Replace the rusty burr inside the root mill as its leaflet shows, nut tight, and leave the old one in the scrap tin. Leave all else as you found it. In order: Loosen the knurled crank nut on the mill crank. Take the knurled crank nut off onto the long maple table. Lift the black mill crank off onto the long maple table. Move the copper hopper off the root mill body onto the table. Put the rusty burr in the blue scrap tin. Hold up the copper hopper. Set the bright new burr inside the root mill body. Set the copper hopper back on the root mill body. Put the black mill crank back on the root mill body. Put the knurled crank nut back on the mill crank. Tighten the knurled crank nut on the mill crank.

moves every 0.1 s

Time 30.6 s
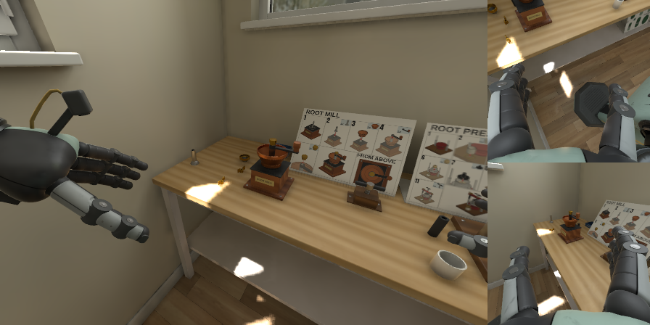C529 R590552301448508585585492552126t500425645i523574647m500574647r477574647e618519167 L459545306559573535550501414126t500576645i523426647m500426647r477426647e365532231 E515529

hold
E506510
E522534
E539562
E549578
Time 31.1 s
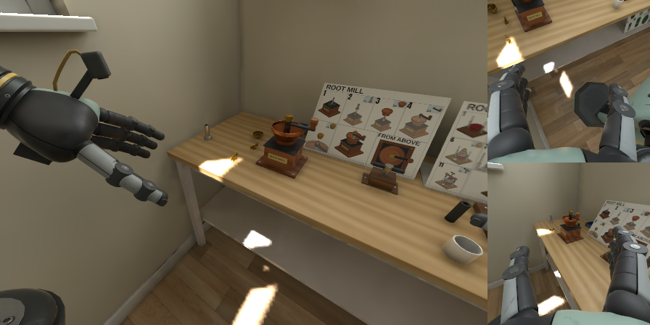C539 R597549292457508590590492543126t500425645i523574647m500574647r477574647e611515156 L467542311562573529541501409126t500576645i523426647m500426647r477426647e366528246 E521538

E544571
hold
hold
hold
hold
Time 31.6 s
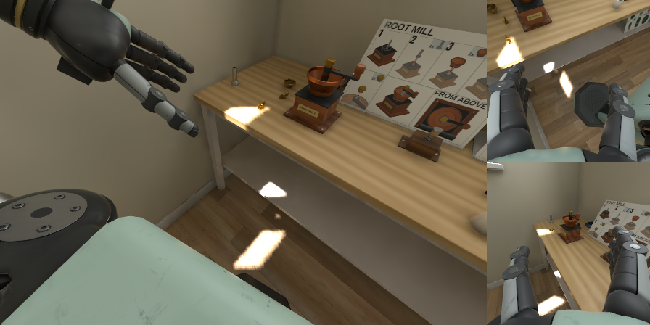C550 R605545282469508595594492532126t500425645i523574647m500574647r477574647e601511145 L478538316566573521530501405126t500576645i523426647m500426647r477426647e369524265 E528550

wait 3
R500499500 L500499500
R500497500 L500497500
R500494499e500495500 L499495499e500495500
R499491499e500490500 L499491499e499492500
R499488500e501487501 L500488500e500488500
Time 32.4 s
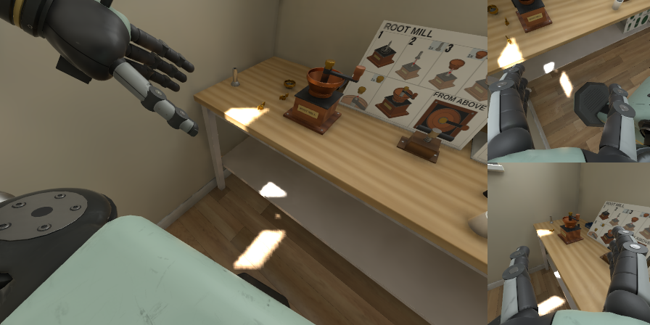C550 R605544282469508595594492532126t500425645i523574647m500574647r477574647e601511145 L478538316566573521530501405126t500576645i523426647m500426647r477426647e369524265 E528550

R500485500e501485500 L500485500e500485500
R500482500e500482500 L500482500e500482500
R499479499e499480500 L500479499e500480500
R499476499e498480499 L499476499e501478499
R500474500e498479499 L499475500e501477499
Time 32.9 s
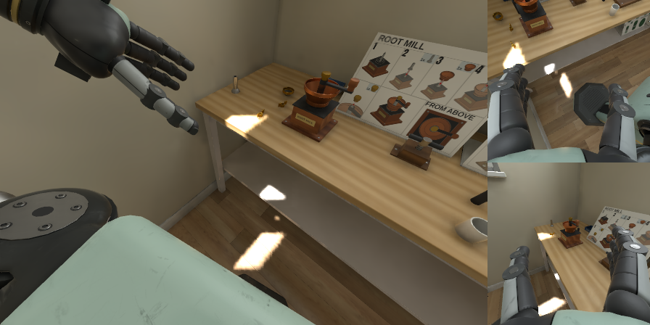C550 R604544282469508595594492532126t500425645i523574647m500574647r477574647e600510145 L478537316565573521530501405126t500576645i523426647m500426647r477426647e370522265 E528550

R500478500e500480500 L500478500e500479500
R500480500e500480500 L500479500e500480500
R500480500e500480500 L500480499e500481500
R500479499e500480500 L500480499e500481500
R499479499e500480499 L500479500e500480500
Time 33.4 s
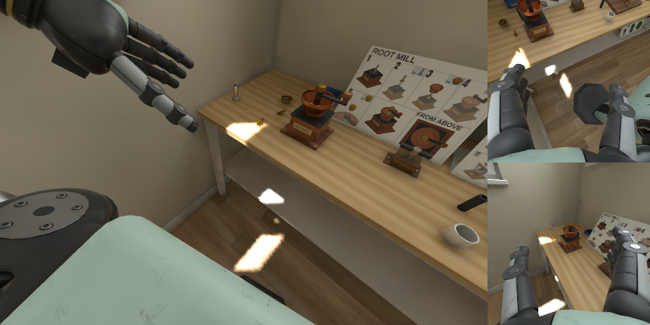C550 R605543282469508595594492532126t500425645i523574647m500574647r477574647e600511145 L478536316565573521530501405126t500576645i523426647m500426647r477426647e370523264 E528550

R499481500e501480500 L499480500e500481500
R499480500e501481500 L499480500e500481500
R500480500e500480500 L500481499e500481500
R500480499e500480500 L500481499e500481500
R500479499e500480500 L500479500e500480500
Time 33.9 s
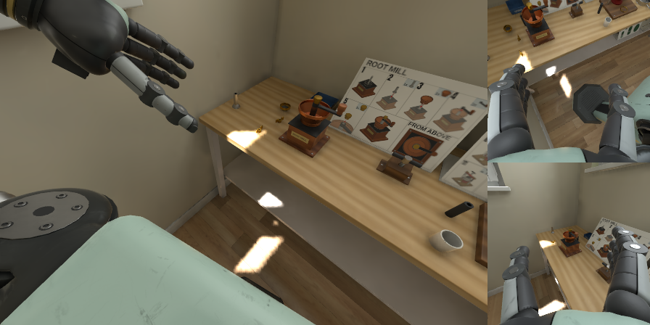C550 R605543282469508595594492532126t500425645i523574647m500574647r477574647e600510145 L478536316565573521530501405126t500576645i523426647m500426647r477426647e370522264 E528550

R499479500e500480500 L499479500e500480500
R499480500e500480500 L499480500e500480500
R500481500e501481500 L500481499e500481500
R500480499e500481500 L500480499e500480500
R500480499e500480500 L500480500e500480500
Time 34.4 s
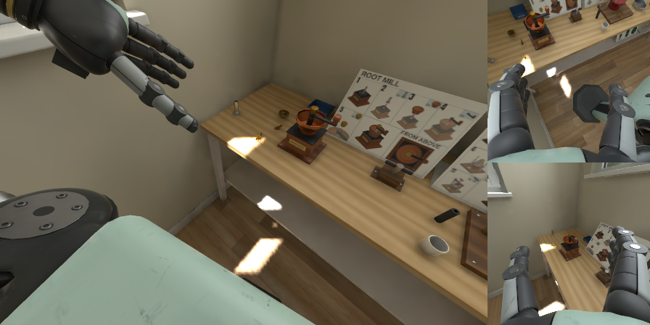C550 R605543282469508595594492532126t500425645i523574647m500574647r477574647e600510145 L478536316565573521530501405126t500576645i523426647m500426647r477426647e370522264 E528550

R499480499e500480500 L499480500e500480500
R499480500e501480500 L499480500e500481501
R500478500e500479500 L500478499e500480500
R500479500e500480500 L500479499e500479500
R500480499e500480500 L500480500e500480500
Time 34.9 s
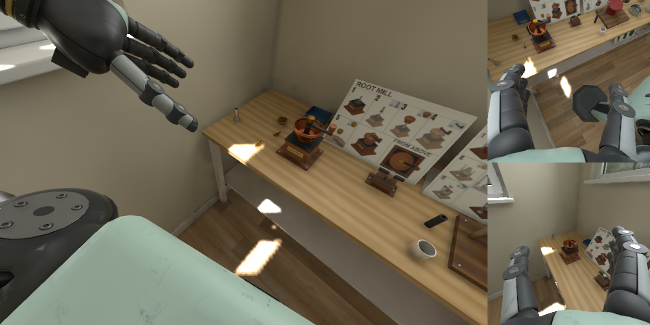C550 R605543282469508595594492532126t500425645i523574647m500574647r477574647e600511145 L478536316565573521530501405126t500576645i523426647m500426647r477426647e370523264 E528550

R499480499e500480500 L500481500e500481500
R499480500e500480500 L499480500e500481500
R499481500e501481500 L499480499e500481500
R500480500e500480500 L500480499e500480500
R500479499e500480500 L500480499e500480500
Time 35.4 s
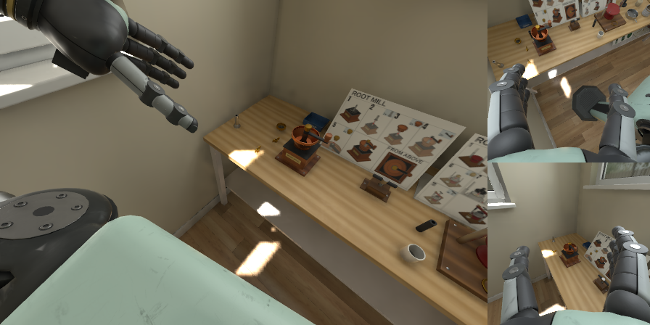C550 R605543282469508595594492532126t500425645i523574647m500574647r477574647e600511145 L478536316565573521530501405126t500576645i523426647m500426647r477426647e370523265 E528550

R500479499e500480500 L499480500e500480500
R499479500e500479500 L499479500e500480500
R499479500e500480500 L500479500e500480500
R500480500e500481500 L500480500e500480500
R500480499e500481500 L500480499e500481500
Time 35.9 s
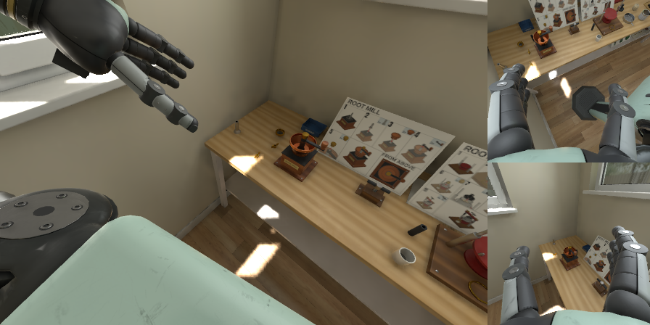C550 R605543282469508595594492532126t500425645i523574647m500574647r477574647e600511145 L478536316565573521530501405126t500576645i523426647m500426647r477426647e370523265 E528550

R500480499e500481500 L500480499e500481500
R499481499e501481500 L499481499e500481500
R499479500e501479500 L499479500e500479500
R500478500e500478500 L500478500e500479500
R500479500e500479500 L500479500e500480500
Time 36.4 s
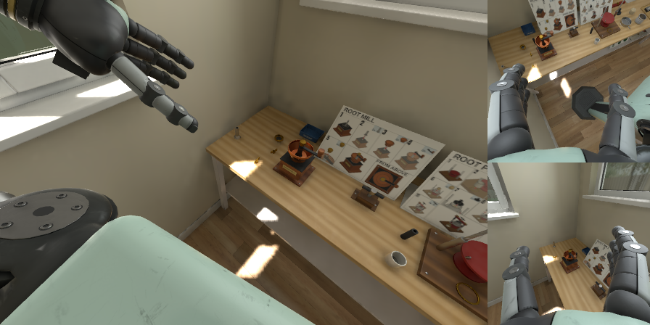C550 R605543282469508595594492532126t500425645i523574647m500574647r477574647e600511145 L478536316566573521530501405126t500576645i523426647m500426647r477426647e370523265 E528550

R500480500e500480500 L499480499e500481500
R499482499e501481500 L499482499e499482500
R499485499e502481501 L500486500e499483501
R499488499e502484501 L500489500e499487501
R500492500e501491501 L500492499e499492501
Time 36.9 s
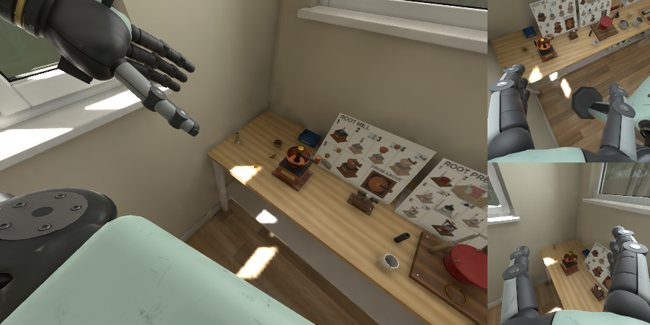C550 R604545282469508595594492532126t500425645i523574647m500574647r477574647e601511145 L478538316566573521530501404126t500576645i523426647m500426647r477426647e369524265 E528550

R500495500e500496500 L499495500e500496500
L499497500
hold
hold
hold
B502500498
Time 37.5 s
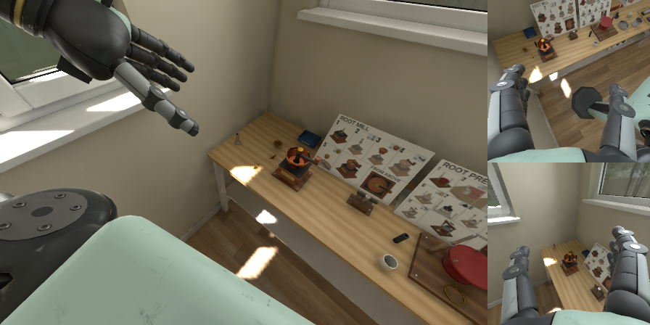C550 R605544282469508595594492532126t500425645i523574647m500574647r477574647e601511145 L478538316565573521530501405126t500576645i523426647m500426647r477426647e369524265 E528550

B509502492
B521504482
B534506471
B544507463
B552508456
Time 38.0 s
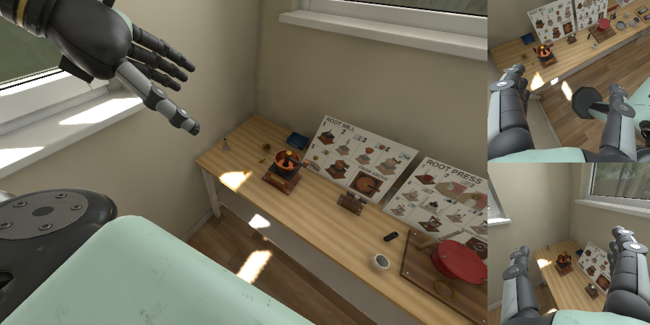C550 R605544283469507595595492532126t500425645i523574647m500574647r477574647e602512148 L478538317566572521530501405126t500576645i523426647m500426647r477426647e371524267 E528550

B557508451
B559508449
B558508450
B555508453
B549508458
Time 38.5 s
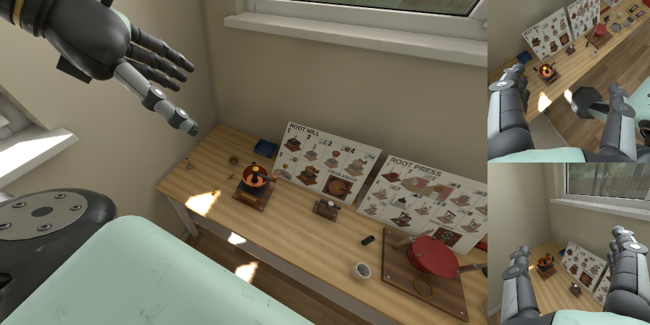C550 R604544282469508595594492532126t500425645i523574647m500574647r477574647e601511145 L478538316566573521530501404126t500576645i523426647m500426647r477426647e370524264 E528550

B539507466
B528505475
B517503485
hold
hold
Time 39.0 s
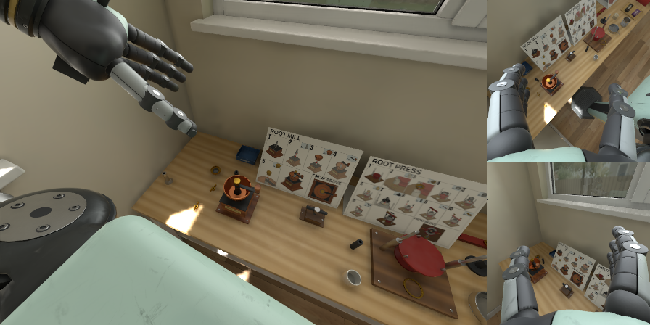C550 R604544281469508595594492532126t500425645i523574647m500574647r477574647e599511143 L477538315565573521530501404126t500576645i523426647m500426647r477426647e369524262 E528550

hold
hold
hold
hold
hold
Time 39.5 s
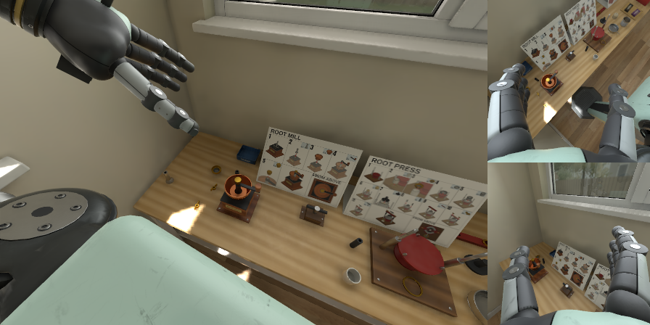C550 R605544282469508595594492532126t500425645i523574647m500574647r477574647e601511145 L478538316565573521530501405126t500576645i523426647m500426647r477426647e369524265 E528550

hold
hold
hold
Ri500501499r500501499
Ri500508497r500508497
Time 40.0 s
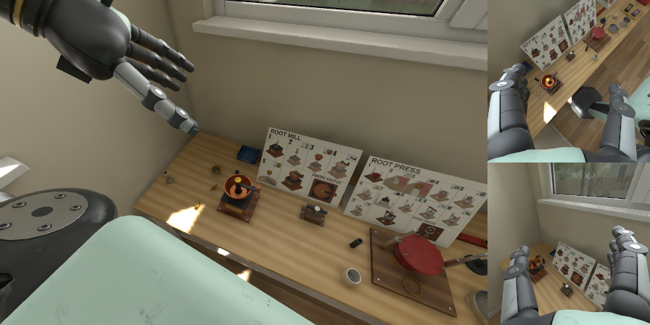C550 R605544282469508595594492532126t500425645i523574647m500574647r477574647e601511146 L478538316566573521530501405126t500576645i523426647m500426647r477426647e370524265 E528550

Ri500517492r500517492
Ri500524486r500524486
Ri500519488r500519488
Ri500513490r500513490
hold
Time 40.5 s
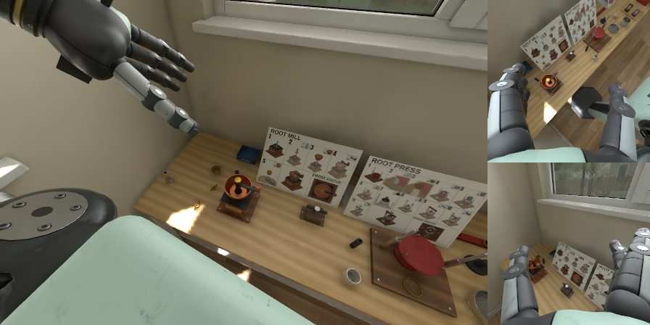C550 R605544282469508595594492532126t500424645i523599632m500574647r477599632e601511145 L478538316565573521530501405126t500576645i523426647m500426647r477426647e369524265 E528550

hold
hold
L502502510497501496500t500497500i500503500m500503500r500503500
L504505520495502492500t500494500i500506500m500506500r500506500
L506509529493502488500t500491500i500509500m500509500r500509500
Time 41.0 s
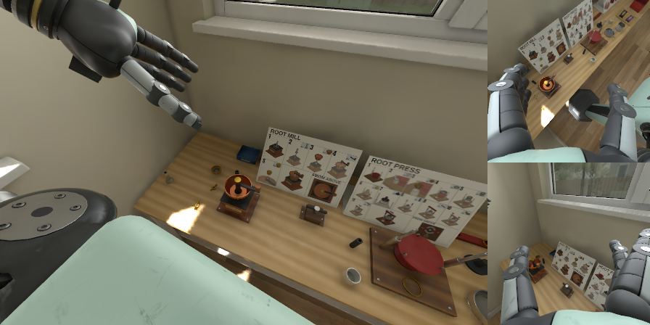C550 R605544282469508595594492532126t500424645i523602629m500574647r477602629e600511146 L479539321570569517528495404126t500573645i523429647m500429647r477429647e369526270 E528550

L507513533491502486500t500490500i500510500m500510500r500510500
L511518535490503487500t500490500i500510500m500510500r500510500
L516522535490503490500t500492500i500511500m500511500r500511500
L522528531489503493500t500494500i500511500m500511500r500511500
L525534527490503496500t500494500i500511500m500511500r500511500
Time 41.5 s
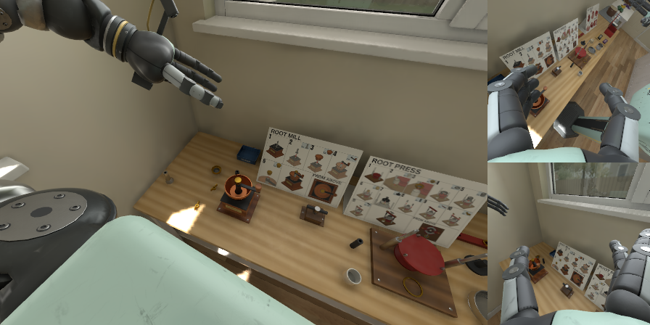C550 R605544282469508595594492532126t500424645i523602629m500574647r477602629e601511145 L487549339583555500519472406096t500560646i523446647m500446647r477446647e370536289 E528550

L527539521491503500500t500493500i500504500m500504500r500504500
L527540517493502503500t500492499i500504500m500504500r500504500
L526542513494502505500t500492499i500503500m500503500r500503500
L525543509494503507500t500499500e536548551
L523545505495503509500t500486500i500510500m500510500r500510500
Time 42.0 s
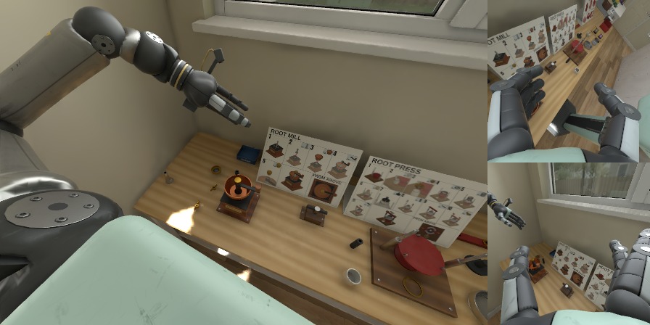C550 R605544282469508595595492532126t500424645i523602629m500574647r477602629e600511145 L501573348580559487516458410081t500551645i523453647m500453647r477453647e384556317 E528550

L521545503497502511500t500499500i500501500m500501500r500501500
L518546501498502513500t500498500e531515527
L515548500499503514500e528502524
L511549500500503515500e527497522
L507549500501502516500e526495520
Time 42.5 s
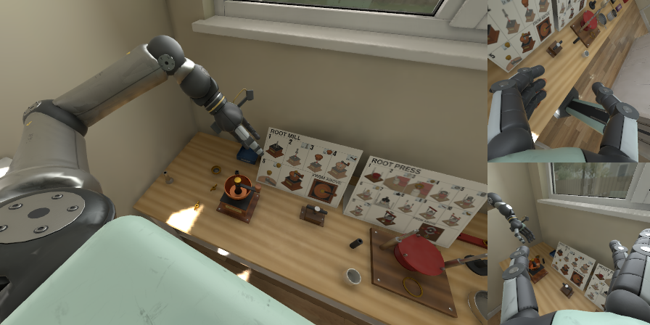C550 R604544282469508595594492532126t500424645i523602629m500574647r477602629e600511145 L510600349563575480521459411076t500548645i523454647m500454647r477454647e400563332 E528550

L502548501503502517500e525492518
L498546502504502518500e525490516
L493543503505502518500e525485516
L488540505506502518500e525485515
L485536507507502518500e525484513
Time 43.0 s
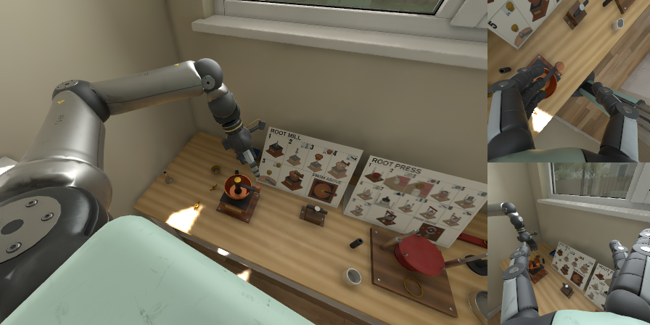C550 R604544282469508595595492532126t500424645i523602629m500574647r477602629e600511144 L508622351537591483528472408076t500548645i523454647m500454647r477454647e413557341 E528550

L485532507508502517500e525484511
Re502500501 L483529508509502516500e525486510
L483527508509502516500e525487510
L485523507507501513500e525488507
L488517506505501510500e519489506
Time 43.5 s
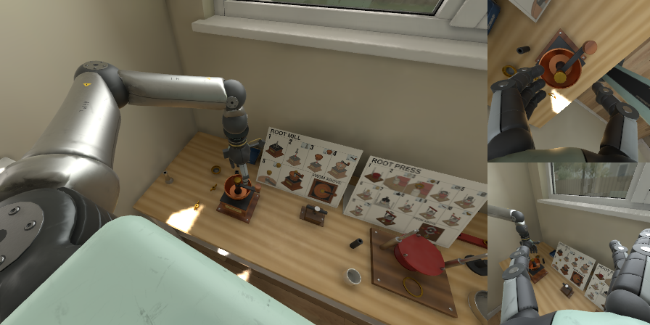C550 R604545282469508595595492532126t500424645i523602629m500574647r477602629e600511144 L499641356505600497530496405076t500548645i523454647m500454647r477454647e426550346 E528550

L493508503503501506500
L497502500
L498500499501500500500
hold
L499499499
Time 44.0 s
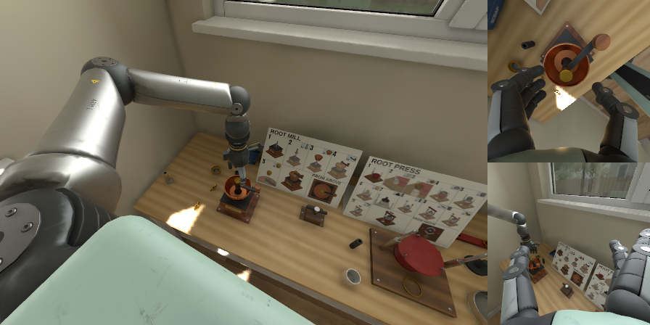C550 R604545281469508595594492532126t500424645i523602629m500574647r477602629e600511145 L497644358500600500529500404076t500548645i523454647m500454647r477454647e429549347 E528550

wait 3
L499499498
hold
L499499499
hold
hold
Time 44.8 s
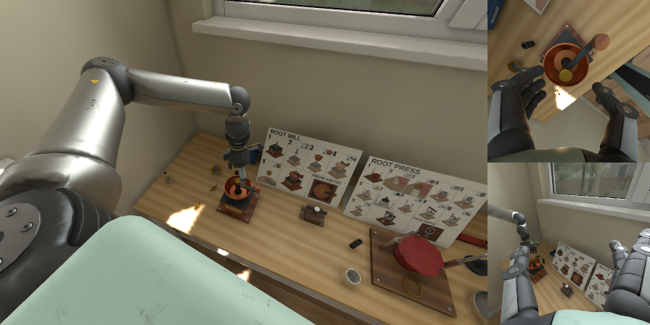C550 R604545282469508595594492532126t500424645i523602629m500574647r477602629e600511145 L497644357500600500529500404076t500548645i523454647m500454647r477454647e429549347 E528550

L497510501t500497500i500503500m500503500r500503500e503501500
Re501502501 L495520502t500494500i500507500m500507500r500507500e503500501
L495521502t500491500i500510500m500510500r500510500e504503501
L497518502t500490500i500511500m500511500r500511500
L497518500t500489500i500511500m500511500r500511500
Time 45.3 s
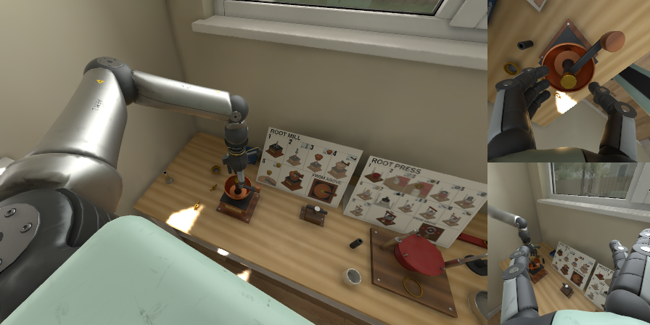C550 R604544282469508595594492532126t500424645i523602629m500574647r477602629e600511144 L495652359500600500529500404060t500541645i523463647m500463647r477463647e430549347 E528550

L499515499t500489500i500512500m500512500r500512500
L499508499t500488500i500512500m500512500r500512500
Lt500488500i500512500m500512500r500512500
Lt500488500i500506500m500506500r500506500
Lt500493500i500505500m500505500r500505500
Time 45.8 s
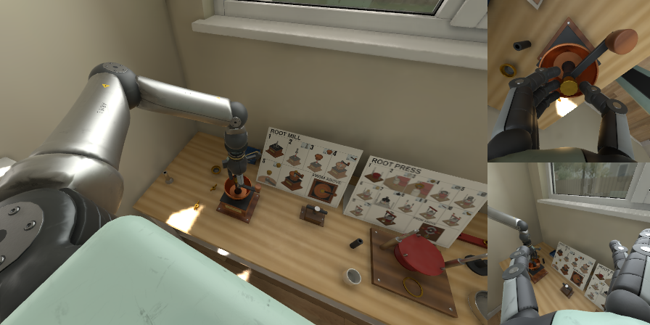C550 R604544282469508595594492532126t500424645i523602629m500574647r477602629e600511144 L495656359500600500529500404029t500525646i523479647m500479647r477479647e430552347 E528550

Lt500497499i500502499m500503499r500502499
Lt500492496i500505498m500507497r500505498
Lt500486494i500507498m500510497r500507498
Lt500487495m500509497
L499499500t500486495i500504499m500510497r500504499
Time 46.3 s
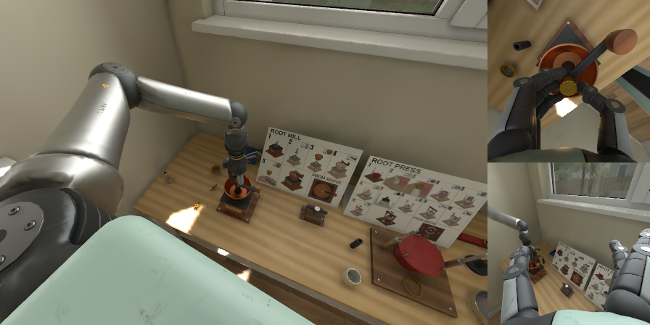C550 R604544282469508595594492532126t500424645i523602629m500574647r477602629e599511145 L495656358500600500529500404025t500521644i523487645m500479647r477487645e430552347 E528550

Lt500487495
Li500502499m500512496r500502499
Lt500488496i500501500m500512497r500501500
Lt500489496m500511497
Lt500490497
Lt500491497i500499500m500510497r500499500
Lt500492498
Li500498501m500509498r500498501
Lt500492498
L499499500500498500500t500489496i500501500m500511497r500501500
L499500500500488500500t500478490i500507497m500516494r500507497
L499500500500476500500t500466482i500514494m500523491r500514494
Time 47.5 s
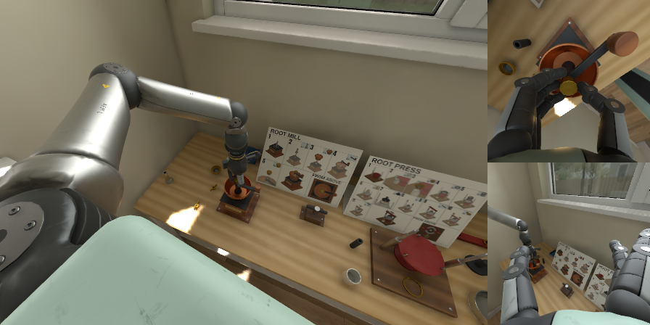C550 R604544282469508595594492532126t500424645i523602629m500574647r477602629e600511145 L495656359500600500533500405025t500521645i523488645m500479647r477488645e431552347 E528550

L499500501500462500500t500466481m500524490
L498500501500451500500i500509497m500527490r500509497
L498500502500447500500t500469483m500529490
L497499502500445500500i500502500m500530489r500502500e497505499
L496499502500445500500t500472485i500499500r500499500
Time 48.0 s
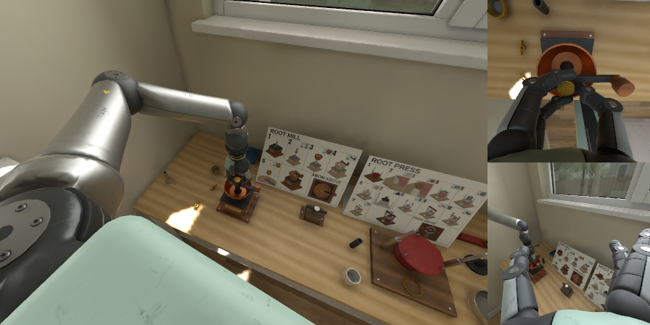C550 R604544282469508595594492532126t500424645i523602629m500574647r477602629e599511145 L496656359500600500590500457023t500516643i523502640m500476647r477502640e429556347 E528550

L496500501500445500500t500475487i500498501m500530489r500498501
L496499500499445500500t500476488i500497501m500529490r500497501
L496499499499446500500t500477489m500528490e500501500
L496500498500446500500e502496501
L497500498500446500500e500500500
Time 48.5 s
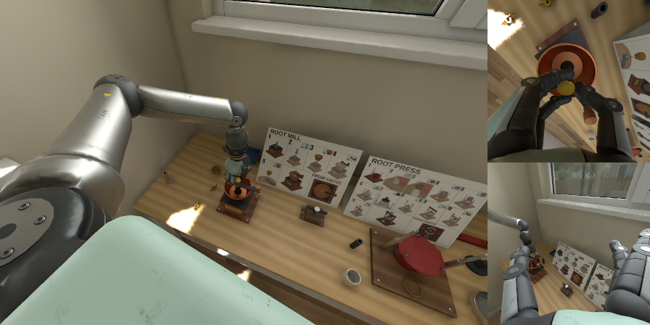C550 R604545281469508595594492532126t500424645i523602629m500574647r477602629e599511144 L496657359500600500578500563023t500517644i523499641m500476647r477499641e429557346 E528550

L497499497500446500500
L498500497500446500500e502498501
L498500497500445500500
L499499496500446500500t500478489
L500500496500446500500e503499501
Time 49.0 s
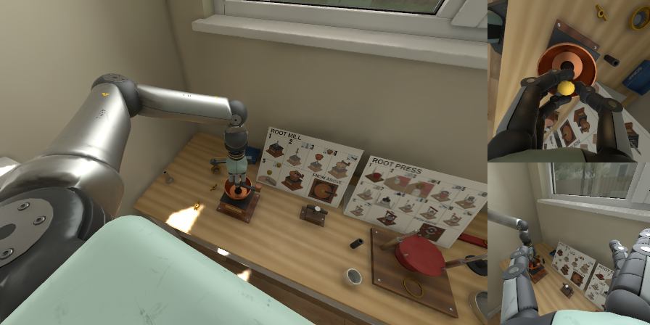C550 R604544281469508595594492532126t500424645i523602629m500574647r477602629e599511144 L495656359500600500488500599023t500517644i523499641m500476647r477499641e429558346 E528550

L501500496500446500500i500499500m500527490r500499500e503494501
L501499497500445500500t500478490i500499501r500499501e503499501
L502499497500446500500
L503499497500446500500e503499501
L503500498500445500500
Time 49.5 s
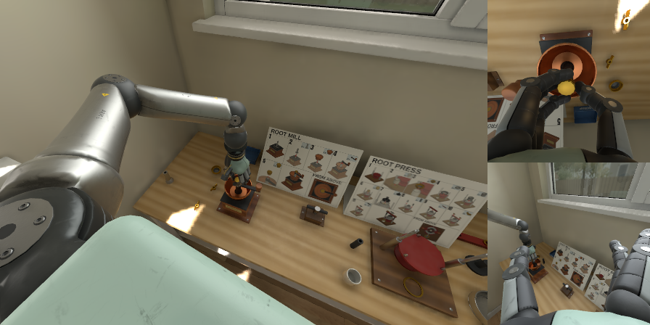C550 R604544282469508595594492532126t500424645i523602629m500574647r477602629e600511145 L495656359500600500409500542023t500517644i523498642m500477647r477498642e429557347 E528550

L503500499500446500500e504503501
L503499499500446500500
L503500500500445501500t500479490m500526491e504498501
L503500501500446501500
L503499501501446500500e503502501
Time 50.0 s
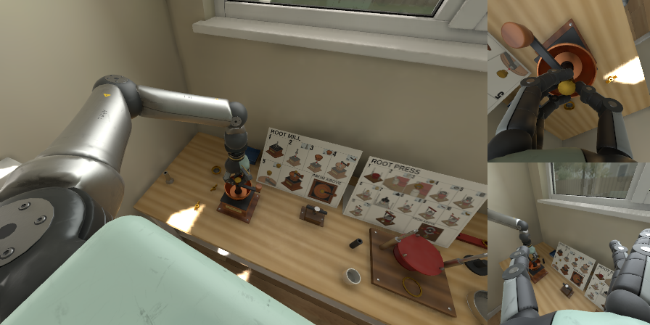C550 R604545282469508595594492532126t500424645i523602629m500574647r477602629e601511145 L495657359499600499416499446023t500518645i523498642m500477647r477498642e429558347 E528550

L502499502501445500500i500499500m500524491r500499500
L501500502500445500500m500524491
L501500502500449500500e501504500
L501500503500468500500t500477489m500525491
hold
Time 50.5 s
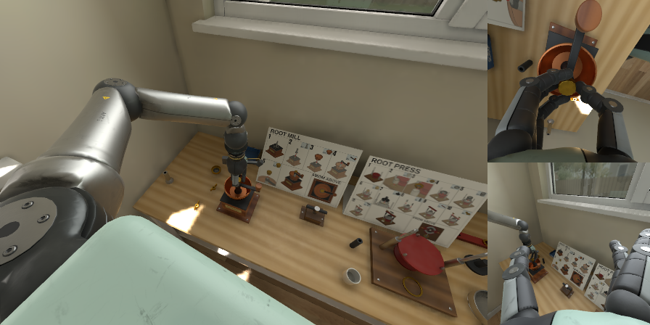C550 R604544282469508595594492532126t500424645i523602629m500574647r477602629e600511145 L495656358500600499488499401023t500518645i523497642m500478647r477497642e428560347 E528550

Lt500476488i500501499r500501499
Lm500525490
Lt500481492i500501500m500520494r500501500
L500500503501502500500t500493498i500500501m500507499r500500501
L500500502501506500500t500501500i500499501m500499500r500499501
L500500502500515500500i500498500r500498500
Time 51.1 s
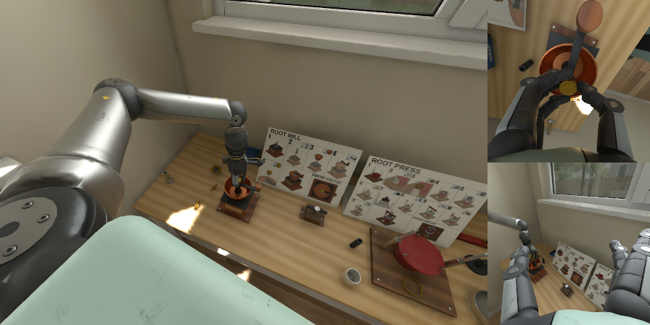C550 R604544282469508595594492532126t500424645i523602629m500574647r477602629e600511145 L495656359500600500482500402027t500521645i523497642m500477647r477497642e428560347 E528550

L499500501500524500500t500499499i500498500r500498500
L498500501500537499500t500499499i500498500m500498500r500497500
L498500500500549499500t500500499i500496500m500496500r500495500
L498500500500555500500t500504499i500488502m500494499r500487502e505491502
L499499500500556500500t500507500i500482504m500494500r500482504
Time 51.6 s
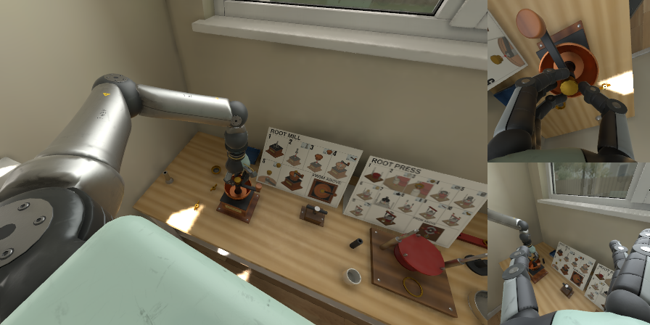C550 R604544282469508595594492532126t500424645i523602629m500574647r477602629e600511145 L495656359500600500416500445035t500525645i523489643m500473647r477489643e429557347 E528550

L500499500500556499500t500507500i500484504m500497500r500484504
L499499499500555499500t500504500i500489503m500499500r500489503
L498499499500556500500t500501500i500494501m500502499e505491502
L499499499500555500500t500499500m500503500r500497501
L499499498500555499500i500498500m500502500
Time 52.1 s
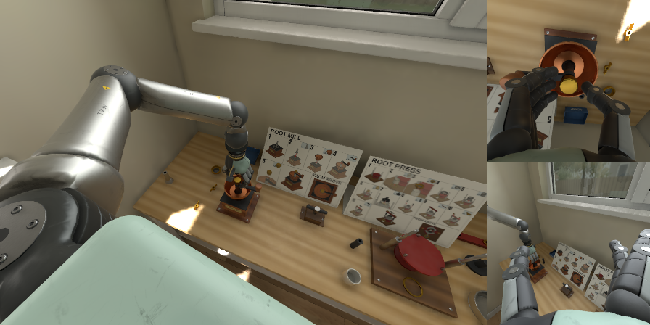C550 R604544281469508595594492532126t500424645i523602629m500574647r477602629e600511145 L495656359500600500411500545039t500529645i523475646m500473647r477475647e430553347 E528550

L499499498500555499500
L499499499500554500500t500499500e506492501
L499499500500555500500
L500499500500556499500e505489501
L499500499500555499500
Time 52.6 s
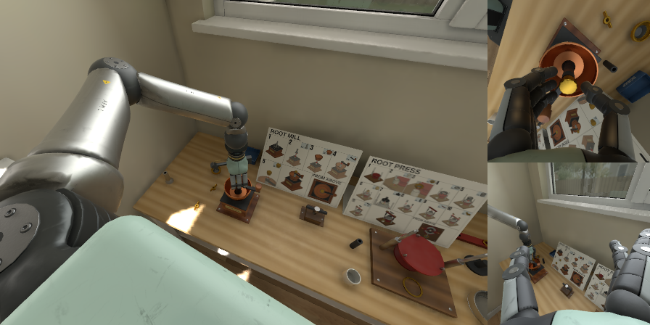C550 R604545282469508595594492532126t500424645i523602629m500574647r477602629e600511145 L495656359500600500483500599038t500529645i523474646m500473647r477474647e432549347 E528550

L499499499500555499500
L499499499500555500500
L499499499500555500500e508489501
L499500499500555499500
L499499500500555499500e501497500
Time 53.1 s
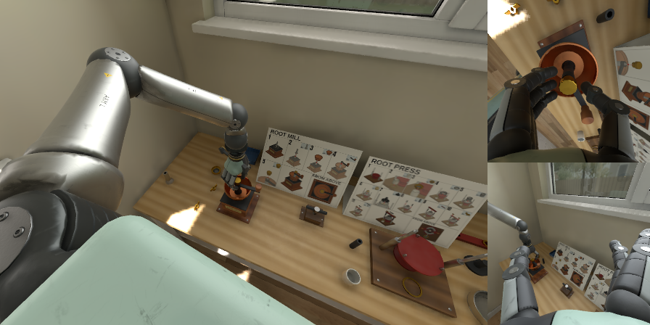C550 R604545282469508595594492532126t500424645i523602629m500574647r477602629e600511145 L495657359500600500583500556038t500529645i523474646m500473647r477474647e434545348 E528550

L499499499500555499500
L499499499500554499500
L499499500500555499500e499503500
L499499499500555500500
L499499499500556500500
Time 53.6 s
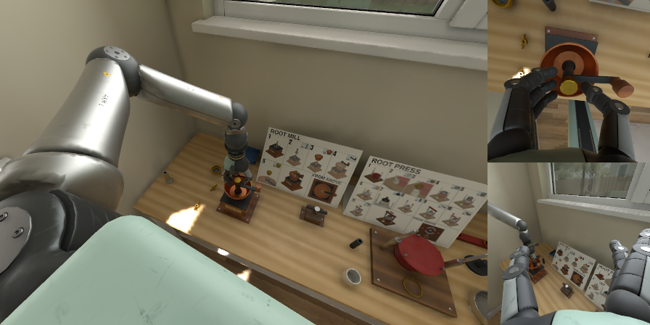C550 R604545282469508595594492532126t500424645i523602629m500574647r477602629e600511145 L495656359500600500591500458038t500529645i523474646m500473647r477474647e434544348 E528550

L500498500500555499500e500500500
L499500499500554499500
L498500499500546499500
L499499499500538499500
L500499499500533500500e512483500
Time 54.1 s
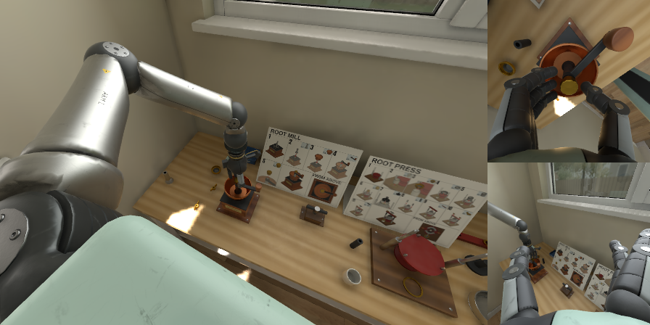C550 R604544282469508595594492532126t500424645i523602629m500574647r477602629e600511144 L495655359500600500527500404038t500529645i523474646m500473647r477474647e434542347 E528550

L499499499500523500500e515480500
L499498500500510500500
hold
hold
hold
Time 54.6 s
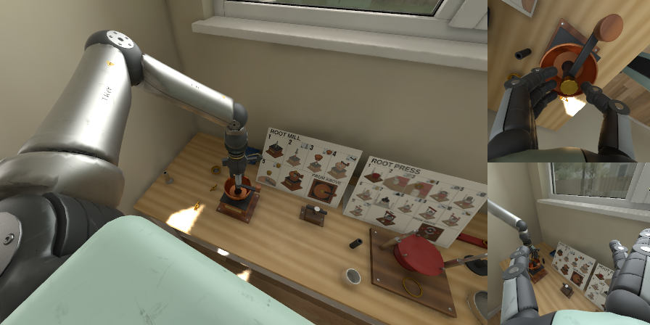C550 R604545282469508595594492532126t500424645i523602629m500574647r477602629e600511145 L495656359500600500512500401038t500529645i523474646m500473647r477474647e438537347 E528550

hold
hold
L498500499
hold
hold
L498500499m500501500r500501500
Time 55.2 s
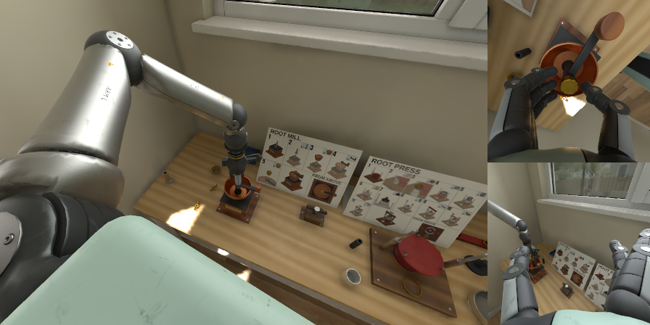C550 R604545282469508595594492532126t500424645i523602629m500574647r477602629e600511145 L495656359500600500512500401038t500529645i523474646m500473647r477474647e438538347 E528550

L498502499t500496500i500504500m500504500r500504500e503498500
Lt500492500i500507500m500508500r500505500
L499500499500498500500t500489500i500510500r500505500
L500499500500488500500t500495500i500504500m500505500r500505500
L499499500500477500500t500501500i500504500m500501500r500505500e493515501
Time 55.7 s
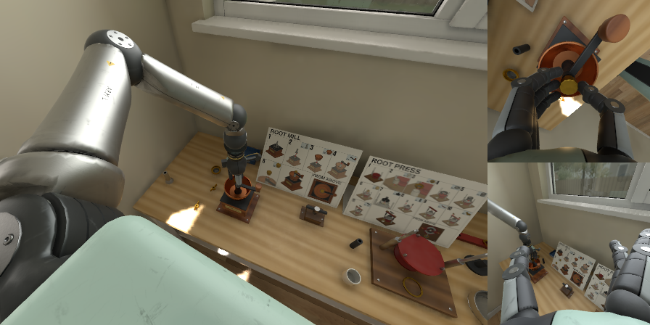C550 R604545282469508595594492532126t500424645i523602629m500574647r477602629e600511145 L495656359500600499524499403027t500523646i523482646m500478647r477481647e438537348 E528550

L499499500501463500500t500493497i500502499m500505498r500503499
L498500500501453500500t500478491i500509497m500512496r500508497
L499499500500449500500t500467483i500515494m500518493r500514494
L499499501500448501500t500465481i500515494m500520493r500515494
L498499502501448501500t500467482m500522492r500510496
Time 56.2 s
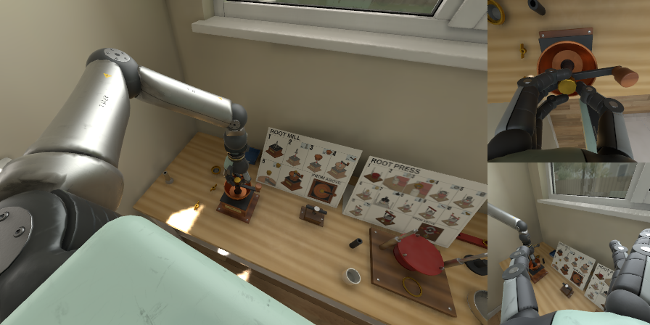C550 R604545282469508595594492532126t500424645i523602629m500574647r477602629e599511145 L495657358500600500590500457023t500517644i523496641m500477647r477496641e433545348 E528550

L497499503501448501500t500471485i500502500r500503499
L495499503500447500500t500475487i500498502m500523492r500498501e495506499
L494498502500448500500t500479490i500495503m500519494r500496502e496505499
L494499502500448501500t500481492i500495503m500518495r500495503e495506500
L494499501500448501500t500483492i500494502m500520493r500496502e495507500
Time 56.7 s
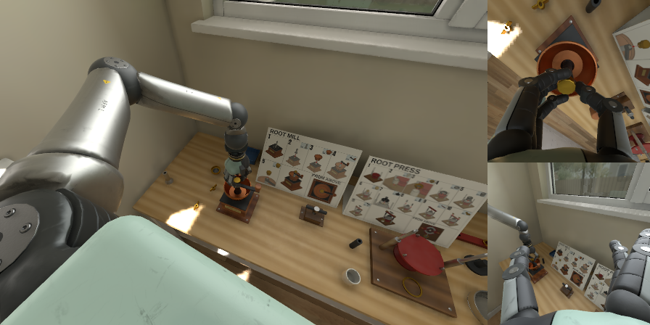C550 R604545281469508595595492532126t500424645i523602629m500574647r477602629e599511144 L495657358500600500586500552023t500517644i523493643m500476647r477493643e431549347 E528550

L494499500500448501500t500484493i500496501m500519494r500496501e496508499
L494499499500448501500t500485494m500518495r500497501e495507500
L494499499500449501500t500486494i500499500m500517495e498502500
L495499498500449501500t500484494i500501500e500501500
L495499498500449501500i500501500e498505500
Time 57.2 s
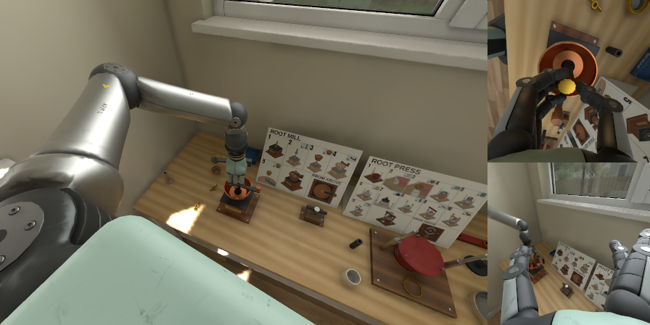C550 R604545281469508595594492532126t500424645i523602629m500574647r477602629e599511144 L495656359500600500506500600024t500518645i523491644m500477647r477490644e430552347 E528550

L495499498500449501500t500484494e497507499
L496499497500448501500e499507500
L496499497500448501500t500486494i500499500m500516495r500499500e499508500
L497499497500449501500t500487494e498508499
L498499496500449500500t500488495m500515495r500498500
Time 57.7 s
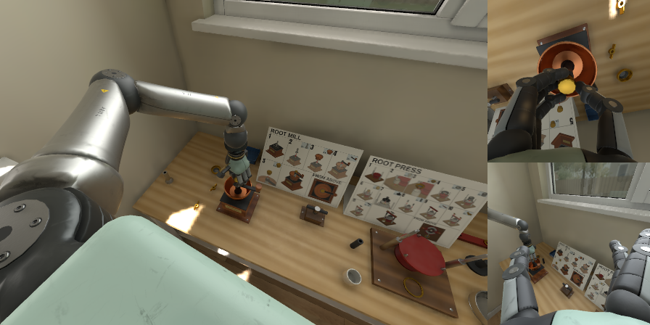C550 R604544281469508595594492532126t500424645i523602629m500574647r477602629e599511144 L495656359500600500421499561024t500518645i523491644m500477647r477490644e429555346 E528550

L498499497500448500500e500504500
L499499497499448501500t500486494m500516495r500500501
L500499497499448501500t500485494i500501500m500517495r500501500e501502500
L500499497500448500500t500484493i500502499r500502499
L501499498500449500500i500503499m500518494r500502499e503499501
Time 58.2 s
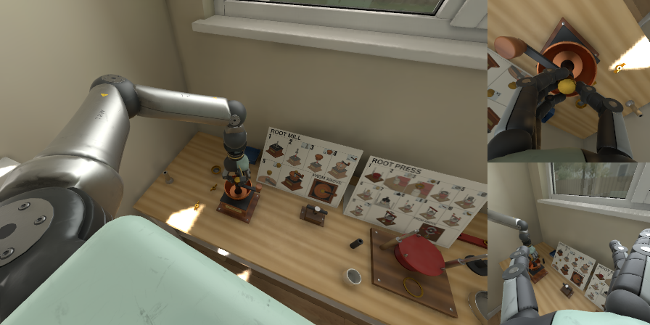C550 R604544281469508595594492532126t500424645i523602629m500574647r477602629e600511144 L494656359500600500403500477024t500518645i523491644m500477647r477489644e428557346 E528550

L501499498500449500500t500484494i500502500e505494502
L501499499500449500500
L501498500500448500500
L501499500500448501500
L501499501500452501500t500485494i500500499m500517495e501503500
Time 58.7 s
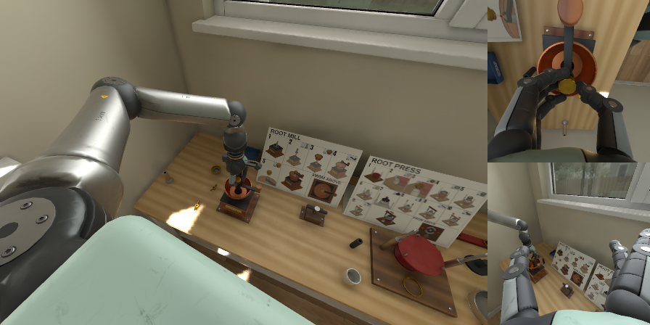C550 R604544282469508595594492532126t500424645i523602629m500574647r477602629e600511145 L494656358500600499472499404023t500519645i523492644m500477647r477491643e428559346 E528550

L501499501500470500500t500486495i500499500m500516496r500499501
Lt500487495
Lm500515496r500499501
hold
Lt500490497m500511497
L500499502501503500500t500497499m500504499
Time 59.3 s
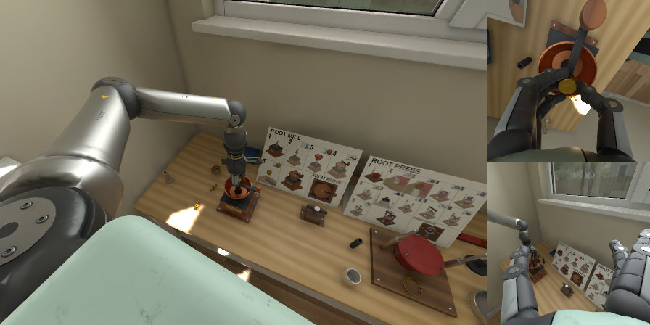C550 R604544282469508595594492532126t500424645i523602629m500574647r477602629e600511145 L494656358500600499489499401024t500519645i523491644m500478647r477489645e428559347 E528550

L500499502501507500500t500501500m500499500
L500499501500515500500i500499500r500499500
L500499501500524499500i500498500m500499500
L499499500500538499500t500500499i500498500m500499500r500498500
L498499500500550500500t500501499i500496500m500496500r500496500e503494501
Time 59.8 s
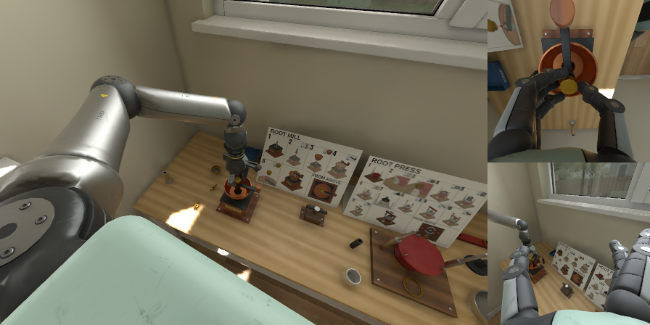C550 R604544282469508595594492532126t500424645i523602629m500574647r477602629e600511145 L494656359500600500446500416029t500523645i523490644m500476648r477488645e428558346 E528550

L499500500500555499500t500505499i500490501m500494500r500490501
L500500500500556499500t500508499i500487502m500494499r500488501e505491502
L499499499500555500500t500505500i500488502m500498499r500490501
L499498499500555499500m500501499r500494501
L499499499500555499500i500496501m500502500r500497501
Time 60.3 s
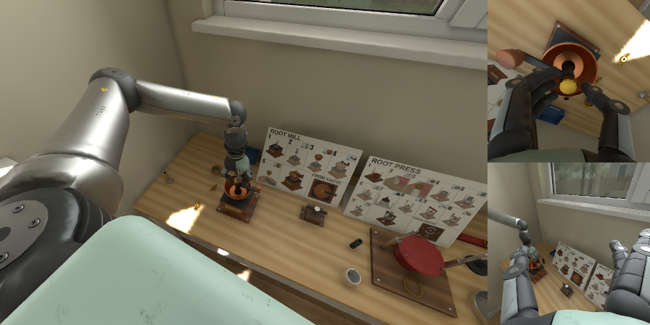C550 R604545282469508595594492532126t500424645i523602629m500574647r477602629e600511145 L495656359500600500400500495039t500528645i523476646m500471647r477476646e429554347 E528550

L499500499500555500500m500502500r500498501e506491502
L499499499500555500500
L499499499500555499500i500499500
L499499499500555499500e502491501
Re503500501 L499500499500555499500
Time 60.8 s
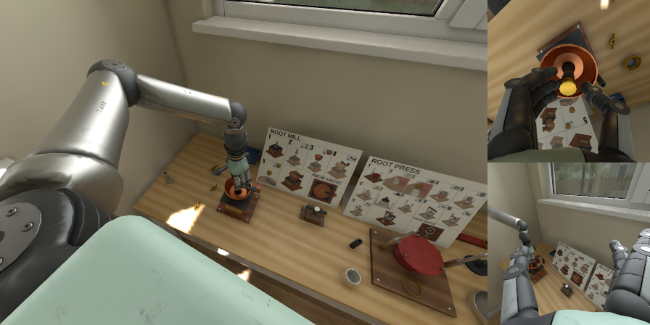C550 R604545282469508595594492532126t500424645i523602629m500574647r477602629e600512145 L495656359500600500454500589038t500529645i523474646m500473647r477474647e431551347 E528550

L500499500500554499500
L499500499500555500500e506492501
L499498500501555499500
L499499499500555499500
L499499499500555500500e505489500
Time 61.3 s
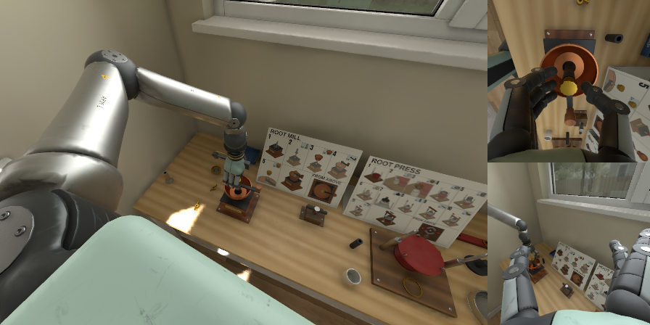C550 R604545282469508595594492532126t500424645i523602629m500574647r477602629e600511144 L495656359500600500553500585038t500529645i523474646m500473647r477474647e432546347 E528550

Re502501501 L499500499500555500500e504495500
L499499499500555499500
L499499500500555499500
L499500499500555499500e500503500
L499499499500554499500
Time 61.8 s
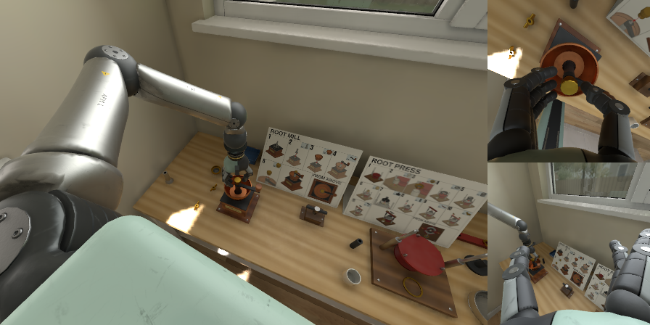C550 R604545282469508595594492532126t500424645i523602629m500574647r477602629e600511144 L495656359500600500600500498038t500529645i523474646m500473647r477474647e433544347 E528550

L498499499500555500500
L499499499500556499500e500502500
L500499499500556499500
L499499500500554499500
L499499500500547500500
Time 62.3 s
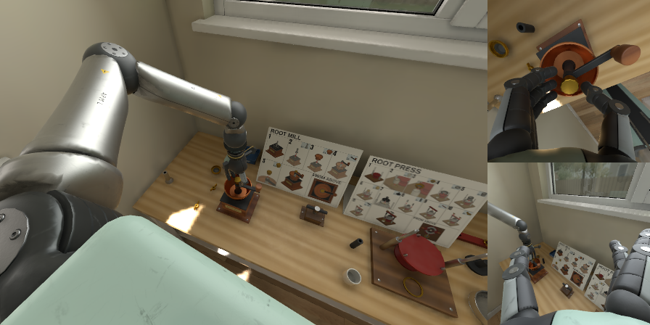C550 R604544282469508595594492532126t500424645i523602629m500574647r477602629e600511144 L495655359500600500551500414038t500529645i523474646m500473647r477474647e434542347 E528550

L499500499500540500500
L500500498500535499500e513482500
L499499499500521499500e514479499
L499498500500507500500
hold
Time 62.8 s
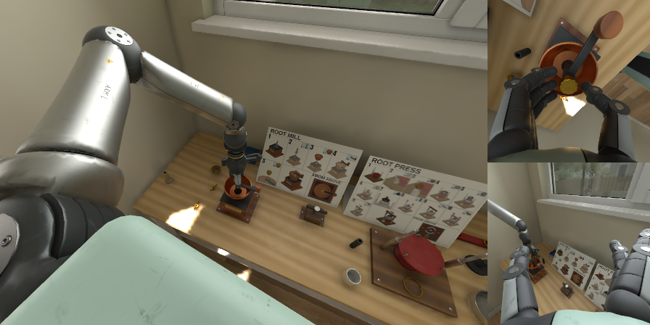C550 R604544282469508595594492532126t500424645i523602629m500574647r477602629e599511144 L495655359500600499512499401038t500529645i523474646m500473647r477474647e438536347 E528550

hold
L498501500t500498500i500501500m500502500r500502500
L499502500t500495500i500505500m500505500r500506500
Lt500492500i500508500m500509500r500505500
L500500499500498500500t500490500i500506500m500505500r500505500
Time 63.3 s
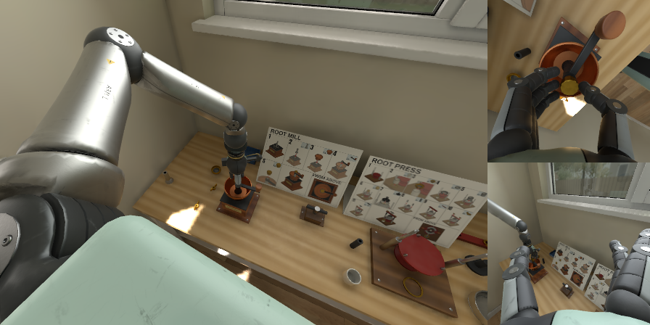C550 R604544282469508595594492532126t500424645i523602629m500574647r477602629e600511144 L495656359500600499512499401030t500525645i523478647m500478647r477478647e439536347 E528550

L499499499501488500500t500495500i500505500m500505500r500505500
L499499499501476500500t500501500i500505500m500501500r500505500e491514501
L499500500500463500500t500487495i500506498m500509497r500506498
L499500500500453500500t500473487i500511495m500516494r500511495
L499499500500449500500t500467482i500514493m500520492r500514493
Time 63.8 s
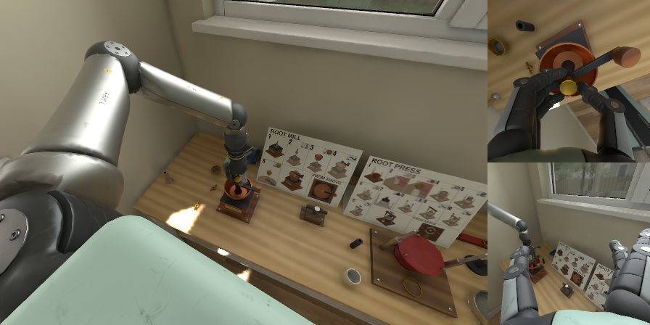C550 R604545282469508595594492532126t500424645i523602629m500574647r477602629e600511145 L495656358500600500568500426024t500520644i523489643m500478647r477489644e435542348 E528550

L498499501500449501500t500470484i500510496r500510496
L497499502500448501500t500471485i500506498m500523492r500506498
L496499502501448501500t500474487i500502500r500502500
L496499501501448500500t500476488i500500501r500500501e496505499
Re502501502 L495499501500448500500t500478489i500498501m500523492r500498501
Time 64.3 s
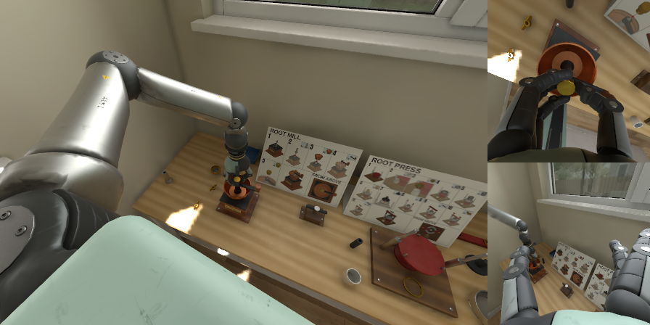C550 R604544282469508595594492532126t500424645i523602629m500574647r477602629e599511144 L495655358500600501600500504023t500517643i523497641m500476647r477497641e432546347 E528550

L495498500500448500500t500480491i500497501r500497501
L495499500500449501500t500481492i500497501m500521493r500497501
L495499499500448501500t500482492i500497501r500497501
L496499498500448500500t500483493i500498501m500520494
L496499498500448500500e496504500
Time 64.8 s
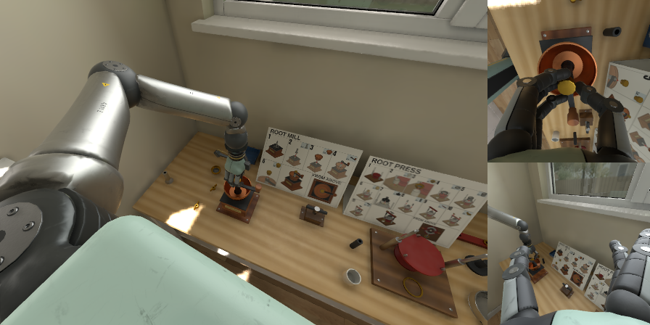C550 R604544281469508595594492532126t500424645i523602629m500574647r477602629e599511144 L495656359500600500544500590024t500518644i523493642m500477647r477493642e430551347 E528550

Re503501502 L496499498500448500500e499502500
L497499497500448501500e500504500
L498499497500448501500
L498499497500449500500
L498499497500449500500
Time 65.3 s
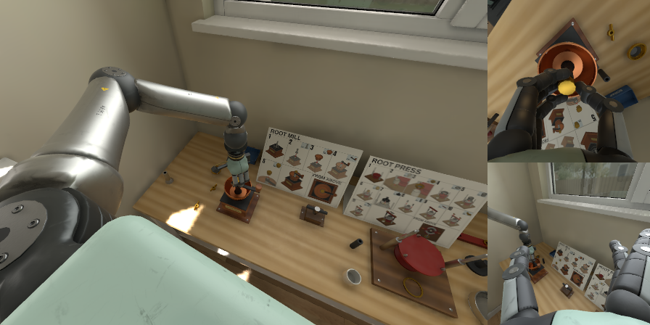C550 R604544281469508595594492532126t500424645i523602629m500574647r477602629e599511144 L495656359500600500459499591024t500518644i523493642m500477647r477493642e429554347 E528550

L499499497500448500500e500505500
L500499497500448501500
L500499498500448501500t500483493
L501499498500449500500r500500501
L501499498500449500500e500501500
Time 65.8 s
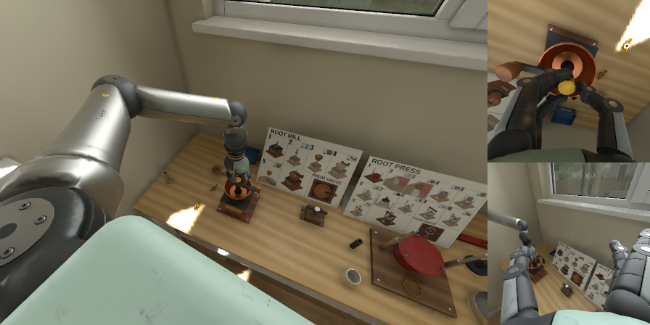C550 R604545282469508595594492532126t500424645i523602629m500574647r477602629e600511144 L494656359500600500400500507024t500518644i523493642m500477647r477492643e428558346 E528550

L501499499500448500500
L502499499500448500500e503498501
L502499500500448500500t500485494i500499501e503494501
L502499500500449500500m500519494r500499500
L501499501500448501500i500499501
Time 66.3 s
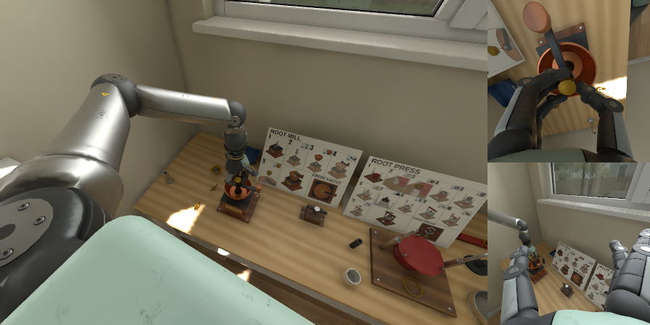C550 R604545282469508595594492532126t500424645i523602629m500574647r477602629e600511145 L495656358500600499430500428024t500519645i523492643m500477647r477492643e428557347 E528550

L501499501500448501500t500485494m500518494
L501499501501452500500t500486494i500499500r500499500e500503500
L500499502501470500500t500486495m500517495
L500499502500489500500
Lt500484494
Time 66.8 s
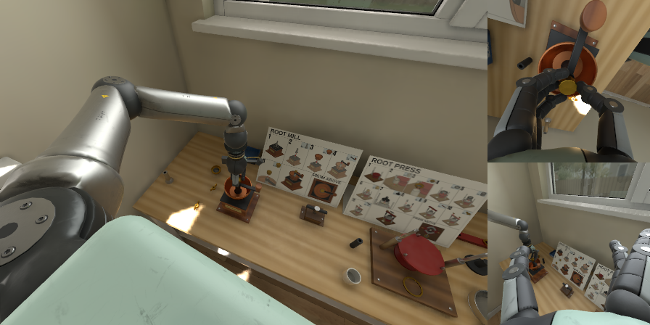C550 R604544282469508595594492532126t500424645i523602629m500574647r477602629e600511145 L495655359500600499490499401024t500520645i523491643m500478647r477491643e428558347 E528550

hold
Lt500487495m500513496
L500499501500504500500t500496499m500504499
L500499501500508499500t500501500m500499500
L499499501501515499500i500499500r500499500
L499499501501524500500i500498500m500499500r500498500
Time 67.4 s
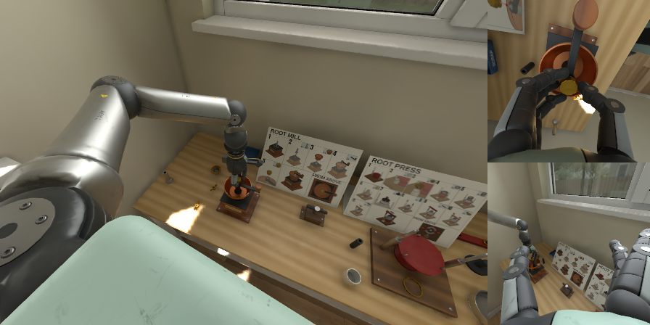C550 R604544282469508595594492532126t500424645i523602629m500574647r477602629e600511145 L495655359500600500478500402027t500522645i523491643m500477647r477491643e428558346 E528550

L499499500500538500500t500500499i500498500m500499500r500498500
L499499500500550499500t500502499i500496500m500497500r500496500e502493501
L499500500500555499500t500506499i500489501m500494499r500489501
L500499500500555499500t500507499i500487502r500487502
L499499499500555500500t500505500i500489503m500498500r500489503e506491502
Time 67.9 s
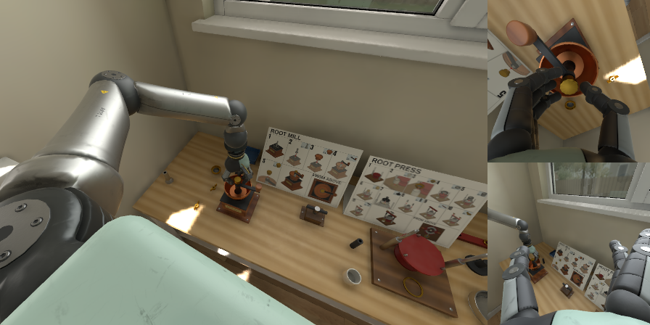C550 R604544282469508595594492532126t500424645i523602629m500574647r477602629e600511144 L495655359500600500407500464038t500528644i523479645m500472647r477479645e429556347 E528550

L499499499500556500500t500501500i500493502m500501500r500493502
L500499499500555499500i500496501r500496501
L499500498500555499500
L499499499500555499500e503491501
L499499499500555500500
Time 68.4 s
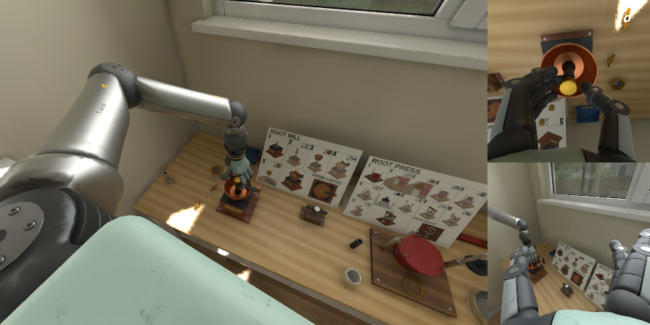C550 R604544282469508595594492532126t500424645i523602629m500574647r477602629e600511144 L495656359500600500422500562038t500528645i523474646m500473647r477474646e430551347 E528550

L499499500500555500500
L499499499500556499500e504491501
Re502500501 L499499499500555499500
L499500499500555499500e505490500
Re500503500 L498500499500554500500
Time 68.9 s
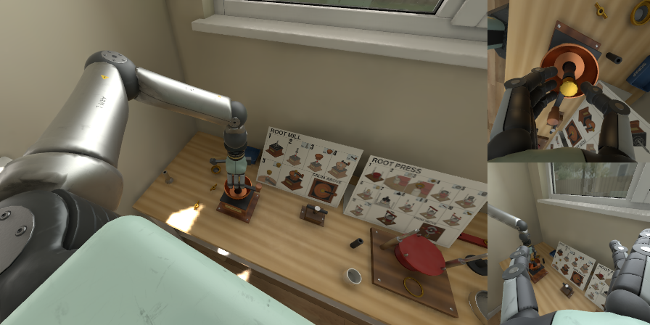C550 R604544282469508595594492532126t500424645i523602629m500574647r477602629e599511144 L495655358500600500504500600037t500528645i523474646m500473647r477474646e432546347 E528550

L500497500501555499500
L500499499500555499500
L498501499500555500500e500501500
L499499500500555499500
L499499499500555499500
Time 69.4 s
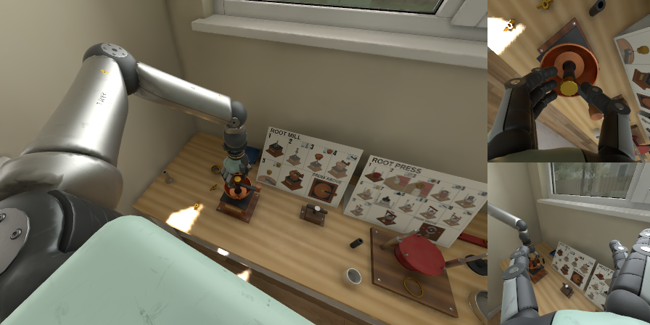C550 R604544282469508595594492532126t500424645i523602629m500574647r477602629e599511144 L495655359500600500592500538037t500528645i523474646m500473647r477474646e433543347 E528550

L499499499500555499500e499503500
L499499499500555500500
L499499499500555500500
L500499500500555499500e500502501
L499500499500555499500
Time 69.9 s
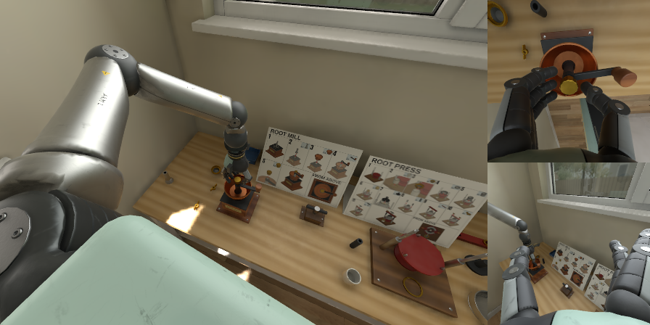C550 R604545282469508595594492532126t500424645i523602629m500574647r477602629e599512145 L495656359500600500580500440037t500528645i523474646m500473647r477474646e433544348 E528550

L498500499500554499500
L499499500500548499500
L499499499500541500500e507491500
L500499499500535500500e515478499
L499499499500521500500
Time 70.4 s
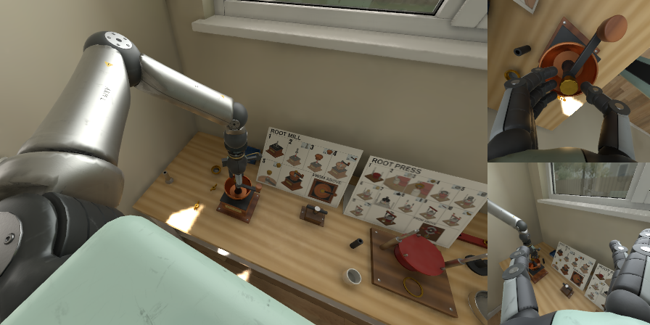C550 R604544282469508595594492532126t500424645i523602629m500574647r477602629e600511144 L495655359500600500514500401037t500528645i523474646m500473647r477474646e437538347 E528550

hold
hold
hold
Lt500499500i500502500m500502500r500502500
L499500499t500495500i500505500m500506500r500505500
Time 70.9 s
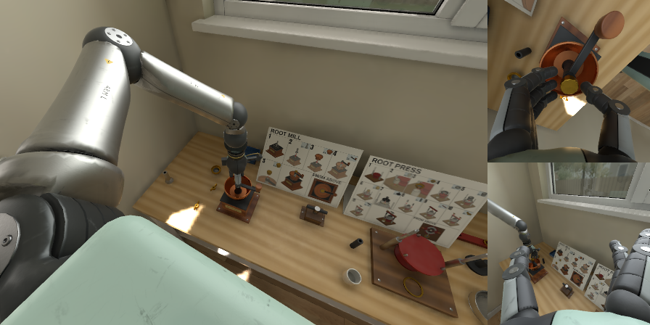C550 R604544282469508595594492532126t500424645i523602629m500574647r477602629e600511144 L495655359500600500512500401036t500528645i523475646m500474647r477475646e438536347 E528550

Lt500492500i500508500m500509500r500508500
L500500499500498500500t500490500i500504500m500505500r500504500
L500500500500489500500t500496500i500504500m500505500r500505500
L499500500500477500500t500501500i500499500m500502499r500499500e493511501
L499500500500463500500t500487495i500506498m500509497r500506498
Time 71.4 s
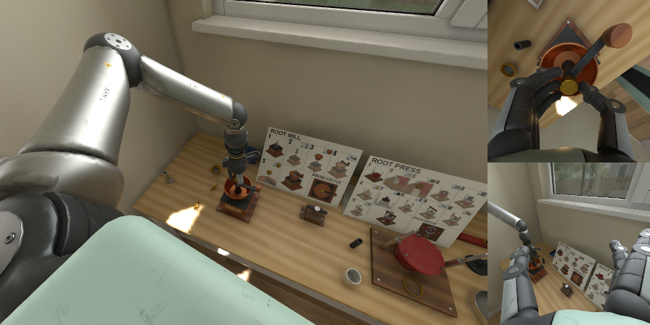C550 R604544282469508595594492532126t500424645i523602629m500574647r477602629e599511145 L495655359500600500536500407027t500523645i523481646m500479647r477481646e437539348 E528550

L499500499500453500500t500473487i500513495m500516494r500513495
L499499499501449500500t500464480i500518493m500521492r500518493
L498499500501448501500t500467482r500513495
L497499501500448501500m500526491r500508498
L496499502500448500500t500473485i500502500r500502500
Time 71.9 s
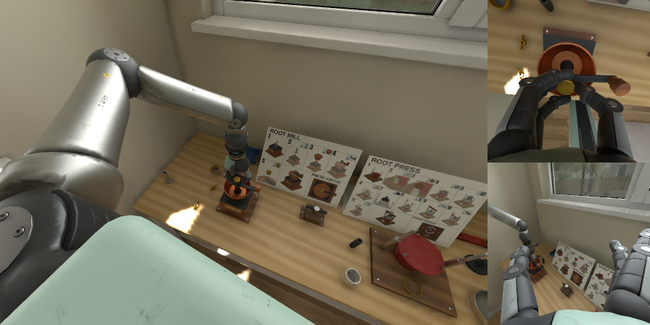C550 R604544282469508595595492532126t500424645i523602629m500574647r477602629e599511145 L495655358500600500597500476023t500516643i523499639m500476647r477499640e433545348 E528550

L495499502500448500500t500476488i500499502m500527491r500499501e494506499
Re502500501 L494499501500448500500t500480490i500497502m500522493r500497501e496505500
L494499500500449501500t500482492i500496502m500521494r500496502e496507500
L495499499500449501500t500483493i500496502m500522493r500495502e497507500
L495499498500448500500t500485494i500496502m500521494r500496502e495506499
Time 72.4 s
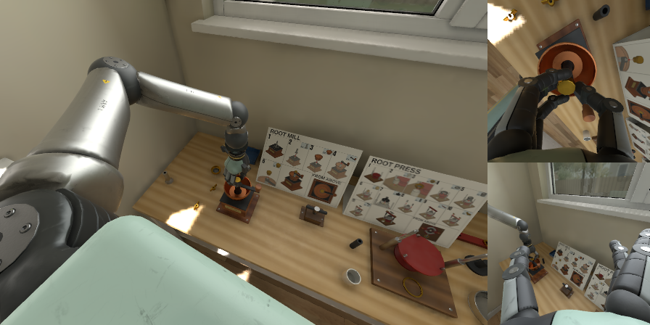C550 R604545281469508595594492532126t500424645i523602629m500574647r477602629e599511144 L495655359500600500575500566023t500518644i523494642m500477647r477494642e431549347 E528550

L496499498500448500500t500485494m500520494
Re502500501 L496499498500448500500t500486494i500498501m500519494r500498501e498505500
L497499498500449501500i500498501m500518495r500498501e499503501
L497499497500448501500t500487495m500517495r500498501
L498499497500448501500t500488495
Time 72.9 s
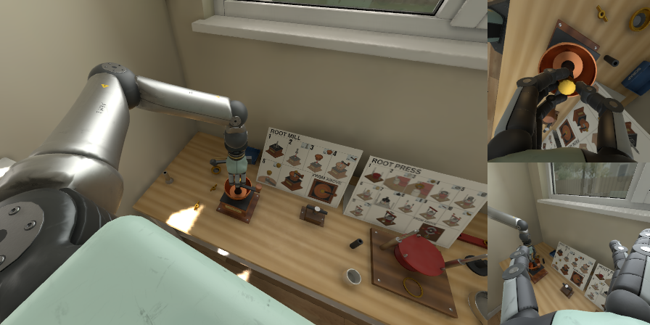C550 R604544281469508595594492532126t500424645i523602629m500574647r477602629e599511144 L495655359500600500487500599024t500519644i523492644m500477648r477492644e430552347 E528550

L498499497500448500500i500499500r500498500
L499499498500448500500i500499500m500516495e499506500
L499499498500449500500r500499500
L500499498500449501500
L500499498500448501500t500485494i500501500m500518494r500501500e501505500
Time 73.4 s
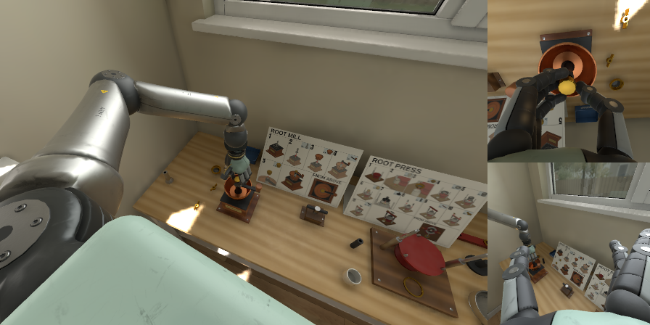C550 R604544281469508595594492532126t500424645i523602629m500574647r477602629e600511144 L495655359499600500411499545024t500519644i523491644m500477647r477490644e429555347 E528550

L500499499500448500500t500484493i500502499m500519494r500503499
L501499499500448500500t500483493e500502500
L501499499500448500500r500502500
L501499500501448500500e503498501
L501499500500449501500t500484494e504494501
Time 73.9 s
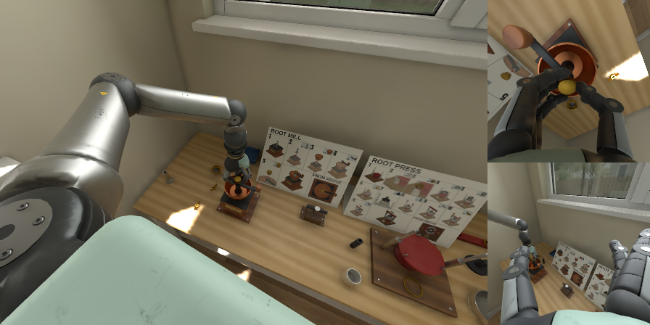C550 R604544282469508595594492532126t500424645i523602629m500574647r477602629e600512145 L495656359500600500413500451024t500519644i523492643m500477648r477493643e428557347 E528550

L501499501500449501500
L501499501500448500500t500485494m500518494r500499500e500504500
L500499501501448500500t500486495i500499501m500517495
L500499501501452500500
L500499502500470500500t500486495
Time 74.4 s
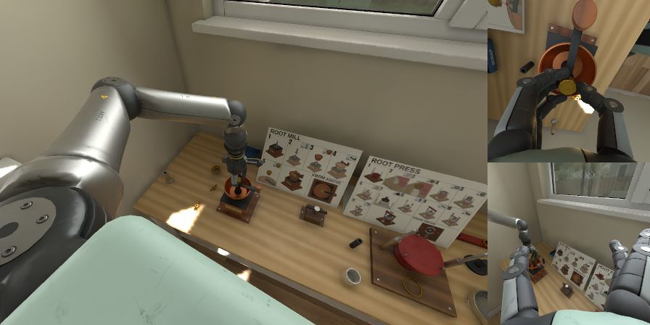C550 R604545282469508595594492532126t500424645i523602629m500574647r477602629e600511145 L495655358500600500485500401024t500519645i523491644m500478647r477492644e428559347 E528550

L499499502500489500500t500487495r500499500
Li500499500m500516495r500499501
Lt500487495m500515495
Lt500490497m500511497
L499500501500503500500t500497499m500504499r500500499
L499500501500507500500t500501500m500499500
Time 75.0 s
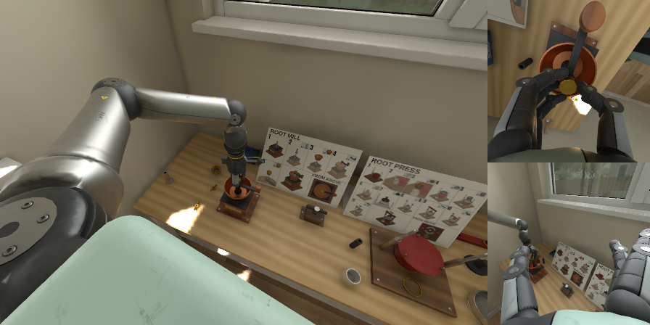C550 R604545282469508595594492532126t500424645i523602629m500574647r477602629e600511145 L495655358500600499488499401025t500520645i523490644m500478648r477491644e428559346 E528550

L499499501500515500500e502494501
L499499501500525500500i500499500m500499500r500499500
L499499500501538500500t500500499i500498500m500499500r500498500
L499500500501548499500t500502499i500496500m500497500r500496500
L499499500500553499500t500506499i500490501m500494499r500489501e504493502
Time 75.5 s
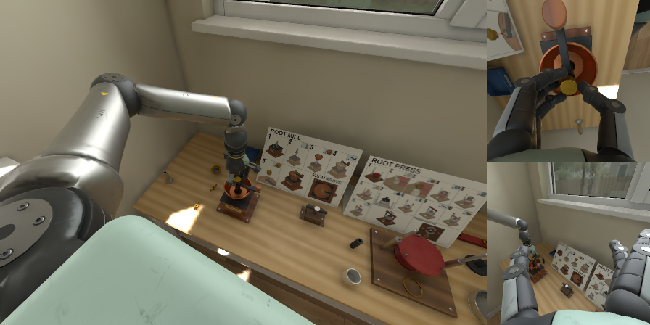C550 R604544282469508595594492532126t500424645i523602629m500574647r477602629e600511145 L495655359500600500437500422030t500524645i523489644m500476648r477489643e428557347 E528550

L499499500500555500500t500508499i500487502r500487502
L499499499500555500500t500505500i500489502m500498499r500488502
L499499498499554499500t500501500i500492501m500501500r500492502e503491501
L499499499500554499500i500496501
L499499500500554499500
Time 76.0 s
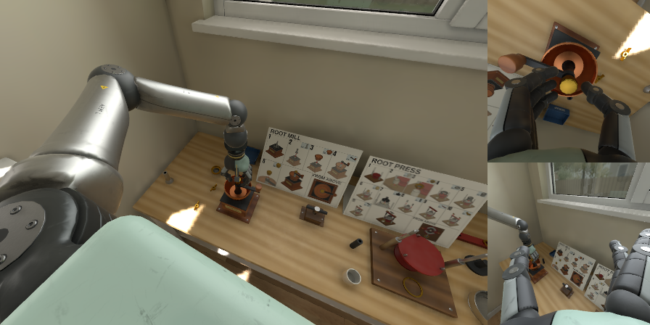C550 R604545282469508595594492532126t500424645i523602629m500574647r477602629e600511144 L495655359500600500401500514038t500529645i523475646m500473647r477475646e430552347 E528550

L499500499500554500500
L499499499500554500500e506493501
L499500499500555500500
L499499499500554499500e504491501
Re503498501 L499499499500554499500
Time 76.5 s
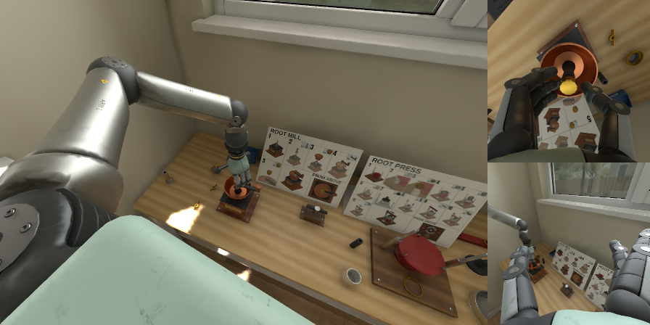C550 R604545282469508595594492532126t500424645i523602629m500574647r477602629e600511145 L495655359499600500459500591037t500528645i523474647m500474647r477474646e431549347 E528550

L499500500500554499500e505490500
Re501505500 L498500499500555500500
L500497500500554499500
L500499499500554499500
L498501498500554499500e501502500
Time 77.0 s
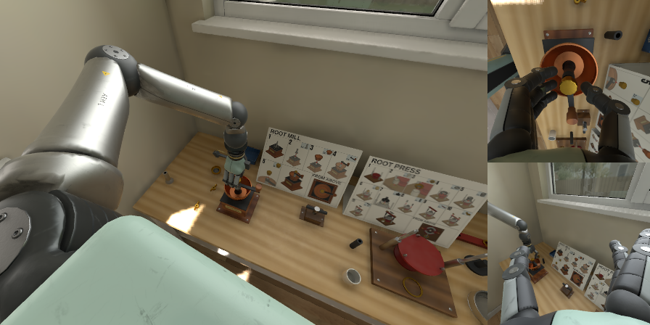C550 R604545282469508595594492532126t500424645i523602629m500574647r477602629e600512144 L495655359500600500557500582037t500528645i523474647m500474647r477474646e434543348 E528550

L499499499500554499500e499502500
L498499500500550499500
L499499500500532500500
L499499499500511500500
hold
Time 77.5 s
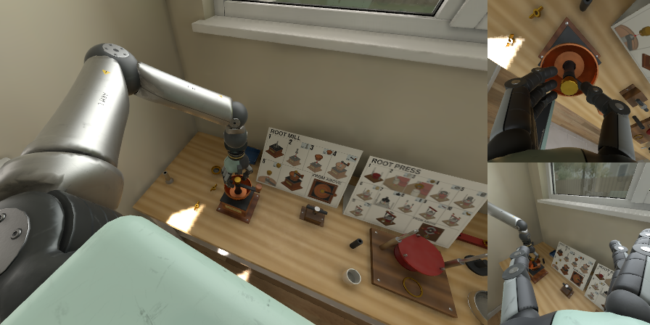C550 R604545282469508595594492532126t500424645i523602629m500574647r477602629e600511144 L495655359500600500596500527037t500528645i523474647m500474647r477474646e434543347 E528550

hold
L500500499t500499500i500502500m500502500r500501500
Lt500496500i500505500m500506500r500504500
hold
L499500499501498500500t500496500i500505500m500506500r500504500
L499500499501489500500t500496500i500504500m500504500r500504500
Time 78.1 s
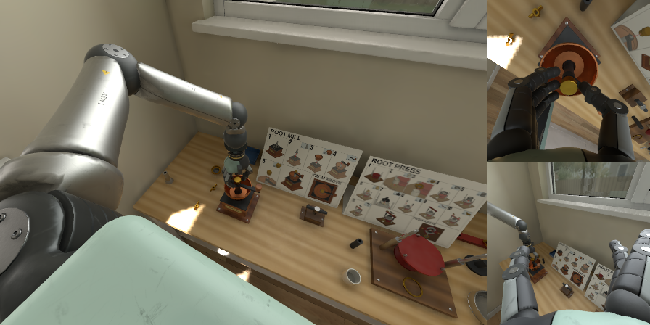C550 R604545282469508595594492532126t500424645i523602629m500574647r477602629e600511144 L495655359500600500596500529029t500525645i523479647m500478647r477478646e434543347 E528550

L499499499500477500500t500496500i500503500m500500499r500504500
L499499499500462500500t500496500m500500499
L499500499500451500500t500497499i500502499m500504499r500501500
L499500499500445500500t500491497i500505498m500509498r500503499
L499500499500444501500t500484494i500508497m500512497r500507498e498507501
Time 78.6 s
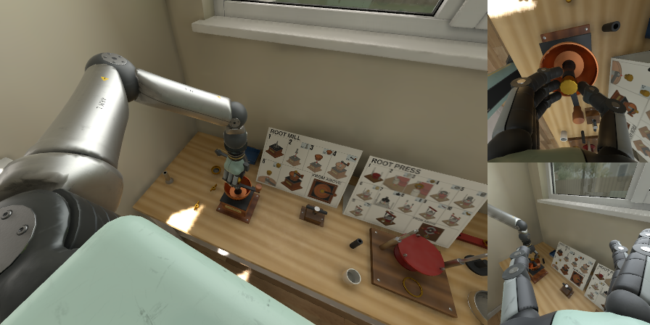C550 R604545282469508595594492532126t500424645i523602629m500574647r477602629e600511144 L495655358500600500551499586026t500522645i523483646m500479647r477482646e431548347 E528550

Re502500502 L499499500500445501500t500483493i500508497m500512496r500507497
L498499499500446501500t500483493i500506498m500514496r500506498
Re500502501 L498499498500445500500t500484494m500515496e497507499
L499499498500445500500t500486495i500501500
L499499498500445500500t500487495i500500501
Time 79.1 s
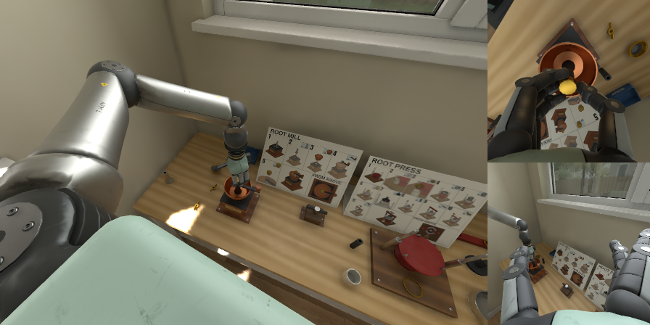C550 R604544281469508595594492532126t500424645i523602629m500574647r477602629e599511144 L495655359500600500452500588024t500520644i523491643m500478647r477490643e430551347 E528550

L499499498500445500500t500488496i500499501m500514496r500499501
Re503502501 L500499498500445501500t500489496i500499501m500512497r500498501e500505500
L500498498500445501500t500491497i500498501m500511497r500498501
L500498498500445501500t500492498r500498501
L500498499500445500500t500493498i500498501r500498501
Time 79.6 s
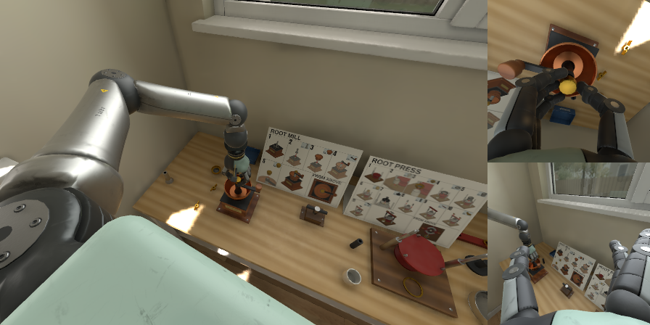C550 R604544281469508595594492532126t500424645i523602629m500574647r477602629e600511144 L495655358500600500401500514025t500520644i523489644m500478647r477488644e429555347 E528550

L500498499500445500500i500498501r500498501e500503500
L500498499500445501500t500494498m500509498r500498501e503495501
L500497500500445501500t500495498i500498500r500498500
L500497499501449500500i500498500m500508498r500498500e500502500
L499495499501467500500t500496499
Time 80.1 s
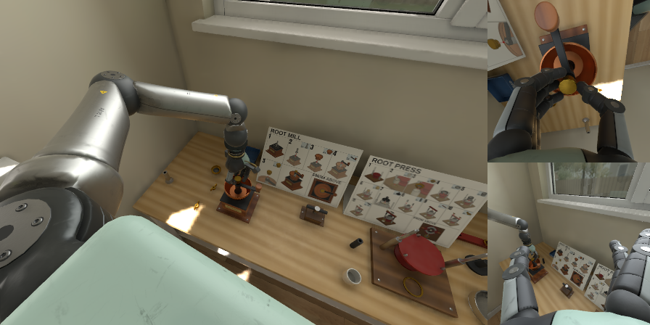C550 R604544282469508595594492532126t500424645i523602629m500574647r477602629e600511144 L495654358500600500444500417025t500521644i523487645m500478648r477485645e428556347 E528550

L499493499500488500500t500495498m500510497
L499490499t500493498i500501500m500511497r500501500
L499489500m500511497e500489500
L499492500t500491498i500502500m500512497r500502500
L499496499
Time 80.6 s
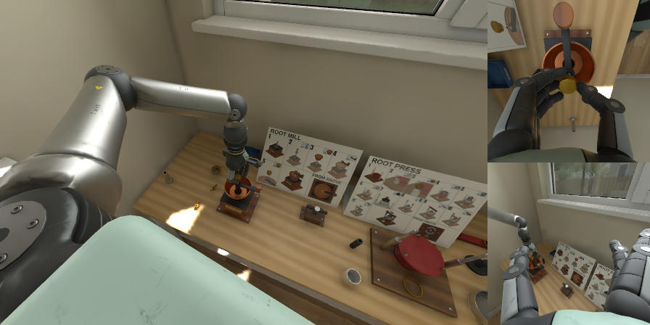C550 R604544282469508595594492532126t500424645i523602629m500574647r477602629e600511144 L495650359500600500453500412024t500520644i523487645m500478648r477486645e428552346 E528550

Lt500493498m500511497
Lt500495498m500510497r500499500
R500500501500500501500t500502500m500499500 L498500500500501500500t500498499i500498501m500509498r500498501
R505499507501501505500t500505500m500495500 L489503505500505500500m500508498r500497501
R512499515501503509500t500508500m500492500 L479506511500510500500t500499500i500497501
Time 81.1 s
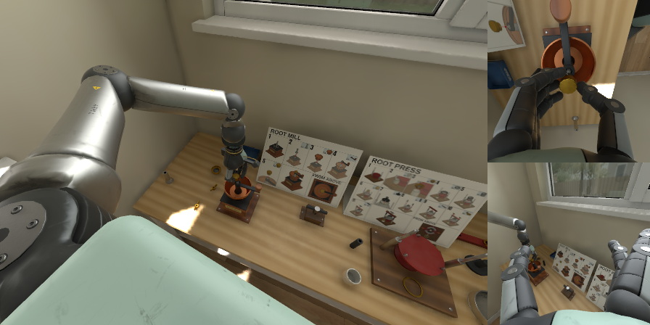C550 R606544284470505595595497531124t500428645i523602629m500570647r477602629e602512146 L492651360500600500448500414025t500521645i523486646m500479648r477484646e427553346 E528550

R518500524501504513500t500510500m500490500 L471508516500514500500m500507498r500498500
R522501530502505516500t500510500m500490500 L464510519500517499500
R522504533502505517500t500509500m500490500 L462512520500519499500m500506498
R521506534501506517500t500507499m500489499 L462511521500519500500e482498492
R520509535499507518500t500506499m500489499 L461511520501519500500
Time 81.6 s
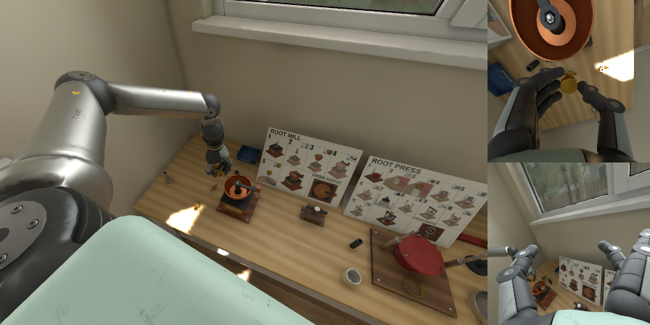C550 R618547302479496598594525522095t500441645i523602629m500554647r477602629e621526156 L473657371500600499423499436025t500523645i523485646m500480648r477483646e415554342 E528550

R518513537498507518500t500506500m500489500 L461511520501519499500
R514520539497507517500t500507500m500495500 L460512520500519500500t500496499
R509525540496507517500t500508500m500494500 L462511521500519500500
R505530539495507516500t500509500 L463511521501519500500
R501534538493507514500t500503500m500499500 L463511520501519500500
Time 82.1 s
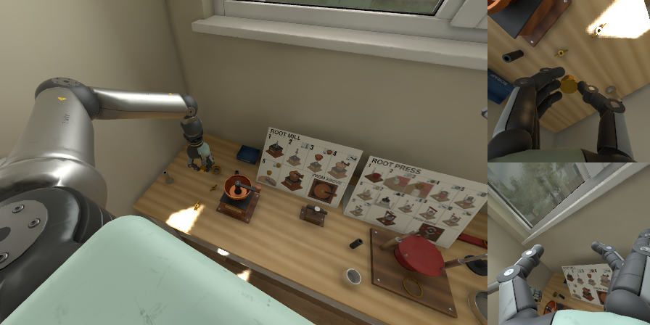C550 R625560323492499600583555508076t500451645i523602629m500544646r477602629e635552172 L452664382500600500406500467025t500522645i523485646m500480648r477483646e407555337 E528550

R497537536491507512500t500507500i500499501m500484499r500499501 L466512517501520500500e498501500
R493538533491506511500t500498499i500500499m500499500r500500499 L470513514500519500500
R488539530492506511500t500501499 L475515513500519500500
R486540528492506510500i500501499m500504501r500501499 L478520511501518500500
R482540525490505508500t500504500m500503500e498529537 L480531510501515500500
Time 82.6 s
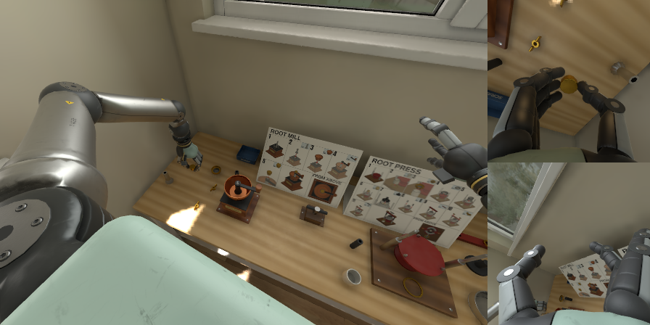C550 R620582341501514599570570489072t500452645i523599632m500541647r477599632e638577192 L437674390500600500400500502025t500522645i523485646m500480648r477483646e407557337 E528550

R479541522489504506500i500503498r500503498e496524536 L481542510500512500500
R477540520489503504500i500504497r500504497 L488548506500511500500e522530506
R474542518488503503500i500502498r500502498 L494549501501511500500
R472541514488503503500 L498541499501509500500
R470539511489503503500i500501499r500501499 L500529498501506500500
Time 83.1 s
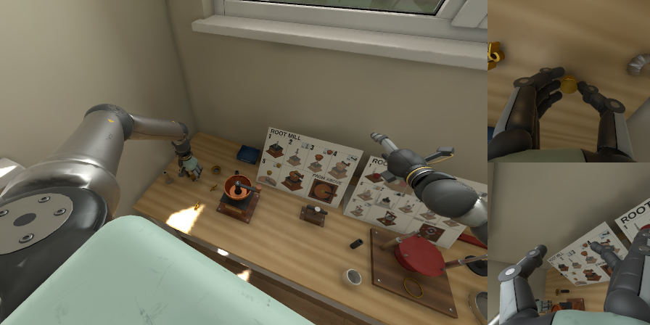C550 R606605351505535593564571470070t500455645i523601631m500543646r477601631e634589210 L433698393499600499402500521025t500522646i523485646m500480648r477483646e418572340 E528550

R467538509489503503500 L500518498501503500500
R465537507489502503500 L500510498
R462535504489500500500 L501504499
R461534502488499497500 Lt500495498r500501500
R460533501488498496500 Lt500494498i500501500m500506499
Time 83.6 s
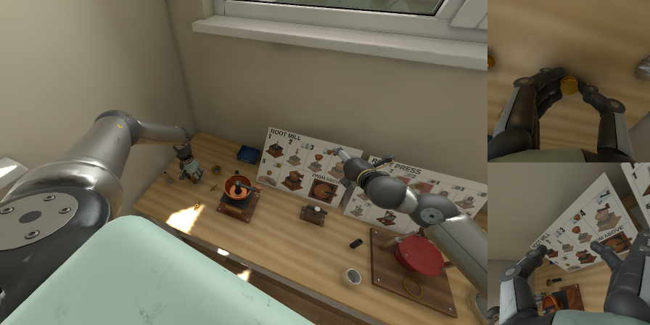C550 R585625355506554584564562455070t500455645i523602630m500543646r477602630e627599227 L433702393499600500403499523025t500522645i523485646m500480647r477483646e421576340 E528550

R458531499488498496500
R456528496488498496500 Lt500492497i500502499m500507498r500502499
R454524494488497496500 Lm500508498
R452520492488497496500
R450517490489497495500e456522534 Lt500491498i500501500m500509498r500502500
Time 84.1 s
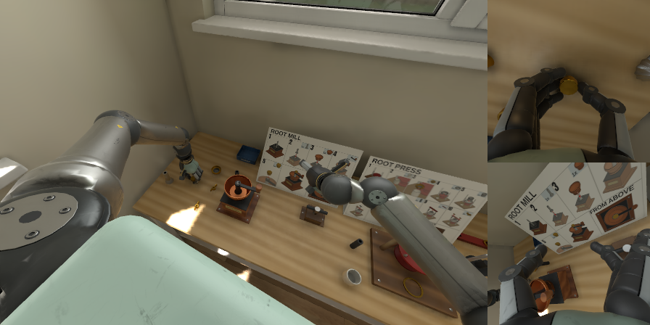C550 R563638352507569572570548448070t500455645i523602630m500543646r477602630e613606244 L433702393499600500403499523025t500522644i523487645m500479647r477485645e421576340 E528550

R449514488490495492500 Lt500489497i500502500m500511498r500502500
R449511487492492490500 Li500502499m500511497
R449508487493491489500e438528516 Lm500510498
R449507486494491489500e425536501 Lt500492498i500499500m500509498
R448506484493491489500e425532493 Lt500494498r500499500
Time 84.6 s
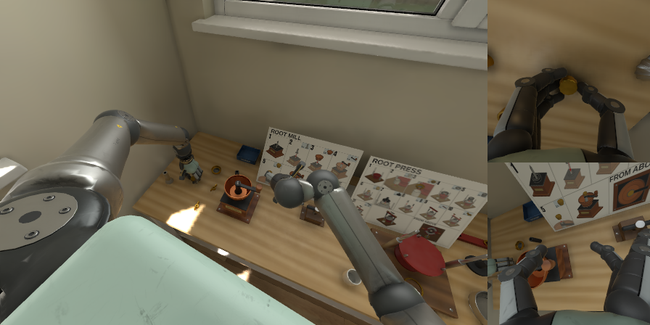C550 R533644345511577563586525455070t500455645i523602630m500543646r477602630e582621254 L433702393499600500403499523025t500521645i523488645m500479648r477487645e421576340 E528550

R451504484494491489500e440519494 Lt500495499i500498501m500508498r500498501
R458501486495493491500e458508499 Lt500496499i500498501
R468500489496495493500 L502500498500500500500
R483500494498497496500 Lr500499500
R495500497 Lt500496499m500507498r500499500
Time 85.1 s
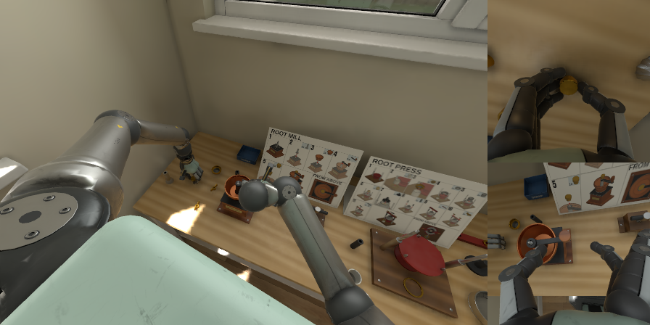C550 R516645340515579559592510462070t500455645i523602630m500543646r477602630e560627252 L434703393500600500403500523025t500522645i523486646m500479648r477485646e422576340 E528550

hold
Lt500495499m500508498
Lt500494498
R500499499 Lt500493498i500501500m500508498r500501500
hold
R500498498 Lt500493498m500509498
hold
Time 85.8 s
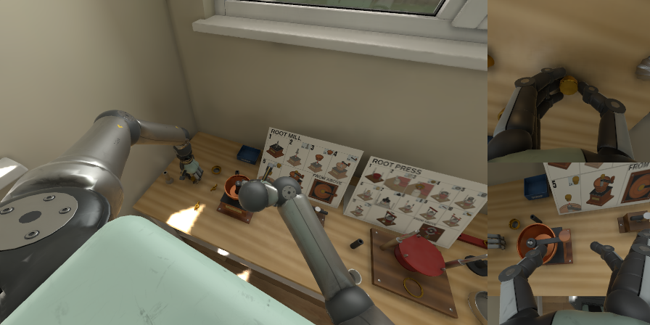C550 R516645340515579559592510462070t500455645i523602630m500543646r477602630e559627252 L433703393500600500403499523025t500522645i523487646m500479647r477485646e422576340 E528550

Lm500508498
Li500499500
Lt500494499r500499500
R501503504500499500500t500503500i500501499m500496500r500501499 Lt500497499m500504499
R501510513500497500500t500507500m500493500 Lt500500499i500501500m500501500r500501500
R502515519500496499500t500510500m500490500 L501500498t500501500i500501500m500499500r500499500
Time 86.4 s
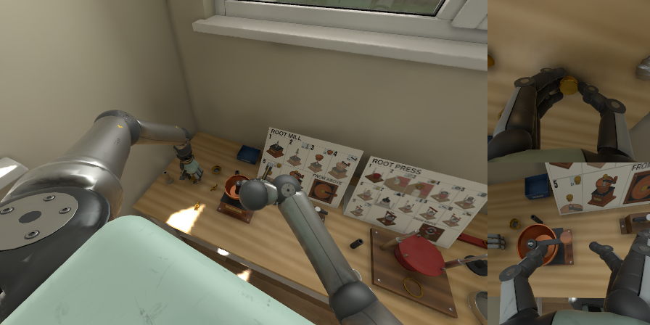C550 R516647343514579559593510464065t500457645i523601631m500540646r477601631e563624256 L433702393500600500403500523026t500522645i523486646m500479648r477485646e422576340 E528550

R502516518499496499500t500512500m500489500 Li500499500
R502516512t500512500m500488500 Lt500501500i500498500m500499500r500498500
R501516504t500512500m500488500 Lt500501500i500497500m500498500r500498500
R501512499t500512500m500488500 L500492498500500500500t500505500i500494500m500494500r500495500
R501504498t500512500m500488500 L500483498t500510500i500487500m500490499r500489500
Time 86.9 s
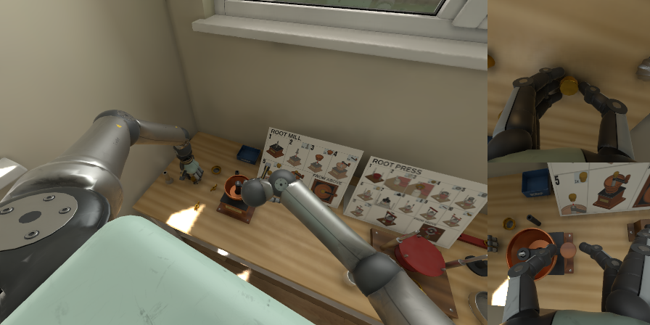C550 R516656348513580559594508467032t500473645i523601631m500523647r477601631e574614265 L433702392500600500403500523031t500525645i523484646m500476647r477482646e421576339 E528550

Rt500504500m500499500 L500474498t500511500i500485500m500490499r500486500
Rt500510497i500500499m500485495r500500499 L501466499t500511500i500485501m500491500r500486501
Rt500523490i500498502m500467482r500498502 L500465499t500507500m500495500
Rt500531484i500495504m500457472r500495504 L500470499t500503500r500495500
Rt500528485i500494504m500466478r500494504 L500479498500506500500
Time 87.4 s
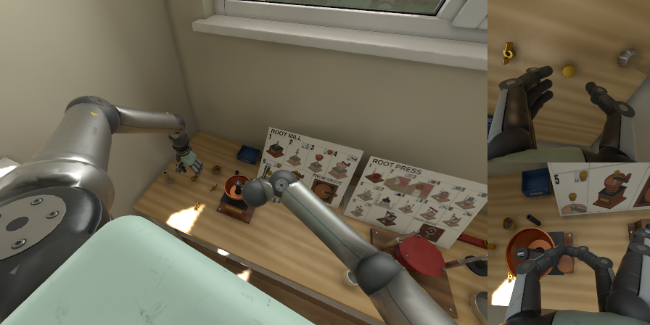C550 R516656348513580559594509468000t500488642i523598633m500501639r477598633e575614265 L433688393500600500403500523054t500537645i523467647m500466647r477466647e413565338 E528550

Rt500517491i500493505m500481489r500493505 L500490498500517500500
Rt500516493i500493505m500483492r500493505 L501497498500530500500
Rt500515494i500493504m500485493r500493504 L501499499500543500500e505502502
Rt500512496i500493504m500489496r500493504 L501498499500550500500
Rt500508497i500494503m500494498r500494503 L500499498500552500500e503502500
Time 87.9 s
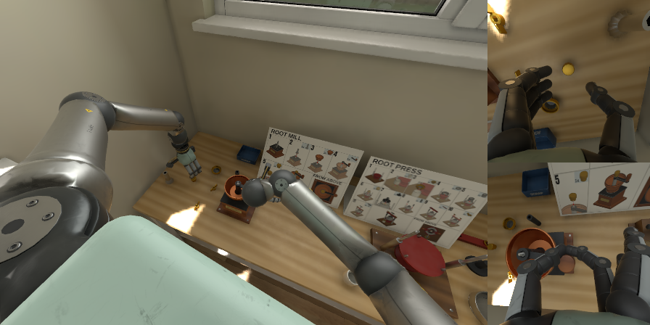C550 R516656348513580559594509467000t500488643i523586641m500500641r477586641e575614265 L433684392499600500434500575054t500537645i523466647m500465647r477465646e412563338 E528550

Rt500506498i500494503m500498500r500494503 L501498499500552499500
Rt500504499i500494503m500500501r500494503 L500499498500552499500e502503500
Rt500503500i500495502m500502502r500495502 L501498499501551499500
Rt500497501i500517489m500512504r500517489 L500499498501552500500e502500500
Rt500497501i500518489r500518489 L501498499501551500500e503503502
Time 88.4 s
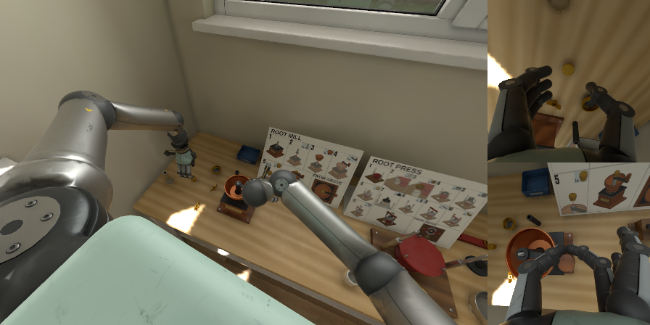C550 R516656348513580559594509467000t500487644i523583643m500505644r477583643e575614265 L433684393500600500526500597054t500537645i523466647m500465647r477465646e412563338 E528550

Rt500497501i500517489r500517489 L500499498500541500500
Rt500497501i500510492r500510492 L500499498500521500500
Ri500506495r500506495
hold
L500498498500500500500
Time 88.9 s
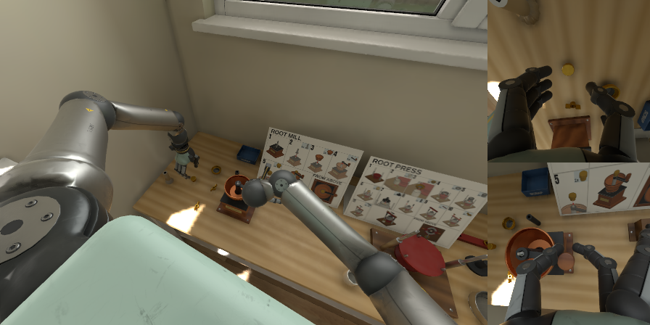C550 R516656348513580559594509468013t500483645i523602630m500513646r477602630e575614265 L433684393500600500559500580054t500537645i523466647m500465647r477465646e412563338 E528550

Rm500501501
Rt500497500m500505501
R501499499t500494499m500508500 L501499499
Rt500491500m500510500
R501499499t500489500m500511500
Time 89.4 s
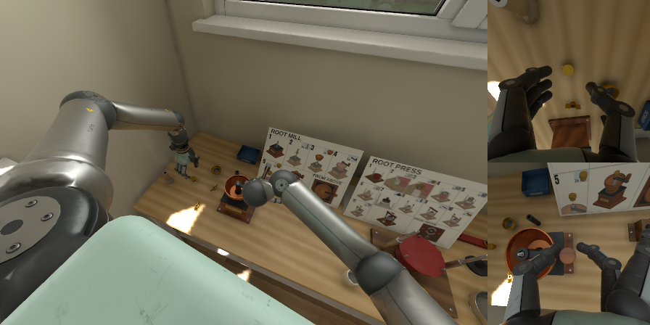C550 R516656348513580559594509468028t500477645i523602629m500522647r477602629e575614265 L433684393500600500560500580054t500537645i523466647m500465647r477465646e413563339 E528550

R500499497500501500500
R498498495500504500500
R496498493500505499500
R496499493500505499500
R496498493500505499500
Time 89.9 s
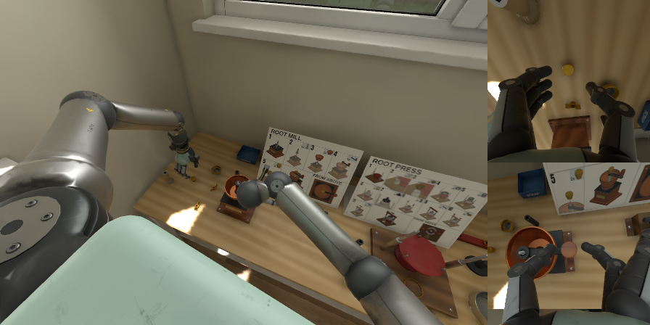C550 R515656346518580557592508461040t500470645i523602629m500528647r477602629e570617263 L433684393500600500560500580054t500537645i523466647m500465647r477465646e413563339 E528550

R497498493500505499500
R497498493500505499500
R497499493500506499500
R498499495
R499498497
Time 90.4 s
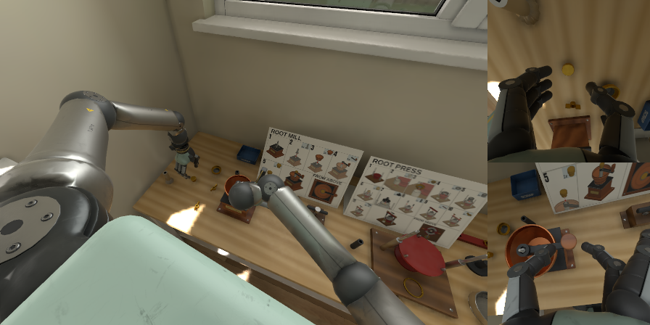C550 R514656344523580555588506453041t500470645i523602629m500528647r477602629e564620261 L434684393500600500560500580054t500537645i523466647m500465647r477465646e413563339 E528550

hold
hold
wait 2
R502499501501499501500
R504499502501497501500
R505499503501496501500
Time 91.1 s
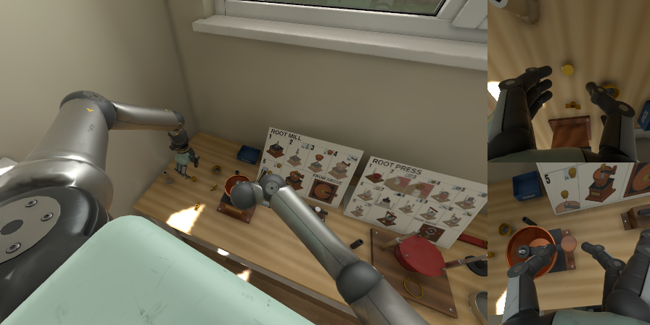C550 R514655345522579557589507455041t500470645i523602629m500528647r477602629e566619262 L434684393500600500560500580054t500537645i523466647m500465647r477465646e413563339 E528550

R504500502501496501500
hold
R501499499500499501500
hold
hold
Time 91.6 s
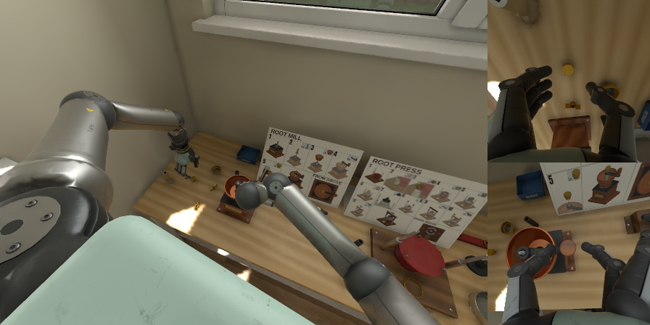C550 R515656346518579558591509459041t500470645i523602629m500528647r477602629e570617263 L433684393500600500560500580054t500537645i523466647m500465647r477465646e413563339 E528550

R500500499t500503500m500498500
R499500500t500506500m500494500
R499499499500499500500t500509500m500491500
R500499499t500511500m500489500
R501499498500500500500t500505498m500494498
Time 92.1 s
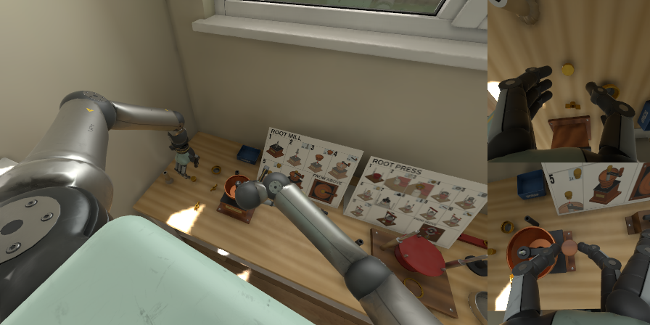C550 R515656346518579558591509460024t500479645i523602629m500520647r477602629e570617263 L433684393500600500560500580054t500537645i523466647m500465647r477465646e413563339 E528550

Rt500514494i500496503m500478490r500496503
Rt500525487i500494505m500462478r500494505
Rt500533481i500494505m500454468r500494505
Ri500494505r500494505
Rt500531484i500494505m500456472r500494505
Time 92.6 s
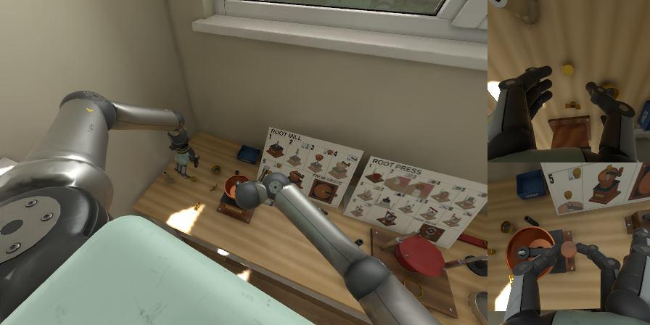C550 R515656346518580558591509459018t500481643i523596635m500517645r477596635e570617263 L433684393500600500560500580054t500537645i523466647m500465647r477465646e413563339 E528550

Rt500525488i500493505m500463479r500493505
Rt500519492i500493504m500470486r500493504
Rt500514495i500493504m500477491r500493504
Ri500493504r500493504
R500498498i500493504r500493504
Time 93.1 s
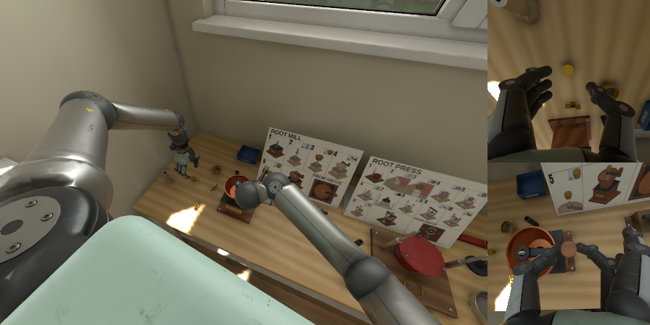C550 R515656346518580558591509459020t500481644i523585642m500518646r477585642e570617263 L433684393500600500560500580054t500537645i523466647m500465647r477465646e413563339 E528550

hold
R500498498
Ri500497501r500497501
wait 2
Ri500499501r500499500 Lt500502501i500496500m500498501r500496501
Lt500511503i500484501m500489502r500482502
Lt500522503i500459497m500475502r500461499
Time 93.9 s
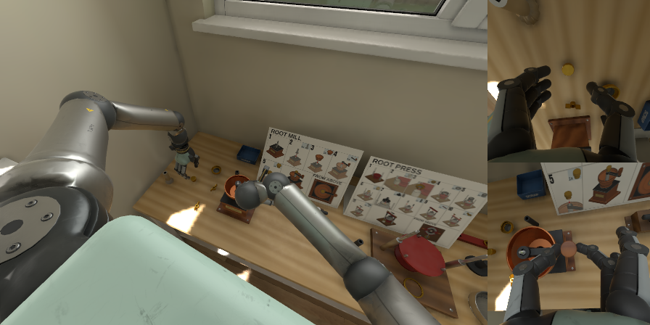C550 R515656346518580558591509459020t500481644i523579645m500518646r477578645e569617263 L433684393500600500560500580060t500540646i523461647m500462648r477460648e413563339 E528550

Lt500531501i500450491m500467500r500446488
Ri500501499 Lt500529498i500451482m500472498r500453482
Li500472487m500484497r500476488
Lt500510497i500487491r500488491
Ri500499500 Li500493495r500493494
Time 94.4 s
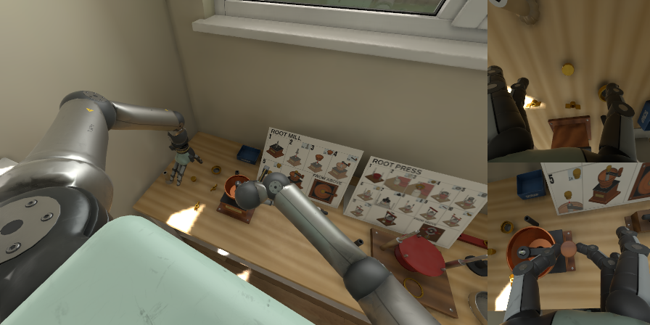C550 R515656346518580558591509459020t500481644i523579645m500518646r477578645e569617263 L433684393500600500560500580126t500573646i523401632m500427647r477403634e413563339 E528550

Lr500494495
hold
Re502502497 Li500496496
Re504504494 Li500497497
Rt500517493m500474489
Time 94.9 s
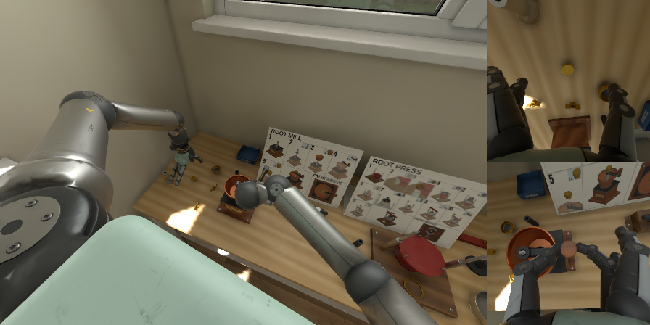C550 R515656346518580558591508459020t500481644i523577645m500518646r477578645e570619261 L433684393500600500560500580126t500575645i523400631m500426647r477397629e413563338 E528550

R500498498500500499500t500516494m500476490r500499501e503502497 Li500496497
R499495499499500497500m500477490e495503498
R498493499498500495500t500517493m500474489e487502501 Li500498498
R498491499498500495500t500516494m500476490e484501503
R499490498498500496500t500517493m500474489e486500503
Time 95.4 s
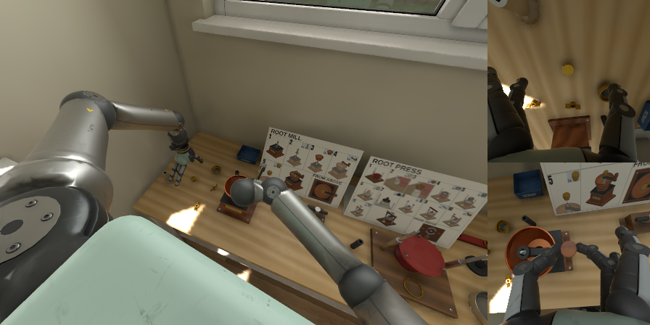C550 R514653346523580555591502459020t500481644i523577645m500518646r477577646e566620260 L433684393500600500560500580126t500575645i523397629m500426647r477397629e413563339 E528550

R500488498t500516494m500477490e489500502
R500488498e493500501
R500489498e494501501
R501488499t500517493m500475489r500501499
R500487499t500521491m500470485
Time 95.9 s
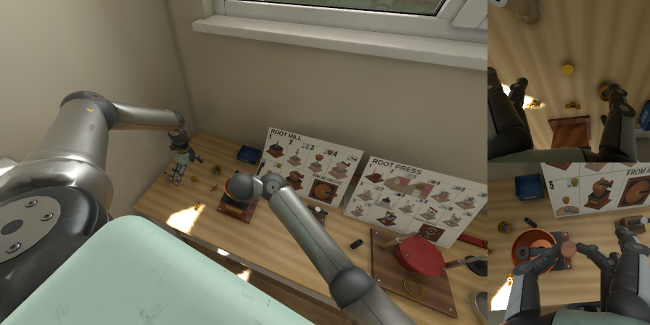C550 R514648346525580555591500459020t500481644i523577645m500518646r477577646e561621259 L434684393500600500560500580126t500575645i523397629m500426647r477397629e413563339 E528550

R503488496501499500500t500524488m500465481
R513493489t500527486m500461477
R525501483500498500500t500530483m500457472
R533512478500495500500t500533481m500453467
R538521476500493500500t500532482e534511474
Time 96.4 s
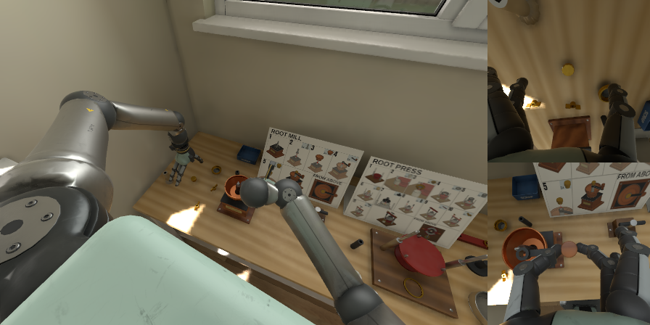C550 R522646341523580556592500462018t500482643i523577645m500518646r477578645e567627250 L434684393500600500560500580126t500575645i523397629m500426647r477397629e413563338 E528550

R539526476500493500500e543504477
R537528476500494500500
R537527478500494500500
R537527478500495500500
R538527477500495500500e575450499
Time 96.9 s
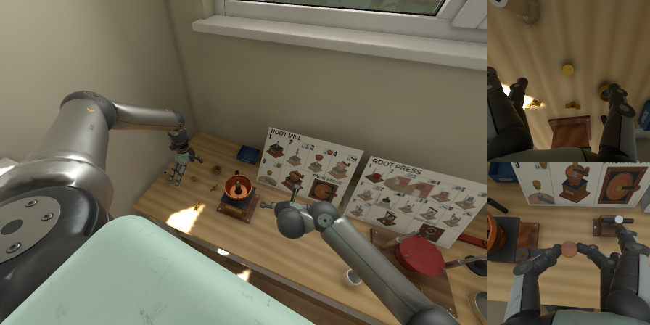C550 R543663328516579559597499474018t500482643i523577645m500518646r477578645e599619243 L433684393500600500560500580126t500575645i523397629m500426647r477397629e413563339 E528550

R539528476500495501500e566445495
R538527477500495501500e553449491
R537527477500494501500e541451493
R537528477500493501500e532451500
R537528478500493501500e522455505
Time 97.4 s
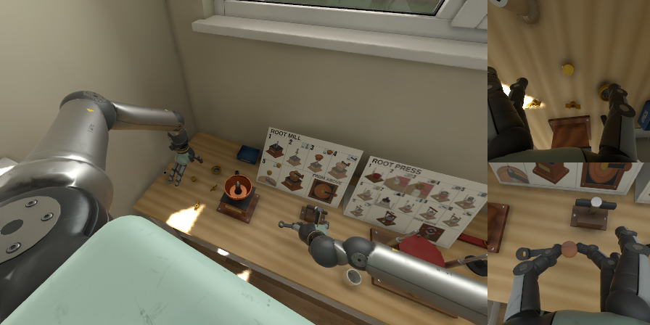C550 R563679316510580559599500485018t500482643i523578645m500518646r477578645e626591240 L433684393500600500560500580126t500575645i523397629m500426647r477397629e412563339 E528550

R535530480501495500500e513472501
R530531481501496500500e506491495
R521528485
R511521492500499500500 L500498498
R503515496500499500500
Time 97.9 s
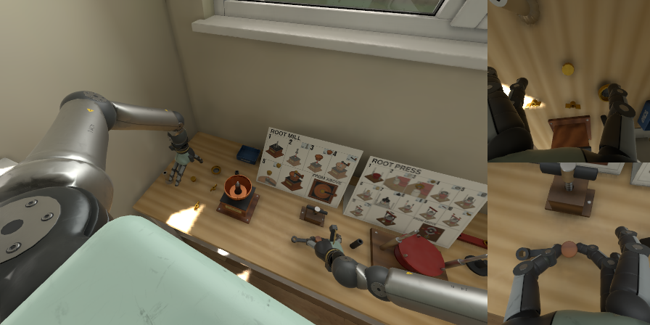C550 R576694309506580560600500491018t500482643i523578645m500518646r477578645e629586239 L433684393500600500560500580126t500575645i523397629m500426647r477397629e412563339 E528550

R501509498
R500504499
R500501499
hold
hold
hold
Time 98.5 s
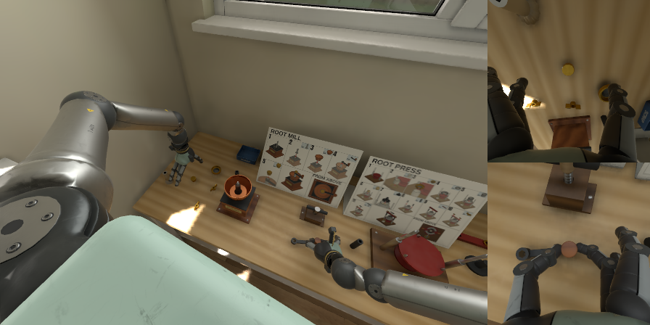C550 R576697308505580560600500491018t500482643i523578645m500518646r477578645e628587240 L433684393500600500560500580126t500575645i523397629m500426647r477397629e412563339 E528550

hold
R500500499
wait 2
R500499499t500530483m500455469
Rt500515494m500475489
Rt500499500m500499500
Rm500500501
Rm500500499
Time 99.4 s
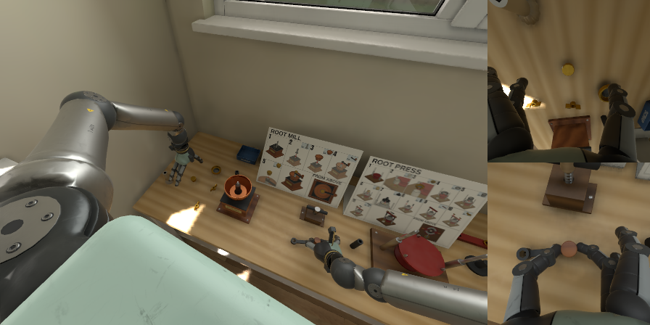C550 R576698309505580560600500491022t500480644i523578645m500520647r477578645e628587240 L433684393500600500560500580126t500575645i523397629m500426647r477397629e412563339 E528550

Rt500500499m500500499
R500497499t500499500m500500499
R500488499t500495500i500503499m500505500r500503499
R499478499t500489501i500513493m500510500r500512494
R493471503t500487501i500514492m500512500r500514492
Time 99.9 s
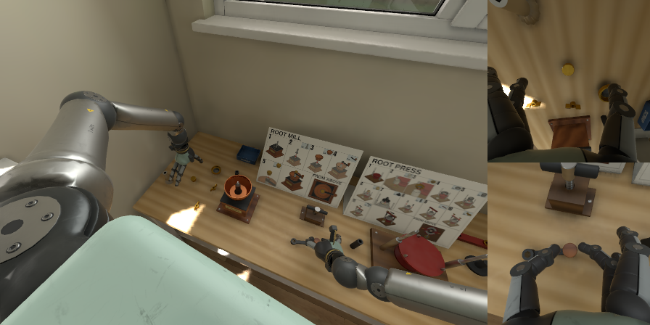C550 R575693309505580560600500491031t500476644i523582643m500525646r477582643e630585239 L433684393500600500560500580126t500575645i523397629m500426647r477397629e412563339 E528550

R485469508500498500500t500486501i500514492m500512500r500514492
R474471514500495500500t500486500i500512492m500511500r500513491
R465475519499493500500t500487500i500510492m500512500r500510492
R460479523499492500500t500487500m500512500
R458481524500492500500t500487500m500512500r500504496
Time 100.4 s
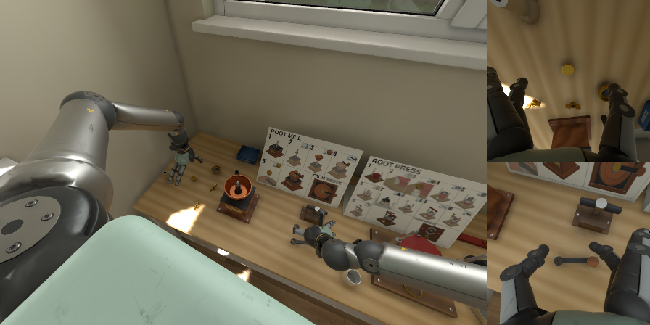C550 R560678317500580560600500501068t500457645i523598634m500543646r477598633e627581247 L433684393500600500560500580126t500575645i523397629m500426647r477397629e412563339 E528550

R458482523500492500500t500487500i500502498m500512500r500504496
R459482522500493500500t500487500m500512500
R459483523500493501500t500487500m500511500
R459483523500493501500t500487500m500511500
R459482523500493500500t500489500m500511500r500504496
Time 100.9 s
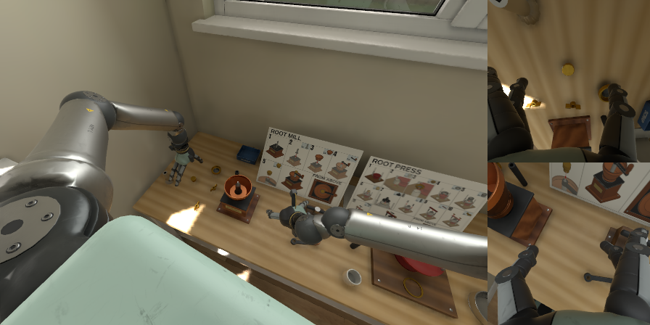C550 R538669330491580560599500515104t500439645i523596635m500560647r477598633e615582263 L433684393500600500560500580126t500575645i523397629m500426647r477397629e412563339 E528550

R459482523500493500500t500489500m500511500
R459482523500493500500t500491501m500510500
R459482523500493500500t500494500
R459483522500493500500t500496500r500504496
R459482522500493500500
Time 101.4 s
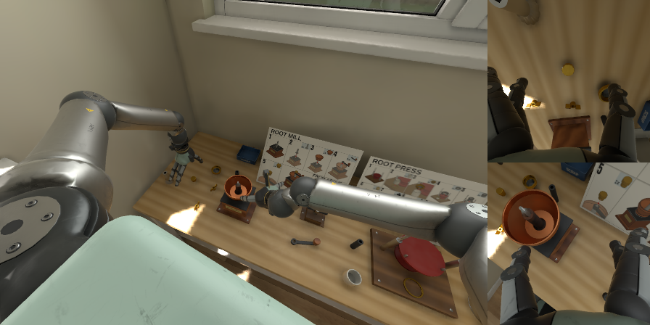C550 R515660343483580558596500528126t500426645i523596635m500574647r477597634e598580277 L433684393500600500560500580126t500575645i523397629m500426647r477397629e412563338 E528550

R460482523500493500500
R461482522501494500500
R467485518501495500500r500504497
R474488514500496500500
R487493507500497500500
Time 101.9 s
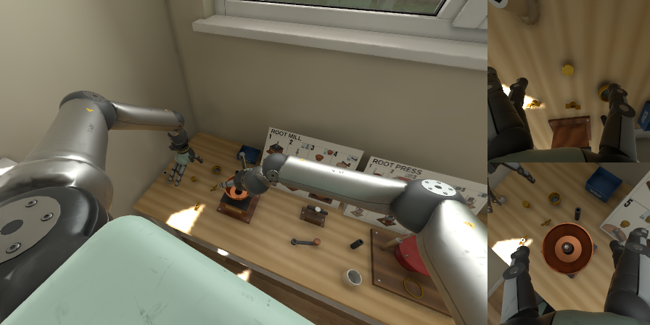C550 R496652354478580556593500538126t500425645i523596635m500574647r477599633e582575286 L433684392500600500560500580126t500575645i523397629m500426647r477397629e413563338 E528550

Rr500504496
R501498498
Rr500504497
Rr500503498
Rr500503497
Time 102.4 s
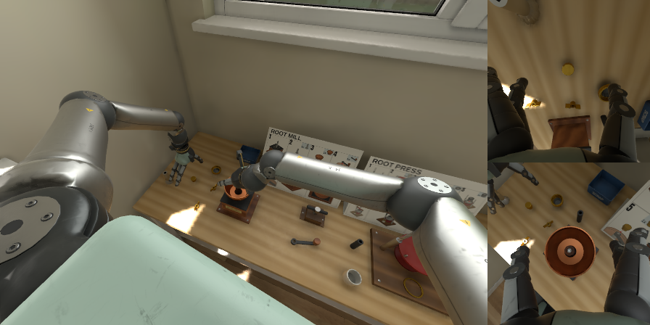C550 R495651355477580555592500539126t500425645i523596635m500574647r477601631e581575287 L433684393500600500560500580126t500575645i523397629m500426647r477397629e412563338 E528550

R500506498
R501518497r500502498e499512497
R502525497e498513497
R503525497e495505500
R501521497e494501501
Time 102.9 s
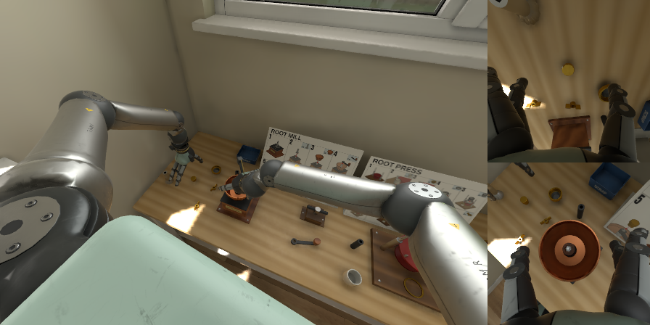C550 R495659355477580555592500539126t500425645i523596635m500574647r477601631e580578286 L433684393500600500560500580126t500575645i523397629m500426647r477397629e412563338 E528550

R501518498e494504500
R501513498500500501500e496506499
R501505499
R501500499
hold
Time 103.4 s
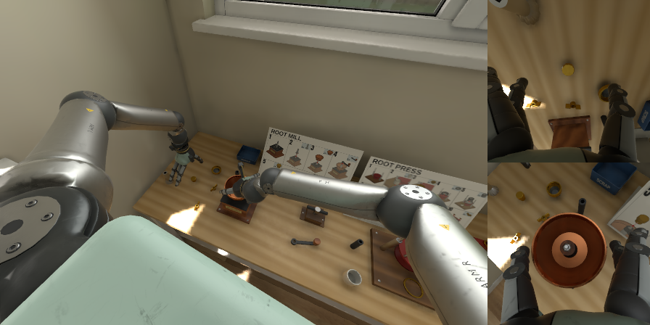C550 R495667354476580555592500539126t500425645i523596635m500574647r477601630e579580286 L433684392500600500560500580126t500575645i523397629m500426647r477397629e412563338 E528550

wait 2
Rt500501500i500507494m500498500r500501499
R500500499t500505500m500495500
Rt500508500m500492500
Rt500510500m500490500
R501499498t500503501i500502498m500493502
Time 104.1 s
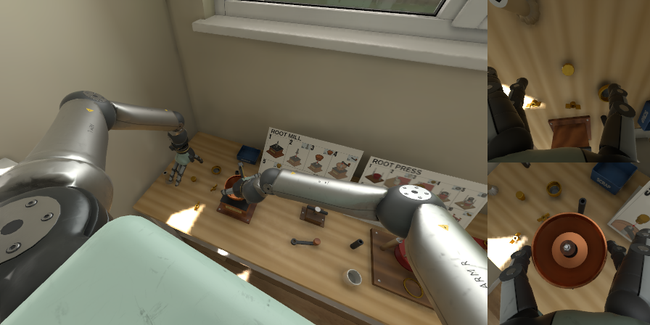C550 R495667355476580555592500539117t500431645i523600631m500566647r477601631e579580286 L433684392500600500560500580126t500575645i523397629m500426647r477397629e413563338 E528550

Rt500515504i500499500m500473504r500499500
Rt500532505i500497503m500448500r500497503
Rt500544503i500495504m500435493r500495504
Ri500495504r500494504
Rt500545500i500494504m500435490r500494504
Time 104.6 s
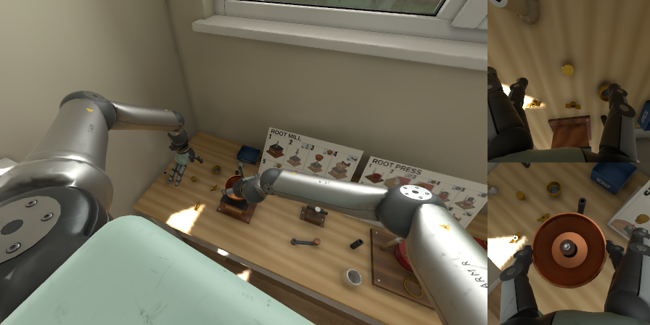C550 R495667354476580555592500539113t500433647i523595636m500563648r477594636e579580286 L433684393500600500560500580126t500575645i523397629m500426647r477397629e412563338 E528550

Ri500495504r500493504
Ri500496503m500434490r500493504
Ri500495503r500493504
Ri500498501r500493504
Rr500493504
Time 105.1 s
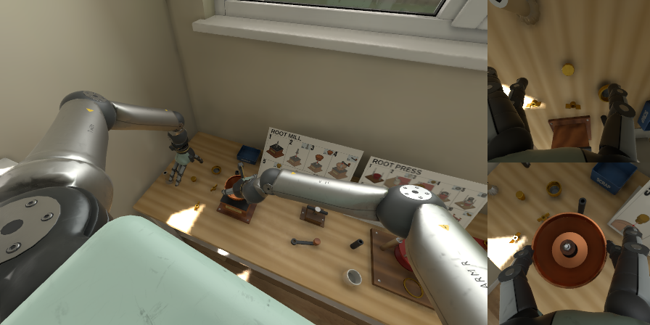C550 R495667354476580555592500539113t500433646i523587641m500564648r477584642e579580286 L433684393500600500560500580126t500575645i523397629m500426647r477397629e413563338 E528550

Ri500498501r500494503
Ri500496502
R501499498
Ri500496502
hold
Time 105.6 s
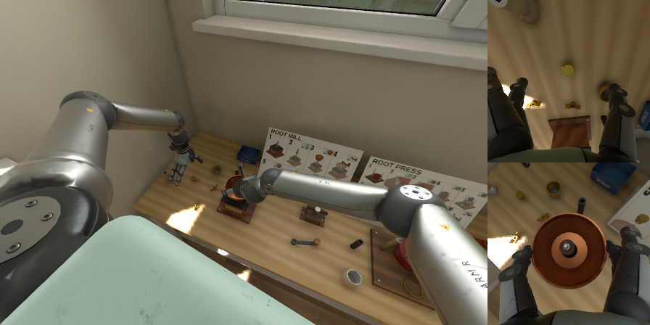C550 R495667354476580555592500539113t500433646i523583643m500563648r477579645e579580286 L433684392500600500560500580126t500575645i523397629m500426647r477397629e413563338 E528550

R501496499i500496502m500435490r500499500 L505496495502502500500t500497500m500503500
R501490499 L513492491504507501500t500493500m500507500
R500479499 L521488486505511502500t500490500m500510500
R500469498 L527484482506514503500t500489500m500510500e491493495
R500463498 L530483480508515503500t500491499m500510499e492497496
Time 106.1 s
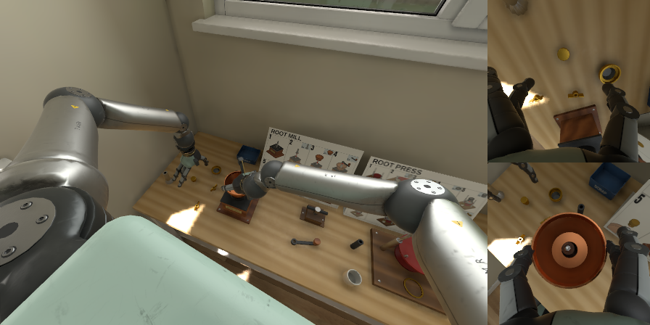C550 R495660354476580555592500539113t500433646i523580644m500564648r477577645e581576286 L442680388498600507571496570111t500565646i523397629m500437647r477397629e408560336 E528550

R500460498 L531483480508516503500t500493499m500510499e493496496
R501460497 L531483480507516503500t500494500m500511500e499495500
R504461496500501500500 L531483481507516502500t500494500m500511500e501495501
R515473489500502500500 L530483480508516502500t500493500m500511500e504494502
R530493478500504500500 L531483480508516503500t500492500m500505500e504495504
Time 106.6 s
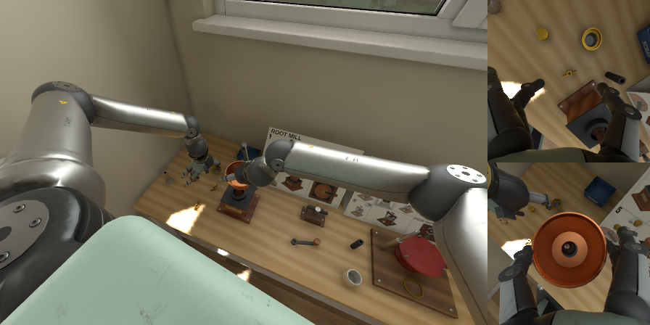C550 R500640351478580556593500537113t500433646i523580645m500564648r477577645e586566287 L460670377498597524590492542083t500555645i523397629m500455646r477397629e406556335 E528550

R540510470500505500500 L531483480508516503500t500491500m500504500e509496505
R542517470500506500500 L532483480507516503500t500491500e511496507
R541523470500505500500 L530484480507516503500t500499500i500501501m500508500r500501501e511498507
R539524472500505500500 L529484480508516502500t500487500i500505504m500526496r500504503e513496508
R536529473500505500500 L530484481508516502500t500501500i500501500m500499500r500500501e517496509
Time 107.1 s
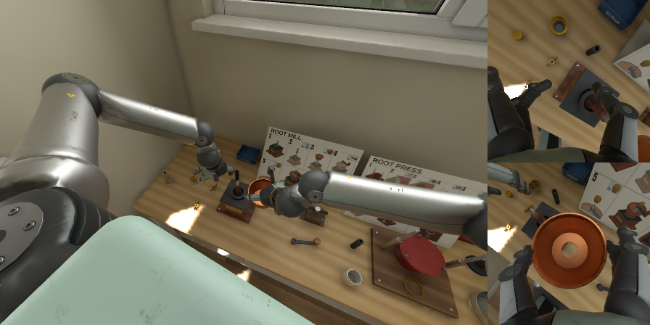C550 R522651337483580558596500527113t500433646i523580645m500564648r477577645e604570276 L476660367502592538599493512057t500545646i523400631m500470645r477399631e411553339 E528550

R532534476500505500500 L530484481507515503500t500498499i500499499r500499499
R527540480500504500500 L531483480507516503500t500497499m500490501
R521548485500503500500 L530485480508516503500t500499499m500494500
R513549491500503500500 L527485483507514502500
R506550495500503500500 L522488485506512502500t500501500
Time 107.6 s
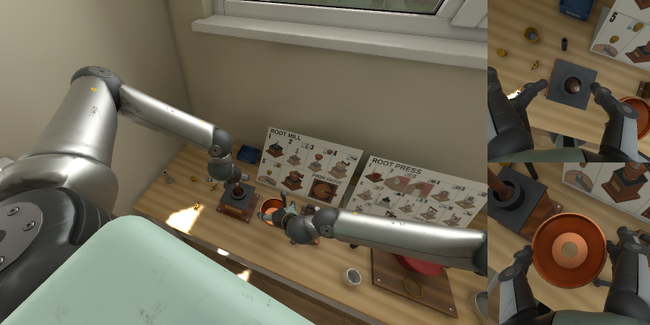C550 R532677329487580559598501521113t500433646i523580645m500564648r477578645e611582266 L492653359510587549598498483068t500544645i523397629m500458646r477398629e422552344 E528550

R501546497 L515491489504508501500
R500535498501501500500
R500524498501501500500 L501499498500501500500
R500514499
R500507499
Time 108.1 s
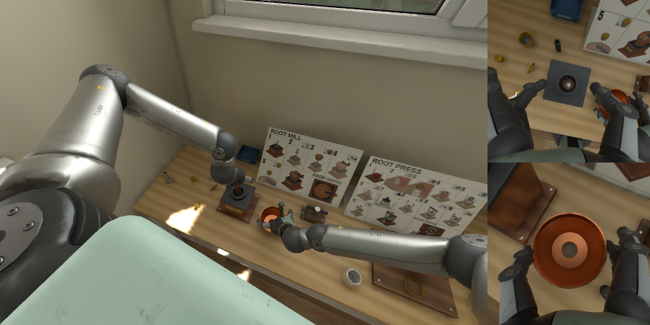C550 R533692329488580559598500519113t500433646i523580645m500564648r477578645e606591266 L495652357512586550597499477069t500544645i523397629m500457646r477398629e427552345 E528550

R500502499
hold
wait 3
L501498498
L502498498
hold
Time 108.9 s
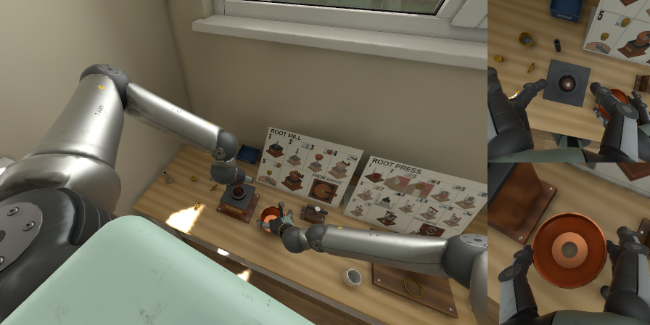C550 R533692329488580559598500519113t500433646i523580645m500564648r477578645e606591266 L495652357512586550597499477069t500544645i523397629m500457646r477398629e427552345 E528550

hold
hold
Rt500522503m500465501 L500511499t500496500m500504500
Rt500499500m500500501 L500523499501499501500t500493500m500507500e508513502
Rm500501500 L499526500t500490500m500510500e509513503
L500523499t500488500m500511500
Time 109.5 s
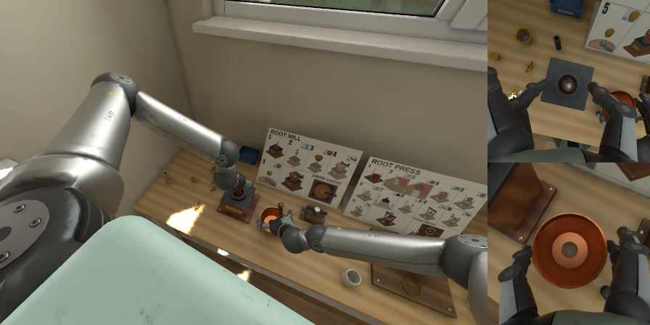C550 R533693329488580559598500519118t500431646i523580645m500566647r477578645e606591266 L495660357511585551598501478058t500539645i523397629m500463646r477398629e429557346 E528550

Rt500500501m500499500 L500520498t500488500m500512500
R500497499t500499501m500499501 L501515499t500488500m500512500
R500491499t500495500i500501499m500504501r500502499 L500509498t500488500m500512500
R500484499t500493499i500512493m500506500r500512494 Lt500488500m500512500
R500479498t500495499i500514492m500506499r500517491 Lt500497499m500505499
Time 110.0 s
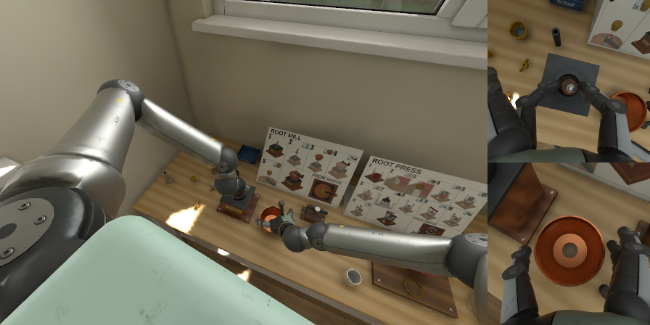C550 R533689329488580559598500519126t500426646i523583643m500571648r477581643e607589266 L495667357511585551598501478024t500522645i523397629m500481647r477398629e430560346 E528550

R500477498i500515490m500503499r500514492 Lt500485495i500504504m500522491r500503503
R500478499i500512491r500513491 Lt500498500i500500501m500502500r500500501
R500482499i500509493r500509493 Lt500496499m500506498
R500489499i500506495r500507494 Lt500483493i500502501m500525488r500504503
Lt500470484i500505504m500542472r500506505
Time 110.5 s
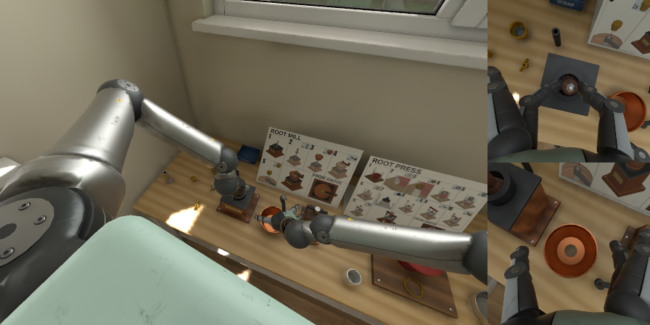C550 R533679329489580560598500519126t500424645i523601630m500574647r477601631e610585266 L495667357511585551598500478016t500519644i523400631m500486646r477400631e430560346 E528550

Rr500502498 Lt500468481i500507505m500544467r500507505
Ri500501499r500503497 Lt500468482i500505504m500543469r500505503
Lt500470484i500503502m500542471r500503502
Li500501501r500501500
Li500501501r500499499
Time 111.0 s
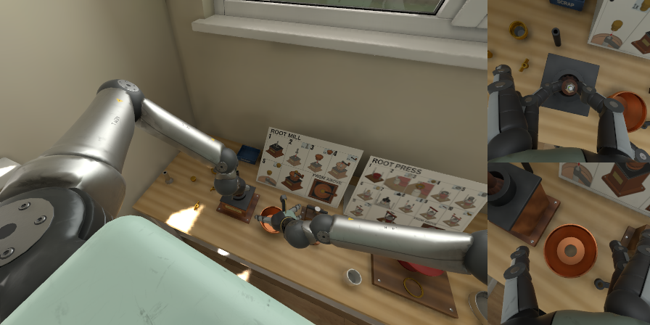C550 R533679329488580559598500519126t500424645i523602629m500574647r477600631e610585266 L495667357511585551598501478014t500518644i523410639m500486645r477413641e430560346 E528550

Lt500471485i500503502m500542472
Li500502501
Lm500541472
Lr500496497
hold
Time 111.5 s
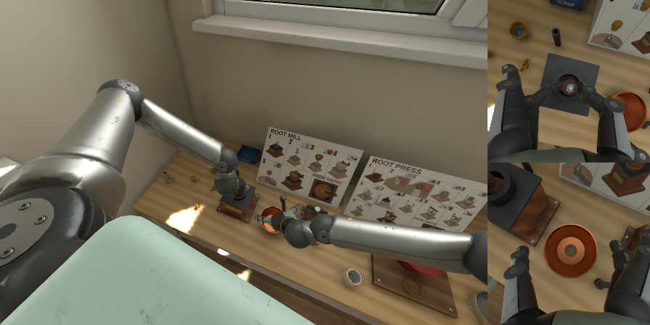C550 R533679329488580559598500519126t500424645i523602629m500574647r477600631e610585266 L495667357511585551598501478014t500518644i523415643m500486645r477416643e430560346 E528550

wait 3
L501498498
hold
hold
R501501498 L500492498
R501502498499500500500 L500485498
L500475498
R500499498 L500466498
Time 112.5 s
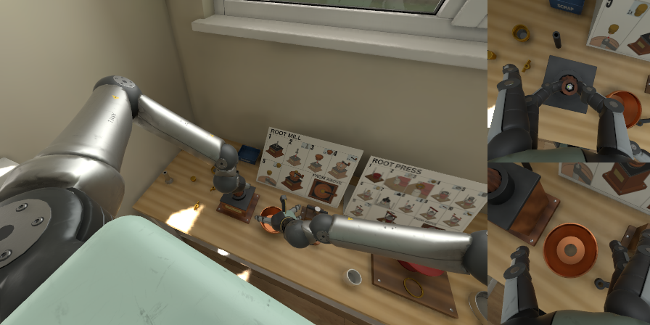C550 R533680329488580559598501519126t500424645i523602629m500574647r477600631e610585266 L495661357511586551598500478014t500518644i523416643m500486645r477417643e429557346 E528550

L500462498
L500461499
L500461499e499475499
L501463502
L505476516
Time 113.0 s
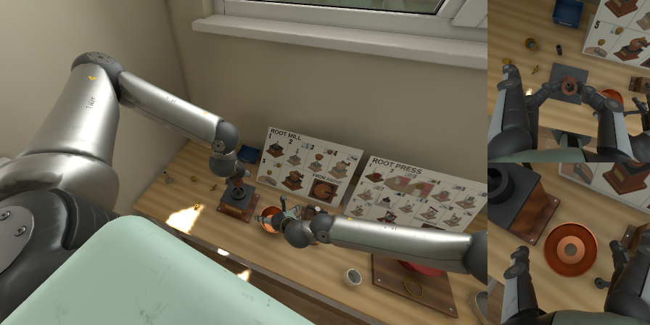C550 R533680329488580559598500519126t500424645i523602629m500574647r477600631e610585266 L495641358511585551598500478014t500518644i523416643m500486645r477417643e426545345 E528550

L508492532500501500500
L509507542500502500500
L509518544500503500500e499510501
L510523544500503500500e506511503
Re500500500 L510524544e509513504
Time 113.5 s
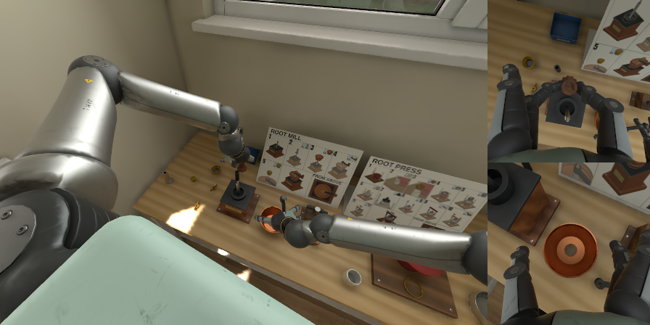C550 R533680329489580559598500519126t500424645i523602629m500574647r477600631e610585266 L500646379512586550597501475014t500518644i523416643m500486645r477417643e425548344 E528550

L510524543501502499500e512515505
Re499499501 L509524543501503499500e516514505
L509525543
L509524544501502499500
L510524543501502499500
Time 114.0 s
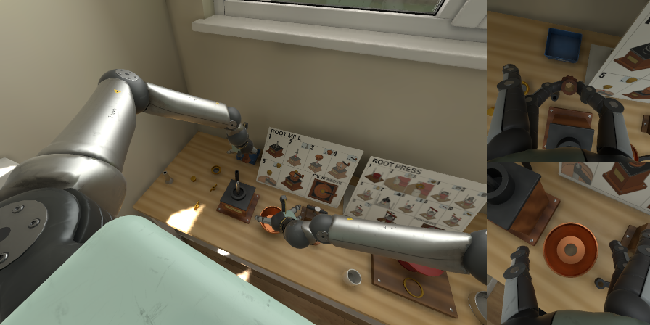C550 R533680329488580559598500519126t500424645i523602629m500574647r477600631e610585266 L504660404514586549596500471014t500518644i523416643m500486645r477417643e434556347 E528550

L509524543501502500500
L510524542501502500500
L509523542501502500500
L508520535
L506514526501501499500
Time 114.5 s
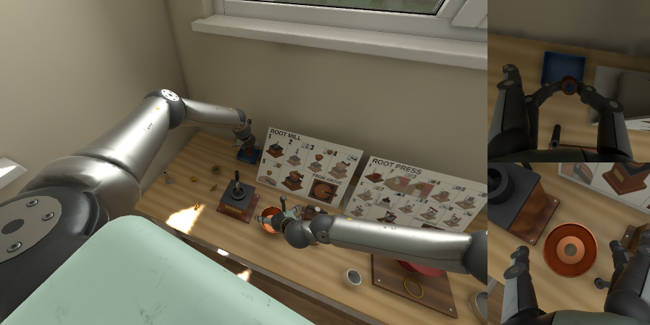C550 R533680328489580559598500519126t500424645i523602629m500574647r477600631e610585266 L509673427516586549595500468014t500518644i523416643m500486645r477417643e453568347 E528550

L503507513
hold
hold
hold
R501509499 L495505502
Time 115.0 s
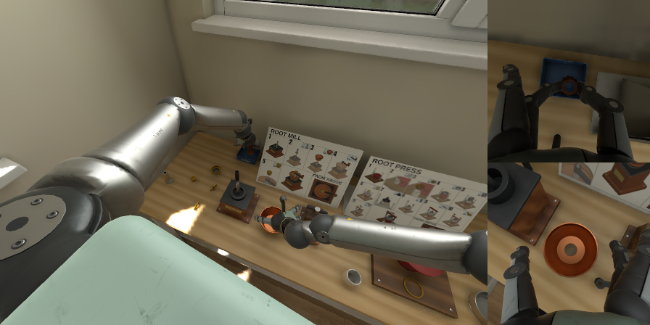C550 R533680328489580559598500519126t500424645i523602629m500574647r477600631e610585266 L510676431517586549595500468014t500518644i523416643m500486645r477417643e457571347 E528550

R502517499501500499500 L491513505
R501519499 L492520504
R501517499 L496523501
R501516498 L498521499
R501513498 L499513498
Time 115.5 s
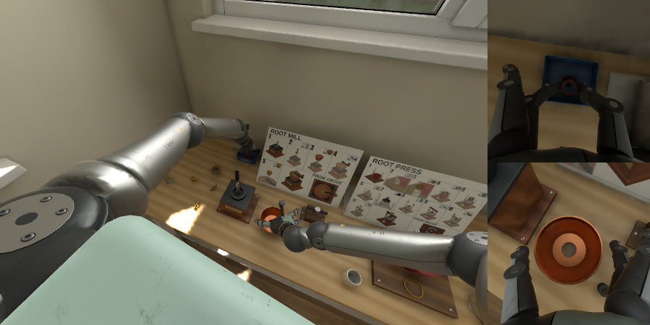C550 R533690328489580559598499519126t500424645i523602629m500574647r477600631e607589266 L506687433517586549595500468014t500518644i523416643m500486645r477417643e463581343 E528550

R500507498 L500508497
Rr500503497 L500505497
L500502497
hold
hold
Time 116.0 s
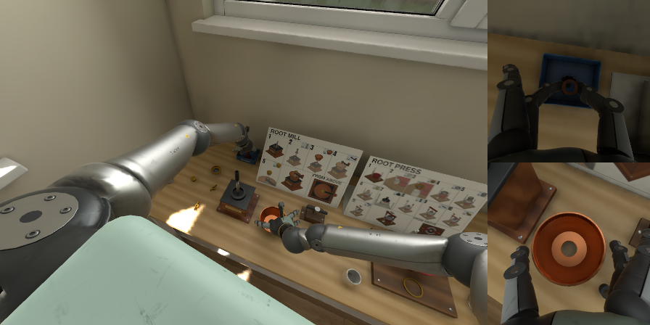C550 R533692329489580559598499519126t500424645i523602629m500574647r477600631e606590267 L507689434517585549595500468014t500518644i523416643m500486645r477417643e466585342 E528550

hold
hold
R500500500
R499500500
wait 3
Rt500504500m500497500r500502498 Lt500485494i500498499m500523489r500497498
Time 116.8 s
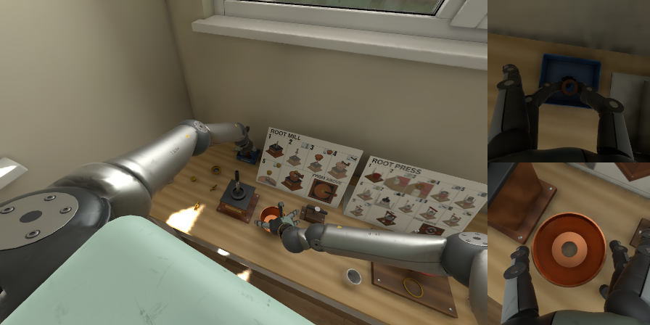C550 R533692329489580559598499519126t500424645i523602629m500574647r477600631e605590267 L507689434517585549595500468014t500518644i523416643m500486645r477417643e466585342 E528550

R500500499t500507500m500493500 Lt500499500i500499500m500501500r500499500
Rt500510500m500491500 Lt500501500m500500501
Rt500506500m500498500 Lm500500499
Rt500508502i500498502m500485503r500501499 Lt500500499i500501500m500500499
Rt500523505i500494505m500459503r500499501 L499497498t500501500i500499500m500499500
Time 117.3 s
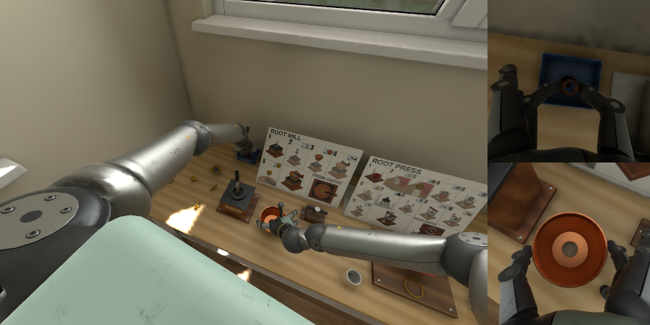C550 R533692329489580559598499519116t500432646i523602630m500566647r477599632e605590267 L507690434517585549595500468019t500520644i523416643m500484645r477416643e466585341 E528550

Rt500540503m500435495r500496503 L499486498t500505500i500497498m500494500r500496497
Rt500543502i500494505m500435492r500494504 L497475497t500511501i500489493m500488501r500489493
Rt500545500i500494505m500435490r500494505 L486470493500498500500t500514501i500489492m500487501r500489493
R500500499i500493505r500493504 L476473487500496500500t500514501i500490493m500487501r500489492
Ri500493505r500493504 L472481486499491500500t500513500m500488500r500493494
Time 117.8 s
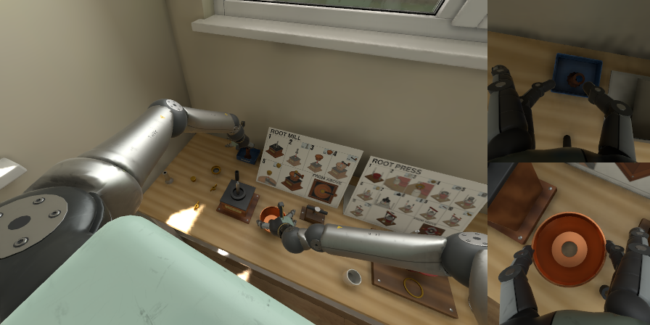C550 R533692329489580559598499519113t500433646i523592638m500564648r477590639e606590267 L499678431514585550596500473048t500534645i523406636m500469647r477405635e452573346 E528550

Ri500494504m500434490r500493504 L473490486499487500500t500512500i500495496m500488500r500493494
Ri500494504r500493504 L472496486499483500500t500510500i500496496m500490500r500493494
Rr500493504 L467498484499481500500t500506500i500496496
L459499481499481501500
Rr500496502 L453499479499481501500t500501500i500492493
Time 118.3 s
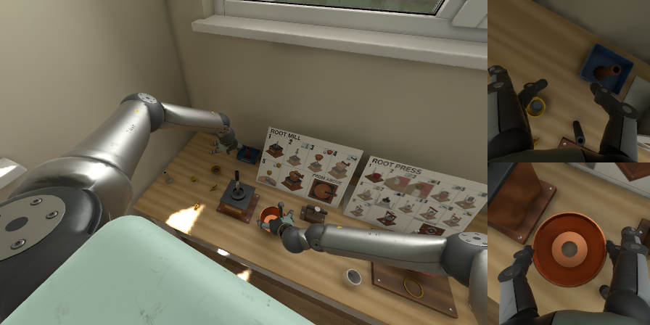C550 R533692329489580559598499519113t500434646i523585642m500564648r477581644e605590267 L480677422498586551600500505069t500545645i523404634m500458647r477398630e437569346 E528550

L451499478499481500500
L451499477499481500500i500494494
L451499477500481500500i500498498
L452499478500481500500
L451499478499481500500
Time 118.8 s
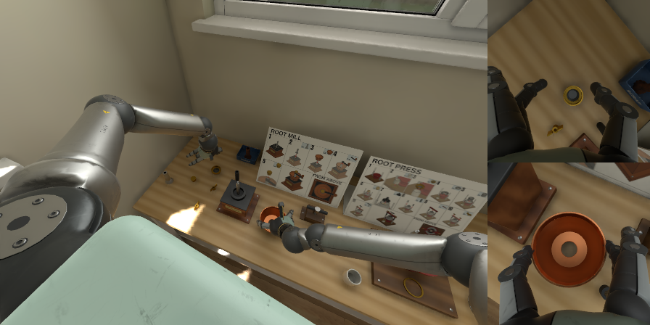C550 R533692329489580559598499519113t500433646i523585643m500564648r477579645e606590267 L453677411481587546592499540070t500545645i523399631m500457647r477398630e421567342 E528550

L452499478499481500500i500497497e480497492
L451499478499481501500e481496492
L451499479499481501500
L451499478499481500500
L451499478499481500500
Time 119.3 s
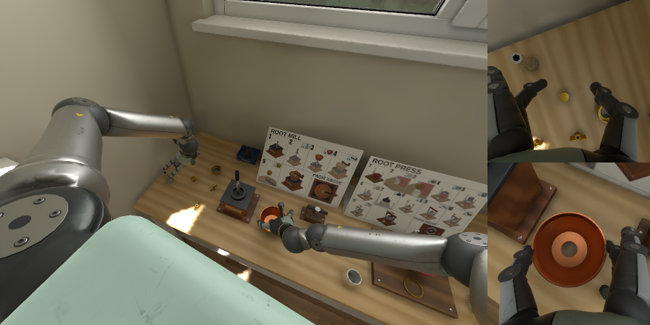C550 R533692329489580559598499519113t500433646i523585643m500564648r477579645e606590267 L428677400467587537574499567070t500545645i523399631m500457647r477398630e408566336 E528550

L451499478499481500500
L453499480499482500500
L459499482499485500500
L468499485499488500500
L483499491500493501500
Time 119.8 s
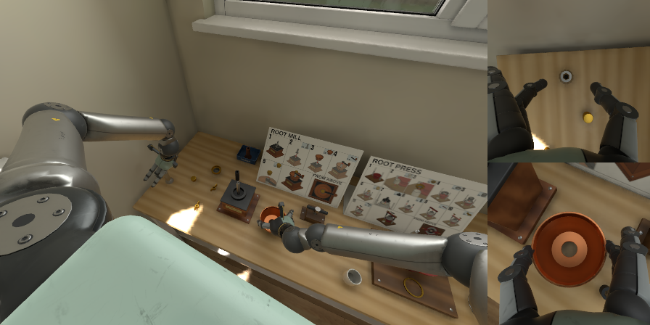C550 R533692329489580559598499519113t500433646i523585643m500564648r477579645e606590267 L404677390458588523549500587070t500545645i523399631m500457647r477398630e399565330 E528550

L495498497500497501500
hold
L501499499
hold
hold
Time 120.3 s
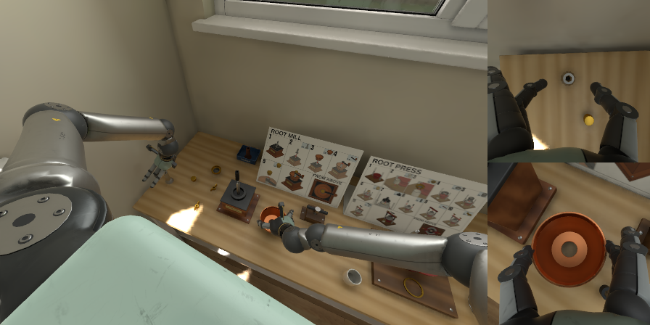C550 R533692329489580559598499519113t500433646i523585643m500564648r477579645e606590267 L403678389458588522548501588070t500545645i523399631m500457647r477398630e399565330 E528550

L496508500501502500500t500497500i500498498m500503500
L493518502501504499500t500493500m500507500
L493521501500504499500t500490500m500510500
L495519501500503500500t500488500i500498498m500511500
L498517499t500488500m500512500
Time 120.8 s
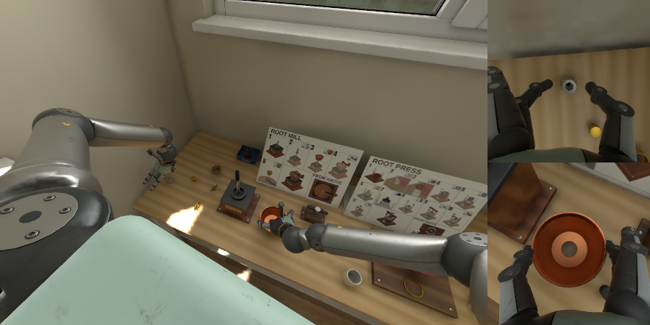C550 R533692329489580559598499519113t500433646i523585643m500564648r477579645e606590267 L400686391459588525552500585052t500536645i523400631m500466647r477398630e400568330 E528550

L500514498t500488500m500512500
L500507499t500488500m500512500
Lt500488500m500512500
Lt500496499m500505499
L501498498t500484495i500499499m500522491r500502502
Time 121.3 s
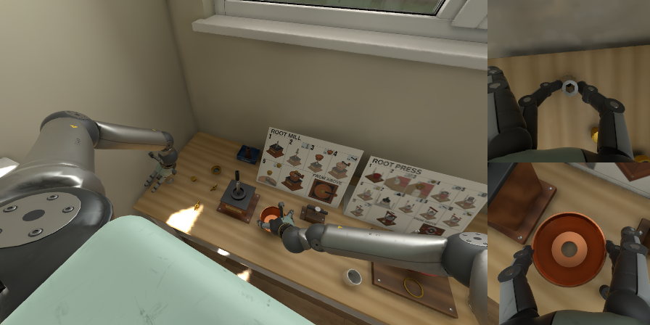C550 R533692329489580559598499519113t500433646i523585643m500564648r477579645e606590267 L400691391459588525553500585020t500521645i523400632m500484646r477398630e402571331 E528550

Lt500497500i500497497m500502500r500500499
Lt500494498i500497498m500508498
Lt500481492i500499499m500527486r500501501
Lt500470483i500503503m500543470r500503503
Li500506505m500541471r500505504
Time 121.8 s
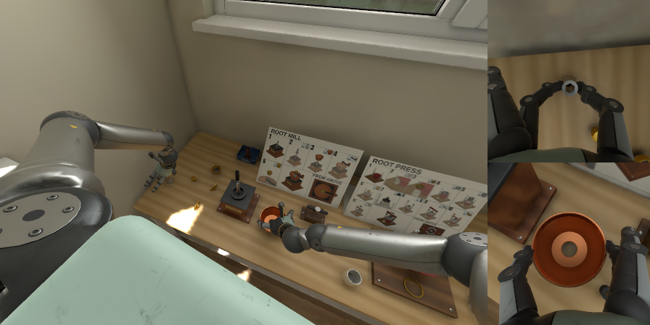C550 R533692329489580559598499519113t500433646i523585643m500564648r477579645e606590267 L400691391459588525553500585014t500518644i523401632m500486645r477402634e402571330 E528550

Lt500471484i500506505m500540473r500507505
Lt500472486i500507505m500540474r500506505
Li500505504r500506504
Lt500473486i500504503r500506504
Li500504503
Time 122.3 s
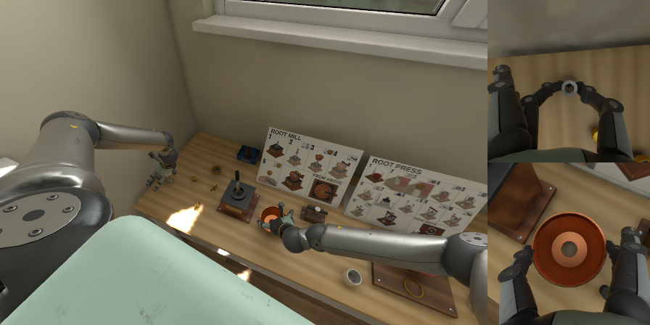C550 R533692329489580559598499519113t500433646i523585643m500564648r477579645e606590267 L400691391459588525553500585014t500518644i523410639m500486645r477412640e402571331 E528550

Li500502501r500504502
hold
Lr500503501
Lr500504502
L501497499r500505502
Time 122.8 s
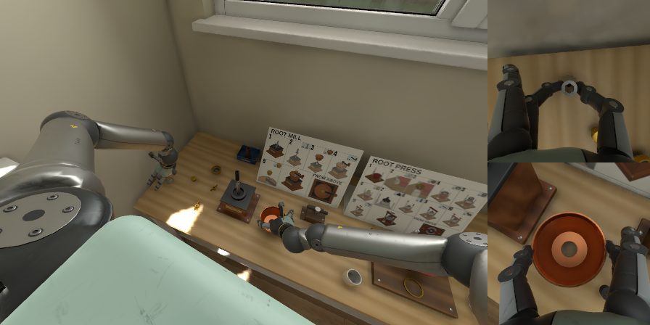C550 R533692329489580559598499519113t500433646i523585643m500564648r477579645e606590267 L400691391459588525553500585014t500518644i523416643m500486645r477417643e402571331 E528550

L501489499
L503480497501501500500r500504502e494489498
Rt500545500m500435491r500498500e500503498 L513473492501503500500e491485497
L523469487500505500500
L526474486500509500500
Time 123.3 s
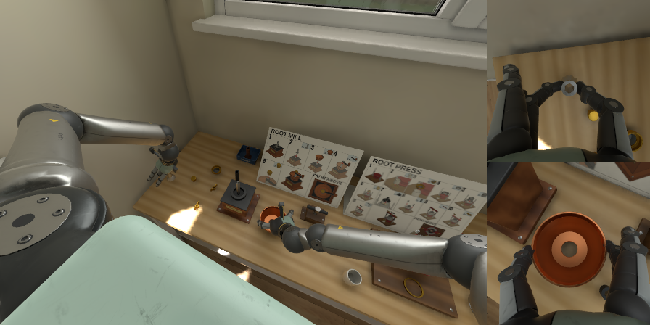C550 R533692329489580559598499519113t500433646i523585643m500564648r477577645e607591266 L407679387461588528558499582014t500518644i523416643m500486645r477422645e397565328 E528550

L523482487500514500500
L524485487500517500500
L529483485500518500500
L536481481500519500500
L542479478500519500500
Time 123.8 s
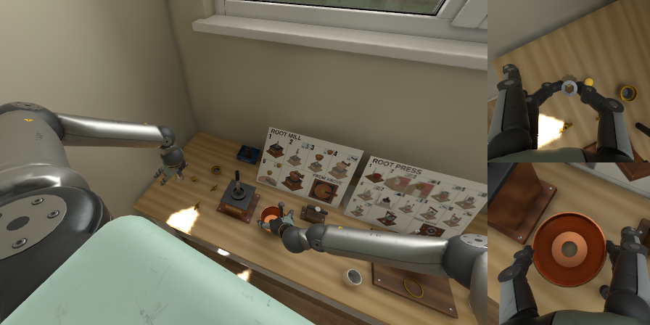C550 R533692329489580559598499519113t500433646i523585643m500564648r477577645e607591266 L424670379472588539581500558014t500518644i523416643m500486645r477422645e391561323 E528550

L543478477500519500500
L543478478500519500500
L543479478500519500500
L544479478500519499500e507494506
L543479477500519500500e509495509
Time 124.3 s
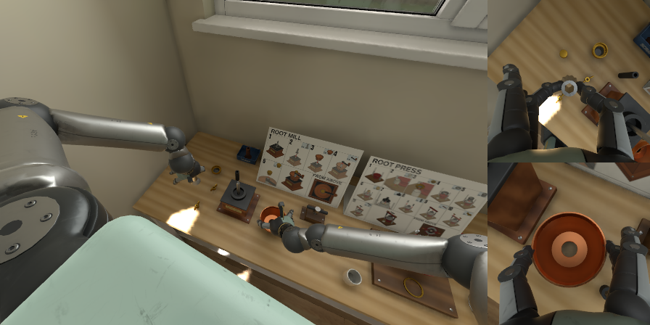C550 R533692329489580559598499519113t500433646i523585643m500564648r477577645e607591266 L448659368488588547597499526014t500518644i523416643m500486645r477422645e391559324 E528550

L543478478500518500500e512497511
L543479477499518500500
L544478478500519500500
L543478478500519500500
L543478478500519500500
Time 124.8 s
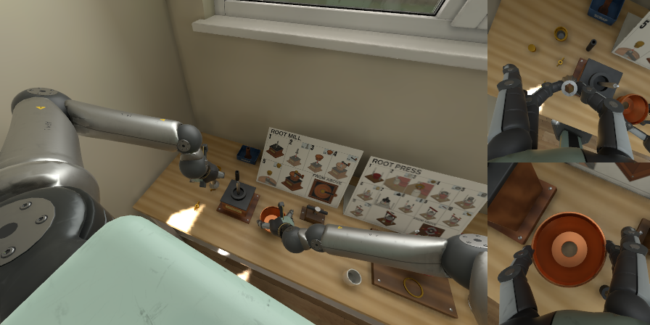C550 R533693329489580559598499519113t500433646i523585643m500564648r477577645e606591266 L471648357505588548600500490014t500518644i523416643m500486645r477422645e399557331 E528550

L543479478500519500500
L542480479500518500500e528492518
L536482482500515500500e526490516
L528485485499512500500
L516491490499507500500
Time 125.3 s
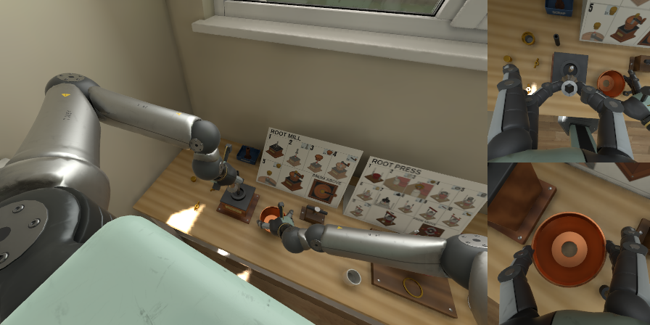C550 R533693329489580559598500519113t500433646i523585643m500564648r477577645e606591266 L490640348518588544593500463014t500518644i523416643m500486645r477422645e412554339 E528550

hold
hold
hold
hold
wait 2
L501499499
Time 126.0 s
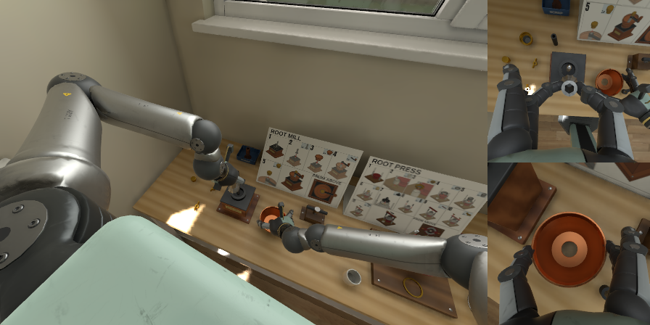C550 R533693329489580559598499519113t500433646i523585643m500564648r477577645e606591266 L491640347518588544593500462014t500518644i523416643m500486645r477422645e413554340 E528550

hold
hold
hold
L505499509500500501500
L510499519500500503500
L512499522500500503500
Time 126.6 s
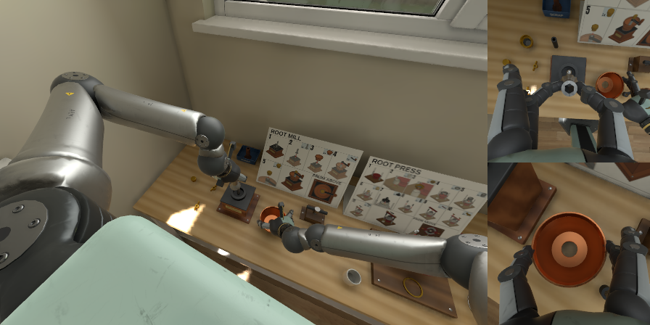C550 R533693329489580559598499519113t500433646i523585643m500564648r477577645e606591267 L493640352517588544593501462014t500518644i523416643m500486645r477422645e415554341 E528550

L510499519500500503500
L505501510
L501503502
L500505498
L500507498
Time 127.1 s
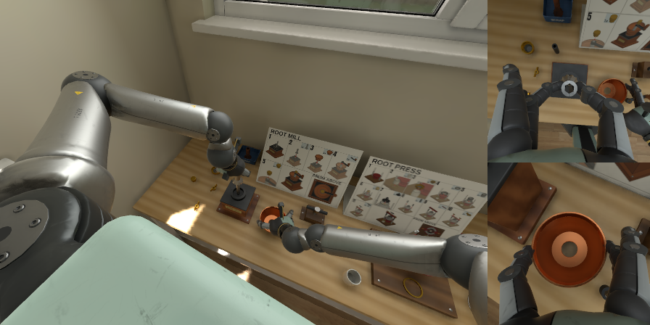C550 R533693329489580559598499519113t500433646i523585643m500564648r477577645e606591266 L495641358514589544593504462014t500518644i523416643m500486645r477422645e418554342 E528550

L501507498
L501506499
L500504498
L500503498
L500501498
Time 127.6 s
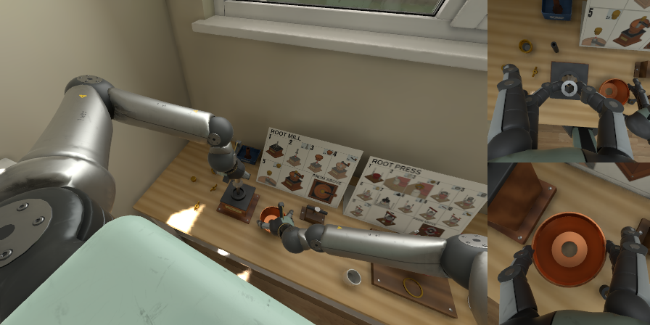C550 R533693329489580559598499519113t500433646i523585643m500564648r477577645e606591266 L495646358514589544593504462014t500518644i523416643m500486645r477422645e418556342 E528550

L500501498
L501500498
L501500498
hold
Lt500474487m500540473
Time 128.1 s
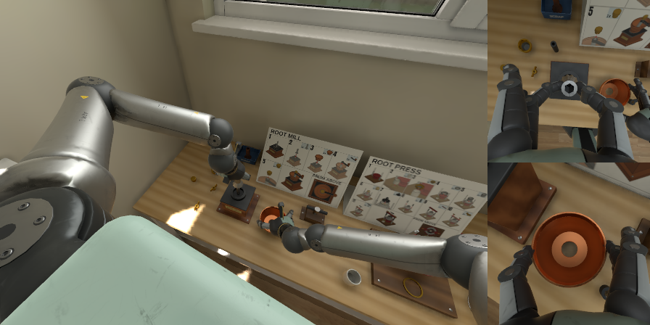C550 R533693329489580559598499519113t500433646i523585643m500564648r477577645e606591266 L495647358514589544593504462014t500518644i523416643m500486645r477422645e418557342 E528550

hold
hold
L501510499
L501522499e503509501
L500529498
L501530498
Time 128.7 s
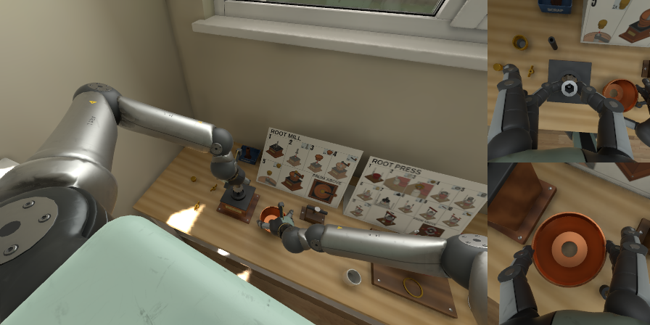C550 R533693329489580559598500519113t500433646i523585643m500564648r477577645e606591266 L495657358514589544593504463014t500518644i523416643m500486645r477422645e419560342 E528550

L501529498
L501524498
L501517498500500499500
L501510498
L501504498
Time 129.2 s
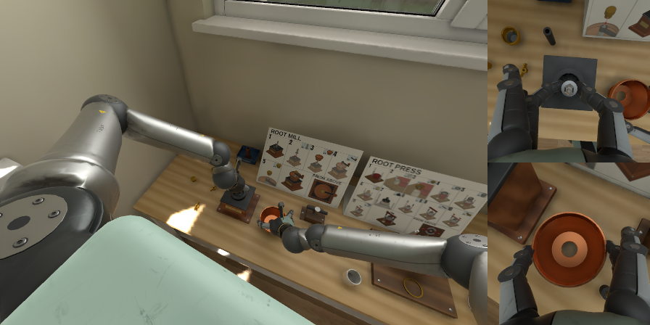C550 R533693329489580559598499519113t500433646i523585643m500564648r477577645e606591266 L495667358514589544593504463014t500518644i523416643m500486645r477422645e419567341 E528550

hold
hold
R500499499 Lt500480491i500496498m500533481
Lt500493498i500499499m500512496
Lt500501500i500501500m500500501
R500497499 Li500501501m500500499
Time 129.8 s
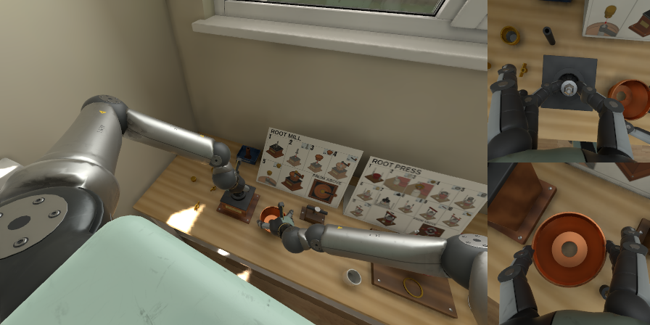C550 R533693329489580559598499519113t500433646i523585643m500564648r477577645e606591266 L495667357514589544593503463016t500518644i523416643m500484646r477422645e419567341 E528550

R500490499 L501498499m500500499
R501481499500499500500 L501497499t500501500
R500468499 L500488499t500504500i500498499m500498500r500495498
R500457498500498500500 L500479498t500509500i500492495m500492500r500489494
R499450498500498500500 L500472498t500511501i500488491m500487500r500486492
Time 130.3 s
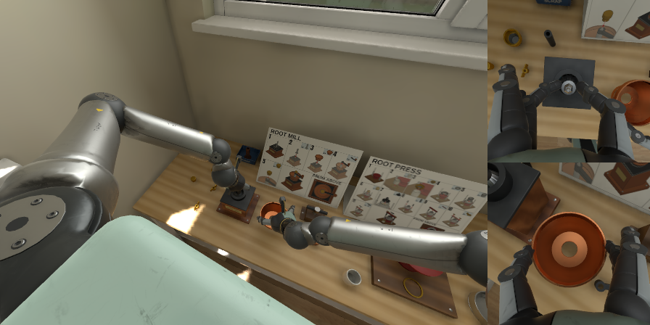C550 R533680329488580559598499521113t500433646i523585643m500564648r477577645e610585266 L495663357515589543593503462024t500522644i523413641m500480646r477418643e419565341 E528550

R499446499500498500500 L498469499t500511501i500492494m500488500r500487492
R499445500500498500500 L489470503500499501500i500489491r500487491
R497446501500497500500 L478473507501497501500t500504500i500489491r500490492
R489448506500497500500t500545500m500436491 L469480509502492500500i500492493r500493494
R480453512499497500500 L464488510503488499500i500493494e475492487
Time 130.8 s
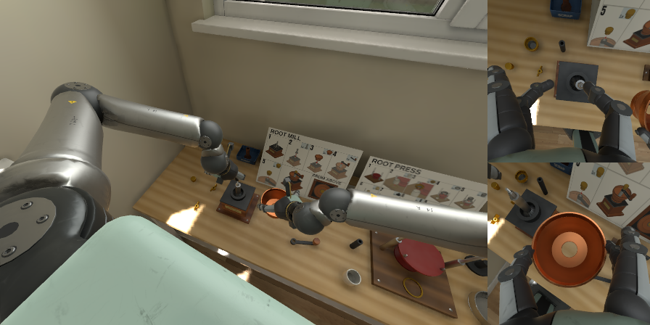C550 R532654330486580559597499525113t500433646i523585643m500564648r477577645e614571269 L489649360513588545594504466046t500532645i523402634m500469646r477401632e409558338 E528550

R469465519499496500500 L459493513504487498500i500496496r500496496e470494482
R462477526500495500500 L455496515504487499500e467497478
R457488528500495500500 L455497515503488499500i500498498
R457493529501495500500 L455496514503489499500r500497498
R457499527501495500500 L454496514503489499500
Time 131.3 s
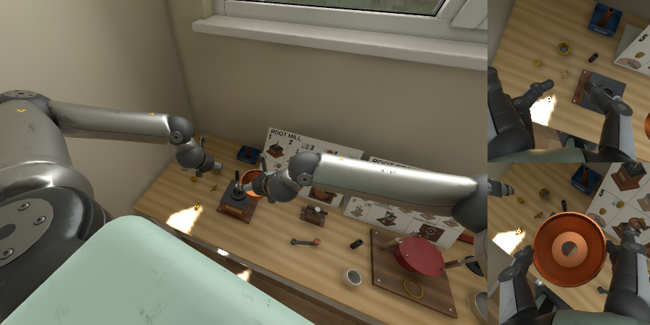C550 R511641344480580556594499533113t500433646i523585643m500564648r477577645e597565282 L463646368503585552600502491047t500533645i523398629m500468646r477400631e392556324 E528550

R459498526501496500500 L455495514504489499500
R466498522500497500500 L455496514504489499500
R476498516500497501500 L458496513503489499500
R488498508 L465496511503491499500
R498498501501500500500 L475496508502494500500
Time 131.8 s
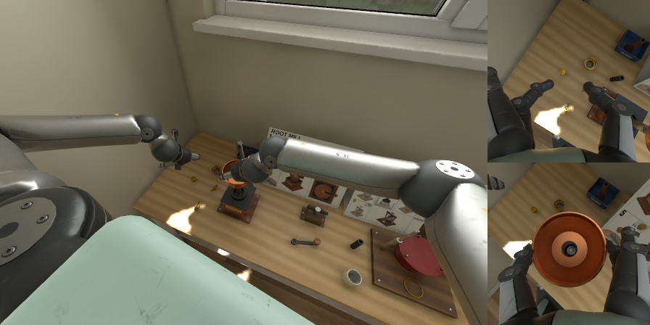C550 R495641355477580555592500539113t500433646i523585643m500564648r477577645e582566289 L440645377494582557599500511047t500533645i523397629m500468646r477398629e380555309 E528550

L487497503501497500500
hold
hold
hold
R500499498
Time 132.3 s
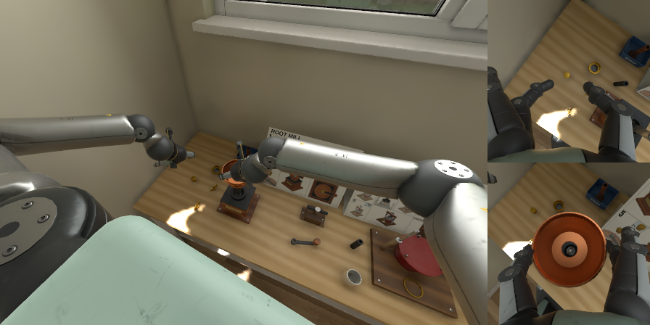C550 R495641355477580556592499538113t500433646i523585643m500564648r477577645e581565289 L436644378492582557599500513047t500533645i523397629m500468646r477398629e378555307 E528550

hold
hold
R501498497
hold
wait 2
Lt500502501i500501501m500498501r500501501
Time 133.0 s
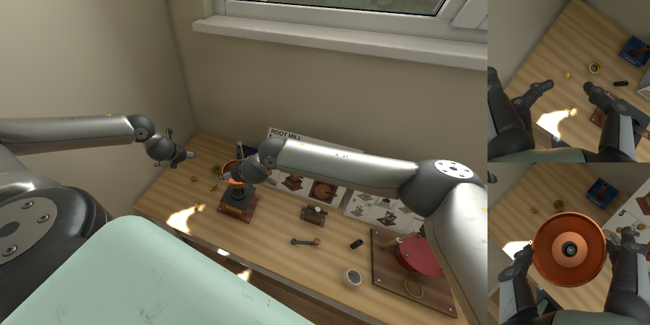C550 R495641355477580556592499538113t500433646i523585643m500564648r477577645e582565289 L436644378492582557599500513047t500533645i523397629m500468646r477398629e378555307 E528550

Lt500513503i500508506m500488503r500508506
Lt500524504i500518512m500475503r500518512
Lt500534501i500524515m500464500r500524515
Lt500531498i500521511m500473498r500521511
Li500513507m500481497
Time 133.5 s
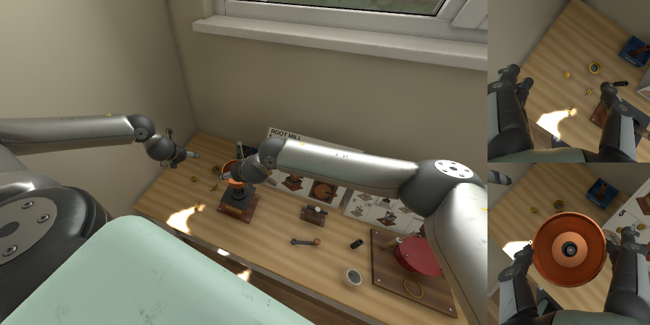C550 R495641355477580556592499538113t500433646i523585643m500564648r477577645e582565289 L436644378492582557599500513117t500567648i523422645m500432648r477423645e378555307 E528550

Lt500513497i500506503r500506503
hold
hold
R502510498 Lt500501499
R503522498500500499500
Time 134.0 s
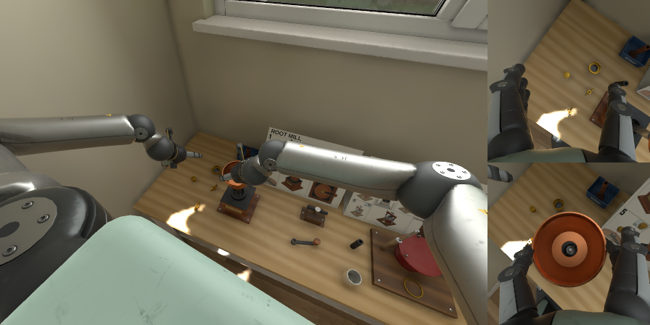C550 R495644355478580555592499538113t500433646i523585643m500564648r477577645e582566289 L436644378492582557599500513126t500575645i523426647m500426647r477426647e378555307 E528550

R502530499
R501534499
R501533498e496521496
R501530498
R501522498
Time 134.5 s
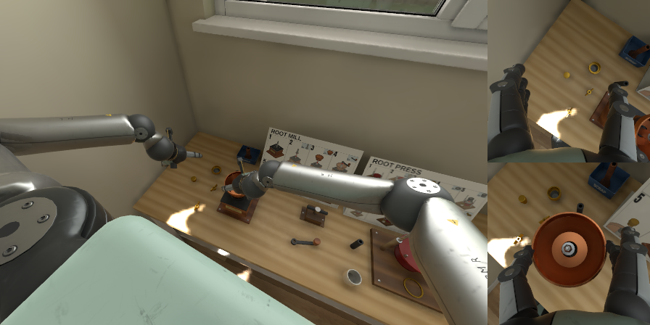C550 R495661355478580555592499538113t500433646i523585643m500564648r477577645e579576287 L436644378492582557599500513126t500576645i523426647m500426647r477426647e378555307 E528550

R501513497
R501508497
R500506498
R501507498
R501509499
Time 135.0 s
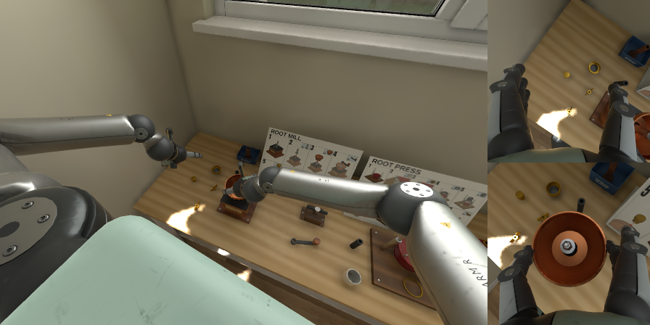C550 R495667355477580555592499539113t500434646i523585643m500564648r477577645e578579287 L436644378492582557599500513126t500576645i523426647m500426647r477426647e378555307 E528550

R500505500
hold
R501500498
hold
Rt500534502m500450498
Rt500511502m500483502
Rt500499500m500500501
R501499498m500500501
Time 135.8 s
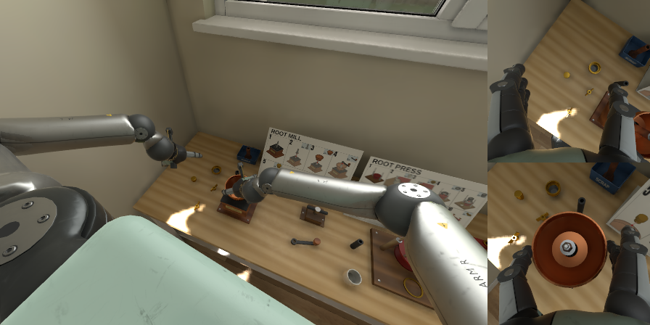C550 R495667355478580555592499538117t500432646i523585643m500567647r477577645e578579286 L436644378492582557599500513126t500576645i523426647m500426647r477426647e378555307 E528550

R501498498t500499500m500500501
R501493499m500500501
R500489499t500497500i500502499m500502500r500503499
R500491499t500493500i500507495m500505500r500510495
Ri500508494m500505499r500514493
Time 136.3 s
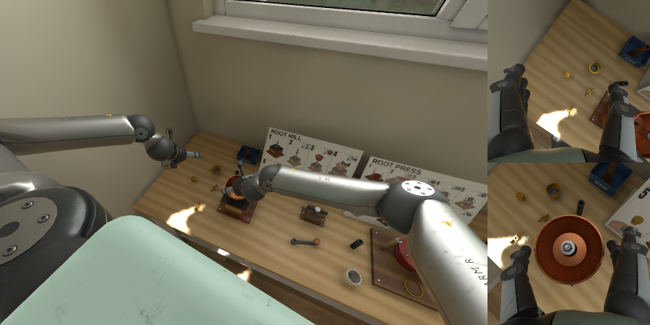C550 R495665355478580555592499538126t500426645i523588640m500571648r477583642e579578287 L436644378492582557599500513126t500576645i523426647m500426647r477426647e378555307 E528550

Ri500508495m500504499r500517490
Ri500511492r500515490
Ri500510492r500511492
Rt500501500
R500493498t500504500i500503497m500497500r500503497 L500503500499498500500t500496500i500504500m500504500r500504500
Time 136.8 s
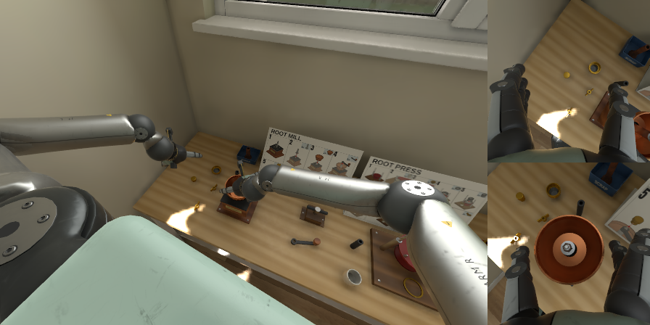C550 R495664355478580555592499538126t500425645i523600632m500573647r477602630e579578287 L436645378492582557599500514126t500575645i523426647m500426647r477426647e378555307 E528550

R500483498t500507500m500494500 L500511503496495498500t500493500i500507500m500507500r500507500
R501474499t500509499m500491499r500501499 L500520506492493497500t500490500i500510500m500510500r500509500
R501469499t500510499m500490499 L500527508490491496500t500490499i500510499m500510499r500510499
R507472494t500509499m500490499 L499531510488490495500t500491499i500510499m500510499r500510499
R520480486500501500500t500508500m500490500 L499533510488489495500t500492500i500510500m500510500r500510500
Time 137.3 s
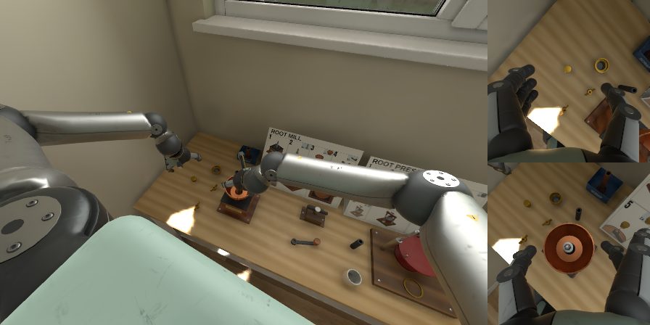C550 R496652354478580556592499538105t500437645i523599632m500560647r477600631e582571288 L435657382491590543596497527105t500563645i523440646m500440647r477440647e385557316 E528550

R531493478498504500500t500507500m500490500e528499490 L499532509488489495500t500494500i500510500m500510500r500510500e523505526
R537506473497508500500t500507500m500489500 L500531508488489495500t500494500i500511500m500511500r500511500
R539515472496509500500t500507500m500489500 L499531510488489495500t500493500i500505500m500504500r500505500
R540518472497508500500t500507499m500495500 L498534509488489495500t500492500i500505500m500504500r500505500
R539519472497507500500t500508499m500496500 L498533510488489495500i500501500m500501500r500501500
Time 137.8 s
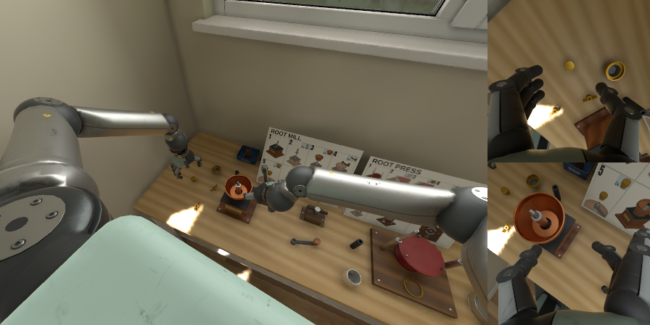C550 R518656339485583554597501525080t500447645i523599632m500545646r477601631e598573280 L434678388494598517587497550084t500553645i523453646m500452647r477452647e397562329 E528550

R539520472497506500500t500508500 L499532510488490495500t500494501i500507500m500507500r500507500
R539519473498506500500t500501501m500492500 L499528508490491495500t500501500i500501500m500501500r500501500
R540519472498506500500t500513500i500501499m500473496r500499501 L499522506492492496500t500499500m500501500
R539518472497506500500t500500499i500503497m500501500r500502498 L499514504495495498500t500497499i500501500m500501500r500501500
R539519472497506500500t500502500 L500505501498498499500t500482499i500508500m500509500r500508500
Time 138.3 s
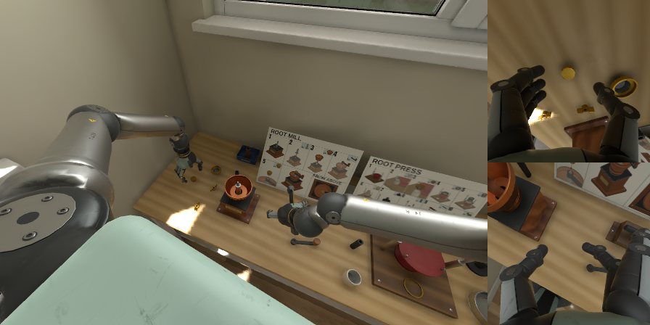C550 R539667325491586551599502514060t500455645i523598633m500533646r477600631e614576267 L433691392500600500579500561076t500549645i523455646m500455647r477455647e411571337 E528550

R539519472498506500500t500503500i500503498m500510502 Lt500498500i500499500m500499500r500499500
R539519472498506500500t500501500m500505500r500503497 Lm500497500
R540519472498506500500i500504496m500503500 Lt500506500
R540519473498506500500t500499500 Lr500498500
R540519473498506500500i500502498
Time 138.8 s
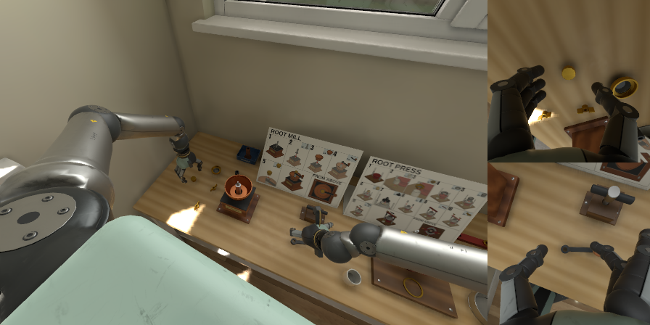C550 R561678311497588548600502503069t500456645i523602630m500543647r477601631e627578250 L433691392500600500579500561075t500547645i523454646m500454647r477454647e412571337 E528550

R539518473498506500500
R536516475498506500500
R529514479498505500500
R520509486
R509504493
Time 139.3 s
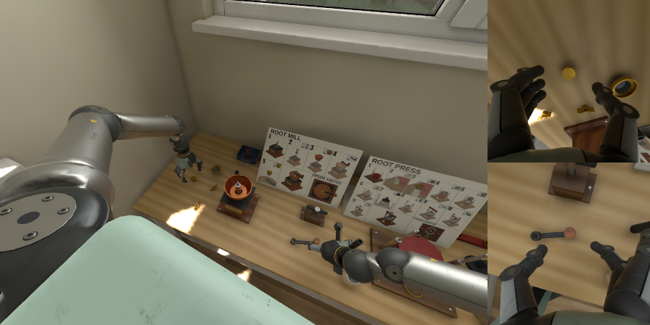C550 R576686301501589545600502495070t500456645i523602629m500543647r477601631e634578236 L433690392500600501579500561076t500548645i523454646m500454647r477454647e412571337 E528550

R502500498
hold
hold
hold
R500499499500501500500
L500498498
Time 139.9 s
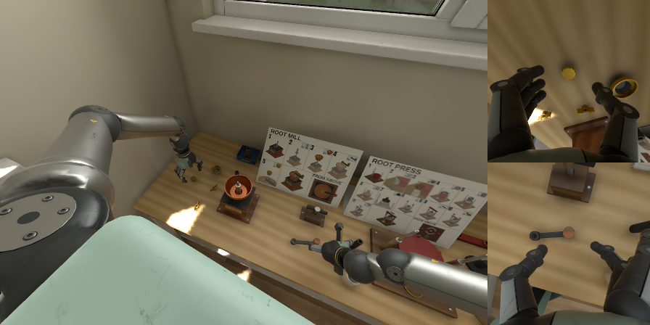C550 R576685301501589545600502494070t500456645i523602629m500543647r477601631e634578235 L433691392500600501579500561076t500548645i523454646m500454647r477454647e412571337 E528550

hold
L500498499
hold
R501500499
R501501501t500501500m500498500r500502498 L500500499t500498500i500502500m500501500r500502500
R501508507499499499500t500505500m500495500 L499508499t500495500i500505500m500505500r500505500
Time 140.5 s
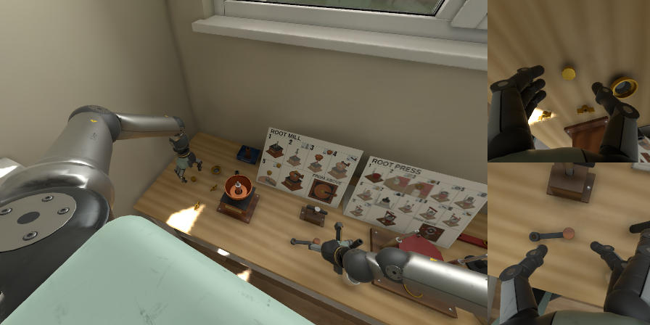C550 R576686302501589545600502494069t500456645i523602629m500542647r477600631e634578236 L433691392500600501579500561075t500547645i523455646m500454647r477455647e412571337 E528550

R502515514t500508500m500491500 L499516500t500492500i500509500m500508500r500509500
R502519515499500499500t500511500m500489500 L499518500t500489500i500511500m500511500r500511500
R502519512499500499500t500512500m500489500 L499517500t500489500i500512500m500512500r500511500
R501517506t500512500m500489500 L499514499t500489500i500512500m500512500r500511500
R501515501t500512500m500488500 L500511498500500500500t500488500i500512500m500512500r500512500
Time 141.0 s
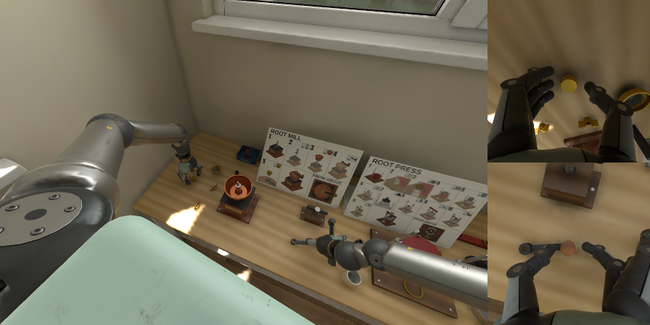C550 R577696308502590543600500495039t500470645i523602629m500527647r477600632e629583242 L432700393500600500579500561046t500533645i523471647m500470647r477470647e417577337 E528550

R501509498501500499500t500512500m500488500 L500506497t500488500i500512500m500512500r500512500
Rt500512500m500489500 Li500503500m500503500r500507500
Rt500510497i500498502m500486495r500502498 Lt500489497i500505499m500506499r500505499
Rt500522490i500495504m500469484r500499501 Lt500498500i500501500m500502500r500501500
Rt500532482i500494505m500455469r500496503 Lt500497500i500504500m500505500r500503500
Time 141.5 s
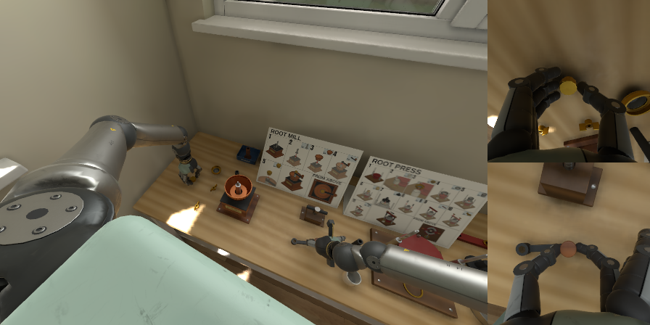C550 R577698308503590544600499495020t500480645i523601631m500517646r477599632e628584243 L432702393500600500579500561027t500522644i523479646m500478647r477479646e418579338 E528550

Rt500533482i500494505m500455469r500494505 Lt500491497i500504499m500506498r500505499
Rt500534481i500494505m500452466r500494505 Lt500478491i500510497m500511496r500511497
Rt500534481i500493505r500493505 Lt500473487i500512495m500515494r500513495
Ri500493505m500452465r500495503 Lt500480491i500508497r500508497
Rt500529485i500493504m500457473r500496503 Lt500486495i500504499m500518495r500504499
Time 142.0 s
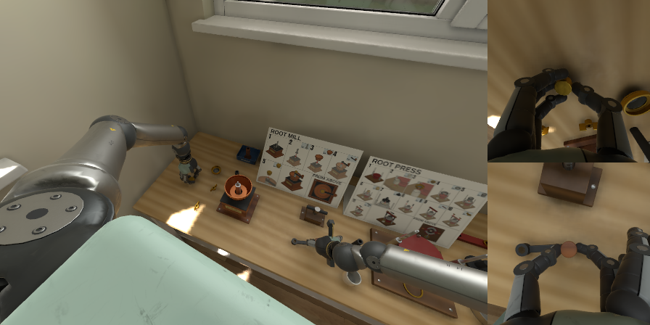C550 R577698308503590544600499495018t500481644i523590639m500517646r477589640e628584243 L432702393500600500579500561023t500513642i523491642m500472648r477492643e418579338 E528550

Rt500524489i500493504m500464480r500493504 Lt500492497i500499501m500519495r500499501
Rt500518493i500493504m500471487r500493504 Lt500495499i500497502m500517496r500497502
Rt500516494i500493504m500475489r500497502 Lt500497500i500496502m500516497r500496502
Ri500493503r500498501 Lt500499500i500495502m500514497r500495502
Lt500499500i500495501m500512497r500495501
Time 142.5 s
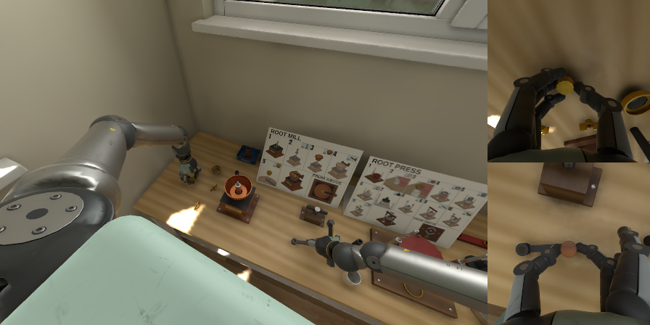C550 R577698308503590544600499495019t500481645i523579645m500518646r477583643e628584243 L432702393500600500579500561024t500517644i523487645m500475648r477488645e418579338 E528550

Ri500497501r500501499 Lt500501500i500496501m500510497r500496501
Rr500500499 Li500496501m500509498r500497501
L501499499t500500499r500498501
R500498498r500497501 Lt500497499i500499500m500510498r500499500
R500490499r500495502 Lt500494498i500501499r500501499
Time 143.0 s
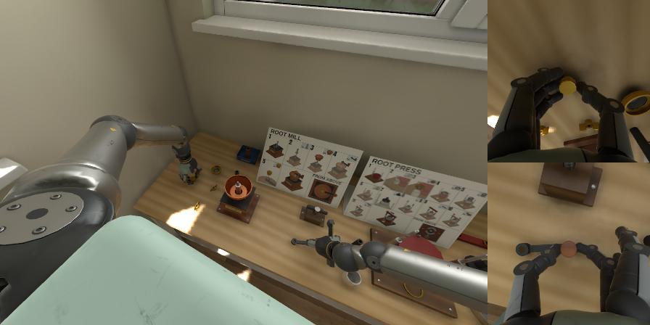C550 R577697308503590544600499495019t500481645i523578645m500518646r477582643e628584243 L432702393500600500579500561025t500520645i523483646m500478647r477484646e418579338 E528550

R498481500 Lt500491497i500503499m500510497r500503499
R489473505500501501500 Lt500489497
R478468509500502501500t500518493m500472487 Li500503500m500511497
R468467515499504500500t500522490m500467483 Lt500491497
R462469518499507500500t500525488m500463479 Lt500493498i500500501m500510497
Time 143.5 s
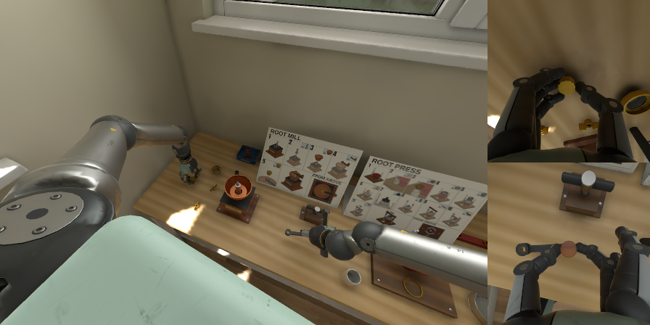C550 R566682314505590544600500490019t500481645i523578645m500517646r477578645e627580248 L432702393500600500579500561024t500518645i523486645m500477647r477487645e418579338 E528550

R458470520500508500500t500528486m500459475 Lt500496499i500498501m500509498r500499501
R458472519500507500500t500531484m500456471 Lt500498500m500508498r500498501
R457473519499506500500t500533481m500453466 Lt500499499i500497500r500497500
R458473519499506500500m500453467 Lt500499499m500507498r500497500
R457472520500506500500e453485544 Li500498500m500506498
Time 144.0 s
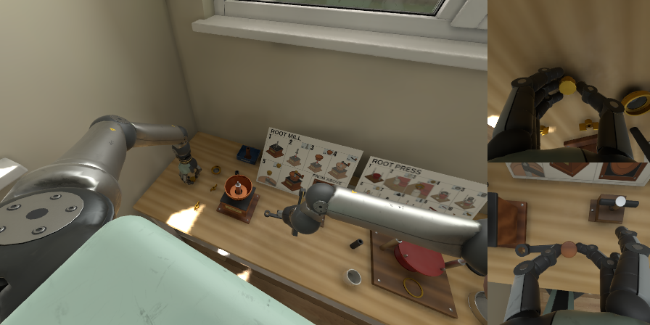C550 R544667324510590542597500478018t500482644i523578645m500517646r477578645e608582269 L432702393500600500579500561025t500521645i523483646m500478647r477484646e418579338 E528550

R458471520500506500500t500532482e449467546 Lt500497499m500507498
R459471520500506500500e447456542 Lt500493498i500501500m500508498r500502500
R458471520500506500500m500452466e445453535 Lt500488496i500504499m500510497r500504499
R459472519500505500500e444455526 Lt500486496i500505499m500512497r500505499
R461473518500505500500e446457519 Lt500488496
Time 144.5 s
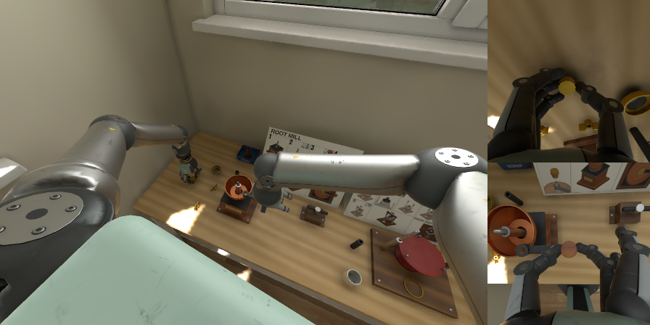C550 R522652335515590541595500468018t500482644i523578645m500517646r477578645e580559290 L433701392500600500579500561024t500518644i523486645m500477647r477487645e418578337 E528550

R467476516500505500500e452466512 Lt500491497i500501500m500510497r500501500
R474481512500504500500e465481505 Lt500495498i500498500m500510497r500499500
R486489506 Lt500497499i500497501m500509498r500497501
Lt500499500i500497501m500508498r500497501
Lt500499500i500497501m500507498r500497501
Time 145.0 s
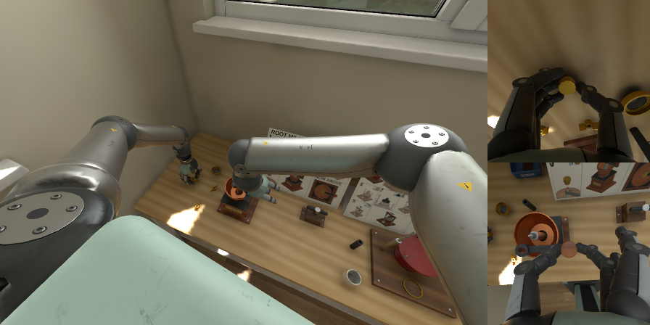C550 R513647340517590540593499463018t500482644i523578645m500517646r477578645e565551293 L433703392500600500579500561025t500519645i523485646m500477647r477486645e419579338 E528550

hold
R501499499
R504502505501499501500 Lr500499500
R508505512501499502500
R510506514501500502500 Lt500496499m500507498
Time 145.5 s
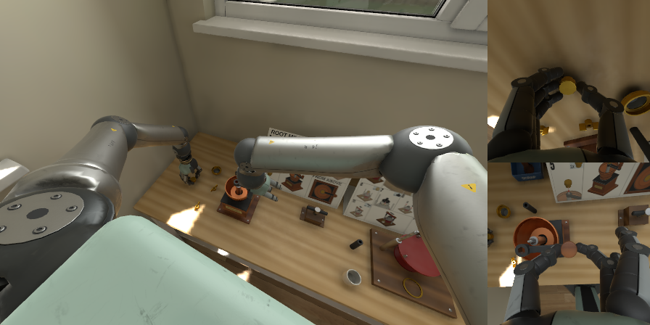C550 R515649344515590541593501464018t500482644i523578645m500517646r477578645e567552293 L433702392500600500579500561025t500520645i523483646m500478647r477484646e419579338 E528550

R508505511501500502500
R505505505 Lt500495498i500501500m500508498r500501500
R502506500
R501507498
R501507498
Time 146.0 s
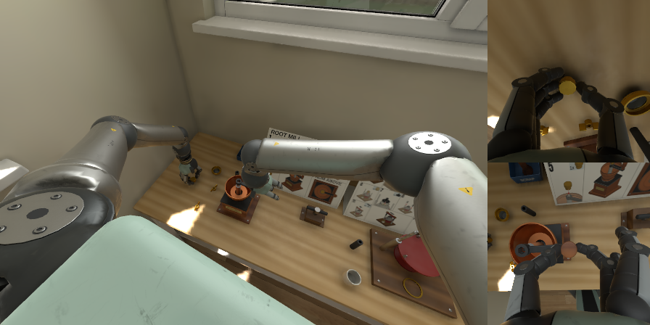C550 R517653346514590542593502464018t500482644i523578645m500517646r477578645e569554292 L433703392500600500579500561025t500520645i523484646m500478647r477485646e419579338 E528550

R502506498
R502504498 Lt500495499
R501503498
R501502498
R500501498
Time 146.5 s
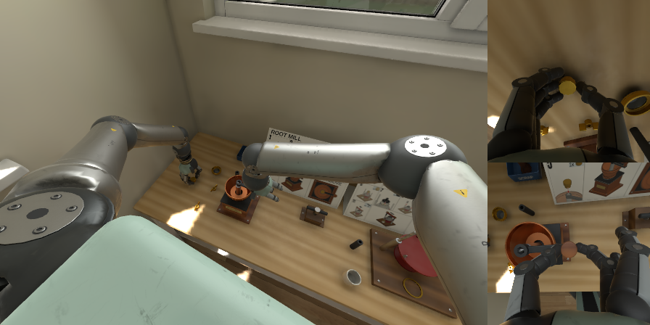C550 R517655346514590542593503464018t500482644i523578645m500517646r477578645e569556292 L433703392500600500579500561025t500520645i523484646m500478647r477485646e419579338 E528550

R499500499
R498500499 Lt500496499m500507499
R498500499t500532482m500451465 Li500499500r500499500
R499501499 Lt500497499m500506499
R500501499
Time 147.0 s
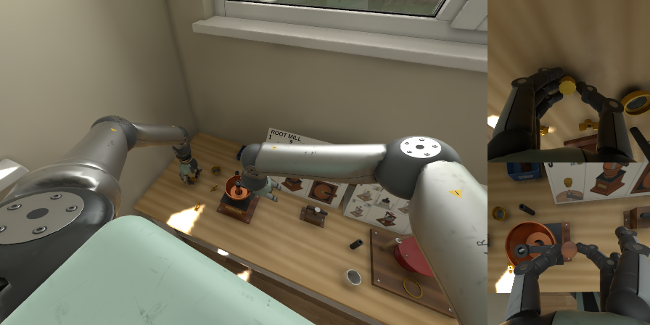C550 R516656347514590542593502464018t500482644i523578645m500517646r477578645e568556293 L433702392500600500579500561025t500520645i523483646m500477647r477484646e419579338 E528550

R501501499 Lt500498499i500499500
R502502498 Lt500497499
R502503498 Lt500496499m500507498
R502503498 Lt500494499i500501500m500508498r500501500
R502502498 Lt500494498
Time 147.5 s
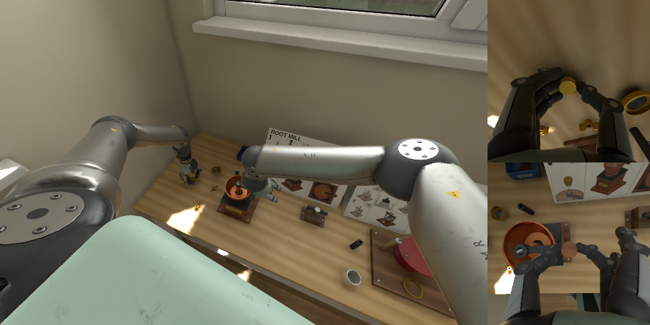C550 R516658347513590542593503464018t500482644i523578645m500517646r477578645e568557292 L433702392500600500579500561025t500520645i523483646m500478647r477484646e419579338 E528550

Li500502500m500508498
Lt500495498i500501500m500507498
Lt500496499
Rt500525488m500460476 L500497498t500497499i500499500m500506498r500499500
Rt500509497m500485495 L500490498
R502498498t500499500m500500501 L501480499500499500500t500497499
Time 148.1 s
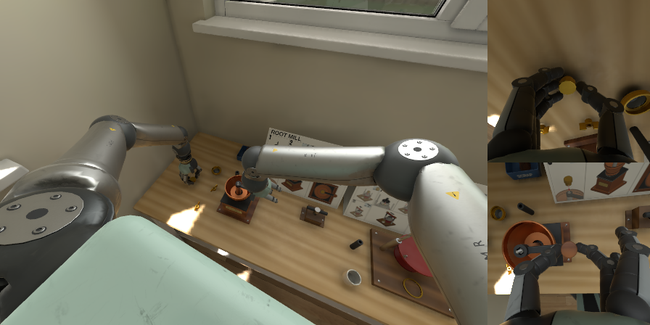C550 R516658346513590542593503464018t500482644i523578645m500518646r477578645e568557292 L433702392500600500579500561025t500520645i523484646m500478647r477484646e418578337 E528550

Rm500501500 L501466499500498500500m500507498
L501456498500497500500t500495499m500508498r500501500
Rt500500499m500500499 L504449497500497500500t500494498i500501500
R500497498t500498499m500502499 L509447494500496500500
R500488498t500494500i500508496m500507500r500508496 L518450489500495500500
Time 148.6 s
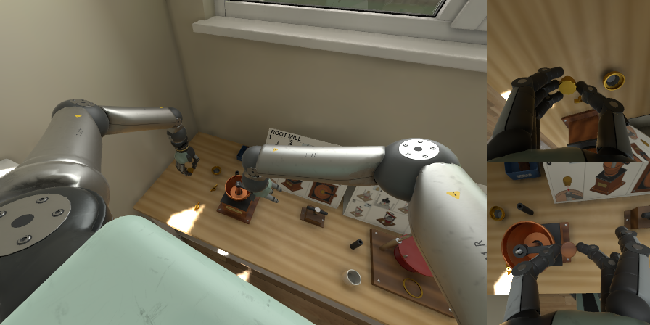C550 R517657346514590542593502464024t500478644i523578645m500520647r477578645e568557292 L435678391500600501575499566025t500520645i523484646m500478647r477485646e407565335 E528550

R502478497t500488500i500516491m500510500r500514493 L527456484499494501500t500495499m500507498
R509473490501498500500t500489501i500517490m500510500r500514492 L535465480499493501500t500496499
R516474482501496500500i500516490m500507500r500513491 L541473477499491500500i500499500
R522482477503491499500i500510493r500512491 L545479474499491500500t500497499m500506498r500499500
R525491474505486499500i500507495 L546482474500492500500e513495509
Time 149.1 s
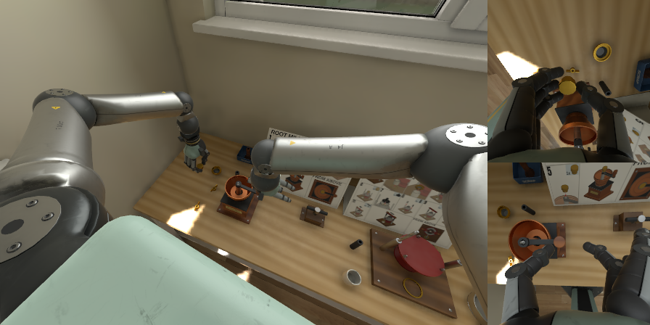C550 R521646342512589544595503468046t500467645i523597634m500531647r477595635e579548290 L451662382500600500566500575025t500520645i523484646m500478647r477485646e405560334 E528550

R529498469505484499500r500506496 L546484474500493500500t500498499i500499500
R533500465505483498500 L546484473499493500500t500497499m500507498
R535501463506484498500i500502498 L546484473499493500500t500495498i500501500e524496513
R535501464505485499500r500501499 L545484474500493500500t500493498m500508498r500502500e530486516
R529501469504488499500 L545484474500492500500t500492497i500502499e532482515
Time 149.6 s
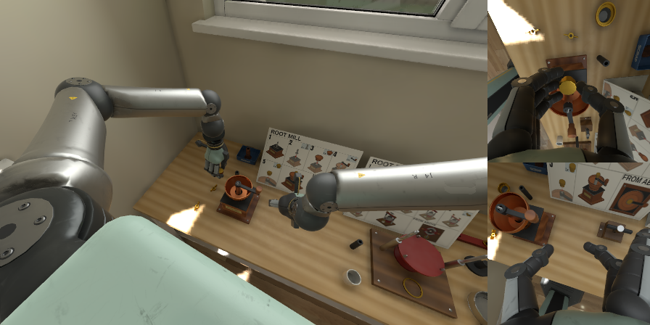C550 R540646323498583555600501501048t500466645i523601631m500532647r477601631e606545277 L479653367500600500554500584025t500520645i523483646m500478647r477484646e416555341 E528550

R522500476503491499500 L544484474500492500500t500492498m500509498e534480514
R511500487502495500500 L536487478499494500500t500494498m500508498e531485511
R503499496 L527490485499494500500m500508498e525487508
L513495491499486500500t500496499i500499501m500508498r500499500e518492504
L504497497500476500500t500497499m500507498e506496502
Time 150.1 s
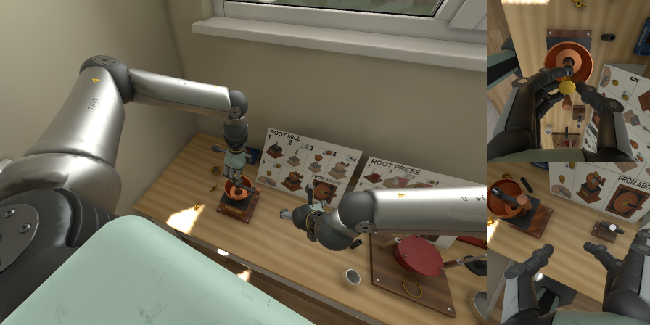C550 R545646318494582557600500510048t500466645i523601631m500532647r477601630e614545270 L495647358500600500539500592025t500519645i523485645m500477647r477486646e429548346 E528550

L499499499500464500500t500498499r500498500
L500499498500455500500i500499500e503501500
L500499498500452501500e502497501
L501498499500452501500t500496499m500508498
L501499499500452500500t500493498i500501500m500509498r500502500
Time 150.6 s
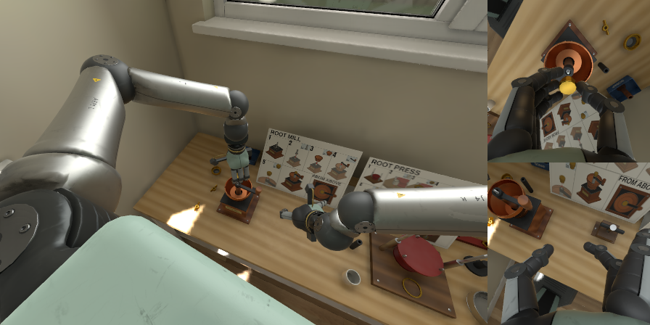C550 R545646318494582557600500510048t500466645i523601631m500532647r477601630e615546270 L496648358500600500469500595025t500521645i523483646m500478647r477484646e429548346 E528550

R500500498 L499500498500451500500t500491497i500502499e500506499
L499499498500451501500r500502499e502497501
L500498499500452501500t500493498i500501500e504494501
L501498499500452500500t500495499m500508498
L500499498500451501500t500496499i500499500r500499500
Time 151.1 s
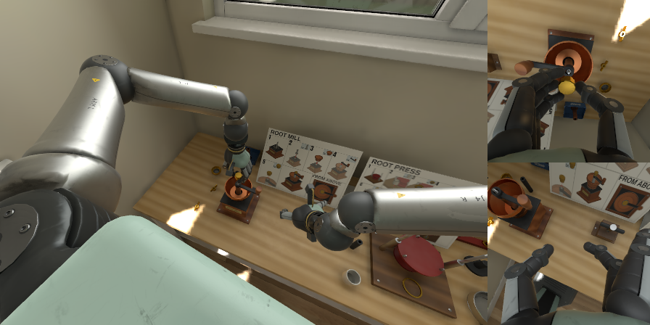C550 R545646317494582557600500510048t500466645i523601631m500532647r477601630e615546270 L495647358500600499403501525024t500519645i523485646m500477648r477486645e429548346 E528550

L500498499500451501500t500497499i500499500r500498501e501501501
L500499498500452500500t500498499m500507498e504495500
L501499498501451500500i500499501
L500499498500451501500e501502501
L500498499500451501500t500496499m500508498
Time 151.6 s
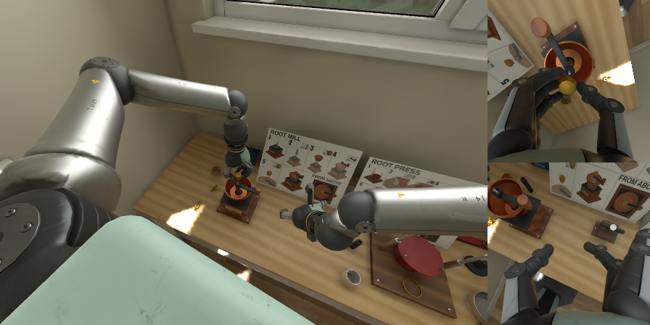C550 R545646318494582557600500510048t500466645i523601631m500532647r477601630e615546270 L495648358500600500422500437025t500521645i523483646m500478647r477485646e429549346 E528550

L501499499500455500500t500495499
L500500498500472500500
Lm500507498
Lt500496499m500506498
L501498499501500500500t500497499r500499500
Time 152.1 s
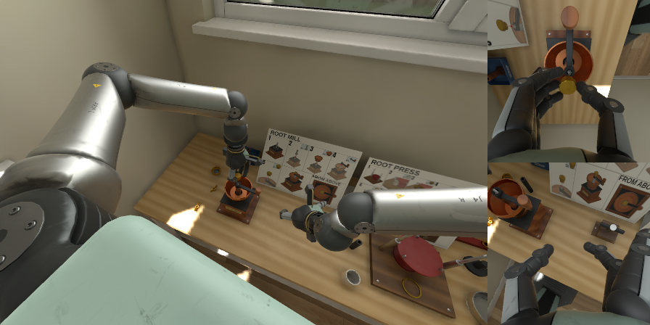C550 R545647318494582557600500510048t500466645i523601631m500532647r477601630e615546270 L495648358500600500456500410025t500521645i523483646m500478647r477485646e428551346 E528550

Li500499500m500505498
Lm500505499
L500500498e501505500
L500503497t500496499m500506498
L500507497i500501500m500507498
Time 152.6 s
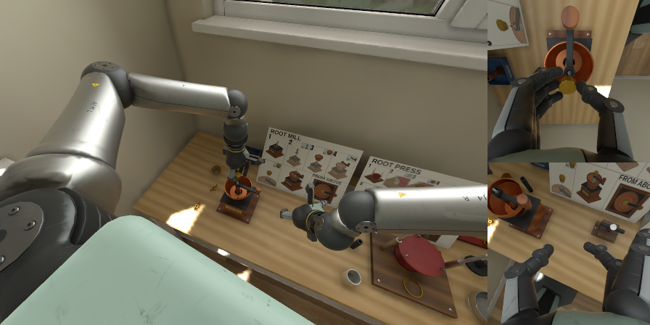C550 R545645317494582557600501510048t500466645i523601631m500532647r477601630e615545270 L495647358500600500456500410025t500521645i523482646m500478647r477484646e428551346 E528550

L501508497
L501510497
L501509497501500500500
L500508497
L500506497
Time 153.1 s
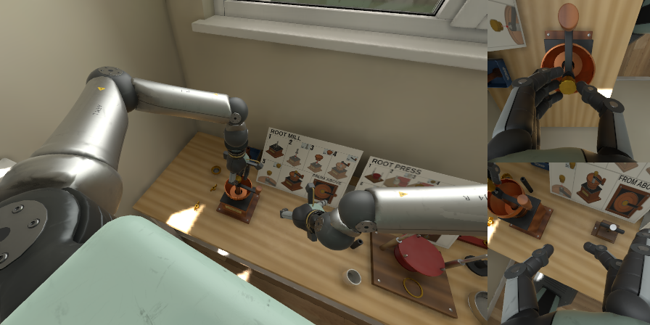C550 R545645318494582557600500510048t500466645i523601631m500532647r477601630e615545270 L496652357500600501456501410025t500521645i523483646m500478647r477484646e429554346 E528550

L500504498500501500500m500506499
L501502498500507500500
L500502498501514500500
L499502498501517500500t500497499i500499500
L499502498500517500500m500505498
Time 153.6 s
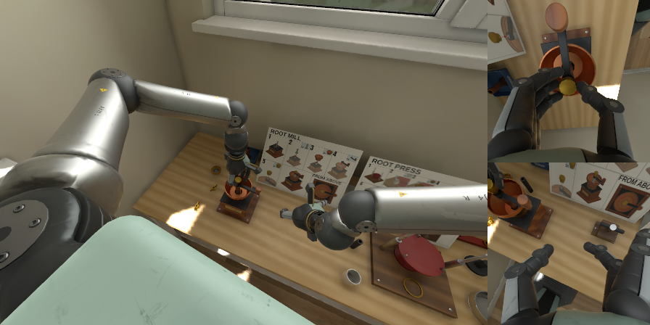C550 R545645318494582557600500510048t500466645i523601631m500532647r477601630e615545270 L496655357500600502441501419025t500521645i523483646m500478648r477484646e429554346 E528550

L499500499500517500500
L499500499500517500500e503496502
L500500500500517500500t500496499m500506499
L501501500500518500500t500495498i500501499m500507498r500501500
L501501500500518500500t500494498i500502499
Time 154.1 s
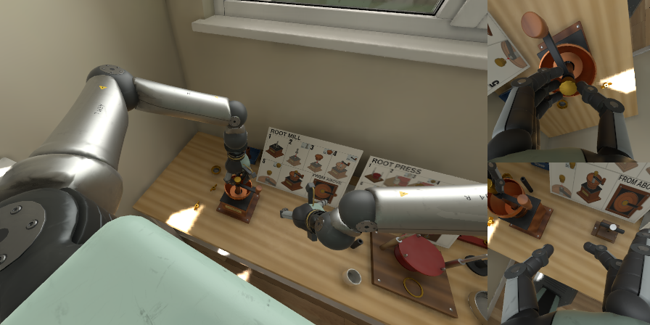C550 R545645318494582557600500510048t500466645i523601631m500532647r477601630e615545270 L495655357501600501420501440025t500521645i523482646m500479647r477484646e429553346 E528550

L501502499500517500500t500493498
L501502499500517500500t500491498r500502500
L501502499500517500500t500491497i500502499m500507498
L501502500500516500500
L502502500499514500500i500501500
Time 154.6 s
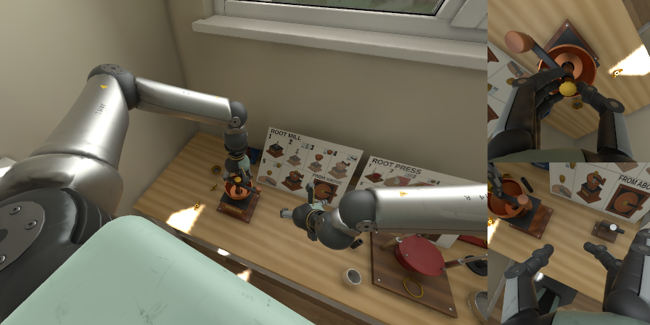C550 R545645318494582557600500510048t500466645i523601631m500532647r477601630e615545270 L495655357500600500404500471024t500520645i523485645m500479646r477486646e430552347 E528550

L503502500499508500500t500492498
L503501500500503500500
hold
hold
L502501500501511500500t500492498m500506499e506495501
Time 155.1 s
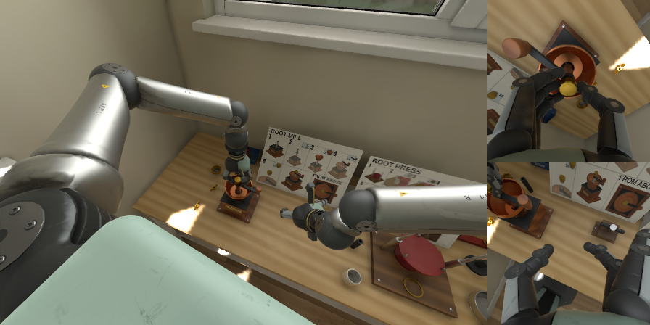C550 R545645318494582557600500510048t500466645i523601631m500532647r477601630e615545270 L496655357500600499402500479024t500521645i523485645m500479646r477486646e431552347 E528550

L502501500501524500500i500499500
L502502500500537499500r500499500
L503502500500546499500
L503501500500551499500t500493498e507494501
L503501500500551499500t500492498
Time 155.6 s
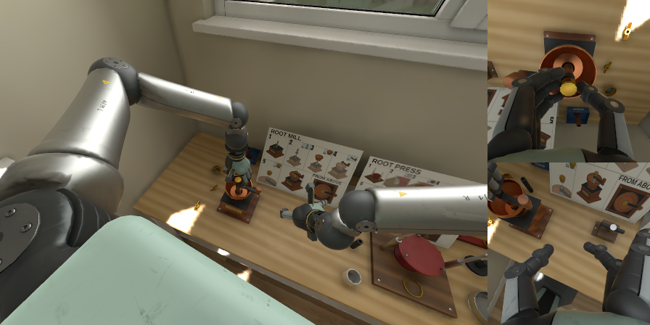C550 R545645318494582557600500510048t500466645i523601631m500532647r477601630e615545270 L495655358499600500412499548024t500521645i523484645m500479647r477485646e433548347 E528550

L504501499500551499500
L504501499500552499500e508493501
L504501499500552499500e509491501
L504501498500551499500e508492501
L504501497500551499500e506495501
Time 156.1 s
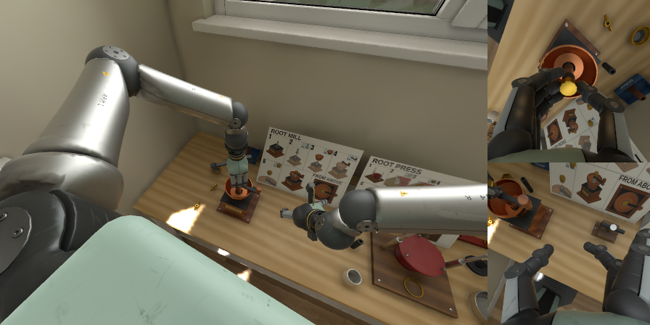C550 R545645318494582557600500510048t500466645i523601631m500532647r477601630e615545270 L495655358500600500488500599024t500521645i523484645m500479647r477485646e435544347 E528550

L504501497500552499500e503501501
L504501497500552499500e502503501
L503501496500552499500e502504500
L503501496500551499500e502504500
L503501495499552500500t500494498
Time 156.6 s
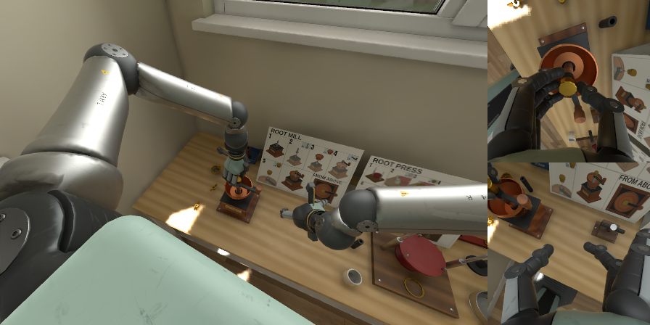C550 R545644317494582557600500510048t500466645i523601631m500532647r477601630e615544270 L496654358500600501575499566025t500520645i523484645m500478647r477485646e434543346 E528550

L502501496500552500500m500507499e504501501
L502501496500552499500e502504501
L501500496500551499500t500495499
L500500496500552499500e502501500
L500500496500551500500e502503501
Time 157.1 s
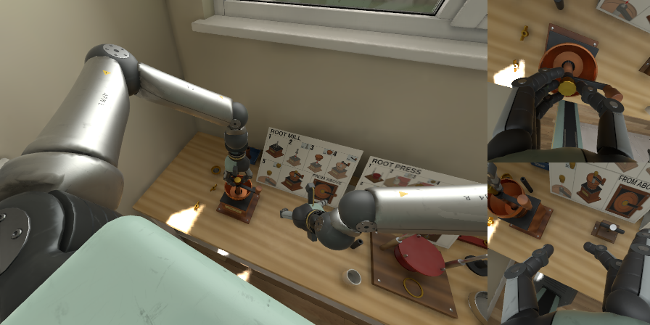C550 R545645317494582557600500510048t500466645i523601631m500532647r477601630e615544270 L496655358501600500597500476025t500520645i523484645m500477647r477485646e434543347 E528550

L500500497500551500500t500496499i500499501m500507498r500499500
L500500497499551500500
L500499497499551500500t500497499m500506498
L500499498500544499500t500498499i500499500m500506499r500499500
L500499498500538499500e507490499
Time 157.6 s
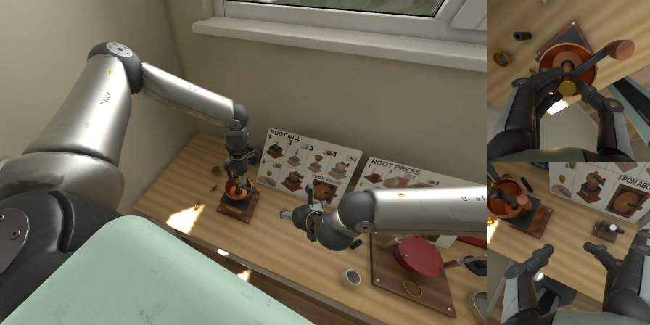C550 R545646318494582557600500510048t500466645i523601631m500532647r477601630e615546270 L496656357500600500546500411026t500520645i523483646m500477647r477484646e436542347 E528550

L500499498500532500500e517479499
L500498499500519500500t500496499m500507498e516481499
L500499499500507500500t500494499i500502500m500509498r500501500
Lt500493498r500502500
L500499499
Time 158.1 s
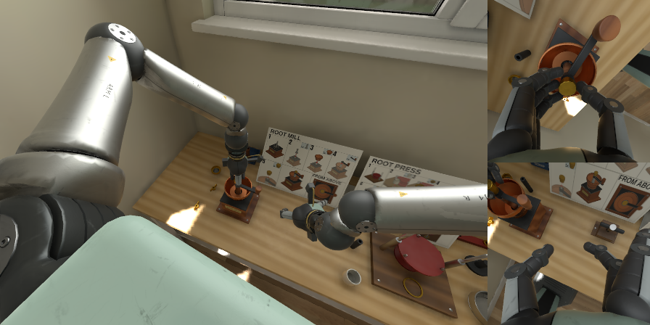C550 R545645318494582557600501510048t500466645i523601631m500532647r477601630e615545270 L496655357500600500509500400025t500520645i523484646m500478647r477485646e440535346 E528550

L500499499t500495498i500500499m500507498r500501500
Lt500496499i500499500m500506498r500499500
L500498499t500497499i500498500r500498500
Lt500498499
L500497499
Lt500496498m500507498
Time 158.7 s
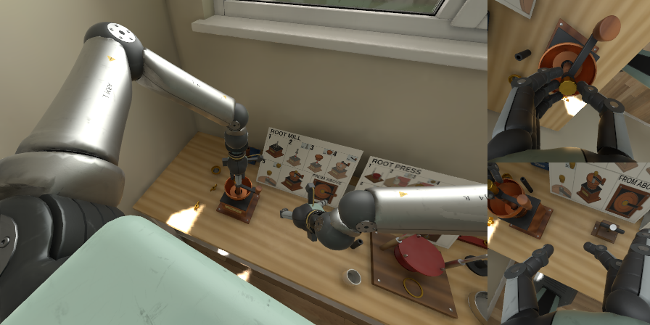C550 R545645317494582557600500510048t500466645i523601631m500532647r477601630e615545270 L496655357500600500509500400026t500521645i523483646m500478647r477484646e440534346 E528550

Lt500493498i500502500m500508498r500502500
Lt500490497i500503499m500508498r500503499
Lt500489497i500503499m500509498r500503499
Lt500493498m500507499
L500499499500497500500t500498499i500499500m500503499r500499500
L500499499500493500500t500501500i500498501m500500499r500498501e497507501
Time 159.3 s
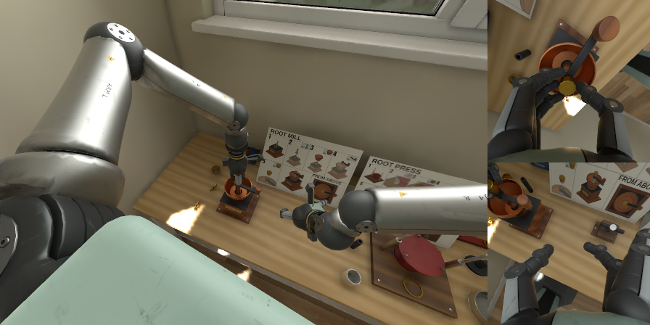C550 R545645318494582557600500510048t500466645i523601631m500532647r477601630e615545270 L496655357500600500511500401025t500520645i523485645m500477648r477486645e440534346 E528550

L500499499500485500500t500502500i500497501r500497501e494511501
L499499499500476500500t500502500m500499500
L500499499500463501500t500502500i500497500m500499500r500497500e491520502
L501499498500451501500t500504500i500496500m500497500r500496500
L500500498500446501500t500506500i500492500m500495500r500491500
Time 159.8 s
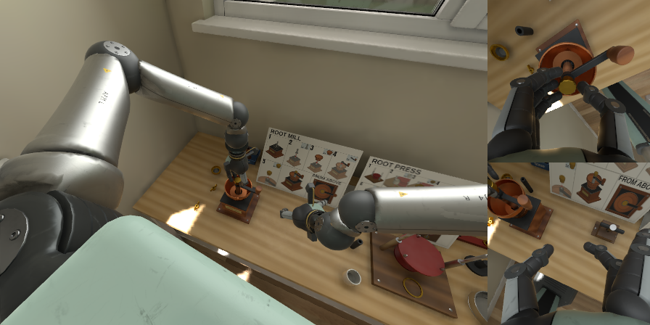C550 R545645318494582557600500510048t500466645i523601631m500532647r477601630e615545270 L496655358500600499563500422030t500523645i523481646m500475647r477482646e435543347 E528550

L500500498501445501500
L500500499501445501500m500498500
L501499498500445500500m500501500r500497501
L500499498500445500500i500499501e497506500
L500499499500445501500
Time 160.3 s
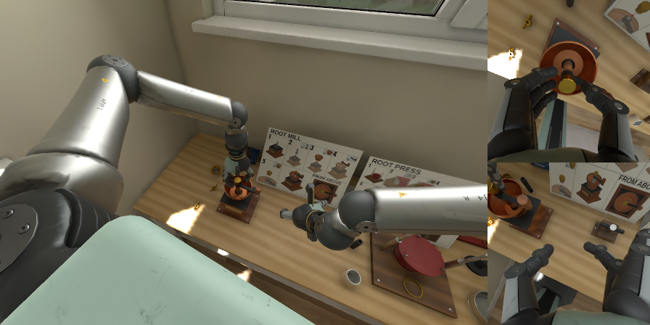C550 R545645318494582557600500510048t500466645i523601631m500532647r477601630e615545270 L496655357500600500600500504038t500528645i523475646m500472647r477474647e432548347 E528550

L500499499500446501500
L501500499501445501500
L500500498500445501500e500503501
L500499499500445500500
L500499499501444500500
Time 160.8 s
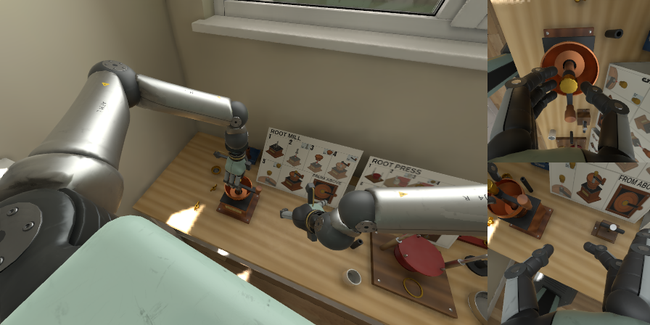C550 R545645318494582557600500510048t500466645i523601631m500532647r477601630e615545270 L496655357500600500548500588038t500528645i523474647m500473647r477474647e431551346 E528550

L500500498500445501500e501508501
L500499498500445501500
L501499499500445501500
L500499499500445500500e500506500
L500499499500445500500
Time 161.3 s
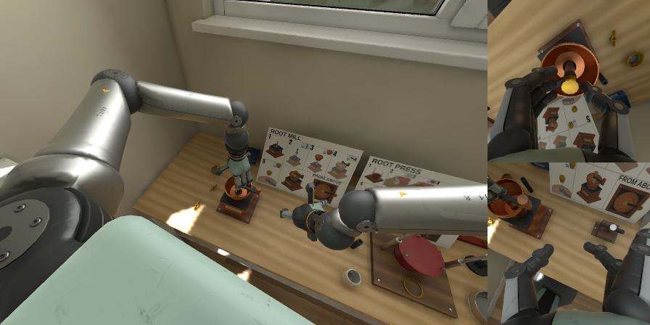C550 R545645318494582557600500510048t500466645i523601631m500532647r477601630e615545270 L496655358500600500448500586038t500528645i523474647m500473647r477474647e430555346 E528550

L500499498500445501500
L500500498500444501500e503502501
L501499498500445500500e502497501
L501499499500445500500
L500499499500445501500e501503500
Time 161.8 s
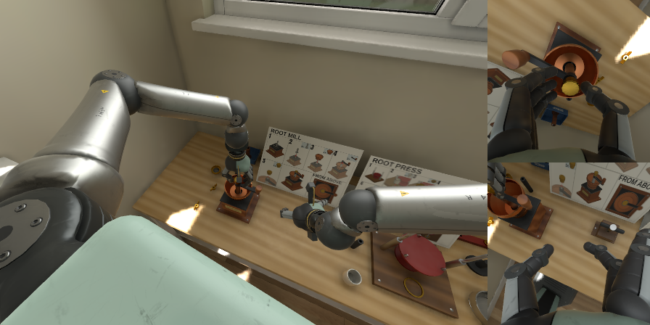C550 R545644318494582557600500510048t500466645i523601631m500532647r477601630e615544270 L496655357500600500401500488038t500528645i523474647m500473647r477474647e429556346 E528550

L499499499500445501500e504502501
L500499498500445501500
L500500498500445500500e501506500
L500500499500445500500
L500499499500449501500
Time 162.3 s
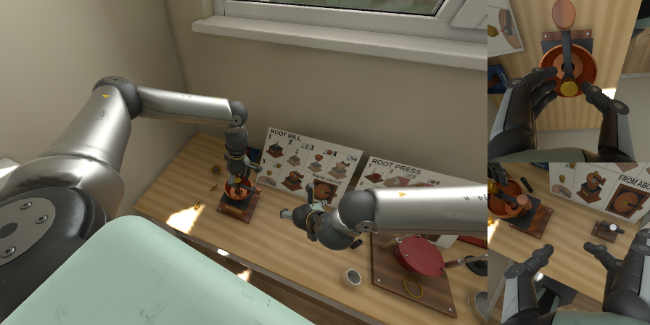C550 R545645318494582557600500510048t500466645i523601631m500532647r477601630e615545270 L496656358500600499460499409038t500528645i523474647m500473647r477474647e428559346 E528550

L500499498500468501500
L501499498501489500500
L501499499501498500500
hold
L500499498
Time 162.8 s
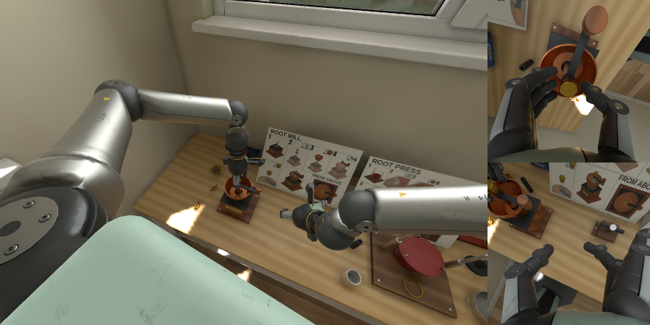C550 R545645318494582557600500510048t500466645i523601631m500532647r477601630e615545270 L496656358500600500488500401038t500528645i523474647m500473647r477474647e429560346 E528550

Lt500497500i500503500m500503500r500503500
Lt500494500i500506500m500507500r500506500
L500500499
Lt500494500i500506500m500506500r500506500
L500499498500502500500t500494500i500506500m500501500r500506500
L500499498500512500500t500493498i500504499m500505499r500504499e502495501
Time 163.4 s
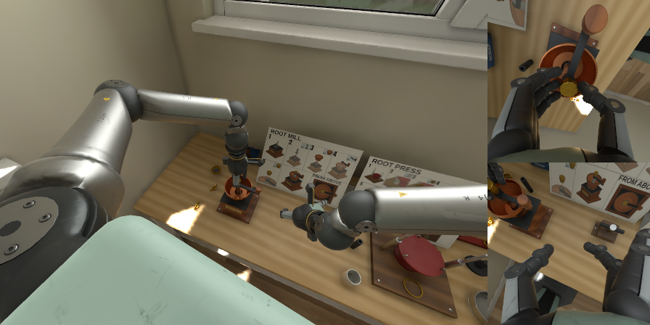C550 R545645318494582557600500510048t500466645i523601631m500532647r477601630e615545270 L496656357500600500486500401027t500522646i523482647m500478648r477481647e428560345 E528550

L500499498500524500500t500480491i500509496m500513495r500509496
L501499499500537500500t500470484i500514493m500520492r500514493
L501499500500547499500t500473486i500511495r500511495
L501498501500550499500i500507498m500522493r500507498e505493502
L502498501500551499500t500475488i500502500m500523492r500503500
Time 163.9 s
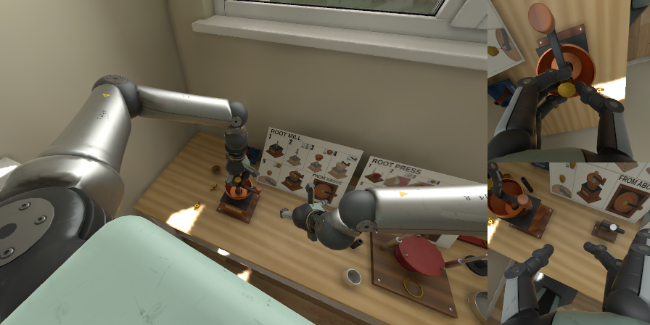C550 R545645318494582557600500510048t500466645i523601631m500532647r477601630e615545270 L495656357500600499425499434023t500518644i523495641m500477647r477493642e430557346 E528550

L503498501500552499500t500476489r500501501
L504498501500552499500t500477490i500499501
L504498501501552499500t500478490m500522492r500499500e506492502
L505498500501552499500t500479491i500498501m500521493r500499500e507490502
L505499500500552499500t500481492i500498501m500520493r500498501e507492502
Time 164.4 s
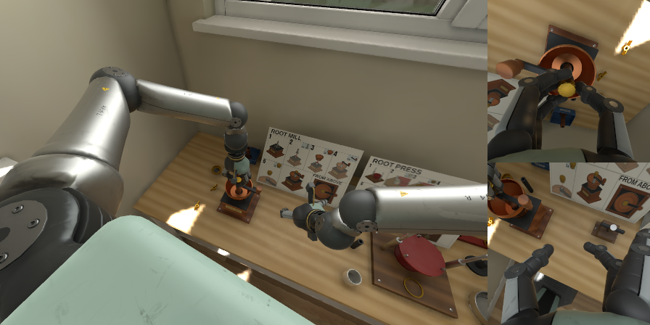C550 R545645318494582557600500510048t500466645i523601631m500532647r477601630e616545270 L495656357499600500403499525023t500518644i523495642m500477647r477493643e431553346 E528550

L505499499500552499500t500482492i500498501e505493502
L506498498500552499500r500498501e506492502
L506498498500553499500t500482493m500519494
L505499497500553499500t500482493i500499500
L505499497500552499500
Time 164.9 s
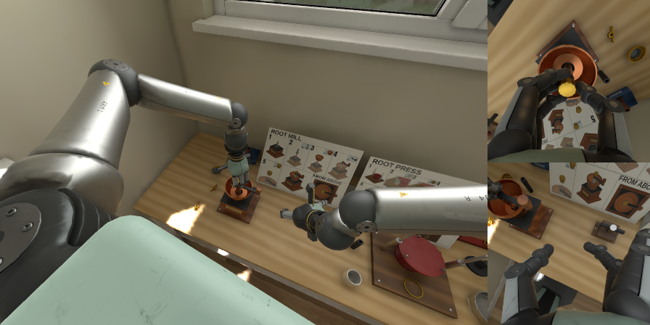C550 R545645317494582557600500510048t500466645i523601631m500532647r477601630e616545269 L495656358499600500457500590023t500519644i523493643m500478647r477492643e432550346 E528550

L505499496500552499500m500518494e507492501
L505499496500552499500e508491501
L504499495499552499500e508492501
L504499495499552499500e507492501
L503499495500553499500e507491501
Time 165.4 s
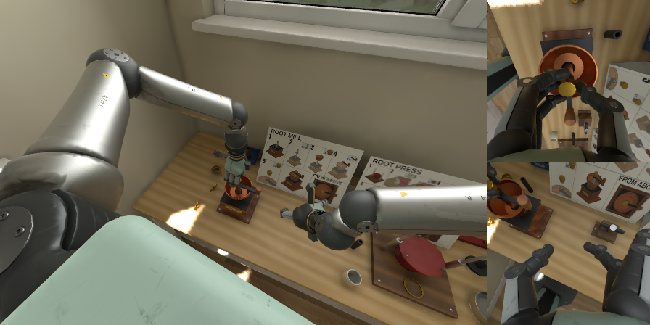C550 R545645317494582557600500510048t500466645i523601631m500532647r477601630e615545269 L496656358500600500558500581023t500518644i523493643m500477647r477491644e434545346 E528550

L503499494500553499500e504498501
L502499494500552500500e502503501
L501499494499552500500t500484494
L501499495499552499500e502501500
L500499495499553499500t500485494i500499501e499503500
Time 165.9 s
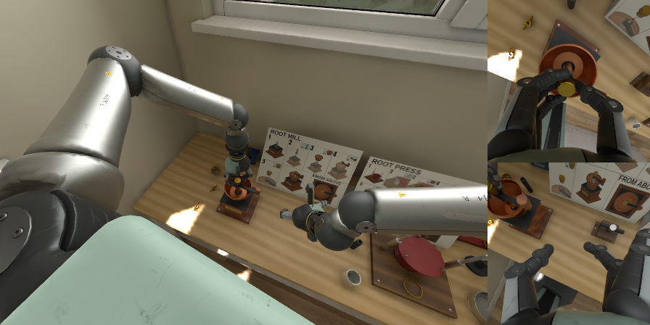C550 R545645317494582557600500510048t500466645i523601631m500532647r477601630e615545269 L496656358500600500600500497023t500518644i523493643m500477647r477491644e434544346 E528550

L499499495500552499500t500486494e502500500
L499500496500551500500e502502501
L499499497500552500500t500487495i500499500r500499500e502503501
L499500497500550500500i500499500m500518494
L499500498500540500500t500488495
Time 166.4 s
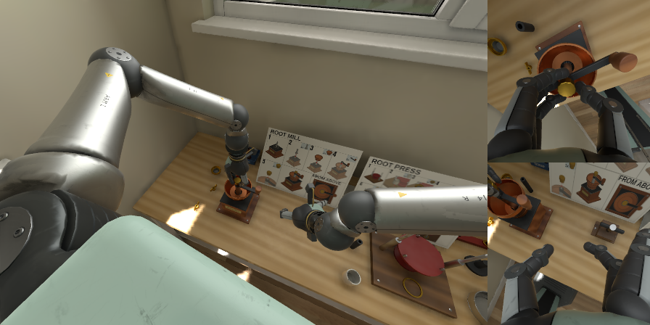C550 R545646318494582557600500510048t500466645i523601631m500532647r477601630e615545270 L496657357500600500554500416024t500518644i523491644m500477647r477490644e435544347 E528550

L499499499500528499500i500499500
L499499499499523499500
L500500499500523500500e513484500
L499500499500518500500t500484494i500502500m500520494r500502500e522472499
L499499500500509500500
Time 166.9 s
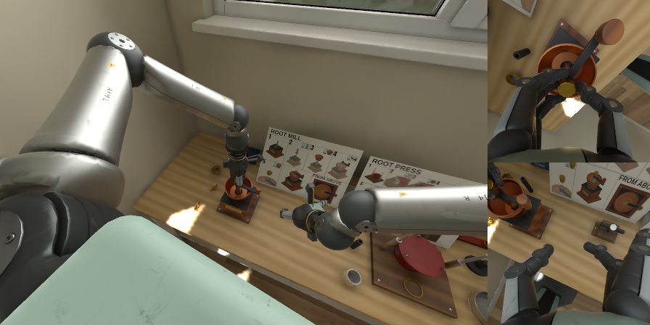C550 R545645318494582557600500510048t500466645i523601631m500532647r477601630e615545270 L496656357500600500512500401024t500518644i523491644m500477647r477490644e439536347 E528550

Lt500483493i500502499m500520493
Lt500484494
Lt500486494m500519494r500501500
L499500500500498500500t500492497i500499500m500511497r500501500
L500500500500495500500t500499500m500501500r500499500
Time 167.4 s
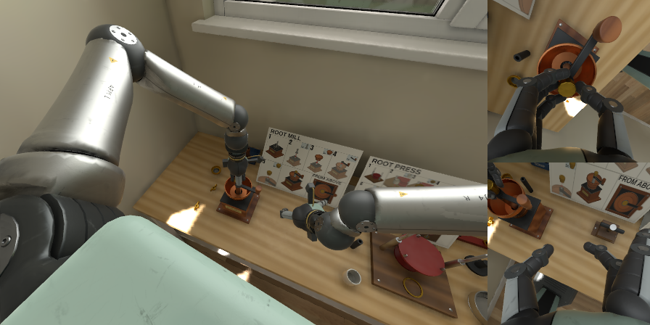C550 R545645318494582557600500510048t500466645i523601631m500532647r477601630e615545270 L496656357500600500510500401024t500519645i523493643m500477647r477491644e440535347 E528550

L500499500500490500500t500500499m500499500e496509501
L500499499500482500500t500500499i500499501
L500500499500471501500t500500499i500498501m500499500r500499500e493516502
L500500499500458501500t500501500m500499500r500498500e490520501
L500499499501448501500t500504500i500495500m500495500r500495500
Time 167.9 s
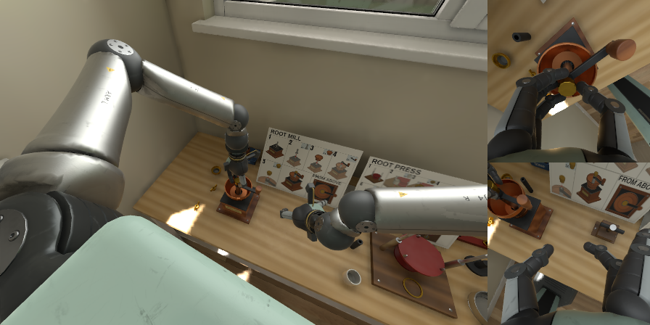C550 R545645318494582557600500510048t500466645i523601631m500532647r477601630e615545270 L496656358500600499553499415028t500521644i523491644m500475648r477489644e436542347 E528550

L500499498501446501500t500508500i500486501m500493499r500487501
L500498499500445500500t500508500i500486502m500496499r500487502
L500499498500445500500t500505500i500489502m500500499r500490502
L500499498500445501500t500501501i500494502m500502500r500494502
L500499498500445501500m500503500r500497501
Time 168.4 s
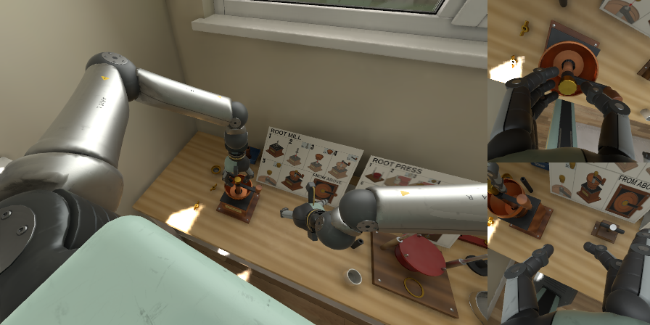C550 R545644318494582557600500510048t500466645i523601631m500532647r477601630e615544270 L496655357500600500600500491040t500529645i523476646m500471647r477476646e432547347 E528550

L501499499500445501500i500498500e499507501
L501499499500445501500i500499500r500499500
L501499499501445501500i500499500
L500500499501445501500t500500499e501503501
L500499499500445500500
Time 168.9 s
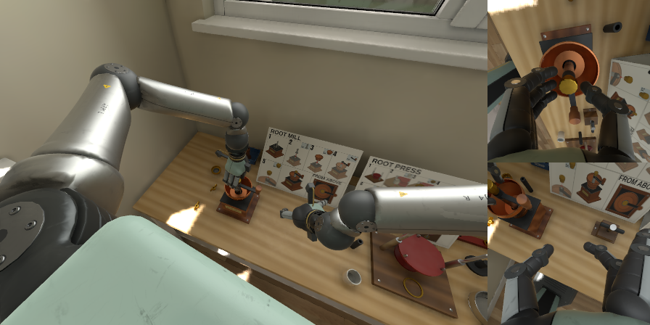C550 R545645318494582557600500510048t500466645i523601631m500532647r477601630e615545270 L496656357500600500557500582037t500528646i523474646m500473647r477474647e431552347 E528550

L500498499500446500500
L500499498500445501500e499506499
L500499498500445501500
L501499498500445501500
L501499499500445500500
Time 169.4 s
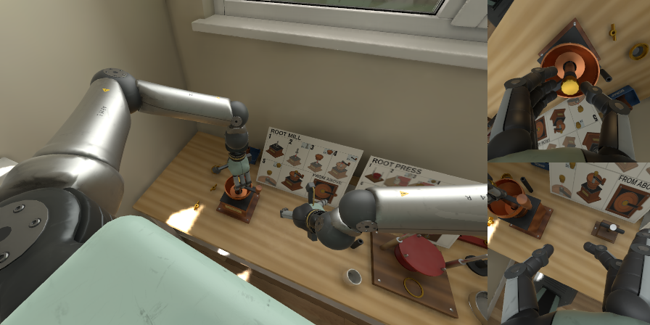C550 R545645318494582557600500510048t500466645i523601631m500532647r477601630e615544270 L496656357500600500459500591037t500528645i523474646m500473647r477474647e430555346 E528550

L500499499500445500500e500504500
L499499499500445501500
L500499498500445501500e504501501
L500499498500446501500e504499501
L501498499500445500500
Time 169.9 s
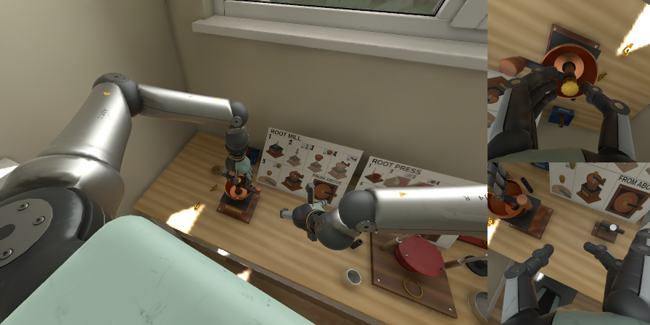C550 R545645318494582557600500510048t500466645i523601631m500532647r477601630e615545270 L496656358500600500400500501037t500528645i523474646m500473647r477474647e430557346 E528550

L500499498500445500500e500504500
L500499498500445501500e503499501
L500499499500445501500
L501499499501445501500
L500499498500445501500
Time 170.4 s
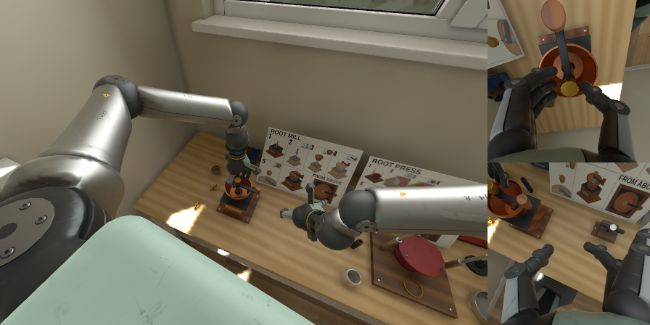C550 R545645318494582557600500510048t500466645i523601631m500532647r477601630e615545270 L496656358500600500448500414037t500528645i523474646m500473647r477474647e429558346 E528550

L500499498500455500500
L500499499501477500500
hold
L501499499500499500500
Le503497501
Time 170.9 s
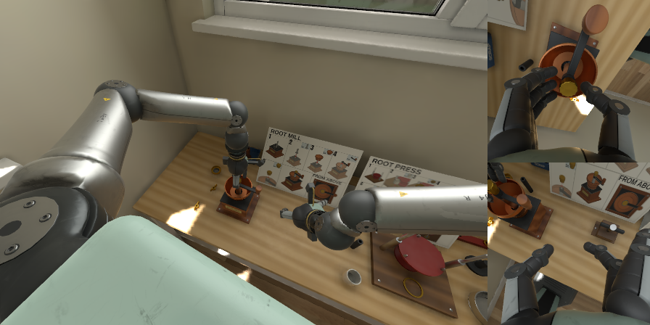C550 R545645318494582557600500510048t500466645i523601631m500532647r477601630e615545270 L496656358500600500487500401037t500528645i523474646m500473647r477474647e428561345 E528550

L500499498
hold
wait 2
Lt500499500i500501500m500502500r500502500
Lt500496500i500505500m500505500r500505500
Lt500492500i500508500m500508500r500509500
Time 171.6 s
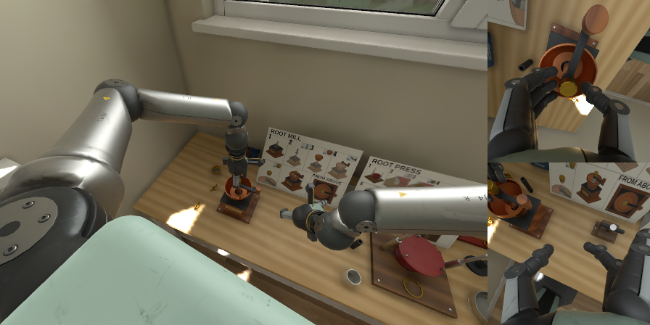C550 R545645318494582557600500510048t500466645i523601631m500532647r477601630e615545270 L496656357500600500487500401035t500527645i523475646m500475647r477475647e428560346 E528550

Lt500490500i500505500m500505500r500505500
Lt500496500i500505500m500502500r500506500
Lt500501500i500501500r500501500
Lt500489496i500506498m500509497r500506498
Lt500475489i500512496m500516495r500513495
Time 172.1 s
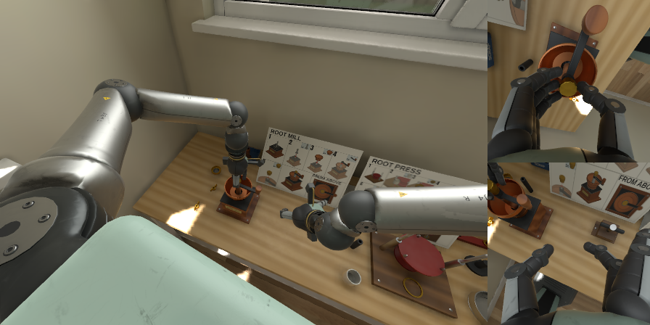C550 R545645318494582557600500510048t500466645i523601631m500532647r477601630e615545270 L496656357500600500487500401026t500522645i523482646m500478647r477483646e428560346 E528550

Lt500466481i500517493m500522492r500518492
Lt500469482r500513494
L501498501500501500500t500471484i500508497m500526491r500507498
L501498502500511500500t500474487i500501500m500526491r500501501
L501498502500523500500t500476488i500498502r500497502
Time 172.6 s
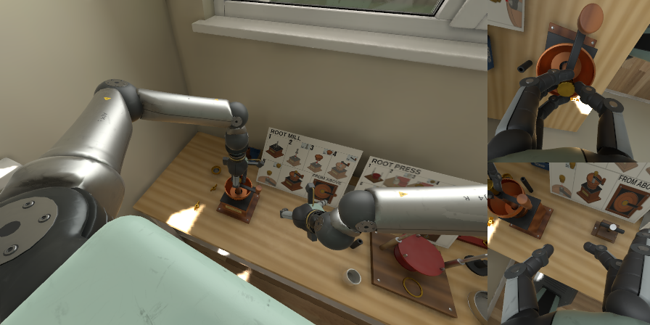C550 R545645318494582557600500510048t500466645i523601631m500532647r477601630e615545270 L496656357500600500481499402023t500517643i523499640m500476647r477497641e429560346 E528550

L501498502500536499500t500478490i500497502m500525492r500496502
L501498502500546499500t500480491i500497502m500523493r500495503e502494501
L502499502500551499500t500481492i500497502m500522493r500494503
L503499502500552499500t500482492i500497501m500520493
L503499501500552499500t500483493i500497501m500519494r500494502e506493502
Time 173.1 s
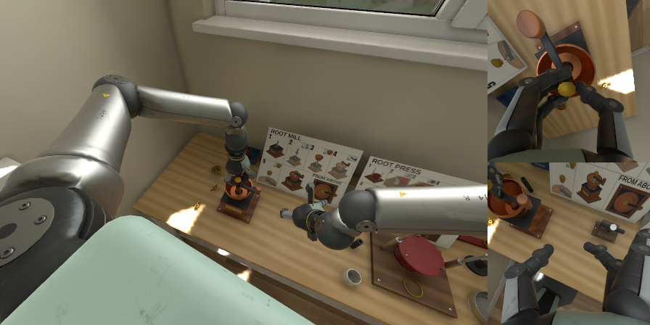C550 R545645318494582557600500510048t500466645i523601631m500532647r477601630e615545270 L495656357500600500420500439023t500518644i523495643m500477647r477494643e429558346 E528550

L503499501500553499500t500485494i500497501m500518495
L504499501500552499500m500517495r500498501
L504499500501552499500t500485494e507492503
L505499500501552499500m500516495r500501500e507491502
L505499499500553499500e507491502
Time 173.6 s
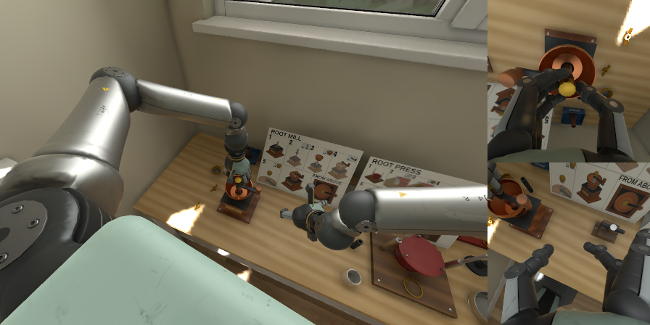C550 R545645318494582557600500510048t500466645i523601631m500532647r477601630e616545270 L495656358500600500409500540023t500519644i523492644m500478647r477491645e431553347 E528550

L505499499500553499500
L505499498500553499500
L505499498500553499500
L505499497500553499500
L505499496500552499500e507492501
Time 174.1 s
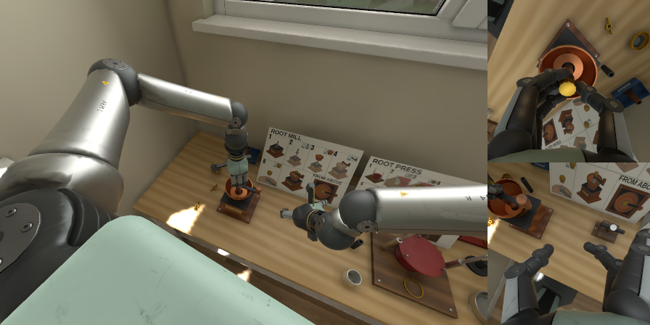C550 R545645317494582557600500510048t500466645i523601631m500532647r477601630e616545269 L495656358500600500482500598023t500519644i523492644m500478647r477491645e432549346 E528550

L505499496500553499500r500502499e508491501
L504499496500553499500e507491501
L504499495500553499500e507492501
L503500495500552499500e508492501
L503499495499553499500e506494501
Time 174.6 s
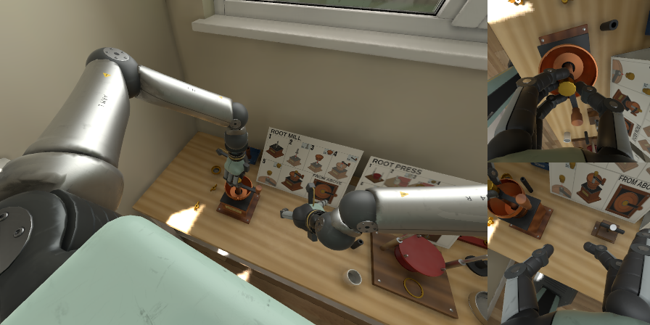C550 R545645317494582557600500510048t500466645i523601631m500532647r477601630e615545269 L496656358500600501564499577024t500519644i523492644m500478647r477492644e434544346 E528550

L502499494499553500500e503503501
L501500494500553500500e503502501
L501500495500553499500e503498500
L500500495499553499500t500487495i500499500r500499500e500502500
L499499495499553500500e501503500
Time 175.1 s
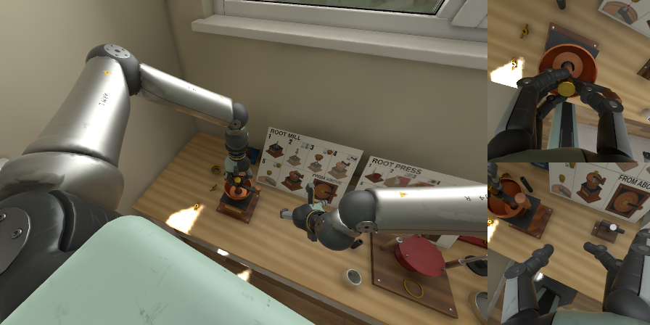C550 R545645317494582557600500510048t500466645i523601631m500532647r477601630e615545269 L496656358500600500599500490024t500518644i523492644m500477647r477492644e434544346 E528550

L499500496500553500500e505497501
L499500497500552500500e509488501
L499500497500552499500
L499500498500552499500t500486494i500501500m500519494r500501500
L499500499500550500500e514486500
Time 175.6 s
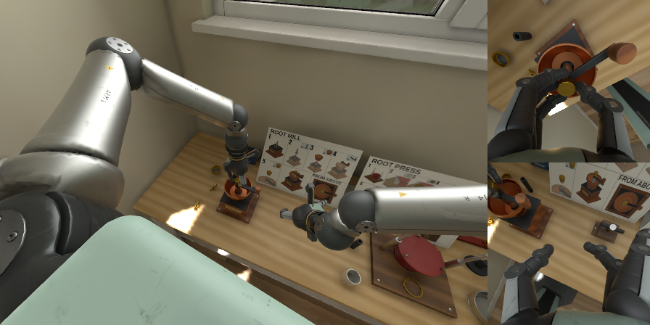C550 R545645318494582557600500510048t500466645i523601631m500532647r477601630e615545270 L496656358500600500538500408024t500518644i523491644m500477647r477492644e437540347 E528550

L499500499500532500500e515483499
L499500500500512500500
hold
hold
L499500500500496500500t500489496m500515496
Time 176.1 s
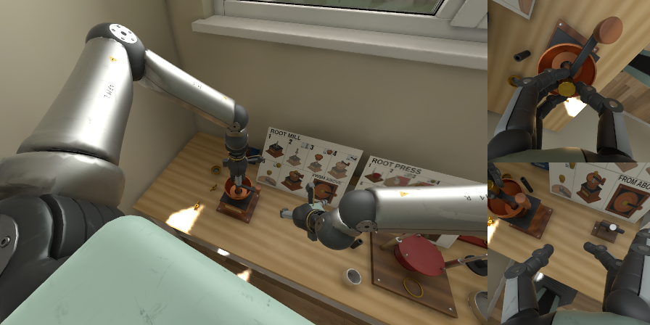C550 R545645318494582557600500510048t500466645i523601631m500532647r477601630e615545270 L496656357500600500509500400023t500518644i523492644m500477647r477492644e440535347 E528550

L500500500500492500500t500496499m500506499e496508501
L500500500500484500500t500501500m500499500r500499500e492516502
L499500500500475500500i500499500
L500500499500462500500i500498500m500499500r500499500e493515501
L500499499500451500500t500500499m500499500r500498500e491520500
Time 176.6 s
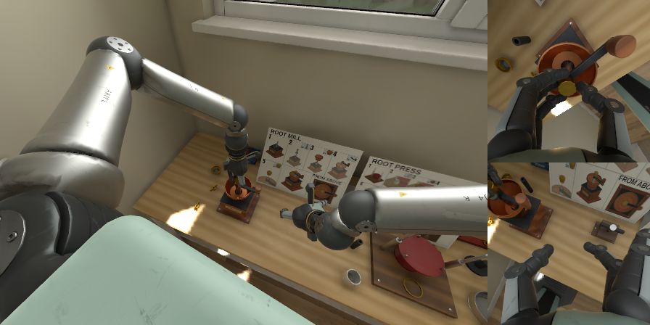C550 R545645318494582557600500510048t500466645i523601631m500532647r477601630e615545270 L496656357500600500546500411028t500521645i523491644m500475648r477491644e436541347 E528550

L500499499500446501500t500502499i500497500m500497499r500497500
L500499499500445501500t500507500i500490501m500494499r500490501
L501499499500445500500t500509500i500486502r500486502
L500499498500445500500t500506501i500487502m500498500r500487502
L500499498500445501500i500492502m500501500
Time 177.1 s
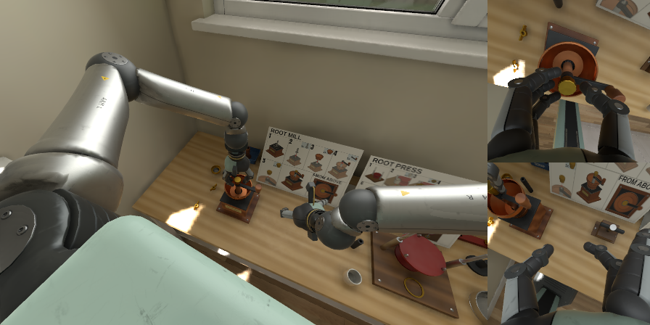C550 R545644318494582557600500510048t500466645i523601631m500532647r477601630e615544270 L496655357501600500600499494040t500528644i523478645m500470647r477478646e432547347 E528550

L500499499500445501500i500496501m500503500e500505501
L500499499500444501500i500498501m500503500r500498501
L501499499500445501500
L500500498500446501500i500499500r500499500e500506501
L500499498501445501500
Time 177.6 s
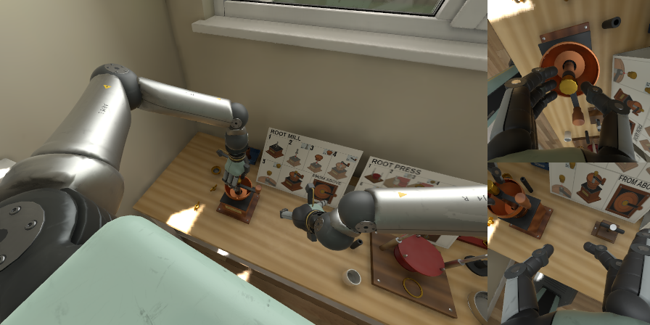C550 R545645318494582557600500510048t500466645i523601631m500532647r477601630e615545270 L496657357500600500556500583038t500529645i523474647m500473647r477474647e431552347 E528550

L501498499501445501500e501505500
L500498499500445500500
L500499499500445500500
L500499498500445501500e501506500
L500499499500445501500
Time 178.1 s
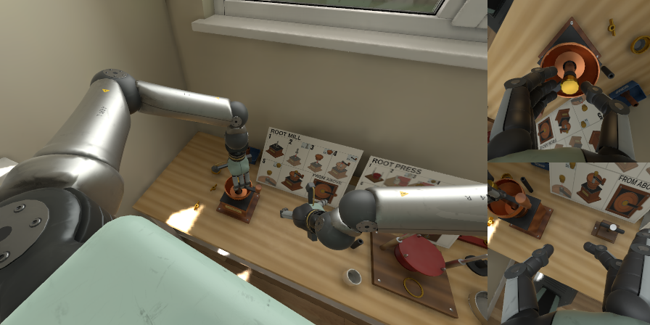C550 R545645318494582557600500510048t500466645i523601631m500532647r477601630e615545270 L496656357500600500457500590038t500529645i523474646m500473647r477474646e430555346 E528550

L501499499500445500500
L500499498500445500500
L500499498500445501500e504500501
L500499498500445501500e506495502
L501499499500446500500
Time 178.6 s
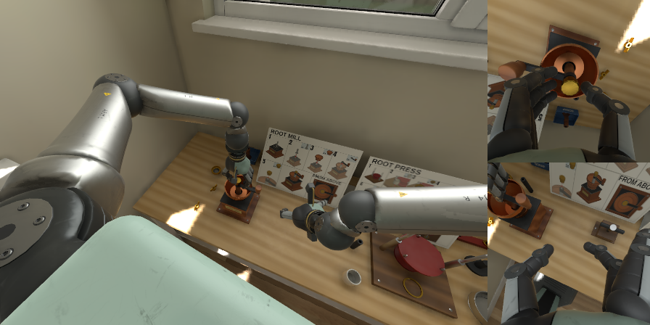C550 R545645318494582557600500510048t500466645i523601631m500532647r477601630e615545270 L496656358500600500400500509038t500529645i523474646m500473647r477474646e430557346 E528550

L500499498500445500500e500503500
L500499499500444501500e501500500
L500498499500445501500e503500501
L500499498500445501500e503496501
L500499498500445500500
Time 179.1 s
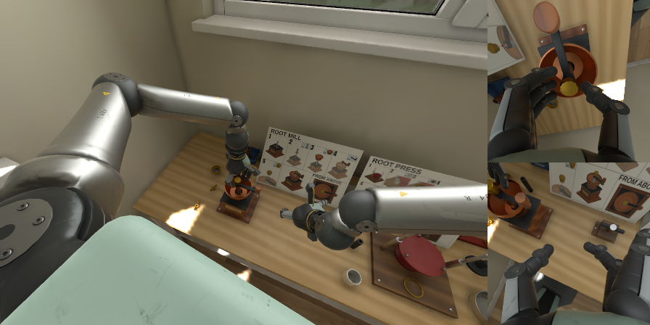C550 R545645317494582557600500510048t500466645i523601631m500532647r477601630e615545270 L496656357500600499442499419038t500529645i523474646m500473647r477474646e430556346 E528550

L501498499501449500500
L500500498500469501500
L500499499500489500500
L500499499500498500500
hold
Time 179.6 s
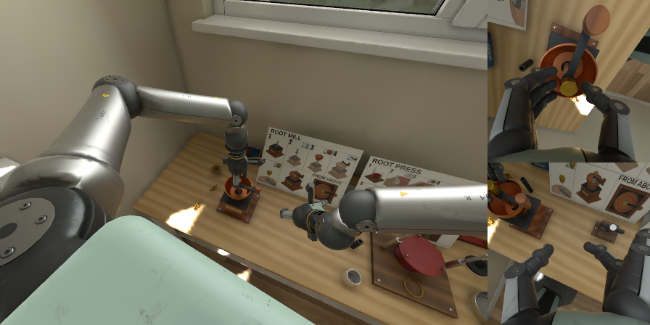C550 R545645318494582557600500510048t500466645i523601631m500532647r477601630e615545270 L496656358500600500487500401038t500529645i523474646m500473647r477474646e429558346 E528550

Lt500498500i500501500m500502500r500501500
L500500498t500494500i500505500m500505500r500505500
Lt500491500i500508500m500509500r500508500
Lt500495500i500505500m500505500r500506500
L500499499500502500500t500495500i500505500m500502500r500505500e503497501
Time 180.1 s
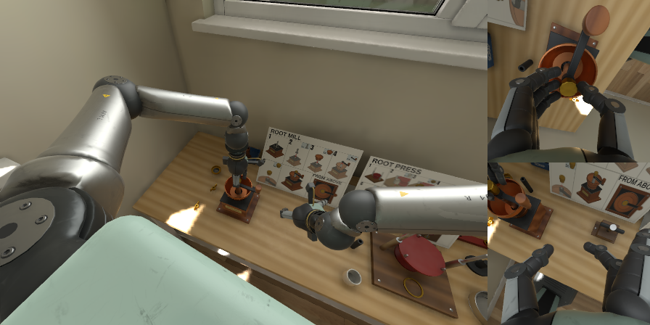C550 R545645318494582557600500510048t500466645i523601631m500532647r477601630e615545270 L496656357500600500487500401027t500523645i523480646m500478647r477480646e429558346 E528550

L500499498500512500500t500499499i500502500r500501500e503495501
L500499498500524500500t500486495i500506498m500509497r500506498
L501499499500536500500t500473487i500512495m500516494r500512495
L500499499500546499500t500465481i500517493m500522492r500517493
L501499500501551499500t500468482i500512495m500522492r500512495e505492502
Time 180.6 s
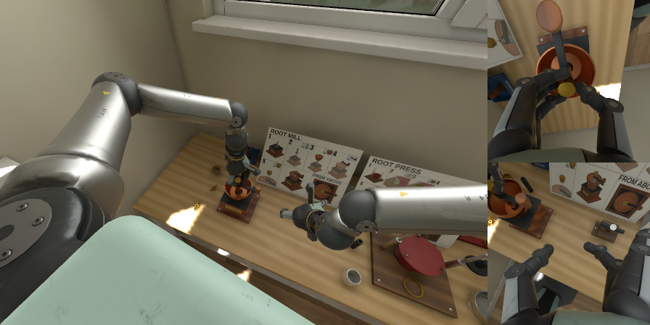C550 R545645318494582557600500510048t500466645i523601631m500532647r477601630e615545270 L495656357500600499432499426023t500517644i523495641m500476647r477492642e430556346 E528550

L502499502501552499500t500470483i500507498m500526491r500507498
L504498502500552499500t500473486i500501500r500502500
L504498502500552499500t500476488i500498502m500526491r500499501
L505499501500552499500t500478489i500497502m500525492r500498501e507491502
L506499500500552499500t500479490i500496501m500523492r500497501e510489502
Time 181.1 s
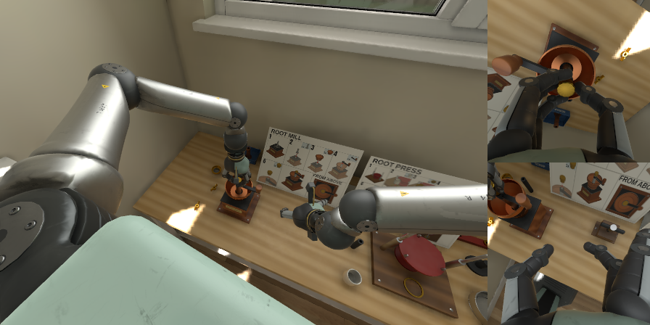C550 R545645318494582557600500510048t500466645i523601631m500532647r477601630e616545270 L495656357500600499401500515023t500517644i523496642m500476647r477494642e431552346 E528550

L506499500500552499500t500480491i500497501m500522493r500497502
L506499499500552499500t500481492r500496502
L506499498501552499500i500498501m500521493
L506499497501553499500t500481492r500497501e508493501
L506499497500553499500t500481492m500520494e509492501
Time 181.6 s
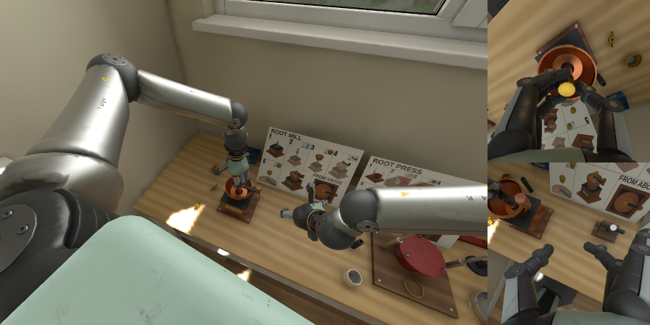C550 R545645317494582557600500510048t500466645i523601631m500532647r477601630e616545269 L495656358500600501448499586023t500518644i523493643m500477647r477491644e433547346 E528550

L506499496499552499500e509492502
L505499496500553499500e509491501
L505500495500552499500t500482492m500518494r500502499
L504499494500552499500t500483493e504500500
L504500494499552499500i500499500e502502501
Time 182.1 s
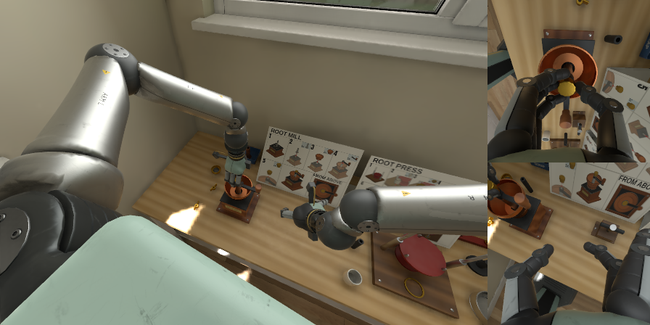C550 R545644317494582557600500510048t500466645i523601631m500532647r477601630e615544269 L495655358500600501551500586023t500518644i523493643m500477647r477491643e434543346 E528550

L503500494499552499500r500501500
L502500494500552499500e501503501
L502499494500552500500e502504501
L501500494500552500500e505499501
L500500495500552499500e501502500
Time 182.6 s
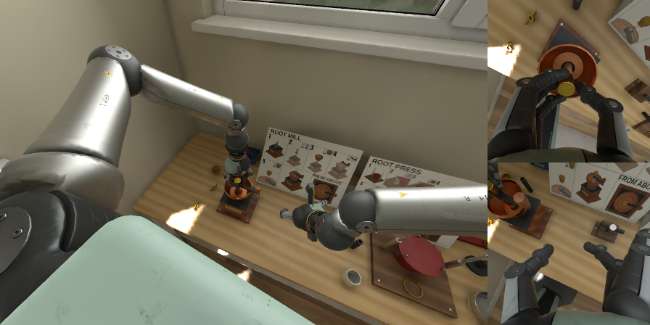C550 R545645317494582557600500510048t500466645i523601631m500532647r477601630e615545269 L496656358500600501600500507024t500518644i523492643m500476647r477491643e435544346 E528550

L500500495499552499500e501503500
L499500495499552500500
L499500496500552500500e502502501
L499500497500552500500e501503501
L498500498500550499500t500485494i500499501
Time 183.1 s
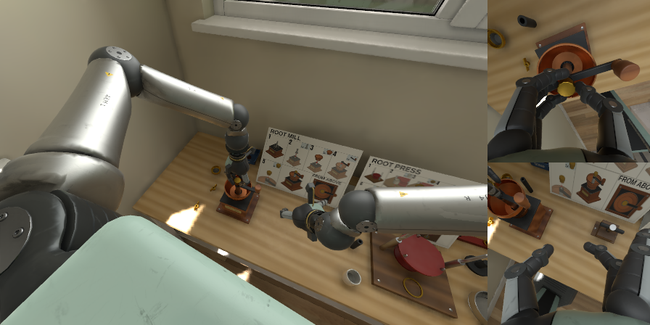C550 R545645318494582557600500510048t500466645i523601631m500532647r477601630e615545270 L496656357500600500562500421024t500517644i523492643m500476647r477491644e435544347 E528550

L498500498500541499500
L498500499500531500500
L499500499500528500500e509490500
L499500499500524500500e519475499
L499500500500514500500t500486495
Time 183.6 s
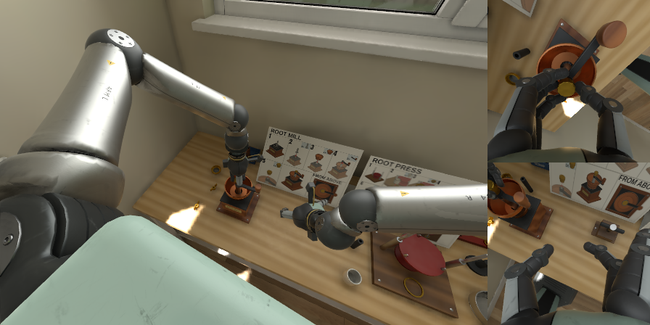C550 R545644318494582557600500510048t500466645i523601631m500532647r477601630e615545270 L496656357500600500511500401024t500518644i523491644m500477647r477491643e439537347 E528550

hold
hold
Lt500487495m500517495
L499500500500497500500t500493498m500508498
L499500500500493500500t500499500m500500501r500499500
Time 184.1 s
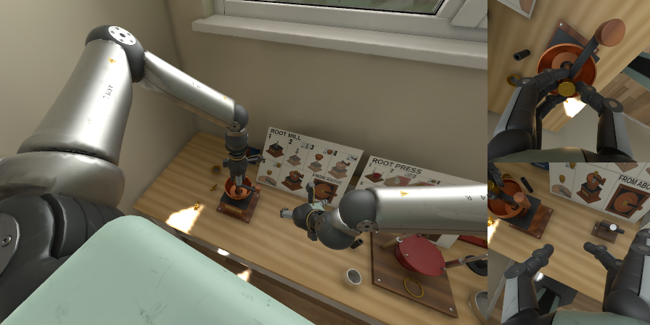C550 R545645318494582557600500510048t500466645i523601631m500532647r477601630e615545270 L496656357500600500511500401024t500518645i523491644m500477647r477491643e440536347 E528550

L499500500500485500500t500501500i500499500m500499500e495510501
L499500500500476501500r500499500
L500500500500462501500t500500499i500498500m500499499r500499500e494515502
L501499499500450500500t500501499i500497500m500498499r500498500e489521501
L500499499500445500500t500505500i500493501m500495500r500493501
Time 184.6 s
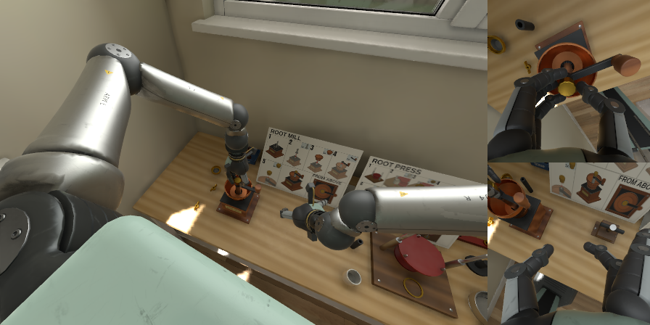C550 R545645318494582557600500510048t500466645i523601631m500532647r477601630e615545270 L496656357501600499571499430029t500521645i523488644m500474647r477489644e435543347 E528550

L499500499500445501500t500509500i500488502m500494500r500487502
L500499499501446501500t500507500i500488502m500497500r500487502
L501499498500445501500t500504500i500491502r500490502
L501499498500445500500i500495501m500502499
L500499498500445501500i500497501m500503500
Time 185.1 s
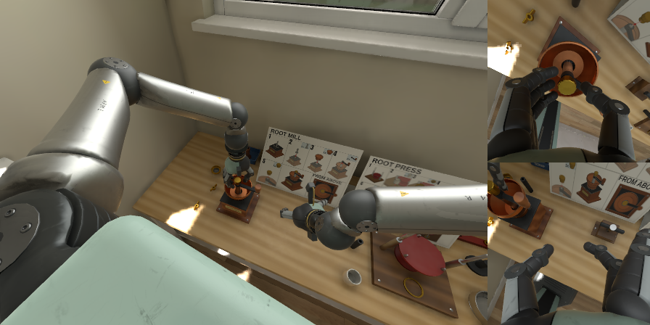C550 R545645318494582557600500510048t500466645i523601631m500532647r477601630e615545270 L496656357500600500597500525039t500528645i523475646m500471647r477475646e432549347 E528550

L500499498500445501500m500503500e501506500
L500499499501445501500r500499500
L500499499501445501500e502502500
L500499499500445500500
L501498499500445500500
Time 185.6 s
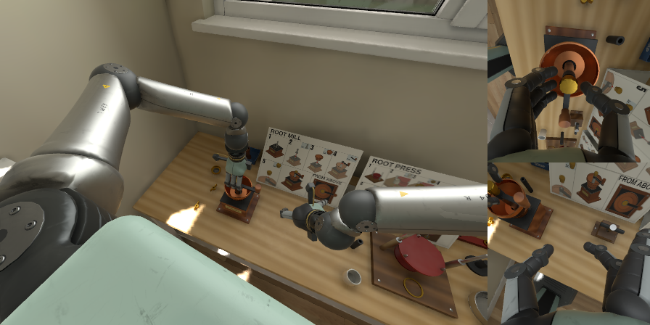C550 R545645318494582557600500510048t500466645i523601631m500532647r477601630e615545270 L496656358500600500527500596037t500528645i523474647m500473647r477474646e431552346 E528550

L500499498500445501500
L500499498500445501500e501505500
L501499499500445500500
L500499499500445500500
L500499498500445501500
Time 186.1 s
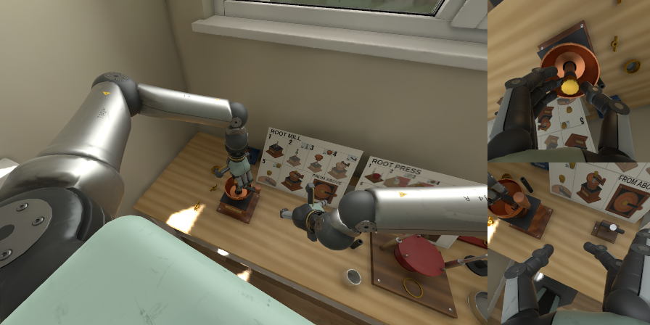C550 R545645318494582557600500510048t500466645i523601631m500532647r477601630e615545270 L496657358500600500431500573037t500528645i523474647m500473647r477474646e429556346 E528550

L500499498500445501500
L500499499500445501500e503498501
L500499499500446500500e505494502
L501498499500445500500
L500499498500445501500e501504500
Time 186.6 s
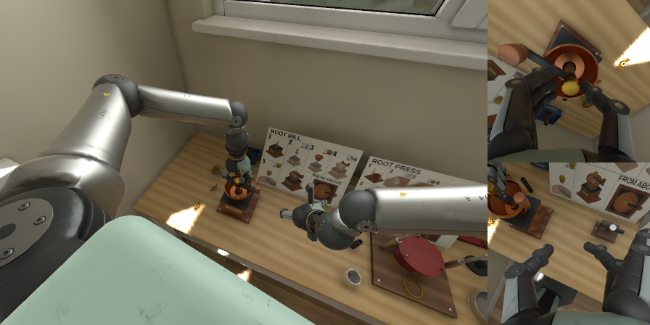C550 R545645318494582557600500510048t500466645i523601631m500532647r477601630e615545270 L496656358500600500403500478037t500528645i523474647m500473647r477474646e429557346 E528550

L500500498500445501500e501502500
L501499498500445500500
L500499499500445500500e502496501
L499499499500445501500
L501498499500449501500
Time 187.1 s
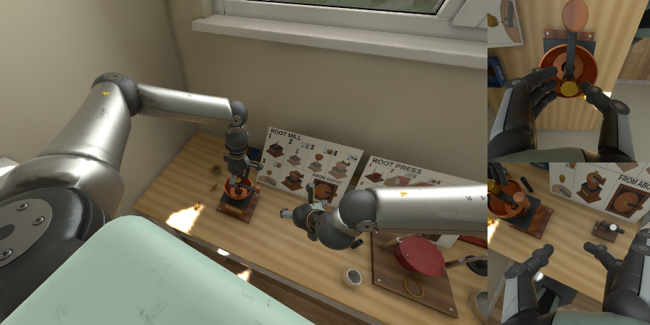C550 R545645318494582557600500510048t500466645i523601631m500532647r477601630e615545270 L496656358500600499469499405037t500528645i523474647m500473647r477474646e429557346 E528550

L500499498500468501500
L500499498501489500500
L500499498
hold
Lt500499500i500502500m500502500r500501500
L500500499t500495500i500506500m500506500r500505500
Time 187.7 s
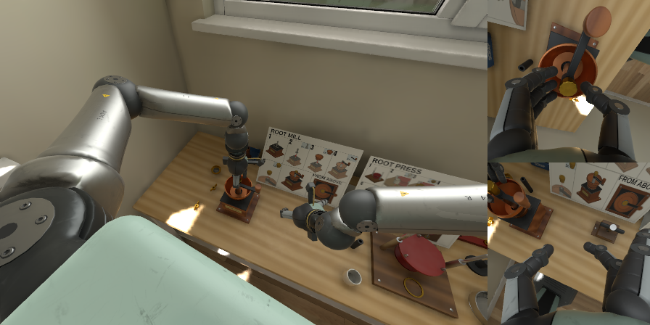C550 R545645318494582557600500510048t500466645i523601631m500532647r477601630e615545270 L496656357500600500488500401037t500528645i523474647m500474647r477474646e429558346 E528550

Lt500492500i500509500m500509500r500508500
Lt500489500i500511500m500511500r500511500
L500499498500502500500t500490500i500506500m500501500r500505500
L500499498500512500500t500501500i500505500r500505500e503495501
L500500499500524500500t500493497i500503498m500508497r500503499
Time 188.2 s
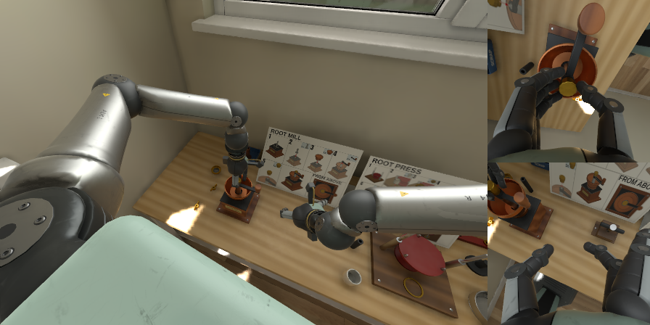C550 R545645318494582557600500510048t500466645i523601631m500532647r477601630e615545270 L496656357500600500475500403027t500522646i523486647m500477648r477484647e429558346 E528550

L501500499500537500500t500480491i500510496m500517495r500509497
L500500499500547500500t500467483i500516493m500522492r500515493
L500499500500551499500t500465480i500515493m500524491r500515493e505492502
L501499501500552499500t500466480m500526490r500510495
L503498502500553499500t500468481i500504498m500529489r500506498
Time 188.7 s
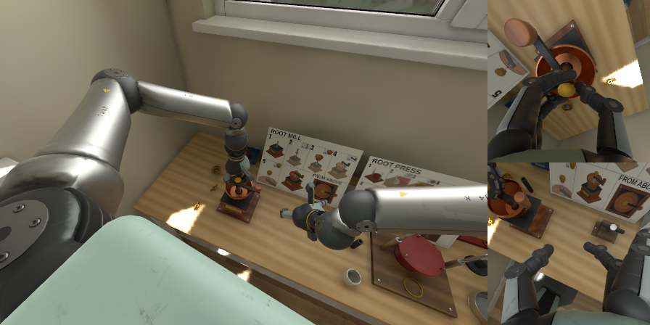C550 R545645318494582557600500510048t500466645i523601631m500532647r477601630e616545270 L495657357500600500409499459022t500517644i523503639m500477647r477494642e430555347 E528550

L504498501500552499500t500469483i500501501r500505499
L505498501500553499500i500499501r500504499e507492502
L505498500500553499500e508489502
L505498500501553499500t500471484m500528490e507490502
L506498499501554499500t500471485i500499501r500503499e507494501
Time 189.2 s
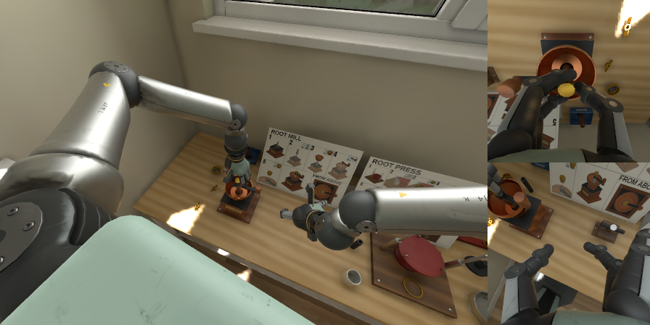C550 R545646318494582557600500510048t500466645i523601631m500532647r477601630e616546269 L495658358500600500416500554023t500517644i523502640m500477647r477494643e432551346 E528550

L506499498500553499500t500472485e507492502
L506498498500553499500
L506499497500553499500
L506499496500554499500t500473486i500499500m500527490r500502499
L506499495500553499500e509490501
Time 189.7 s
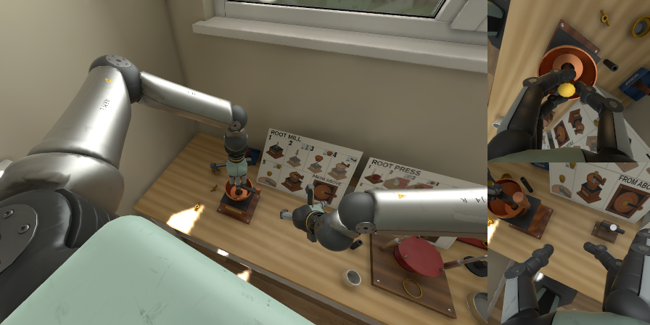C550 R545647317494582557600500510048t500466645i523601631m500532647r477601630e616546269 L495658358500600500489500599023t500517644i523501641m500477648r477494643e434548346 E528550

L505499495500553499500
L505498494500553499500e504500500
L504499494500554500500e503502501
L503499493500554499500
L502499493499553499500e502501501
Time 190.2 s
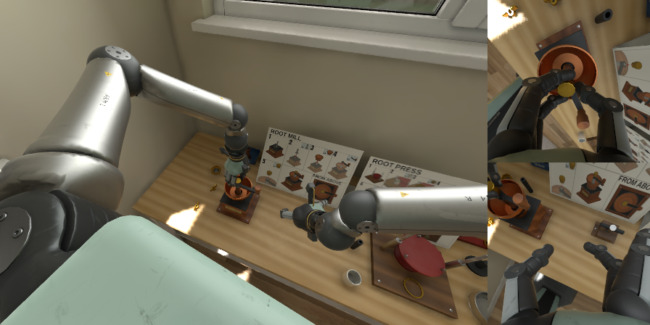C550 R545645317494582557600500510048t500466645i523601631m500532647r477601630e615545269 L496657358500600501583499556023t500517644i523501641m500477648r477494643e435544346 E528550

L501499493499553500500e502502501
L500499494500554500500t500474487m500528489r500501500e504499501
L500499494500553499500t500475487r500500501e500503500
L498499496500554499500t500477488m500528489r500503498
L497499496500554500500t500478489m500530488e501502500
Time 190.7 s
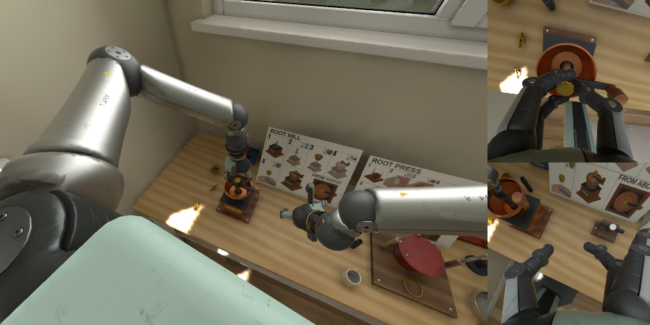C550 R545645317494582557600501510048t500466645i523601631m500532647r477601630e615545270 L496657358501600500596499472023t500515643i523501641m500475648r477496642e434544347 E528550

L497499498500554500500t500479490i500499501m500530489e502501501
L497499498500554500500t500480490r500499501
L497499499500550500500r500496503
L497499500500532500500i500499500m500530488r500493503
L497499501t500481491r500492504
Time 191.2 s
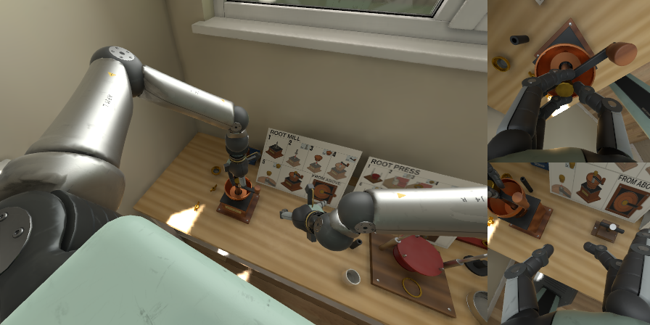C550 R545646318494582557600501510048t500466645i523601631m500532647r477601630e615546270 L496658357500600499540499408023t500515643i523499641m500475648r477500640e435544348 E528550

Lt500482491i500499500m500530488
Lt500482492r500495503
Lt500486494m500523492r500497501
Lt500495498m500508498r500499500
L498498502t500500499m500499500r500500499
Lt500500499r500499500
Lt500499499i500499500m500499500
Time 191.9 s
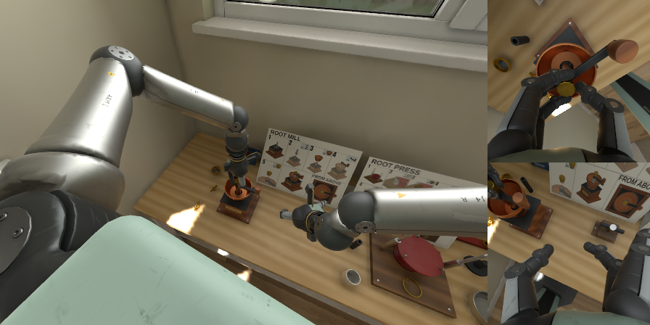C550 R545646318494582557600501510048t500466645i523601631m500532647r477601630e615546270 L496658357500600499539499408027t500518644i523499641m500474649r477499641e436544347 E528550

L499498500t500499500i500498500m500499500r500497501
L499497500t500501500i500496500m500497500r500495501
L499489500t500506500i500488502m500495499r500485503
L499480499t500511500i500479504m500494498r500476504
L499477497500495500500t500517500i500477504m500492498r500476504
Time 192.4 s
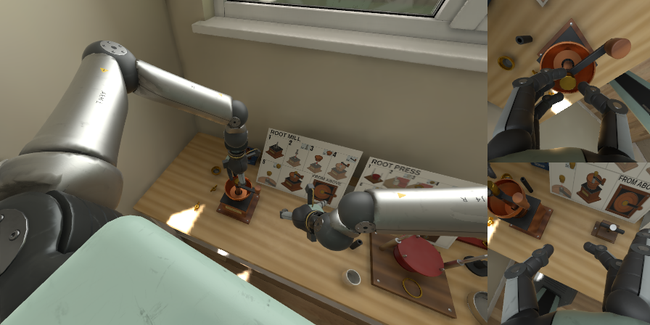C550 R545646318494582557600500510048t500466645i523601631m500532647r477601630e615546270 L496652357500600500540500408040t500526644i523484644m500469647r477481644e434542346 E528550

L499479495500491500500t500515501i500479503m500491499r500480503
L497481490502488499500t500513501i500483502m500490500r500485502
L495483486504486498500t500511501i500485501m500489500r500487501
L493487486507488496500t500509500i500488500r500490500
L494491487511490493500t500505500m500496500
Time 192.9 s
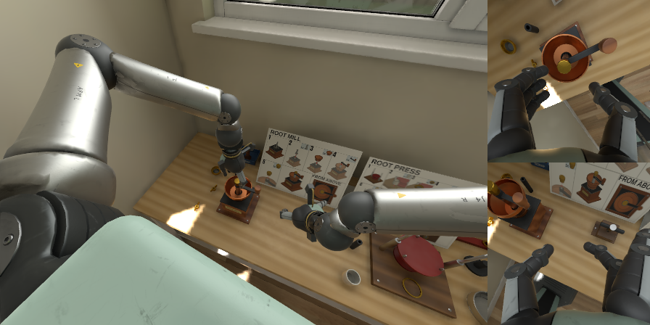C550 R545646318494582557600501510048t500466645i523601631m500532647r477601630e615546270 L493644352505600508559504419071t500543645i523459647m500455647r477459647e426538344 E528550

L494493486513491492500m500499500
L494493485513491492500m500501500
L494493485512491493500m500502500
L495493485511492493500e487511496
L495493486510493494500m500502500
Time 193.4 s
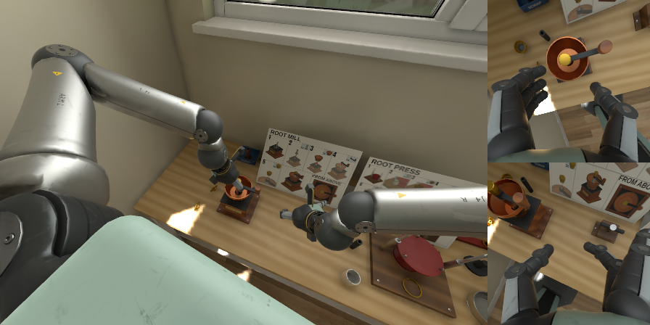C550 R545646318494582557600500510048t500466645i523601631m500532647r477601630e615546270 L491641346515594530571511431071t500544645i523457646m500456647r477458646e415541341 E528550

L496495488508495495500
L498497493505497497500
hold
hold
hold
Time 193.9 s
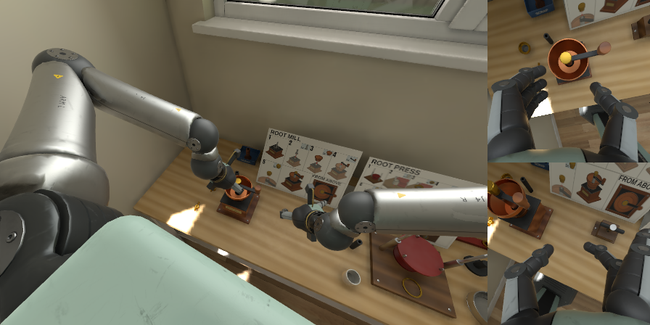C550 R545646318494582557600500510048t500466645i523601631m500532647r477601630e615546270 L489639344518591538576512436070t500544645i523457646m500457647r477458646e414543340 E528550

hold
hold
L500500498
hold
hold
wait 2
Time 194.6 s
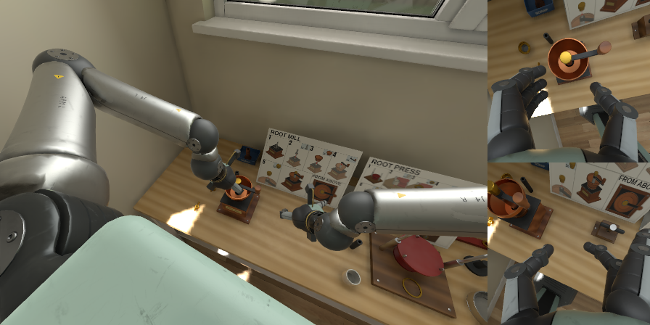C550 R545646318494582557600500510048t500466645i523601631m500532647r477601630e615546270 L489640344518591538575512436070t500544645i523457646m500457647r477458646e414543340 E528550

hold
hold
hold
hold
hold
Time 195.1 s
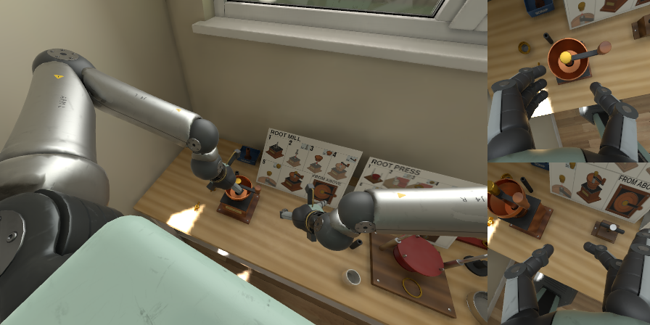C550 R545646318494582557600500510048t500466645i523601631m500532647r477601630e615546270 L489640344518591538575512436070t500544645i523457646m500457647r477458646e414543340 E528550

done
